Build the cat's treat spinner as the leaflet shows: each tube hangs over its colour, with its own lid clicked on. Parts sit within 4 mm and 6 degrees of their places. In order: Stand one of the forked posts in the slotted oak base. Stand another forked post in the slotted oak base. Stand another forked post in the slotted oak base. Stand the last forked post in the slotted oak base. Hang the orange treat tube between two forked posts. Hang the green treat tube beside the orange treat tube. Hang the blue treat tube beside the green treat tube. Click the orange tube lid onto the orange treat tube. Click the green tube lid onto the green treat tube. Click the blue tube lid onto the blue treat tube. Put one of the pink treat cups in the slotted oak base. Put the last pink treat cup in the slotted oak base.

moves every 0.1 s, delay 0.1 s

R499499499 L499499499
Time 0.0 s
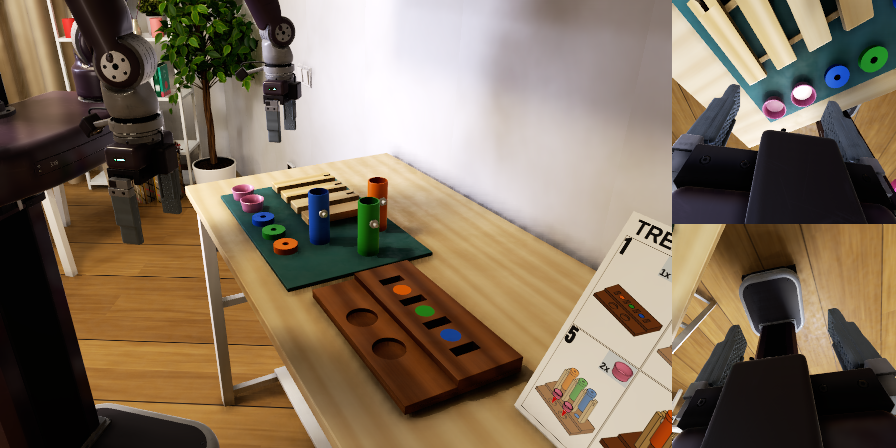C526 R435585431501600500475500403094e404465431 L468592565500600499475499403094e434476547

R499497499 L499496499
R499490500e499491500 L499489500e499490500
R498481500e499482500 L498480500e499482500
R498474500e498476500 L498474500e499476500
R498475499e498476500 L498474499e499477499
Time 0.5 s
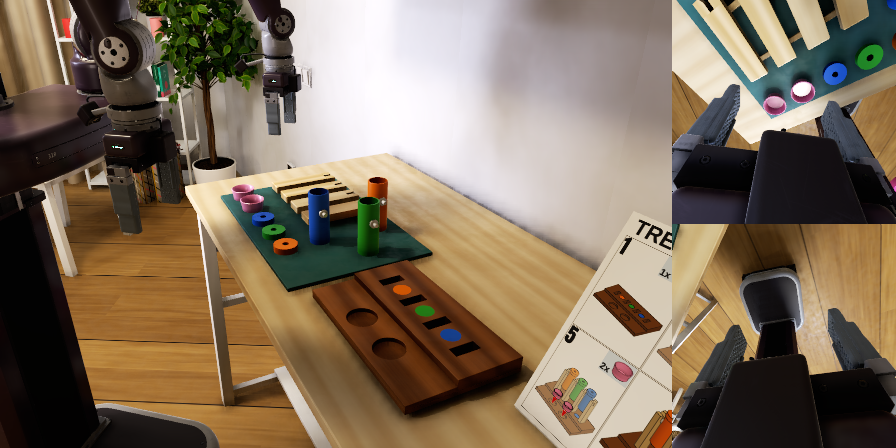C526 R435580431501600500475500403094e403462431 L468587565500600499475499403094e434472547

R499476499e499477500 L499475499e499477499
R499481499e503480500 L499481499e502480501
R499489499e505487500 L499489500e504487502
hold
hold
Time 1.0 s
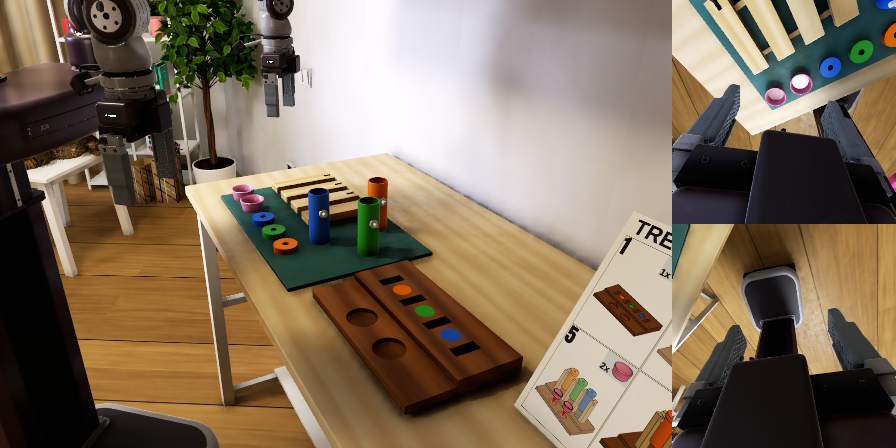C526 R435571431500600500475500403094e404451431 L468578565499600499475499403094e435461548

R499499500
L499498499
hold
B502498504
B507494514
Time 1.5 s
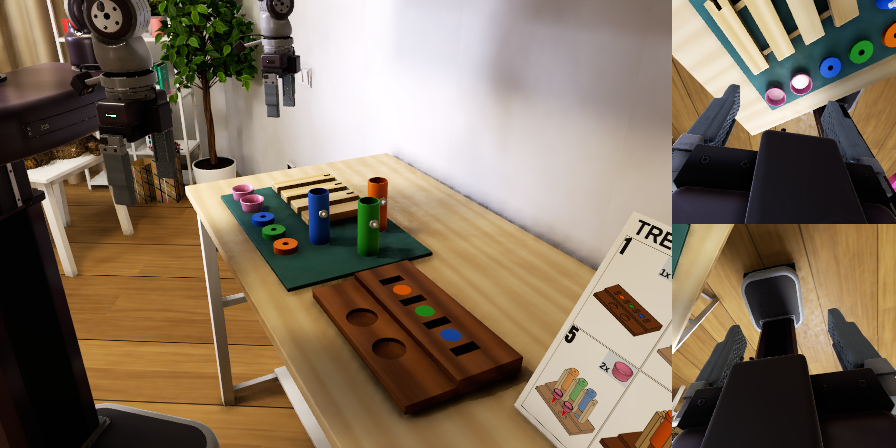C526 R435570431501600500475500403094e404451431 L468578565500600499475499403094e434461547

B515489526
B522484539
B529479550
B534475560
B539472568
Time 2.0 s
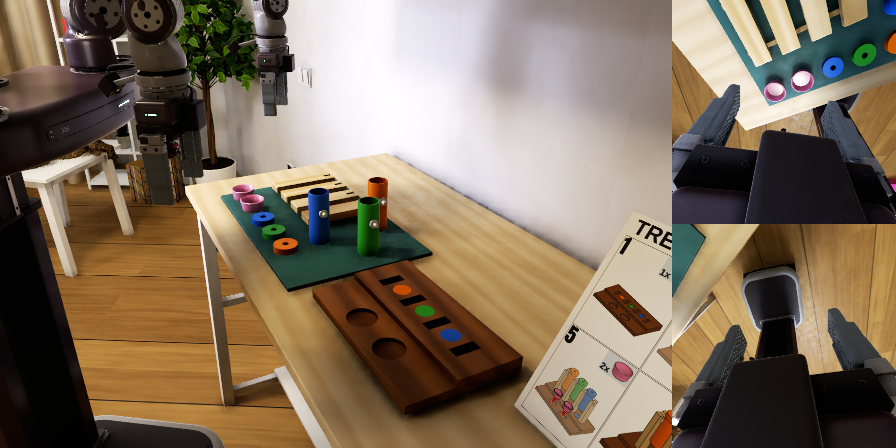C526 R448570430501600500487500401094e416451427 L464578568500600499487499401094e434461546

B543470575
B546469580
B546468581
B546468580
B544470576
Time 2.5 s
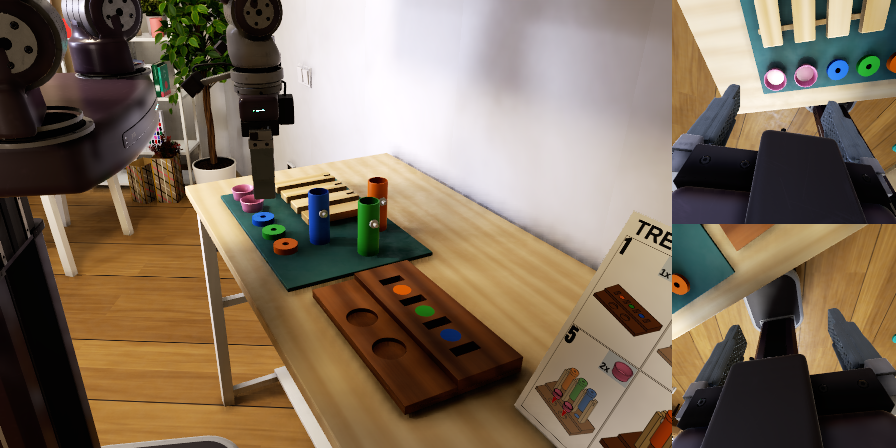C526 R479571436500600500515500401094e447451424 L456578572500600499515499401094e432461544

B541472572
B537474565
B532477557
B525481546
B518486534
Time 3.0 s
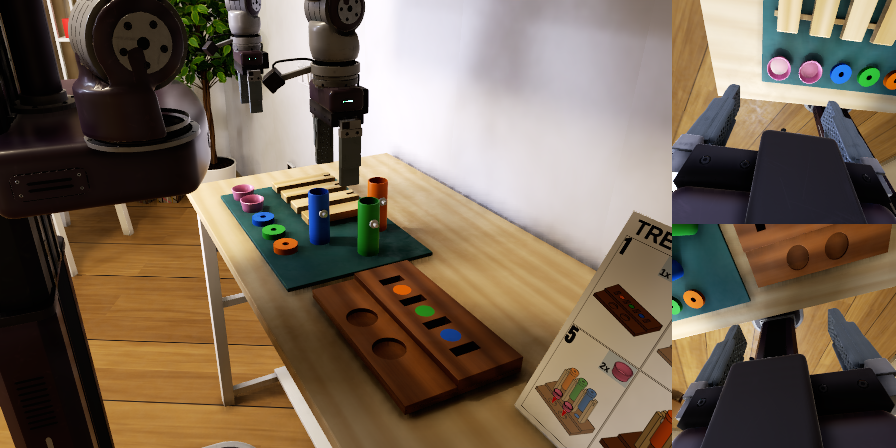C526 R504571448500600500539500408094e479451430 L449578575500600499539499408094e432461541

B512491521
hold
hold
hold
hold
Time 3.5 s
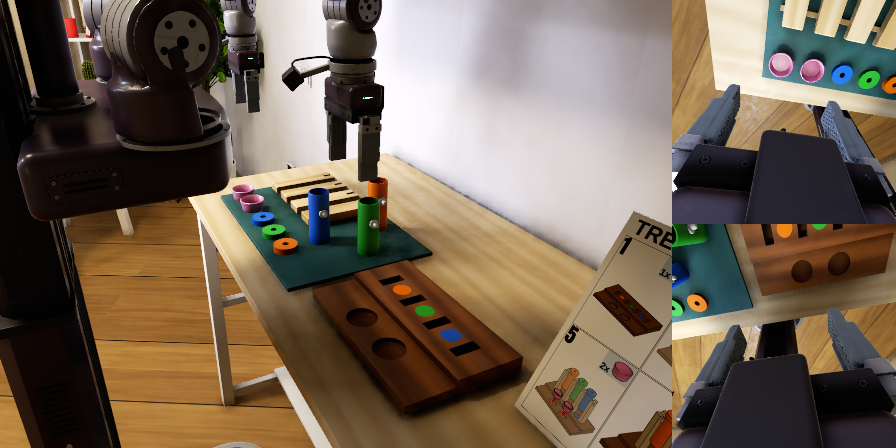C526 R507570451500600500543500410094e483451431 L447578575500600499543499410094e432461540

hold
L502499498500500500492
L504501495
L507504490500500500478
L514508483
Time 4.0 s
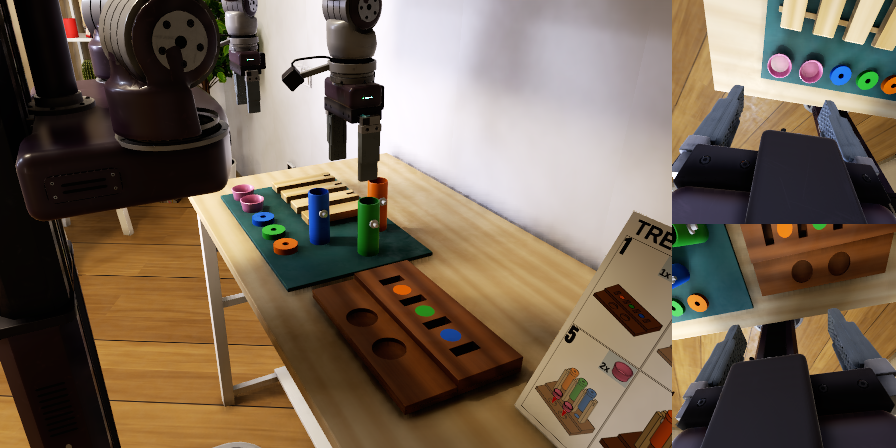C526 R507571451500600500543500410094e483451431 L449579574500600499543499410064e433462540

L521511477501500500496
L525513473
L526514472
L526514472
L526514472
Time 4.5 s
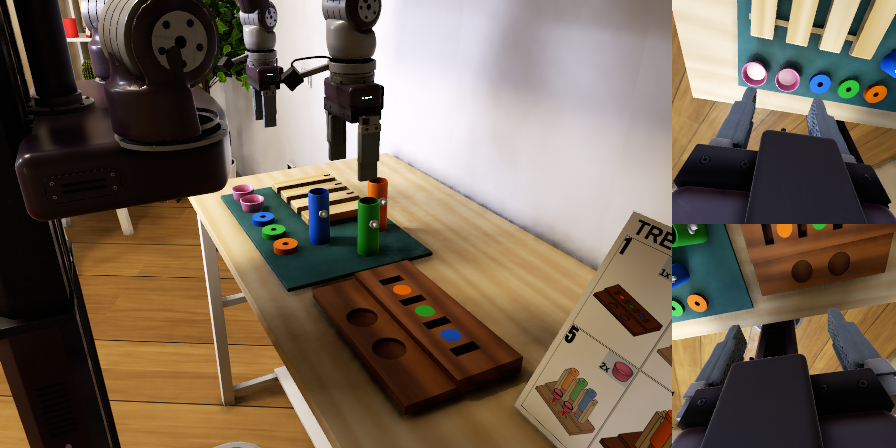C526 R507571451500600500543500410094e483451431 L460585563499600500543500410060e441464538

L526514472
L526514472
L527515472500499499500
L527515472
L527514472
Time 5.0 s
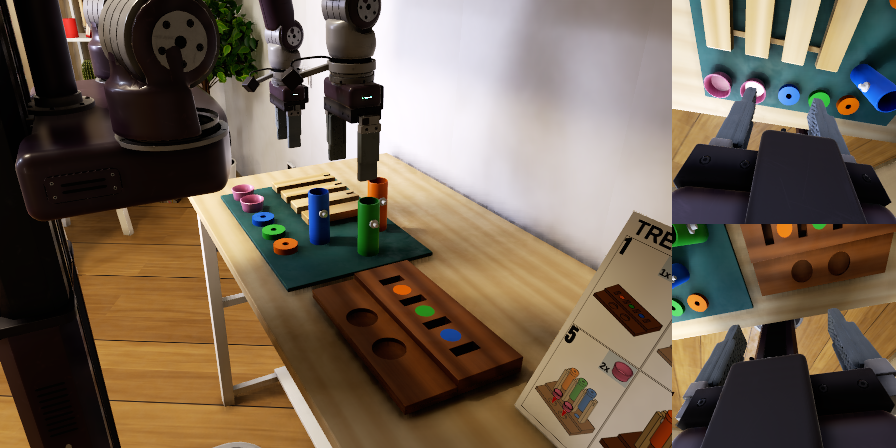C526 R507571451501600500543500410094e483451431 L474593549499600500544501410060e454470533

L526514472
L525515473
L523517475
L518522481
L512526488
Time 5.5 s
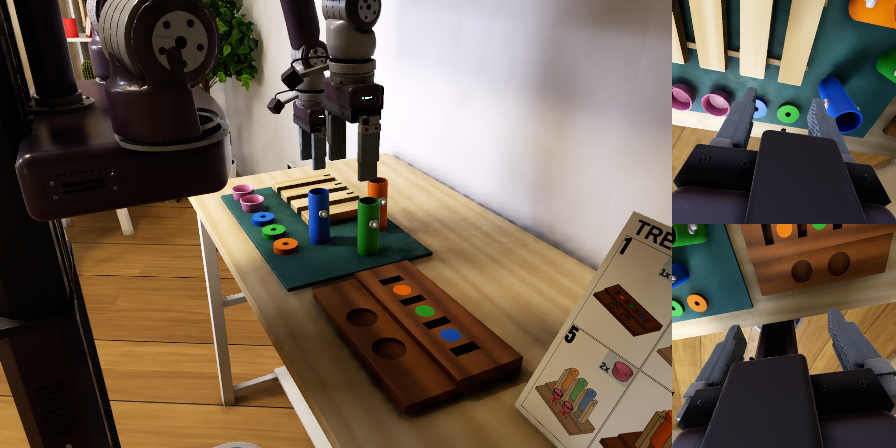C526 R507571451501600500543500410094e483451431 L487602537499600501544501410060e466477525

L506524494
L501517498
L499508499
L499502499500500499500
hold
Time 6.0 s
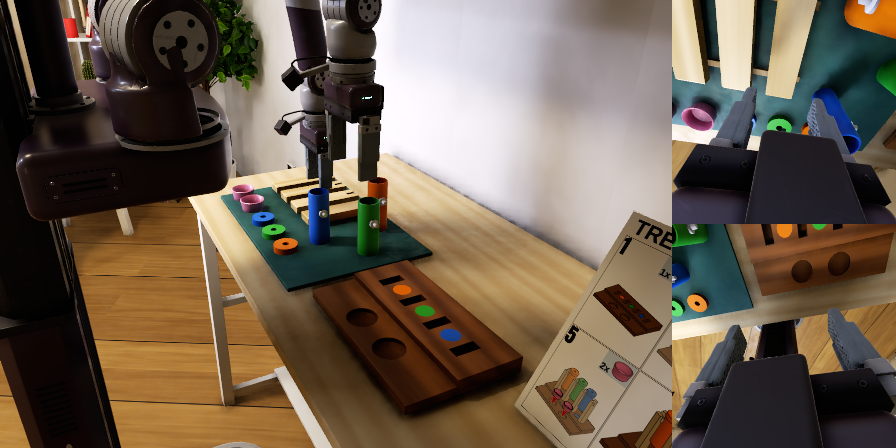C526 R507571451500600500543500410094e483451431 L490611535499600500544500410060e472486525

hold
hold
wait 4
L501503501
L504509503
L508519505
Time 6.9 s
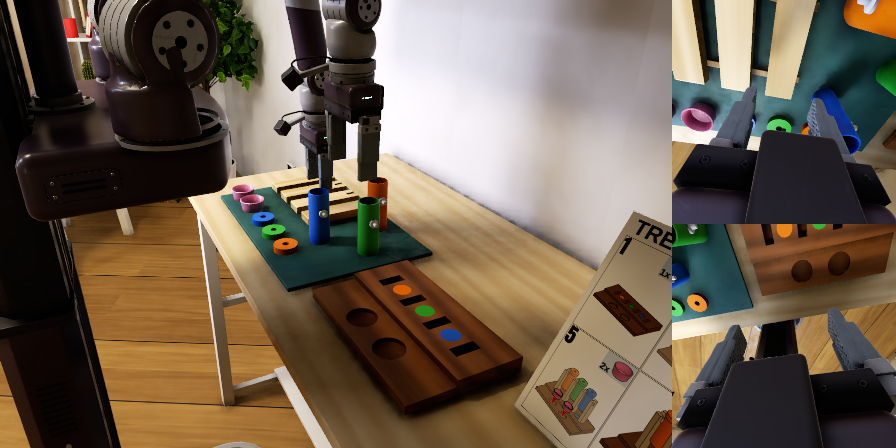C526 R507571451500600500543500410094e483451431 L490612535500600500544500410060e472487525

L512527507
L513531508
L511531507
L507528504
L504523502
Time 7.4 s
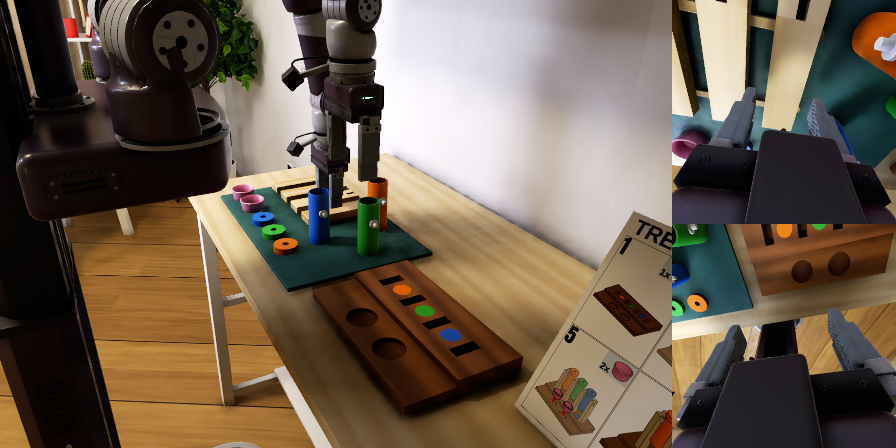C526 R507571451500600500543500410094e483451431 L495626539499600500544500410060e476501528

L501516501
L500508500
L499503499500501499500
hold
L499499500
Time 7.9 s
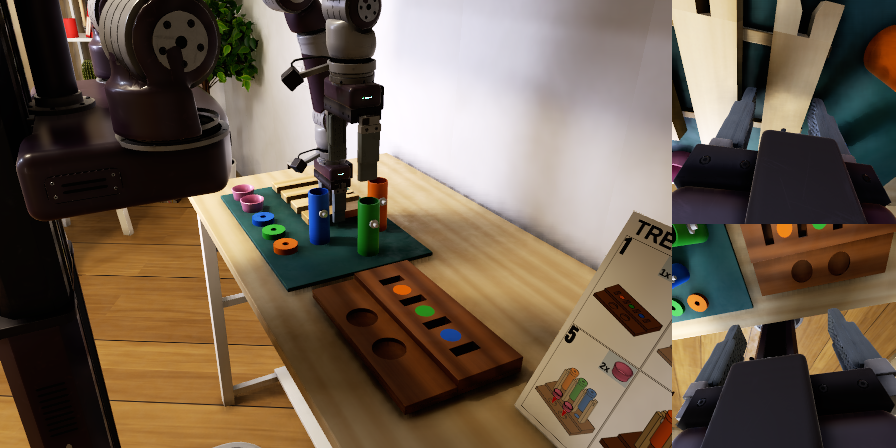C526 R507571451500600500543500410094e483451431 L497633539500600500543500410060e477509529

L500499500500499500460
L500499500500499500460
L499499499500500500460
L499499499500500500490
L499499499500500500490
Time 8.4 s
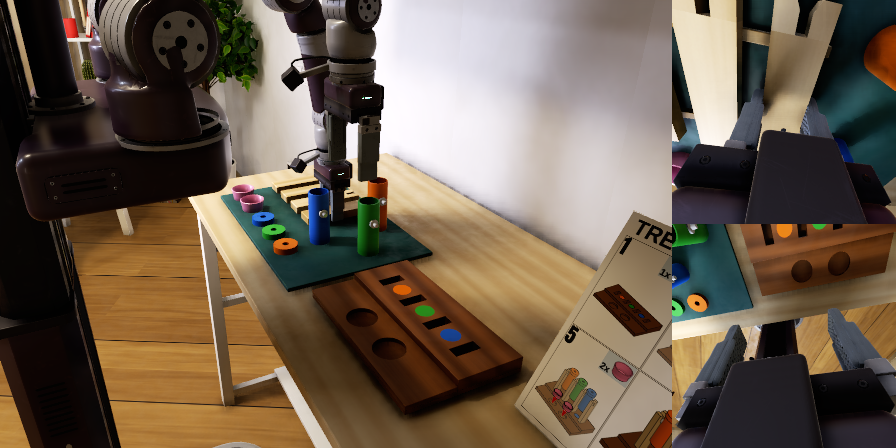C526 R507571451500600500543500410094e483451431 L496633539500600500544500410043e477509529

L500499500500500500490
hold
hold
L499499499
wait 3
R499499504502500501488 L499492499500501500500
R499500510505500502460 L499484499500502499500
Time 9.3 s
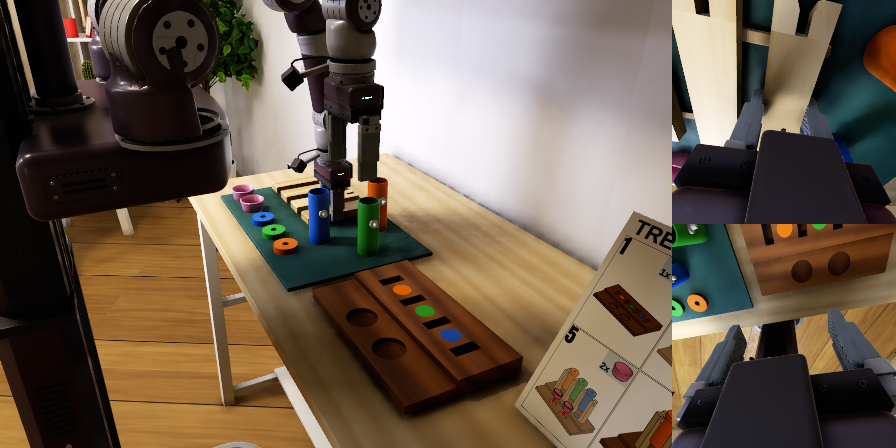C526 R507571451500600500543500410093e483451431 L497633539500600500543500410043e477509529

R500500518508499504469 L500471498499504498500
R500500525512499505492 L499462496498507498500
R500500530514499506500 L499457495497510497500
R501499533515499507500 L499459493496512496500
R501499534516498507500 L500464493496514494500
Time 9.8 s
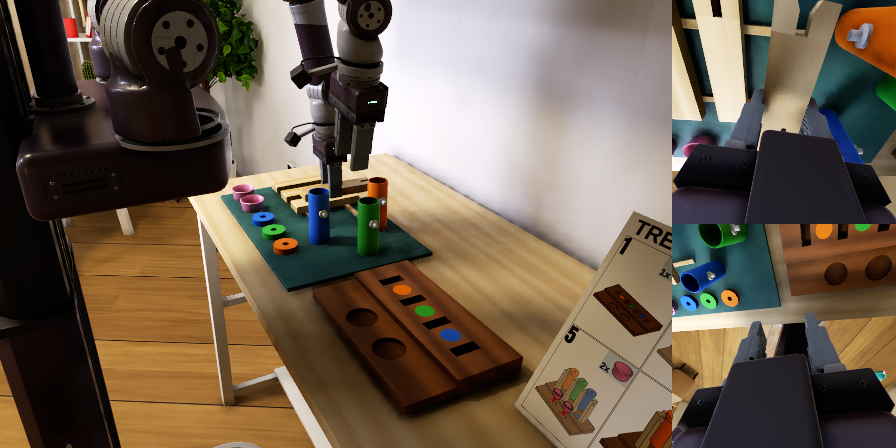C526 R507571465490598520543522412046e486454433 L497615538505600496530495405043e472491528

R501498534516498507500 L501471493496515493500
R501498533516499507500 L501479493497515492500
R501498532516499507500 L500485493497515491500
R501498532516499507500 L500489493498515490500
R501497532516499506500 L501491492498516490500
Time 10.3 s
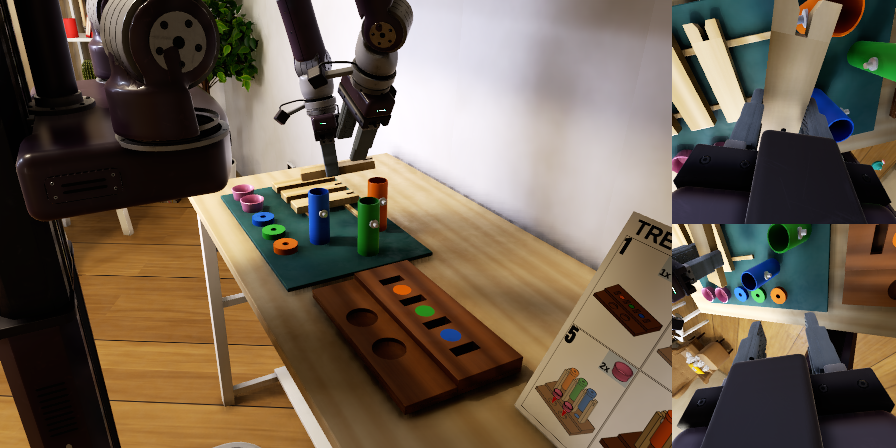C526 R507571482476587543540550423046e492462435 L497604534518598489502488401043e462484525

R501498532516499506500 L500491492498516490500
R501497532515499507500 L500491492497516491500
R501497530514499507500 L500491492497516492500
R501497527514499506500 L499492493497516492500
R500498520511500504500 L499492492497516492500
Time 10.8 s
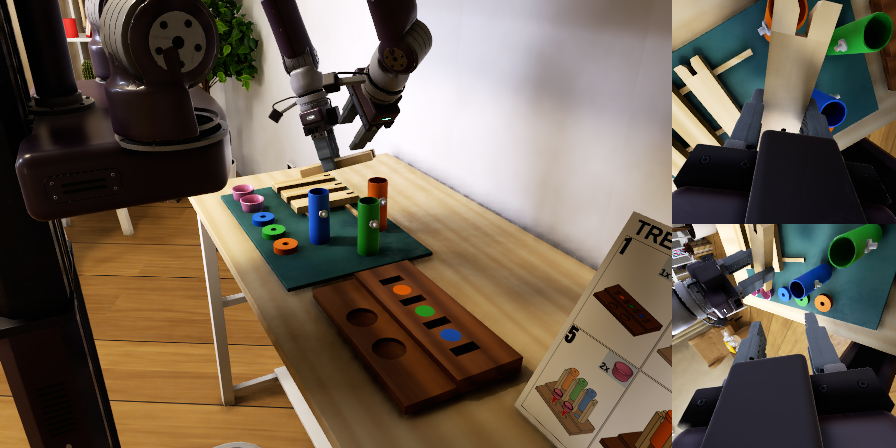C526 R507570497466572560535569437046e497469439 L498601531528594479475486404043e455485524

R499498512507500503500 L499492492497516492500
R499499505 L499491492497516492500
L499491492497516491500
L498491491497516492500
L498491491497516492500
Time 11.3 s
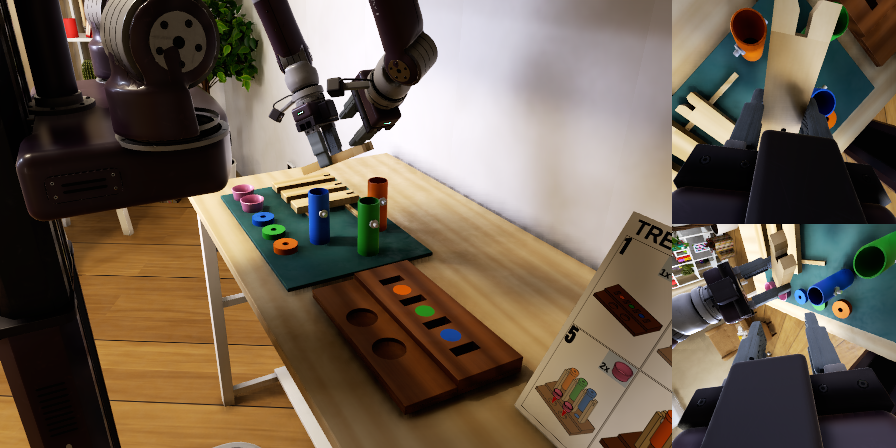C526 R507570502463565566532576443046e499474441 L498596527534587464444488418043e450487524

L498492492497515492500
L498492493497515492500
L498492492497516492500
L498491491497516492500
L498492492497515492500
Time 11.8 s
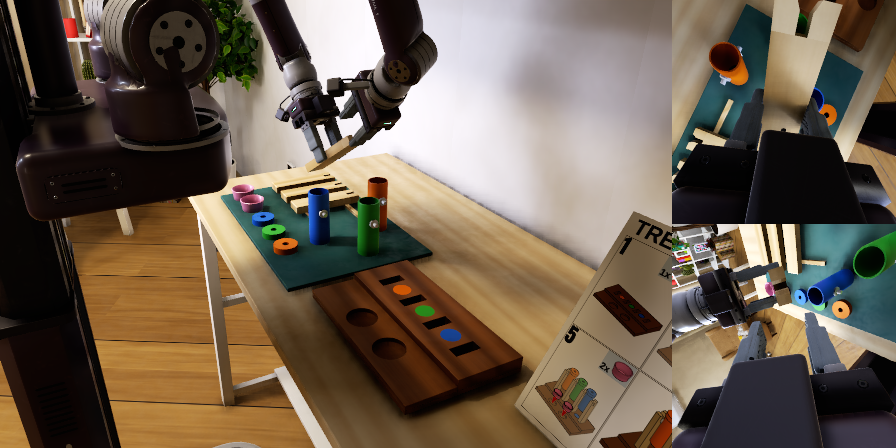C526 R507570502463565566532576443046e499474441 L498593523534581452424494436043e449488526

L498493493498513493500
L498494494498510495500
L499496496499506497500
L499497498
hold
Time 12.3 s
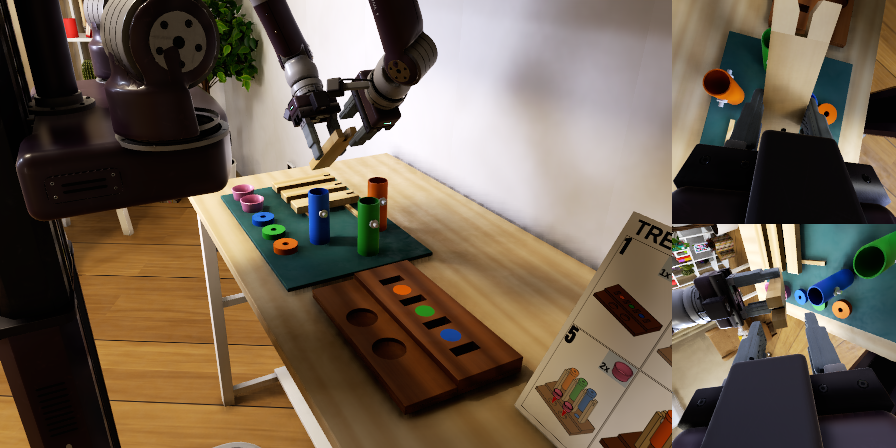C526 R507570502463565566532576443046e499474441 L497590521532576443413500451043e449489527

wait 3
R499499499
hold
R498498498
hold
R499499499
hold
hold
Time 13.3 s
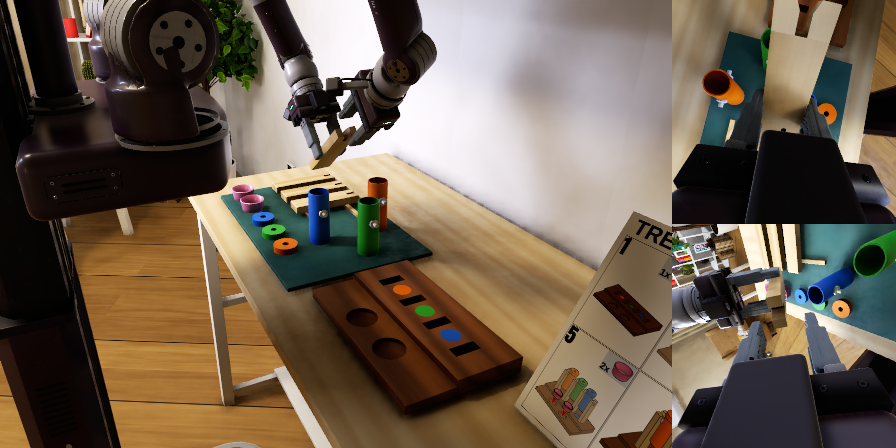C526 R507569502463565566532576443046e499474441 L497590521532576443413500451043e449489527

R499501502501500500500
R497503505
R495507511501500499500
R493511517
R490516522
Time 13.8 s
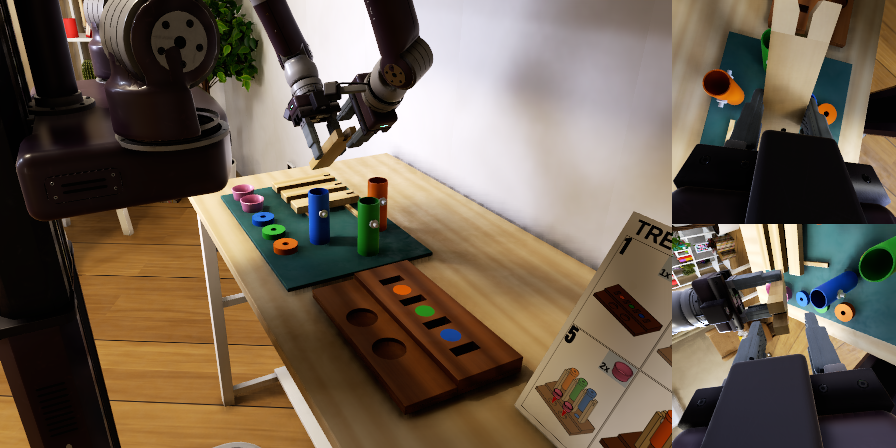C526 R506572505463565567533576444046e499475443 L497590521532576443413500451043e449489527

R488519523
R489519521
R490516517
R493511511
R495506505
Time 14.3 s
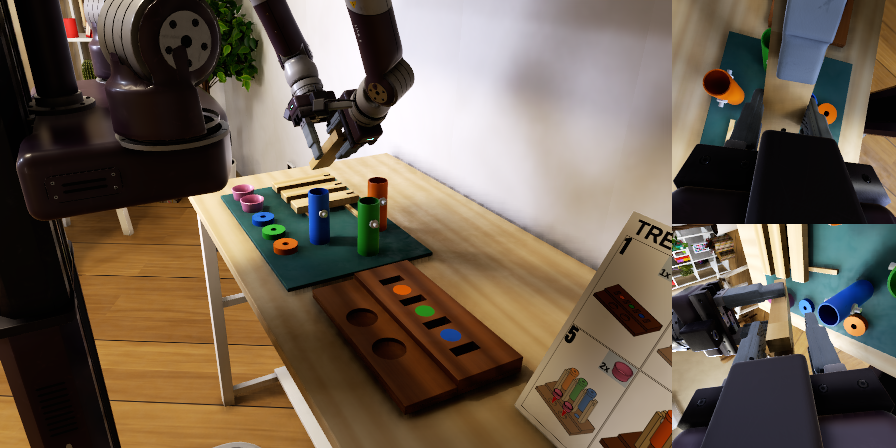C526 R500581516463565566533576444046e498484451 L497590521532576443413500451043e449489527

R498501501
hold
R500499499
R500499499500500500460
R499499499500500500460
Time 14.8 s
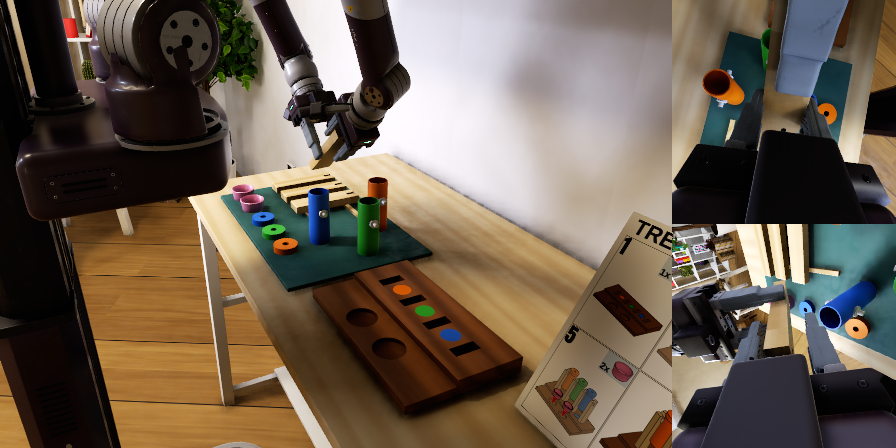C526 R500582517463565567533576444028e497485453 L497590521532576443413500451043e449489527

R499499499500500500472
L499499499
L499499499500501500517
hold
hold
hold
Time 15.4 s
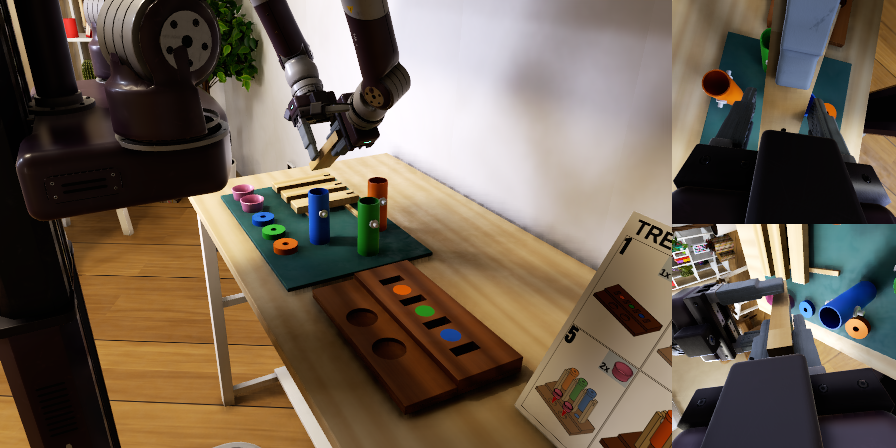C526 R500582517463565567533576444022e497485453 L497590521531576443413500451060e449489527

L498496501
L496492504500499500500
R501499495500500499500 L495489509500497501500
R504498488498500498500 L493489513501495502500
R509497476496500498500 L493493514502491504500
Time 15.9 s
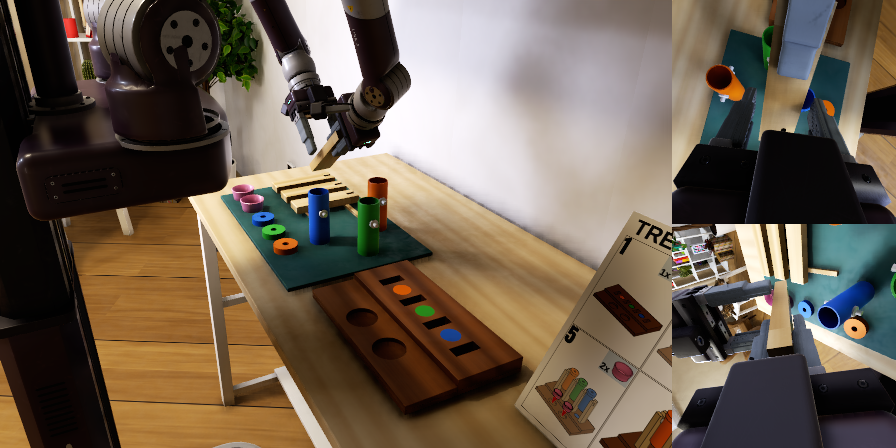C526 R501582515464566566534575443022e497484452 L495587525533576444415499448060e447486528

R515496464493501497500 L494501511503488507500
R518496455490501496500 L495506509503485508500
R520495450489501495500 L496508508503484508500
R521495449488500495500 L496508509503484508500
R521496449488500495500 L495509509503485508500
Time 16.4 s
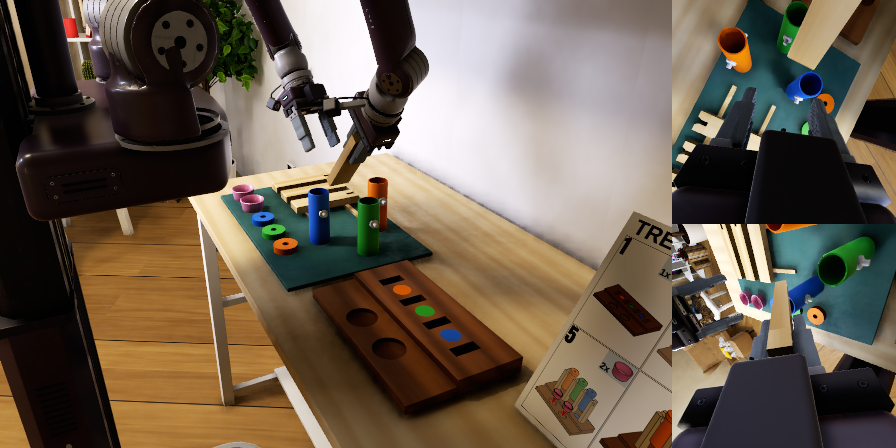C526 R510580496470577557537564433022e500477443 L493589530535582455429491430060e445484527

R522498449488501495500 L495509510503485508500
R522502448488501495500e502492488 L495509510503484508500e506494503
R521506449488501495500 L495508510503484508500
R521510448488501494500 L494509509503484508500
R521512448488501494500 L494509509504484508500
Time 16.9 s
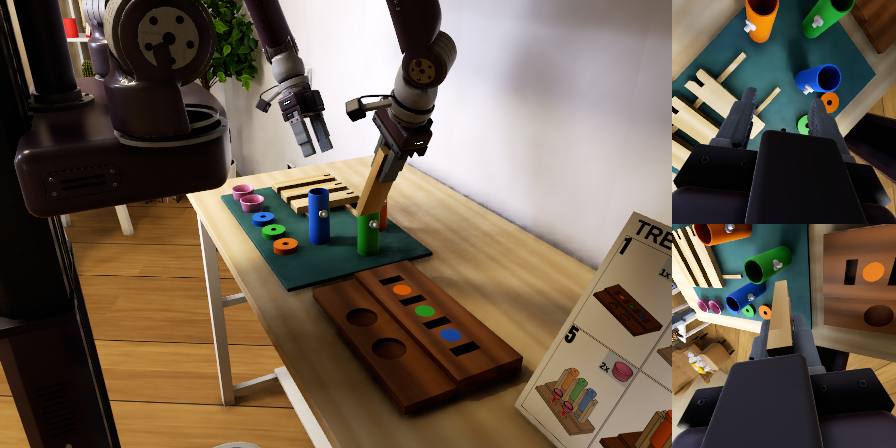C526 R522582471479589541541546421022e503471432 L490594535533589468454486412060e446483528

R522512448488501495500 L494508510504484508500
R521512448488501495500 L494508510503485508500
R522513448488501495500 L494508509503485509500
R521513448488500494500 L494508509503484509500
R521512449488500494500 L494508509503484509500
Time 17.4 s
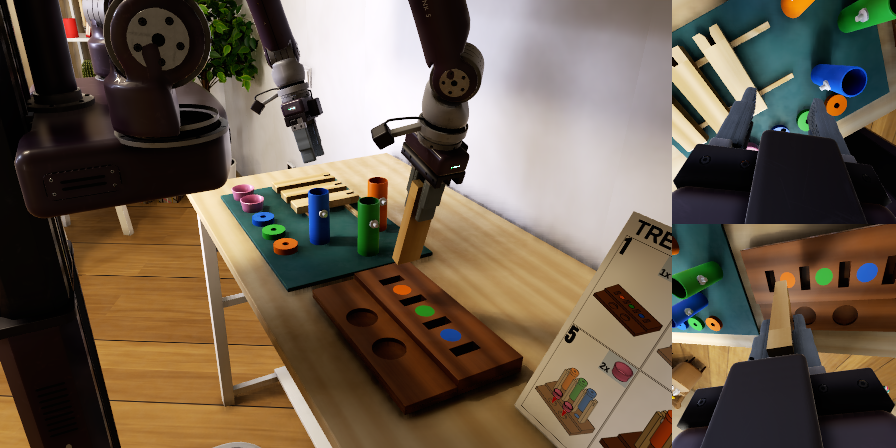C526 R535588444488597523543526414022e508472423 L487599540526595482482486403060e448482529

R521511448488501494500 L493509510502485509500
R521512449488501495500 L493509509502485510500
R519513454489501495500 L493508509502484510500
R516515462491501496500 L493508509503484510500
R510515475494501497500 L492508509503485509500
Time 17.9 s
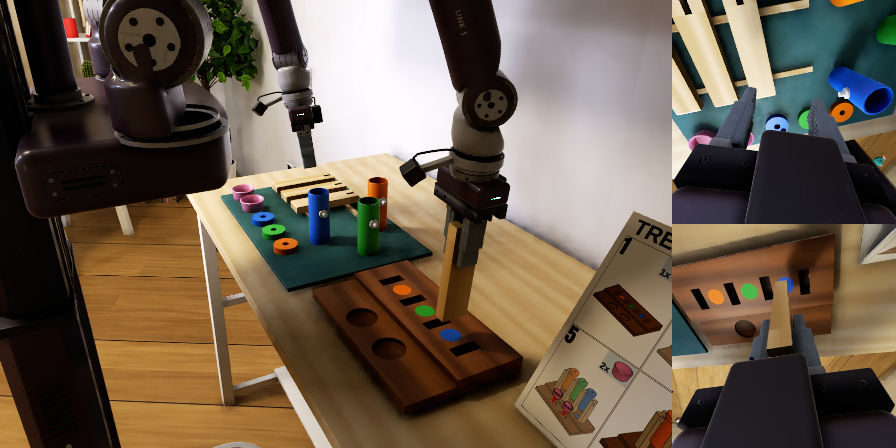C526 R547596418498600504543504410022e516477413 L484604546511599491516489402060e457482533

R504512488496500498500 L492508510504485508500
R500508496 L493509510504485507500
L494510508504486505500
L495510506504489504500
L496509504503493502500
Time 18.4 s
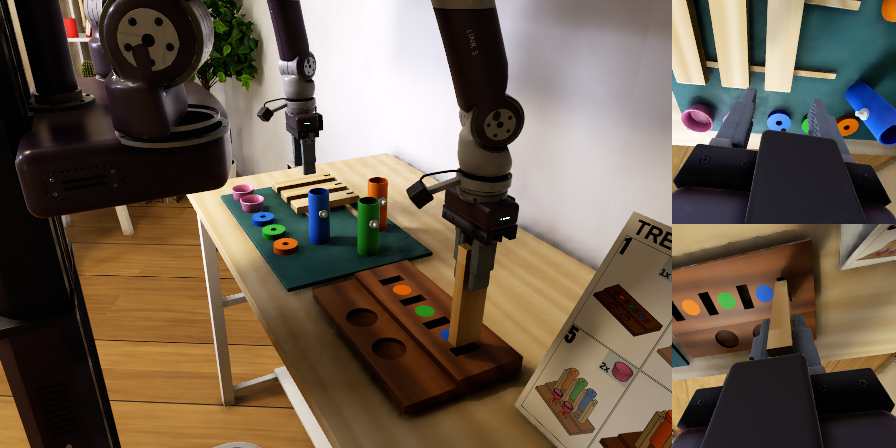C526 R548600415500600500543500410022e517480412 L481609550502600498538497408060e462484536

L498506502502497501500
hold
L499499500
hold
hold
hold
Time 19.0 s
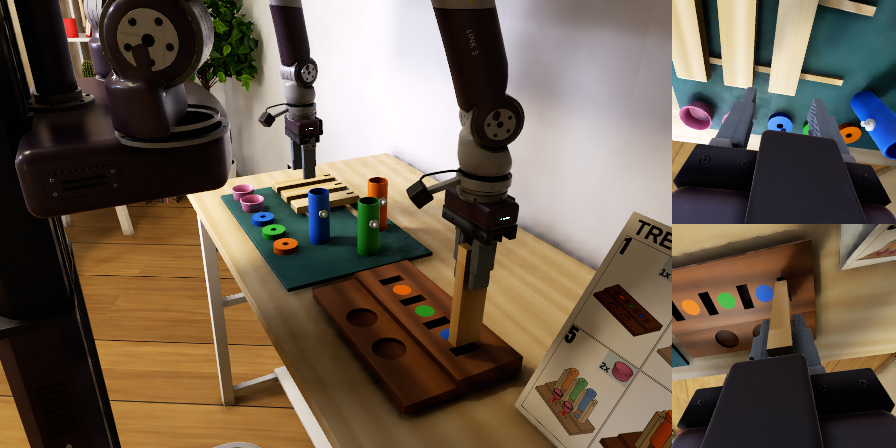C526 R548600415500600500543500410022e517480412 L480611551500600500542500409060e463487537

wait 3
R500500500 L502504501
R501502499 L506510503500499500500
R501505499 L511519505
R501507499 L515526507
R500508500 L516531508
R499508500 L515532507
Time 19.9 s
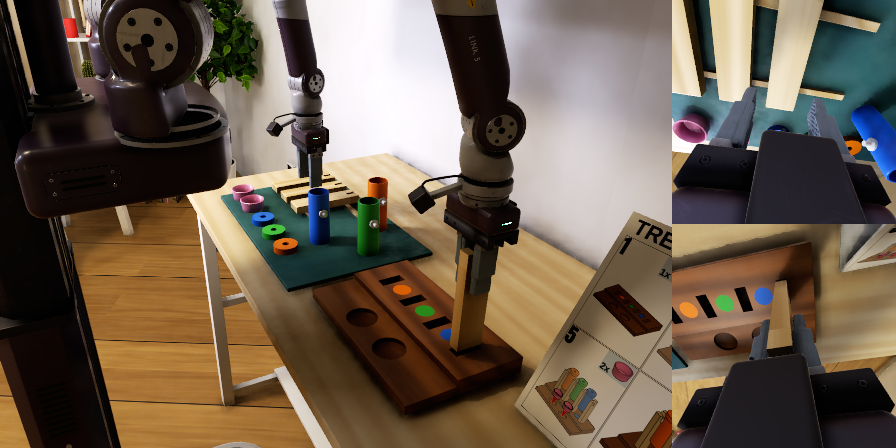C526 R549602415500600500543500410022e518483412 L485619553500600500543500410060e466495538

R499505500 L510529505
R499504500 L506524503
L501516501
L500509500
L499503499
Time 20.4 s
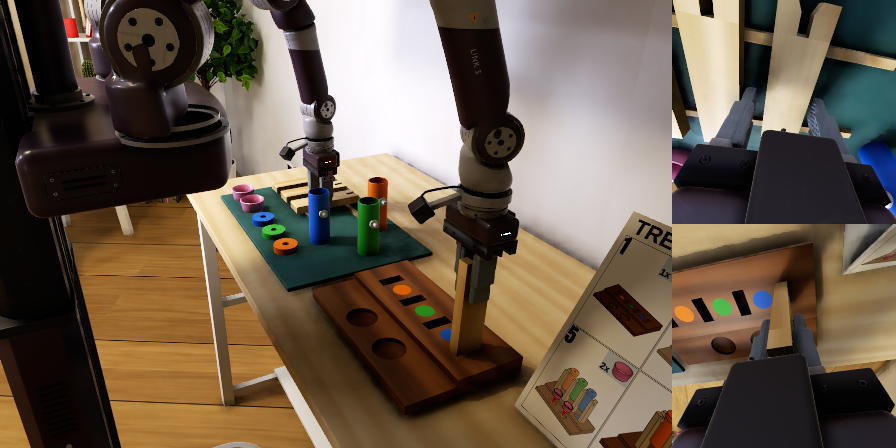C526 R549605415500600500543500410022e519485412 L489633555500600500543500410060e470509540

hold
hold
L499499500500499500460
L499499500500499500460
L500499500500500500460
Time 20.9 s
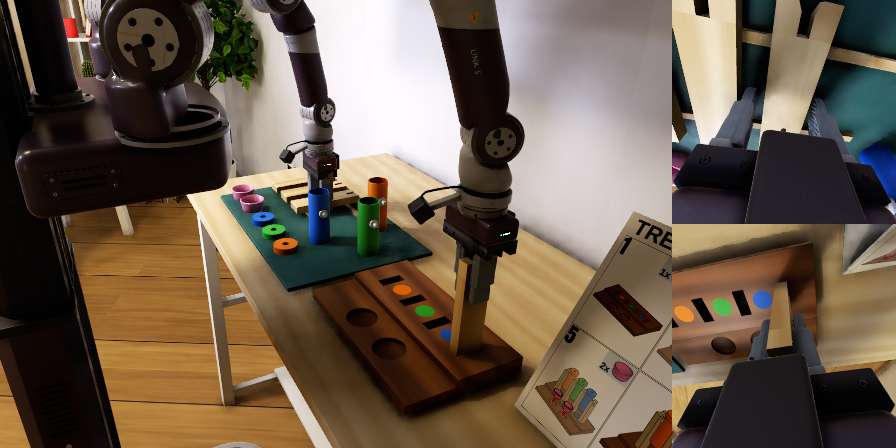C526 R549605415500600500543500410022e519485412 L489634555500600500543500410060e470510540

L500499500500500500490
L499499500500500500490
L499499500500500500490
hold
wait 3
R499500499 L499494499500501499500
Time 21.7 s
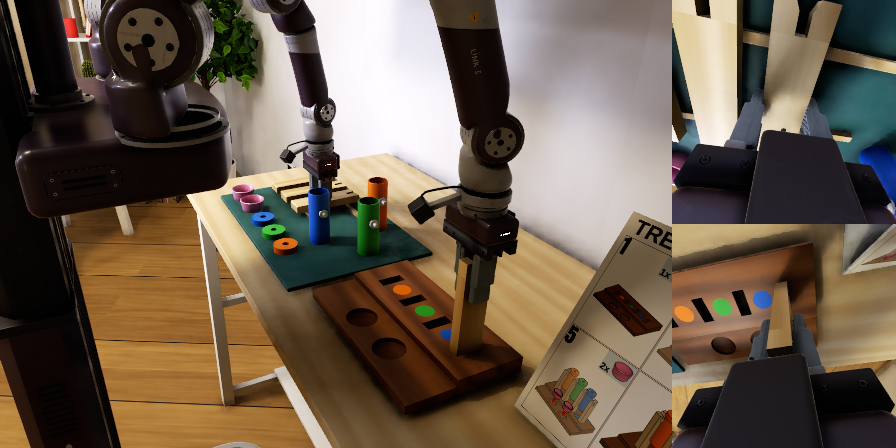C526 R549605415500600500543500410022e519485412 L489634555500600500544500410043e470510540

R499502499 L499488498499503499500
R499504500 L500483494498506498500
R499506500 L502481491497510496500
R499505500 L502481488496514495500
R499504499500500500522 L503483487496516493500
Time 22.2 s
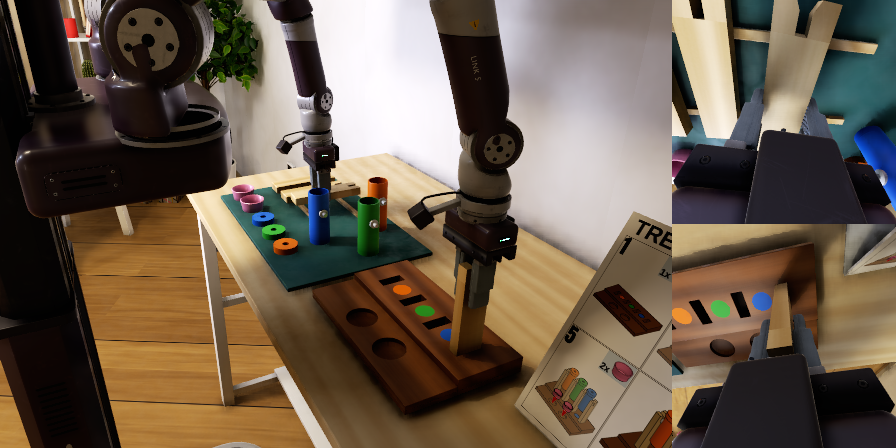C526 R549608415500600500543500410022e520487412 L490627553504600497533496406043e469504539

L503484486496516491500
R499500500 L504484486497516490500
R500491500 L504483486497516489500
R499481500 L503483486497517489500
R499467500 L502483486497517490500
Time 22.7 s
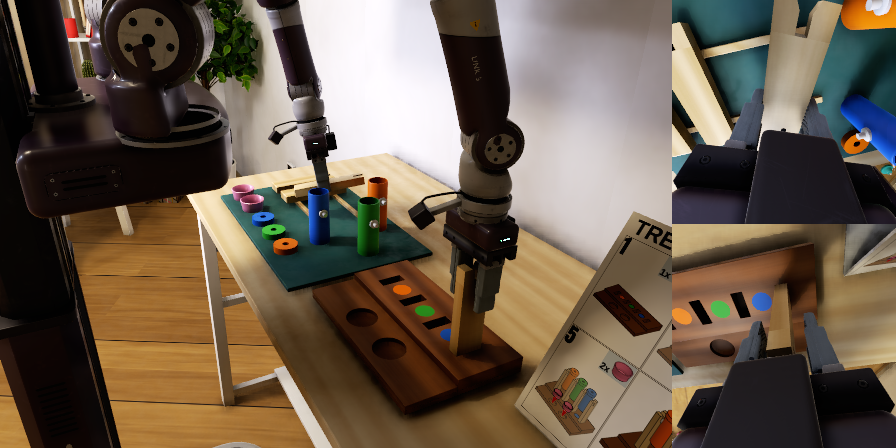C526 R549605415500600500543500410044e519485412 L493618545520597488500488401043e459497534

R498457502501500500500 L502483486497517491500
R495458511503500501500 L502483486497516491500
R490466521505500503503 L502483486497516491500
R485477532508499504500 L502483486497516492500
R483485540510499505500 L502484485497517492500
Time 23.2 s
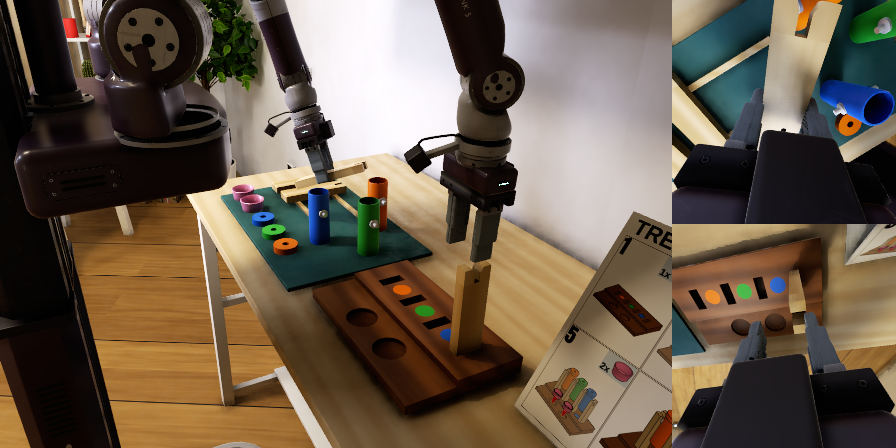C526 R546588421498600505543505410047e512472413 L494610539529593478472486405043e454495531

R481489544512499506500 L502484485496517492500
R480490545512499506500 L501483486496517491500
R479490545512499505500 L501483486497516492500
R479489545512499505500 L501483485497516492500
R480489544512499506500 L501483485497516492500
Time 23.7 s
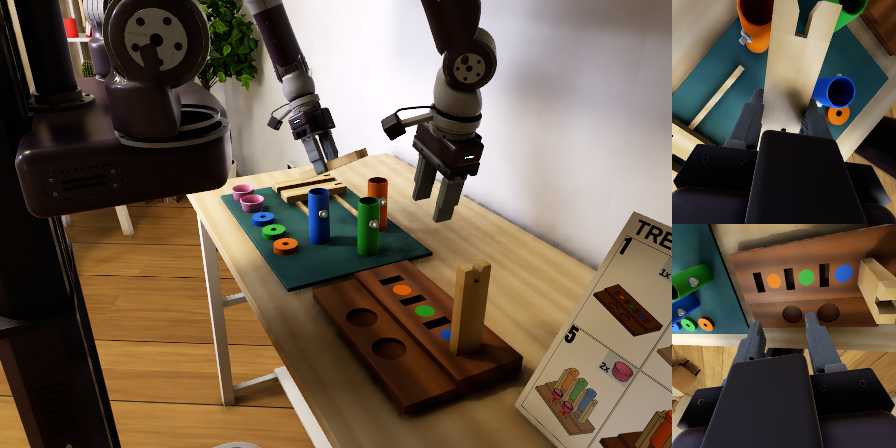C526 R535582445487596525543528414047e507468421 L496601531534586463441489420043e450491528

R480489545513499506500 L501483485496517491500
R480490545513499506500 L501483486496517491500
R480489545512499505500 L500483486497516492500
R480488545512500505500 L500484486497515492500
R479488545513500506500 L500485487497515493500
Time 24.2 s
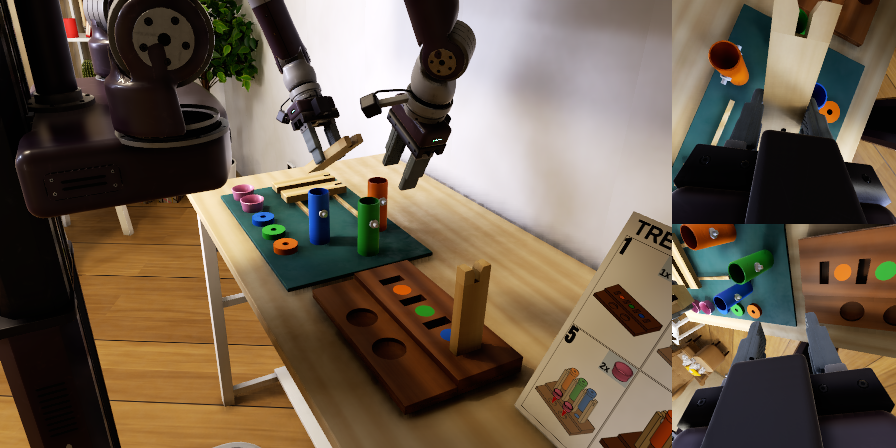C526 R525577466478589541541546421047e504468427 L497593524534580450421495439043e449490527

R480489544513499506500 L500488490497511495500
R481489544512499505500 L500492493498507497500
R480488545512499505500 L499496496499503498500
R480488544512499505500
R480489542512500505500
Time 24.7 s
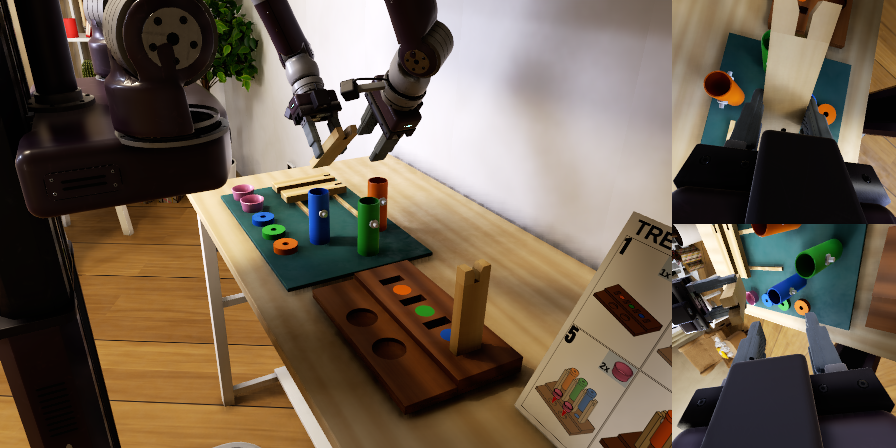C526 R515572489469576557537564433047e501470435 L498589521532576443413499451043e449489527

R483489538511500505500
R487491528509500504500
R492494518506500502500
R495497508503500501500
hold
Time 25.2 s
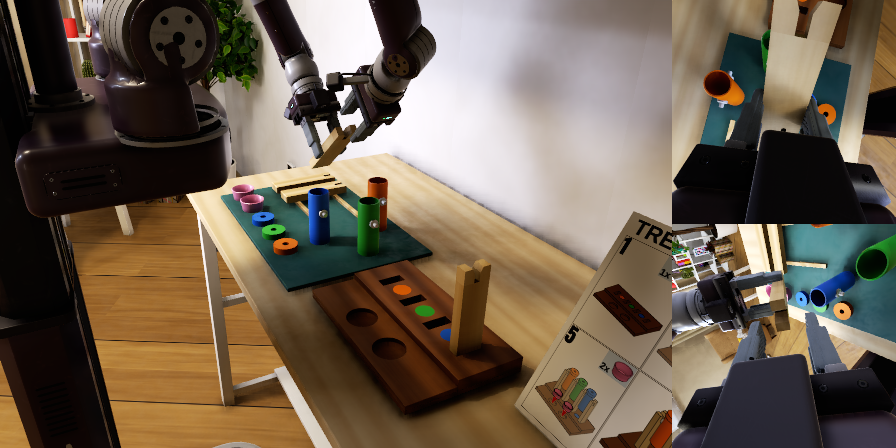C526 R507568504464566566532575442047e498473441 L497589521532576443413499451043e449489527

hold
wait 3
R500500498
hold
hold
R499499499
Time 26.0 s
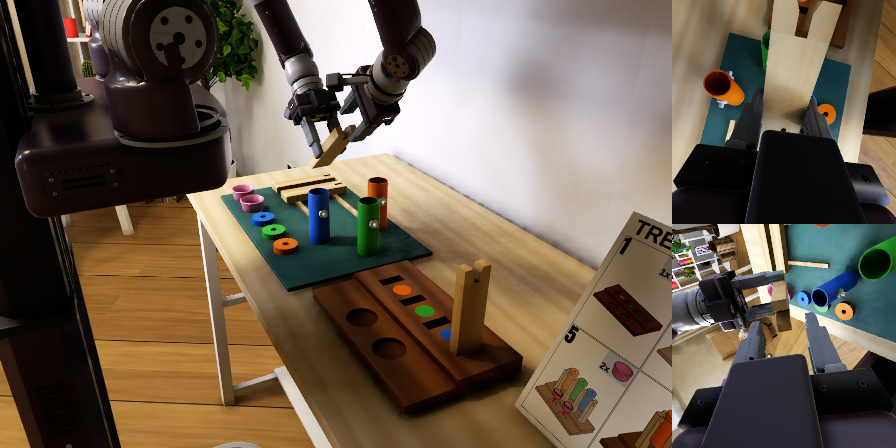C526 R507568504464566566532576443047e498473441 L497589521532576443413499451043e449489527

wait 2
R498501501
R496504504501499501500
R493508509
R490513514
R488518519500499500500
R488519521
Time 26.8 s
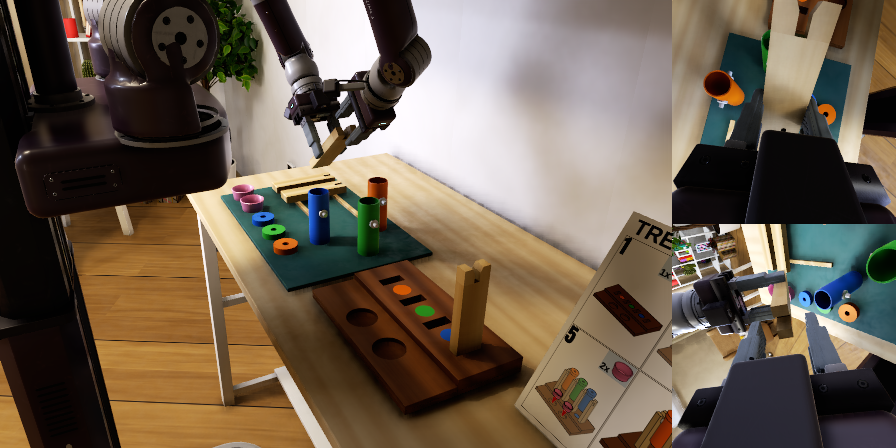C526 R505572507463565566532576444047e498476445 L497589521532576443413499451043e449489527

R489518519
R491515515
R493510509
R496505505
hold
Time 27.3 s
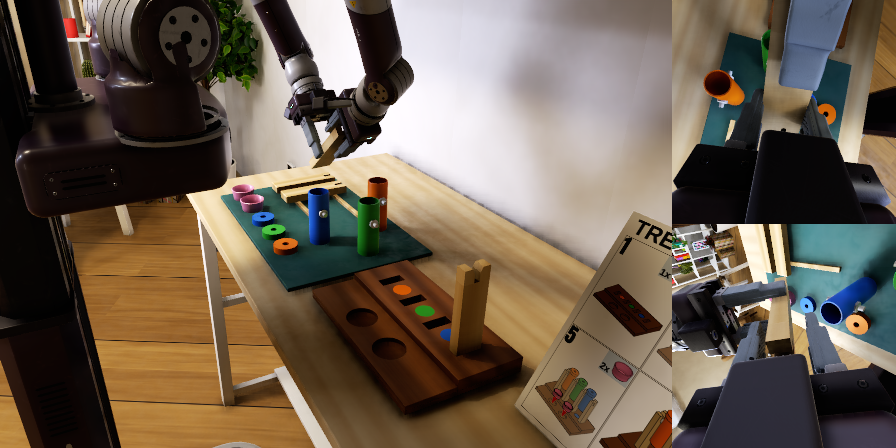C526 R500580516462565566532576444047e497484452 L497590521532576443413499451043e449489527

hold
hold
R500499499500500500460
R499499499500500500460
R499499499500500500460
R499500498500500500478
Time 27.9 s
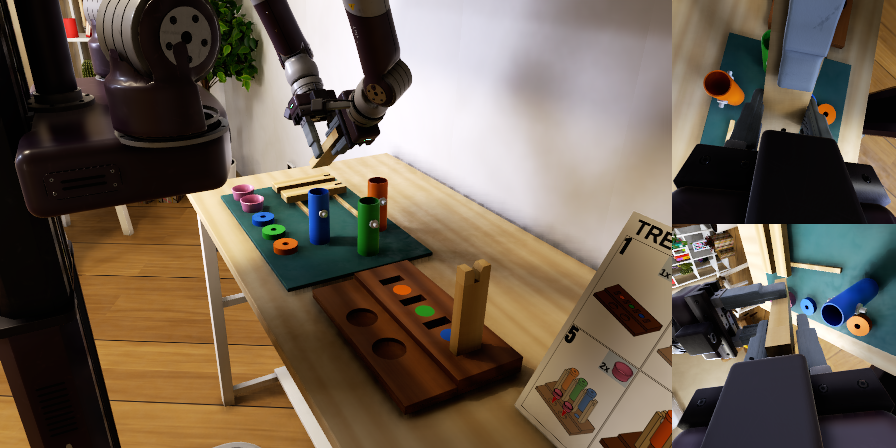C526 R499581517462565566532576444022e497485453 L497590521532576443413499451043e449489527

hold
hold
L500499500500500500517
R499499499
hold
hold
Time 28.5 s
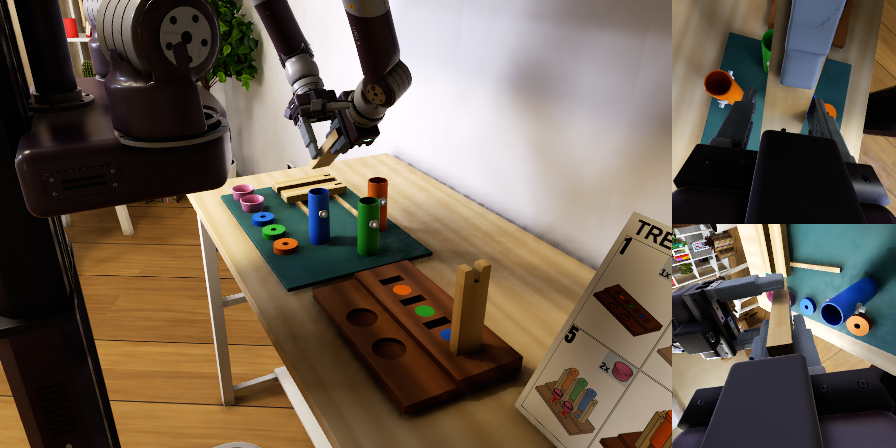C526 R499581517462565566532576444022e497485453 L498590521532576443413499451060e449489527

L498496500
L496492504
R501499495500501499500 L494489510501498501500
R504498490498501499500 L492489515501495503500
R508497480495500498500 L491493517502491505500
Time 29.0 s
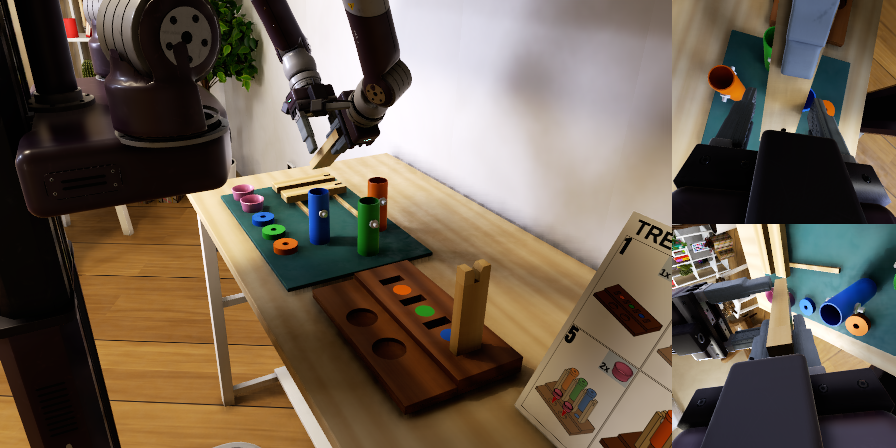C526 R500581516463565566532576443022e497484452 L496587524532576444414499449060e448487527

R512497470492500496500 L492501516503487506500
R515497462491501495500 L493507515503485507500
R517496458490501495500 L493509515503485508500
R517497456489500495500 L492509516503484508500
R518497456488500495500 L492509516503484508500
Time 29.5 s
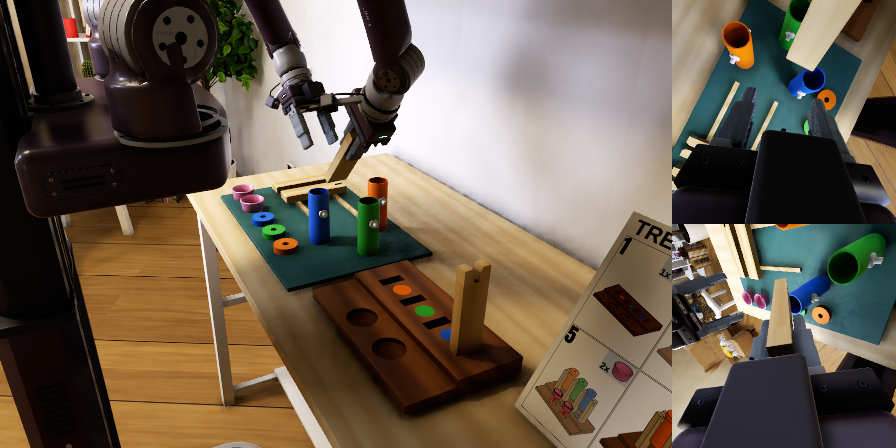C526 R509580497470578555537563432022e499475443 L491589534535583456432491428060e444484529

R518498457488501495500 L492509516503484509500
R518499457488501495500 L492508515504485509500
R518503456488500494500 L492509515504484508500
R518508455488500494500 L493509516504484508500
R517512456488501495500 L492509515503484508500
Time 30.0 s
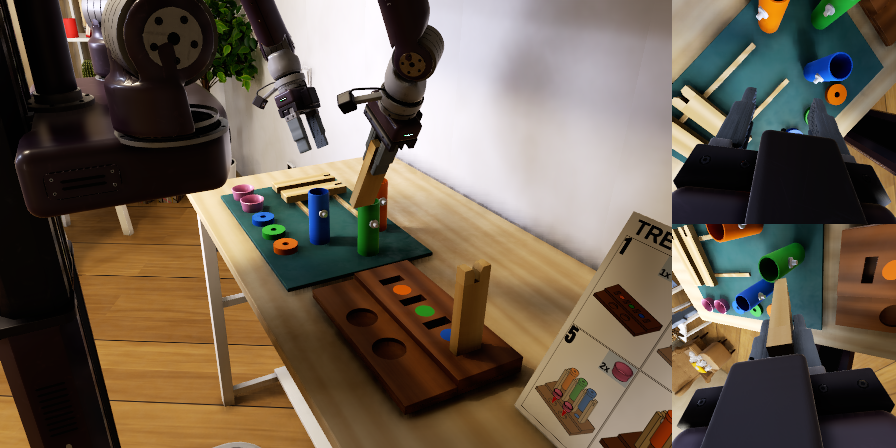C526 R518580478478589540542546421022e500470436 L487594541533589469454486412060e443484530

R518513457488501495500 L492508515503485508500
R518514457488501494500 L491508516503485508500
R518514456489501494500 L491509516503484508500
R517514456489501495500 L491509515504484508500
R518513455488501495500 L491508515504484508500
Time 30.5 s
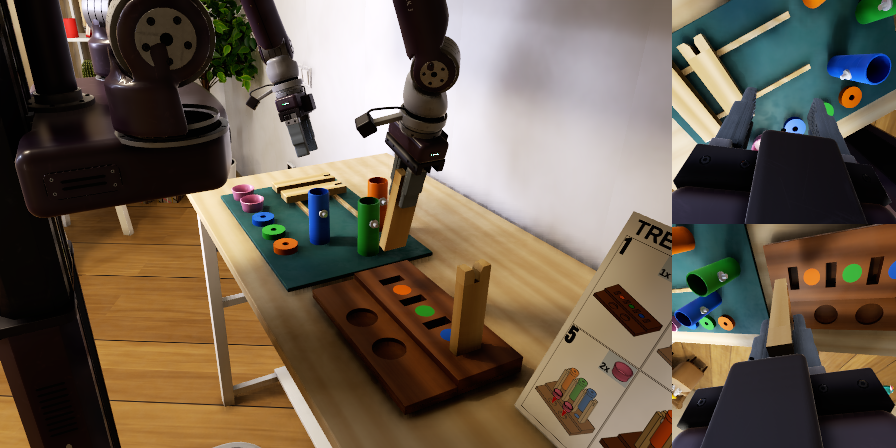C526 R529587456488597523543526414022e505470430 L483599550526595481483486403060e444484533

R518513455488501494500 L491508515503485509500
R517514456488501494500 L490508515503485509500
R516515461489500495500 L490508516503484508500
R513516469491500496500 L491508516504484508500
R508515479494500497500 L490509516504484509500
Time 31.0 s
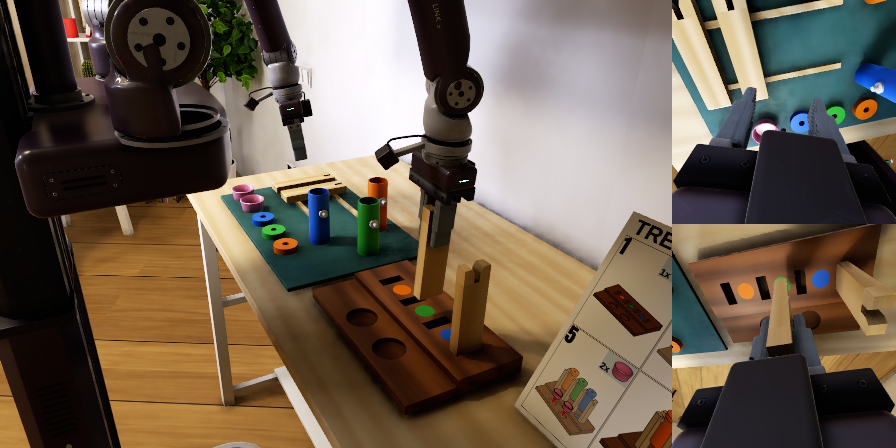C526 R539595435497600505544505410022e512474424 L478603558515598492513490401060e448485537

R503513489497500498500 L490509515503484509500
R500508496 L490509514503485508500
R500503499499500499500 L491509513503487507500
L492509510503490506500
R499499499 L495509506502493504500
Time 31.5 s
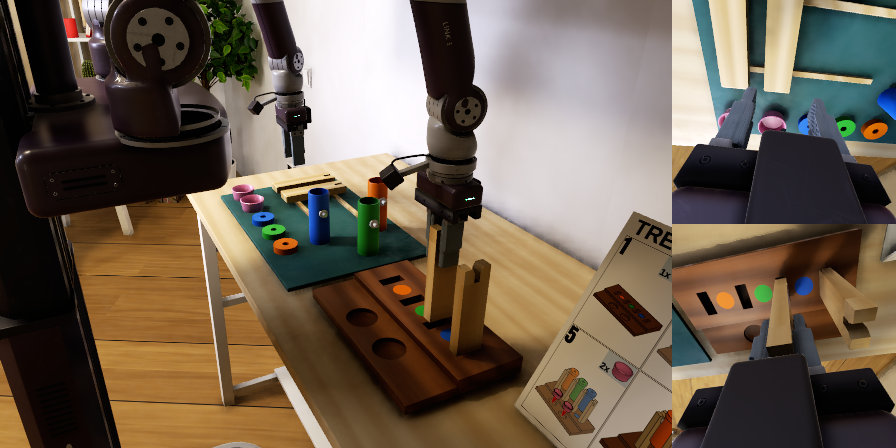C526 R541600431500600500544500410022e515479424 L473609566501600499540499408060e452489542

L497506502
hold
L499500499
hold
hold
R499500500 L502504501
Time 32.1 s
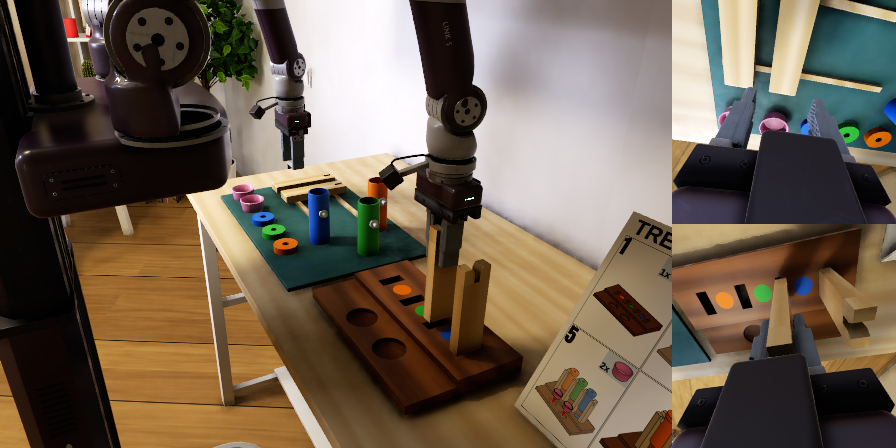C526 R541600431500600500544500410022e515479424 L473611567500600500543500410060e453491543

R499502500 L506510502
R499504499 L511518505
R499506499 L516526506
R499507499 L517531507
R499507500 L515532506
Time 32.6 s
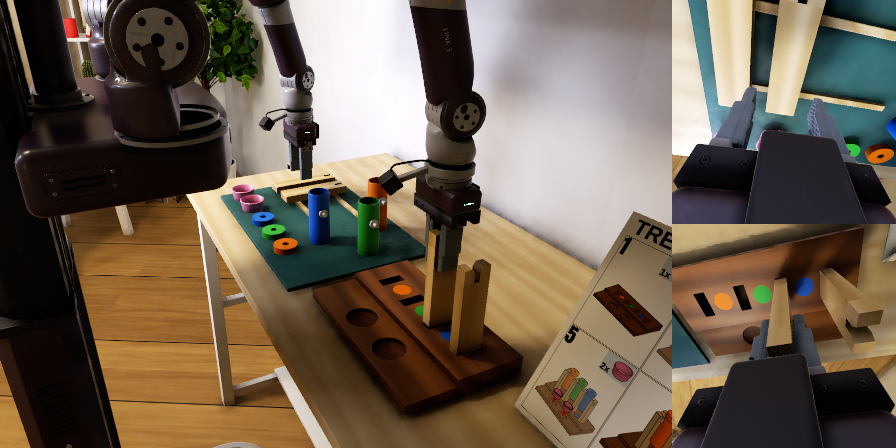C526 R541602431500600500544500410022e516480424 L478621569499600499543500410060e456499545

R499505500 L510528504501499499500
R499503499 L505524502
R499501499 L502516501
L501509500
hold
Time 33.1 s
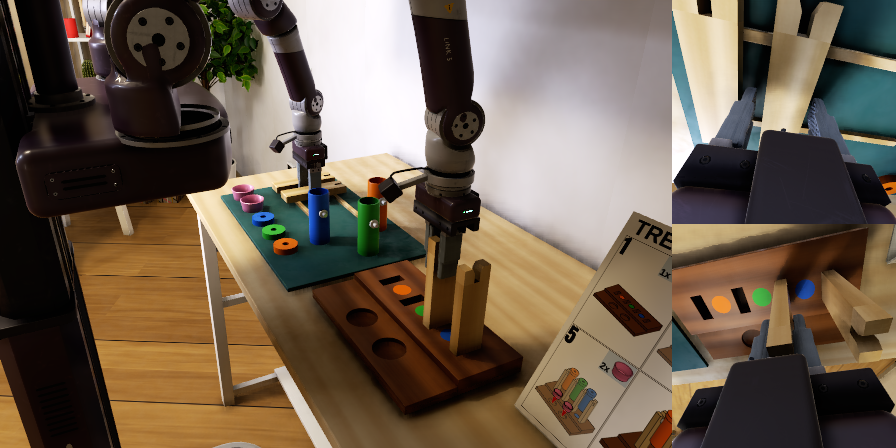C526 R541605431500600500544500410022e517482424 L482633571500600500543500410060e460514546

L499500499
hold
L499499499500500500460
L499499499500500500460
L499499500500500500460
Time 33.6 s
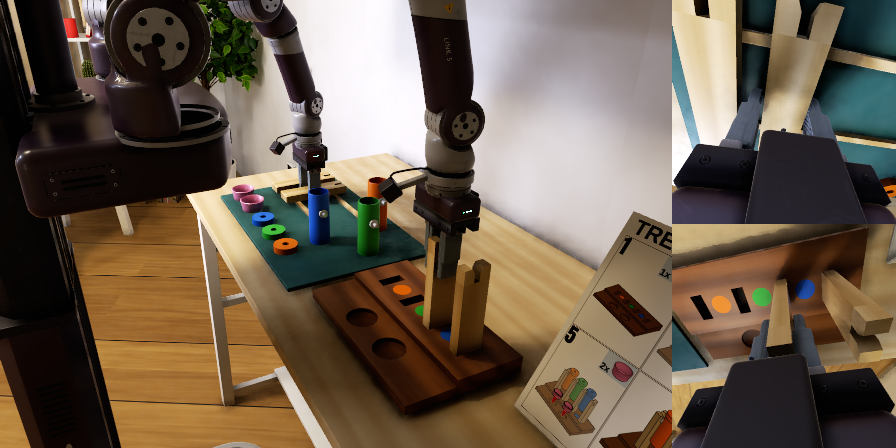C526 R541605431500600500544500410022e517482424 L482634571500600500543500410043e460514546

L499499500500500500490
L499499500500500500490
L500499499500500500490
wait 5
R499501499 L499494498500501499500
R499502499 L500488496500503499500
R499504499 L502483492499507497500
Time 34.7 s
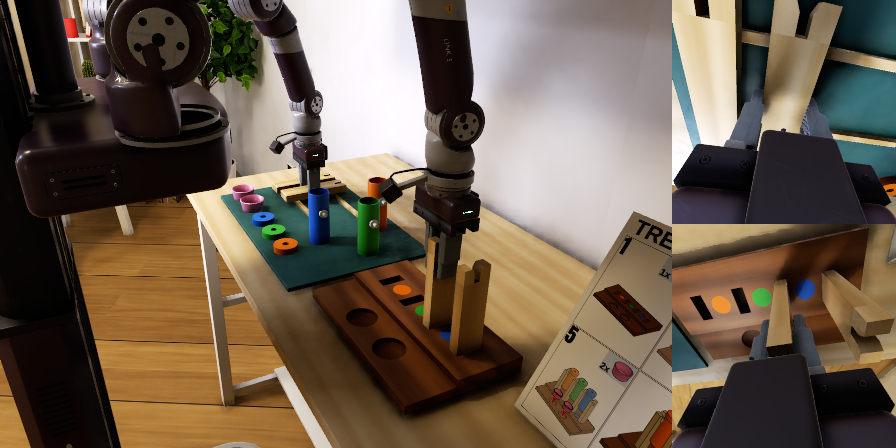C526 R541605431500600500544500410022e517483424 L482632571501600500542500409043e460514546

R499506499 L504480487498510495500
R499505499 L505481483497513493500
R499503499500500500522 L505482480497516492500
R500501500 L506483480496517491500
R500499500 L506483480496516491500
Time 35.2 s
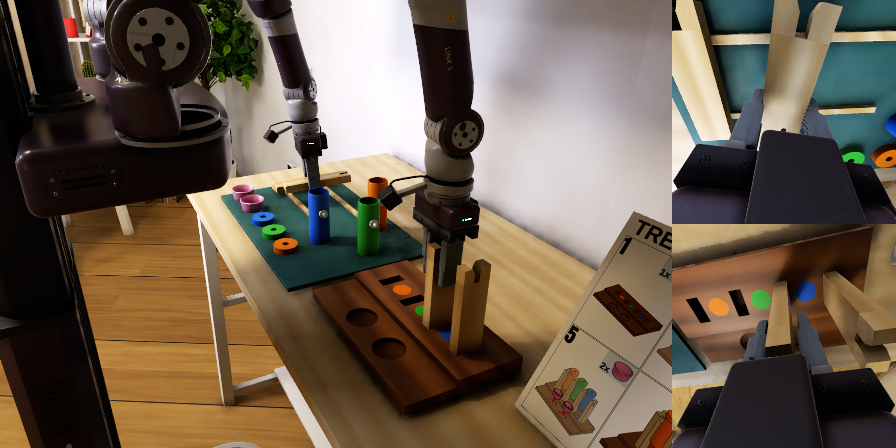C526 R540608431499600500544500410043e518485424 L485623563511599496521494402043e458504543

R499492499 L506484479496516491500
R499483499 L506483479497517491500
R499469500 L505483479497517491500
R498459502501500500500 L505483479496517491500
R496458509503500501500 L505483479496517491500
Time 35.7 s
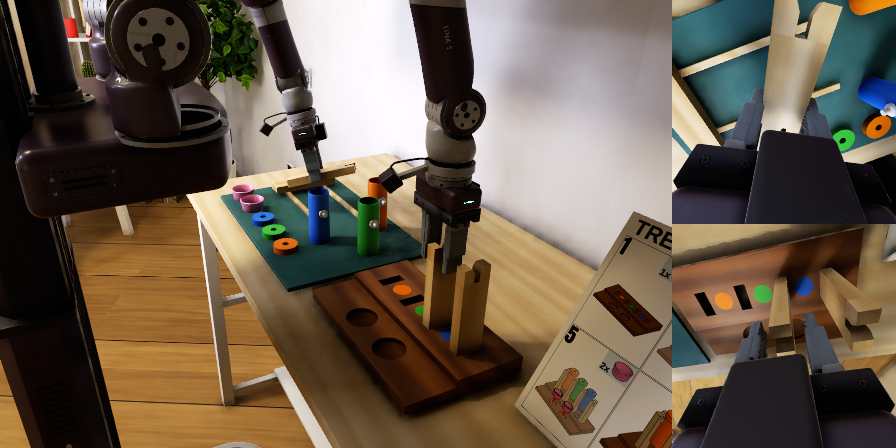C526 R541599431500600500544500410044e515480424 L489615553523596486491488401043e453498537

R492465518506500503503 L505483479496517491500
R487475531509499505500 L505483479496517491500
R483482540512499506500 L505483479497516492500
R481486546514499507500 L505483479497516492500
R480487547515499507500 L505483479496517491500
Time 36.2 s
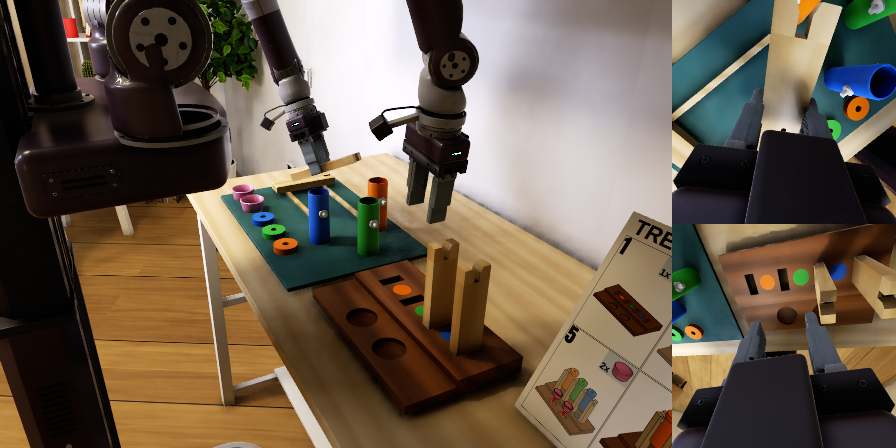C526 R534585445493599514544515411047e507468425 L492607543531591473460487409043e449495533

R479487547516499507500 L504482478496517491500
R479486547516499507500 L504482479497517491500
R480486547516499507500 L504483478497517492500
R480486547516499507500 L504483479496517492500
R480485547516499507500 L504482479496516492500
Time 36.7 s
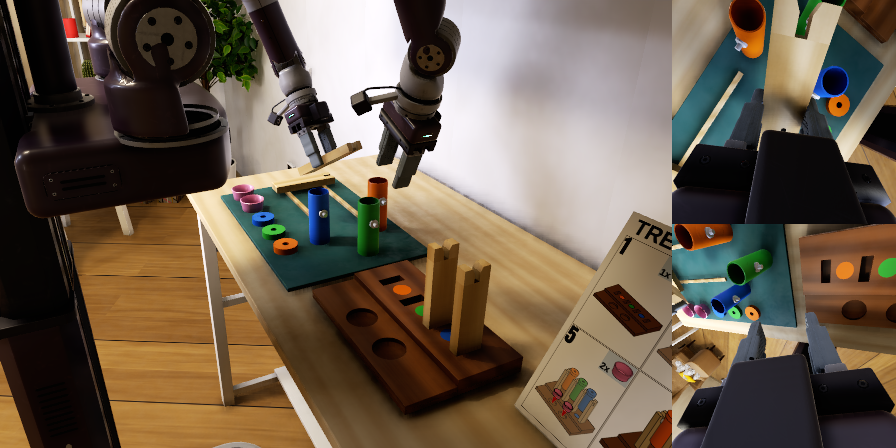C526 R523578469480591537541542419047e502467430 L495599532534585459433491426043e447492529

R480485547516499507500 L503482479496516491500
R480485546516499507500 L503483480497516491500
R480485546515499507500 L502485481497515492500
R481485543515499507500 L502489486497511495500
R483486539514499506500 L501492491498507497500
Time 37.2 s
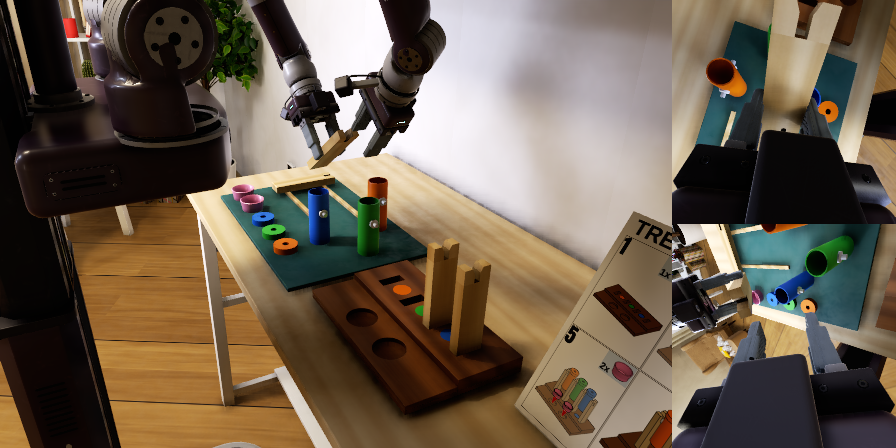C526 R511570495467574559535568435047e499470438 L497590522532577445414499448043e448490526

R487490529511499504500 L500496495
R491493518507500503500 L499498498500501499500
R495496508 L499499499
hold
hold
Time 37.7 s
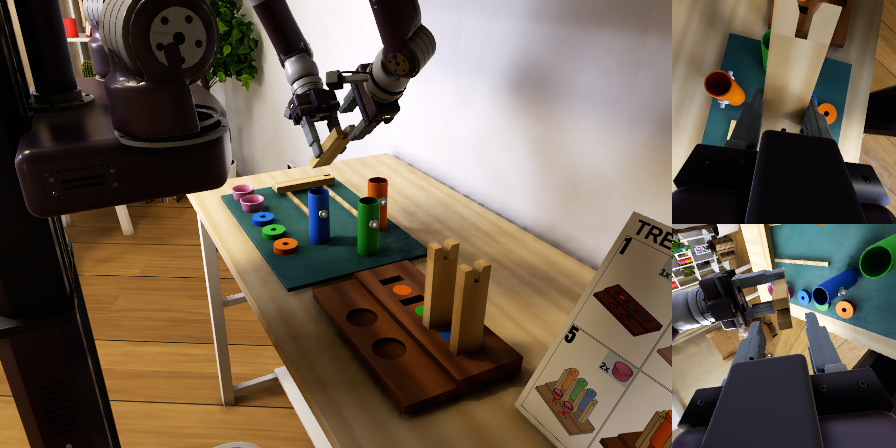C526 R507567503464566566532576443047e498472441 L497589521532576443413500451043e448490526

hold
R498502501
R496505504501500500500
R494510509
R492514514
R490518518501500499500
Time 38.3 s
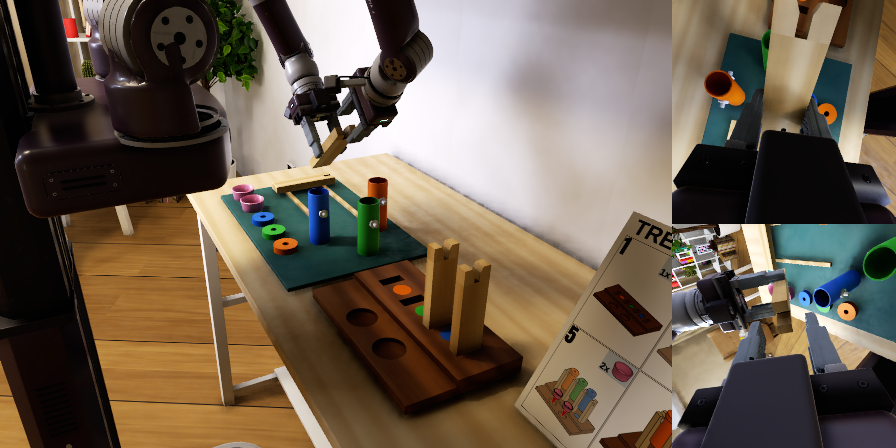C526 R506570506463565567532576443047e498474443 L497589521532576443413500451043e448490526

R488520521
R488519519
R490516516500500500500
R494511510
R496505505
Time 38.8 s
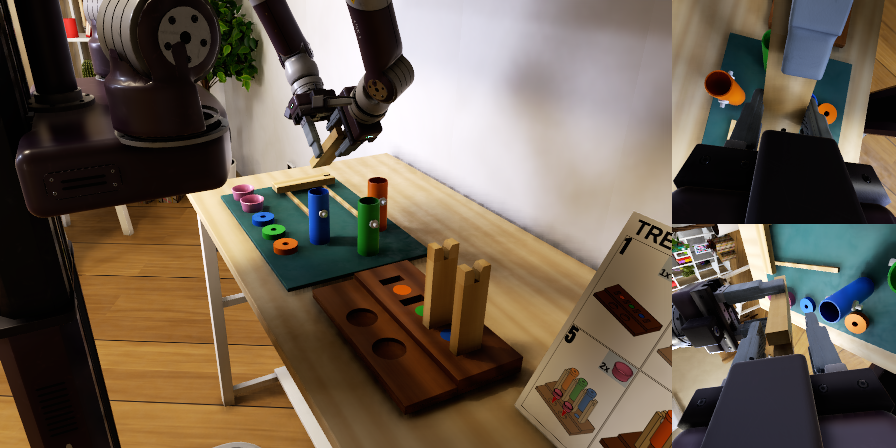C526 R500579516463565567532576444047e497483451 L497589521532576443413500451043e448490526

R498501502
hold
hold
R500499499500500500460
R500499499500500500460
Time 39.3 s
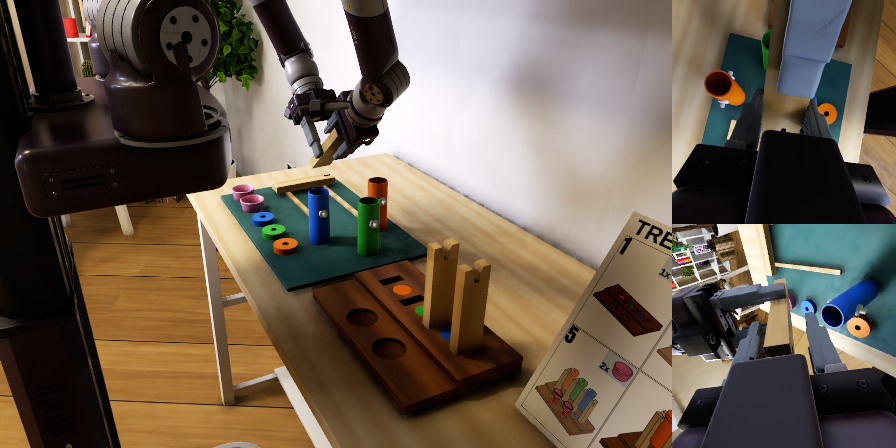C526 R499581517463565567532576444047e497484453 L497589521532576443413500451043e448490526

R499499498500500500468
R499500498
L499498499500500500517
hold
hold
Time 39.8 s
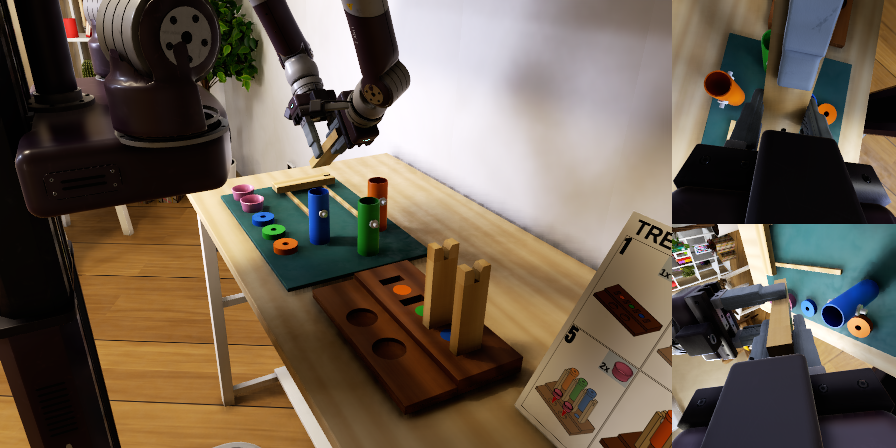C526 R499581517463565567532576444022e497484453 L497589521532576443413500451052e448490526

hold
L499499499
L497495503
R500498498 L495490507501499500500
R502498493499500499500 L492488514501496502500
R505498486496500498500 L490491519501493504500
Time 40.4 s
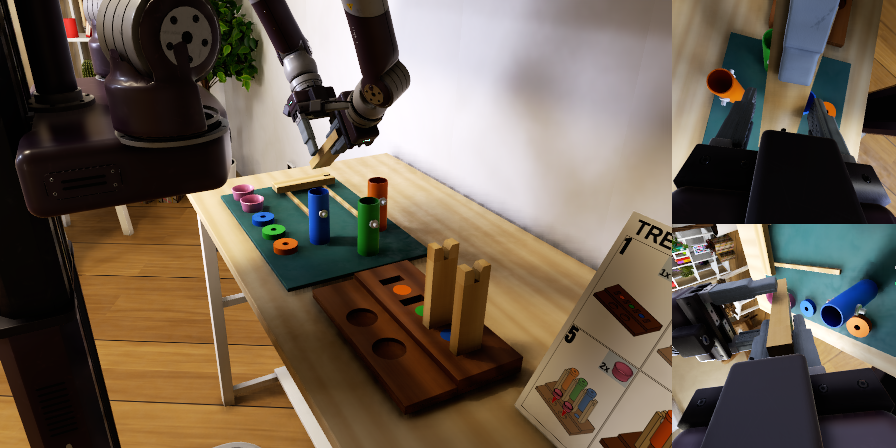C526 R500581517463565567532576444022e497484453 L497587523532576443413500450060e447488526

R510497475492501496500 L490497521502489506500
R515496465489501495500 L490504521503486507500
R517496458487501494500 L490508521503485508500
R518496455486500494500 L490509521503484508500
R518495455486500493500 L490509522503484508500
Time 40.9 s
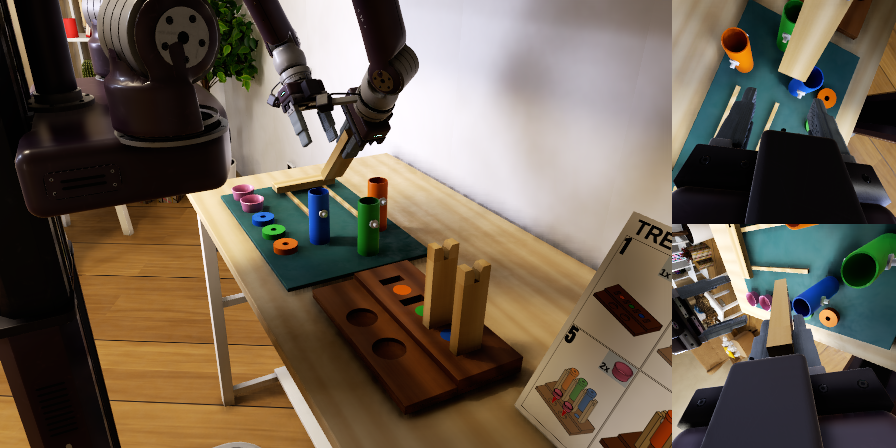C526 R506580504470576557536565433022e498477447 L491587534535581452425493434060e443486529

R519496455485501493500 L490509522503484508500
R519499455485501493500 L489509522504484509500
R519503455485501494500 L489509521504484509500
R519510454485501494500e502495494 L489509521503484508500e504495512
R519516454485501493500 L490509522503484508500
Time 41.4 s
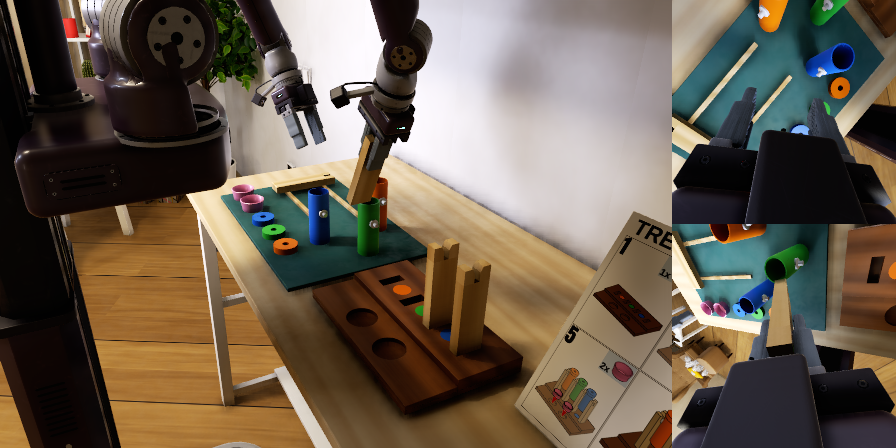C526 R517579481481591537542542419022e499468439 L486592545534588466449487415060e441485532

R519520454485500493500 L489510522503484509500
R518523453485501493500 L489509522504484509500
R519522454485501493500 L489509521504484508500
R517522456486501493500 L489508521504485508500
R514522464488501494500 L488509521503485508500
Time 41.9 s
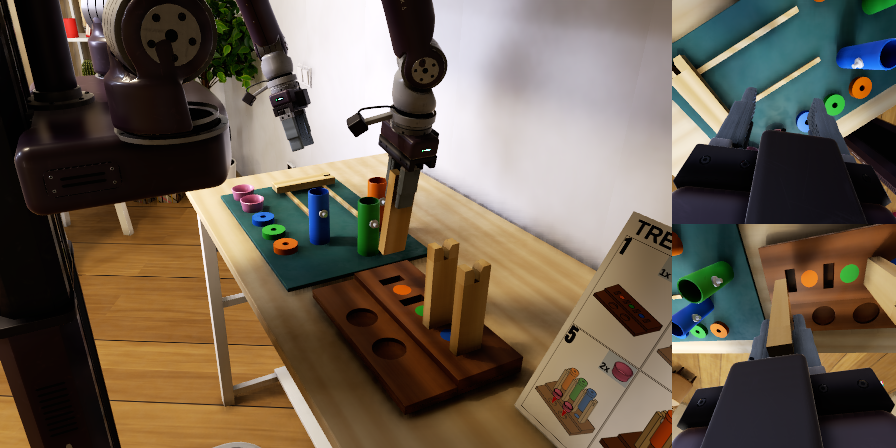C526 R528590459493599513544515411022e505471436 L480598557528594479477486404060e442485537

R510521474491500496500 L488508522503484508500
R506516485495500497500 L488508522504484509500
R502511493 L488508522504484509500
R500506497499500499500 L488508521503484508500
L488508521503484508500
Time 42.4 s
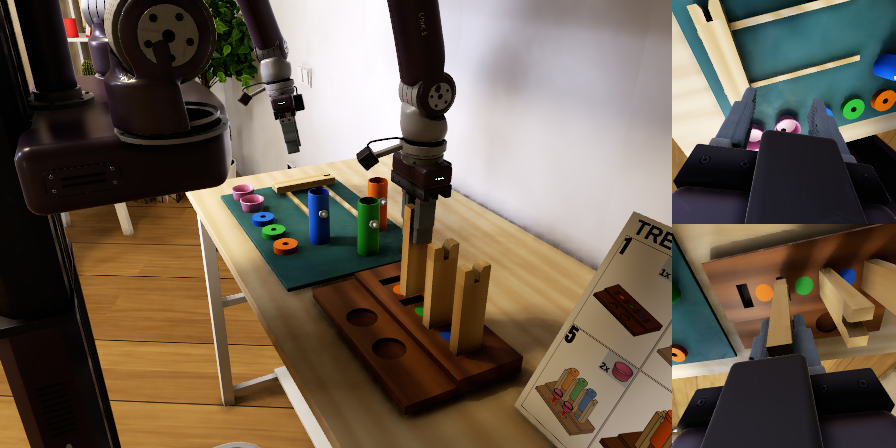C526 R533599447500600501544501410022e510477435 L474603568517598490507489401060e443487542

L487508521504484509500
L488508521504485509500
R499499499 L489509519503486508500
L490510517503487507500
L492510511503491505500
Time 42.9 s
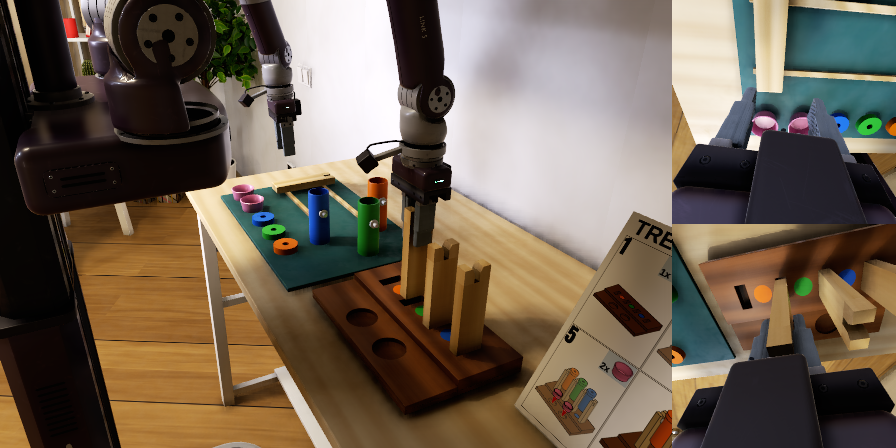C526 R533600447500600500544500410022e511478436 L468608579505600498535496406060e445491548

L496507505502495502500
L498503501
hold
hold
L500499499
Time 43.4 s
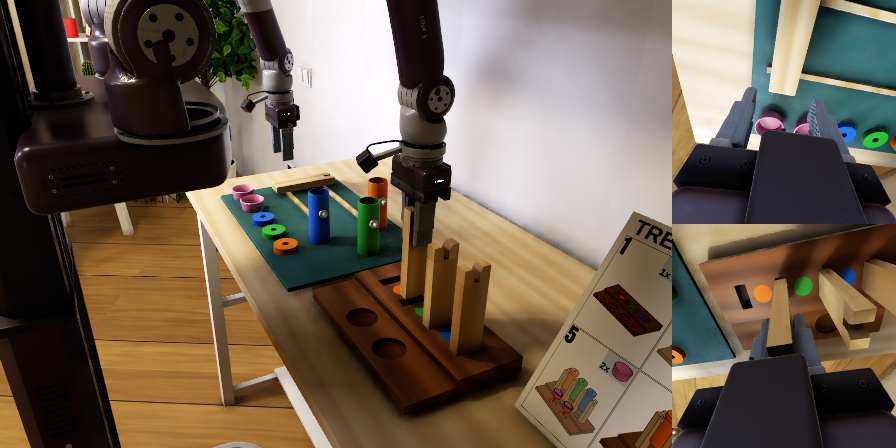C526 R533600447500600500544500410022e511478436 L466611582501600500543500410060e446494550

L500500499
R499501499 L502504500500500501500
R499502499 L506509502
R499504499 L512518504
R499506499 L516526506
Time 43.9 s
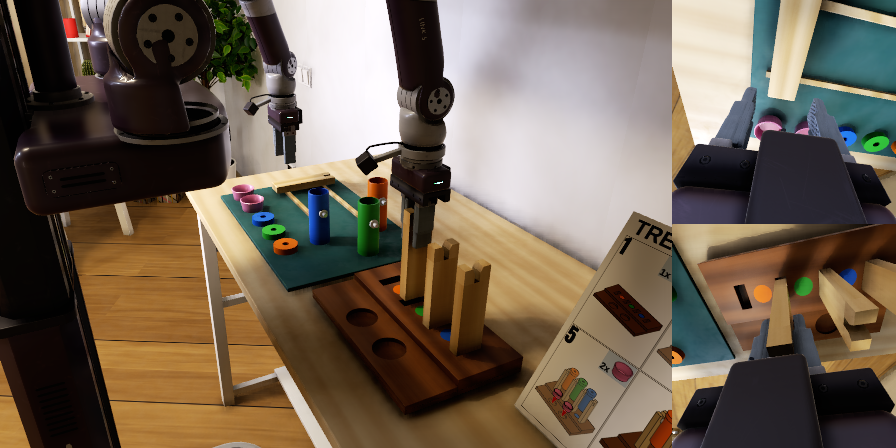C526 R533601447500600500544500410022e511478436 L468614583500600500543500410060e447497550

R499507499 L517531507
R500507499 L515532506
R500506499 L510529504
R499504499 L505524502
R499501499 L502516500
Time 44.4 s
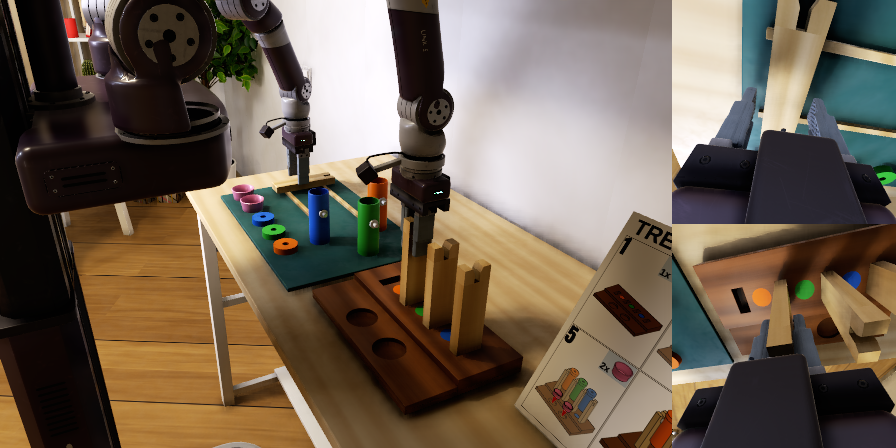C526 R533605447500600500544500410022e512482436 L475631587499600499543500410060e452517553

L500508499
L500503499
hold
hold
L499498500500500500460
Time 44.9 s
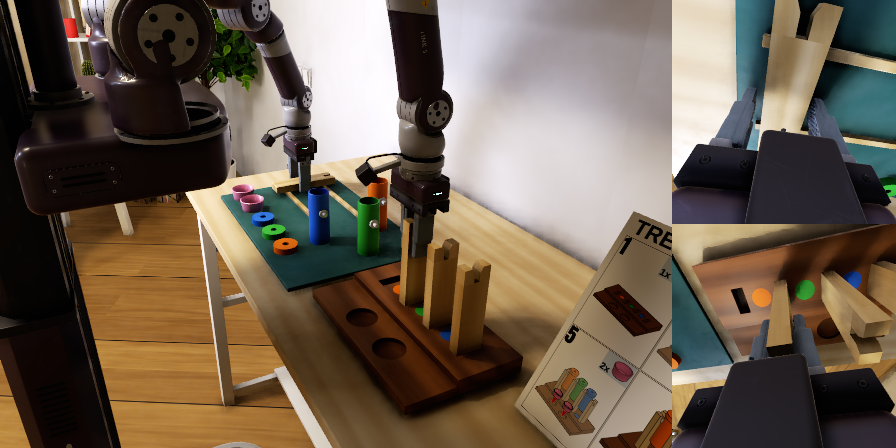C526 R533605447500600500544500410022e512482437 L475634587500600500543500410060e452519553

L499498500500500500460
L499499499500500500460
L499499499500500500490
L500499499500500500490
L500499499500500500490
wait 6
L499498498
hold
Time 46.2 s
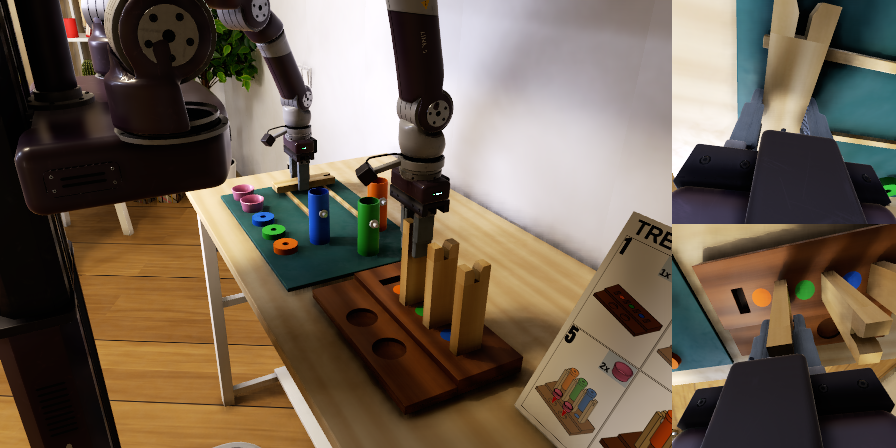C526 R533605447500600500544500410022e512482437 L475634587500600500543500410043e452519553

hold
hold
R499501499 L500493498500501499500
R499502499 L501488495500503499500
R499504499 L503483489499507497500
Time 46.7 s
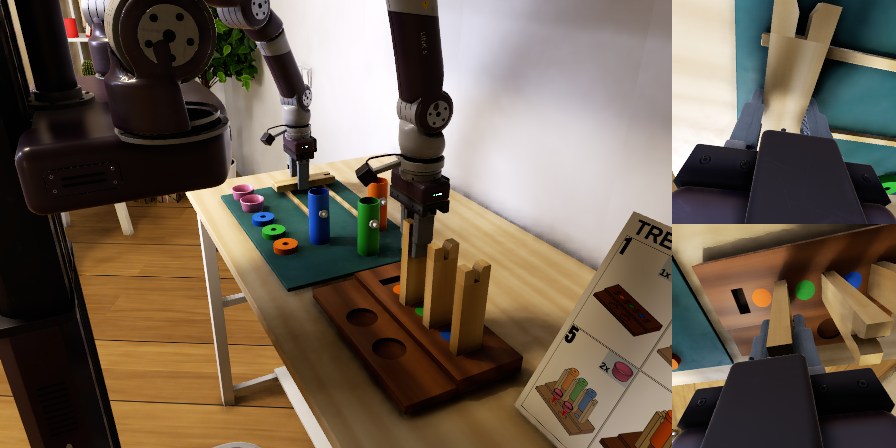C526 R533606447500600500544500410022e513483437 L475632586500600500541500409043e452516553

R500506499 L505480482498510495500
R500505498 L507480477497513493500
R500503498500500500522 L509482474497516492500
R499502499 L509483473497517491500
R499500499 L509483472496517491500
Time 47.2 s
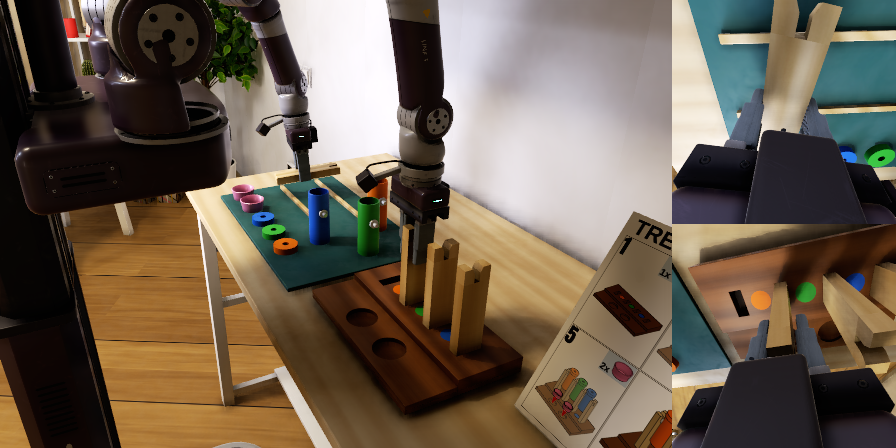C526 R533608447499600500544500410044e513485437 L480623575512599495518493402043e451505549

R499492499 L509483472496517491500
R500482499 L509483472496517491500
R500469499 L508483472496517491500
R498459501501500500500 L508483472496516491500
R496458507503500501500 L508482472497517491500
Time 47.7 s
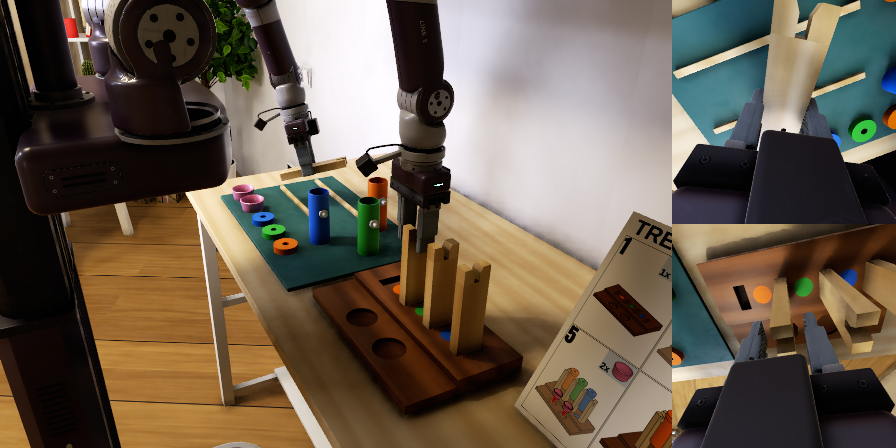C526 R533599447500600500544500410044e511479436 L484615563523596486490487401043e449500544

R493465514506500503503 L508482472497517491500
R490475523509499505500 L508483472496517492500
R488482531512499507500 L508483472496517492500
R486485536514499507500 L509482472496517491500
R485486537515499507500 L508482472496517491500
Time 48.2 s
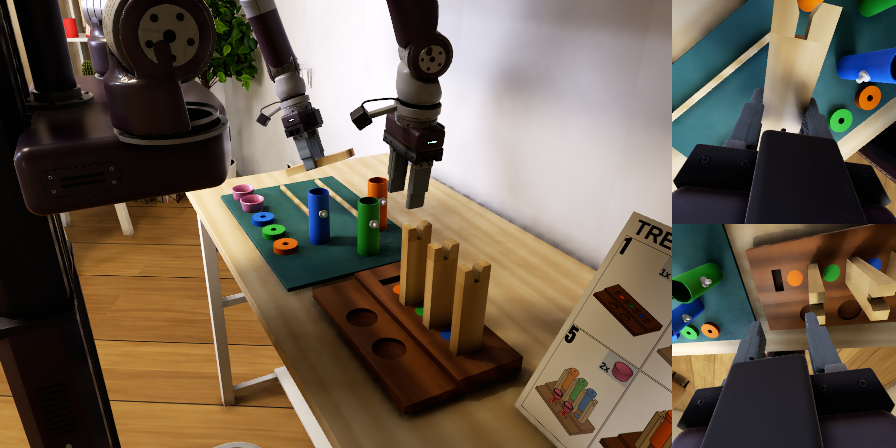C526 R528585458492599514544516412047e504467434 L489607549530591473460487409043e448495538

R484486536515499507500 L507482472496516491500
R484485537516499507500 L506482471496516491500
R484485537516499507500 L507482471497517491500
R484485536515499507500 L507482472497517491500
R485485536515499507500 L507483472496517492500
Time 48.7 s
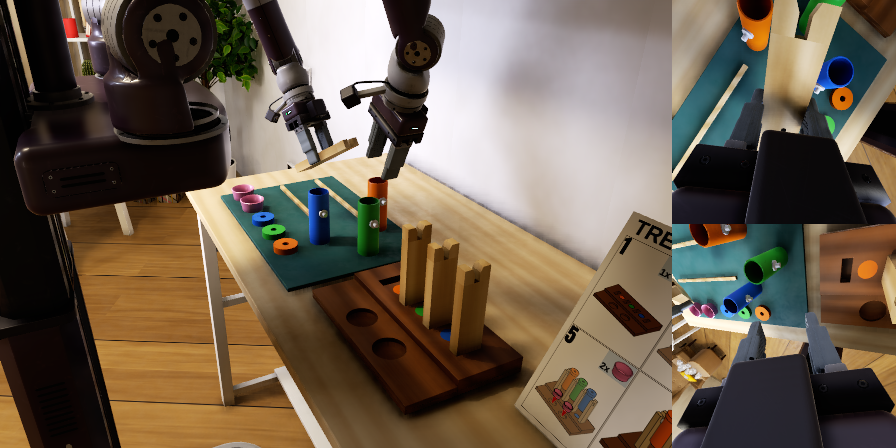C526 R519578477480591537542542420047e500467435 L493598535534585459434491426043e447491532

R485485536516499507500 L506483472496517492500
R485485536516499507500 L506483473497516491500
R485484535515499507500 L505483475497515492500
R485485533514499507500 L503487481497511494500
R487486531514500506500 L502492488498507496500
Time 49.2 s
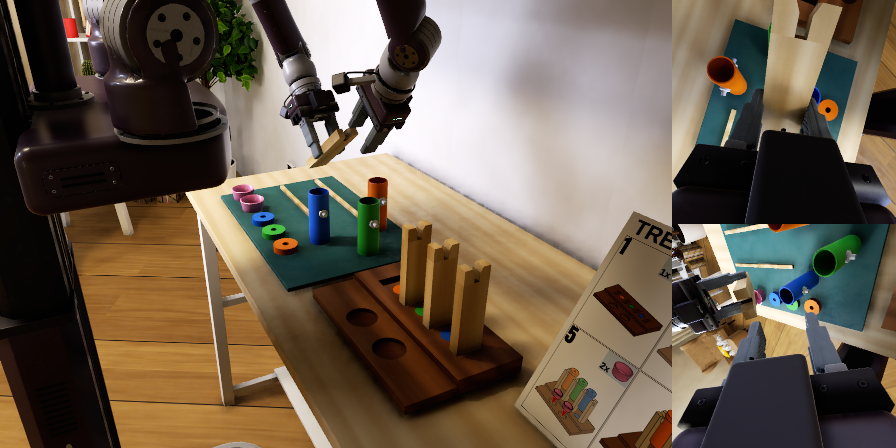C526 R511570495468576557536565434047e499469439 L497590523532578446415499447043e448488527

R490489523511500504500 L501496494499504498500
R493493515507500503500
R496496506
Re507499504
hold
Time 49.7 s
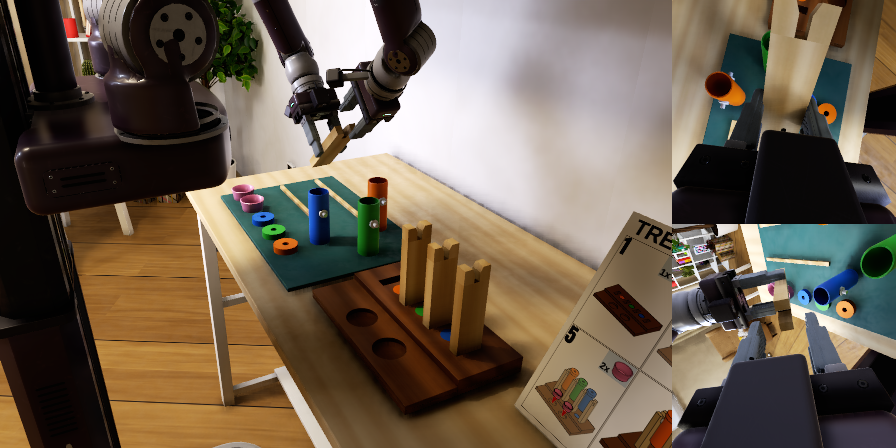C526 R507566504463566566532575442047e498471442 L497589521532576444413500451043e449488527

hold
hold
R498502501501500500500
R496505503
R493510508
R491514513501500499500
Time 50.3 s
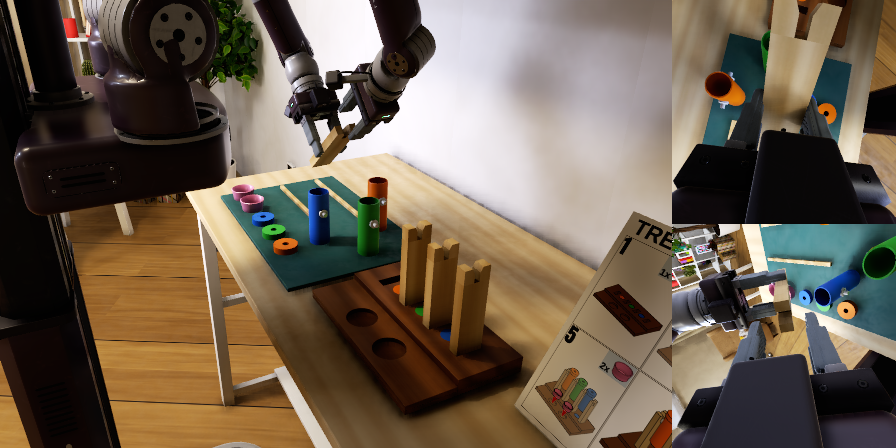C526 R507568504463565566532576443047e499472443 L497589521532576444413500451043e449488527

R489519518
R488521520
R489520519
R491516516
R493510511
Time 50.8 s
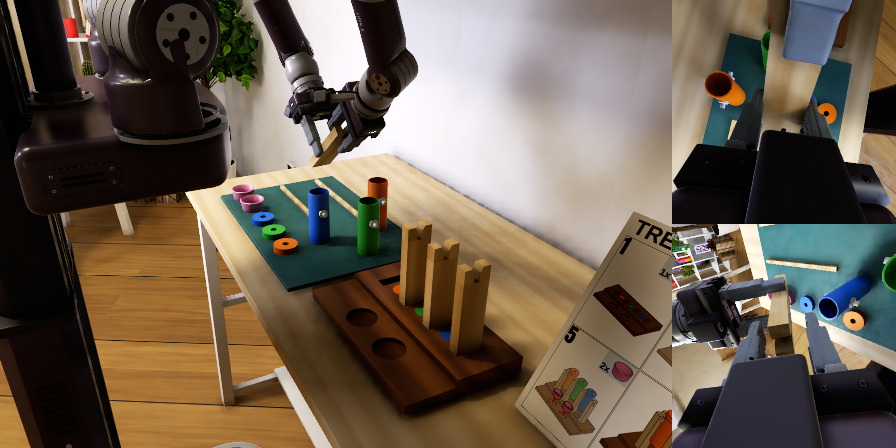C526 R501577514463565567532576444047e498480450 L497589521532576444413500451043e449488527

R496505505
R498501501
R499500499
hold
R499499499500500500460
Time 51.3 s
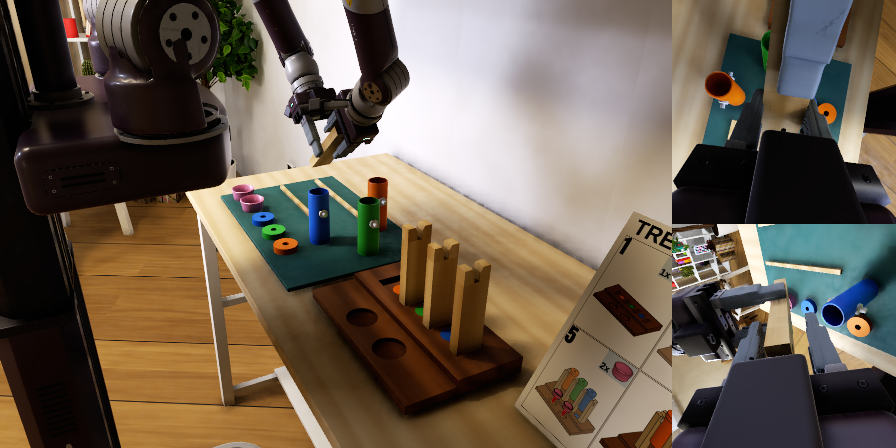C526 R499580517464565567532576444047e497483453 L497589521532576444413500451043e449488527

R499499499500500500460
R499499499500500500468
hold
L499499499500500500517
hold
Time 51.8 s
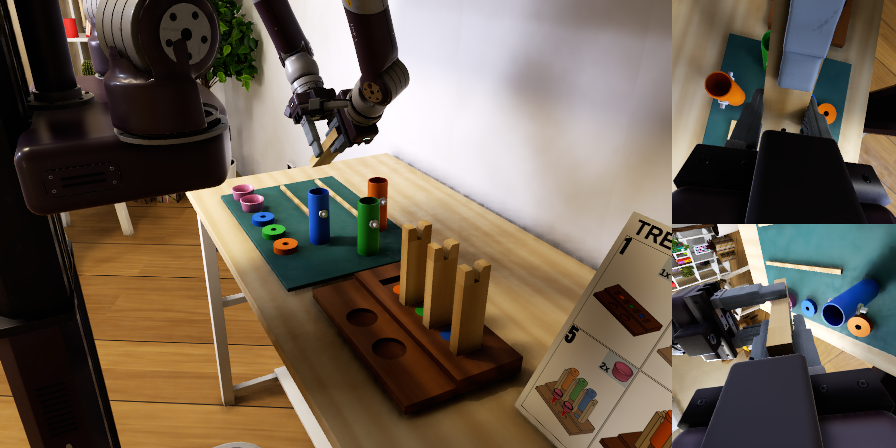C526 R499580517464565567532576444022e497483453 L497589521532576444413500451043e449488527

hold
hold
L499498499
L498494502
R500499498 L497490506501500500503
R502498494499500499500 L498488509503500501500
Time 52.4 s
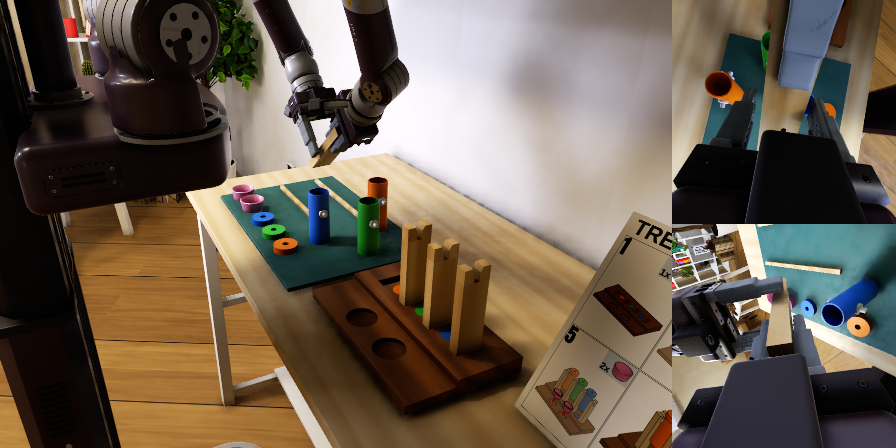C526 R499581517464565567532576444022e497483453 L497588522532576444413500451060e448487527

R504498489496500498500 L502490509505500503503
R508497480492501497500 L509497506508501504500
R511497473489501495500 L515504502510501505500
R513497468487501494500 L517508500512501506500
R514496466486500493500 L517509500512501506500
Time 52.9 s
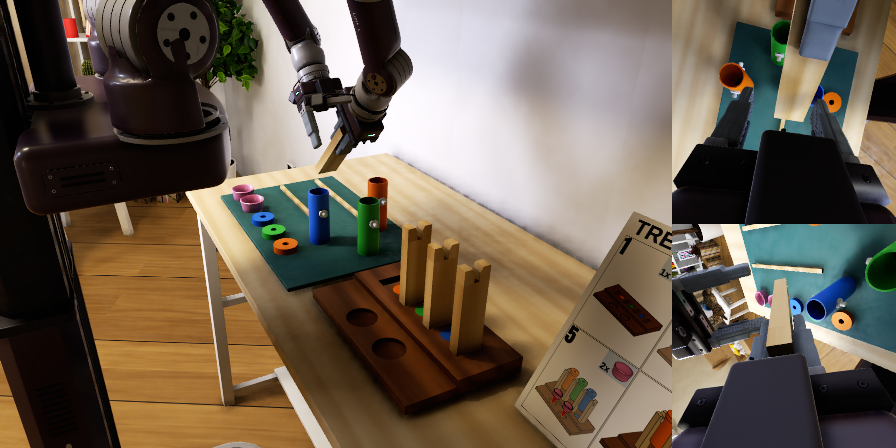C526 R504580508469575559536567435022e497476449 L501586525526584453412500452066e452484524

R514496466486500493500 L517508500512501505500
R514496466485501494500 L517509500512501505500
R514496466485501494500 L517508500512501505500
R514497465485501493500 L517508501512501505500
R514501465486501493500 L518508501513501505500
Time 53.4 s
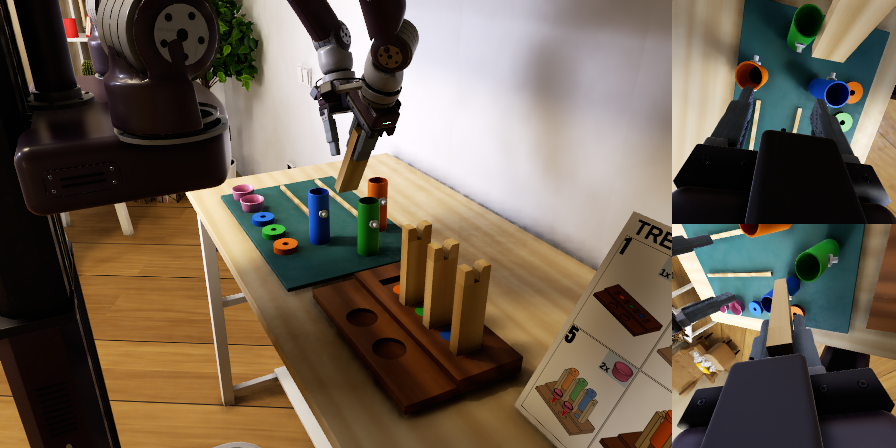C526 R511578493478589541541546422022e496469445 L509591526516594469411500454066e459485520

R514506465486501493500 L518508501513501505500
R514515465485501493500e502498500 L518507500512500505500e521506490
R514523466485501493500 L517507501512500505500
R514529466485501494500 L515509501511501505500
R513530467486501494500 L513510501510501504500
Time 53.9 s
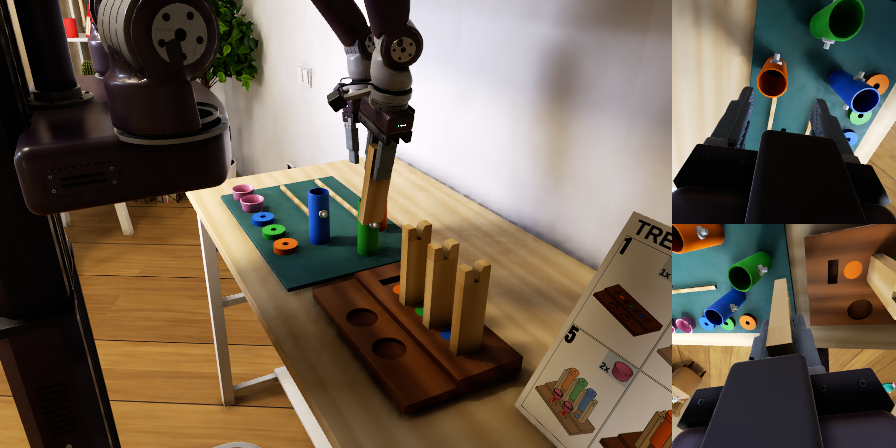C526 R519584476491598518544520412022e498467444 L519596527505599490410500456066e470489515

R511530472488501494500 L509509500507501502500
R507526479492500495500 L504507500504500501500
R503519488495500497500 L500504500
R500512495
R499506499
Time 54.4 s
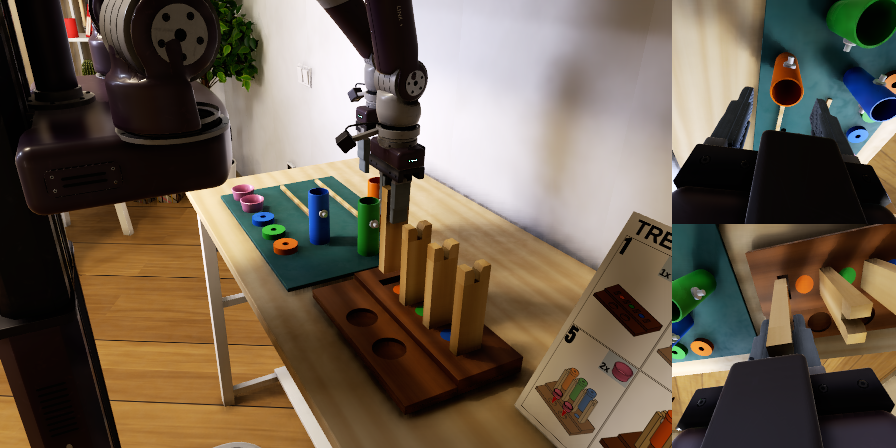C526 R525599463499600500544501410022e505477447 L523601527500600500410500457066e475494513

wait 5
L499499500
hold
hold
hold
R499500499 L499505499
R499502499 L498512499
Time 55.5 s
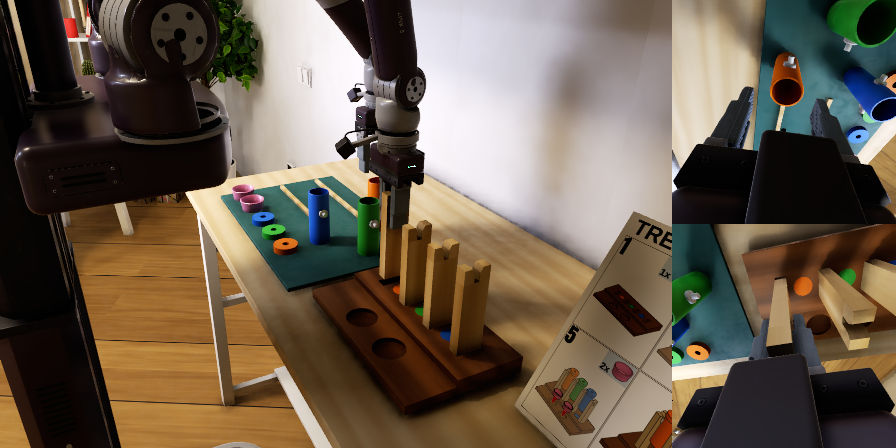C526 R525600463500600500544500410022e505478448 L523601528500600500410500457066e474494513

R499504500500501500500 L498524499
R499506500 L498532499
R499507500 L498534499
R499507500 L498530499
R499505500 L499520499
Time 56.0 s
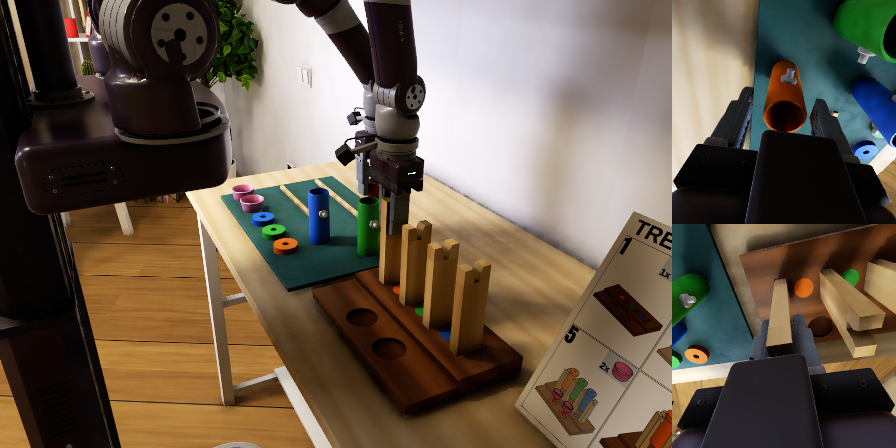C526 R525603464499600500543501410022e506480448 L522615527500600500410499457066e477504514

R499503499 L499511500
R499501499
hold
L499499499
L499499499500501500460
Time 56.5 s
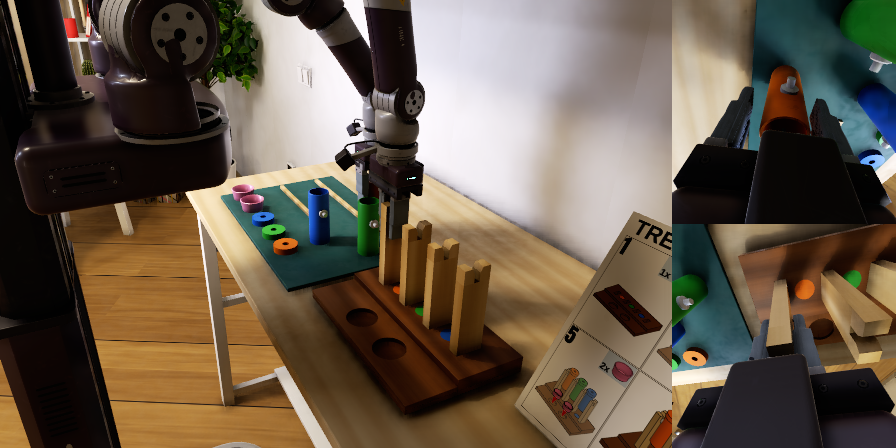C526 R525605464500600500543501410022e507482449 L522619527500600500410500457066e478509514

L499499499500501500460
L499499500500500500460
L499499500500500500490
L499499500500500500490
L499499499500500500490
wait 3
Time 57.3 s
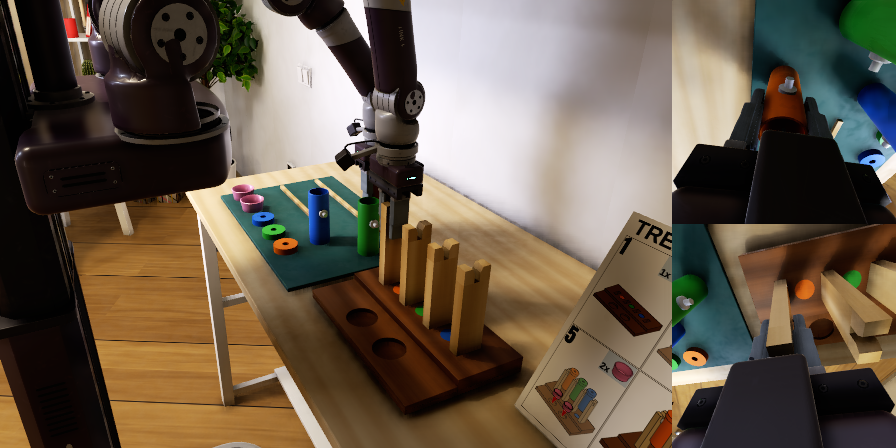C526 R525605464499600500543501410022e507482449 L522619527500600500410500457043e478509514

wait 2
R499501500 L499493500
R499502500 L499487500
R499504499 L499484500
R499505499 L500484499
R499505499 L500490499
R499504500500500500522 L499494499
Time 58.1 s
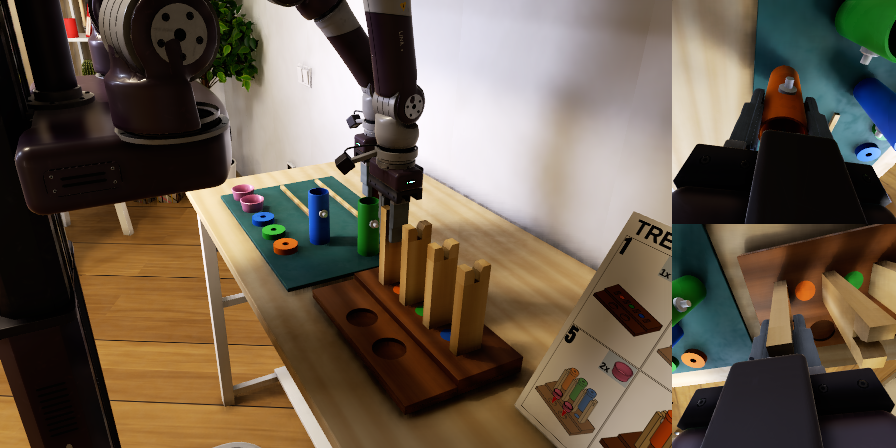C526 R525607464500600500543501410022e507484449 L522613527500600500410500457043e477504514

L499492496
R499499500 L500484490
R499491499 L500471482
R499482499 L500460475
R500469499 L500454471
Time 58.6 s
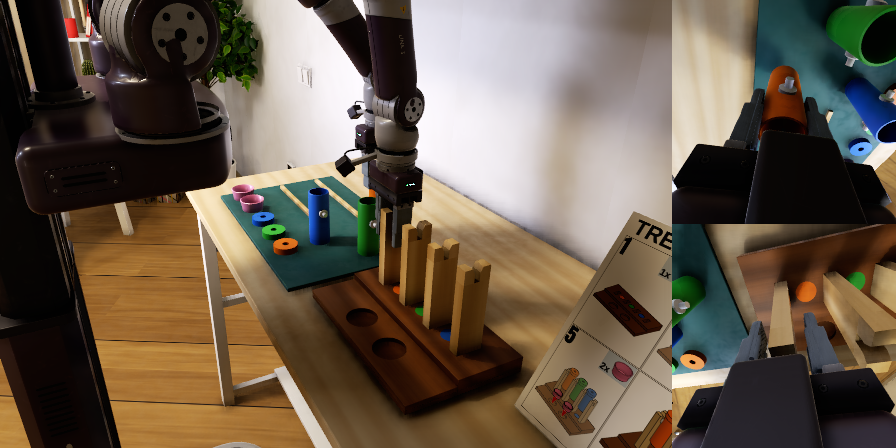C526 R525606464499600500543501410044e507482449 L523605522500600500410500457043e475494509

R499459497 L501454469
R499458489500502500500 L501459466
R498463478500504500500 L501465462
R497472465499506500500 L502471457500499500500
R497480455499508500500 L503476453
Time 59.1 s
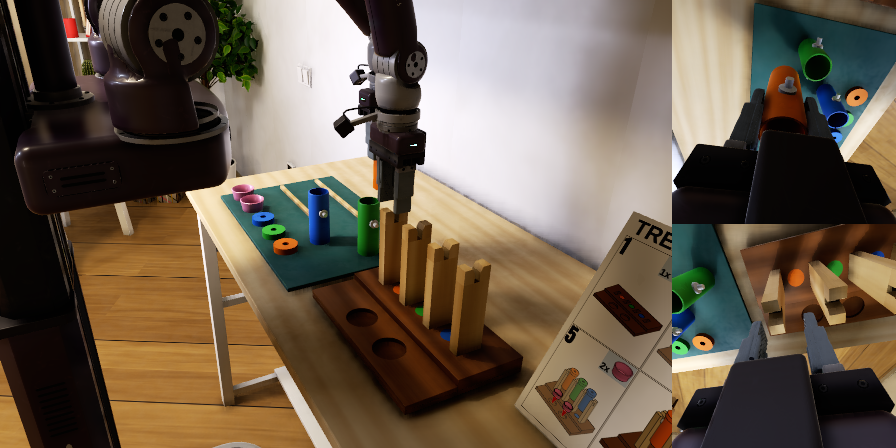C526 R525589459500600501541501409044e502468442 L524586507500600500410500457043e472482501

R497484449499509501500 L503479451
R496485447499509501500 L503480451
R496485447499509500500 L503480450
R495485448499509500500 L502482451
R495485447499509500500 L502487451
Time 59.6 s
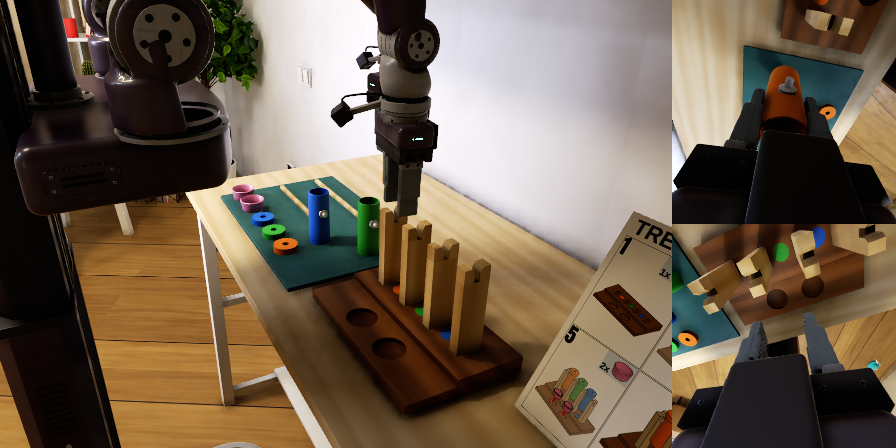C526 R525580434500600501527501404044e500458425 L527575483500600501410501457043e470476488

R496485447499510500500 L502492451
R496485448499509500500 L502496454
R496485448499509500500 L502499459
R496485448498509500500 L501501471
R496485449498509501500 L500502484
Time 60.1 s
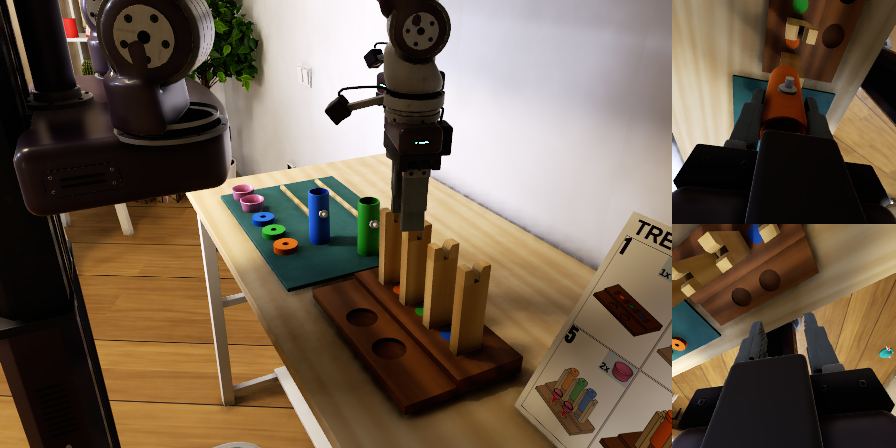C526 R524572404500600502509502400044e494451404 L529572457500600501410500457043e472479474

R496485451498509500500 L499501494
R496487455499508500500e492497487 L499500499e506491496
R496490466499506500500
R497493478499504500500
R498497490
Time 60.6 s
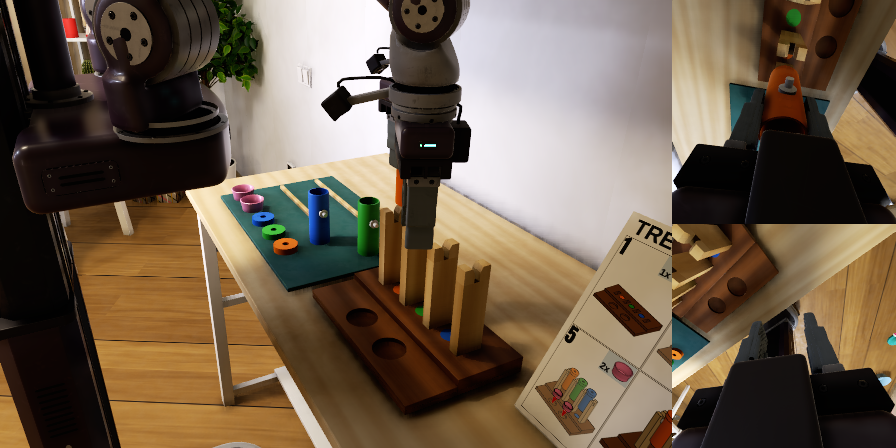C526 R524566384501600501497501400044e489449395 L529572454500600500410500457043e474477473

hold
hold
hold
hold
hold
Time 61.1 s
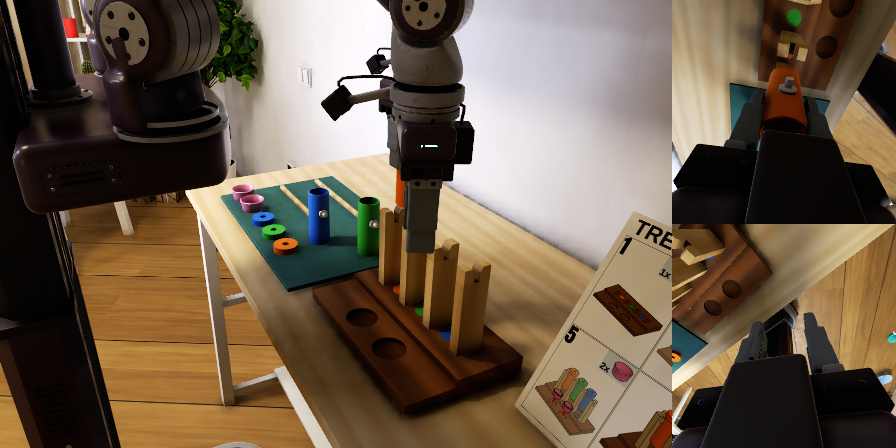C526 R524565381500600500495500400044e489449394 L530572454500600500410500457043e474477473

hold
R498499502
hold
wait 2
L498501500
L497505500
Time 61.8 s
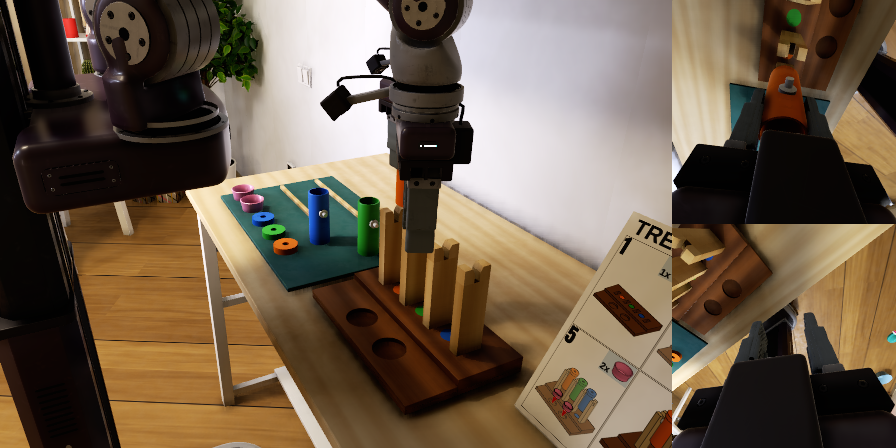C526 R524565381500600500495500400044e489449394 L530572454500600500410500457043e474477473

L496510500
L496515500
L496521500
L497526501
L498531501
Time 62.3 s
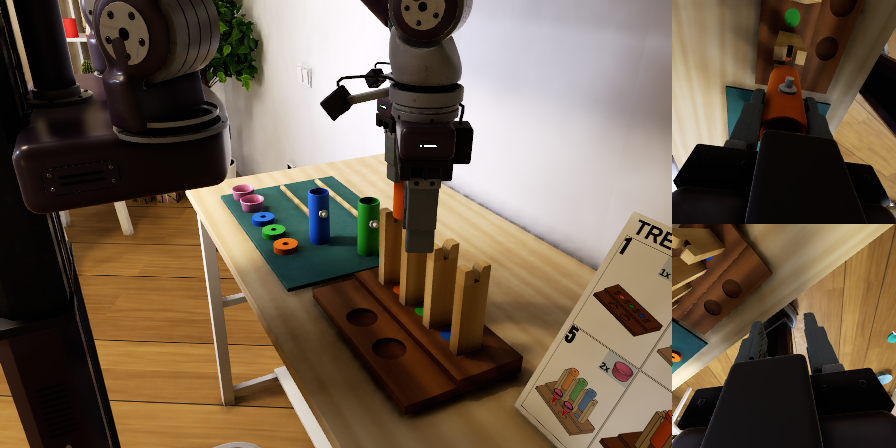C526 R524565381500600500495500400044e489449394 L528579454500600500410500457043e475480472

L499533500500500499500
L499528500
L498522500
L498516501
L498513501
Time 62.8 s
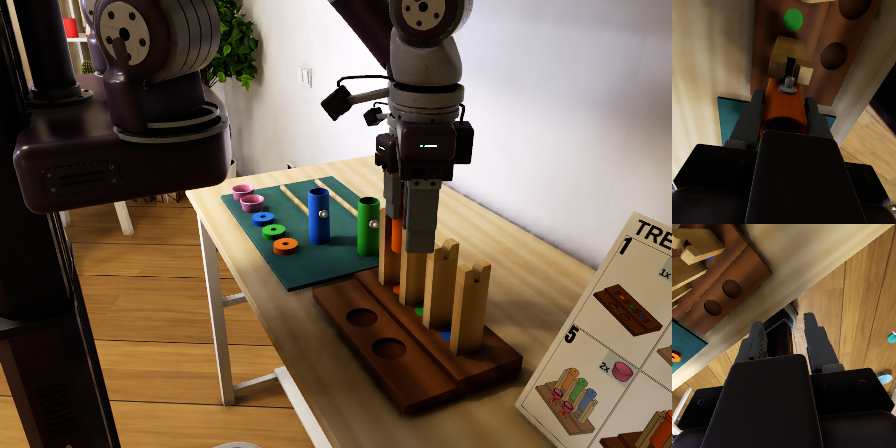C526 R524565381500600500495500400044e489449394 L528595454500600501410500457043e479491471

L499511501
L499512500
L499509500
L499505500
hold
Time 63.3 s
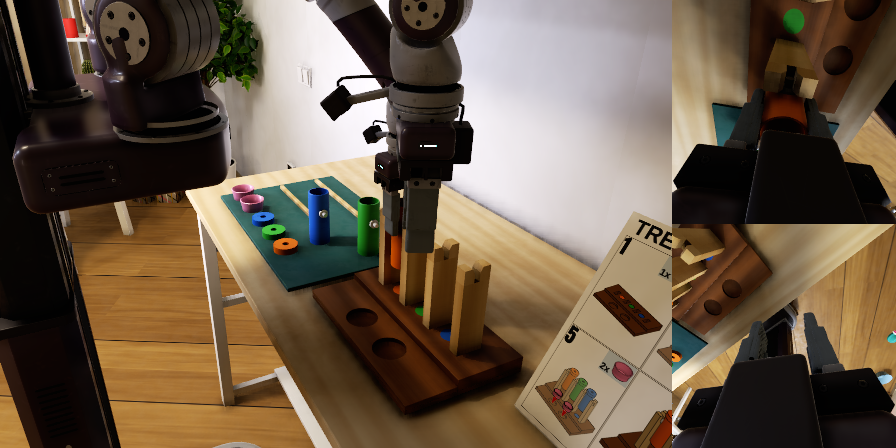C526 R524565381500600500495500400044e489449394 L528601454500600501410501457043e480495470

L498500501
hold
hold
R499500506500497500500 L499500501500500500519
R498502514500494500512 L499499500
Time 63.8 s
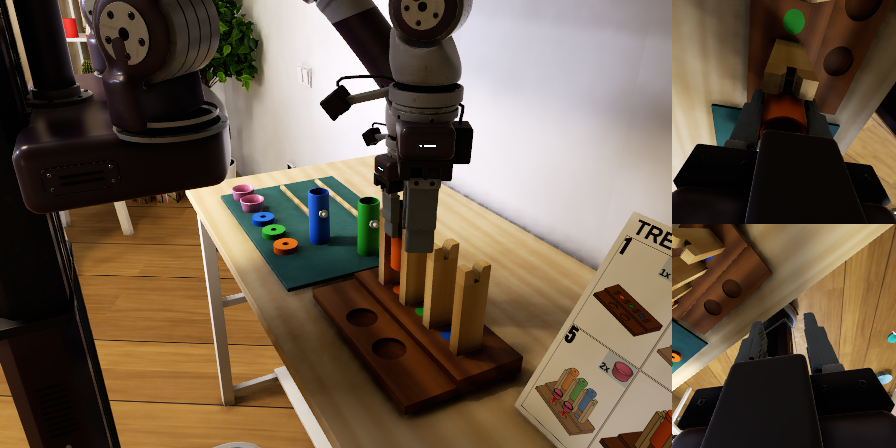C526 R524565381500600500495500400044e489449394 L528602454501600500410501457043e480495471

R498504525500488500500 L498492501
R498506533500484500513 L498481501
R498507539500481500500 L498468502
R497507541500480500500 L496459505
R497507541501480500500 L488462514500498501500
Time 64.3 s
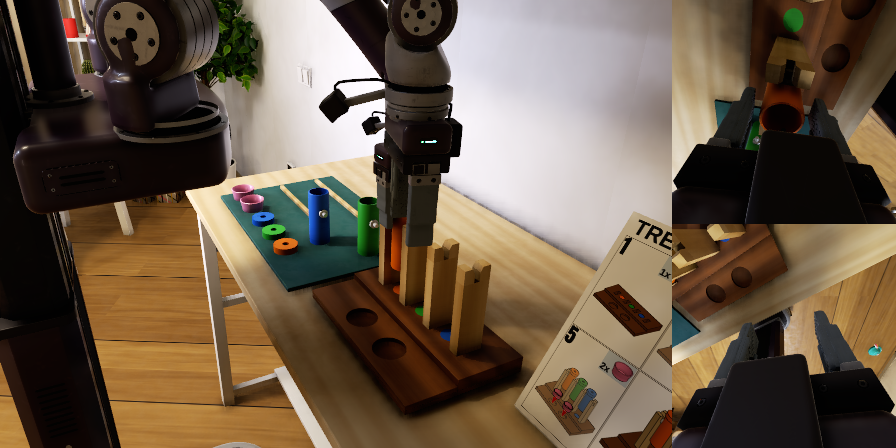C526 R523568394500600499517499401066e491450401 L528595454501600500410501457062e478490471

R498507541501480499500 L479472525500497501500
R498508541501480499500 L471482535500496500500
R498508542501480500500 L466488543501495500500
R498508541501480500500 L463492545501494501500
R498508541501480500500 L463492546500494501500
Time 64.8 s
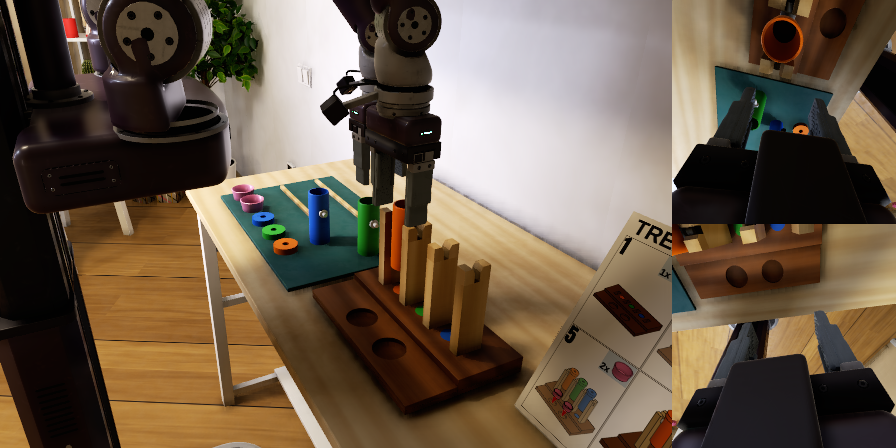C526 R522573415500600499551499414066e493452412 L517582467501600500413501452062e469473479

R498508541501480500500 L462492546500494501500
R498508541501480500500 L462493546501494501500
R498507541501480499500 L463493546501494501500
R499508541502480499500 L463492546501494501500
R498508541502480500500 L463492546501494501500
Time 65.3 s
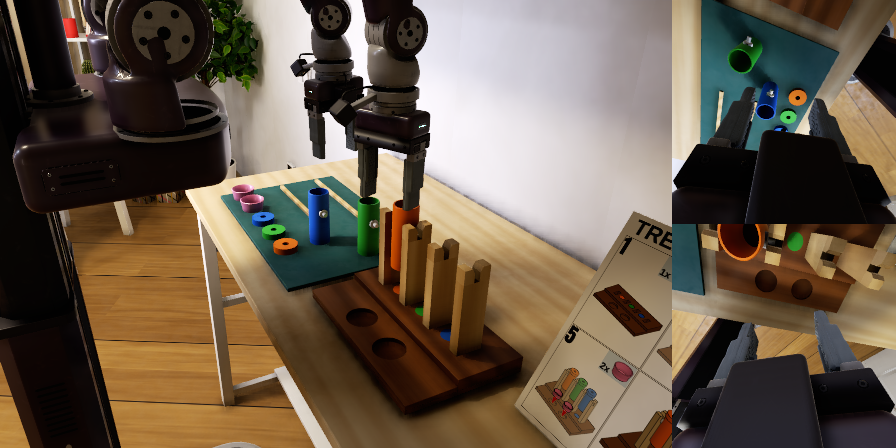C526 R520578438500600499580499440066e495457429 L496577493501600500419501441062e455461494

R499508541501480500500 L462493546501494501500
R499508541501480500500 L463493546501494501500
R499508541501480500500 L463492546501494501500
R499509541501480500500 L463492546501494501500
R499509541501480500500 L462492546501494501500
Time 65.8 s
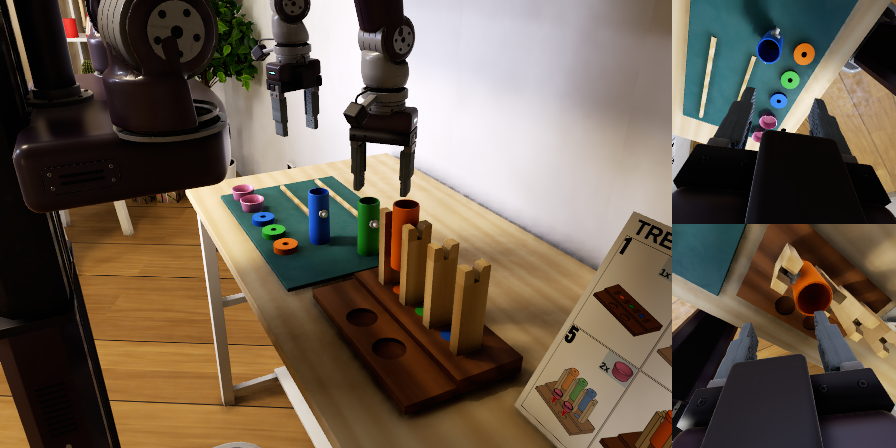C526 R519582460500600499596500472066e495464442 L477573516501600500426501433062e442455505

R498511541501480500500 L463492545501494501500
R499512541501480500500 L463492545501494501500
R499513540501480500500 L463492545501494501500
R499513540501480500500 L463492545502494501500
R499514540502480500500 L462491546502494501500
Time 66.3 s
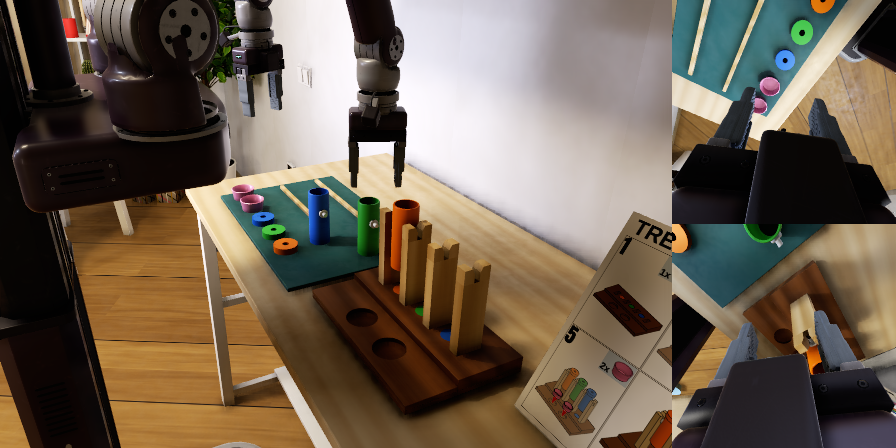C526 R518588479500600499600500504066e494471453 L460570536501600499432500426062e433452512

R500513539502480500500 L463491545501495502500
R499515537501481500500 L464492543501495502500
R499515533501484500500 L467493539501495502500
R500514523501489500500 L475494530501496501500
R500511512501494499500 L484496518501497501500
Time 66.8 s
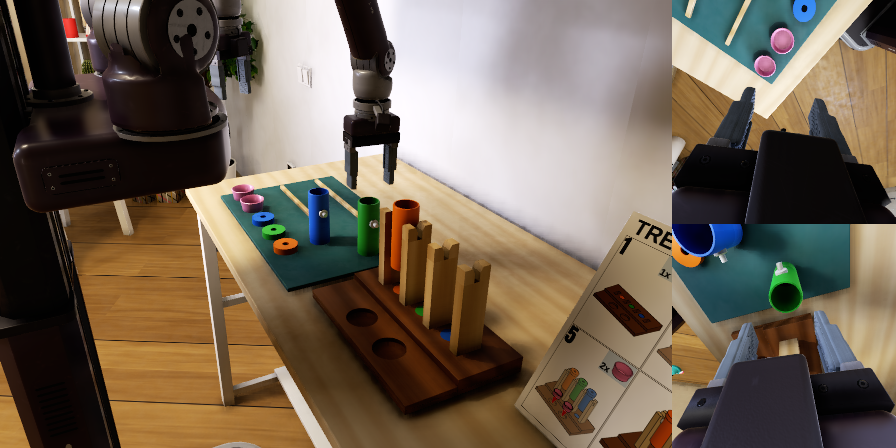C526 R517596499500600499593501537066e493483465 L442566558501600499440500420062e424452521

R500506504501497499500 L492497508
hold
R501500498501500500500
R500499499
hold
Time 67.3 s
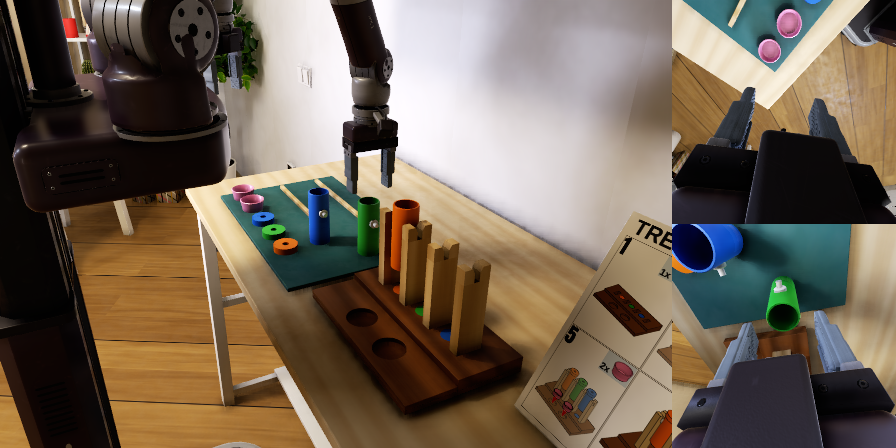C526 R517599502500600500591500542066e493487467 L437565563500600500442500419062e423452523

hold
hold
R500499498
R501499497 L500499497
hold
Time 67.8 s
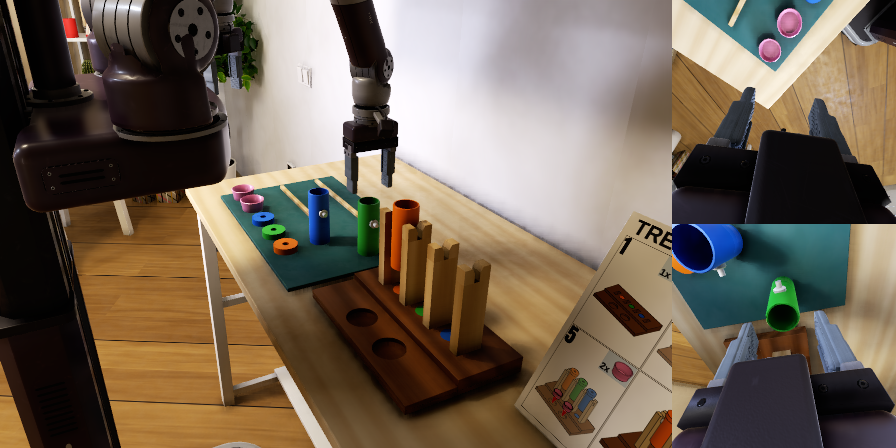C526 R517599502500600500591500542066e493487467 L437565563500600500442500419062e423452523

hold
L499499499
hold
R499503499
R499508498
R499518498501499500500
R499528498
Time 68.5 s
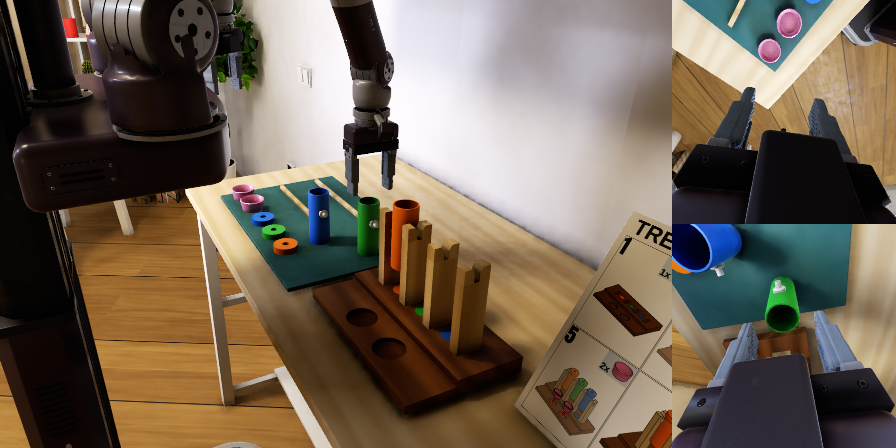C526 R517601502500600500591500542066e493488467 L437565563500600500442500419062e423452523

R498534498
R499532498
R499525498
R499515498
R499507499
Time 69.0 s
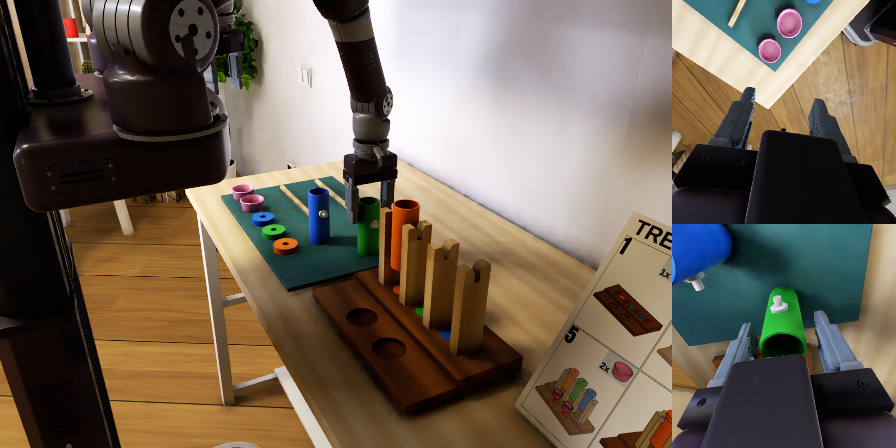C526 R517616501500600500590500543066e495501469 L437566563500600500442500419062e423452523

hold
hold
R500499499500500500460
R500499499500500500460
R500499499500500500460
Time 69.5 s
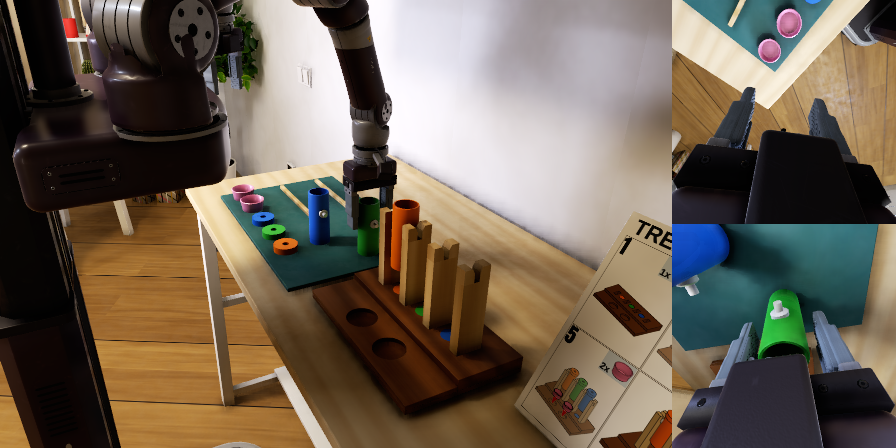C526 R517618501500600500590500543048e495503470 L437565563500600500442500419062e423452523

R499499499500500500490
R499499499500500500490
R499499499500500500490
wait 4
R500493498
R501484496
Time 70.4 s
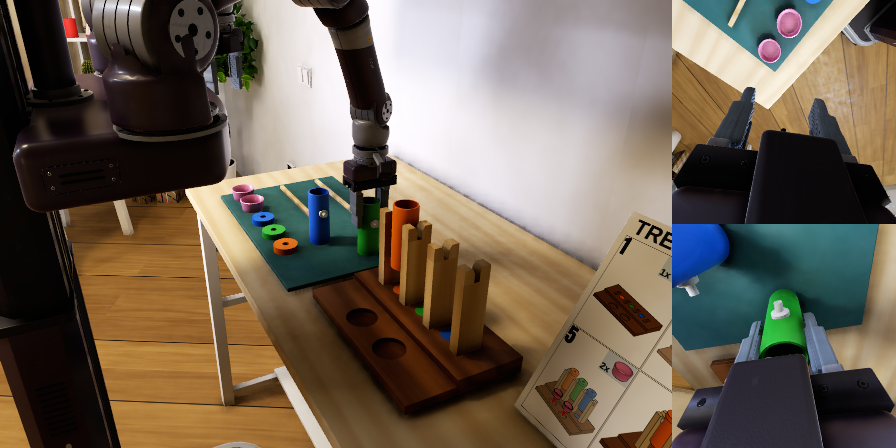C526 R516618502500600500590500543043e495503470 L437566563500600500442500419062e423452523

R502472490
R504463483
R506458476
R508458471
R508458469
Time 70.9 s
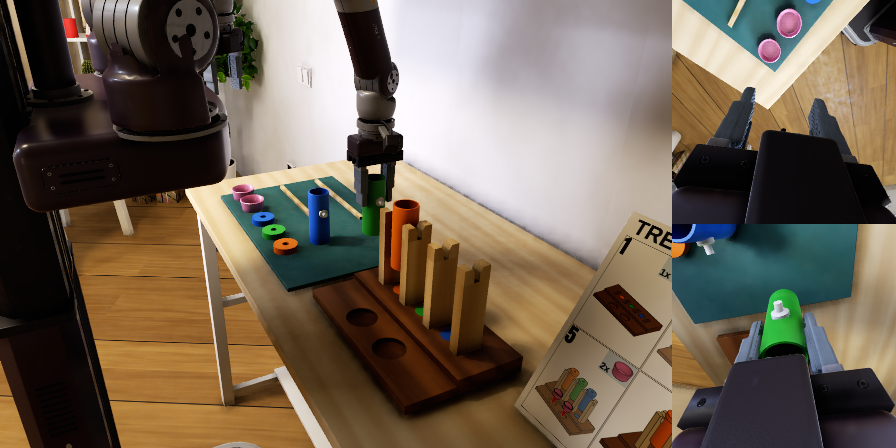C526 R519601494500600501590500543043e496488464 L437566563500600500442500419062e423452523

R509457469
R509457468
R509457468
R509459468
R508463468
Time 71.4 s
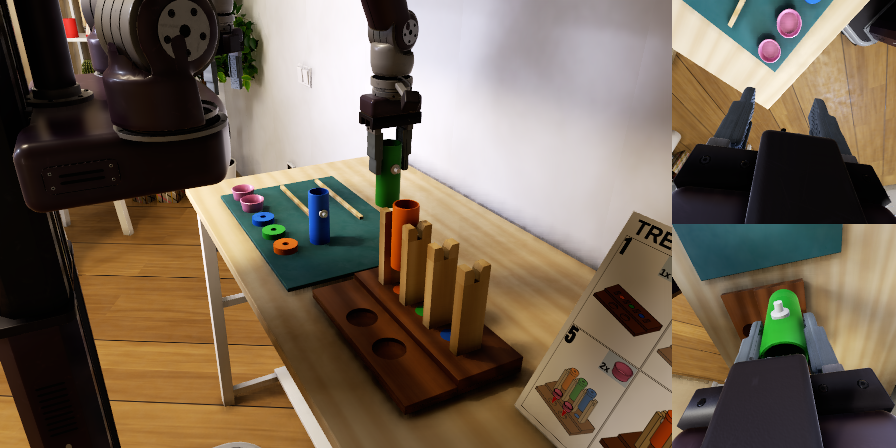C526 R525578477500600501590500543043e495465447 L437565563500600500442500419062e423452523

R509470466
R510478465
R511487462
R511493460
R511498458
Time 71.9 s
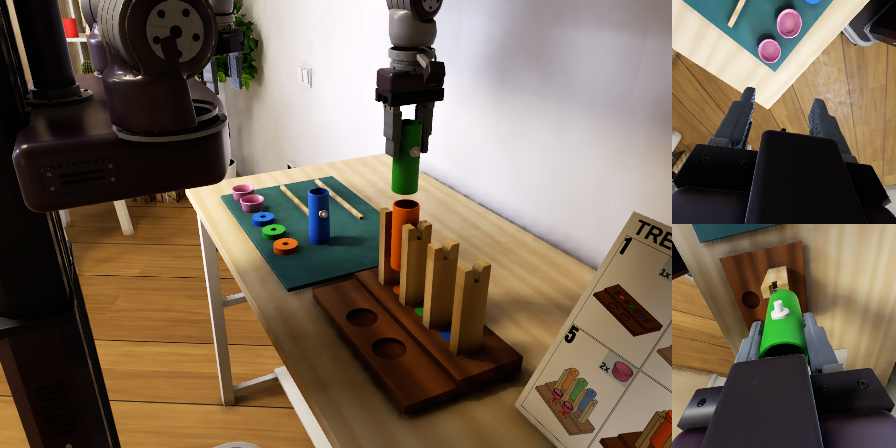C526 R531568459500600501590500543043e495457435 L437565563500600500442500419062e423452523

R511500458
R511505460
R510509464
R507511474
R504510484
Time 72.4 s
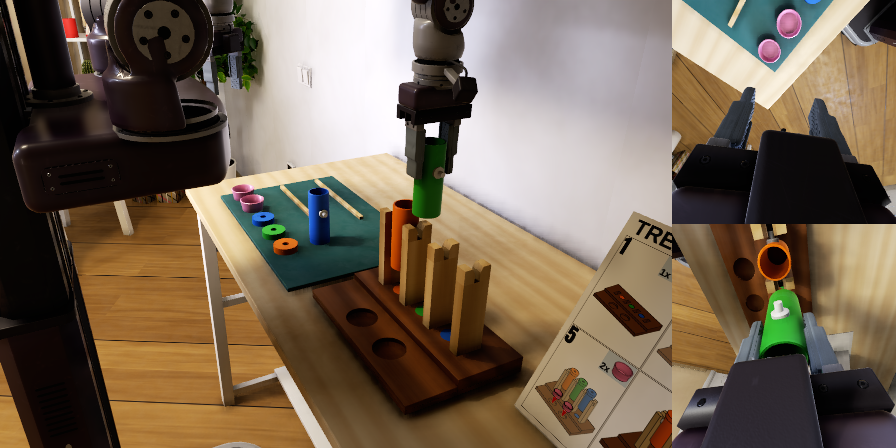C526 R537571441500600500590500543043e499458426 L437565563500600500442500419062e423452523

R501506492
hold
R499499499
hold
hold
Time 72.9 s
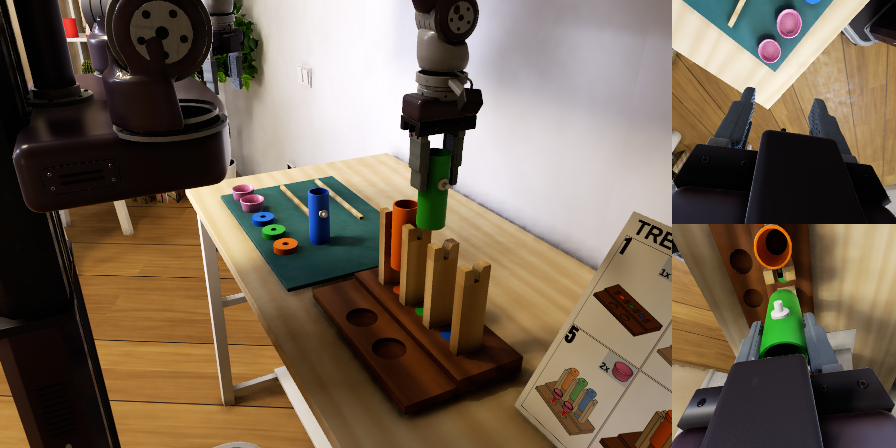C526 R537573439500600500590500543043e500459425 L437565563500600500442500419062e423452523

R500502499
R499507499
R499514499
R499521499e504507502 Le502496504
R499529499
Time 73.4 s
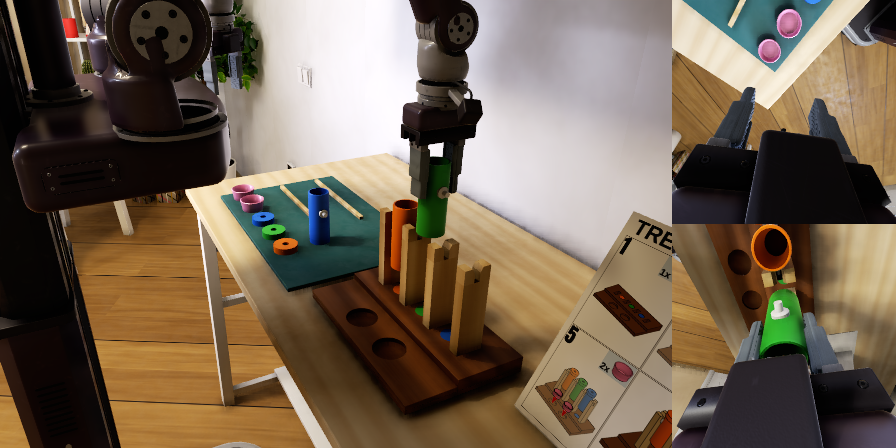C526 R537579439500600500590500543043e503463426 L437565563500600500442500419062e423452523

R499534500
R499533499
R499527499
R499520499
R499515499
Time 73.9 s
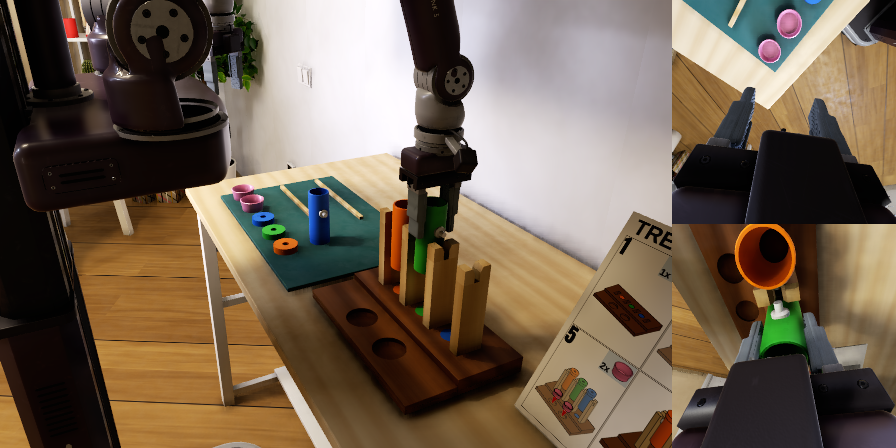C526 R537594440500600500590500543043e510474429 L437565563500600500442500419062e423451524

R499513499
R499512499
R500510500
R500507500
hold
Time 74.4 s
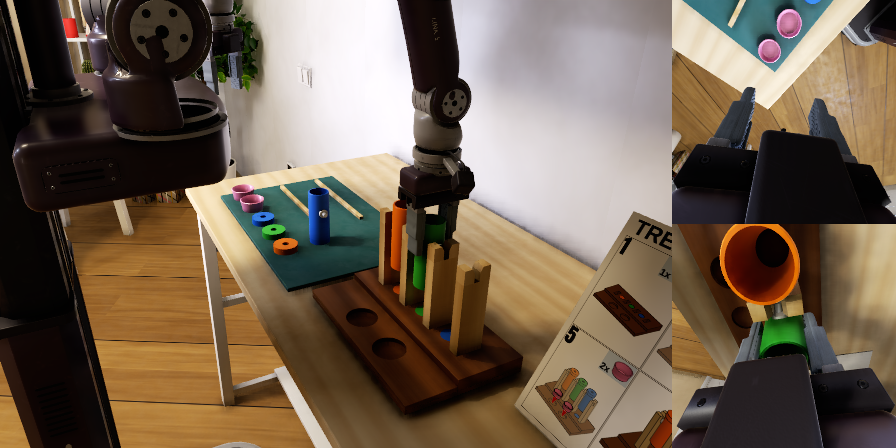C526 R537600440500600500590500543043e512478430 L437565563500600500442500419062e423451524

R499500499
hold
hold
R499500499500500500519
hold
hold
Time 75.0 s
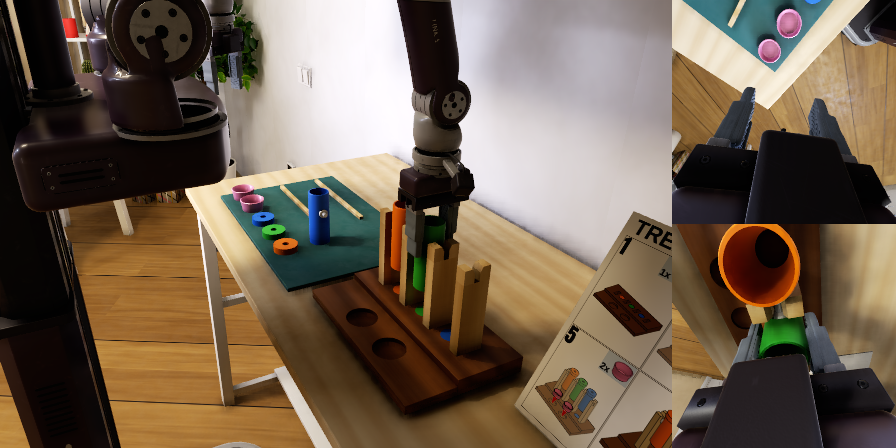C526 R537600440500600500590500543062e513479430 L437565563500600500442500419062e423452524

hold
R500495499
R500487499
R499476500
R498464501
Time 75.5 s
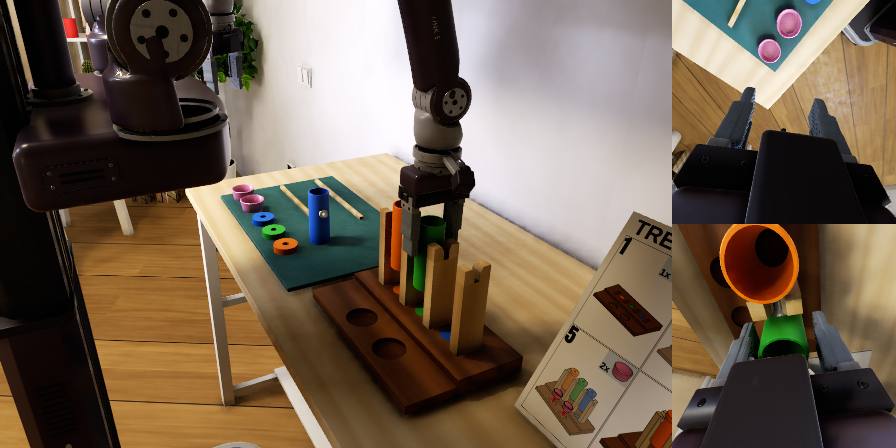C526 R538598440500600500590500543062e512477430 L437565563500600500442500419062e423451524

R496461506500500500503
R490470514
R485481524
R481492532
R479498536
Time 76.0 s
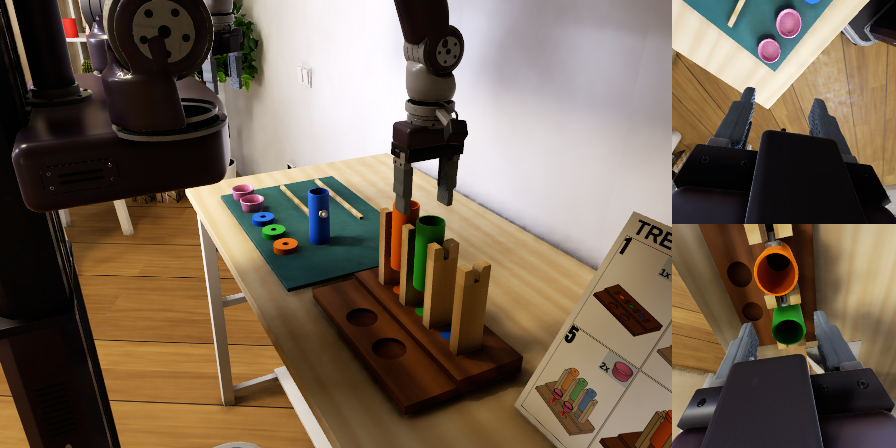C526 R534583445501600500590500543065e503465431 L437565563500600500442500419062e423451524

R478501537
R477502537
R477504537
R477507537
R478508537
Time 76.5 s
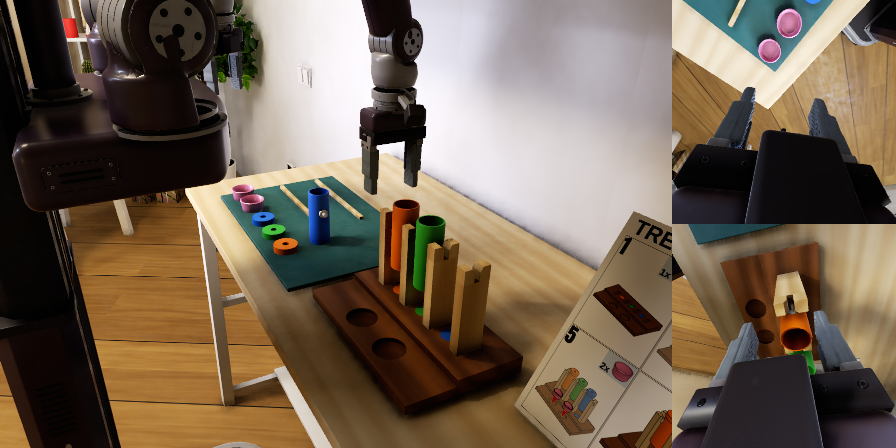C526 R522584464500600499590500543065e496466443 L437565563500600500442500419062e423451524

R478509537
R478509537
R477510537
R477509537
R478509537
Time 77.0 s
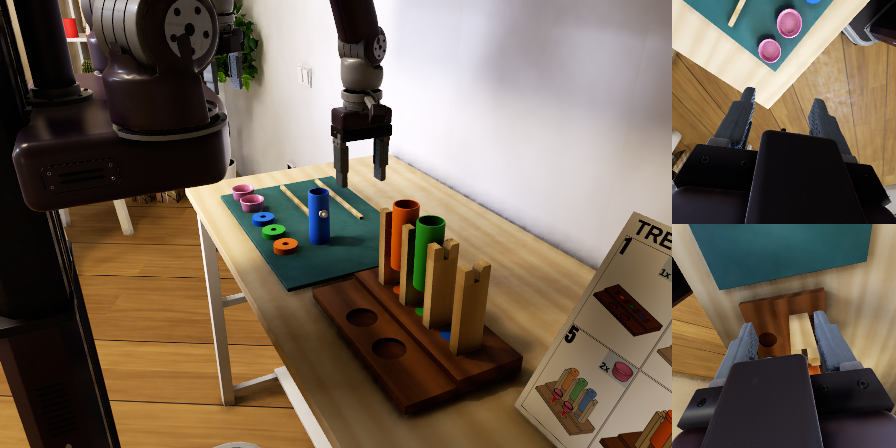C526 R510588483500600499590500543065e489471456 L437565563500600500442500419062e423451524

R478509537501500500500
R477509537
R477509537
R478510536
R481512533
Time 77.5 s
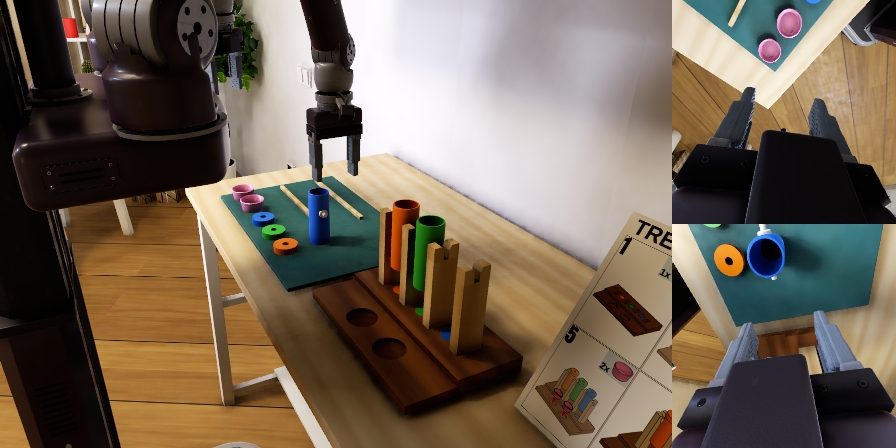C526 R498593503500600499590500543065e481479467 L437565563500600500442500419062e423451524

R485512526
R490511515
R495508507
hold
R499500500
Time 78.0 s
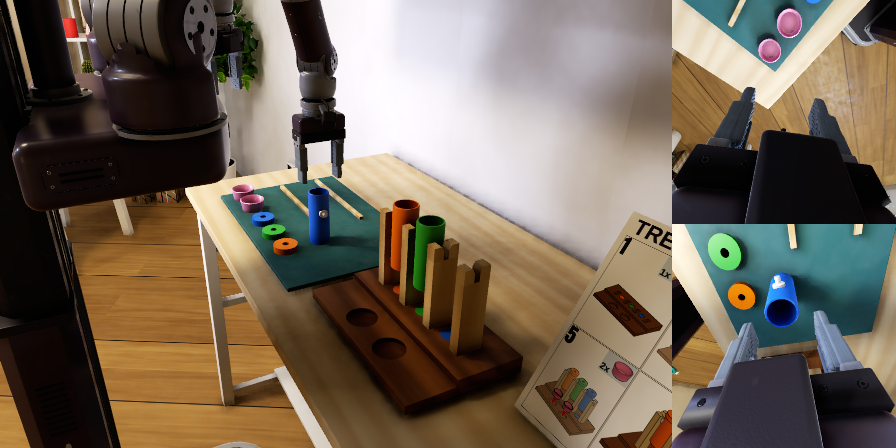C526 R492599514500600499590500543065e477487474 L437566563500600500442500419062e423451524

hold
R499500499
hold
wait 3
R499506499
R498513499
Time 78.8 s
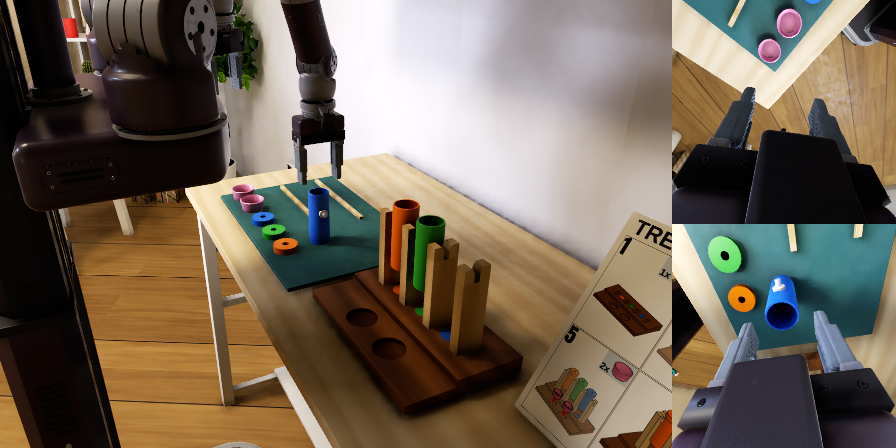C526 R491599514500600500590500543065e477488474 L437565563500600500442500419062e423451524

R498524498
R499531498
R499534498
R500529499
R499520499
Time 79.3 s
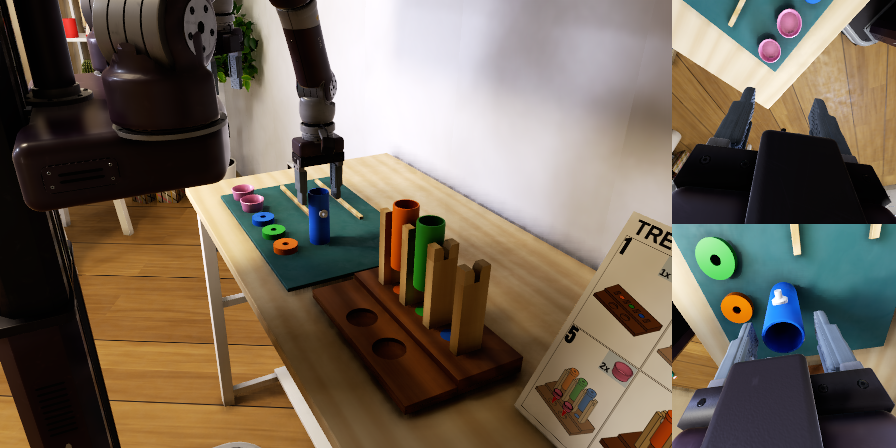C526 R491612514500600500590500543065e478498477 L437565563500600500442500419062e423451524

R499511499
R499504499
R500501499
hold
R500499498500500500460
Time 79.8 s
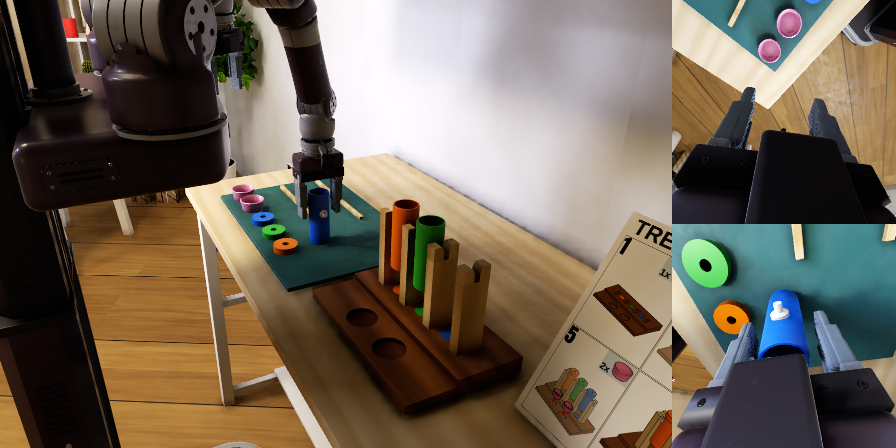C526 R491618514500600500590500543065e478503478 L437565563500600500442500419062e423451524

R500499498500500500460
R499499499500500500460
R499499499500500500490
R499499499500500500490
R500499499500500500490
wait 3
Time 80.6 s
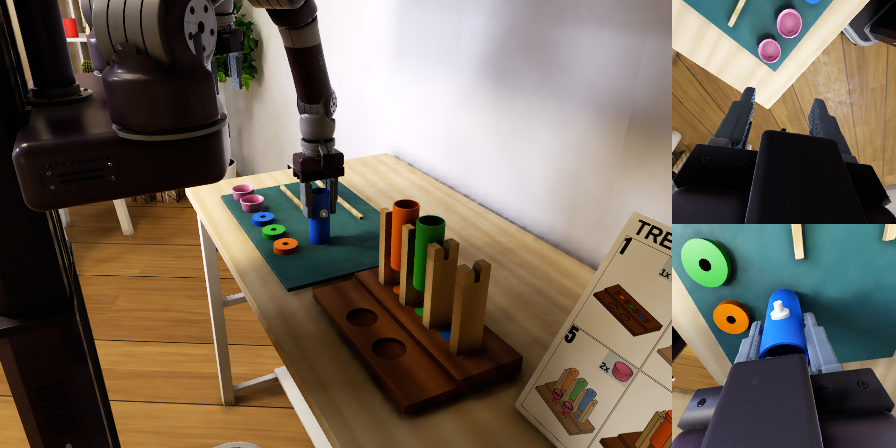C526 R491618514500600500590500543043e478503478 L437565563500600500442500419062e423451524

hold
R500492498
R501485496
R505475489
R509468480
R514464471
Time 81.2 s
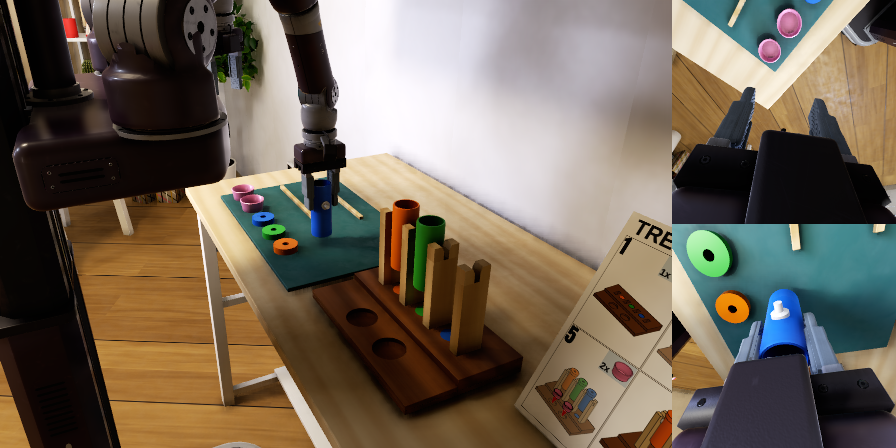C526 R493609511500600500590500543043e480494475 L437566563500600500442500419062e423451524

R518465465
R520465463
R519466463
R519466463
R519466462
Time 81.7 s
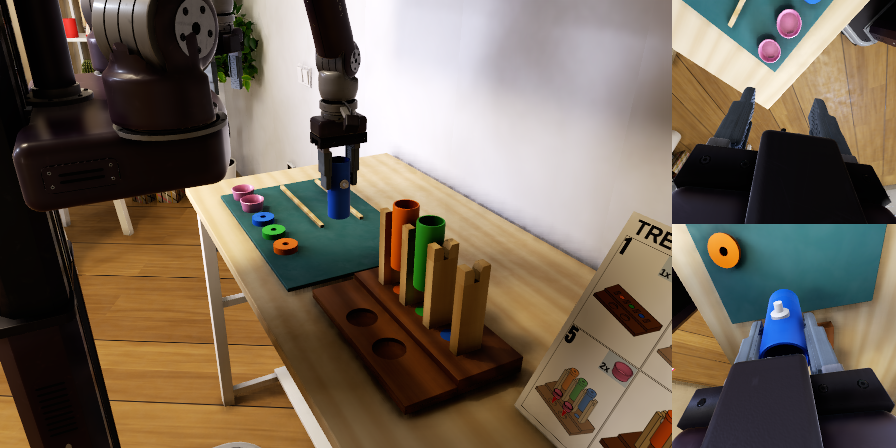C526 R504592493500600501590500543043e485475461 L437566563500600500442500419062e423451524

R520466462
R520466462
R520466462
R519466462
R519469462
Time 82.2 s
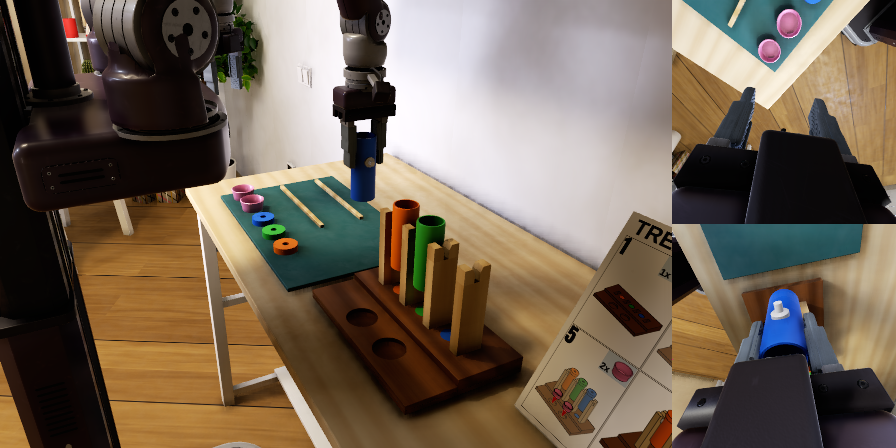C526 R514576476500600501590500543043e488463448 L437566563500600500442500419062e423451524

R520474461
R522483459
R523490456
R524495454
R524498453
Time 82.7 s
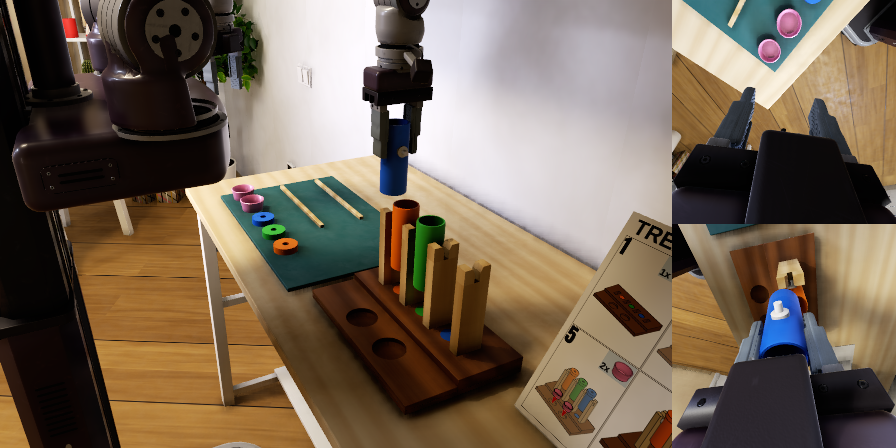C526 R525567456500600500590500543043e490455433 L437565563500600500442500419062e423451524

R525499453
R525500454
R524501454
R523503456
R519508462
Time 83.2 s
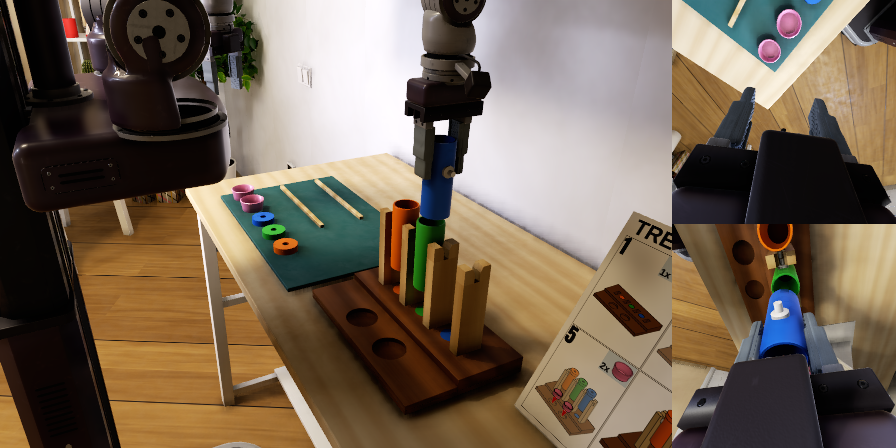C526 R539567433500600500590500543043e497455422 L437565563500600500442500419062e423451524

R514513471
R508513482
R503510492
R500505497
hold
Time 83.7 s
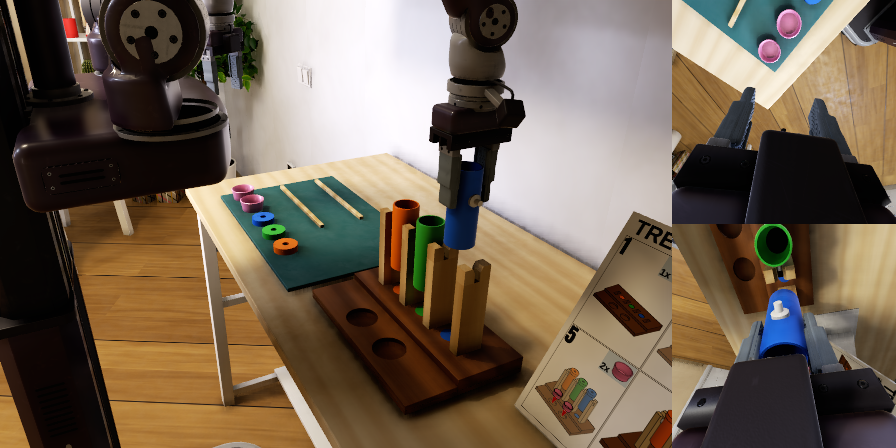C526 R545573423500600499590500543043e504460416 L438565563500600500442500419062e423451524

hold
hold
R500502500
R500506500
R500514500
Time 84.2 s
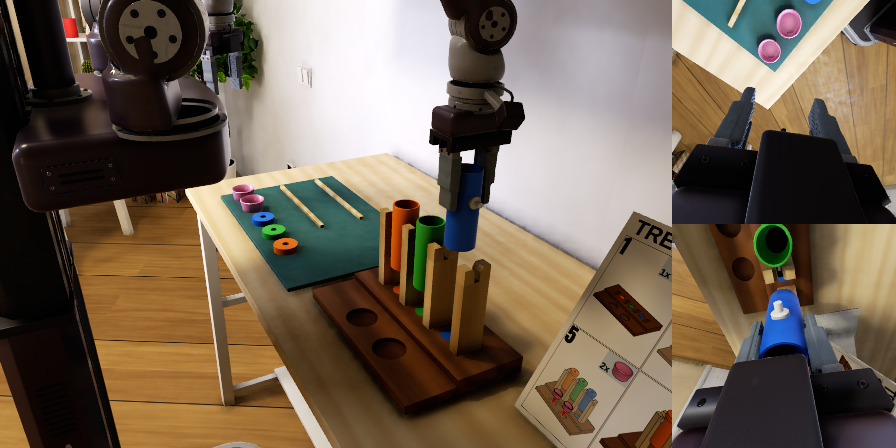C526 R545574423500600499590500543043e504460416 L437565563500600500442500419062e423451524

R499521500
R499529500
R499534500
R499533499
R499528499
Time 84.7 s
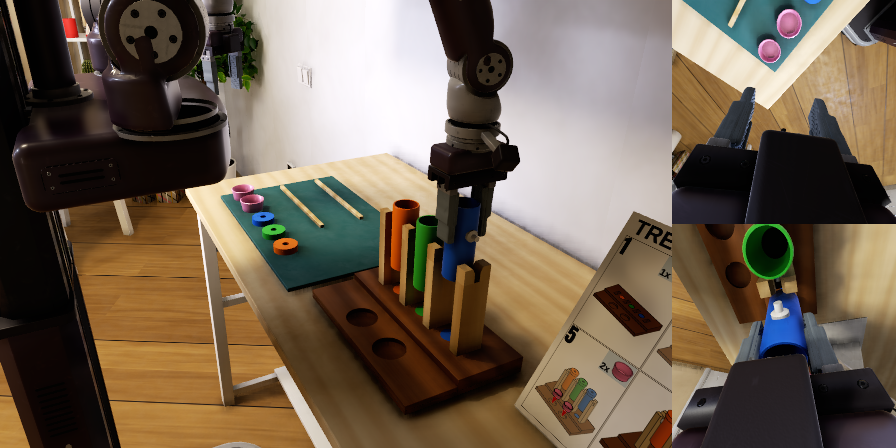C526 R545588423500600499590501543043e511469417 L437565563500600500442500419062e423451524

R499521499
R499515500
R499513500
R499513499
R499510499
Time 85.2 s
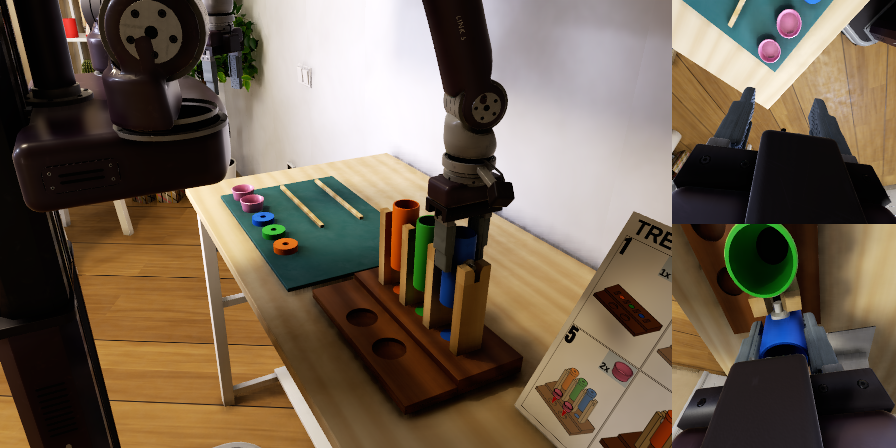C526 R545598423500600499590500543043e516477418 L437565563500600500442500419062e423451524

R499506499
R499503500
hold
hold
hold
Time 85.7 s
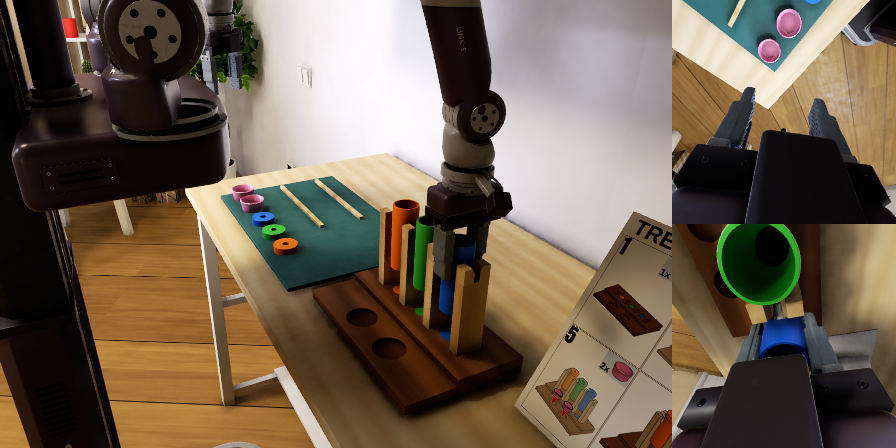C526 R545600423500600499590500543043e517480418 L437565563500600500442500419062e423451524

R499500499500501500519
hold
hold
hold
R499498499
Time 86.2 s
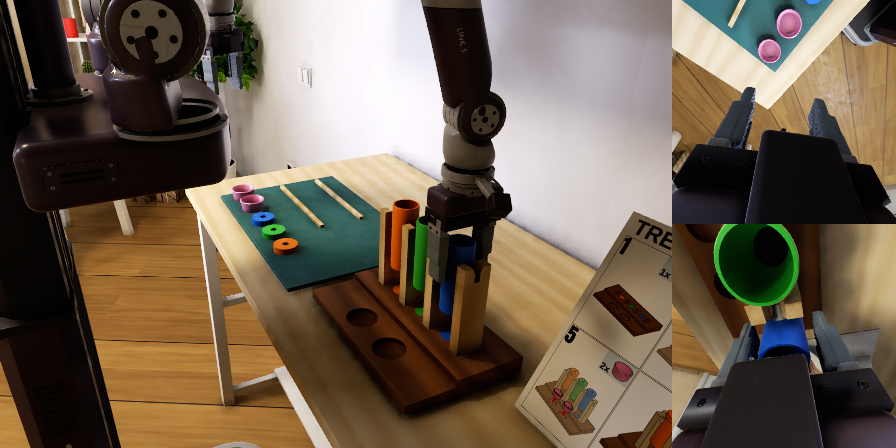C526 R545601423500600499591500542062e517480418 L438565563500600500442500419062e423451524

R499492499
R500483500
R499471501
R498462502500500500504
R491464509
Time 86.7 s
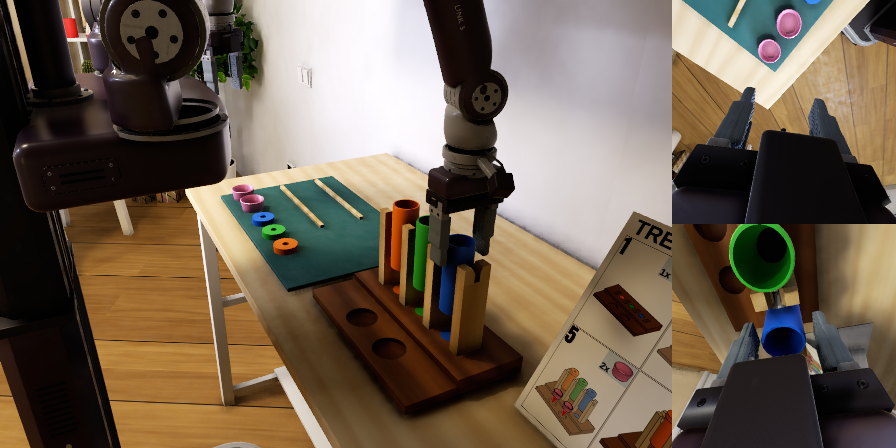C526 R545592423500600499591500542064e514475418 L438565563500600500442500419062e423451524

R484473518500500500504
R476485528
R471494535500500501500
R467499539
R466500540
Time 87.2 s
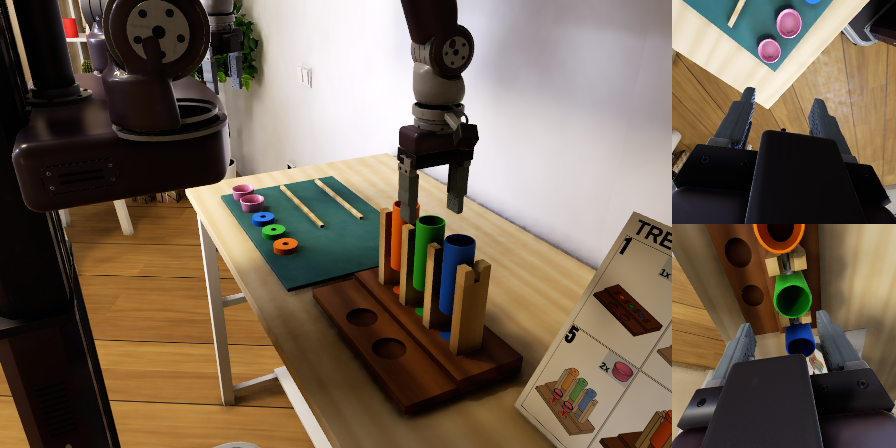C526 R535583436501600499591500542070e504464424 L437565563500600500442500419062e423451524

R466500539
R466500539
R466501539
R468504538
R469509536
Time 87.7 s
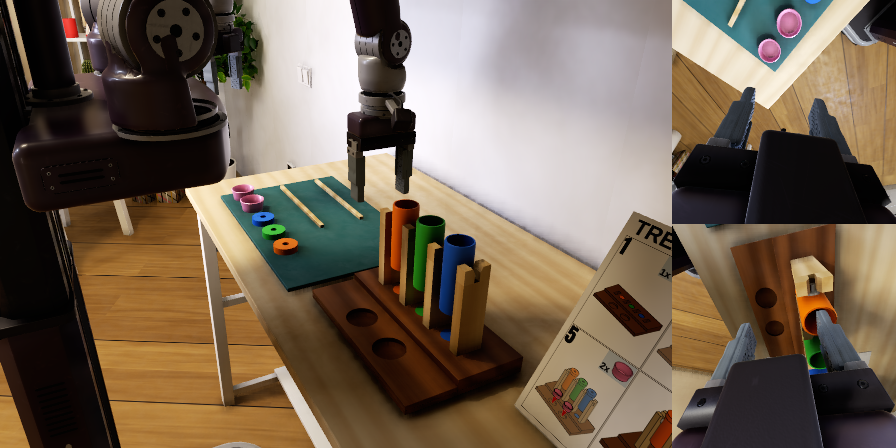C526 R517583456501600499591500542070e495463438 L437565563500600500442500419062e423451524

R470515534
R472519532
R472522531
R472523531500500501500
R473523531
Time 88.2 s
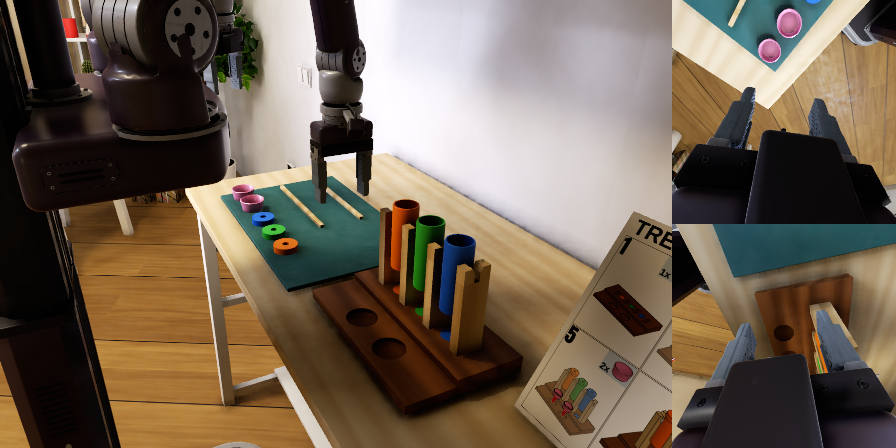C526 R500593475500600498591501542070e486471455 L437565563500600500442500419062e423451524

R473523531
R473523531
R473523531
R473523531502500500500
R473523532
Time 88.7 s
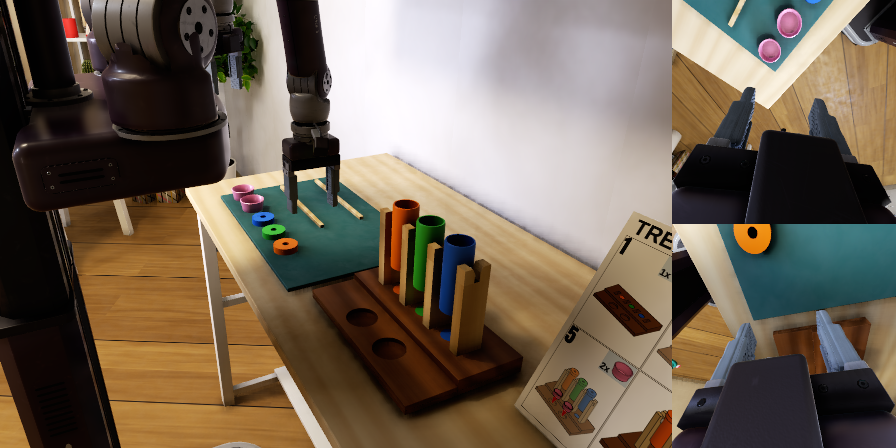C526 R486605491500600498591501542070e477483468 L437565563500600500442500419062e423451524

R474522531502500500500
R475523528
R478523523
R485519516
R492514509
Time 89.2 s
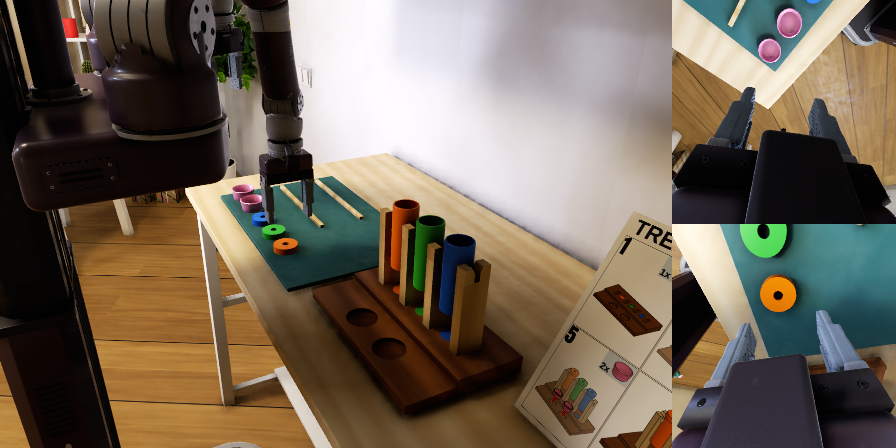C526 R475617504500600499591500542070e469496477 L437566563500600500442500419062e423451524

R496507503
hold
hold
hold
R500504499
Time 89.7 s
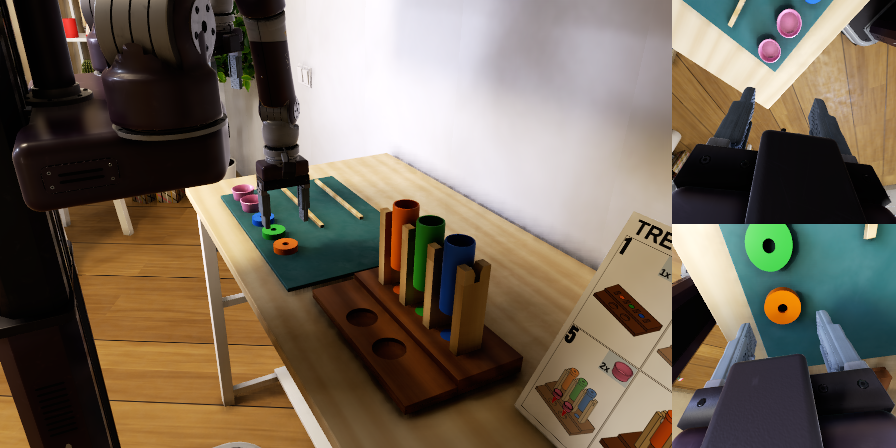C526 R474619505500600500591500542070e468498477 L437565563500600500442500419062e423451524

R499510499
R499519499
R499525499501499499500
R499526498
R499522499
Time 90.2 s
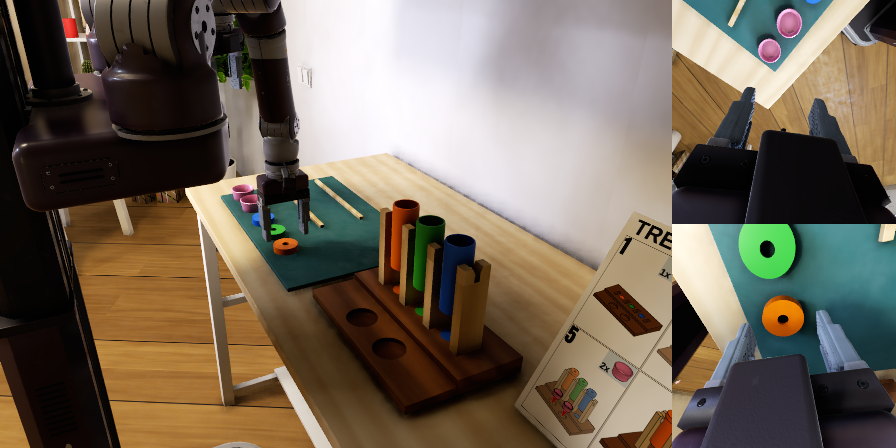C526 R473628505500600500590500543070e468505479 L437565563500600500442500419062e423451524

R500514499
R500508499
hold
hold
hold
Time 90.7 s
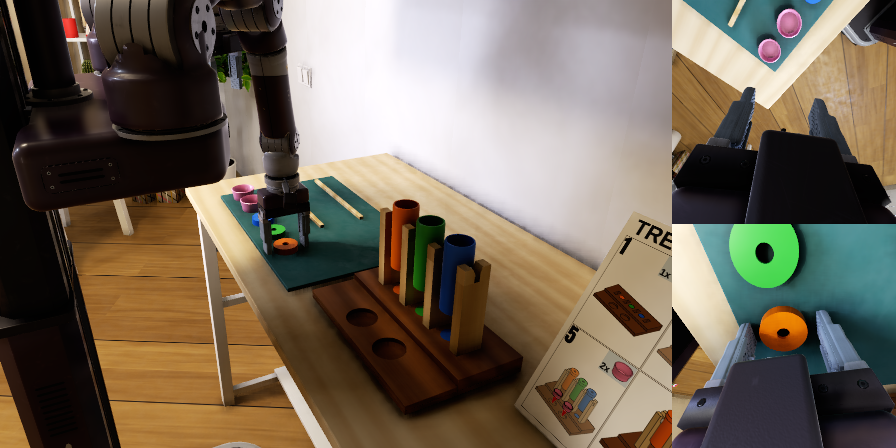C526 R473633505501600500590499543070e468512479 L437565563500600500442500419062e423451524

R500499499500500500460
R500499499500500500460
R500499499500500500460
R499500499500500500490
R499500499500500500490
R499499499500500500490
hold
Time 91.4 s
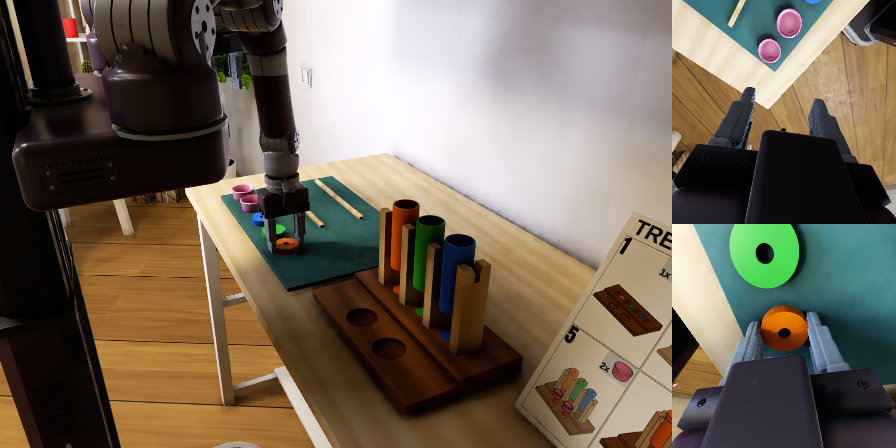C526 R473633505500600500590500543050e468512479 L437566563500600500442500419062e423451524

R500499499
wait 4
R500493498
R502485496
R508475491
R515469486
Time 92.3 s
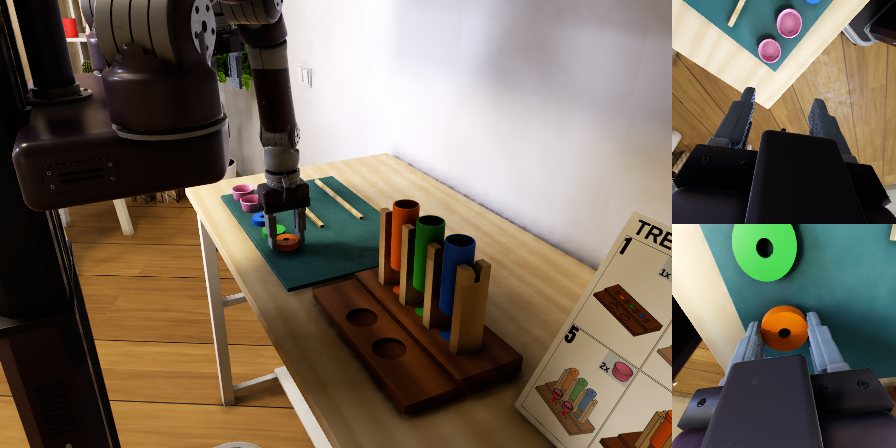C526 R475628504501600500590499543050e469506478 L437566563500600500442500419062e423451524

R521469479
R525471475499500501500
R527471473498500501500
R527471473
R527471473
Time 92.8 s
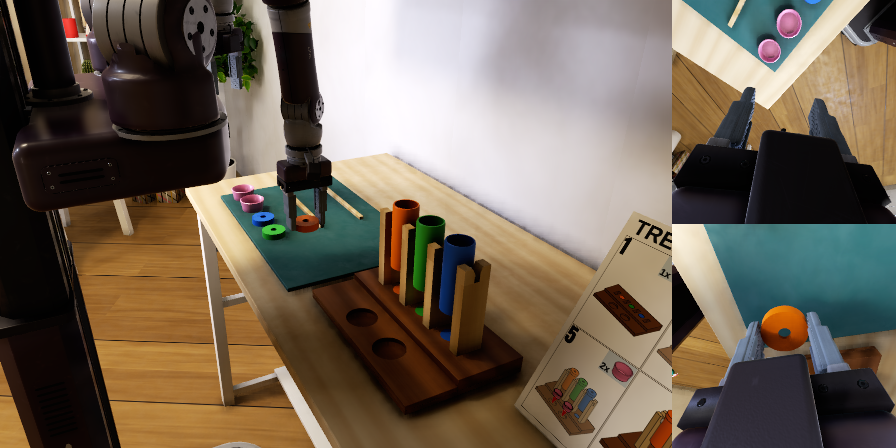C526 R487614493499600500590501543050e477493472 L437565563500600500442500419062e423451524

R527471473
R527471473500500499500
R527471473
R527471473
R527471473
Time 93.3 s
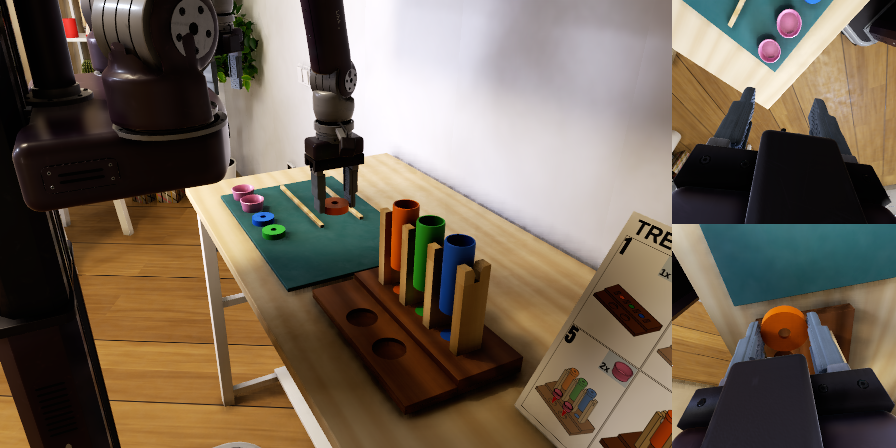C526 R501599481500600500590500543050e487479460 L437565563500600500442500419062e423451524

R528471472
R529471471
R532471469
R533473468
R534476468
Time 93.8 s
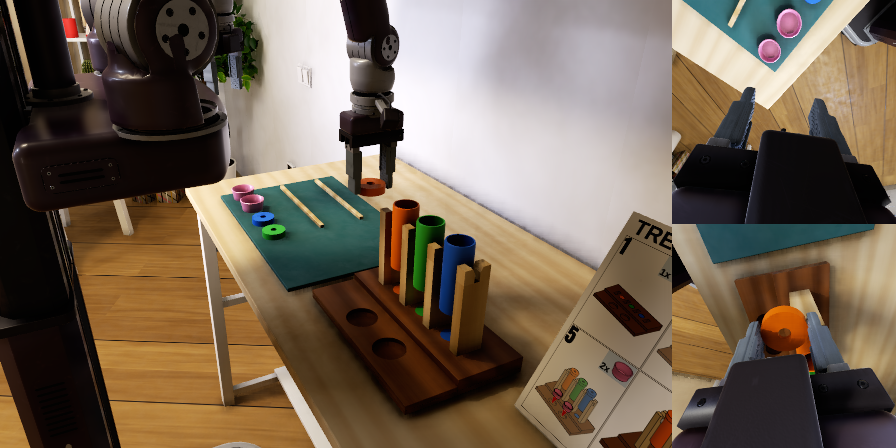C526 R517584467500600500590500543050e493467446 L437566563500600500442500419062e423451524

R531481470499500499500
R523489477
R514495486
R506499493
hold
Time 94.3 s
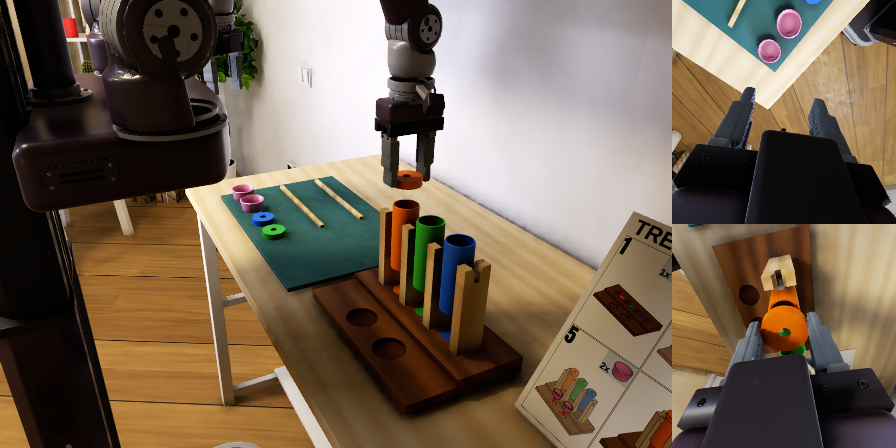C526 R530578456501600499590500543050e497462436 L437565563500600500442500419062e423451524

hold
hold
R499503499
R498508499
R498515499
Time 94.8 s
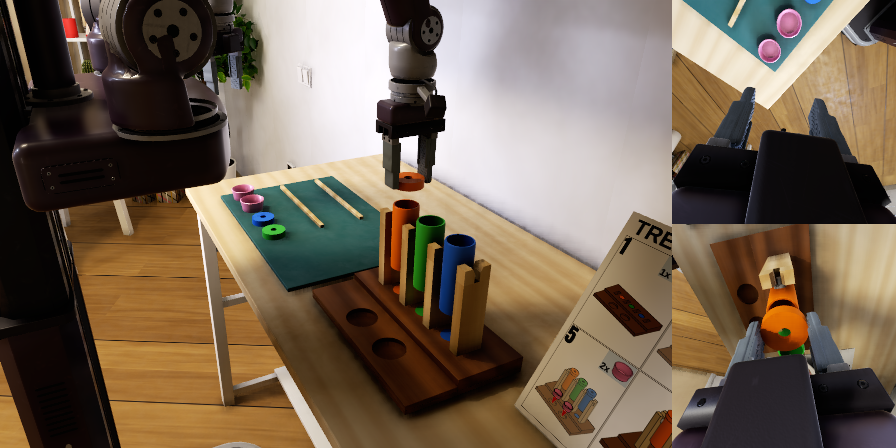C526 R530579456501600499590499543050e498463436 L437565563500600500442500419062e423451524

R498518499
R499517499
R499513499
R499511498
R499509498
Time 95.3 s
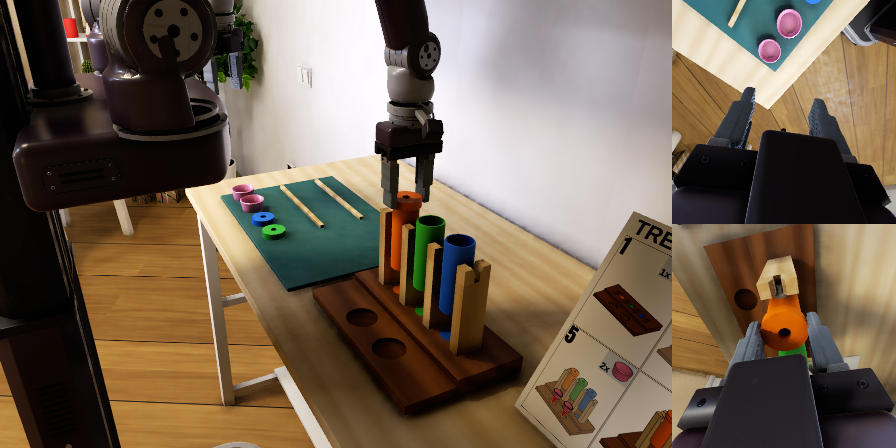C526 R529588456501600499590500543050e501469438 L437565563500600500442500419062e423451524

R499509499
R499510499
R499512499
R499512498
hold
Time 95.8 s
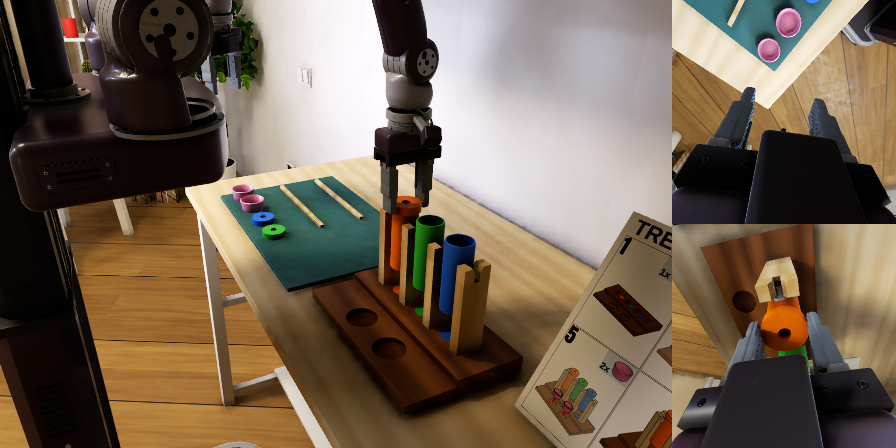C526 R529590456502600500590498543050e503471439 L437565563501600500442500419062e423451524

hold
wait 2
R499508498
R499504498
R499499498
R499493499
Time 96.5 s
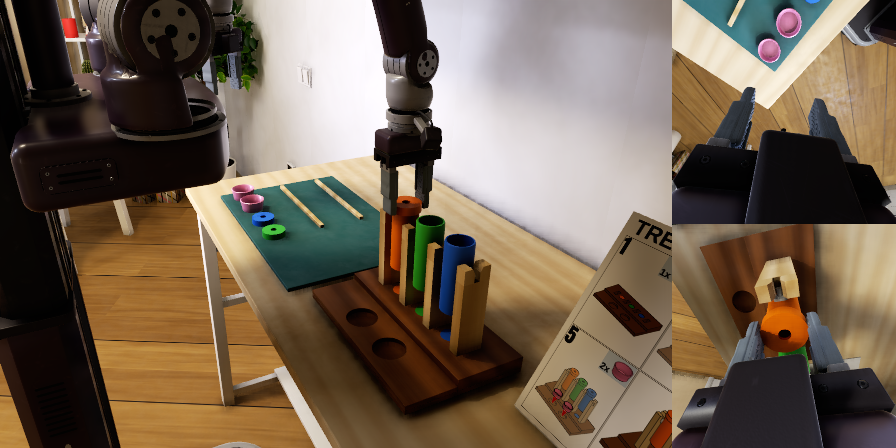C526 R529590456501600499590499543050e502471439 L437566563500600500442500419062e423452524

R499490499
R499490499
hold
hold
hold
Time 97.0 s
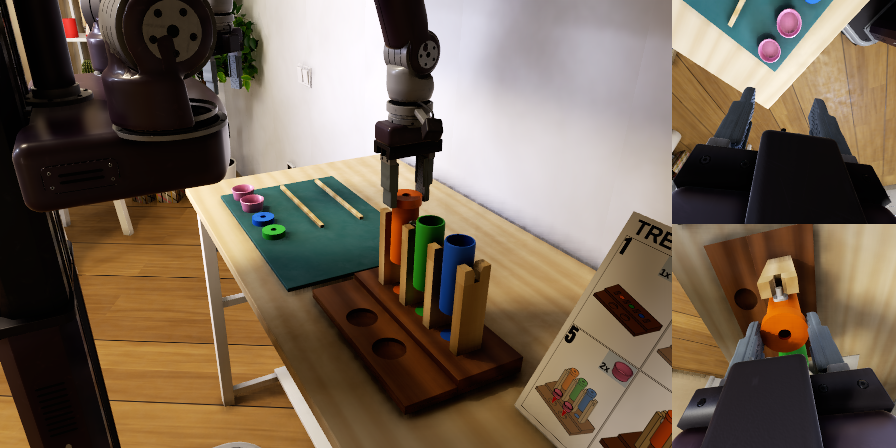C526 R529587456501600499590499543050e501468438 L437565563500600500442500419062e423451524

R499501499
R499502499
R499504499
R499506499
R500505499
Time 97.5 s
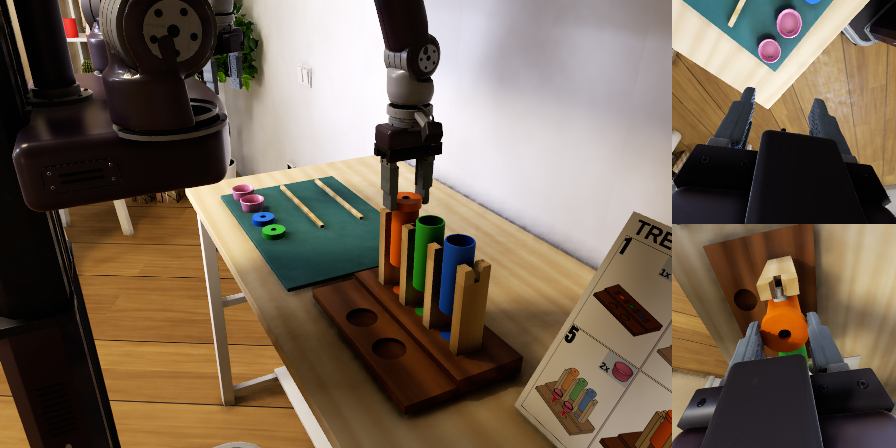C526 R529588456501600499590500543050e502469439 L437565563500600500442500419062e423451524

R500504499500500500518
hold
hold
hold
R499498499
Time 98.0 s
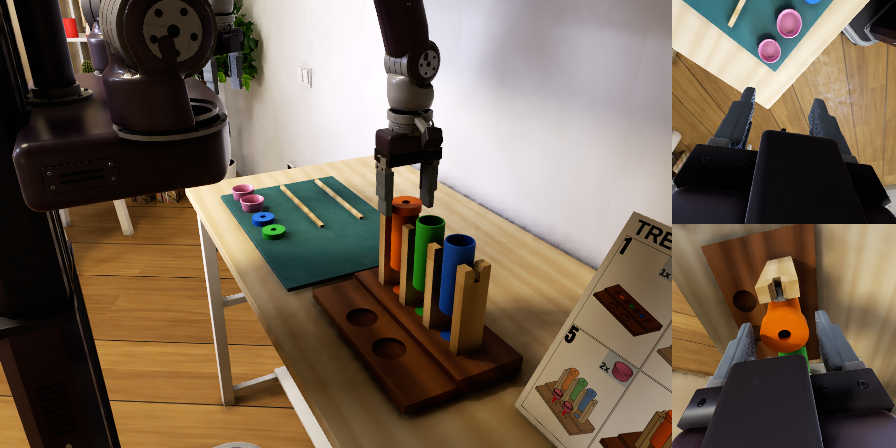C526 R529590456501600499590500543068e503471439 L437565563500600500442500419062e423451524

R499492500
R498485501
R492480507
R484481515500500500503
R476491524
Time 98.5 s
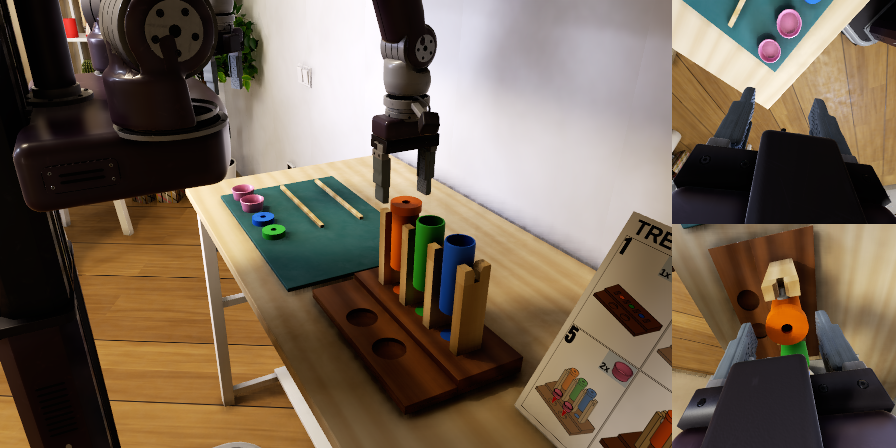C526 R527584458501600499590499543068e500467439 L437565563500600500442500419062e423451524

R471503530
R470512533
R469516533
R468519533
R468519533
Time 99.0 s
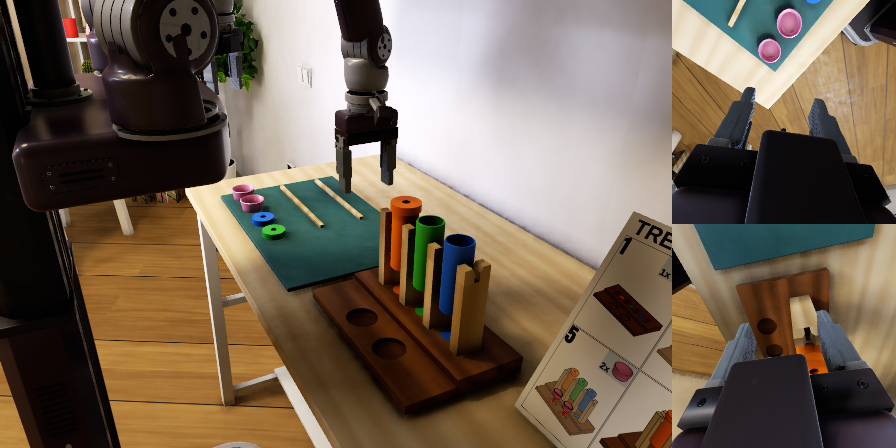C526 R512587474501600498590500543071e491468449 L437565563500600500442500419062e423451524

R468519533
R468519533
R468520533
R468520533
R468519533
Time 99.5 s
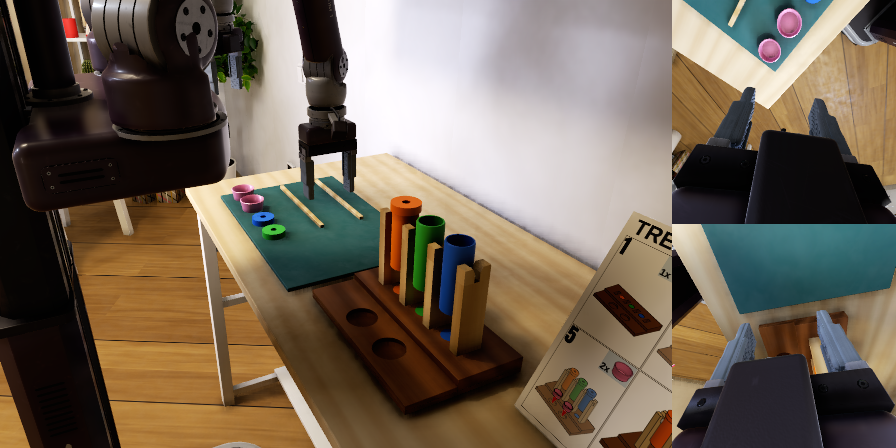C526 R495598491501600498590500543071e482477463 L437565563500600500442500419062e423451524

R469519532502500501500
R469520533
R469519533
R468519533
R469520533
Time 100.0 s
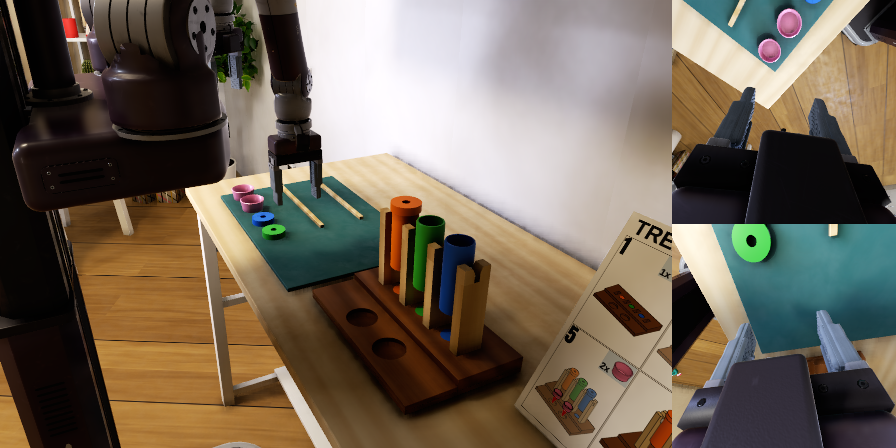C526 R479608508501600499590500543071e471489474 L437565563500600500442500419062e423451524

R471520531
R474520527
R482518518
R490514509
R495507503
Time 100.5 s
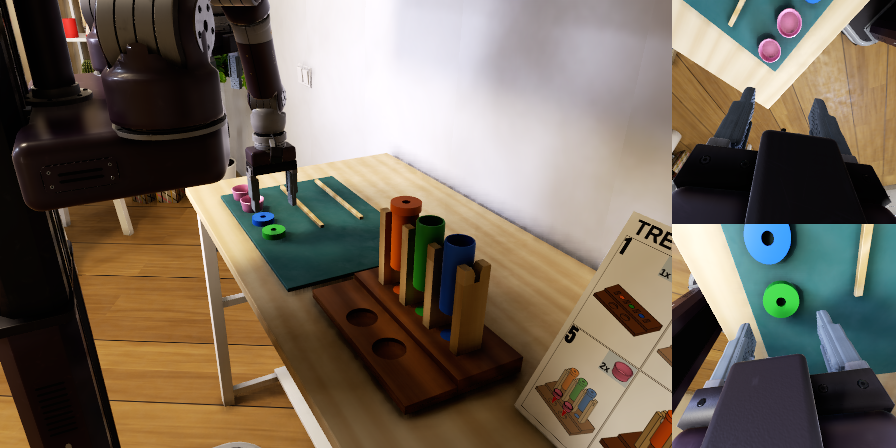C526 R466618521500600499590500543071e462502481 L437565563500600500442500419062e423451524

R498502500
hold
hold
R500504500
R500510500
R500519499
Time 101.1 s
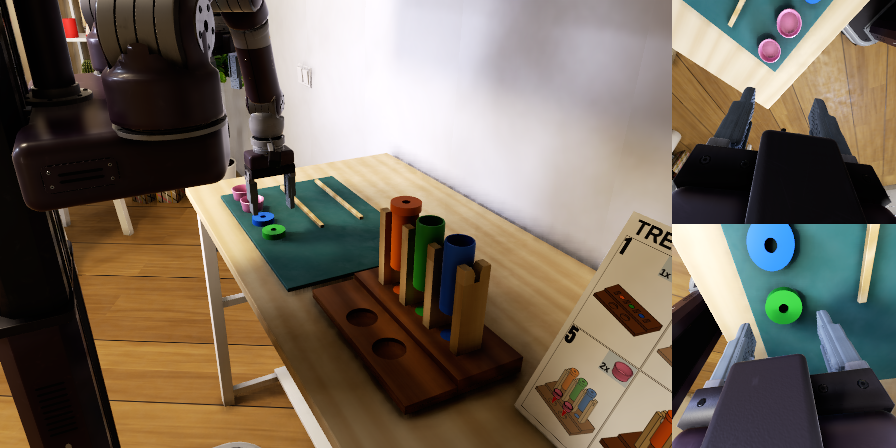C526 R465619522500600500590500543071e461505482 L437565563500600500442500419062e423451524

R500525499
R500526499
R500522499
R500514499
R500507499
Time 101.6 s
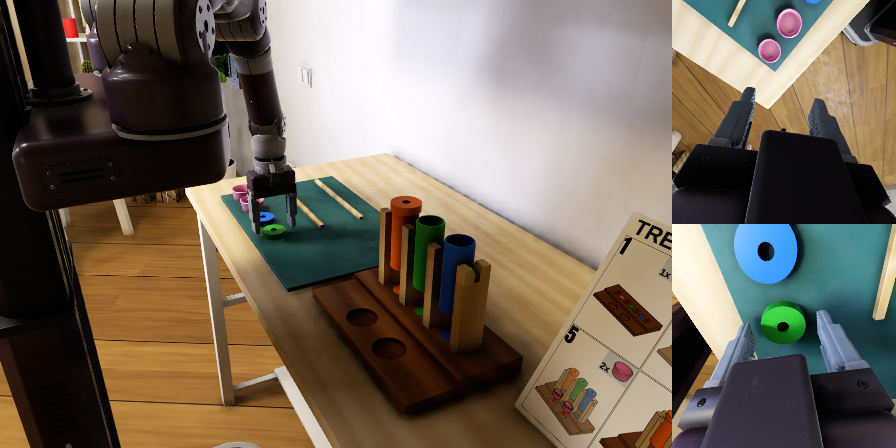C526 R465631522500600500590500543071e461517483 L437565563500600500442500419062e423451524

R500502499
hold
hold
R499499499500501500460
R499499499500501500460
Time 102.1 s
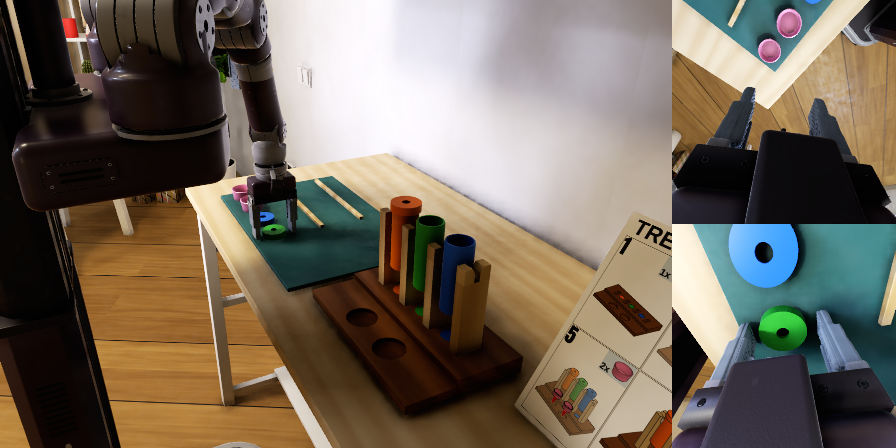C526 R465633522500600500590500543071e461519483 L437565563500600500442500419062e423451524

R499499499500500500460
R500499499500500500490
R500499499500500500490
R500499499501500500490
hold
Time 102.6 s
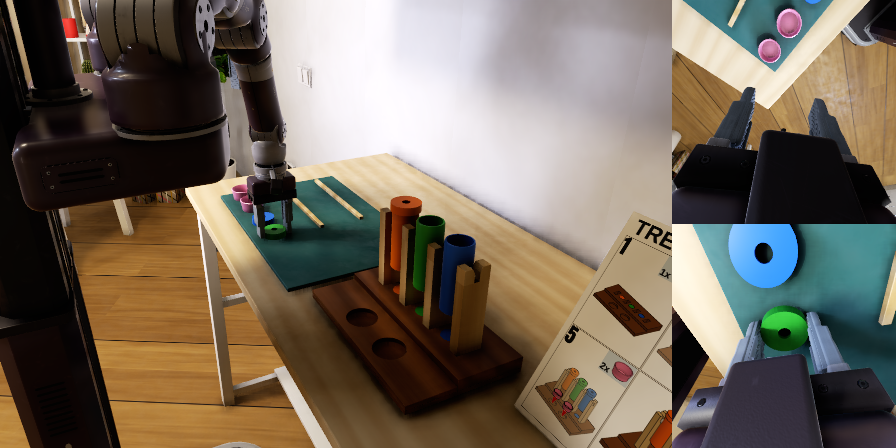C526 R465633522500600500590500543050e461519483 L437565563500600500442500419062e423451524

hold
hold
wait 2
R500493498
R502486496
R507477490
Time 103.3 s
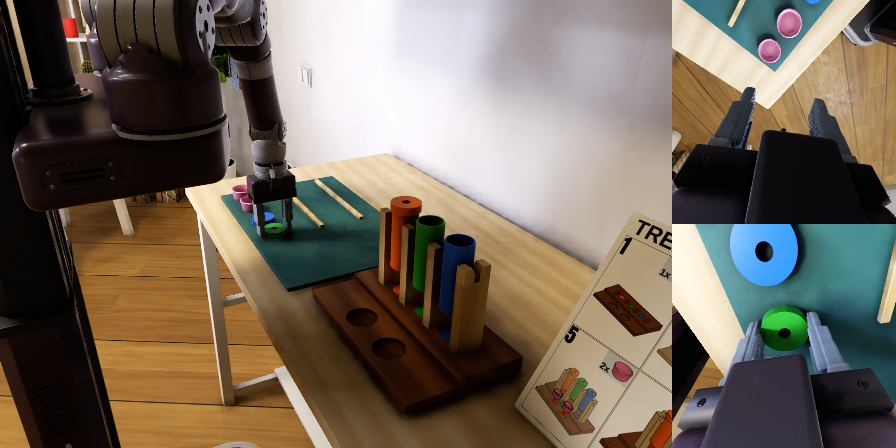C526 R465632522500600501590500543050e461517483 L437566563500600500442500419062e423451524

R513472483
R519471475499500500500
R524472469
R526473466
R526474466
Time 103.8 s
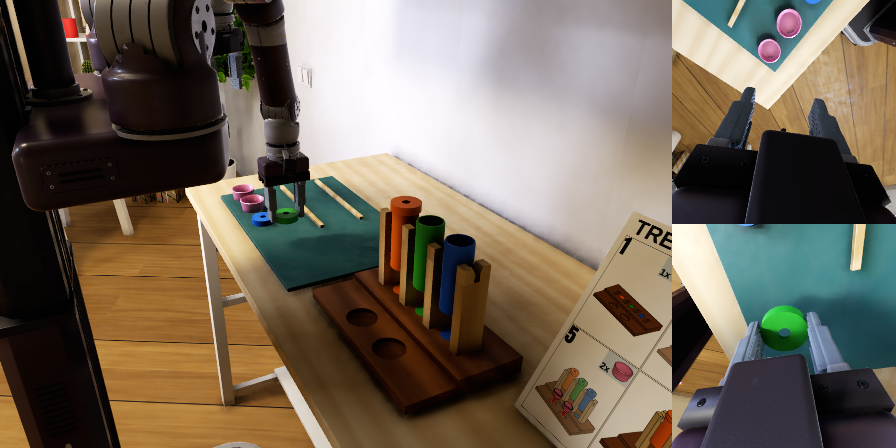C526 R475618511500600501590500543050e467501479 L437565563500600500442500419062e423451524

R526474466
R527474466
R527474465
R526474466
R526475466
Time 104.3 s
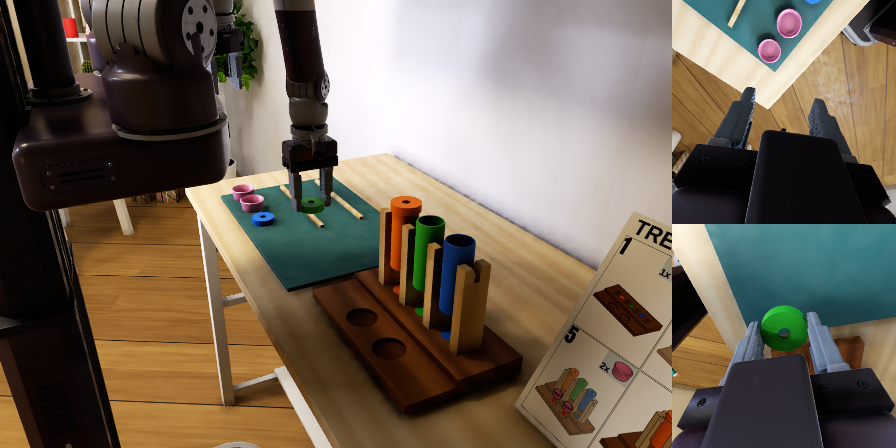C526 R491604493500600501591500543050e480483467 L437566563500600500442500419062e423451524

R527474466
R526474466
R526474466
R526474466
R526475466
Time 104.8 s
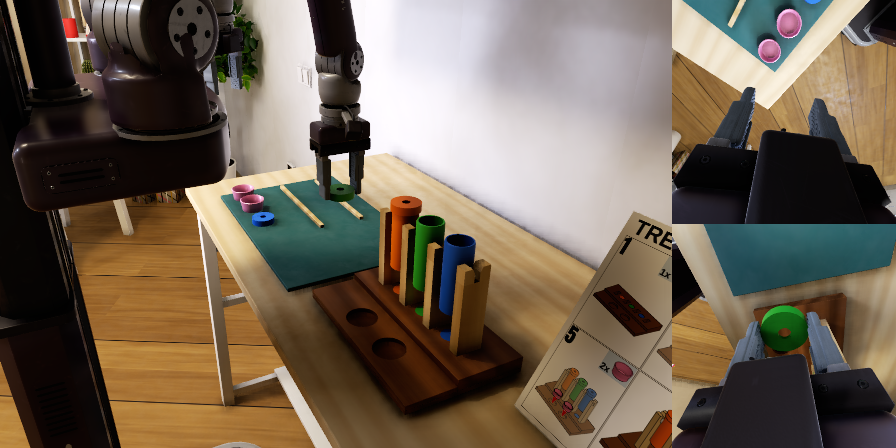C526 R505590476500600501590500543050e488470453 L437566563500600500442500419062e423451524

R527476466
R528477464
R529481463
R531485461
R532490459
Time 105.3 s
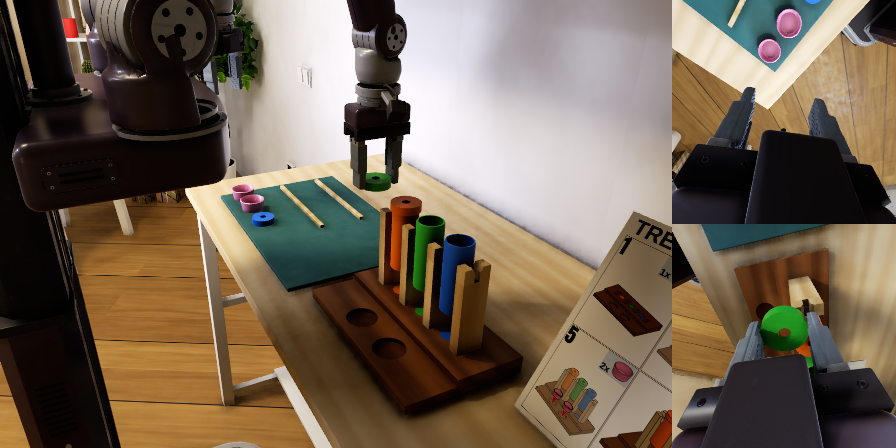C526 R519581461500600501590500543050e492463441 L437565563500600500442500419062e423451524

R533492458
R531495461
R528496464
R520499474
R512501484
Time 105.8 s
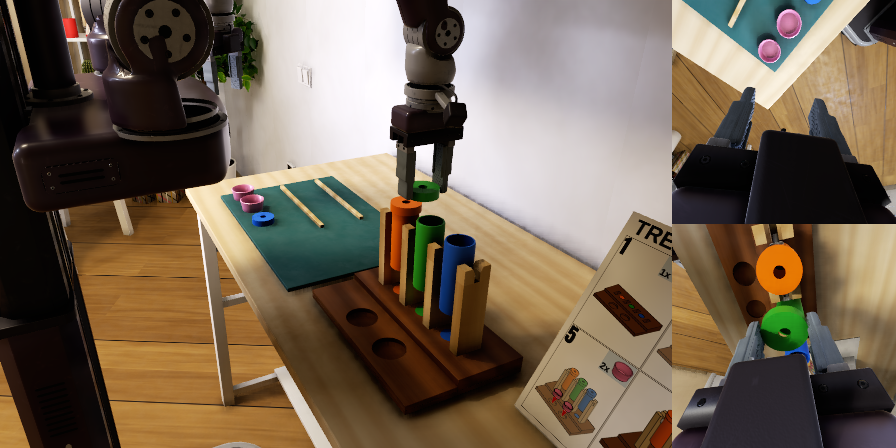C526 R535578442500600500591500543050e500462428 L437565563500600500442500419062e423451524

R505501493
hold
hold
hold
hold
R499504499
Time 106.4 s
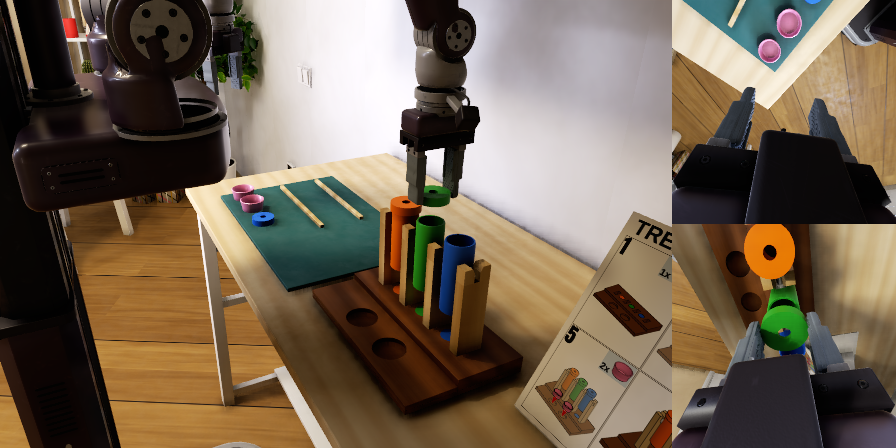C526 R537578440501600500591500543050e502463426 L437565563500600500442500419062e423451524

R499509499
R499514499
R499518499
R499517499
R499514499
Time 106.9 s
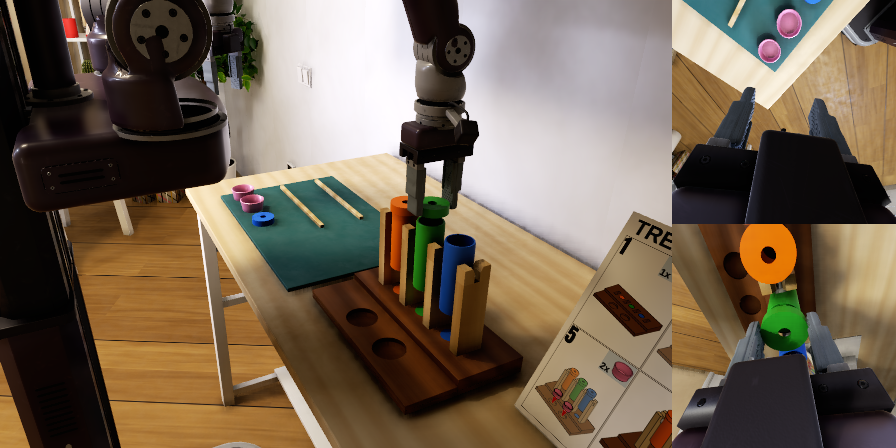C526 R537584440500600500590500543050e505467427 L437565563500600500442500419062e423451524

R499510499
R499509499
R499509499
R499510499
R499511499
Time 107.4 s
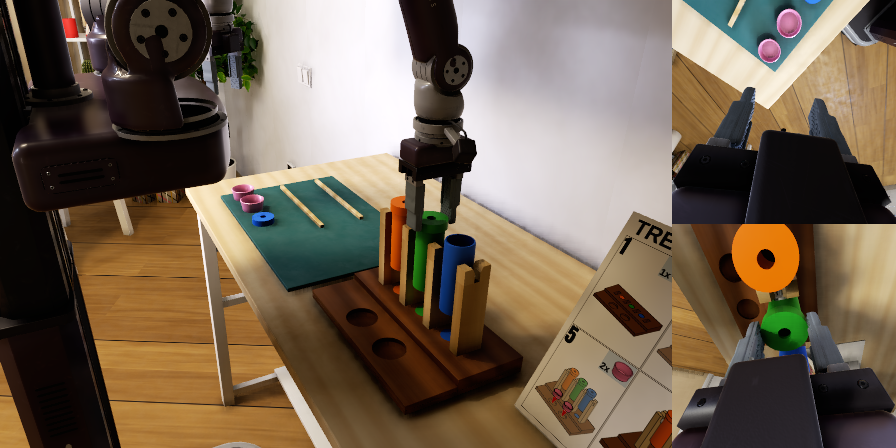C526 R537589440501600500590500543050e508470428 L437565563500600500442500419062e423451524

R499512499
hold
hold
R499511498
hold
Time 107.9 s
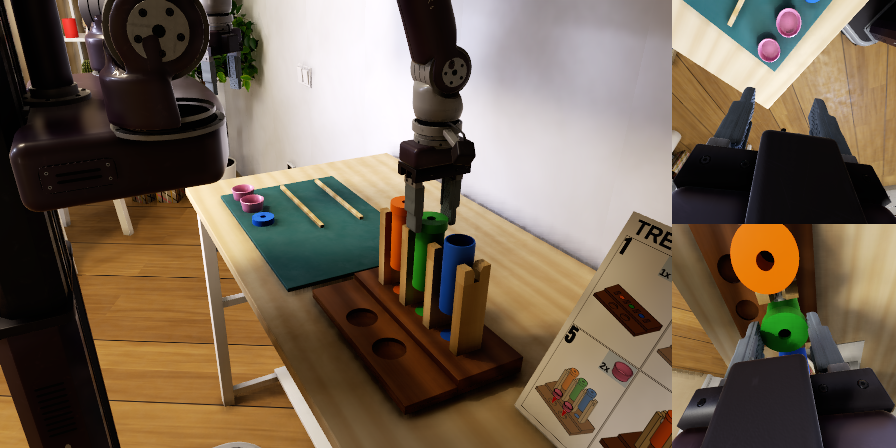C526 R537590440501600500591499543050e508471429 L437566563500600500442500419062e423452524

R499510498
R499508498
R499504498
R499499499
R499493499
R499490499
R499491499
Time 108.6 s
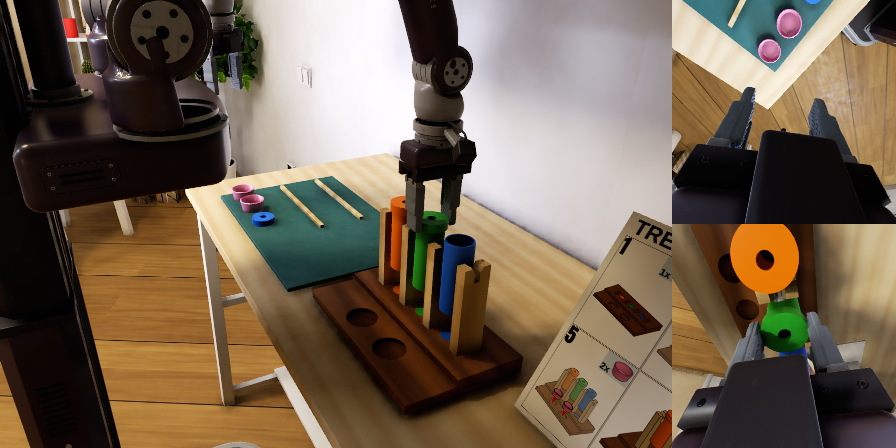C526 R537589440500600500590500543050e507470428 L438565563500600500442500419062e423452524

R499495499
R499497499
hold
hold
hold
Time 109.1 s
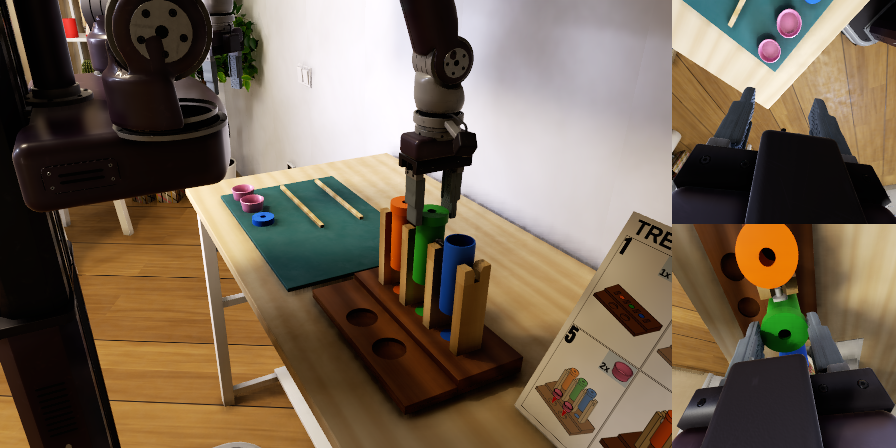C526 R537587440500600500590500543050e506468428 L437565563500600500442500419062e423451524

R499501499
R499502499
R499505499
R500506500
R500505500
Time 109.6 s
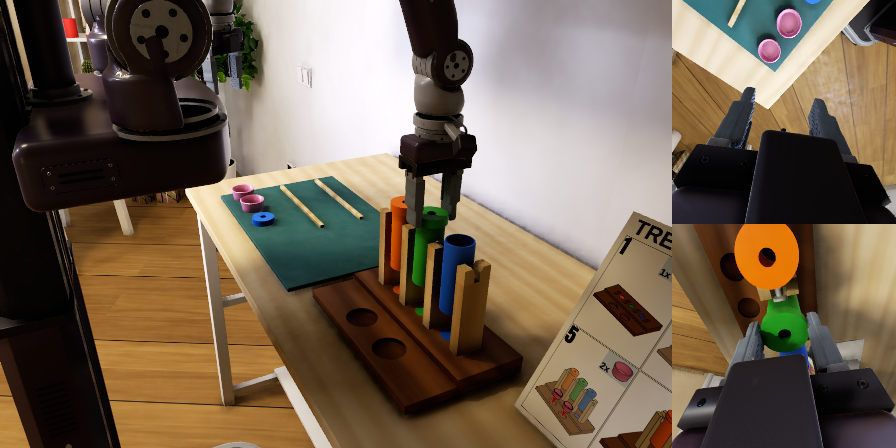C526 R537588440500600500590500543050e507469428 L437565563500600500442500419062e423451524

R499503499500500500518
hold
hold
R499500499
R499499499
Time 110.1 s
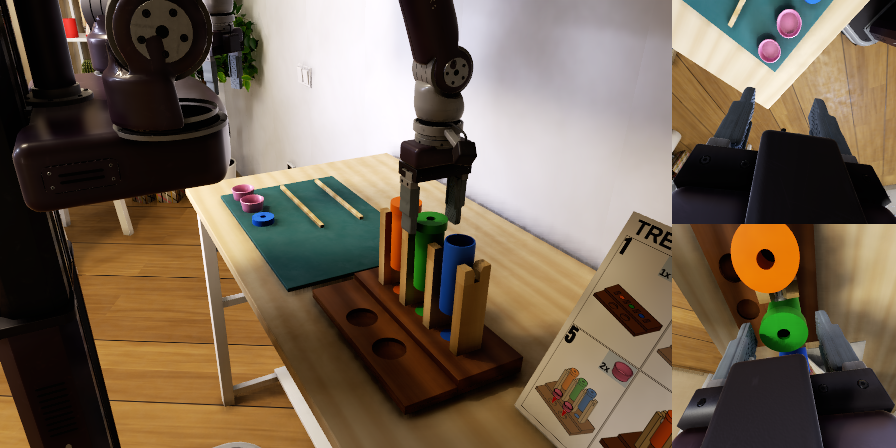C526 R537590440500600500590500543068e508471428 L437565563500600500442500419062e423451524

R499493500
R498485502
R492481508
R486480517500500500503
R479486526
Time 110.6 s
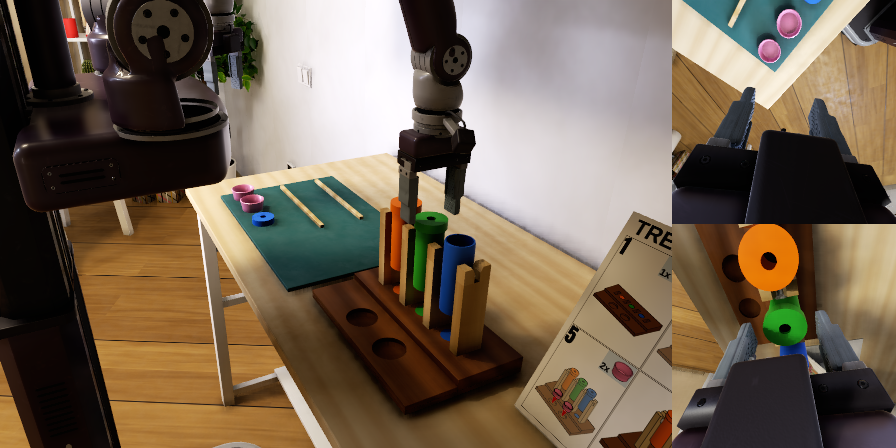C526 R536585441500600500590500543068e505467429 L437565563500600500442500419062e423451524

R474494534
R471499537
R470500538
R469503539
R469507538
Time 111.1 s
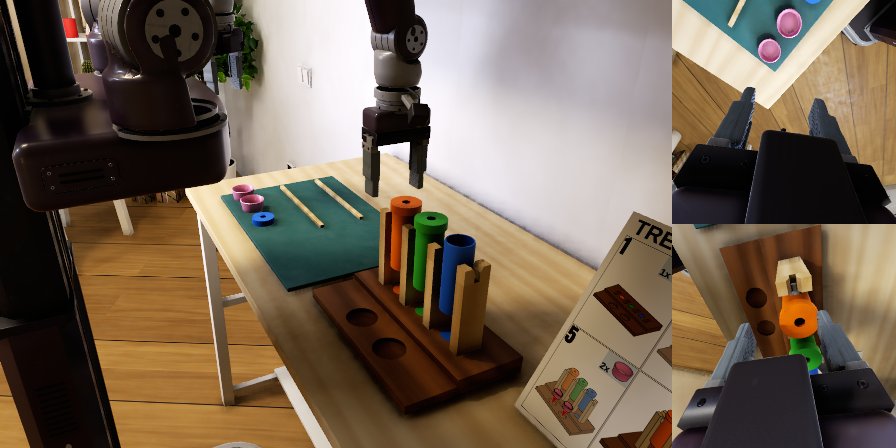C526 R523582458501600499590500543071e495463438 L437565563500600500442500419062e423451524

R470511538
R470514538
R470517538
R469518538
R469517539
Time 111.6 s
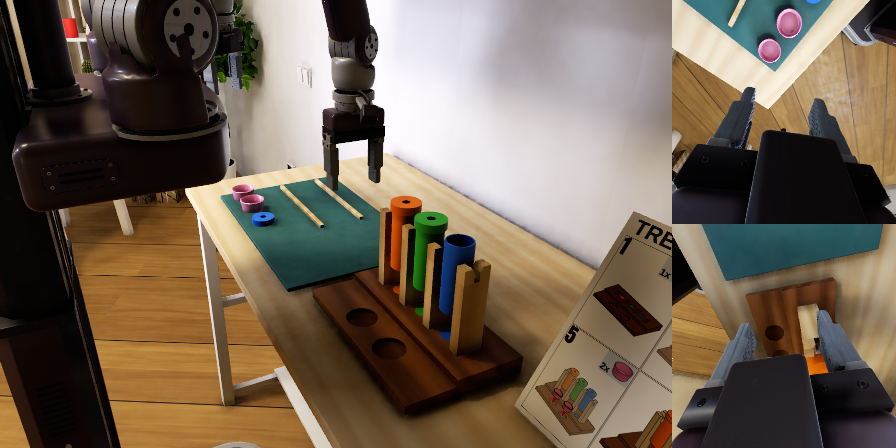C526 R507588477501600499590500543071e487469453 L437565563500600500442500419062e423451524

R470517539501499500500
R470517539
R470517538
R469518538
R470518538
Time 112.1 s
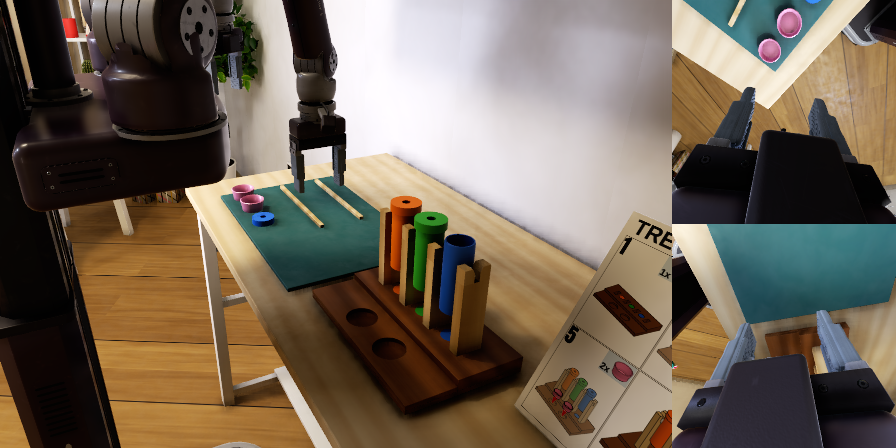C526 R491597497501600499590500543071e477479467 L437565563500600500442500419062e423451524

R470518539
R470517539
R470517538
R470517538
R470517538
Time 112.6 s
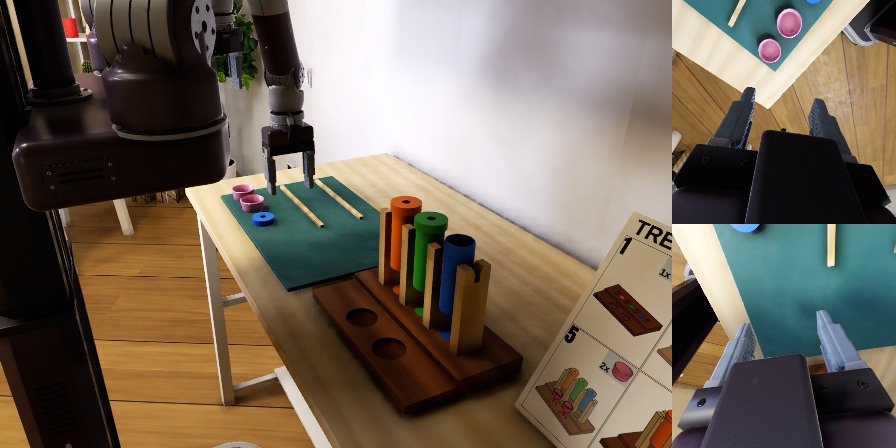C526 R475606517501600499590500543071e467492478 L437565563500600500442500419062e423451524

R470518538
R472519535
R476519530
R484516520
R491512511
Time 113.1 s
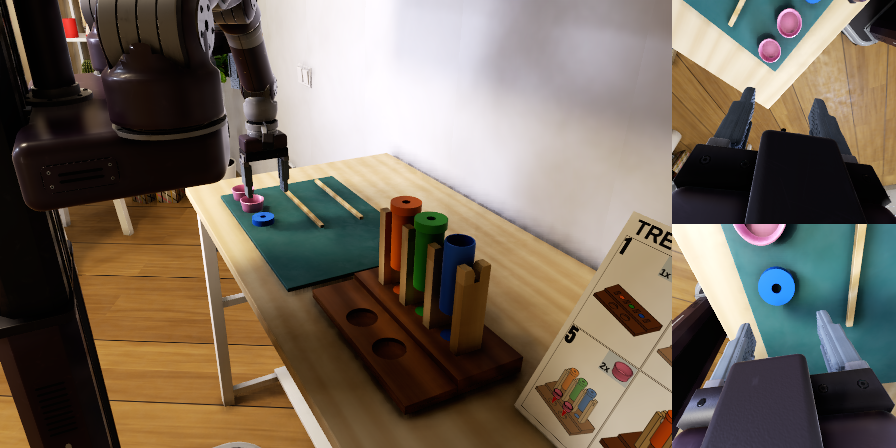C526 R459616537500600499590500543071e456514485 L437565563500600500442500419062e423451524

R496507504
hold
hold
hold
hold
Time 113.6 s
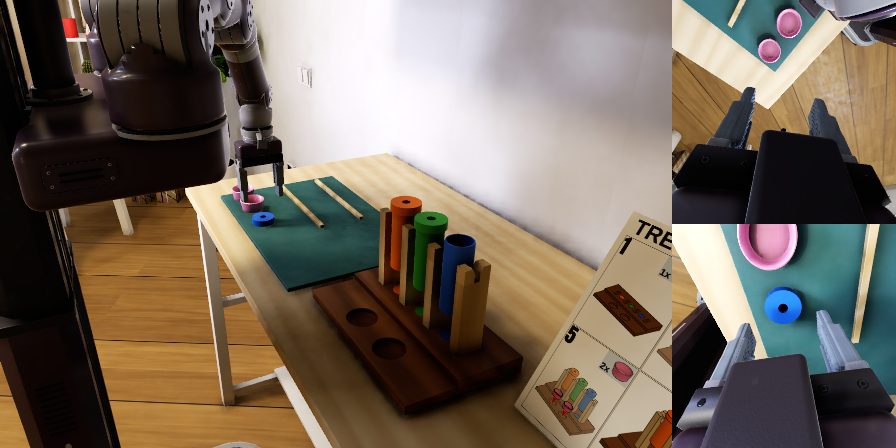C526 R457619539500600500590500543071e456517485 L437565563500600500442500419062e423451524

hold
Re500497503
hold
R499503499501500500500
R499509499502500501500
R500518499503500501500
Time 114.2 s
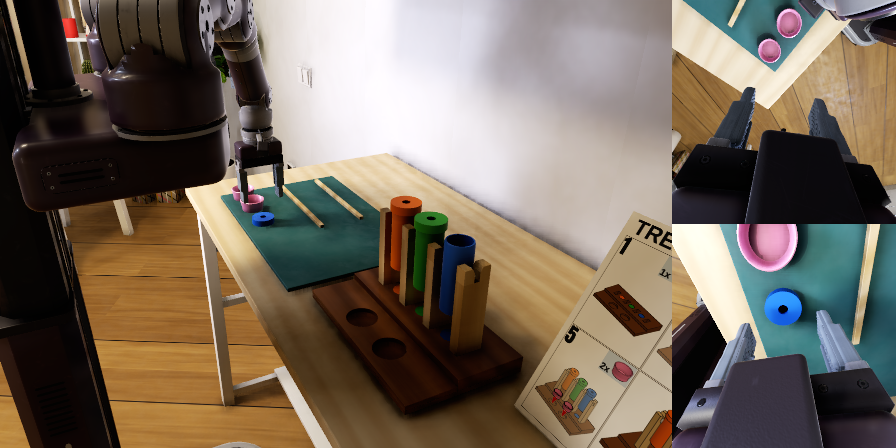C526 R457621539500600501590500543071e456517486 L437565563500600500442500419062e423451524

R500524499503500501500
R500525499503500501500
R500521499
R500514499
R499509498
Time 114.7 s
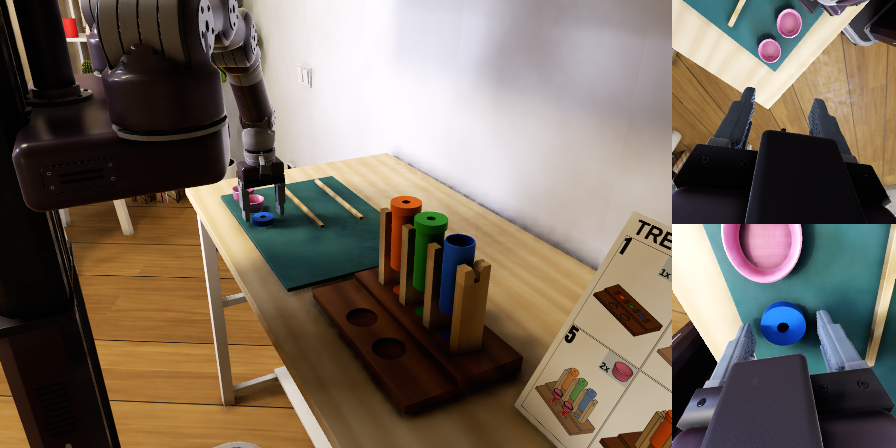C526 R457631539498600504590500543071e456526485 L437565563500600500442500419062e423451524

hold
hold
hold
R500499499501500500460
R500499499501500500460
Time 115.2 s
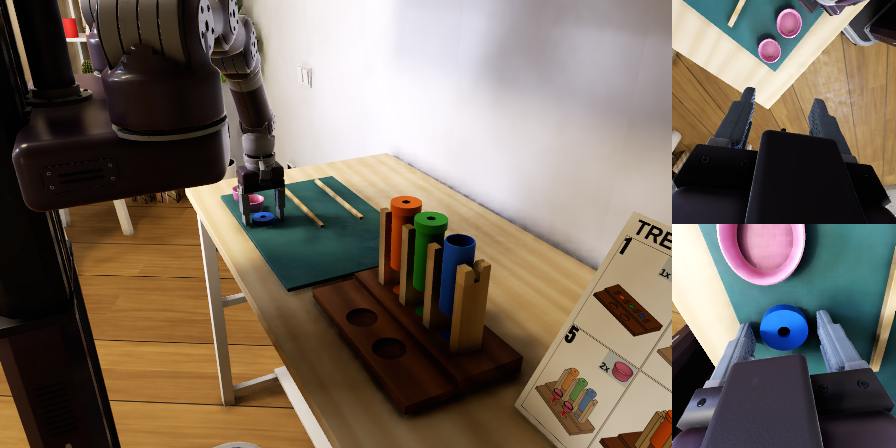C526 R457633538498600504590500543071e456529485 L437565563500600500442500419062e423451524

R500499499500500500460
hold
hold
hold
R500499499500500500490
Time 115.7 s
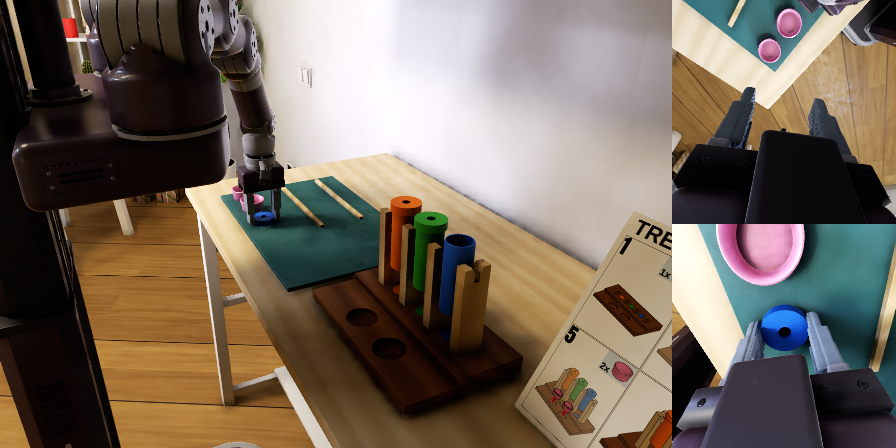C526 R457633539498600504590500543050e456529485 L437565563500600500442500419062e423451524

R500499499500500500490
R500499499500500500490
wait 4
R499498498
hold
hold
R500499499
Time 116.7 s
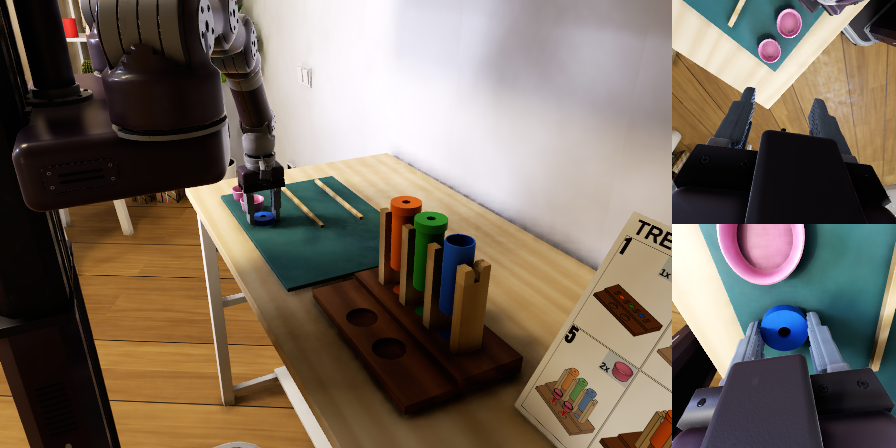C526 R457633538498600504590500543050e456529485 L437565563500600500442500419062e423451524

hold
R500498499
R500493498
R502486496
R507479488
R513473480
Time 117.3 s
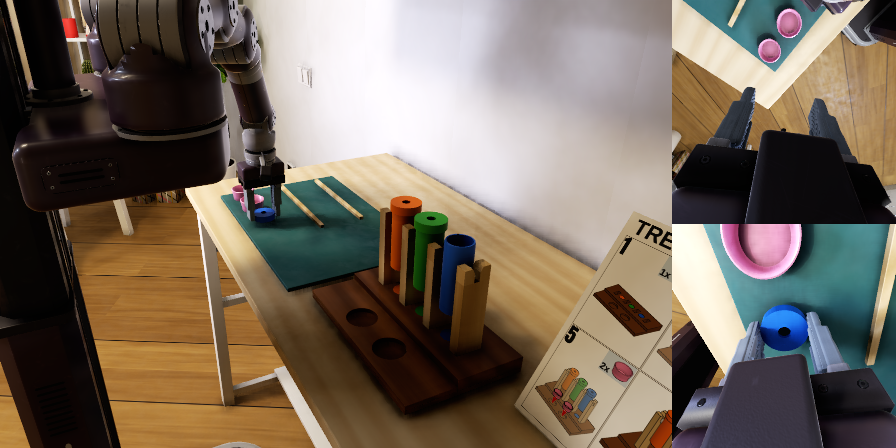C526 R458628537498600505590500543050e457521485 L437566563500600500442500419062e423451524

R520472470
R525474463e518454495 Le500500500
R527475459
R528475459
R527477459
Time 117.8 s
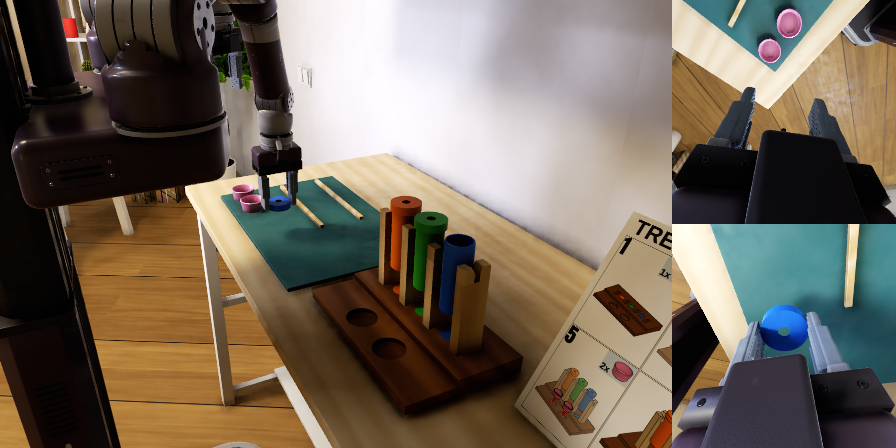C526 R471615520498600505590500543050e467498482 L437566563500600500442500419062e423452524

R527476459
R527476459
R528476459
R528476459
R527476459
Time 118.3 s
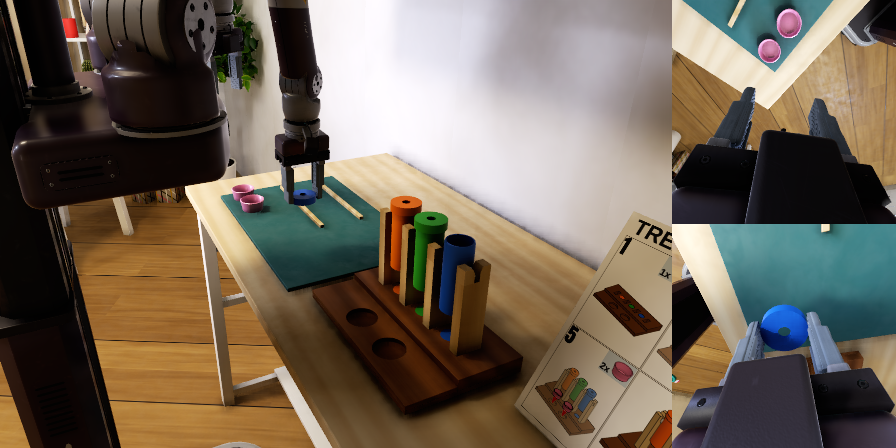C526 R487603500498600505590499543050e478482471 L437566563500600500442500419062e423452524

R527477459
R527477460
R527477459
R527476459
R528476459
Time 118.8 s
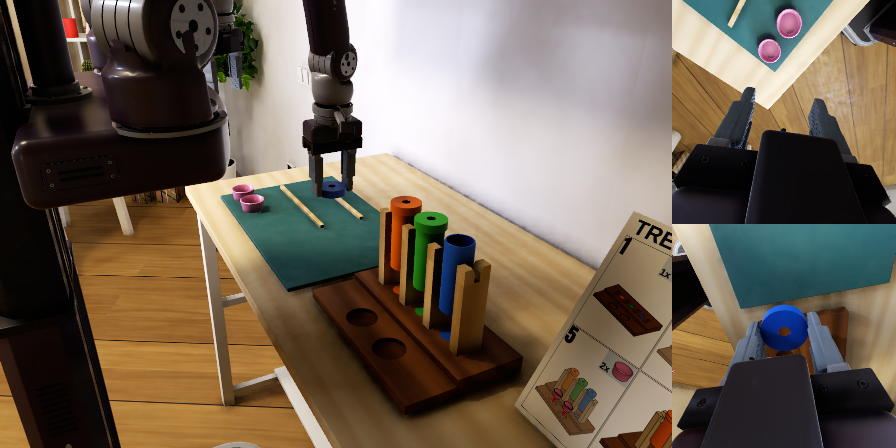C526 R501591480498600505590500543050e488469456 L437566563500600500442500419062e423452524

R528477459499500500500
R528479458
R528481458
R529484456
R531489455
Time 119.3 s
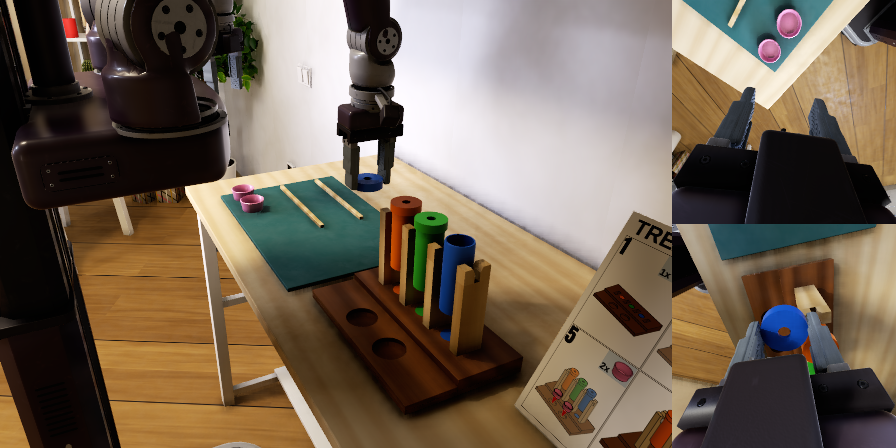C526 R517581460498600505590500543050e495461439 L437565563500600500442500419062e423452524

R532493453
R534494452
R534495451
R533495451
R531496453
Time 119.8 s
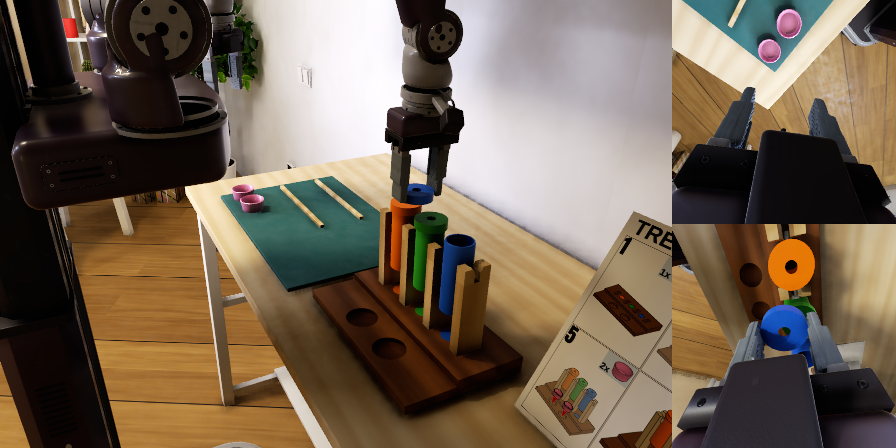C526 R533578439498600505590500543050e502460426 L437565563500600500442500419062e423452524

R529497458
R521500469
R512502481
R505502491
R502500497
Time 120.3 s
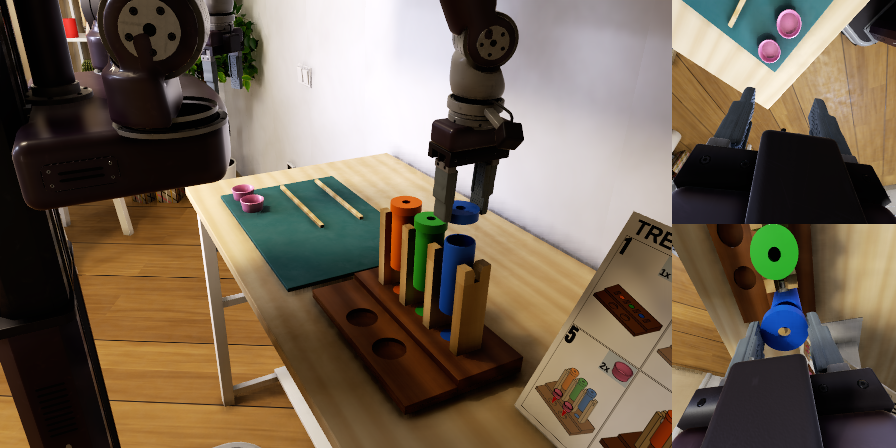C526 R545578423498600504590500543050e508462416 L438565563500600500442500419062e423452524

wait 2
R499499499
hold
R499501499
R499505499
R500511499
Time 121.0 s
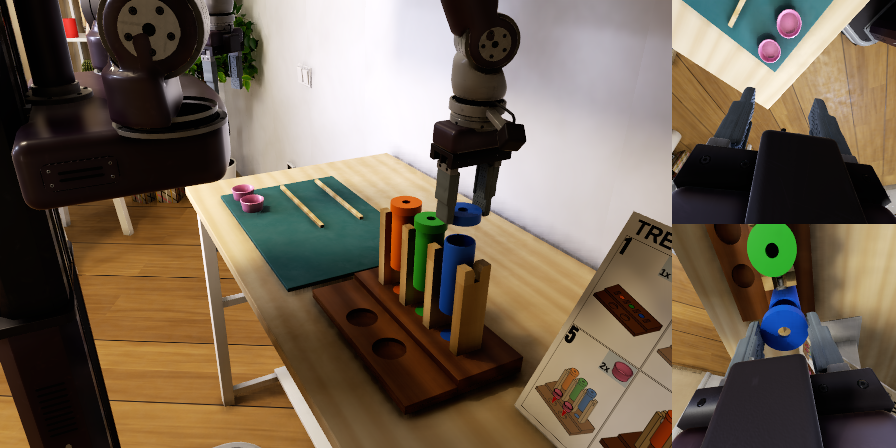C526 R545578423498600504590500543050e508463415 L437565563500600500442500419062e423452524

R500517500
R499519500
R499516499
R499512499
R499510499
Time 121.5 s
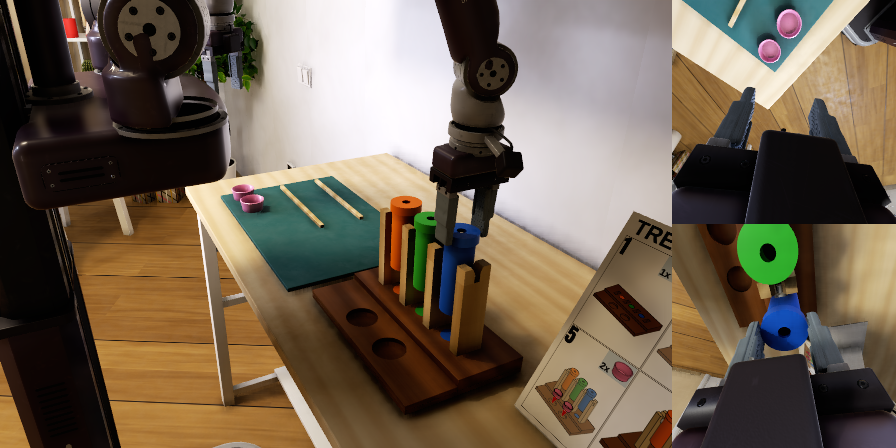C526 R545587423498600504590500543050e513469416 L438565563500600500442500419062e423452524

R499509500
R499509500
R499511499
R499512499
R499512499
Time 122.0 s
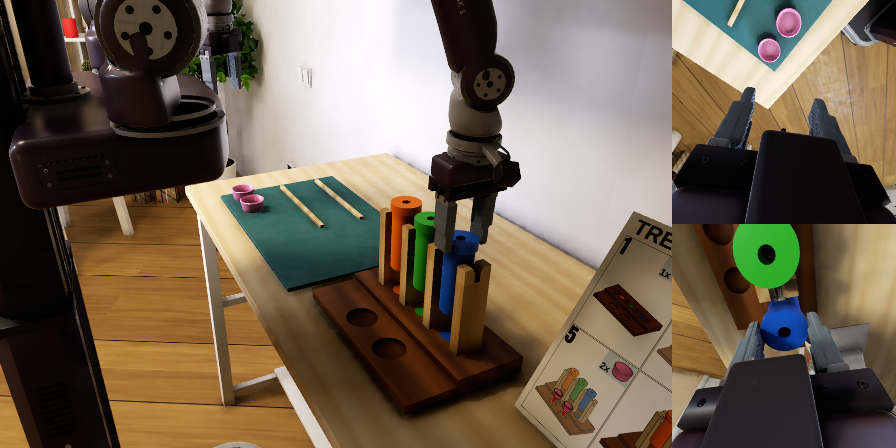C526 R545589423499600504590499543050e514471416 L437565563500600500442500419062e423452524

hold
hold
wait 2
R498508499
R499505499
R499499499
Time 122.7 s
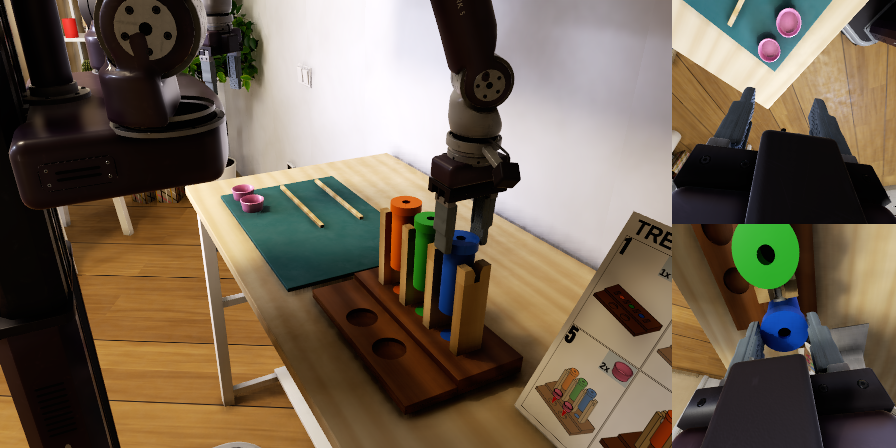C526 R545590423499600504590499543050e514471416 L437566563500600500442500419062e423452524

R499494499
R499491499
R498490499
hold
R499497500
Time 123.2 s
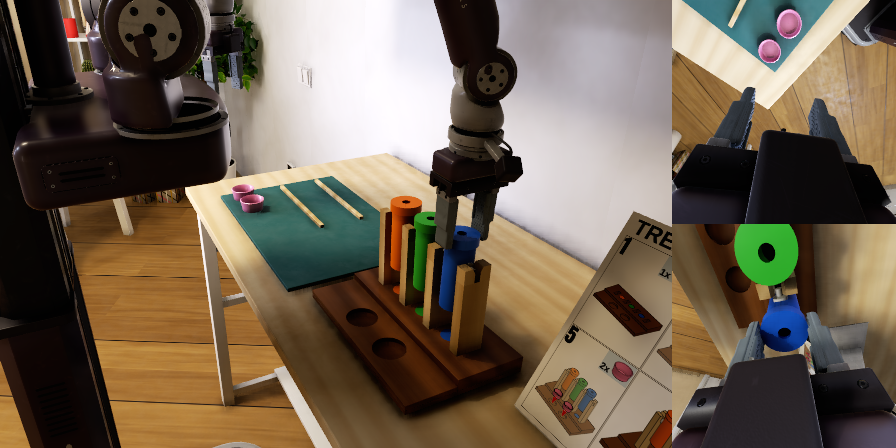C526 R545587423498600504590500543050e513469416 L437565563500600500442500419062e423452524

hold
hold
hold
hold
hold
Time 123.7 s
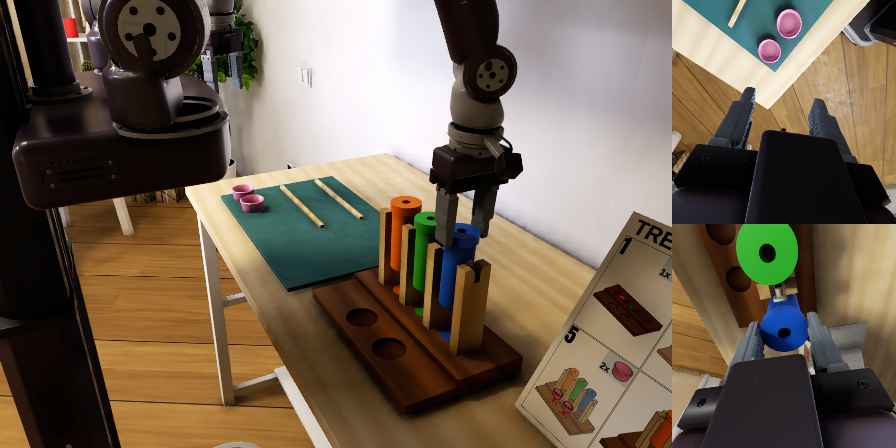C526 R545587423498600504590500543050e513469416 L438565563500600500442500419062e423452524

R498499500
hold
hold
hold
R499501499 L500503500500498500500
R499503499 L502508501500495500504
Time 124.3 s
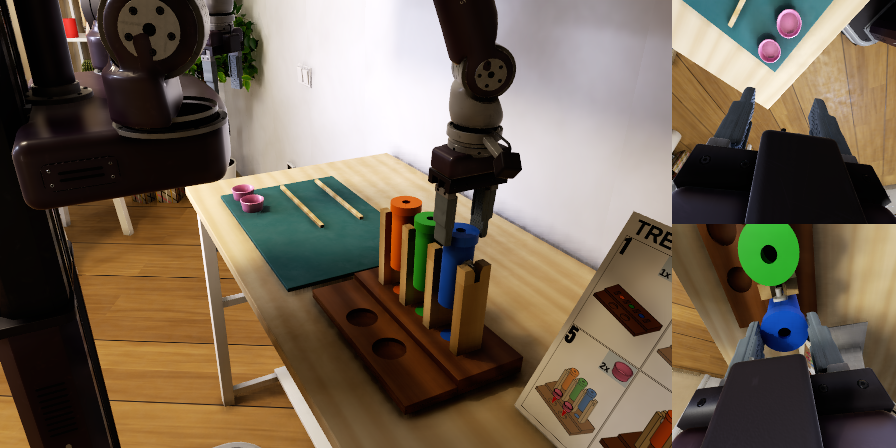C526 R545587423498600504590500543050e513469416 L438566563500600500442500418062e423452524

R499505499 L505515503500491500500
R500505500 L507521504500487500500
R499505500 L508525505501485500500
R499504500501500500518 L508525505501485499500
L507525505501485499500
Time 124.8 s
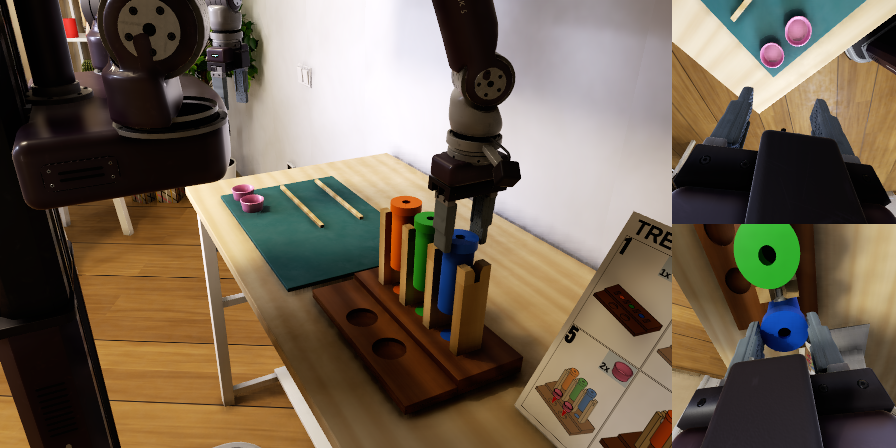C526 R545590423498600504590500543059e514471416 L441577566500600500462500408066e428459532

R499499499500500500500 L508525505500485499500
R499492498 L508525505500485500500
R498484497500501500500 L508526505500484500500
R493476489500504500500 L508526505501484500500
R488473480499507500500 L508525505501485500500
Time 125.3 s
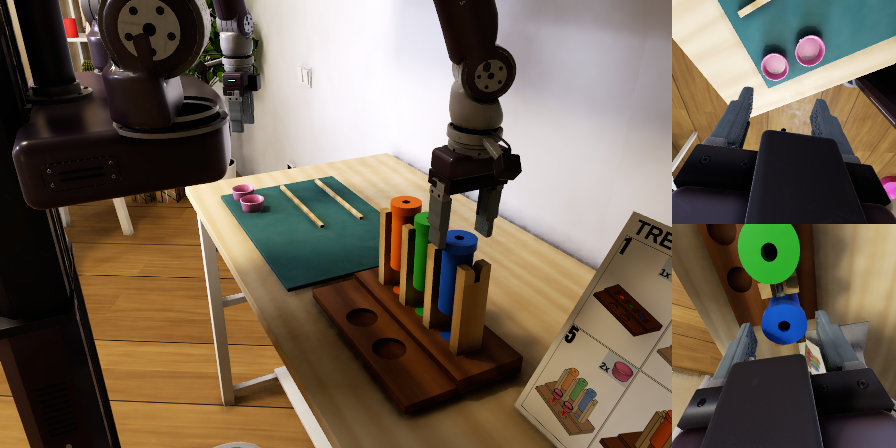C526 R545585423498600504591500542068e513469415 L445589568499600499487499401066e432468540

R482475469499510500500 L508524504500485500500
R478480462499513500500 L508524504499484500500
R476483458499514500500 L509525504500484500500
R476484458499515501500 L509525505500485500500
R476484458498515501500 L509525505500485500500
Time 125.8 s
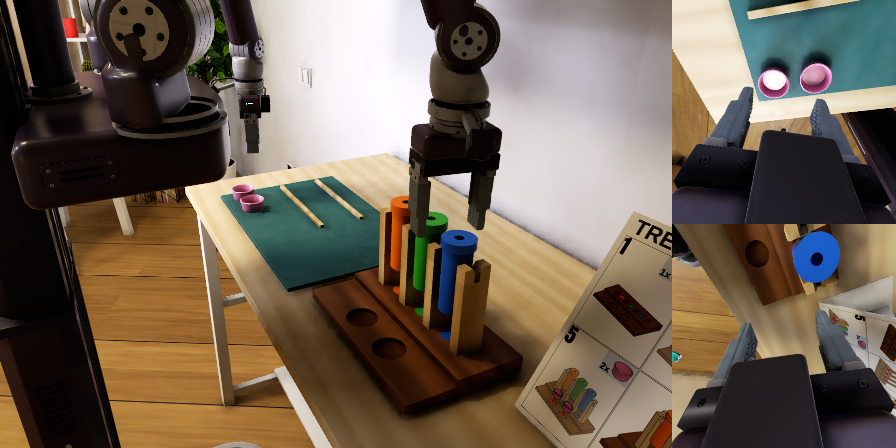C526 R535574405500600503597499523068e503457406 L450603571498600498515498401066e438480547

R476484458498514501500 L508525505500485500500
R476484459498514500500 L508524505501485500500
R477485462498513500500 L507522505502486499500
R483489471498510501500 L506516504503490498500
R489493482499506501500 L504509502503494498500
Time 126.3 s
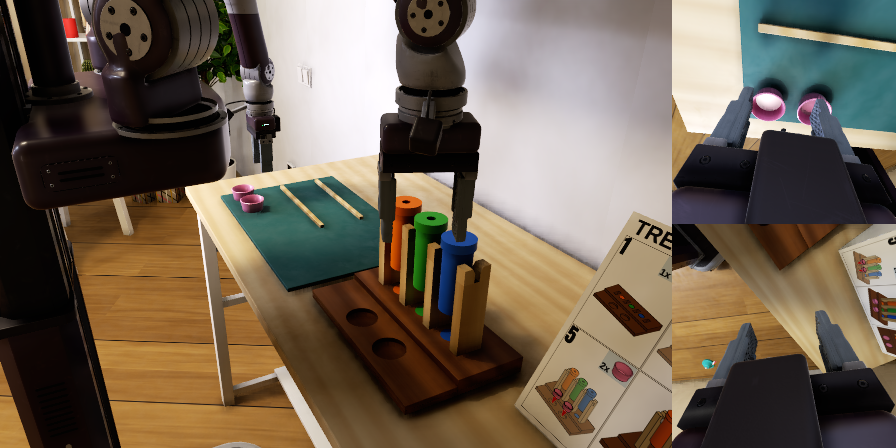C526 R525566384501600501600499498068e491450395 L454616574499600499540499408066e442493551

R495497491 L502504501
L500501500
L499499500500500500500
hold
R498499499 L499499499
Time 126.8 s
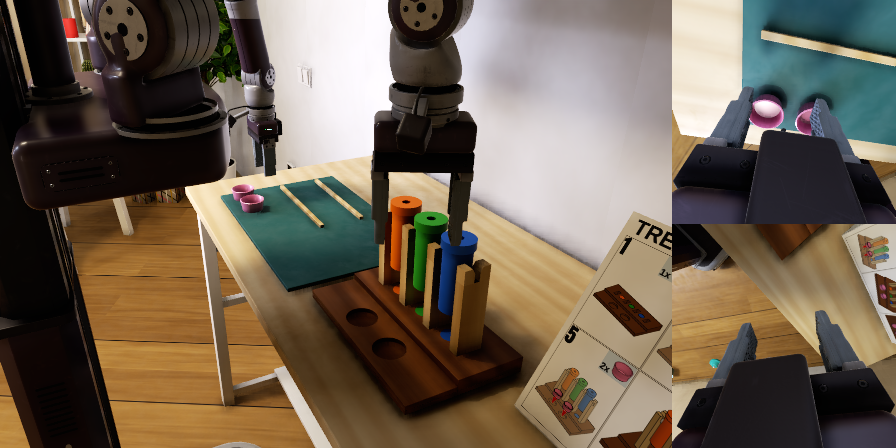C526 R523565381500600501600500495068e489449393 L455618574500600500543500410066e443495551

B499499500
B493493500
B483482500
B474471500
B470466500
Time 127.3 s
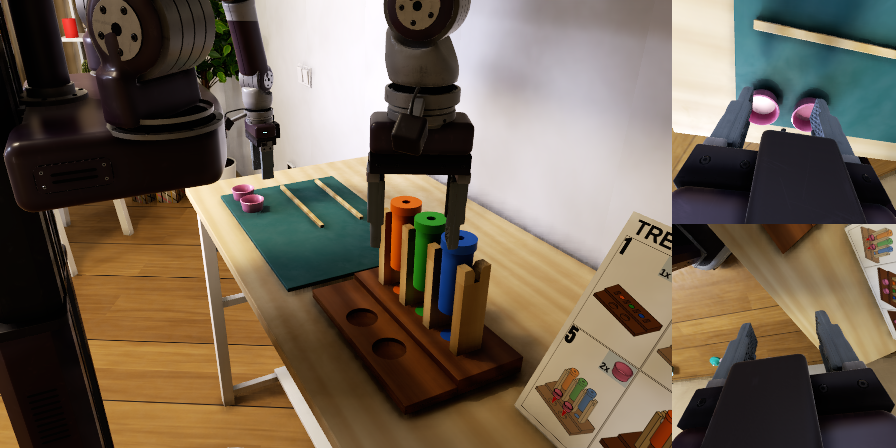C526 R521565377500600500600500495068e487449389 L453619569500600500543500410066e441495547

B472469500
B481479500
hold
hold
hold
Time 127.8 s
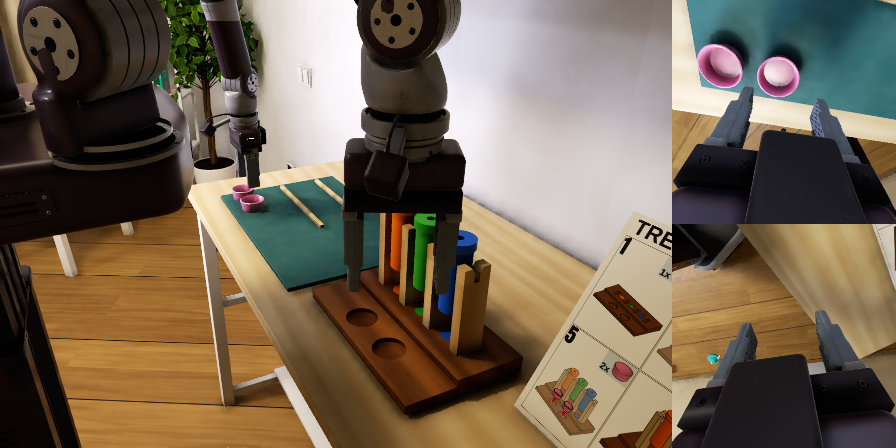C526 R516566359500600501600500495068e483449373 L448617553500600501543501410066e436495531

hold
hold
hold
hold
hold
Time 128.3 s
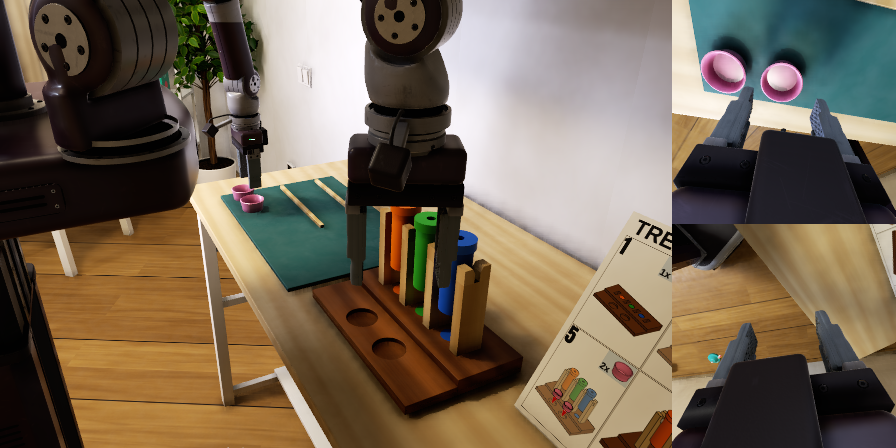C526 R517565360500600501600500495068e483449373 L449617554500600501543501410066e436495532

hold
hold
L499504500
L498509500
L498518501
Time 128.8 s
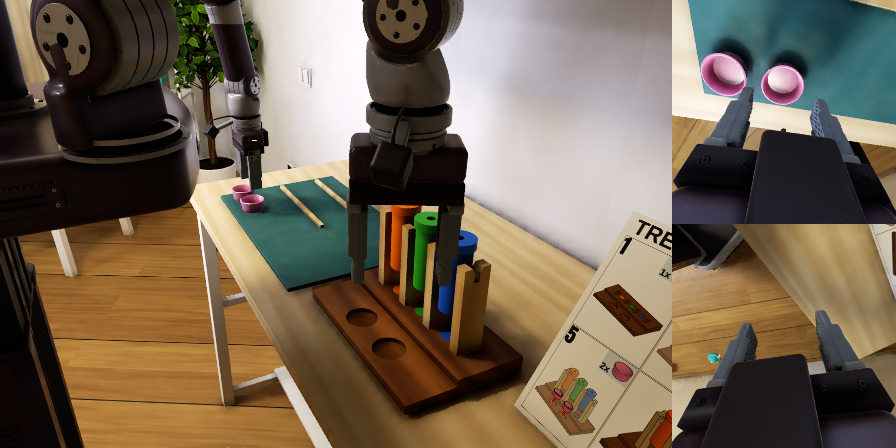C526 R517565361500600501600500495068e483449374 L449619555500600500543500410066e437496532

L499524502
L499525502
L499521501
L499514500
L499507500
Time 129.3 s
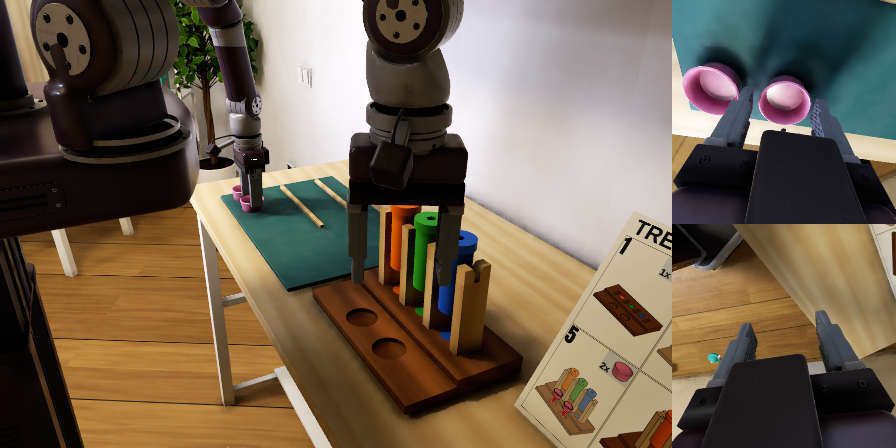C526 R517565361500600501600500495068e483449374 L448631555500600500543500410066e437506534

L500502500
L500500500
hold
L499499499500500500460
L499499499500500500460
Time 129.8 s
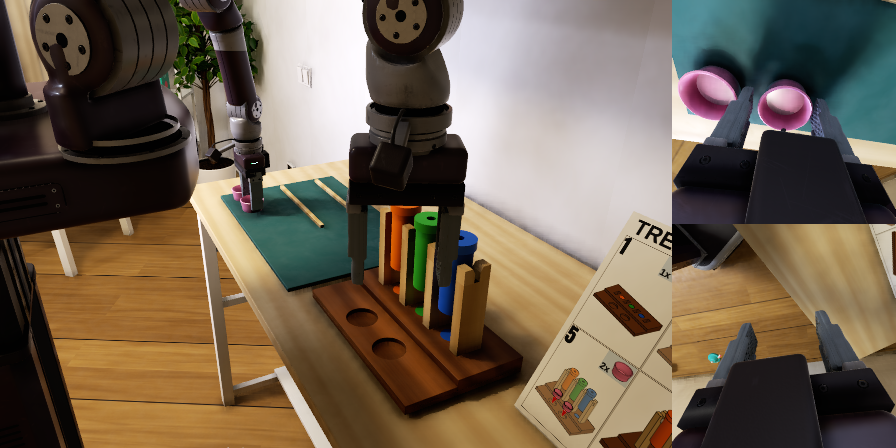C526 R517565361500600501600500495068e483449374 L448632556500600500543500410066e437508535

L499499499500500500460
L499499500500500500490
L499499500500500499490
L499499500500500499490
L499499499500500500500
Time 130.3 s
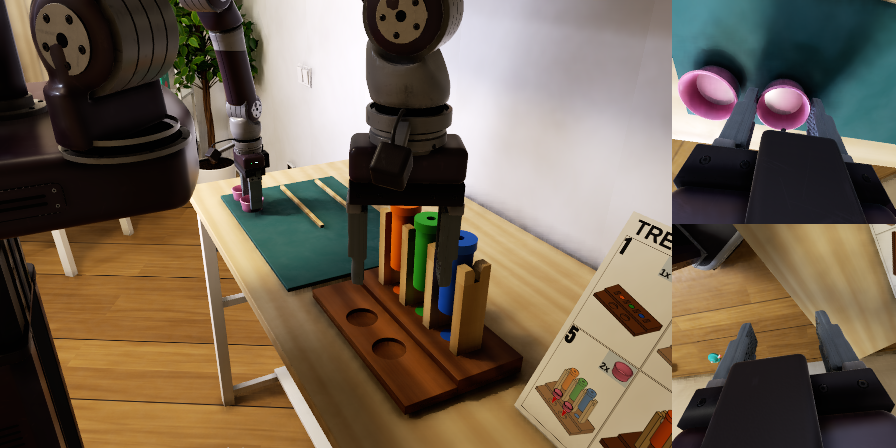C526 R517565361500600501600500495068e483449374 L448632556500600500543500410057e437508535

hold
hold
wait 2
L500494498
L501488495499500500500
L504484487497500502500
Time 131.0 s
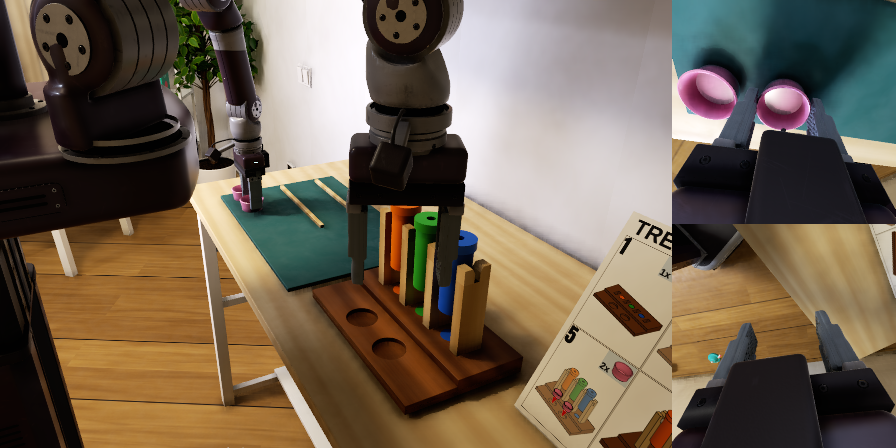C526 R517565361500600501600500495068e483449374 L448631555500600500543500410057e437508534

L507484476495500504500
L511489465494500505500
L515494457494500505500
L517498452495500505500
L518498451496500504500
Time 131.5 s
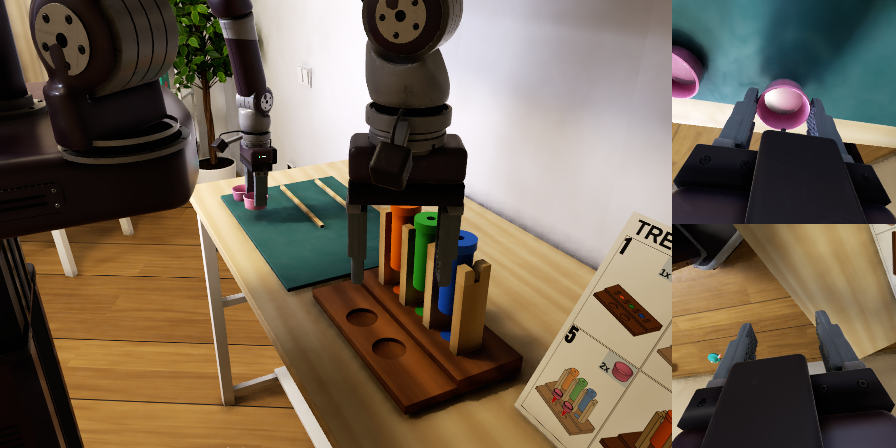C526 R517565361500600501600500495068e483449374 L455625540493599492543496410057e447501526

L519498450497500504500
L519498450498500504500
L519498449500500505500
L520498449501500504500
L521498450502501503500
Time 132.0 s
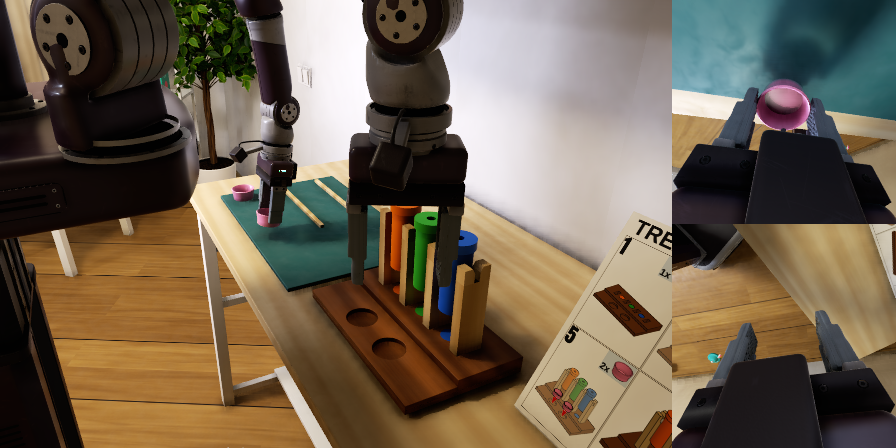C526 R517565361500600501600500495068e483449374 L464625517485598490544498410057e459500513

L520498452502501501500
L520498453502500500500
L521498454503500499500
L522499454503500498500
L522499454503500497500
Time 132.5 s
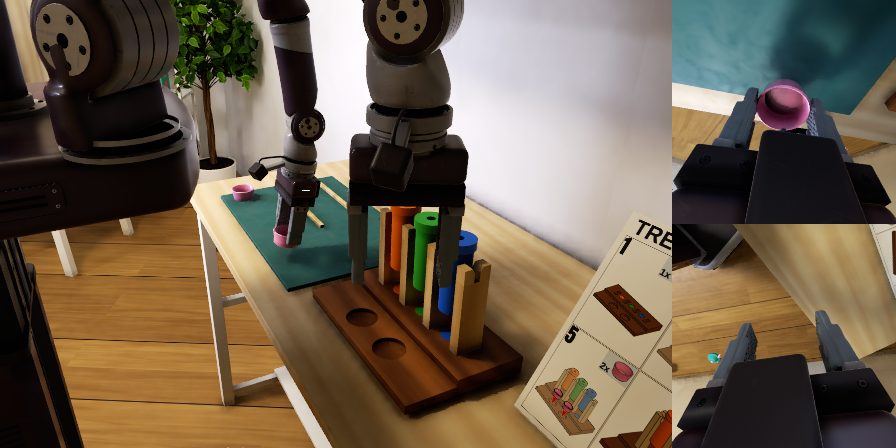C526 R517565361500600501600500495068e483449374 L476624493481598496543505410057e470499491

L522498455502500495500
L523498456502500494500
L523498456501500494500
L523498456500500494500
L523498457499500493500
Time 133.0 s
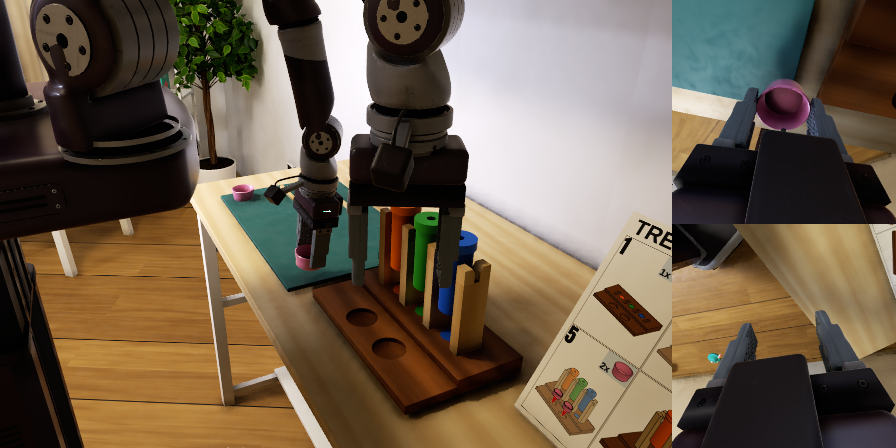C526 R517566361500600501600500495068e483449374 L488623470488599502543507410057e474499471

L523497457499500492500
L524497456499500493500
L525498455499500494500
L526497453
L526497453
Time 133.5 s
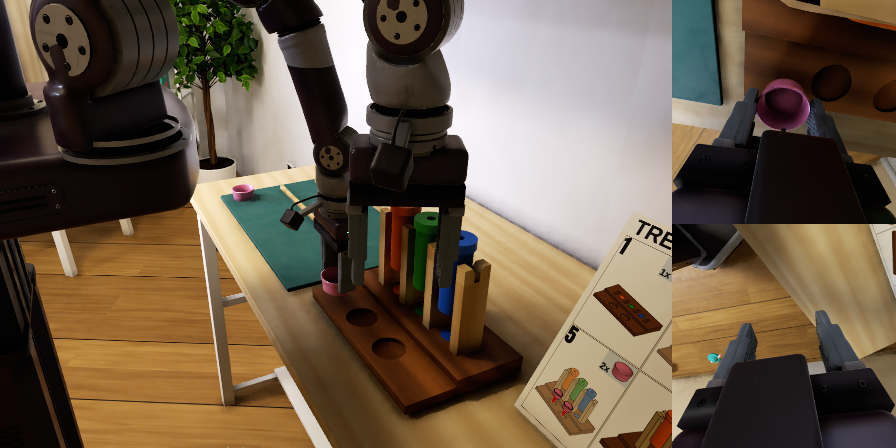C526 R517565361500600501600500495068e483449374 L501623448499600503543503410057e473502455

L527497453499500498500
L526498456
L524498458
L521499464
L515501474
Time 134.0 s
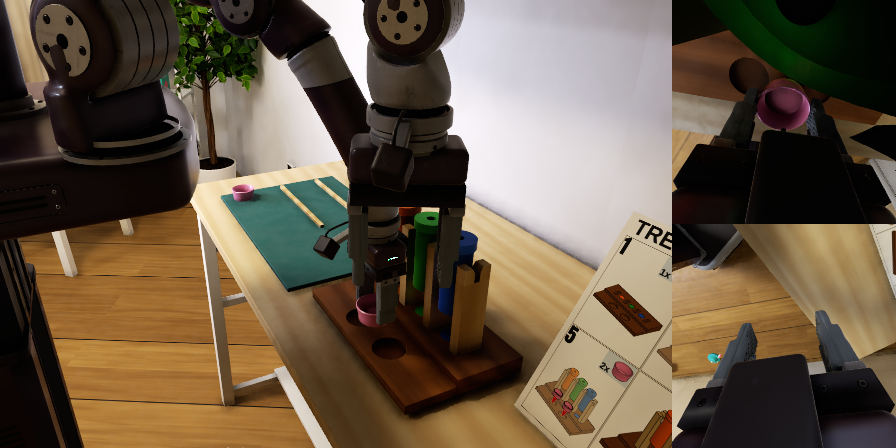C526 R517566361500600501600500495068e483449374 L517622423501600503543502410057e475513441

L508502485
L504501494
hold
hold
hold
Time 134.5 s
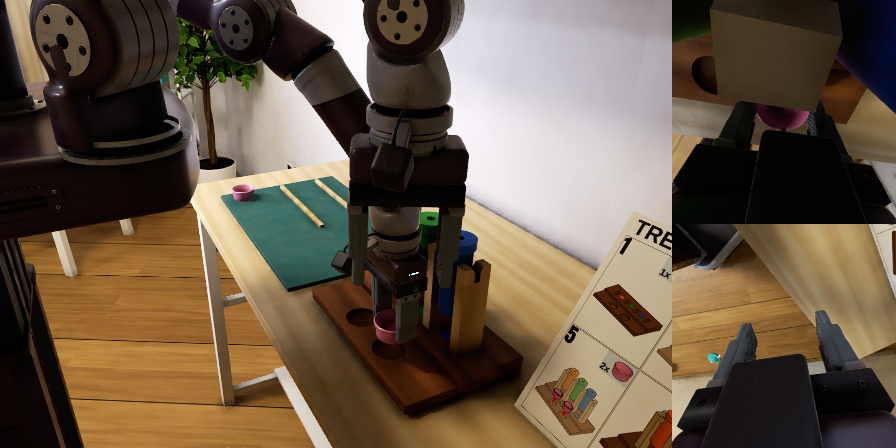C526 R517565361500600501600500495068e483449374 L521623418501600502543501410057e475517440

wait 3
L498500502
hold
L499499501
hold
hold
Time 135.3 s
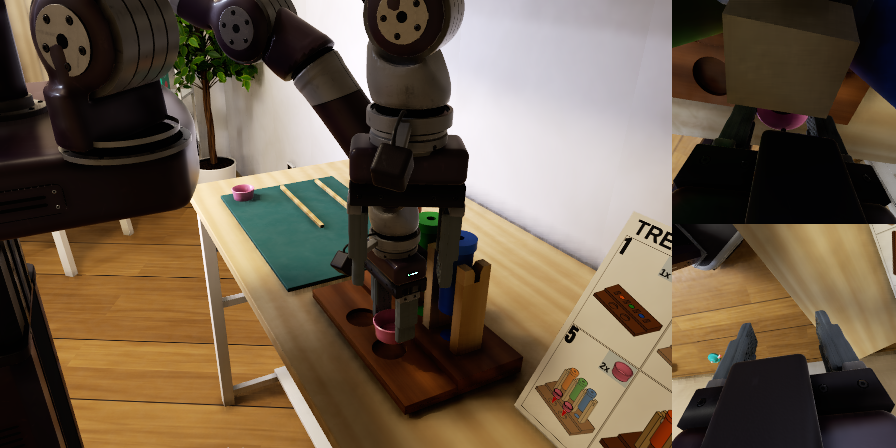C526 R517566361500600501600500495068e483449374 L520623418501600502543501410057e475517440

L498501501
L498504501
L498509501499500501500
L498512501
L497513502
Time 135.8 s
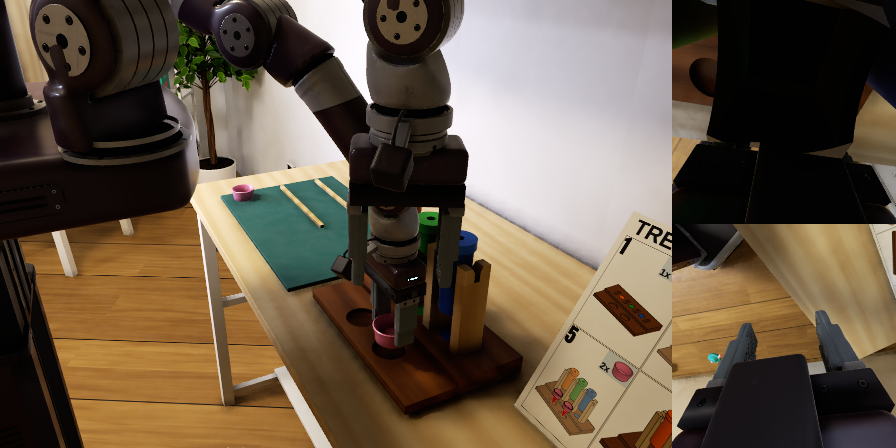C526 R517566361500600501600500495068e483449374 L520627418500600501543501410057e475521440

L498511501499500500500
L498510501
L499508501
L499504500
L499502500
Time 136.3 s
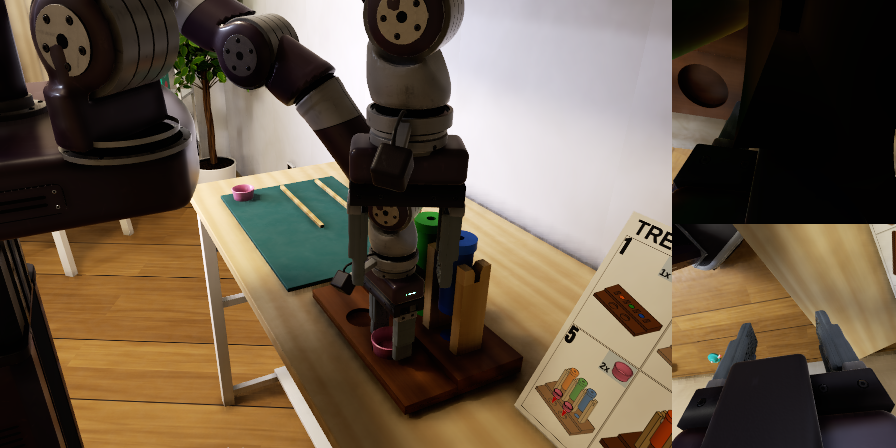C526 R517566361500600501600500495068e483449374 L520632419500600501543501410057e475525441

hold
hold
hold
L499501500500500500514
hold
hold
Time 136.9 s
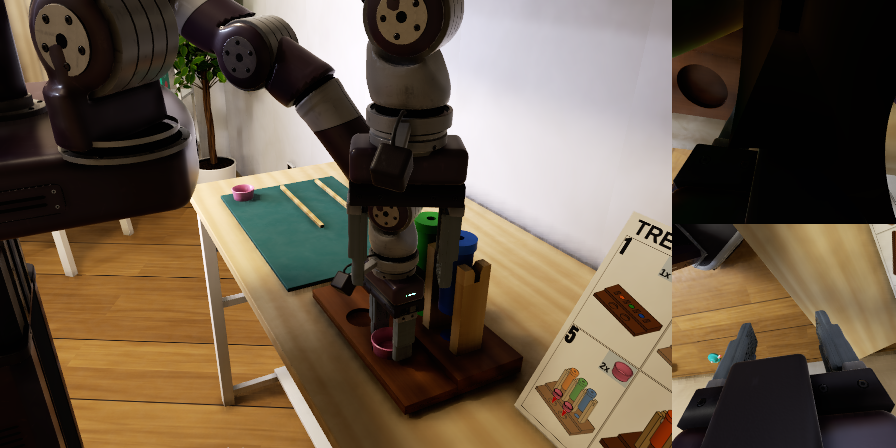C526 R517566361500600501600500495068e483449374 L520632418499600501543501410071e475526441

hold
L498495501
L498489501
L497482504
L492477511
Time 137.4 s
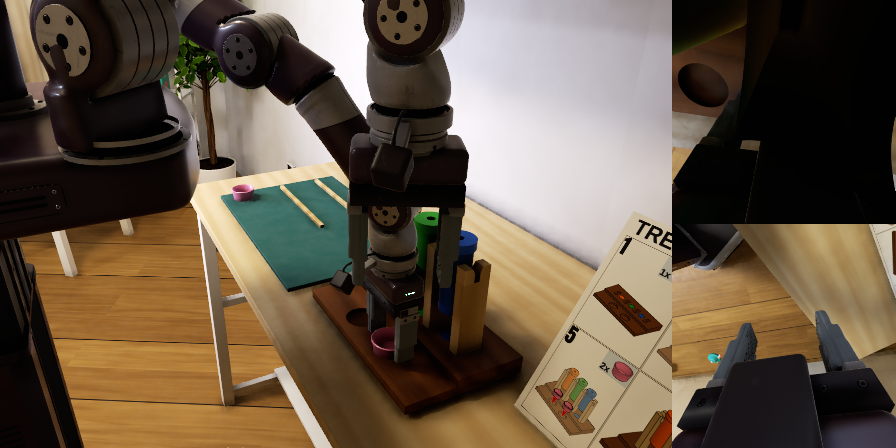C526 R517566361500600501600500495068e483449374 L520631419500600501543501410071e475524440

L486478521500500500497
L478485532
L473493540
L471496544
L472496545
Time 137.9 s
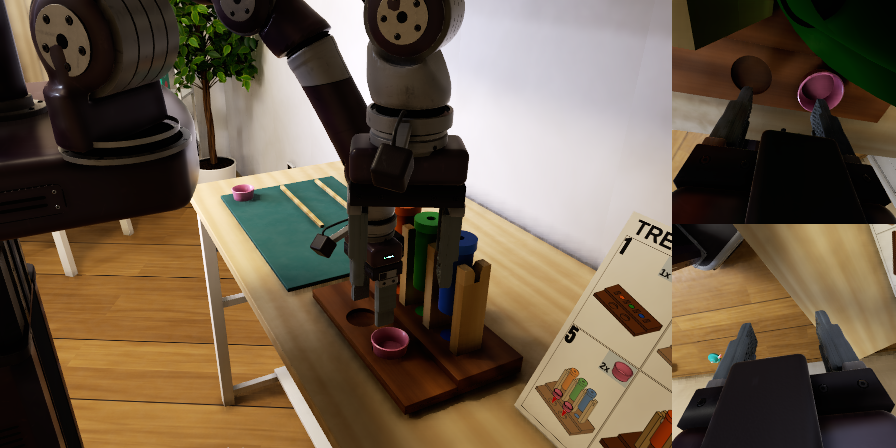C526 R517566361500600501600500495068e483449374 L512623430501600500543500410068e474507446

L473496544
L473497544501500503500
L474497544501500505500
L473497546501500506500
L473497547501500507500
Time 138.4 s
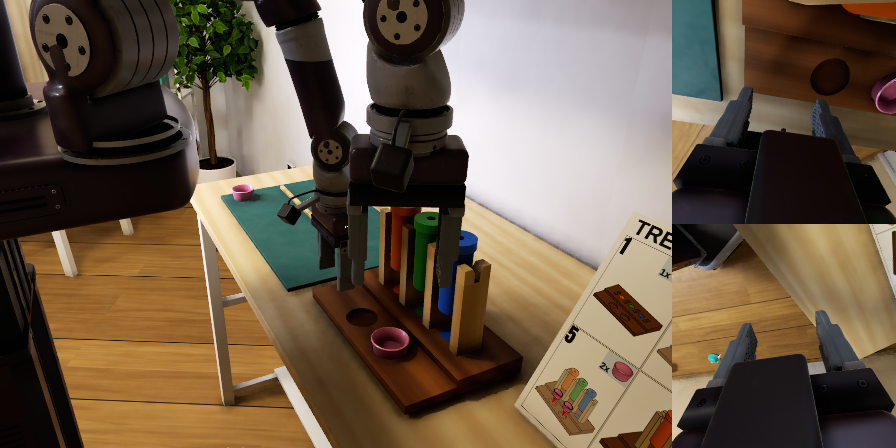C526 R517566361500600501600500495068e483449374 L496621455496600500543502410068e473497462

L472497547501500508500
L473497547500500507500
L473497548499500506500e496496537
L473497549498500506500e494497540
L475497547498500505500e492498540
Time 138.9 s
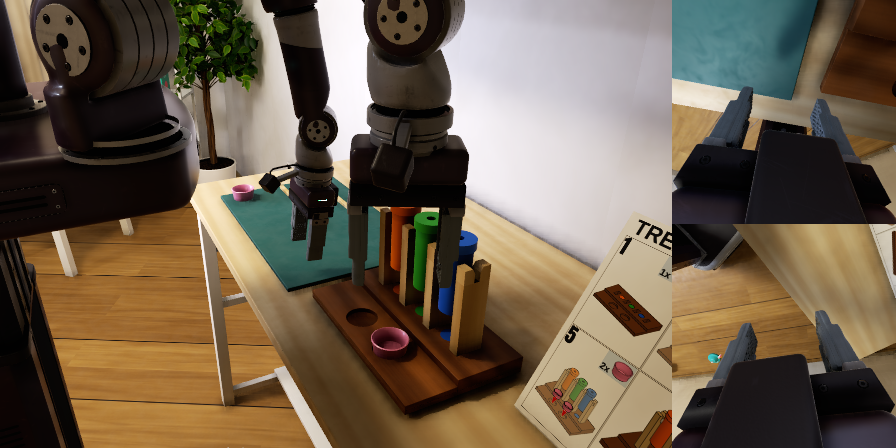C526 R517566361500600501600500495068e483449374 L484619476486599499542505410068e472495476

L476497546497499503500
L477497545497499502500
L477497545497500501500
L477498547497500500500
L478498547498500498500
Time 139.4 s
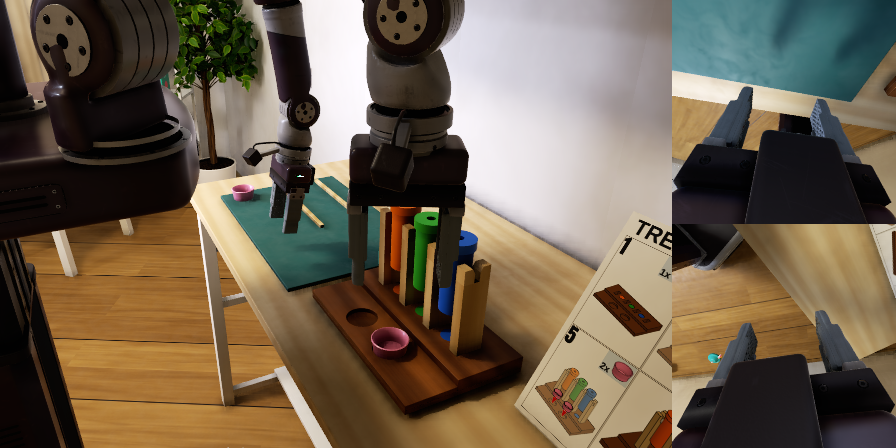C526 R517566361500600501600500495068e483449374 L471618499482598492543500410068e465494498

L478497548499500497500
L478497549500500496500
L479497550500500496500
L479497551501500495500
L479497551503500495500
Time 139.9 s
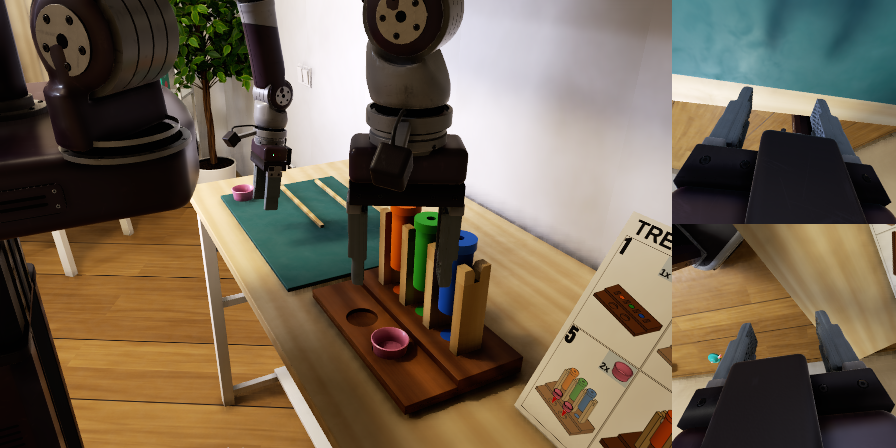C526 R517565361500600501600500495068e483449374 L459617525489599488543494410068e449492521

L479497551505500495500
L480497551505500496500
L480497550506500496500
L481497549506500497500
L480497549505499498500
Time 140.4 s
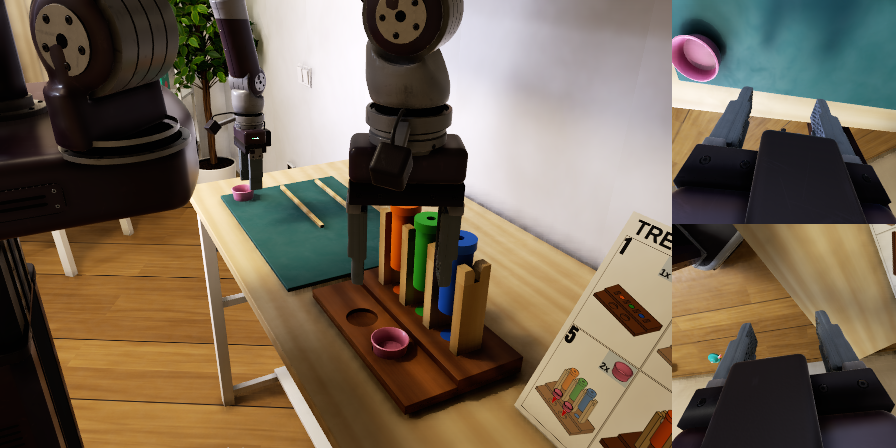C526 R517565361500600501600500495068e483449374 L449616548497600494542496410068e438493530

L481498548504500498500
L482501543503500499500
L486504533
L491506521
L495505510
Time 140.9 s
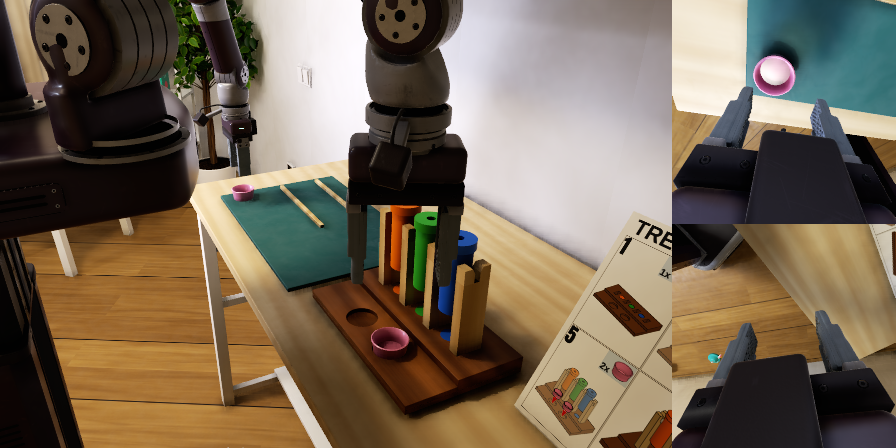C526 R517565361500600501600500495068e483449374 L440616570500600499543499410068e428498538

hold
hold
hold
L500499500
L500500500
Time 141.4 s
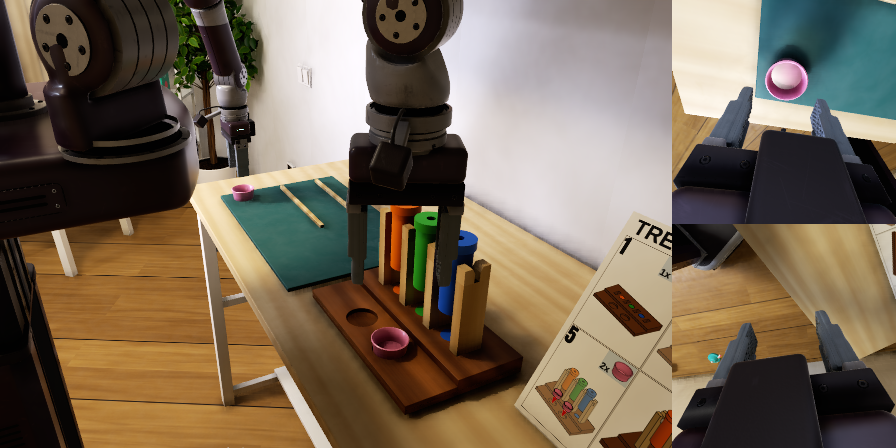C526 R517565361500600501600500495068e483449374 L439618573500600500543500410068e428500540

L500504500
L501510500
L502518500
L503524500501500500500
L502525499
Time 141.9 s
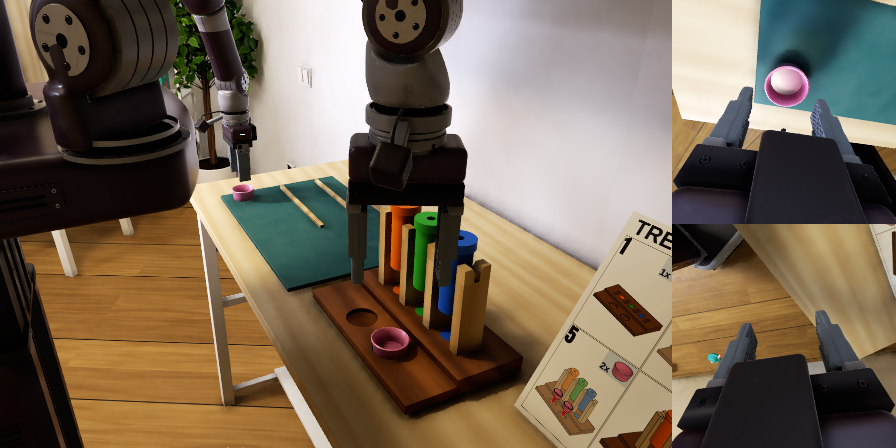C526 R517565361500600501600500495068e483449374 L440622573500600500543500410068e428504540

L501521499
L500514499
L499507500
L499502499
hold
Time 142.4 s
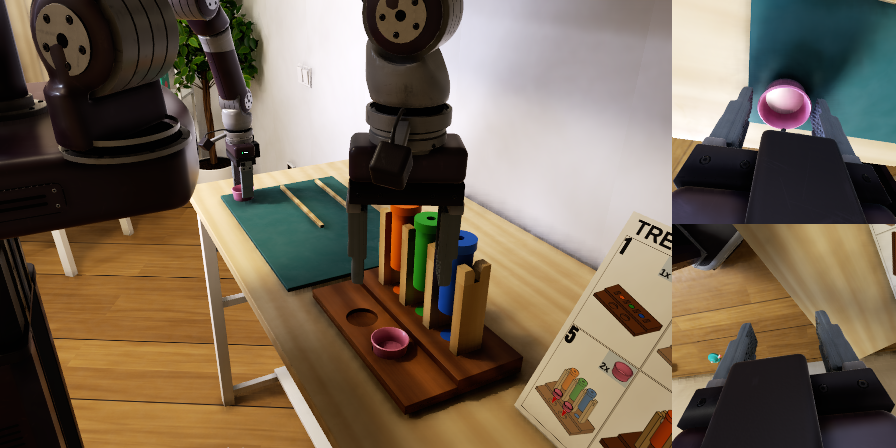C526 R517565361500600501600500495068e483449374 L440632573499600500543500410068e429513541

hold
L499499500500500499460
L499499500500500499460
L499500499500500500460
L500499499500500500490
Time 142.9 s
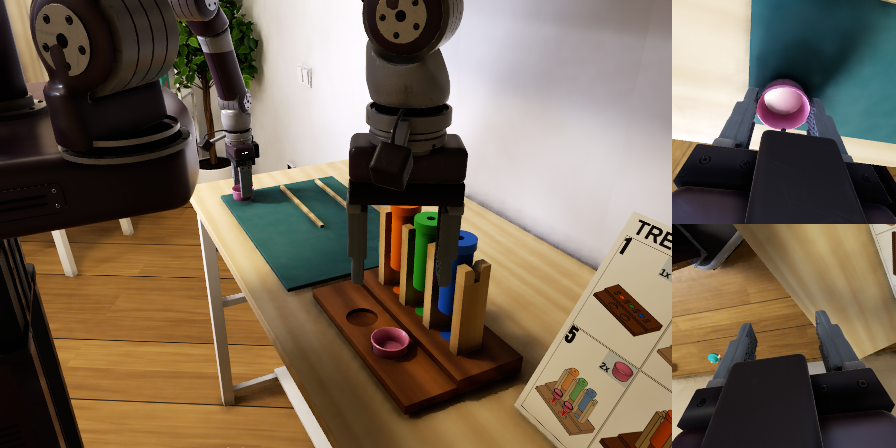C526 R517565361500600501600500495068e483449374 L440632573500600500543500410057e429513541

L500499499500500500490
L499499499500500500490
hold
hold
hold
L500499500
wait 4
L499499499
L499499498
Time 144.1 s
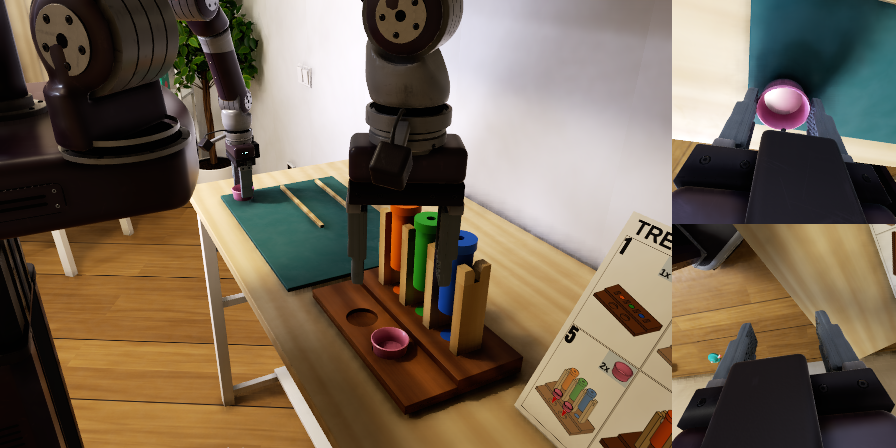C526 R517565361500600501600500495068e483449374 L440632573500600500543500410057e429513541

hold
hold
hold
L500493498
L501487495
L505484484
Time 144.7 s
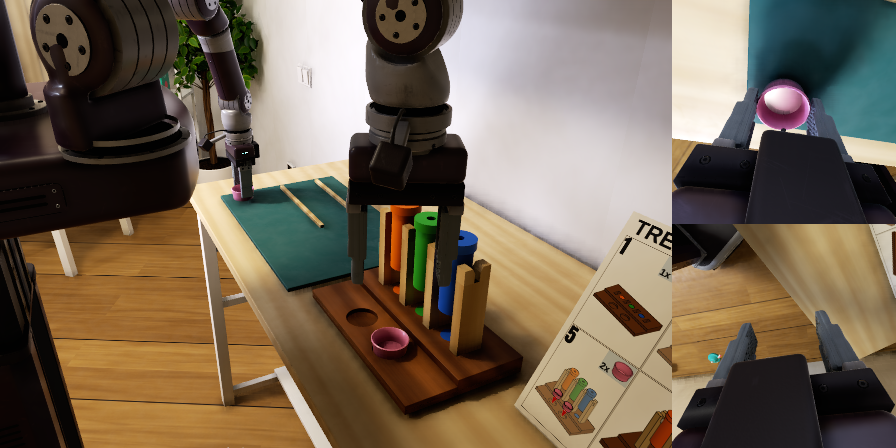C526 R517565361500600501600500495068e483449374 L441631573500600500543500410057e429512541

L510485472
L514489460498500501500
L516495453496500502500
L518499448494500503500
L518499447493500504500
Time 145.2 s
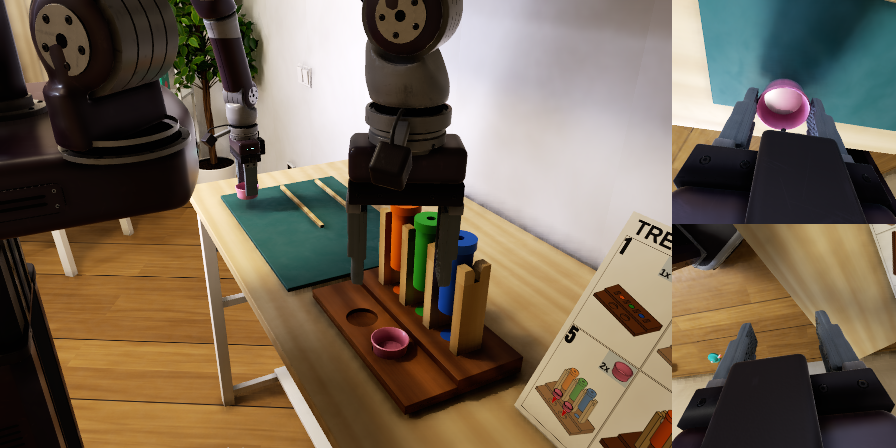C526 R517565361500600501600500495068e483449374 L447625555498600498543499410057e438502533

L519499447494500505500
L519499446495500505500
L519498446496500505500
L519498448497500505500
L519499450498500505500
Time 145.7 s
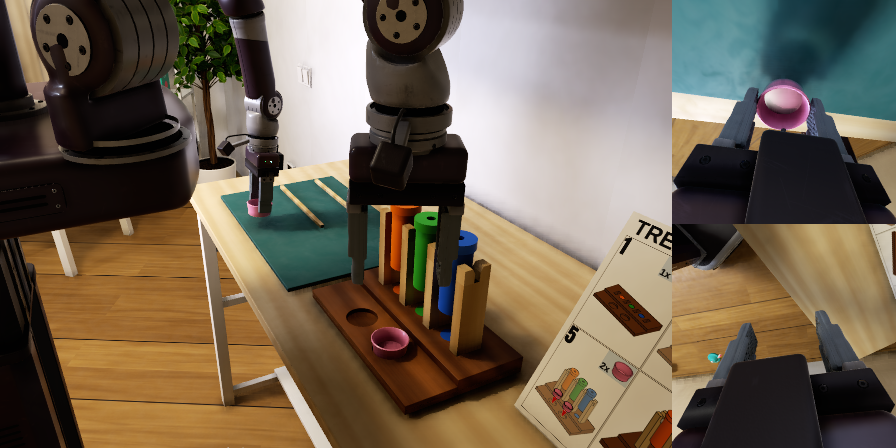C526 R517565361500600500600500495068e483449374 L457625531490599490543495410057e451500523

L519499451499500504500
L519499450501500503500
L520498450502501503500
L521498450503501502500
Re501500500 L523498450503500501500e515501453
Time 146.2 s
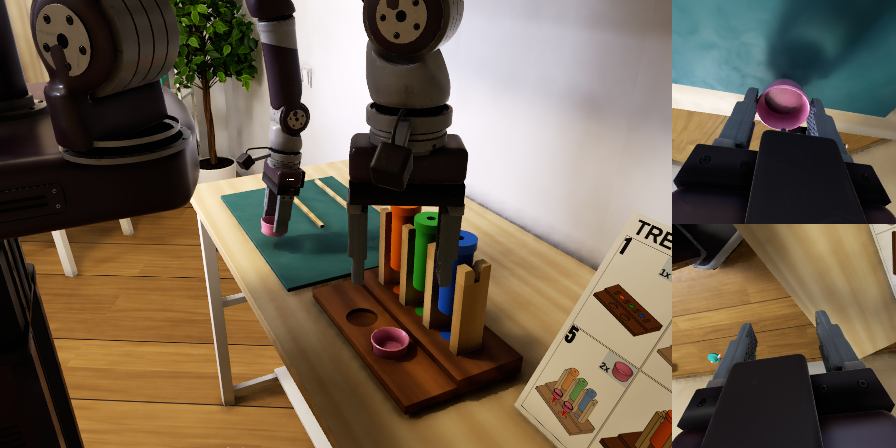C526 R517565361500600501600500495068e483449374 L469624504481598492543501410057e467499500

L523499451503500499500
L523499453503500497500
L523499453503500496500
L525498453502500495500
L526498453501500494500
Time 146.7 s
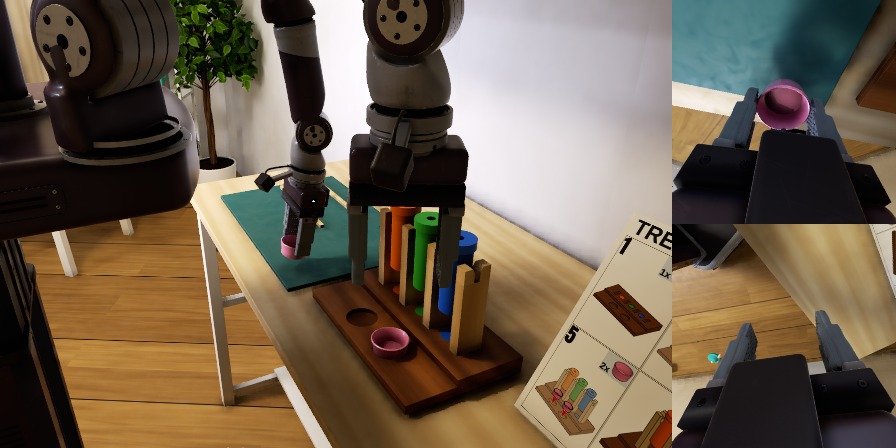C526 R517565361500600501600500495068e483449374 L481624482483598499543507410057e472500481

L527498453501500493500
L527498454500500492500
L528498454499501491500
L529498455498500492500
L529498455498500494500
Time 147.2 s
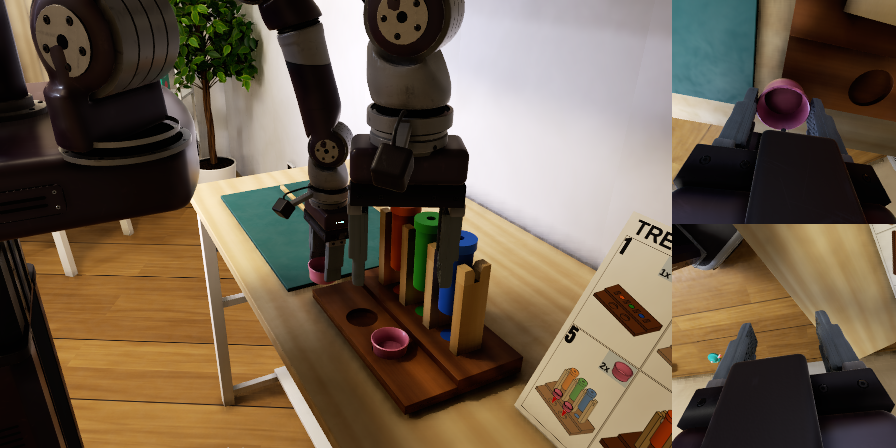C526 R517566361500600501600500495068e483449374 L495623458495600502543504410057e473501462

L528498459499500496500
L524499465
L517501476499500498500
L510502486
L504501494
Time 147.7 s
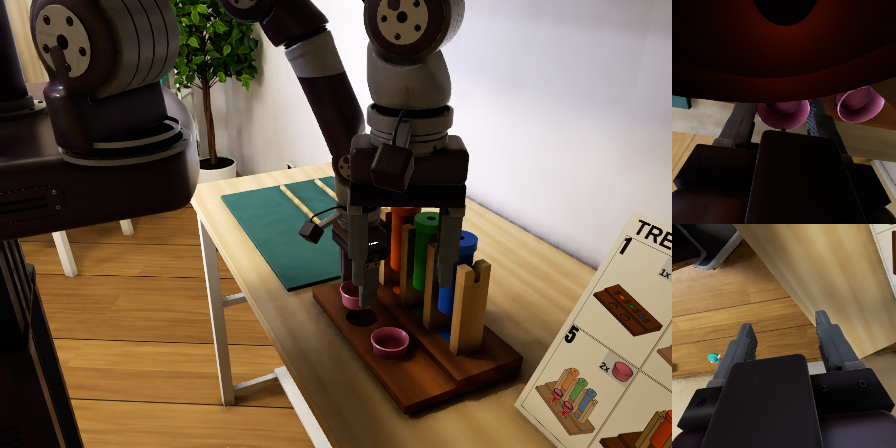C526 R517566361500600501600500495068e483449374 L509624440500600502543501410057e474506451

hold
hold
hold
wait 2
L499499502
hold
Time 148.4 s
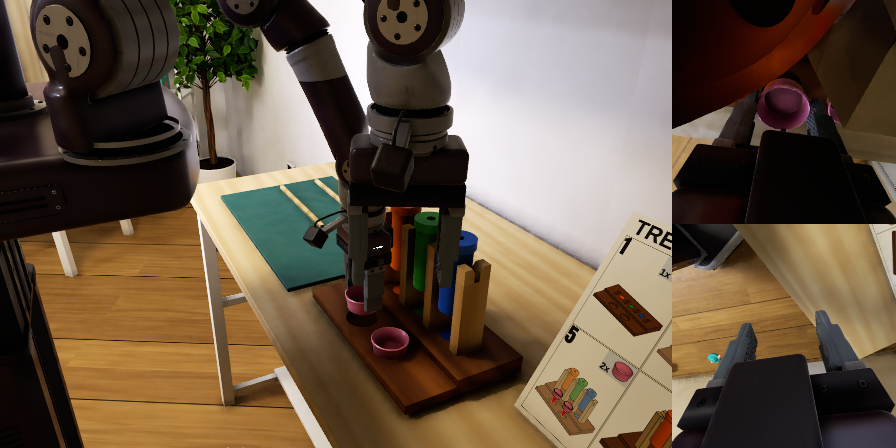C526 R517566361500600501600500495068e483449374 L510624438501600501543500410057e474507450

hold
hold
L499503500
L499507501
L499511501499500500500
L499513501
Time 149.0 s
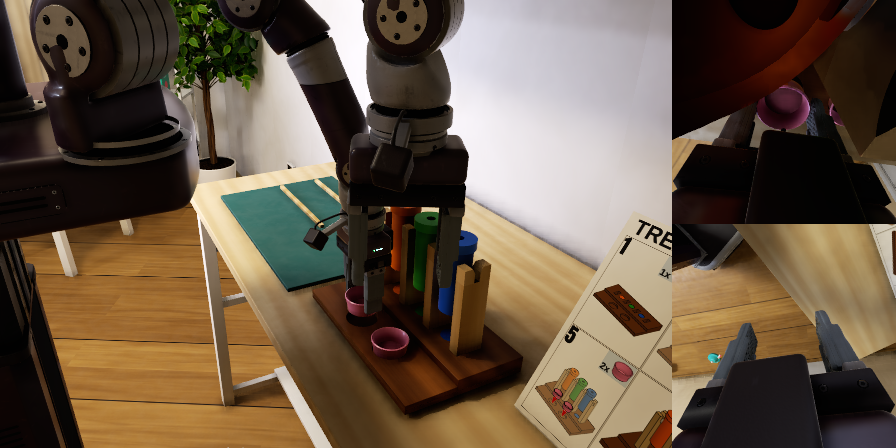C526 R517566361500600501600500495068e483449374 L510626439501600501543501410057e475510451

L499512500499500500500
L498511500
L499507500
L499504501
hold
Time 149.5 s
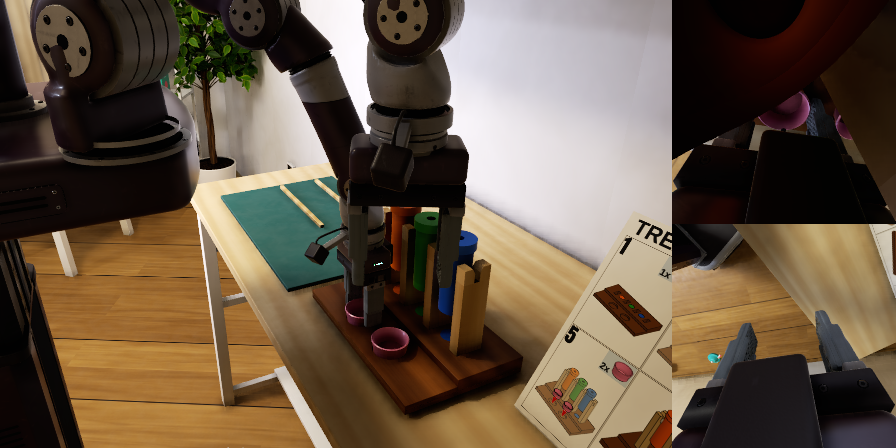C526 R517565361500600501600500495068e483449374 L510632439500600500543500410057e475514451

hold
hold
L499503501500500500514
hold
hold
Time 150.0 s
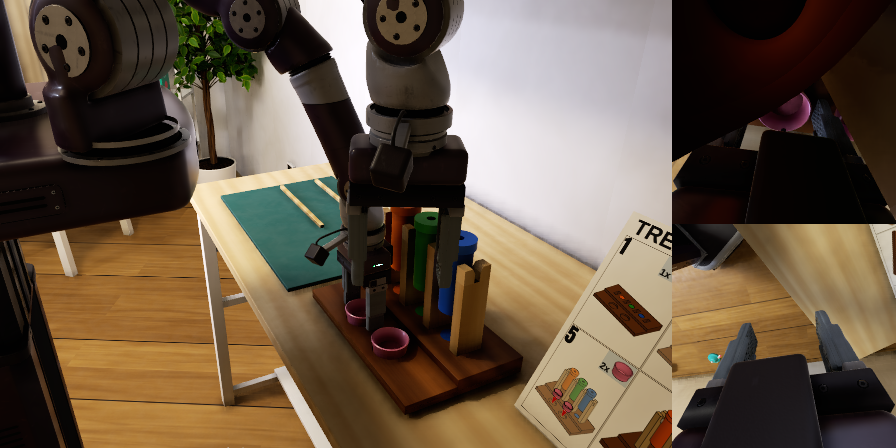C526 R517566361500600501600500495068e483449374 L510633439500600500543500410071e476515451

L499498500
L498494500
L498488500
L497478498
L493466496
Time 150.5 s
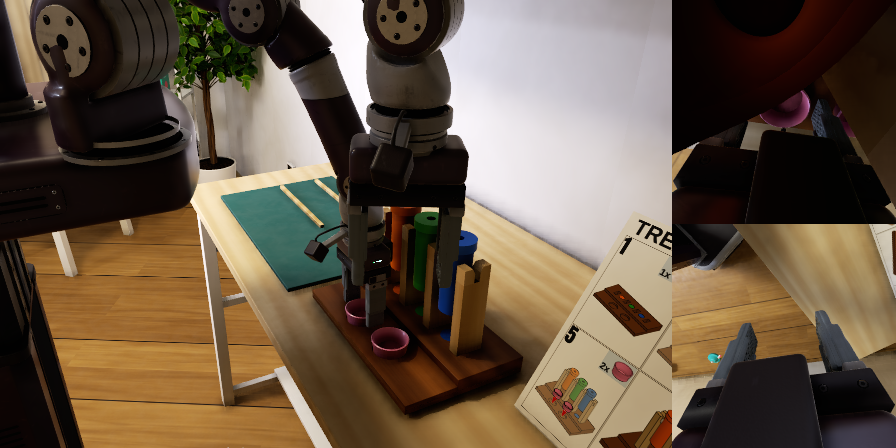C526 R517566361500600501600500495068e483449374 L510630439501600500543500410071e475513451

L490456494500500500503
L488452492
L488452491500500501514
L489452492
L491451493500500501507
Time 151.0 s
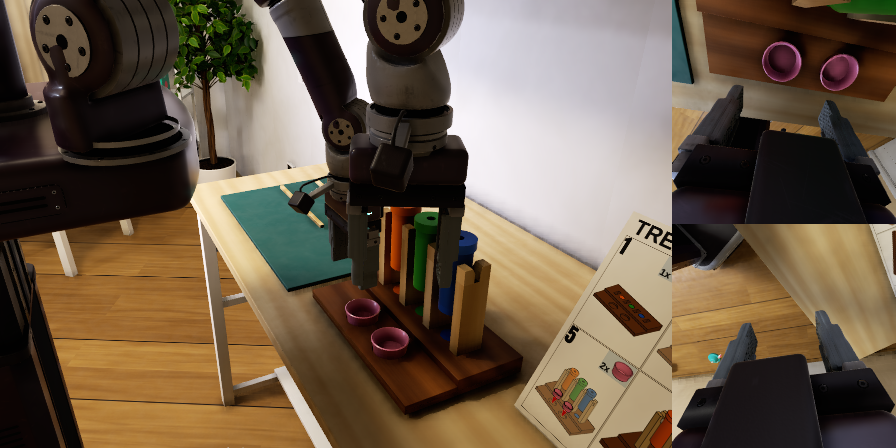C526 R517566361500600501600500495068e483449374 L506607435501600500543499410087e470493449

L494451494
L496451495
L499450496
L500451497
L502452498
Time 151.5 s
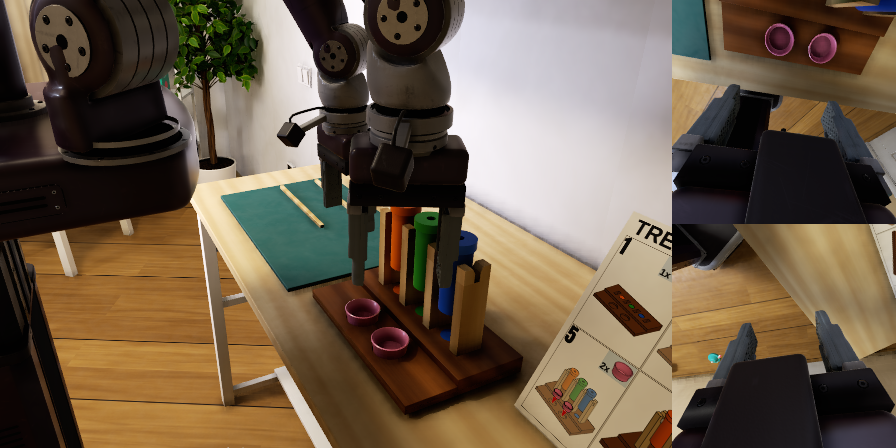C526 R517566361500600501600500495068e483449374 L504582432501600499543499410094e461474450

L502461499
L502471499
L501483500
L500492500
hold
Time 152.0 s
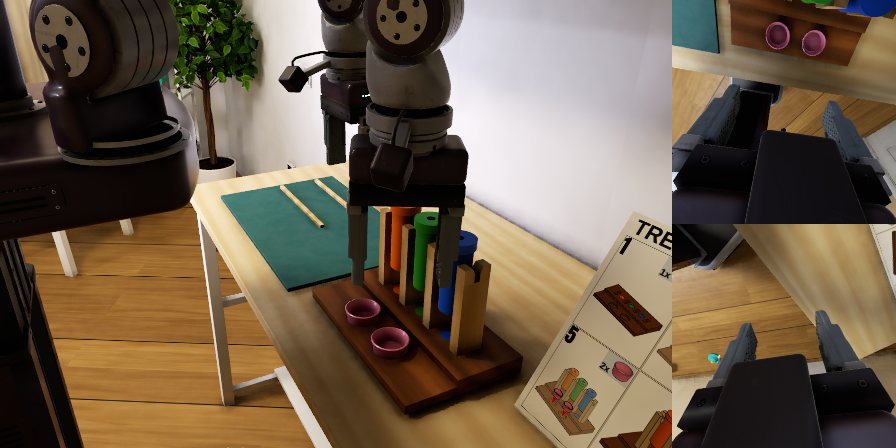C526 R517566361500600501600500495068e483449374 L506567431501600500543499410094e456464452

hold
hold
hold
hold
hold
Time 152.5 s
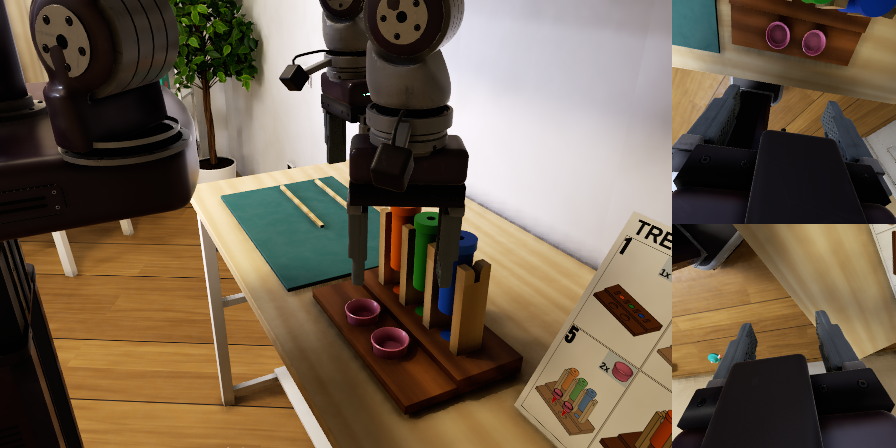C526 R517566361500600501600500495068e483449374 L506567431500600500543500410094e456464452

hold
hold
hold
hold
hold
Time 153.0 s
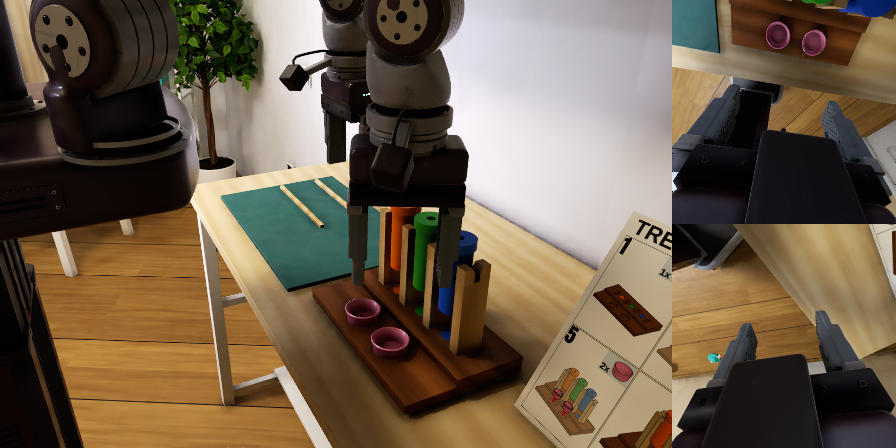C526 R517566361500600501600500495068e483449374 L506567431500600500543500410094e456464452

done
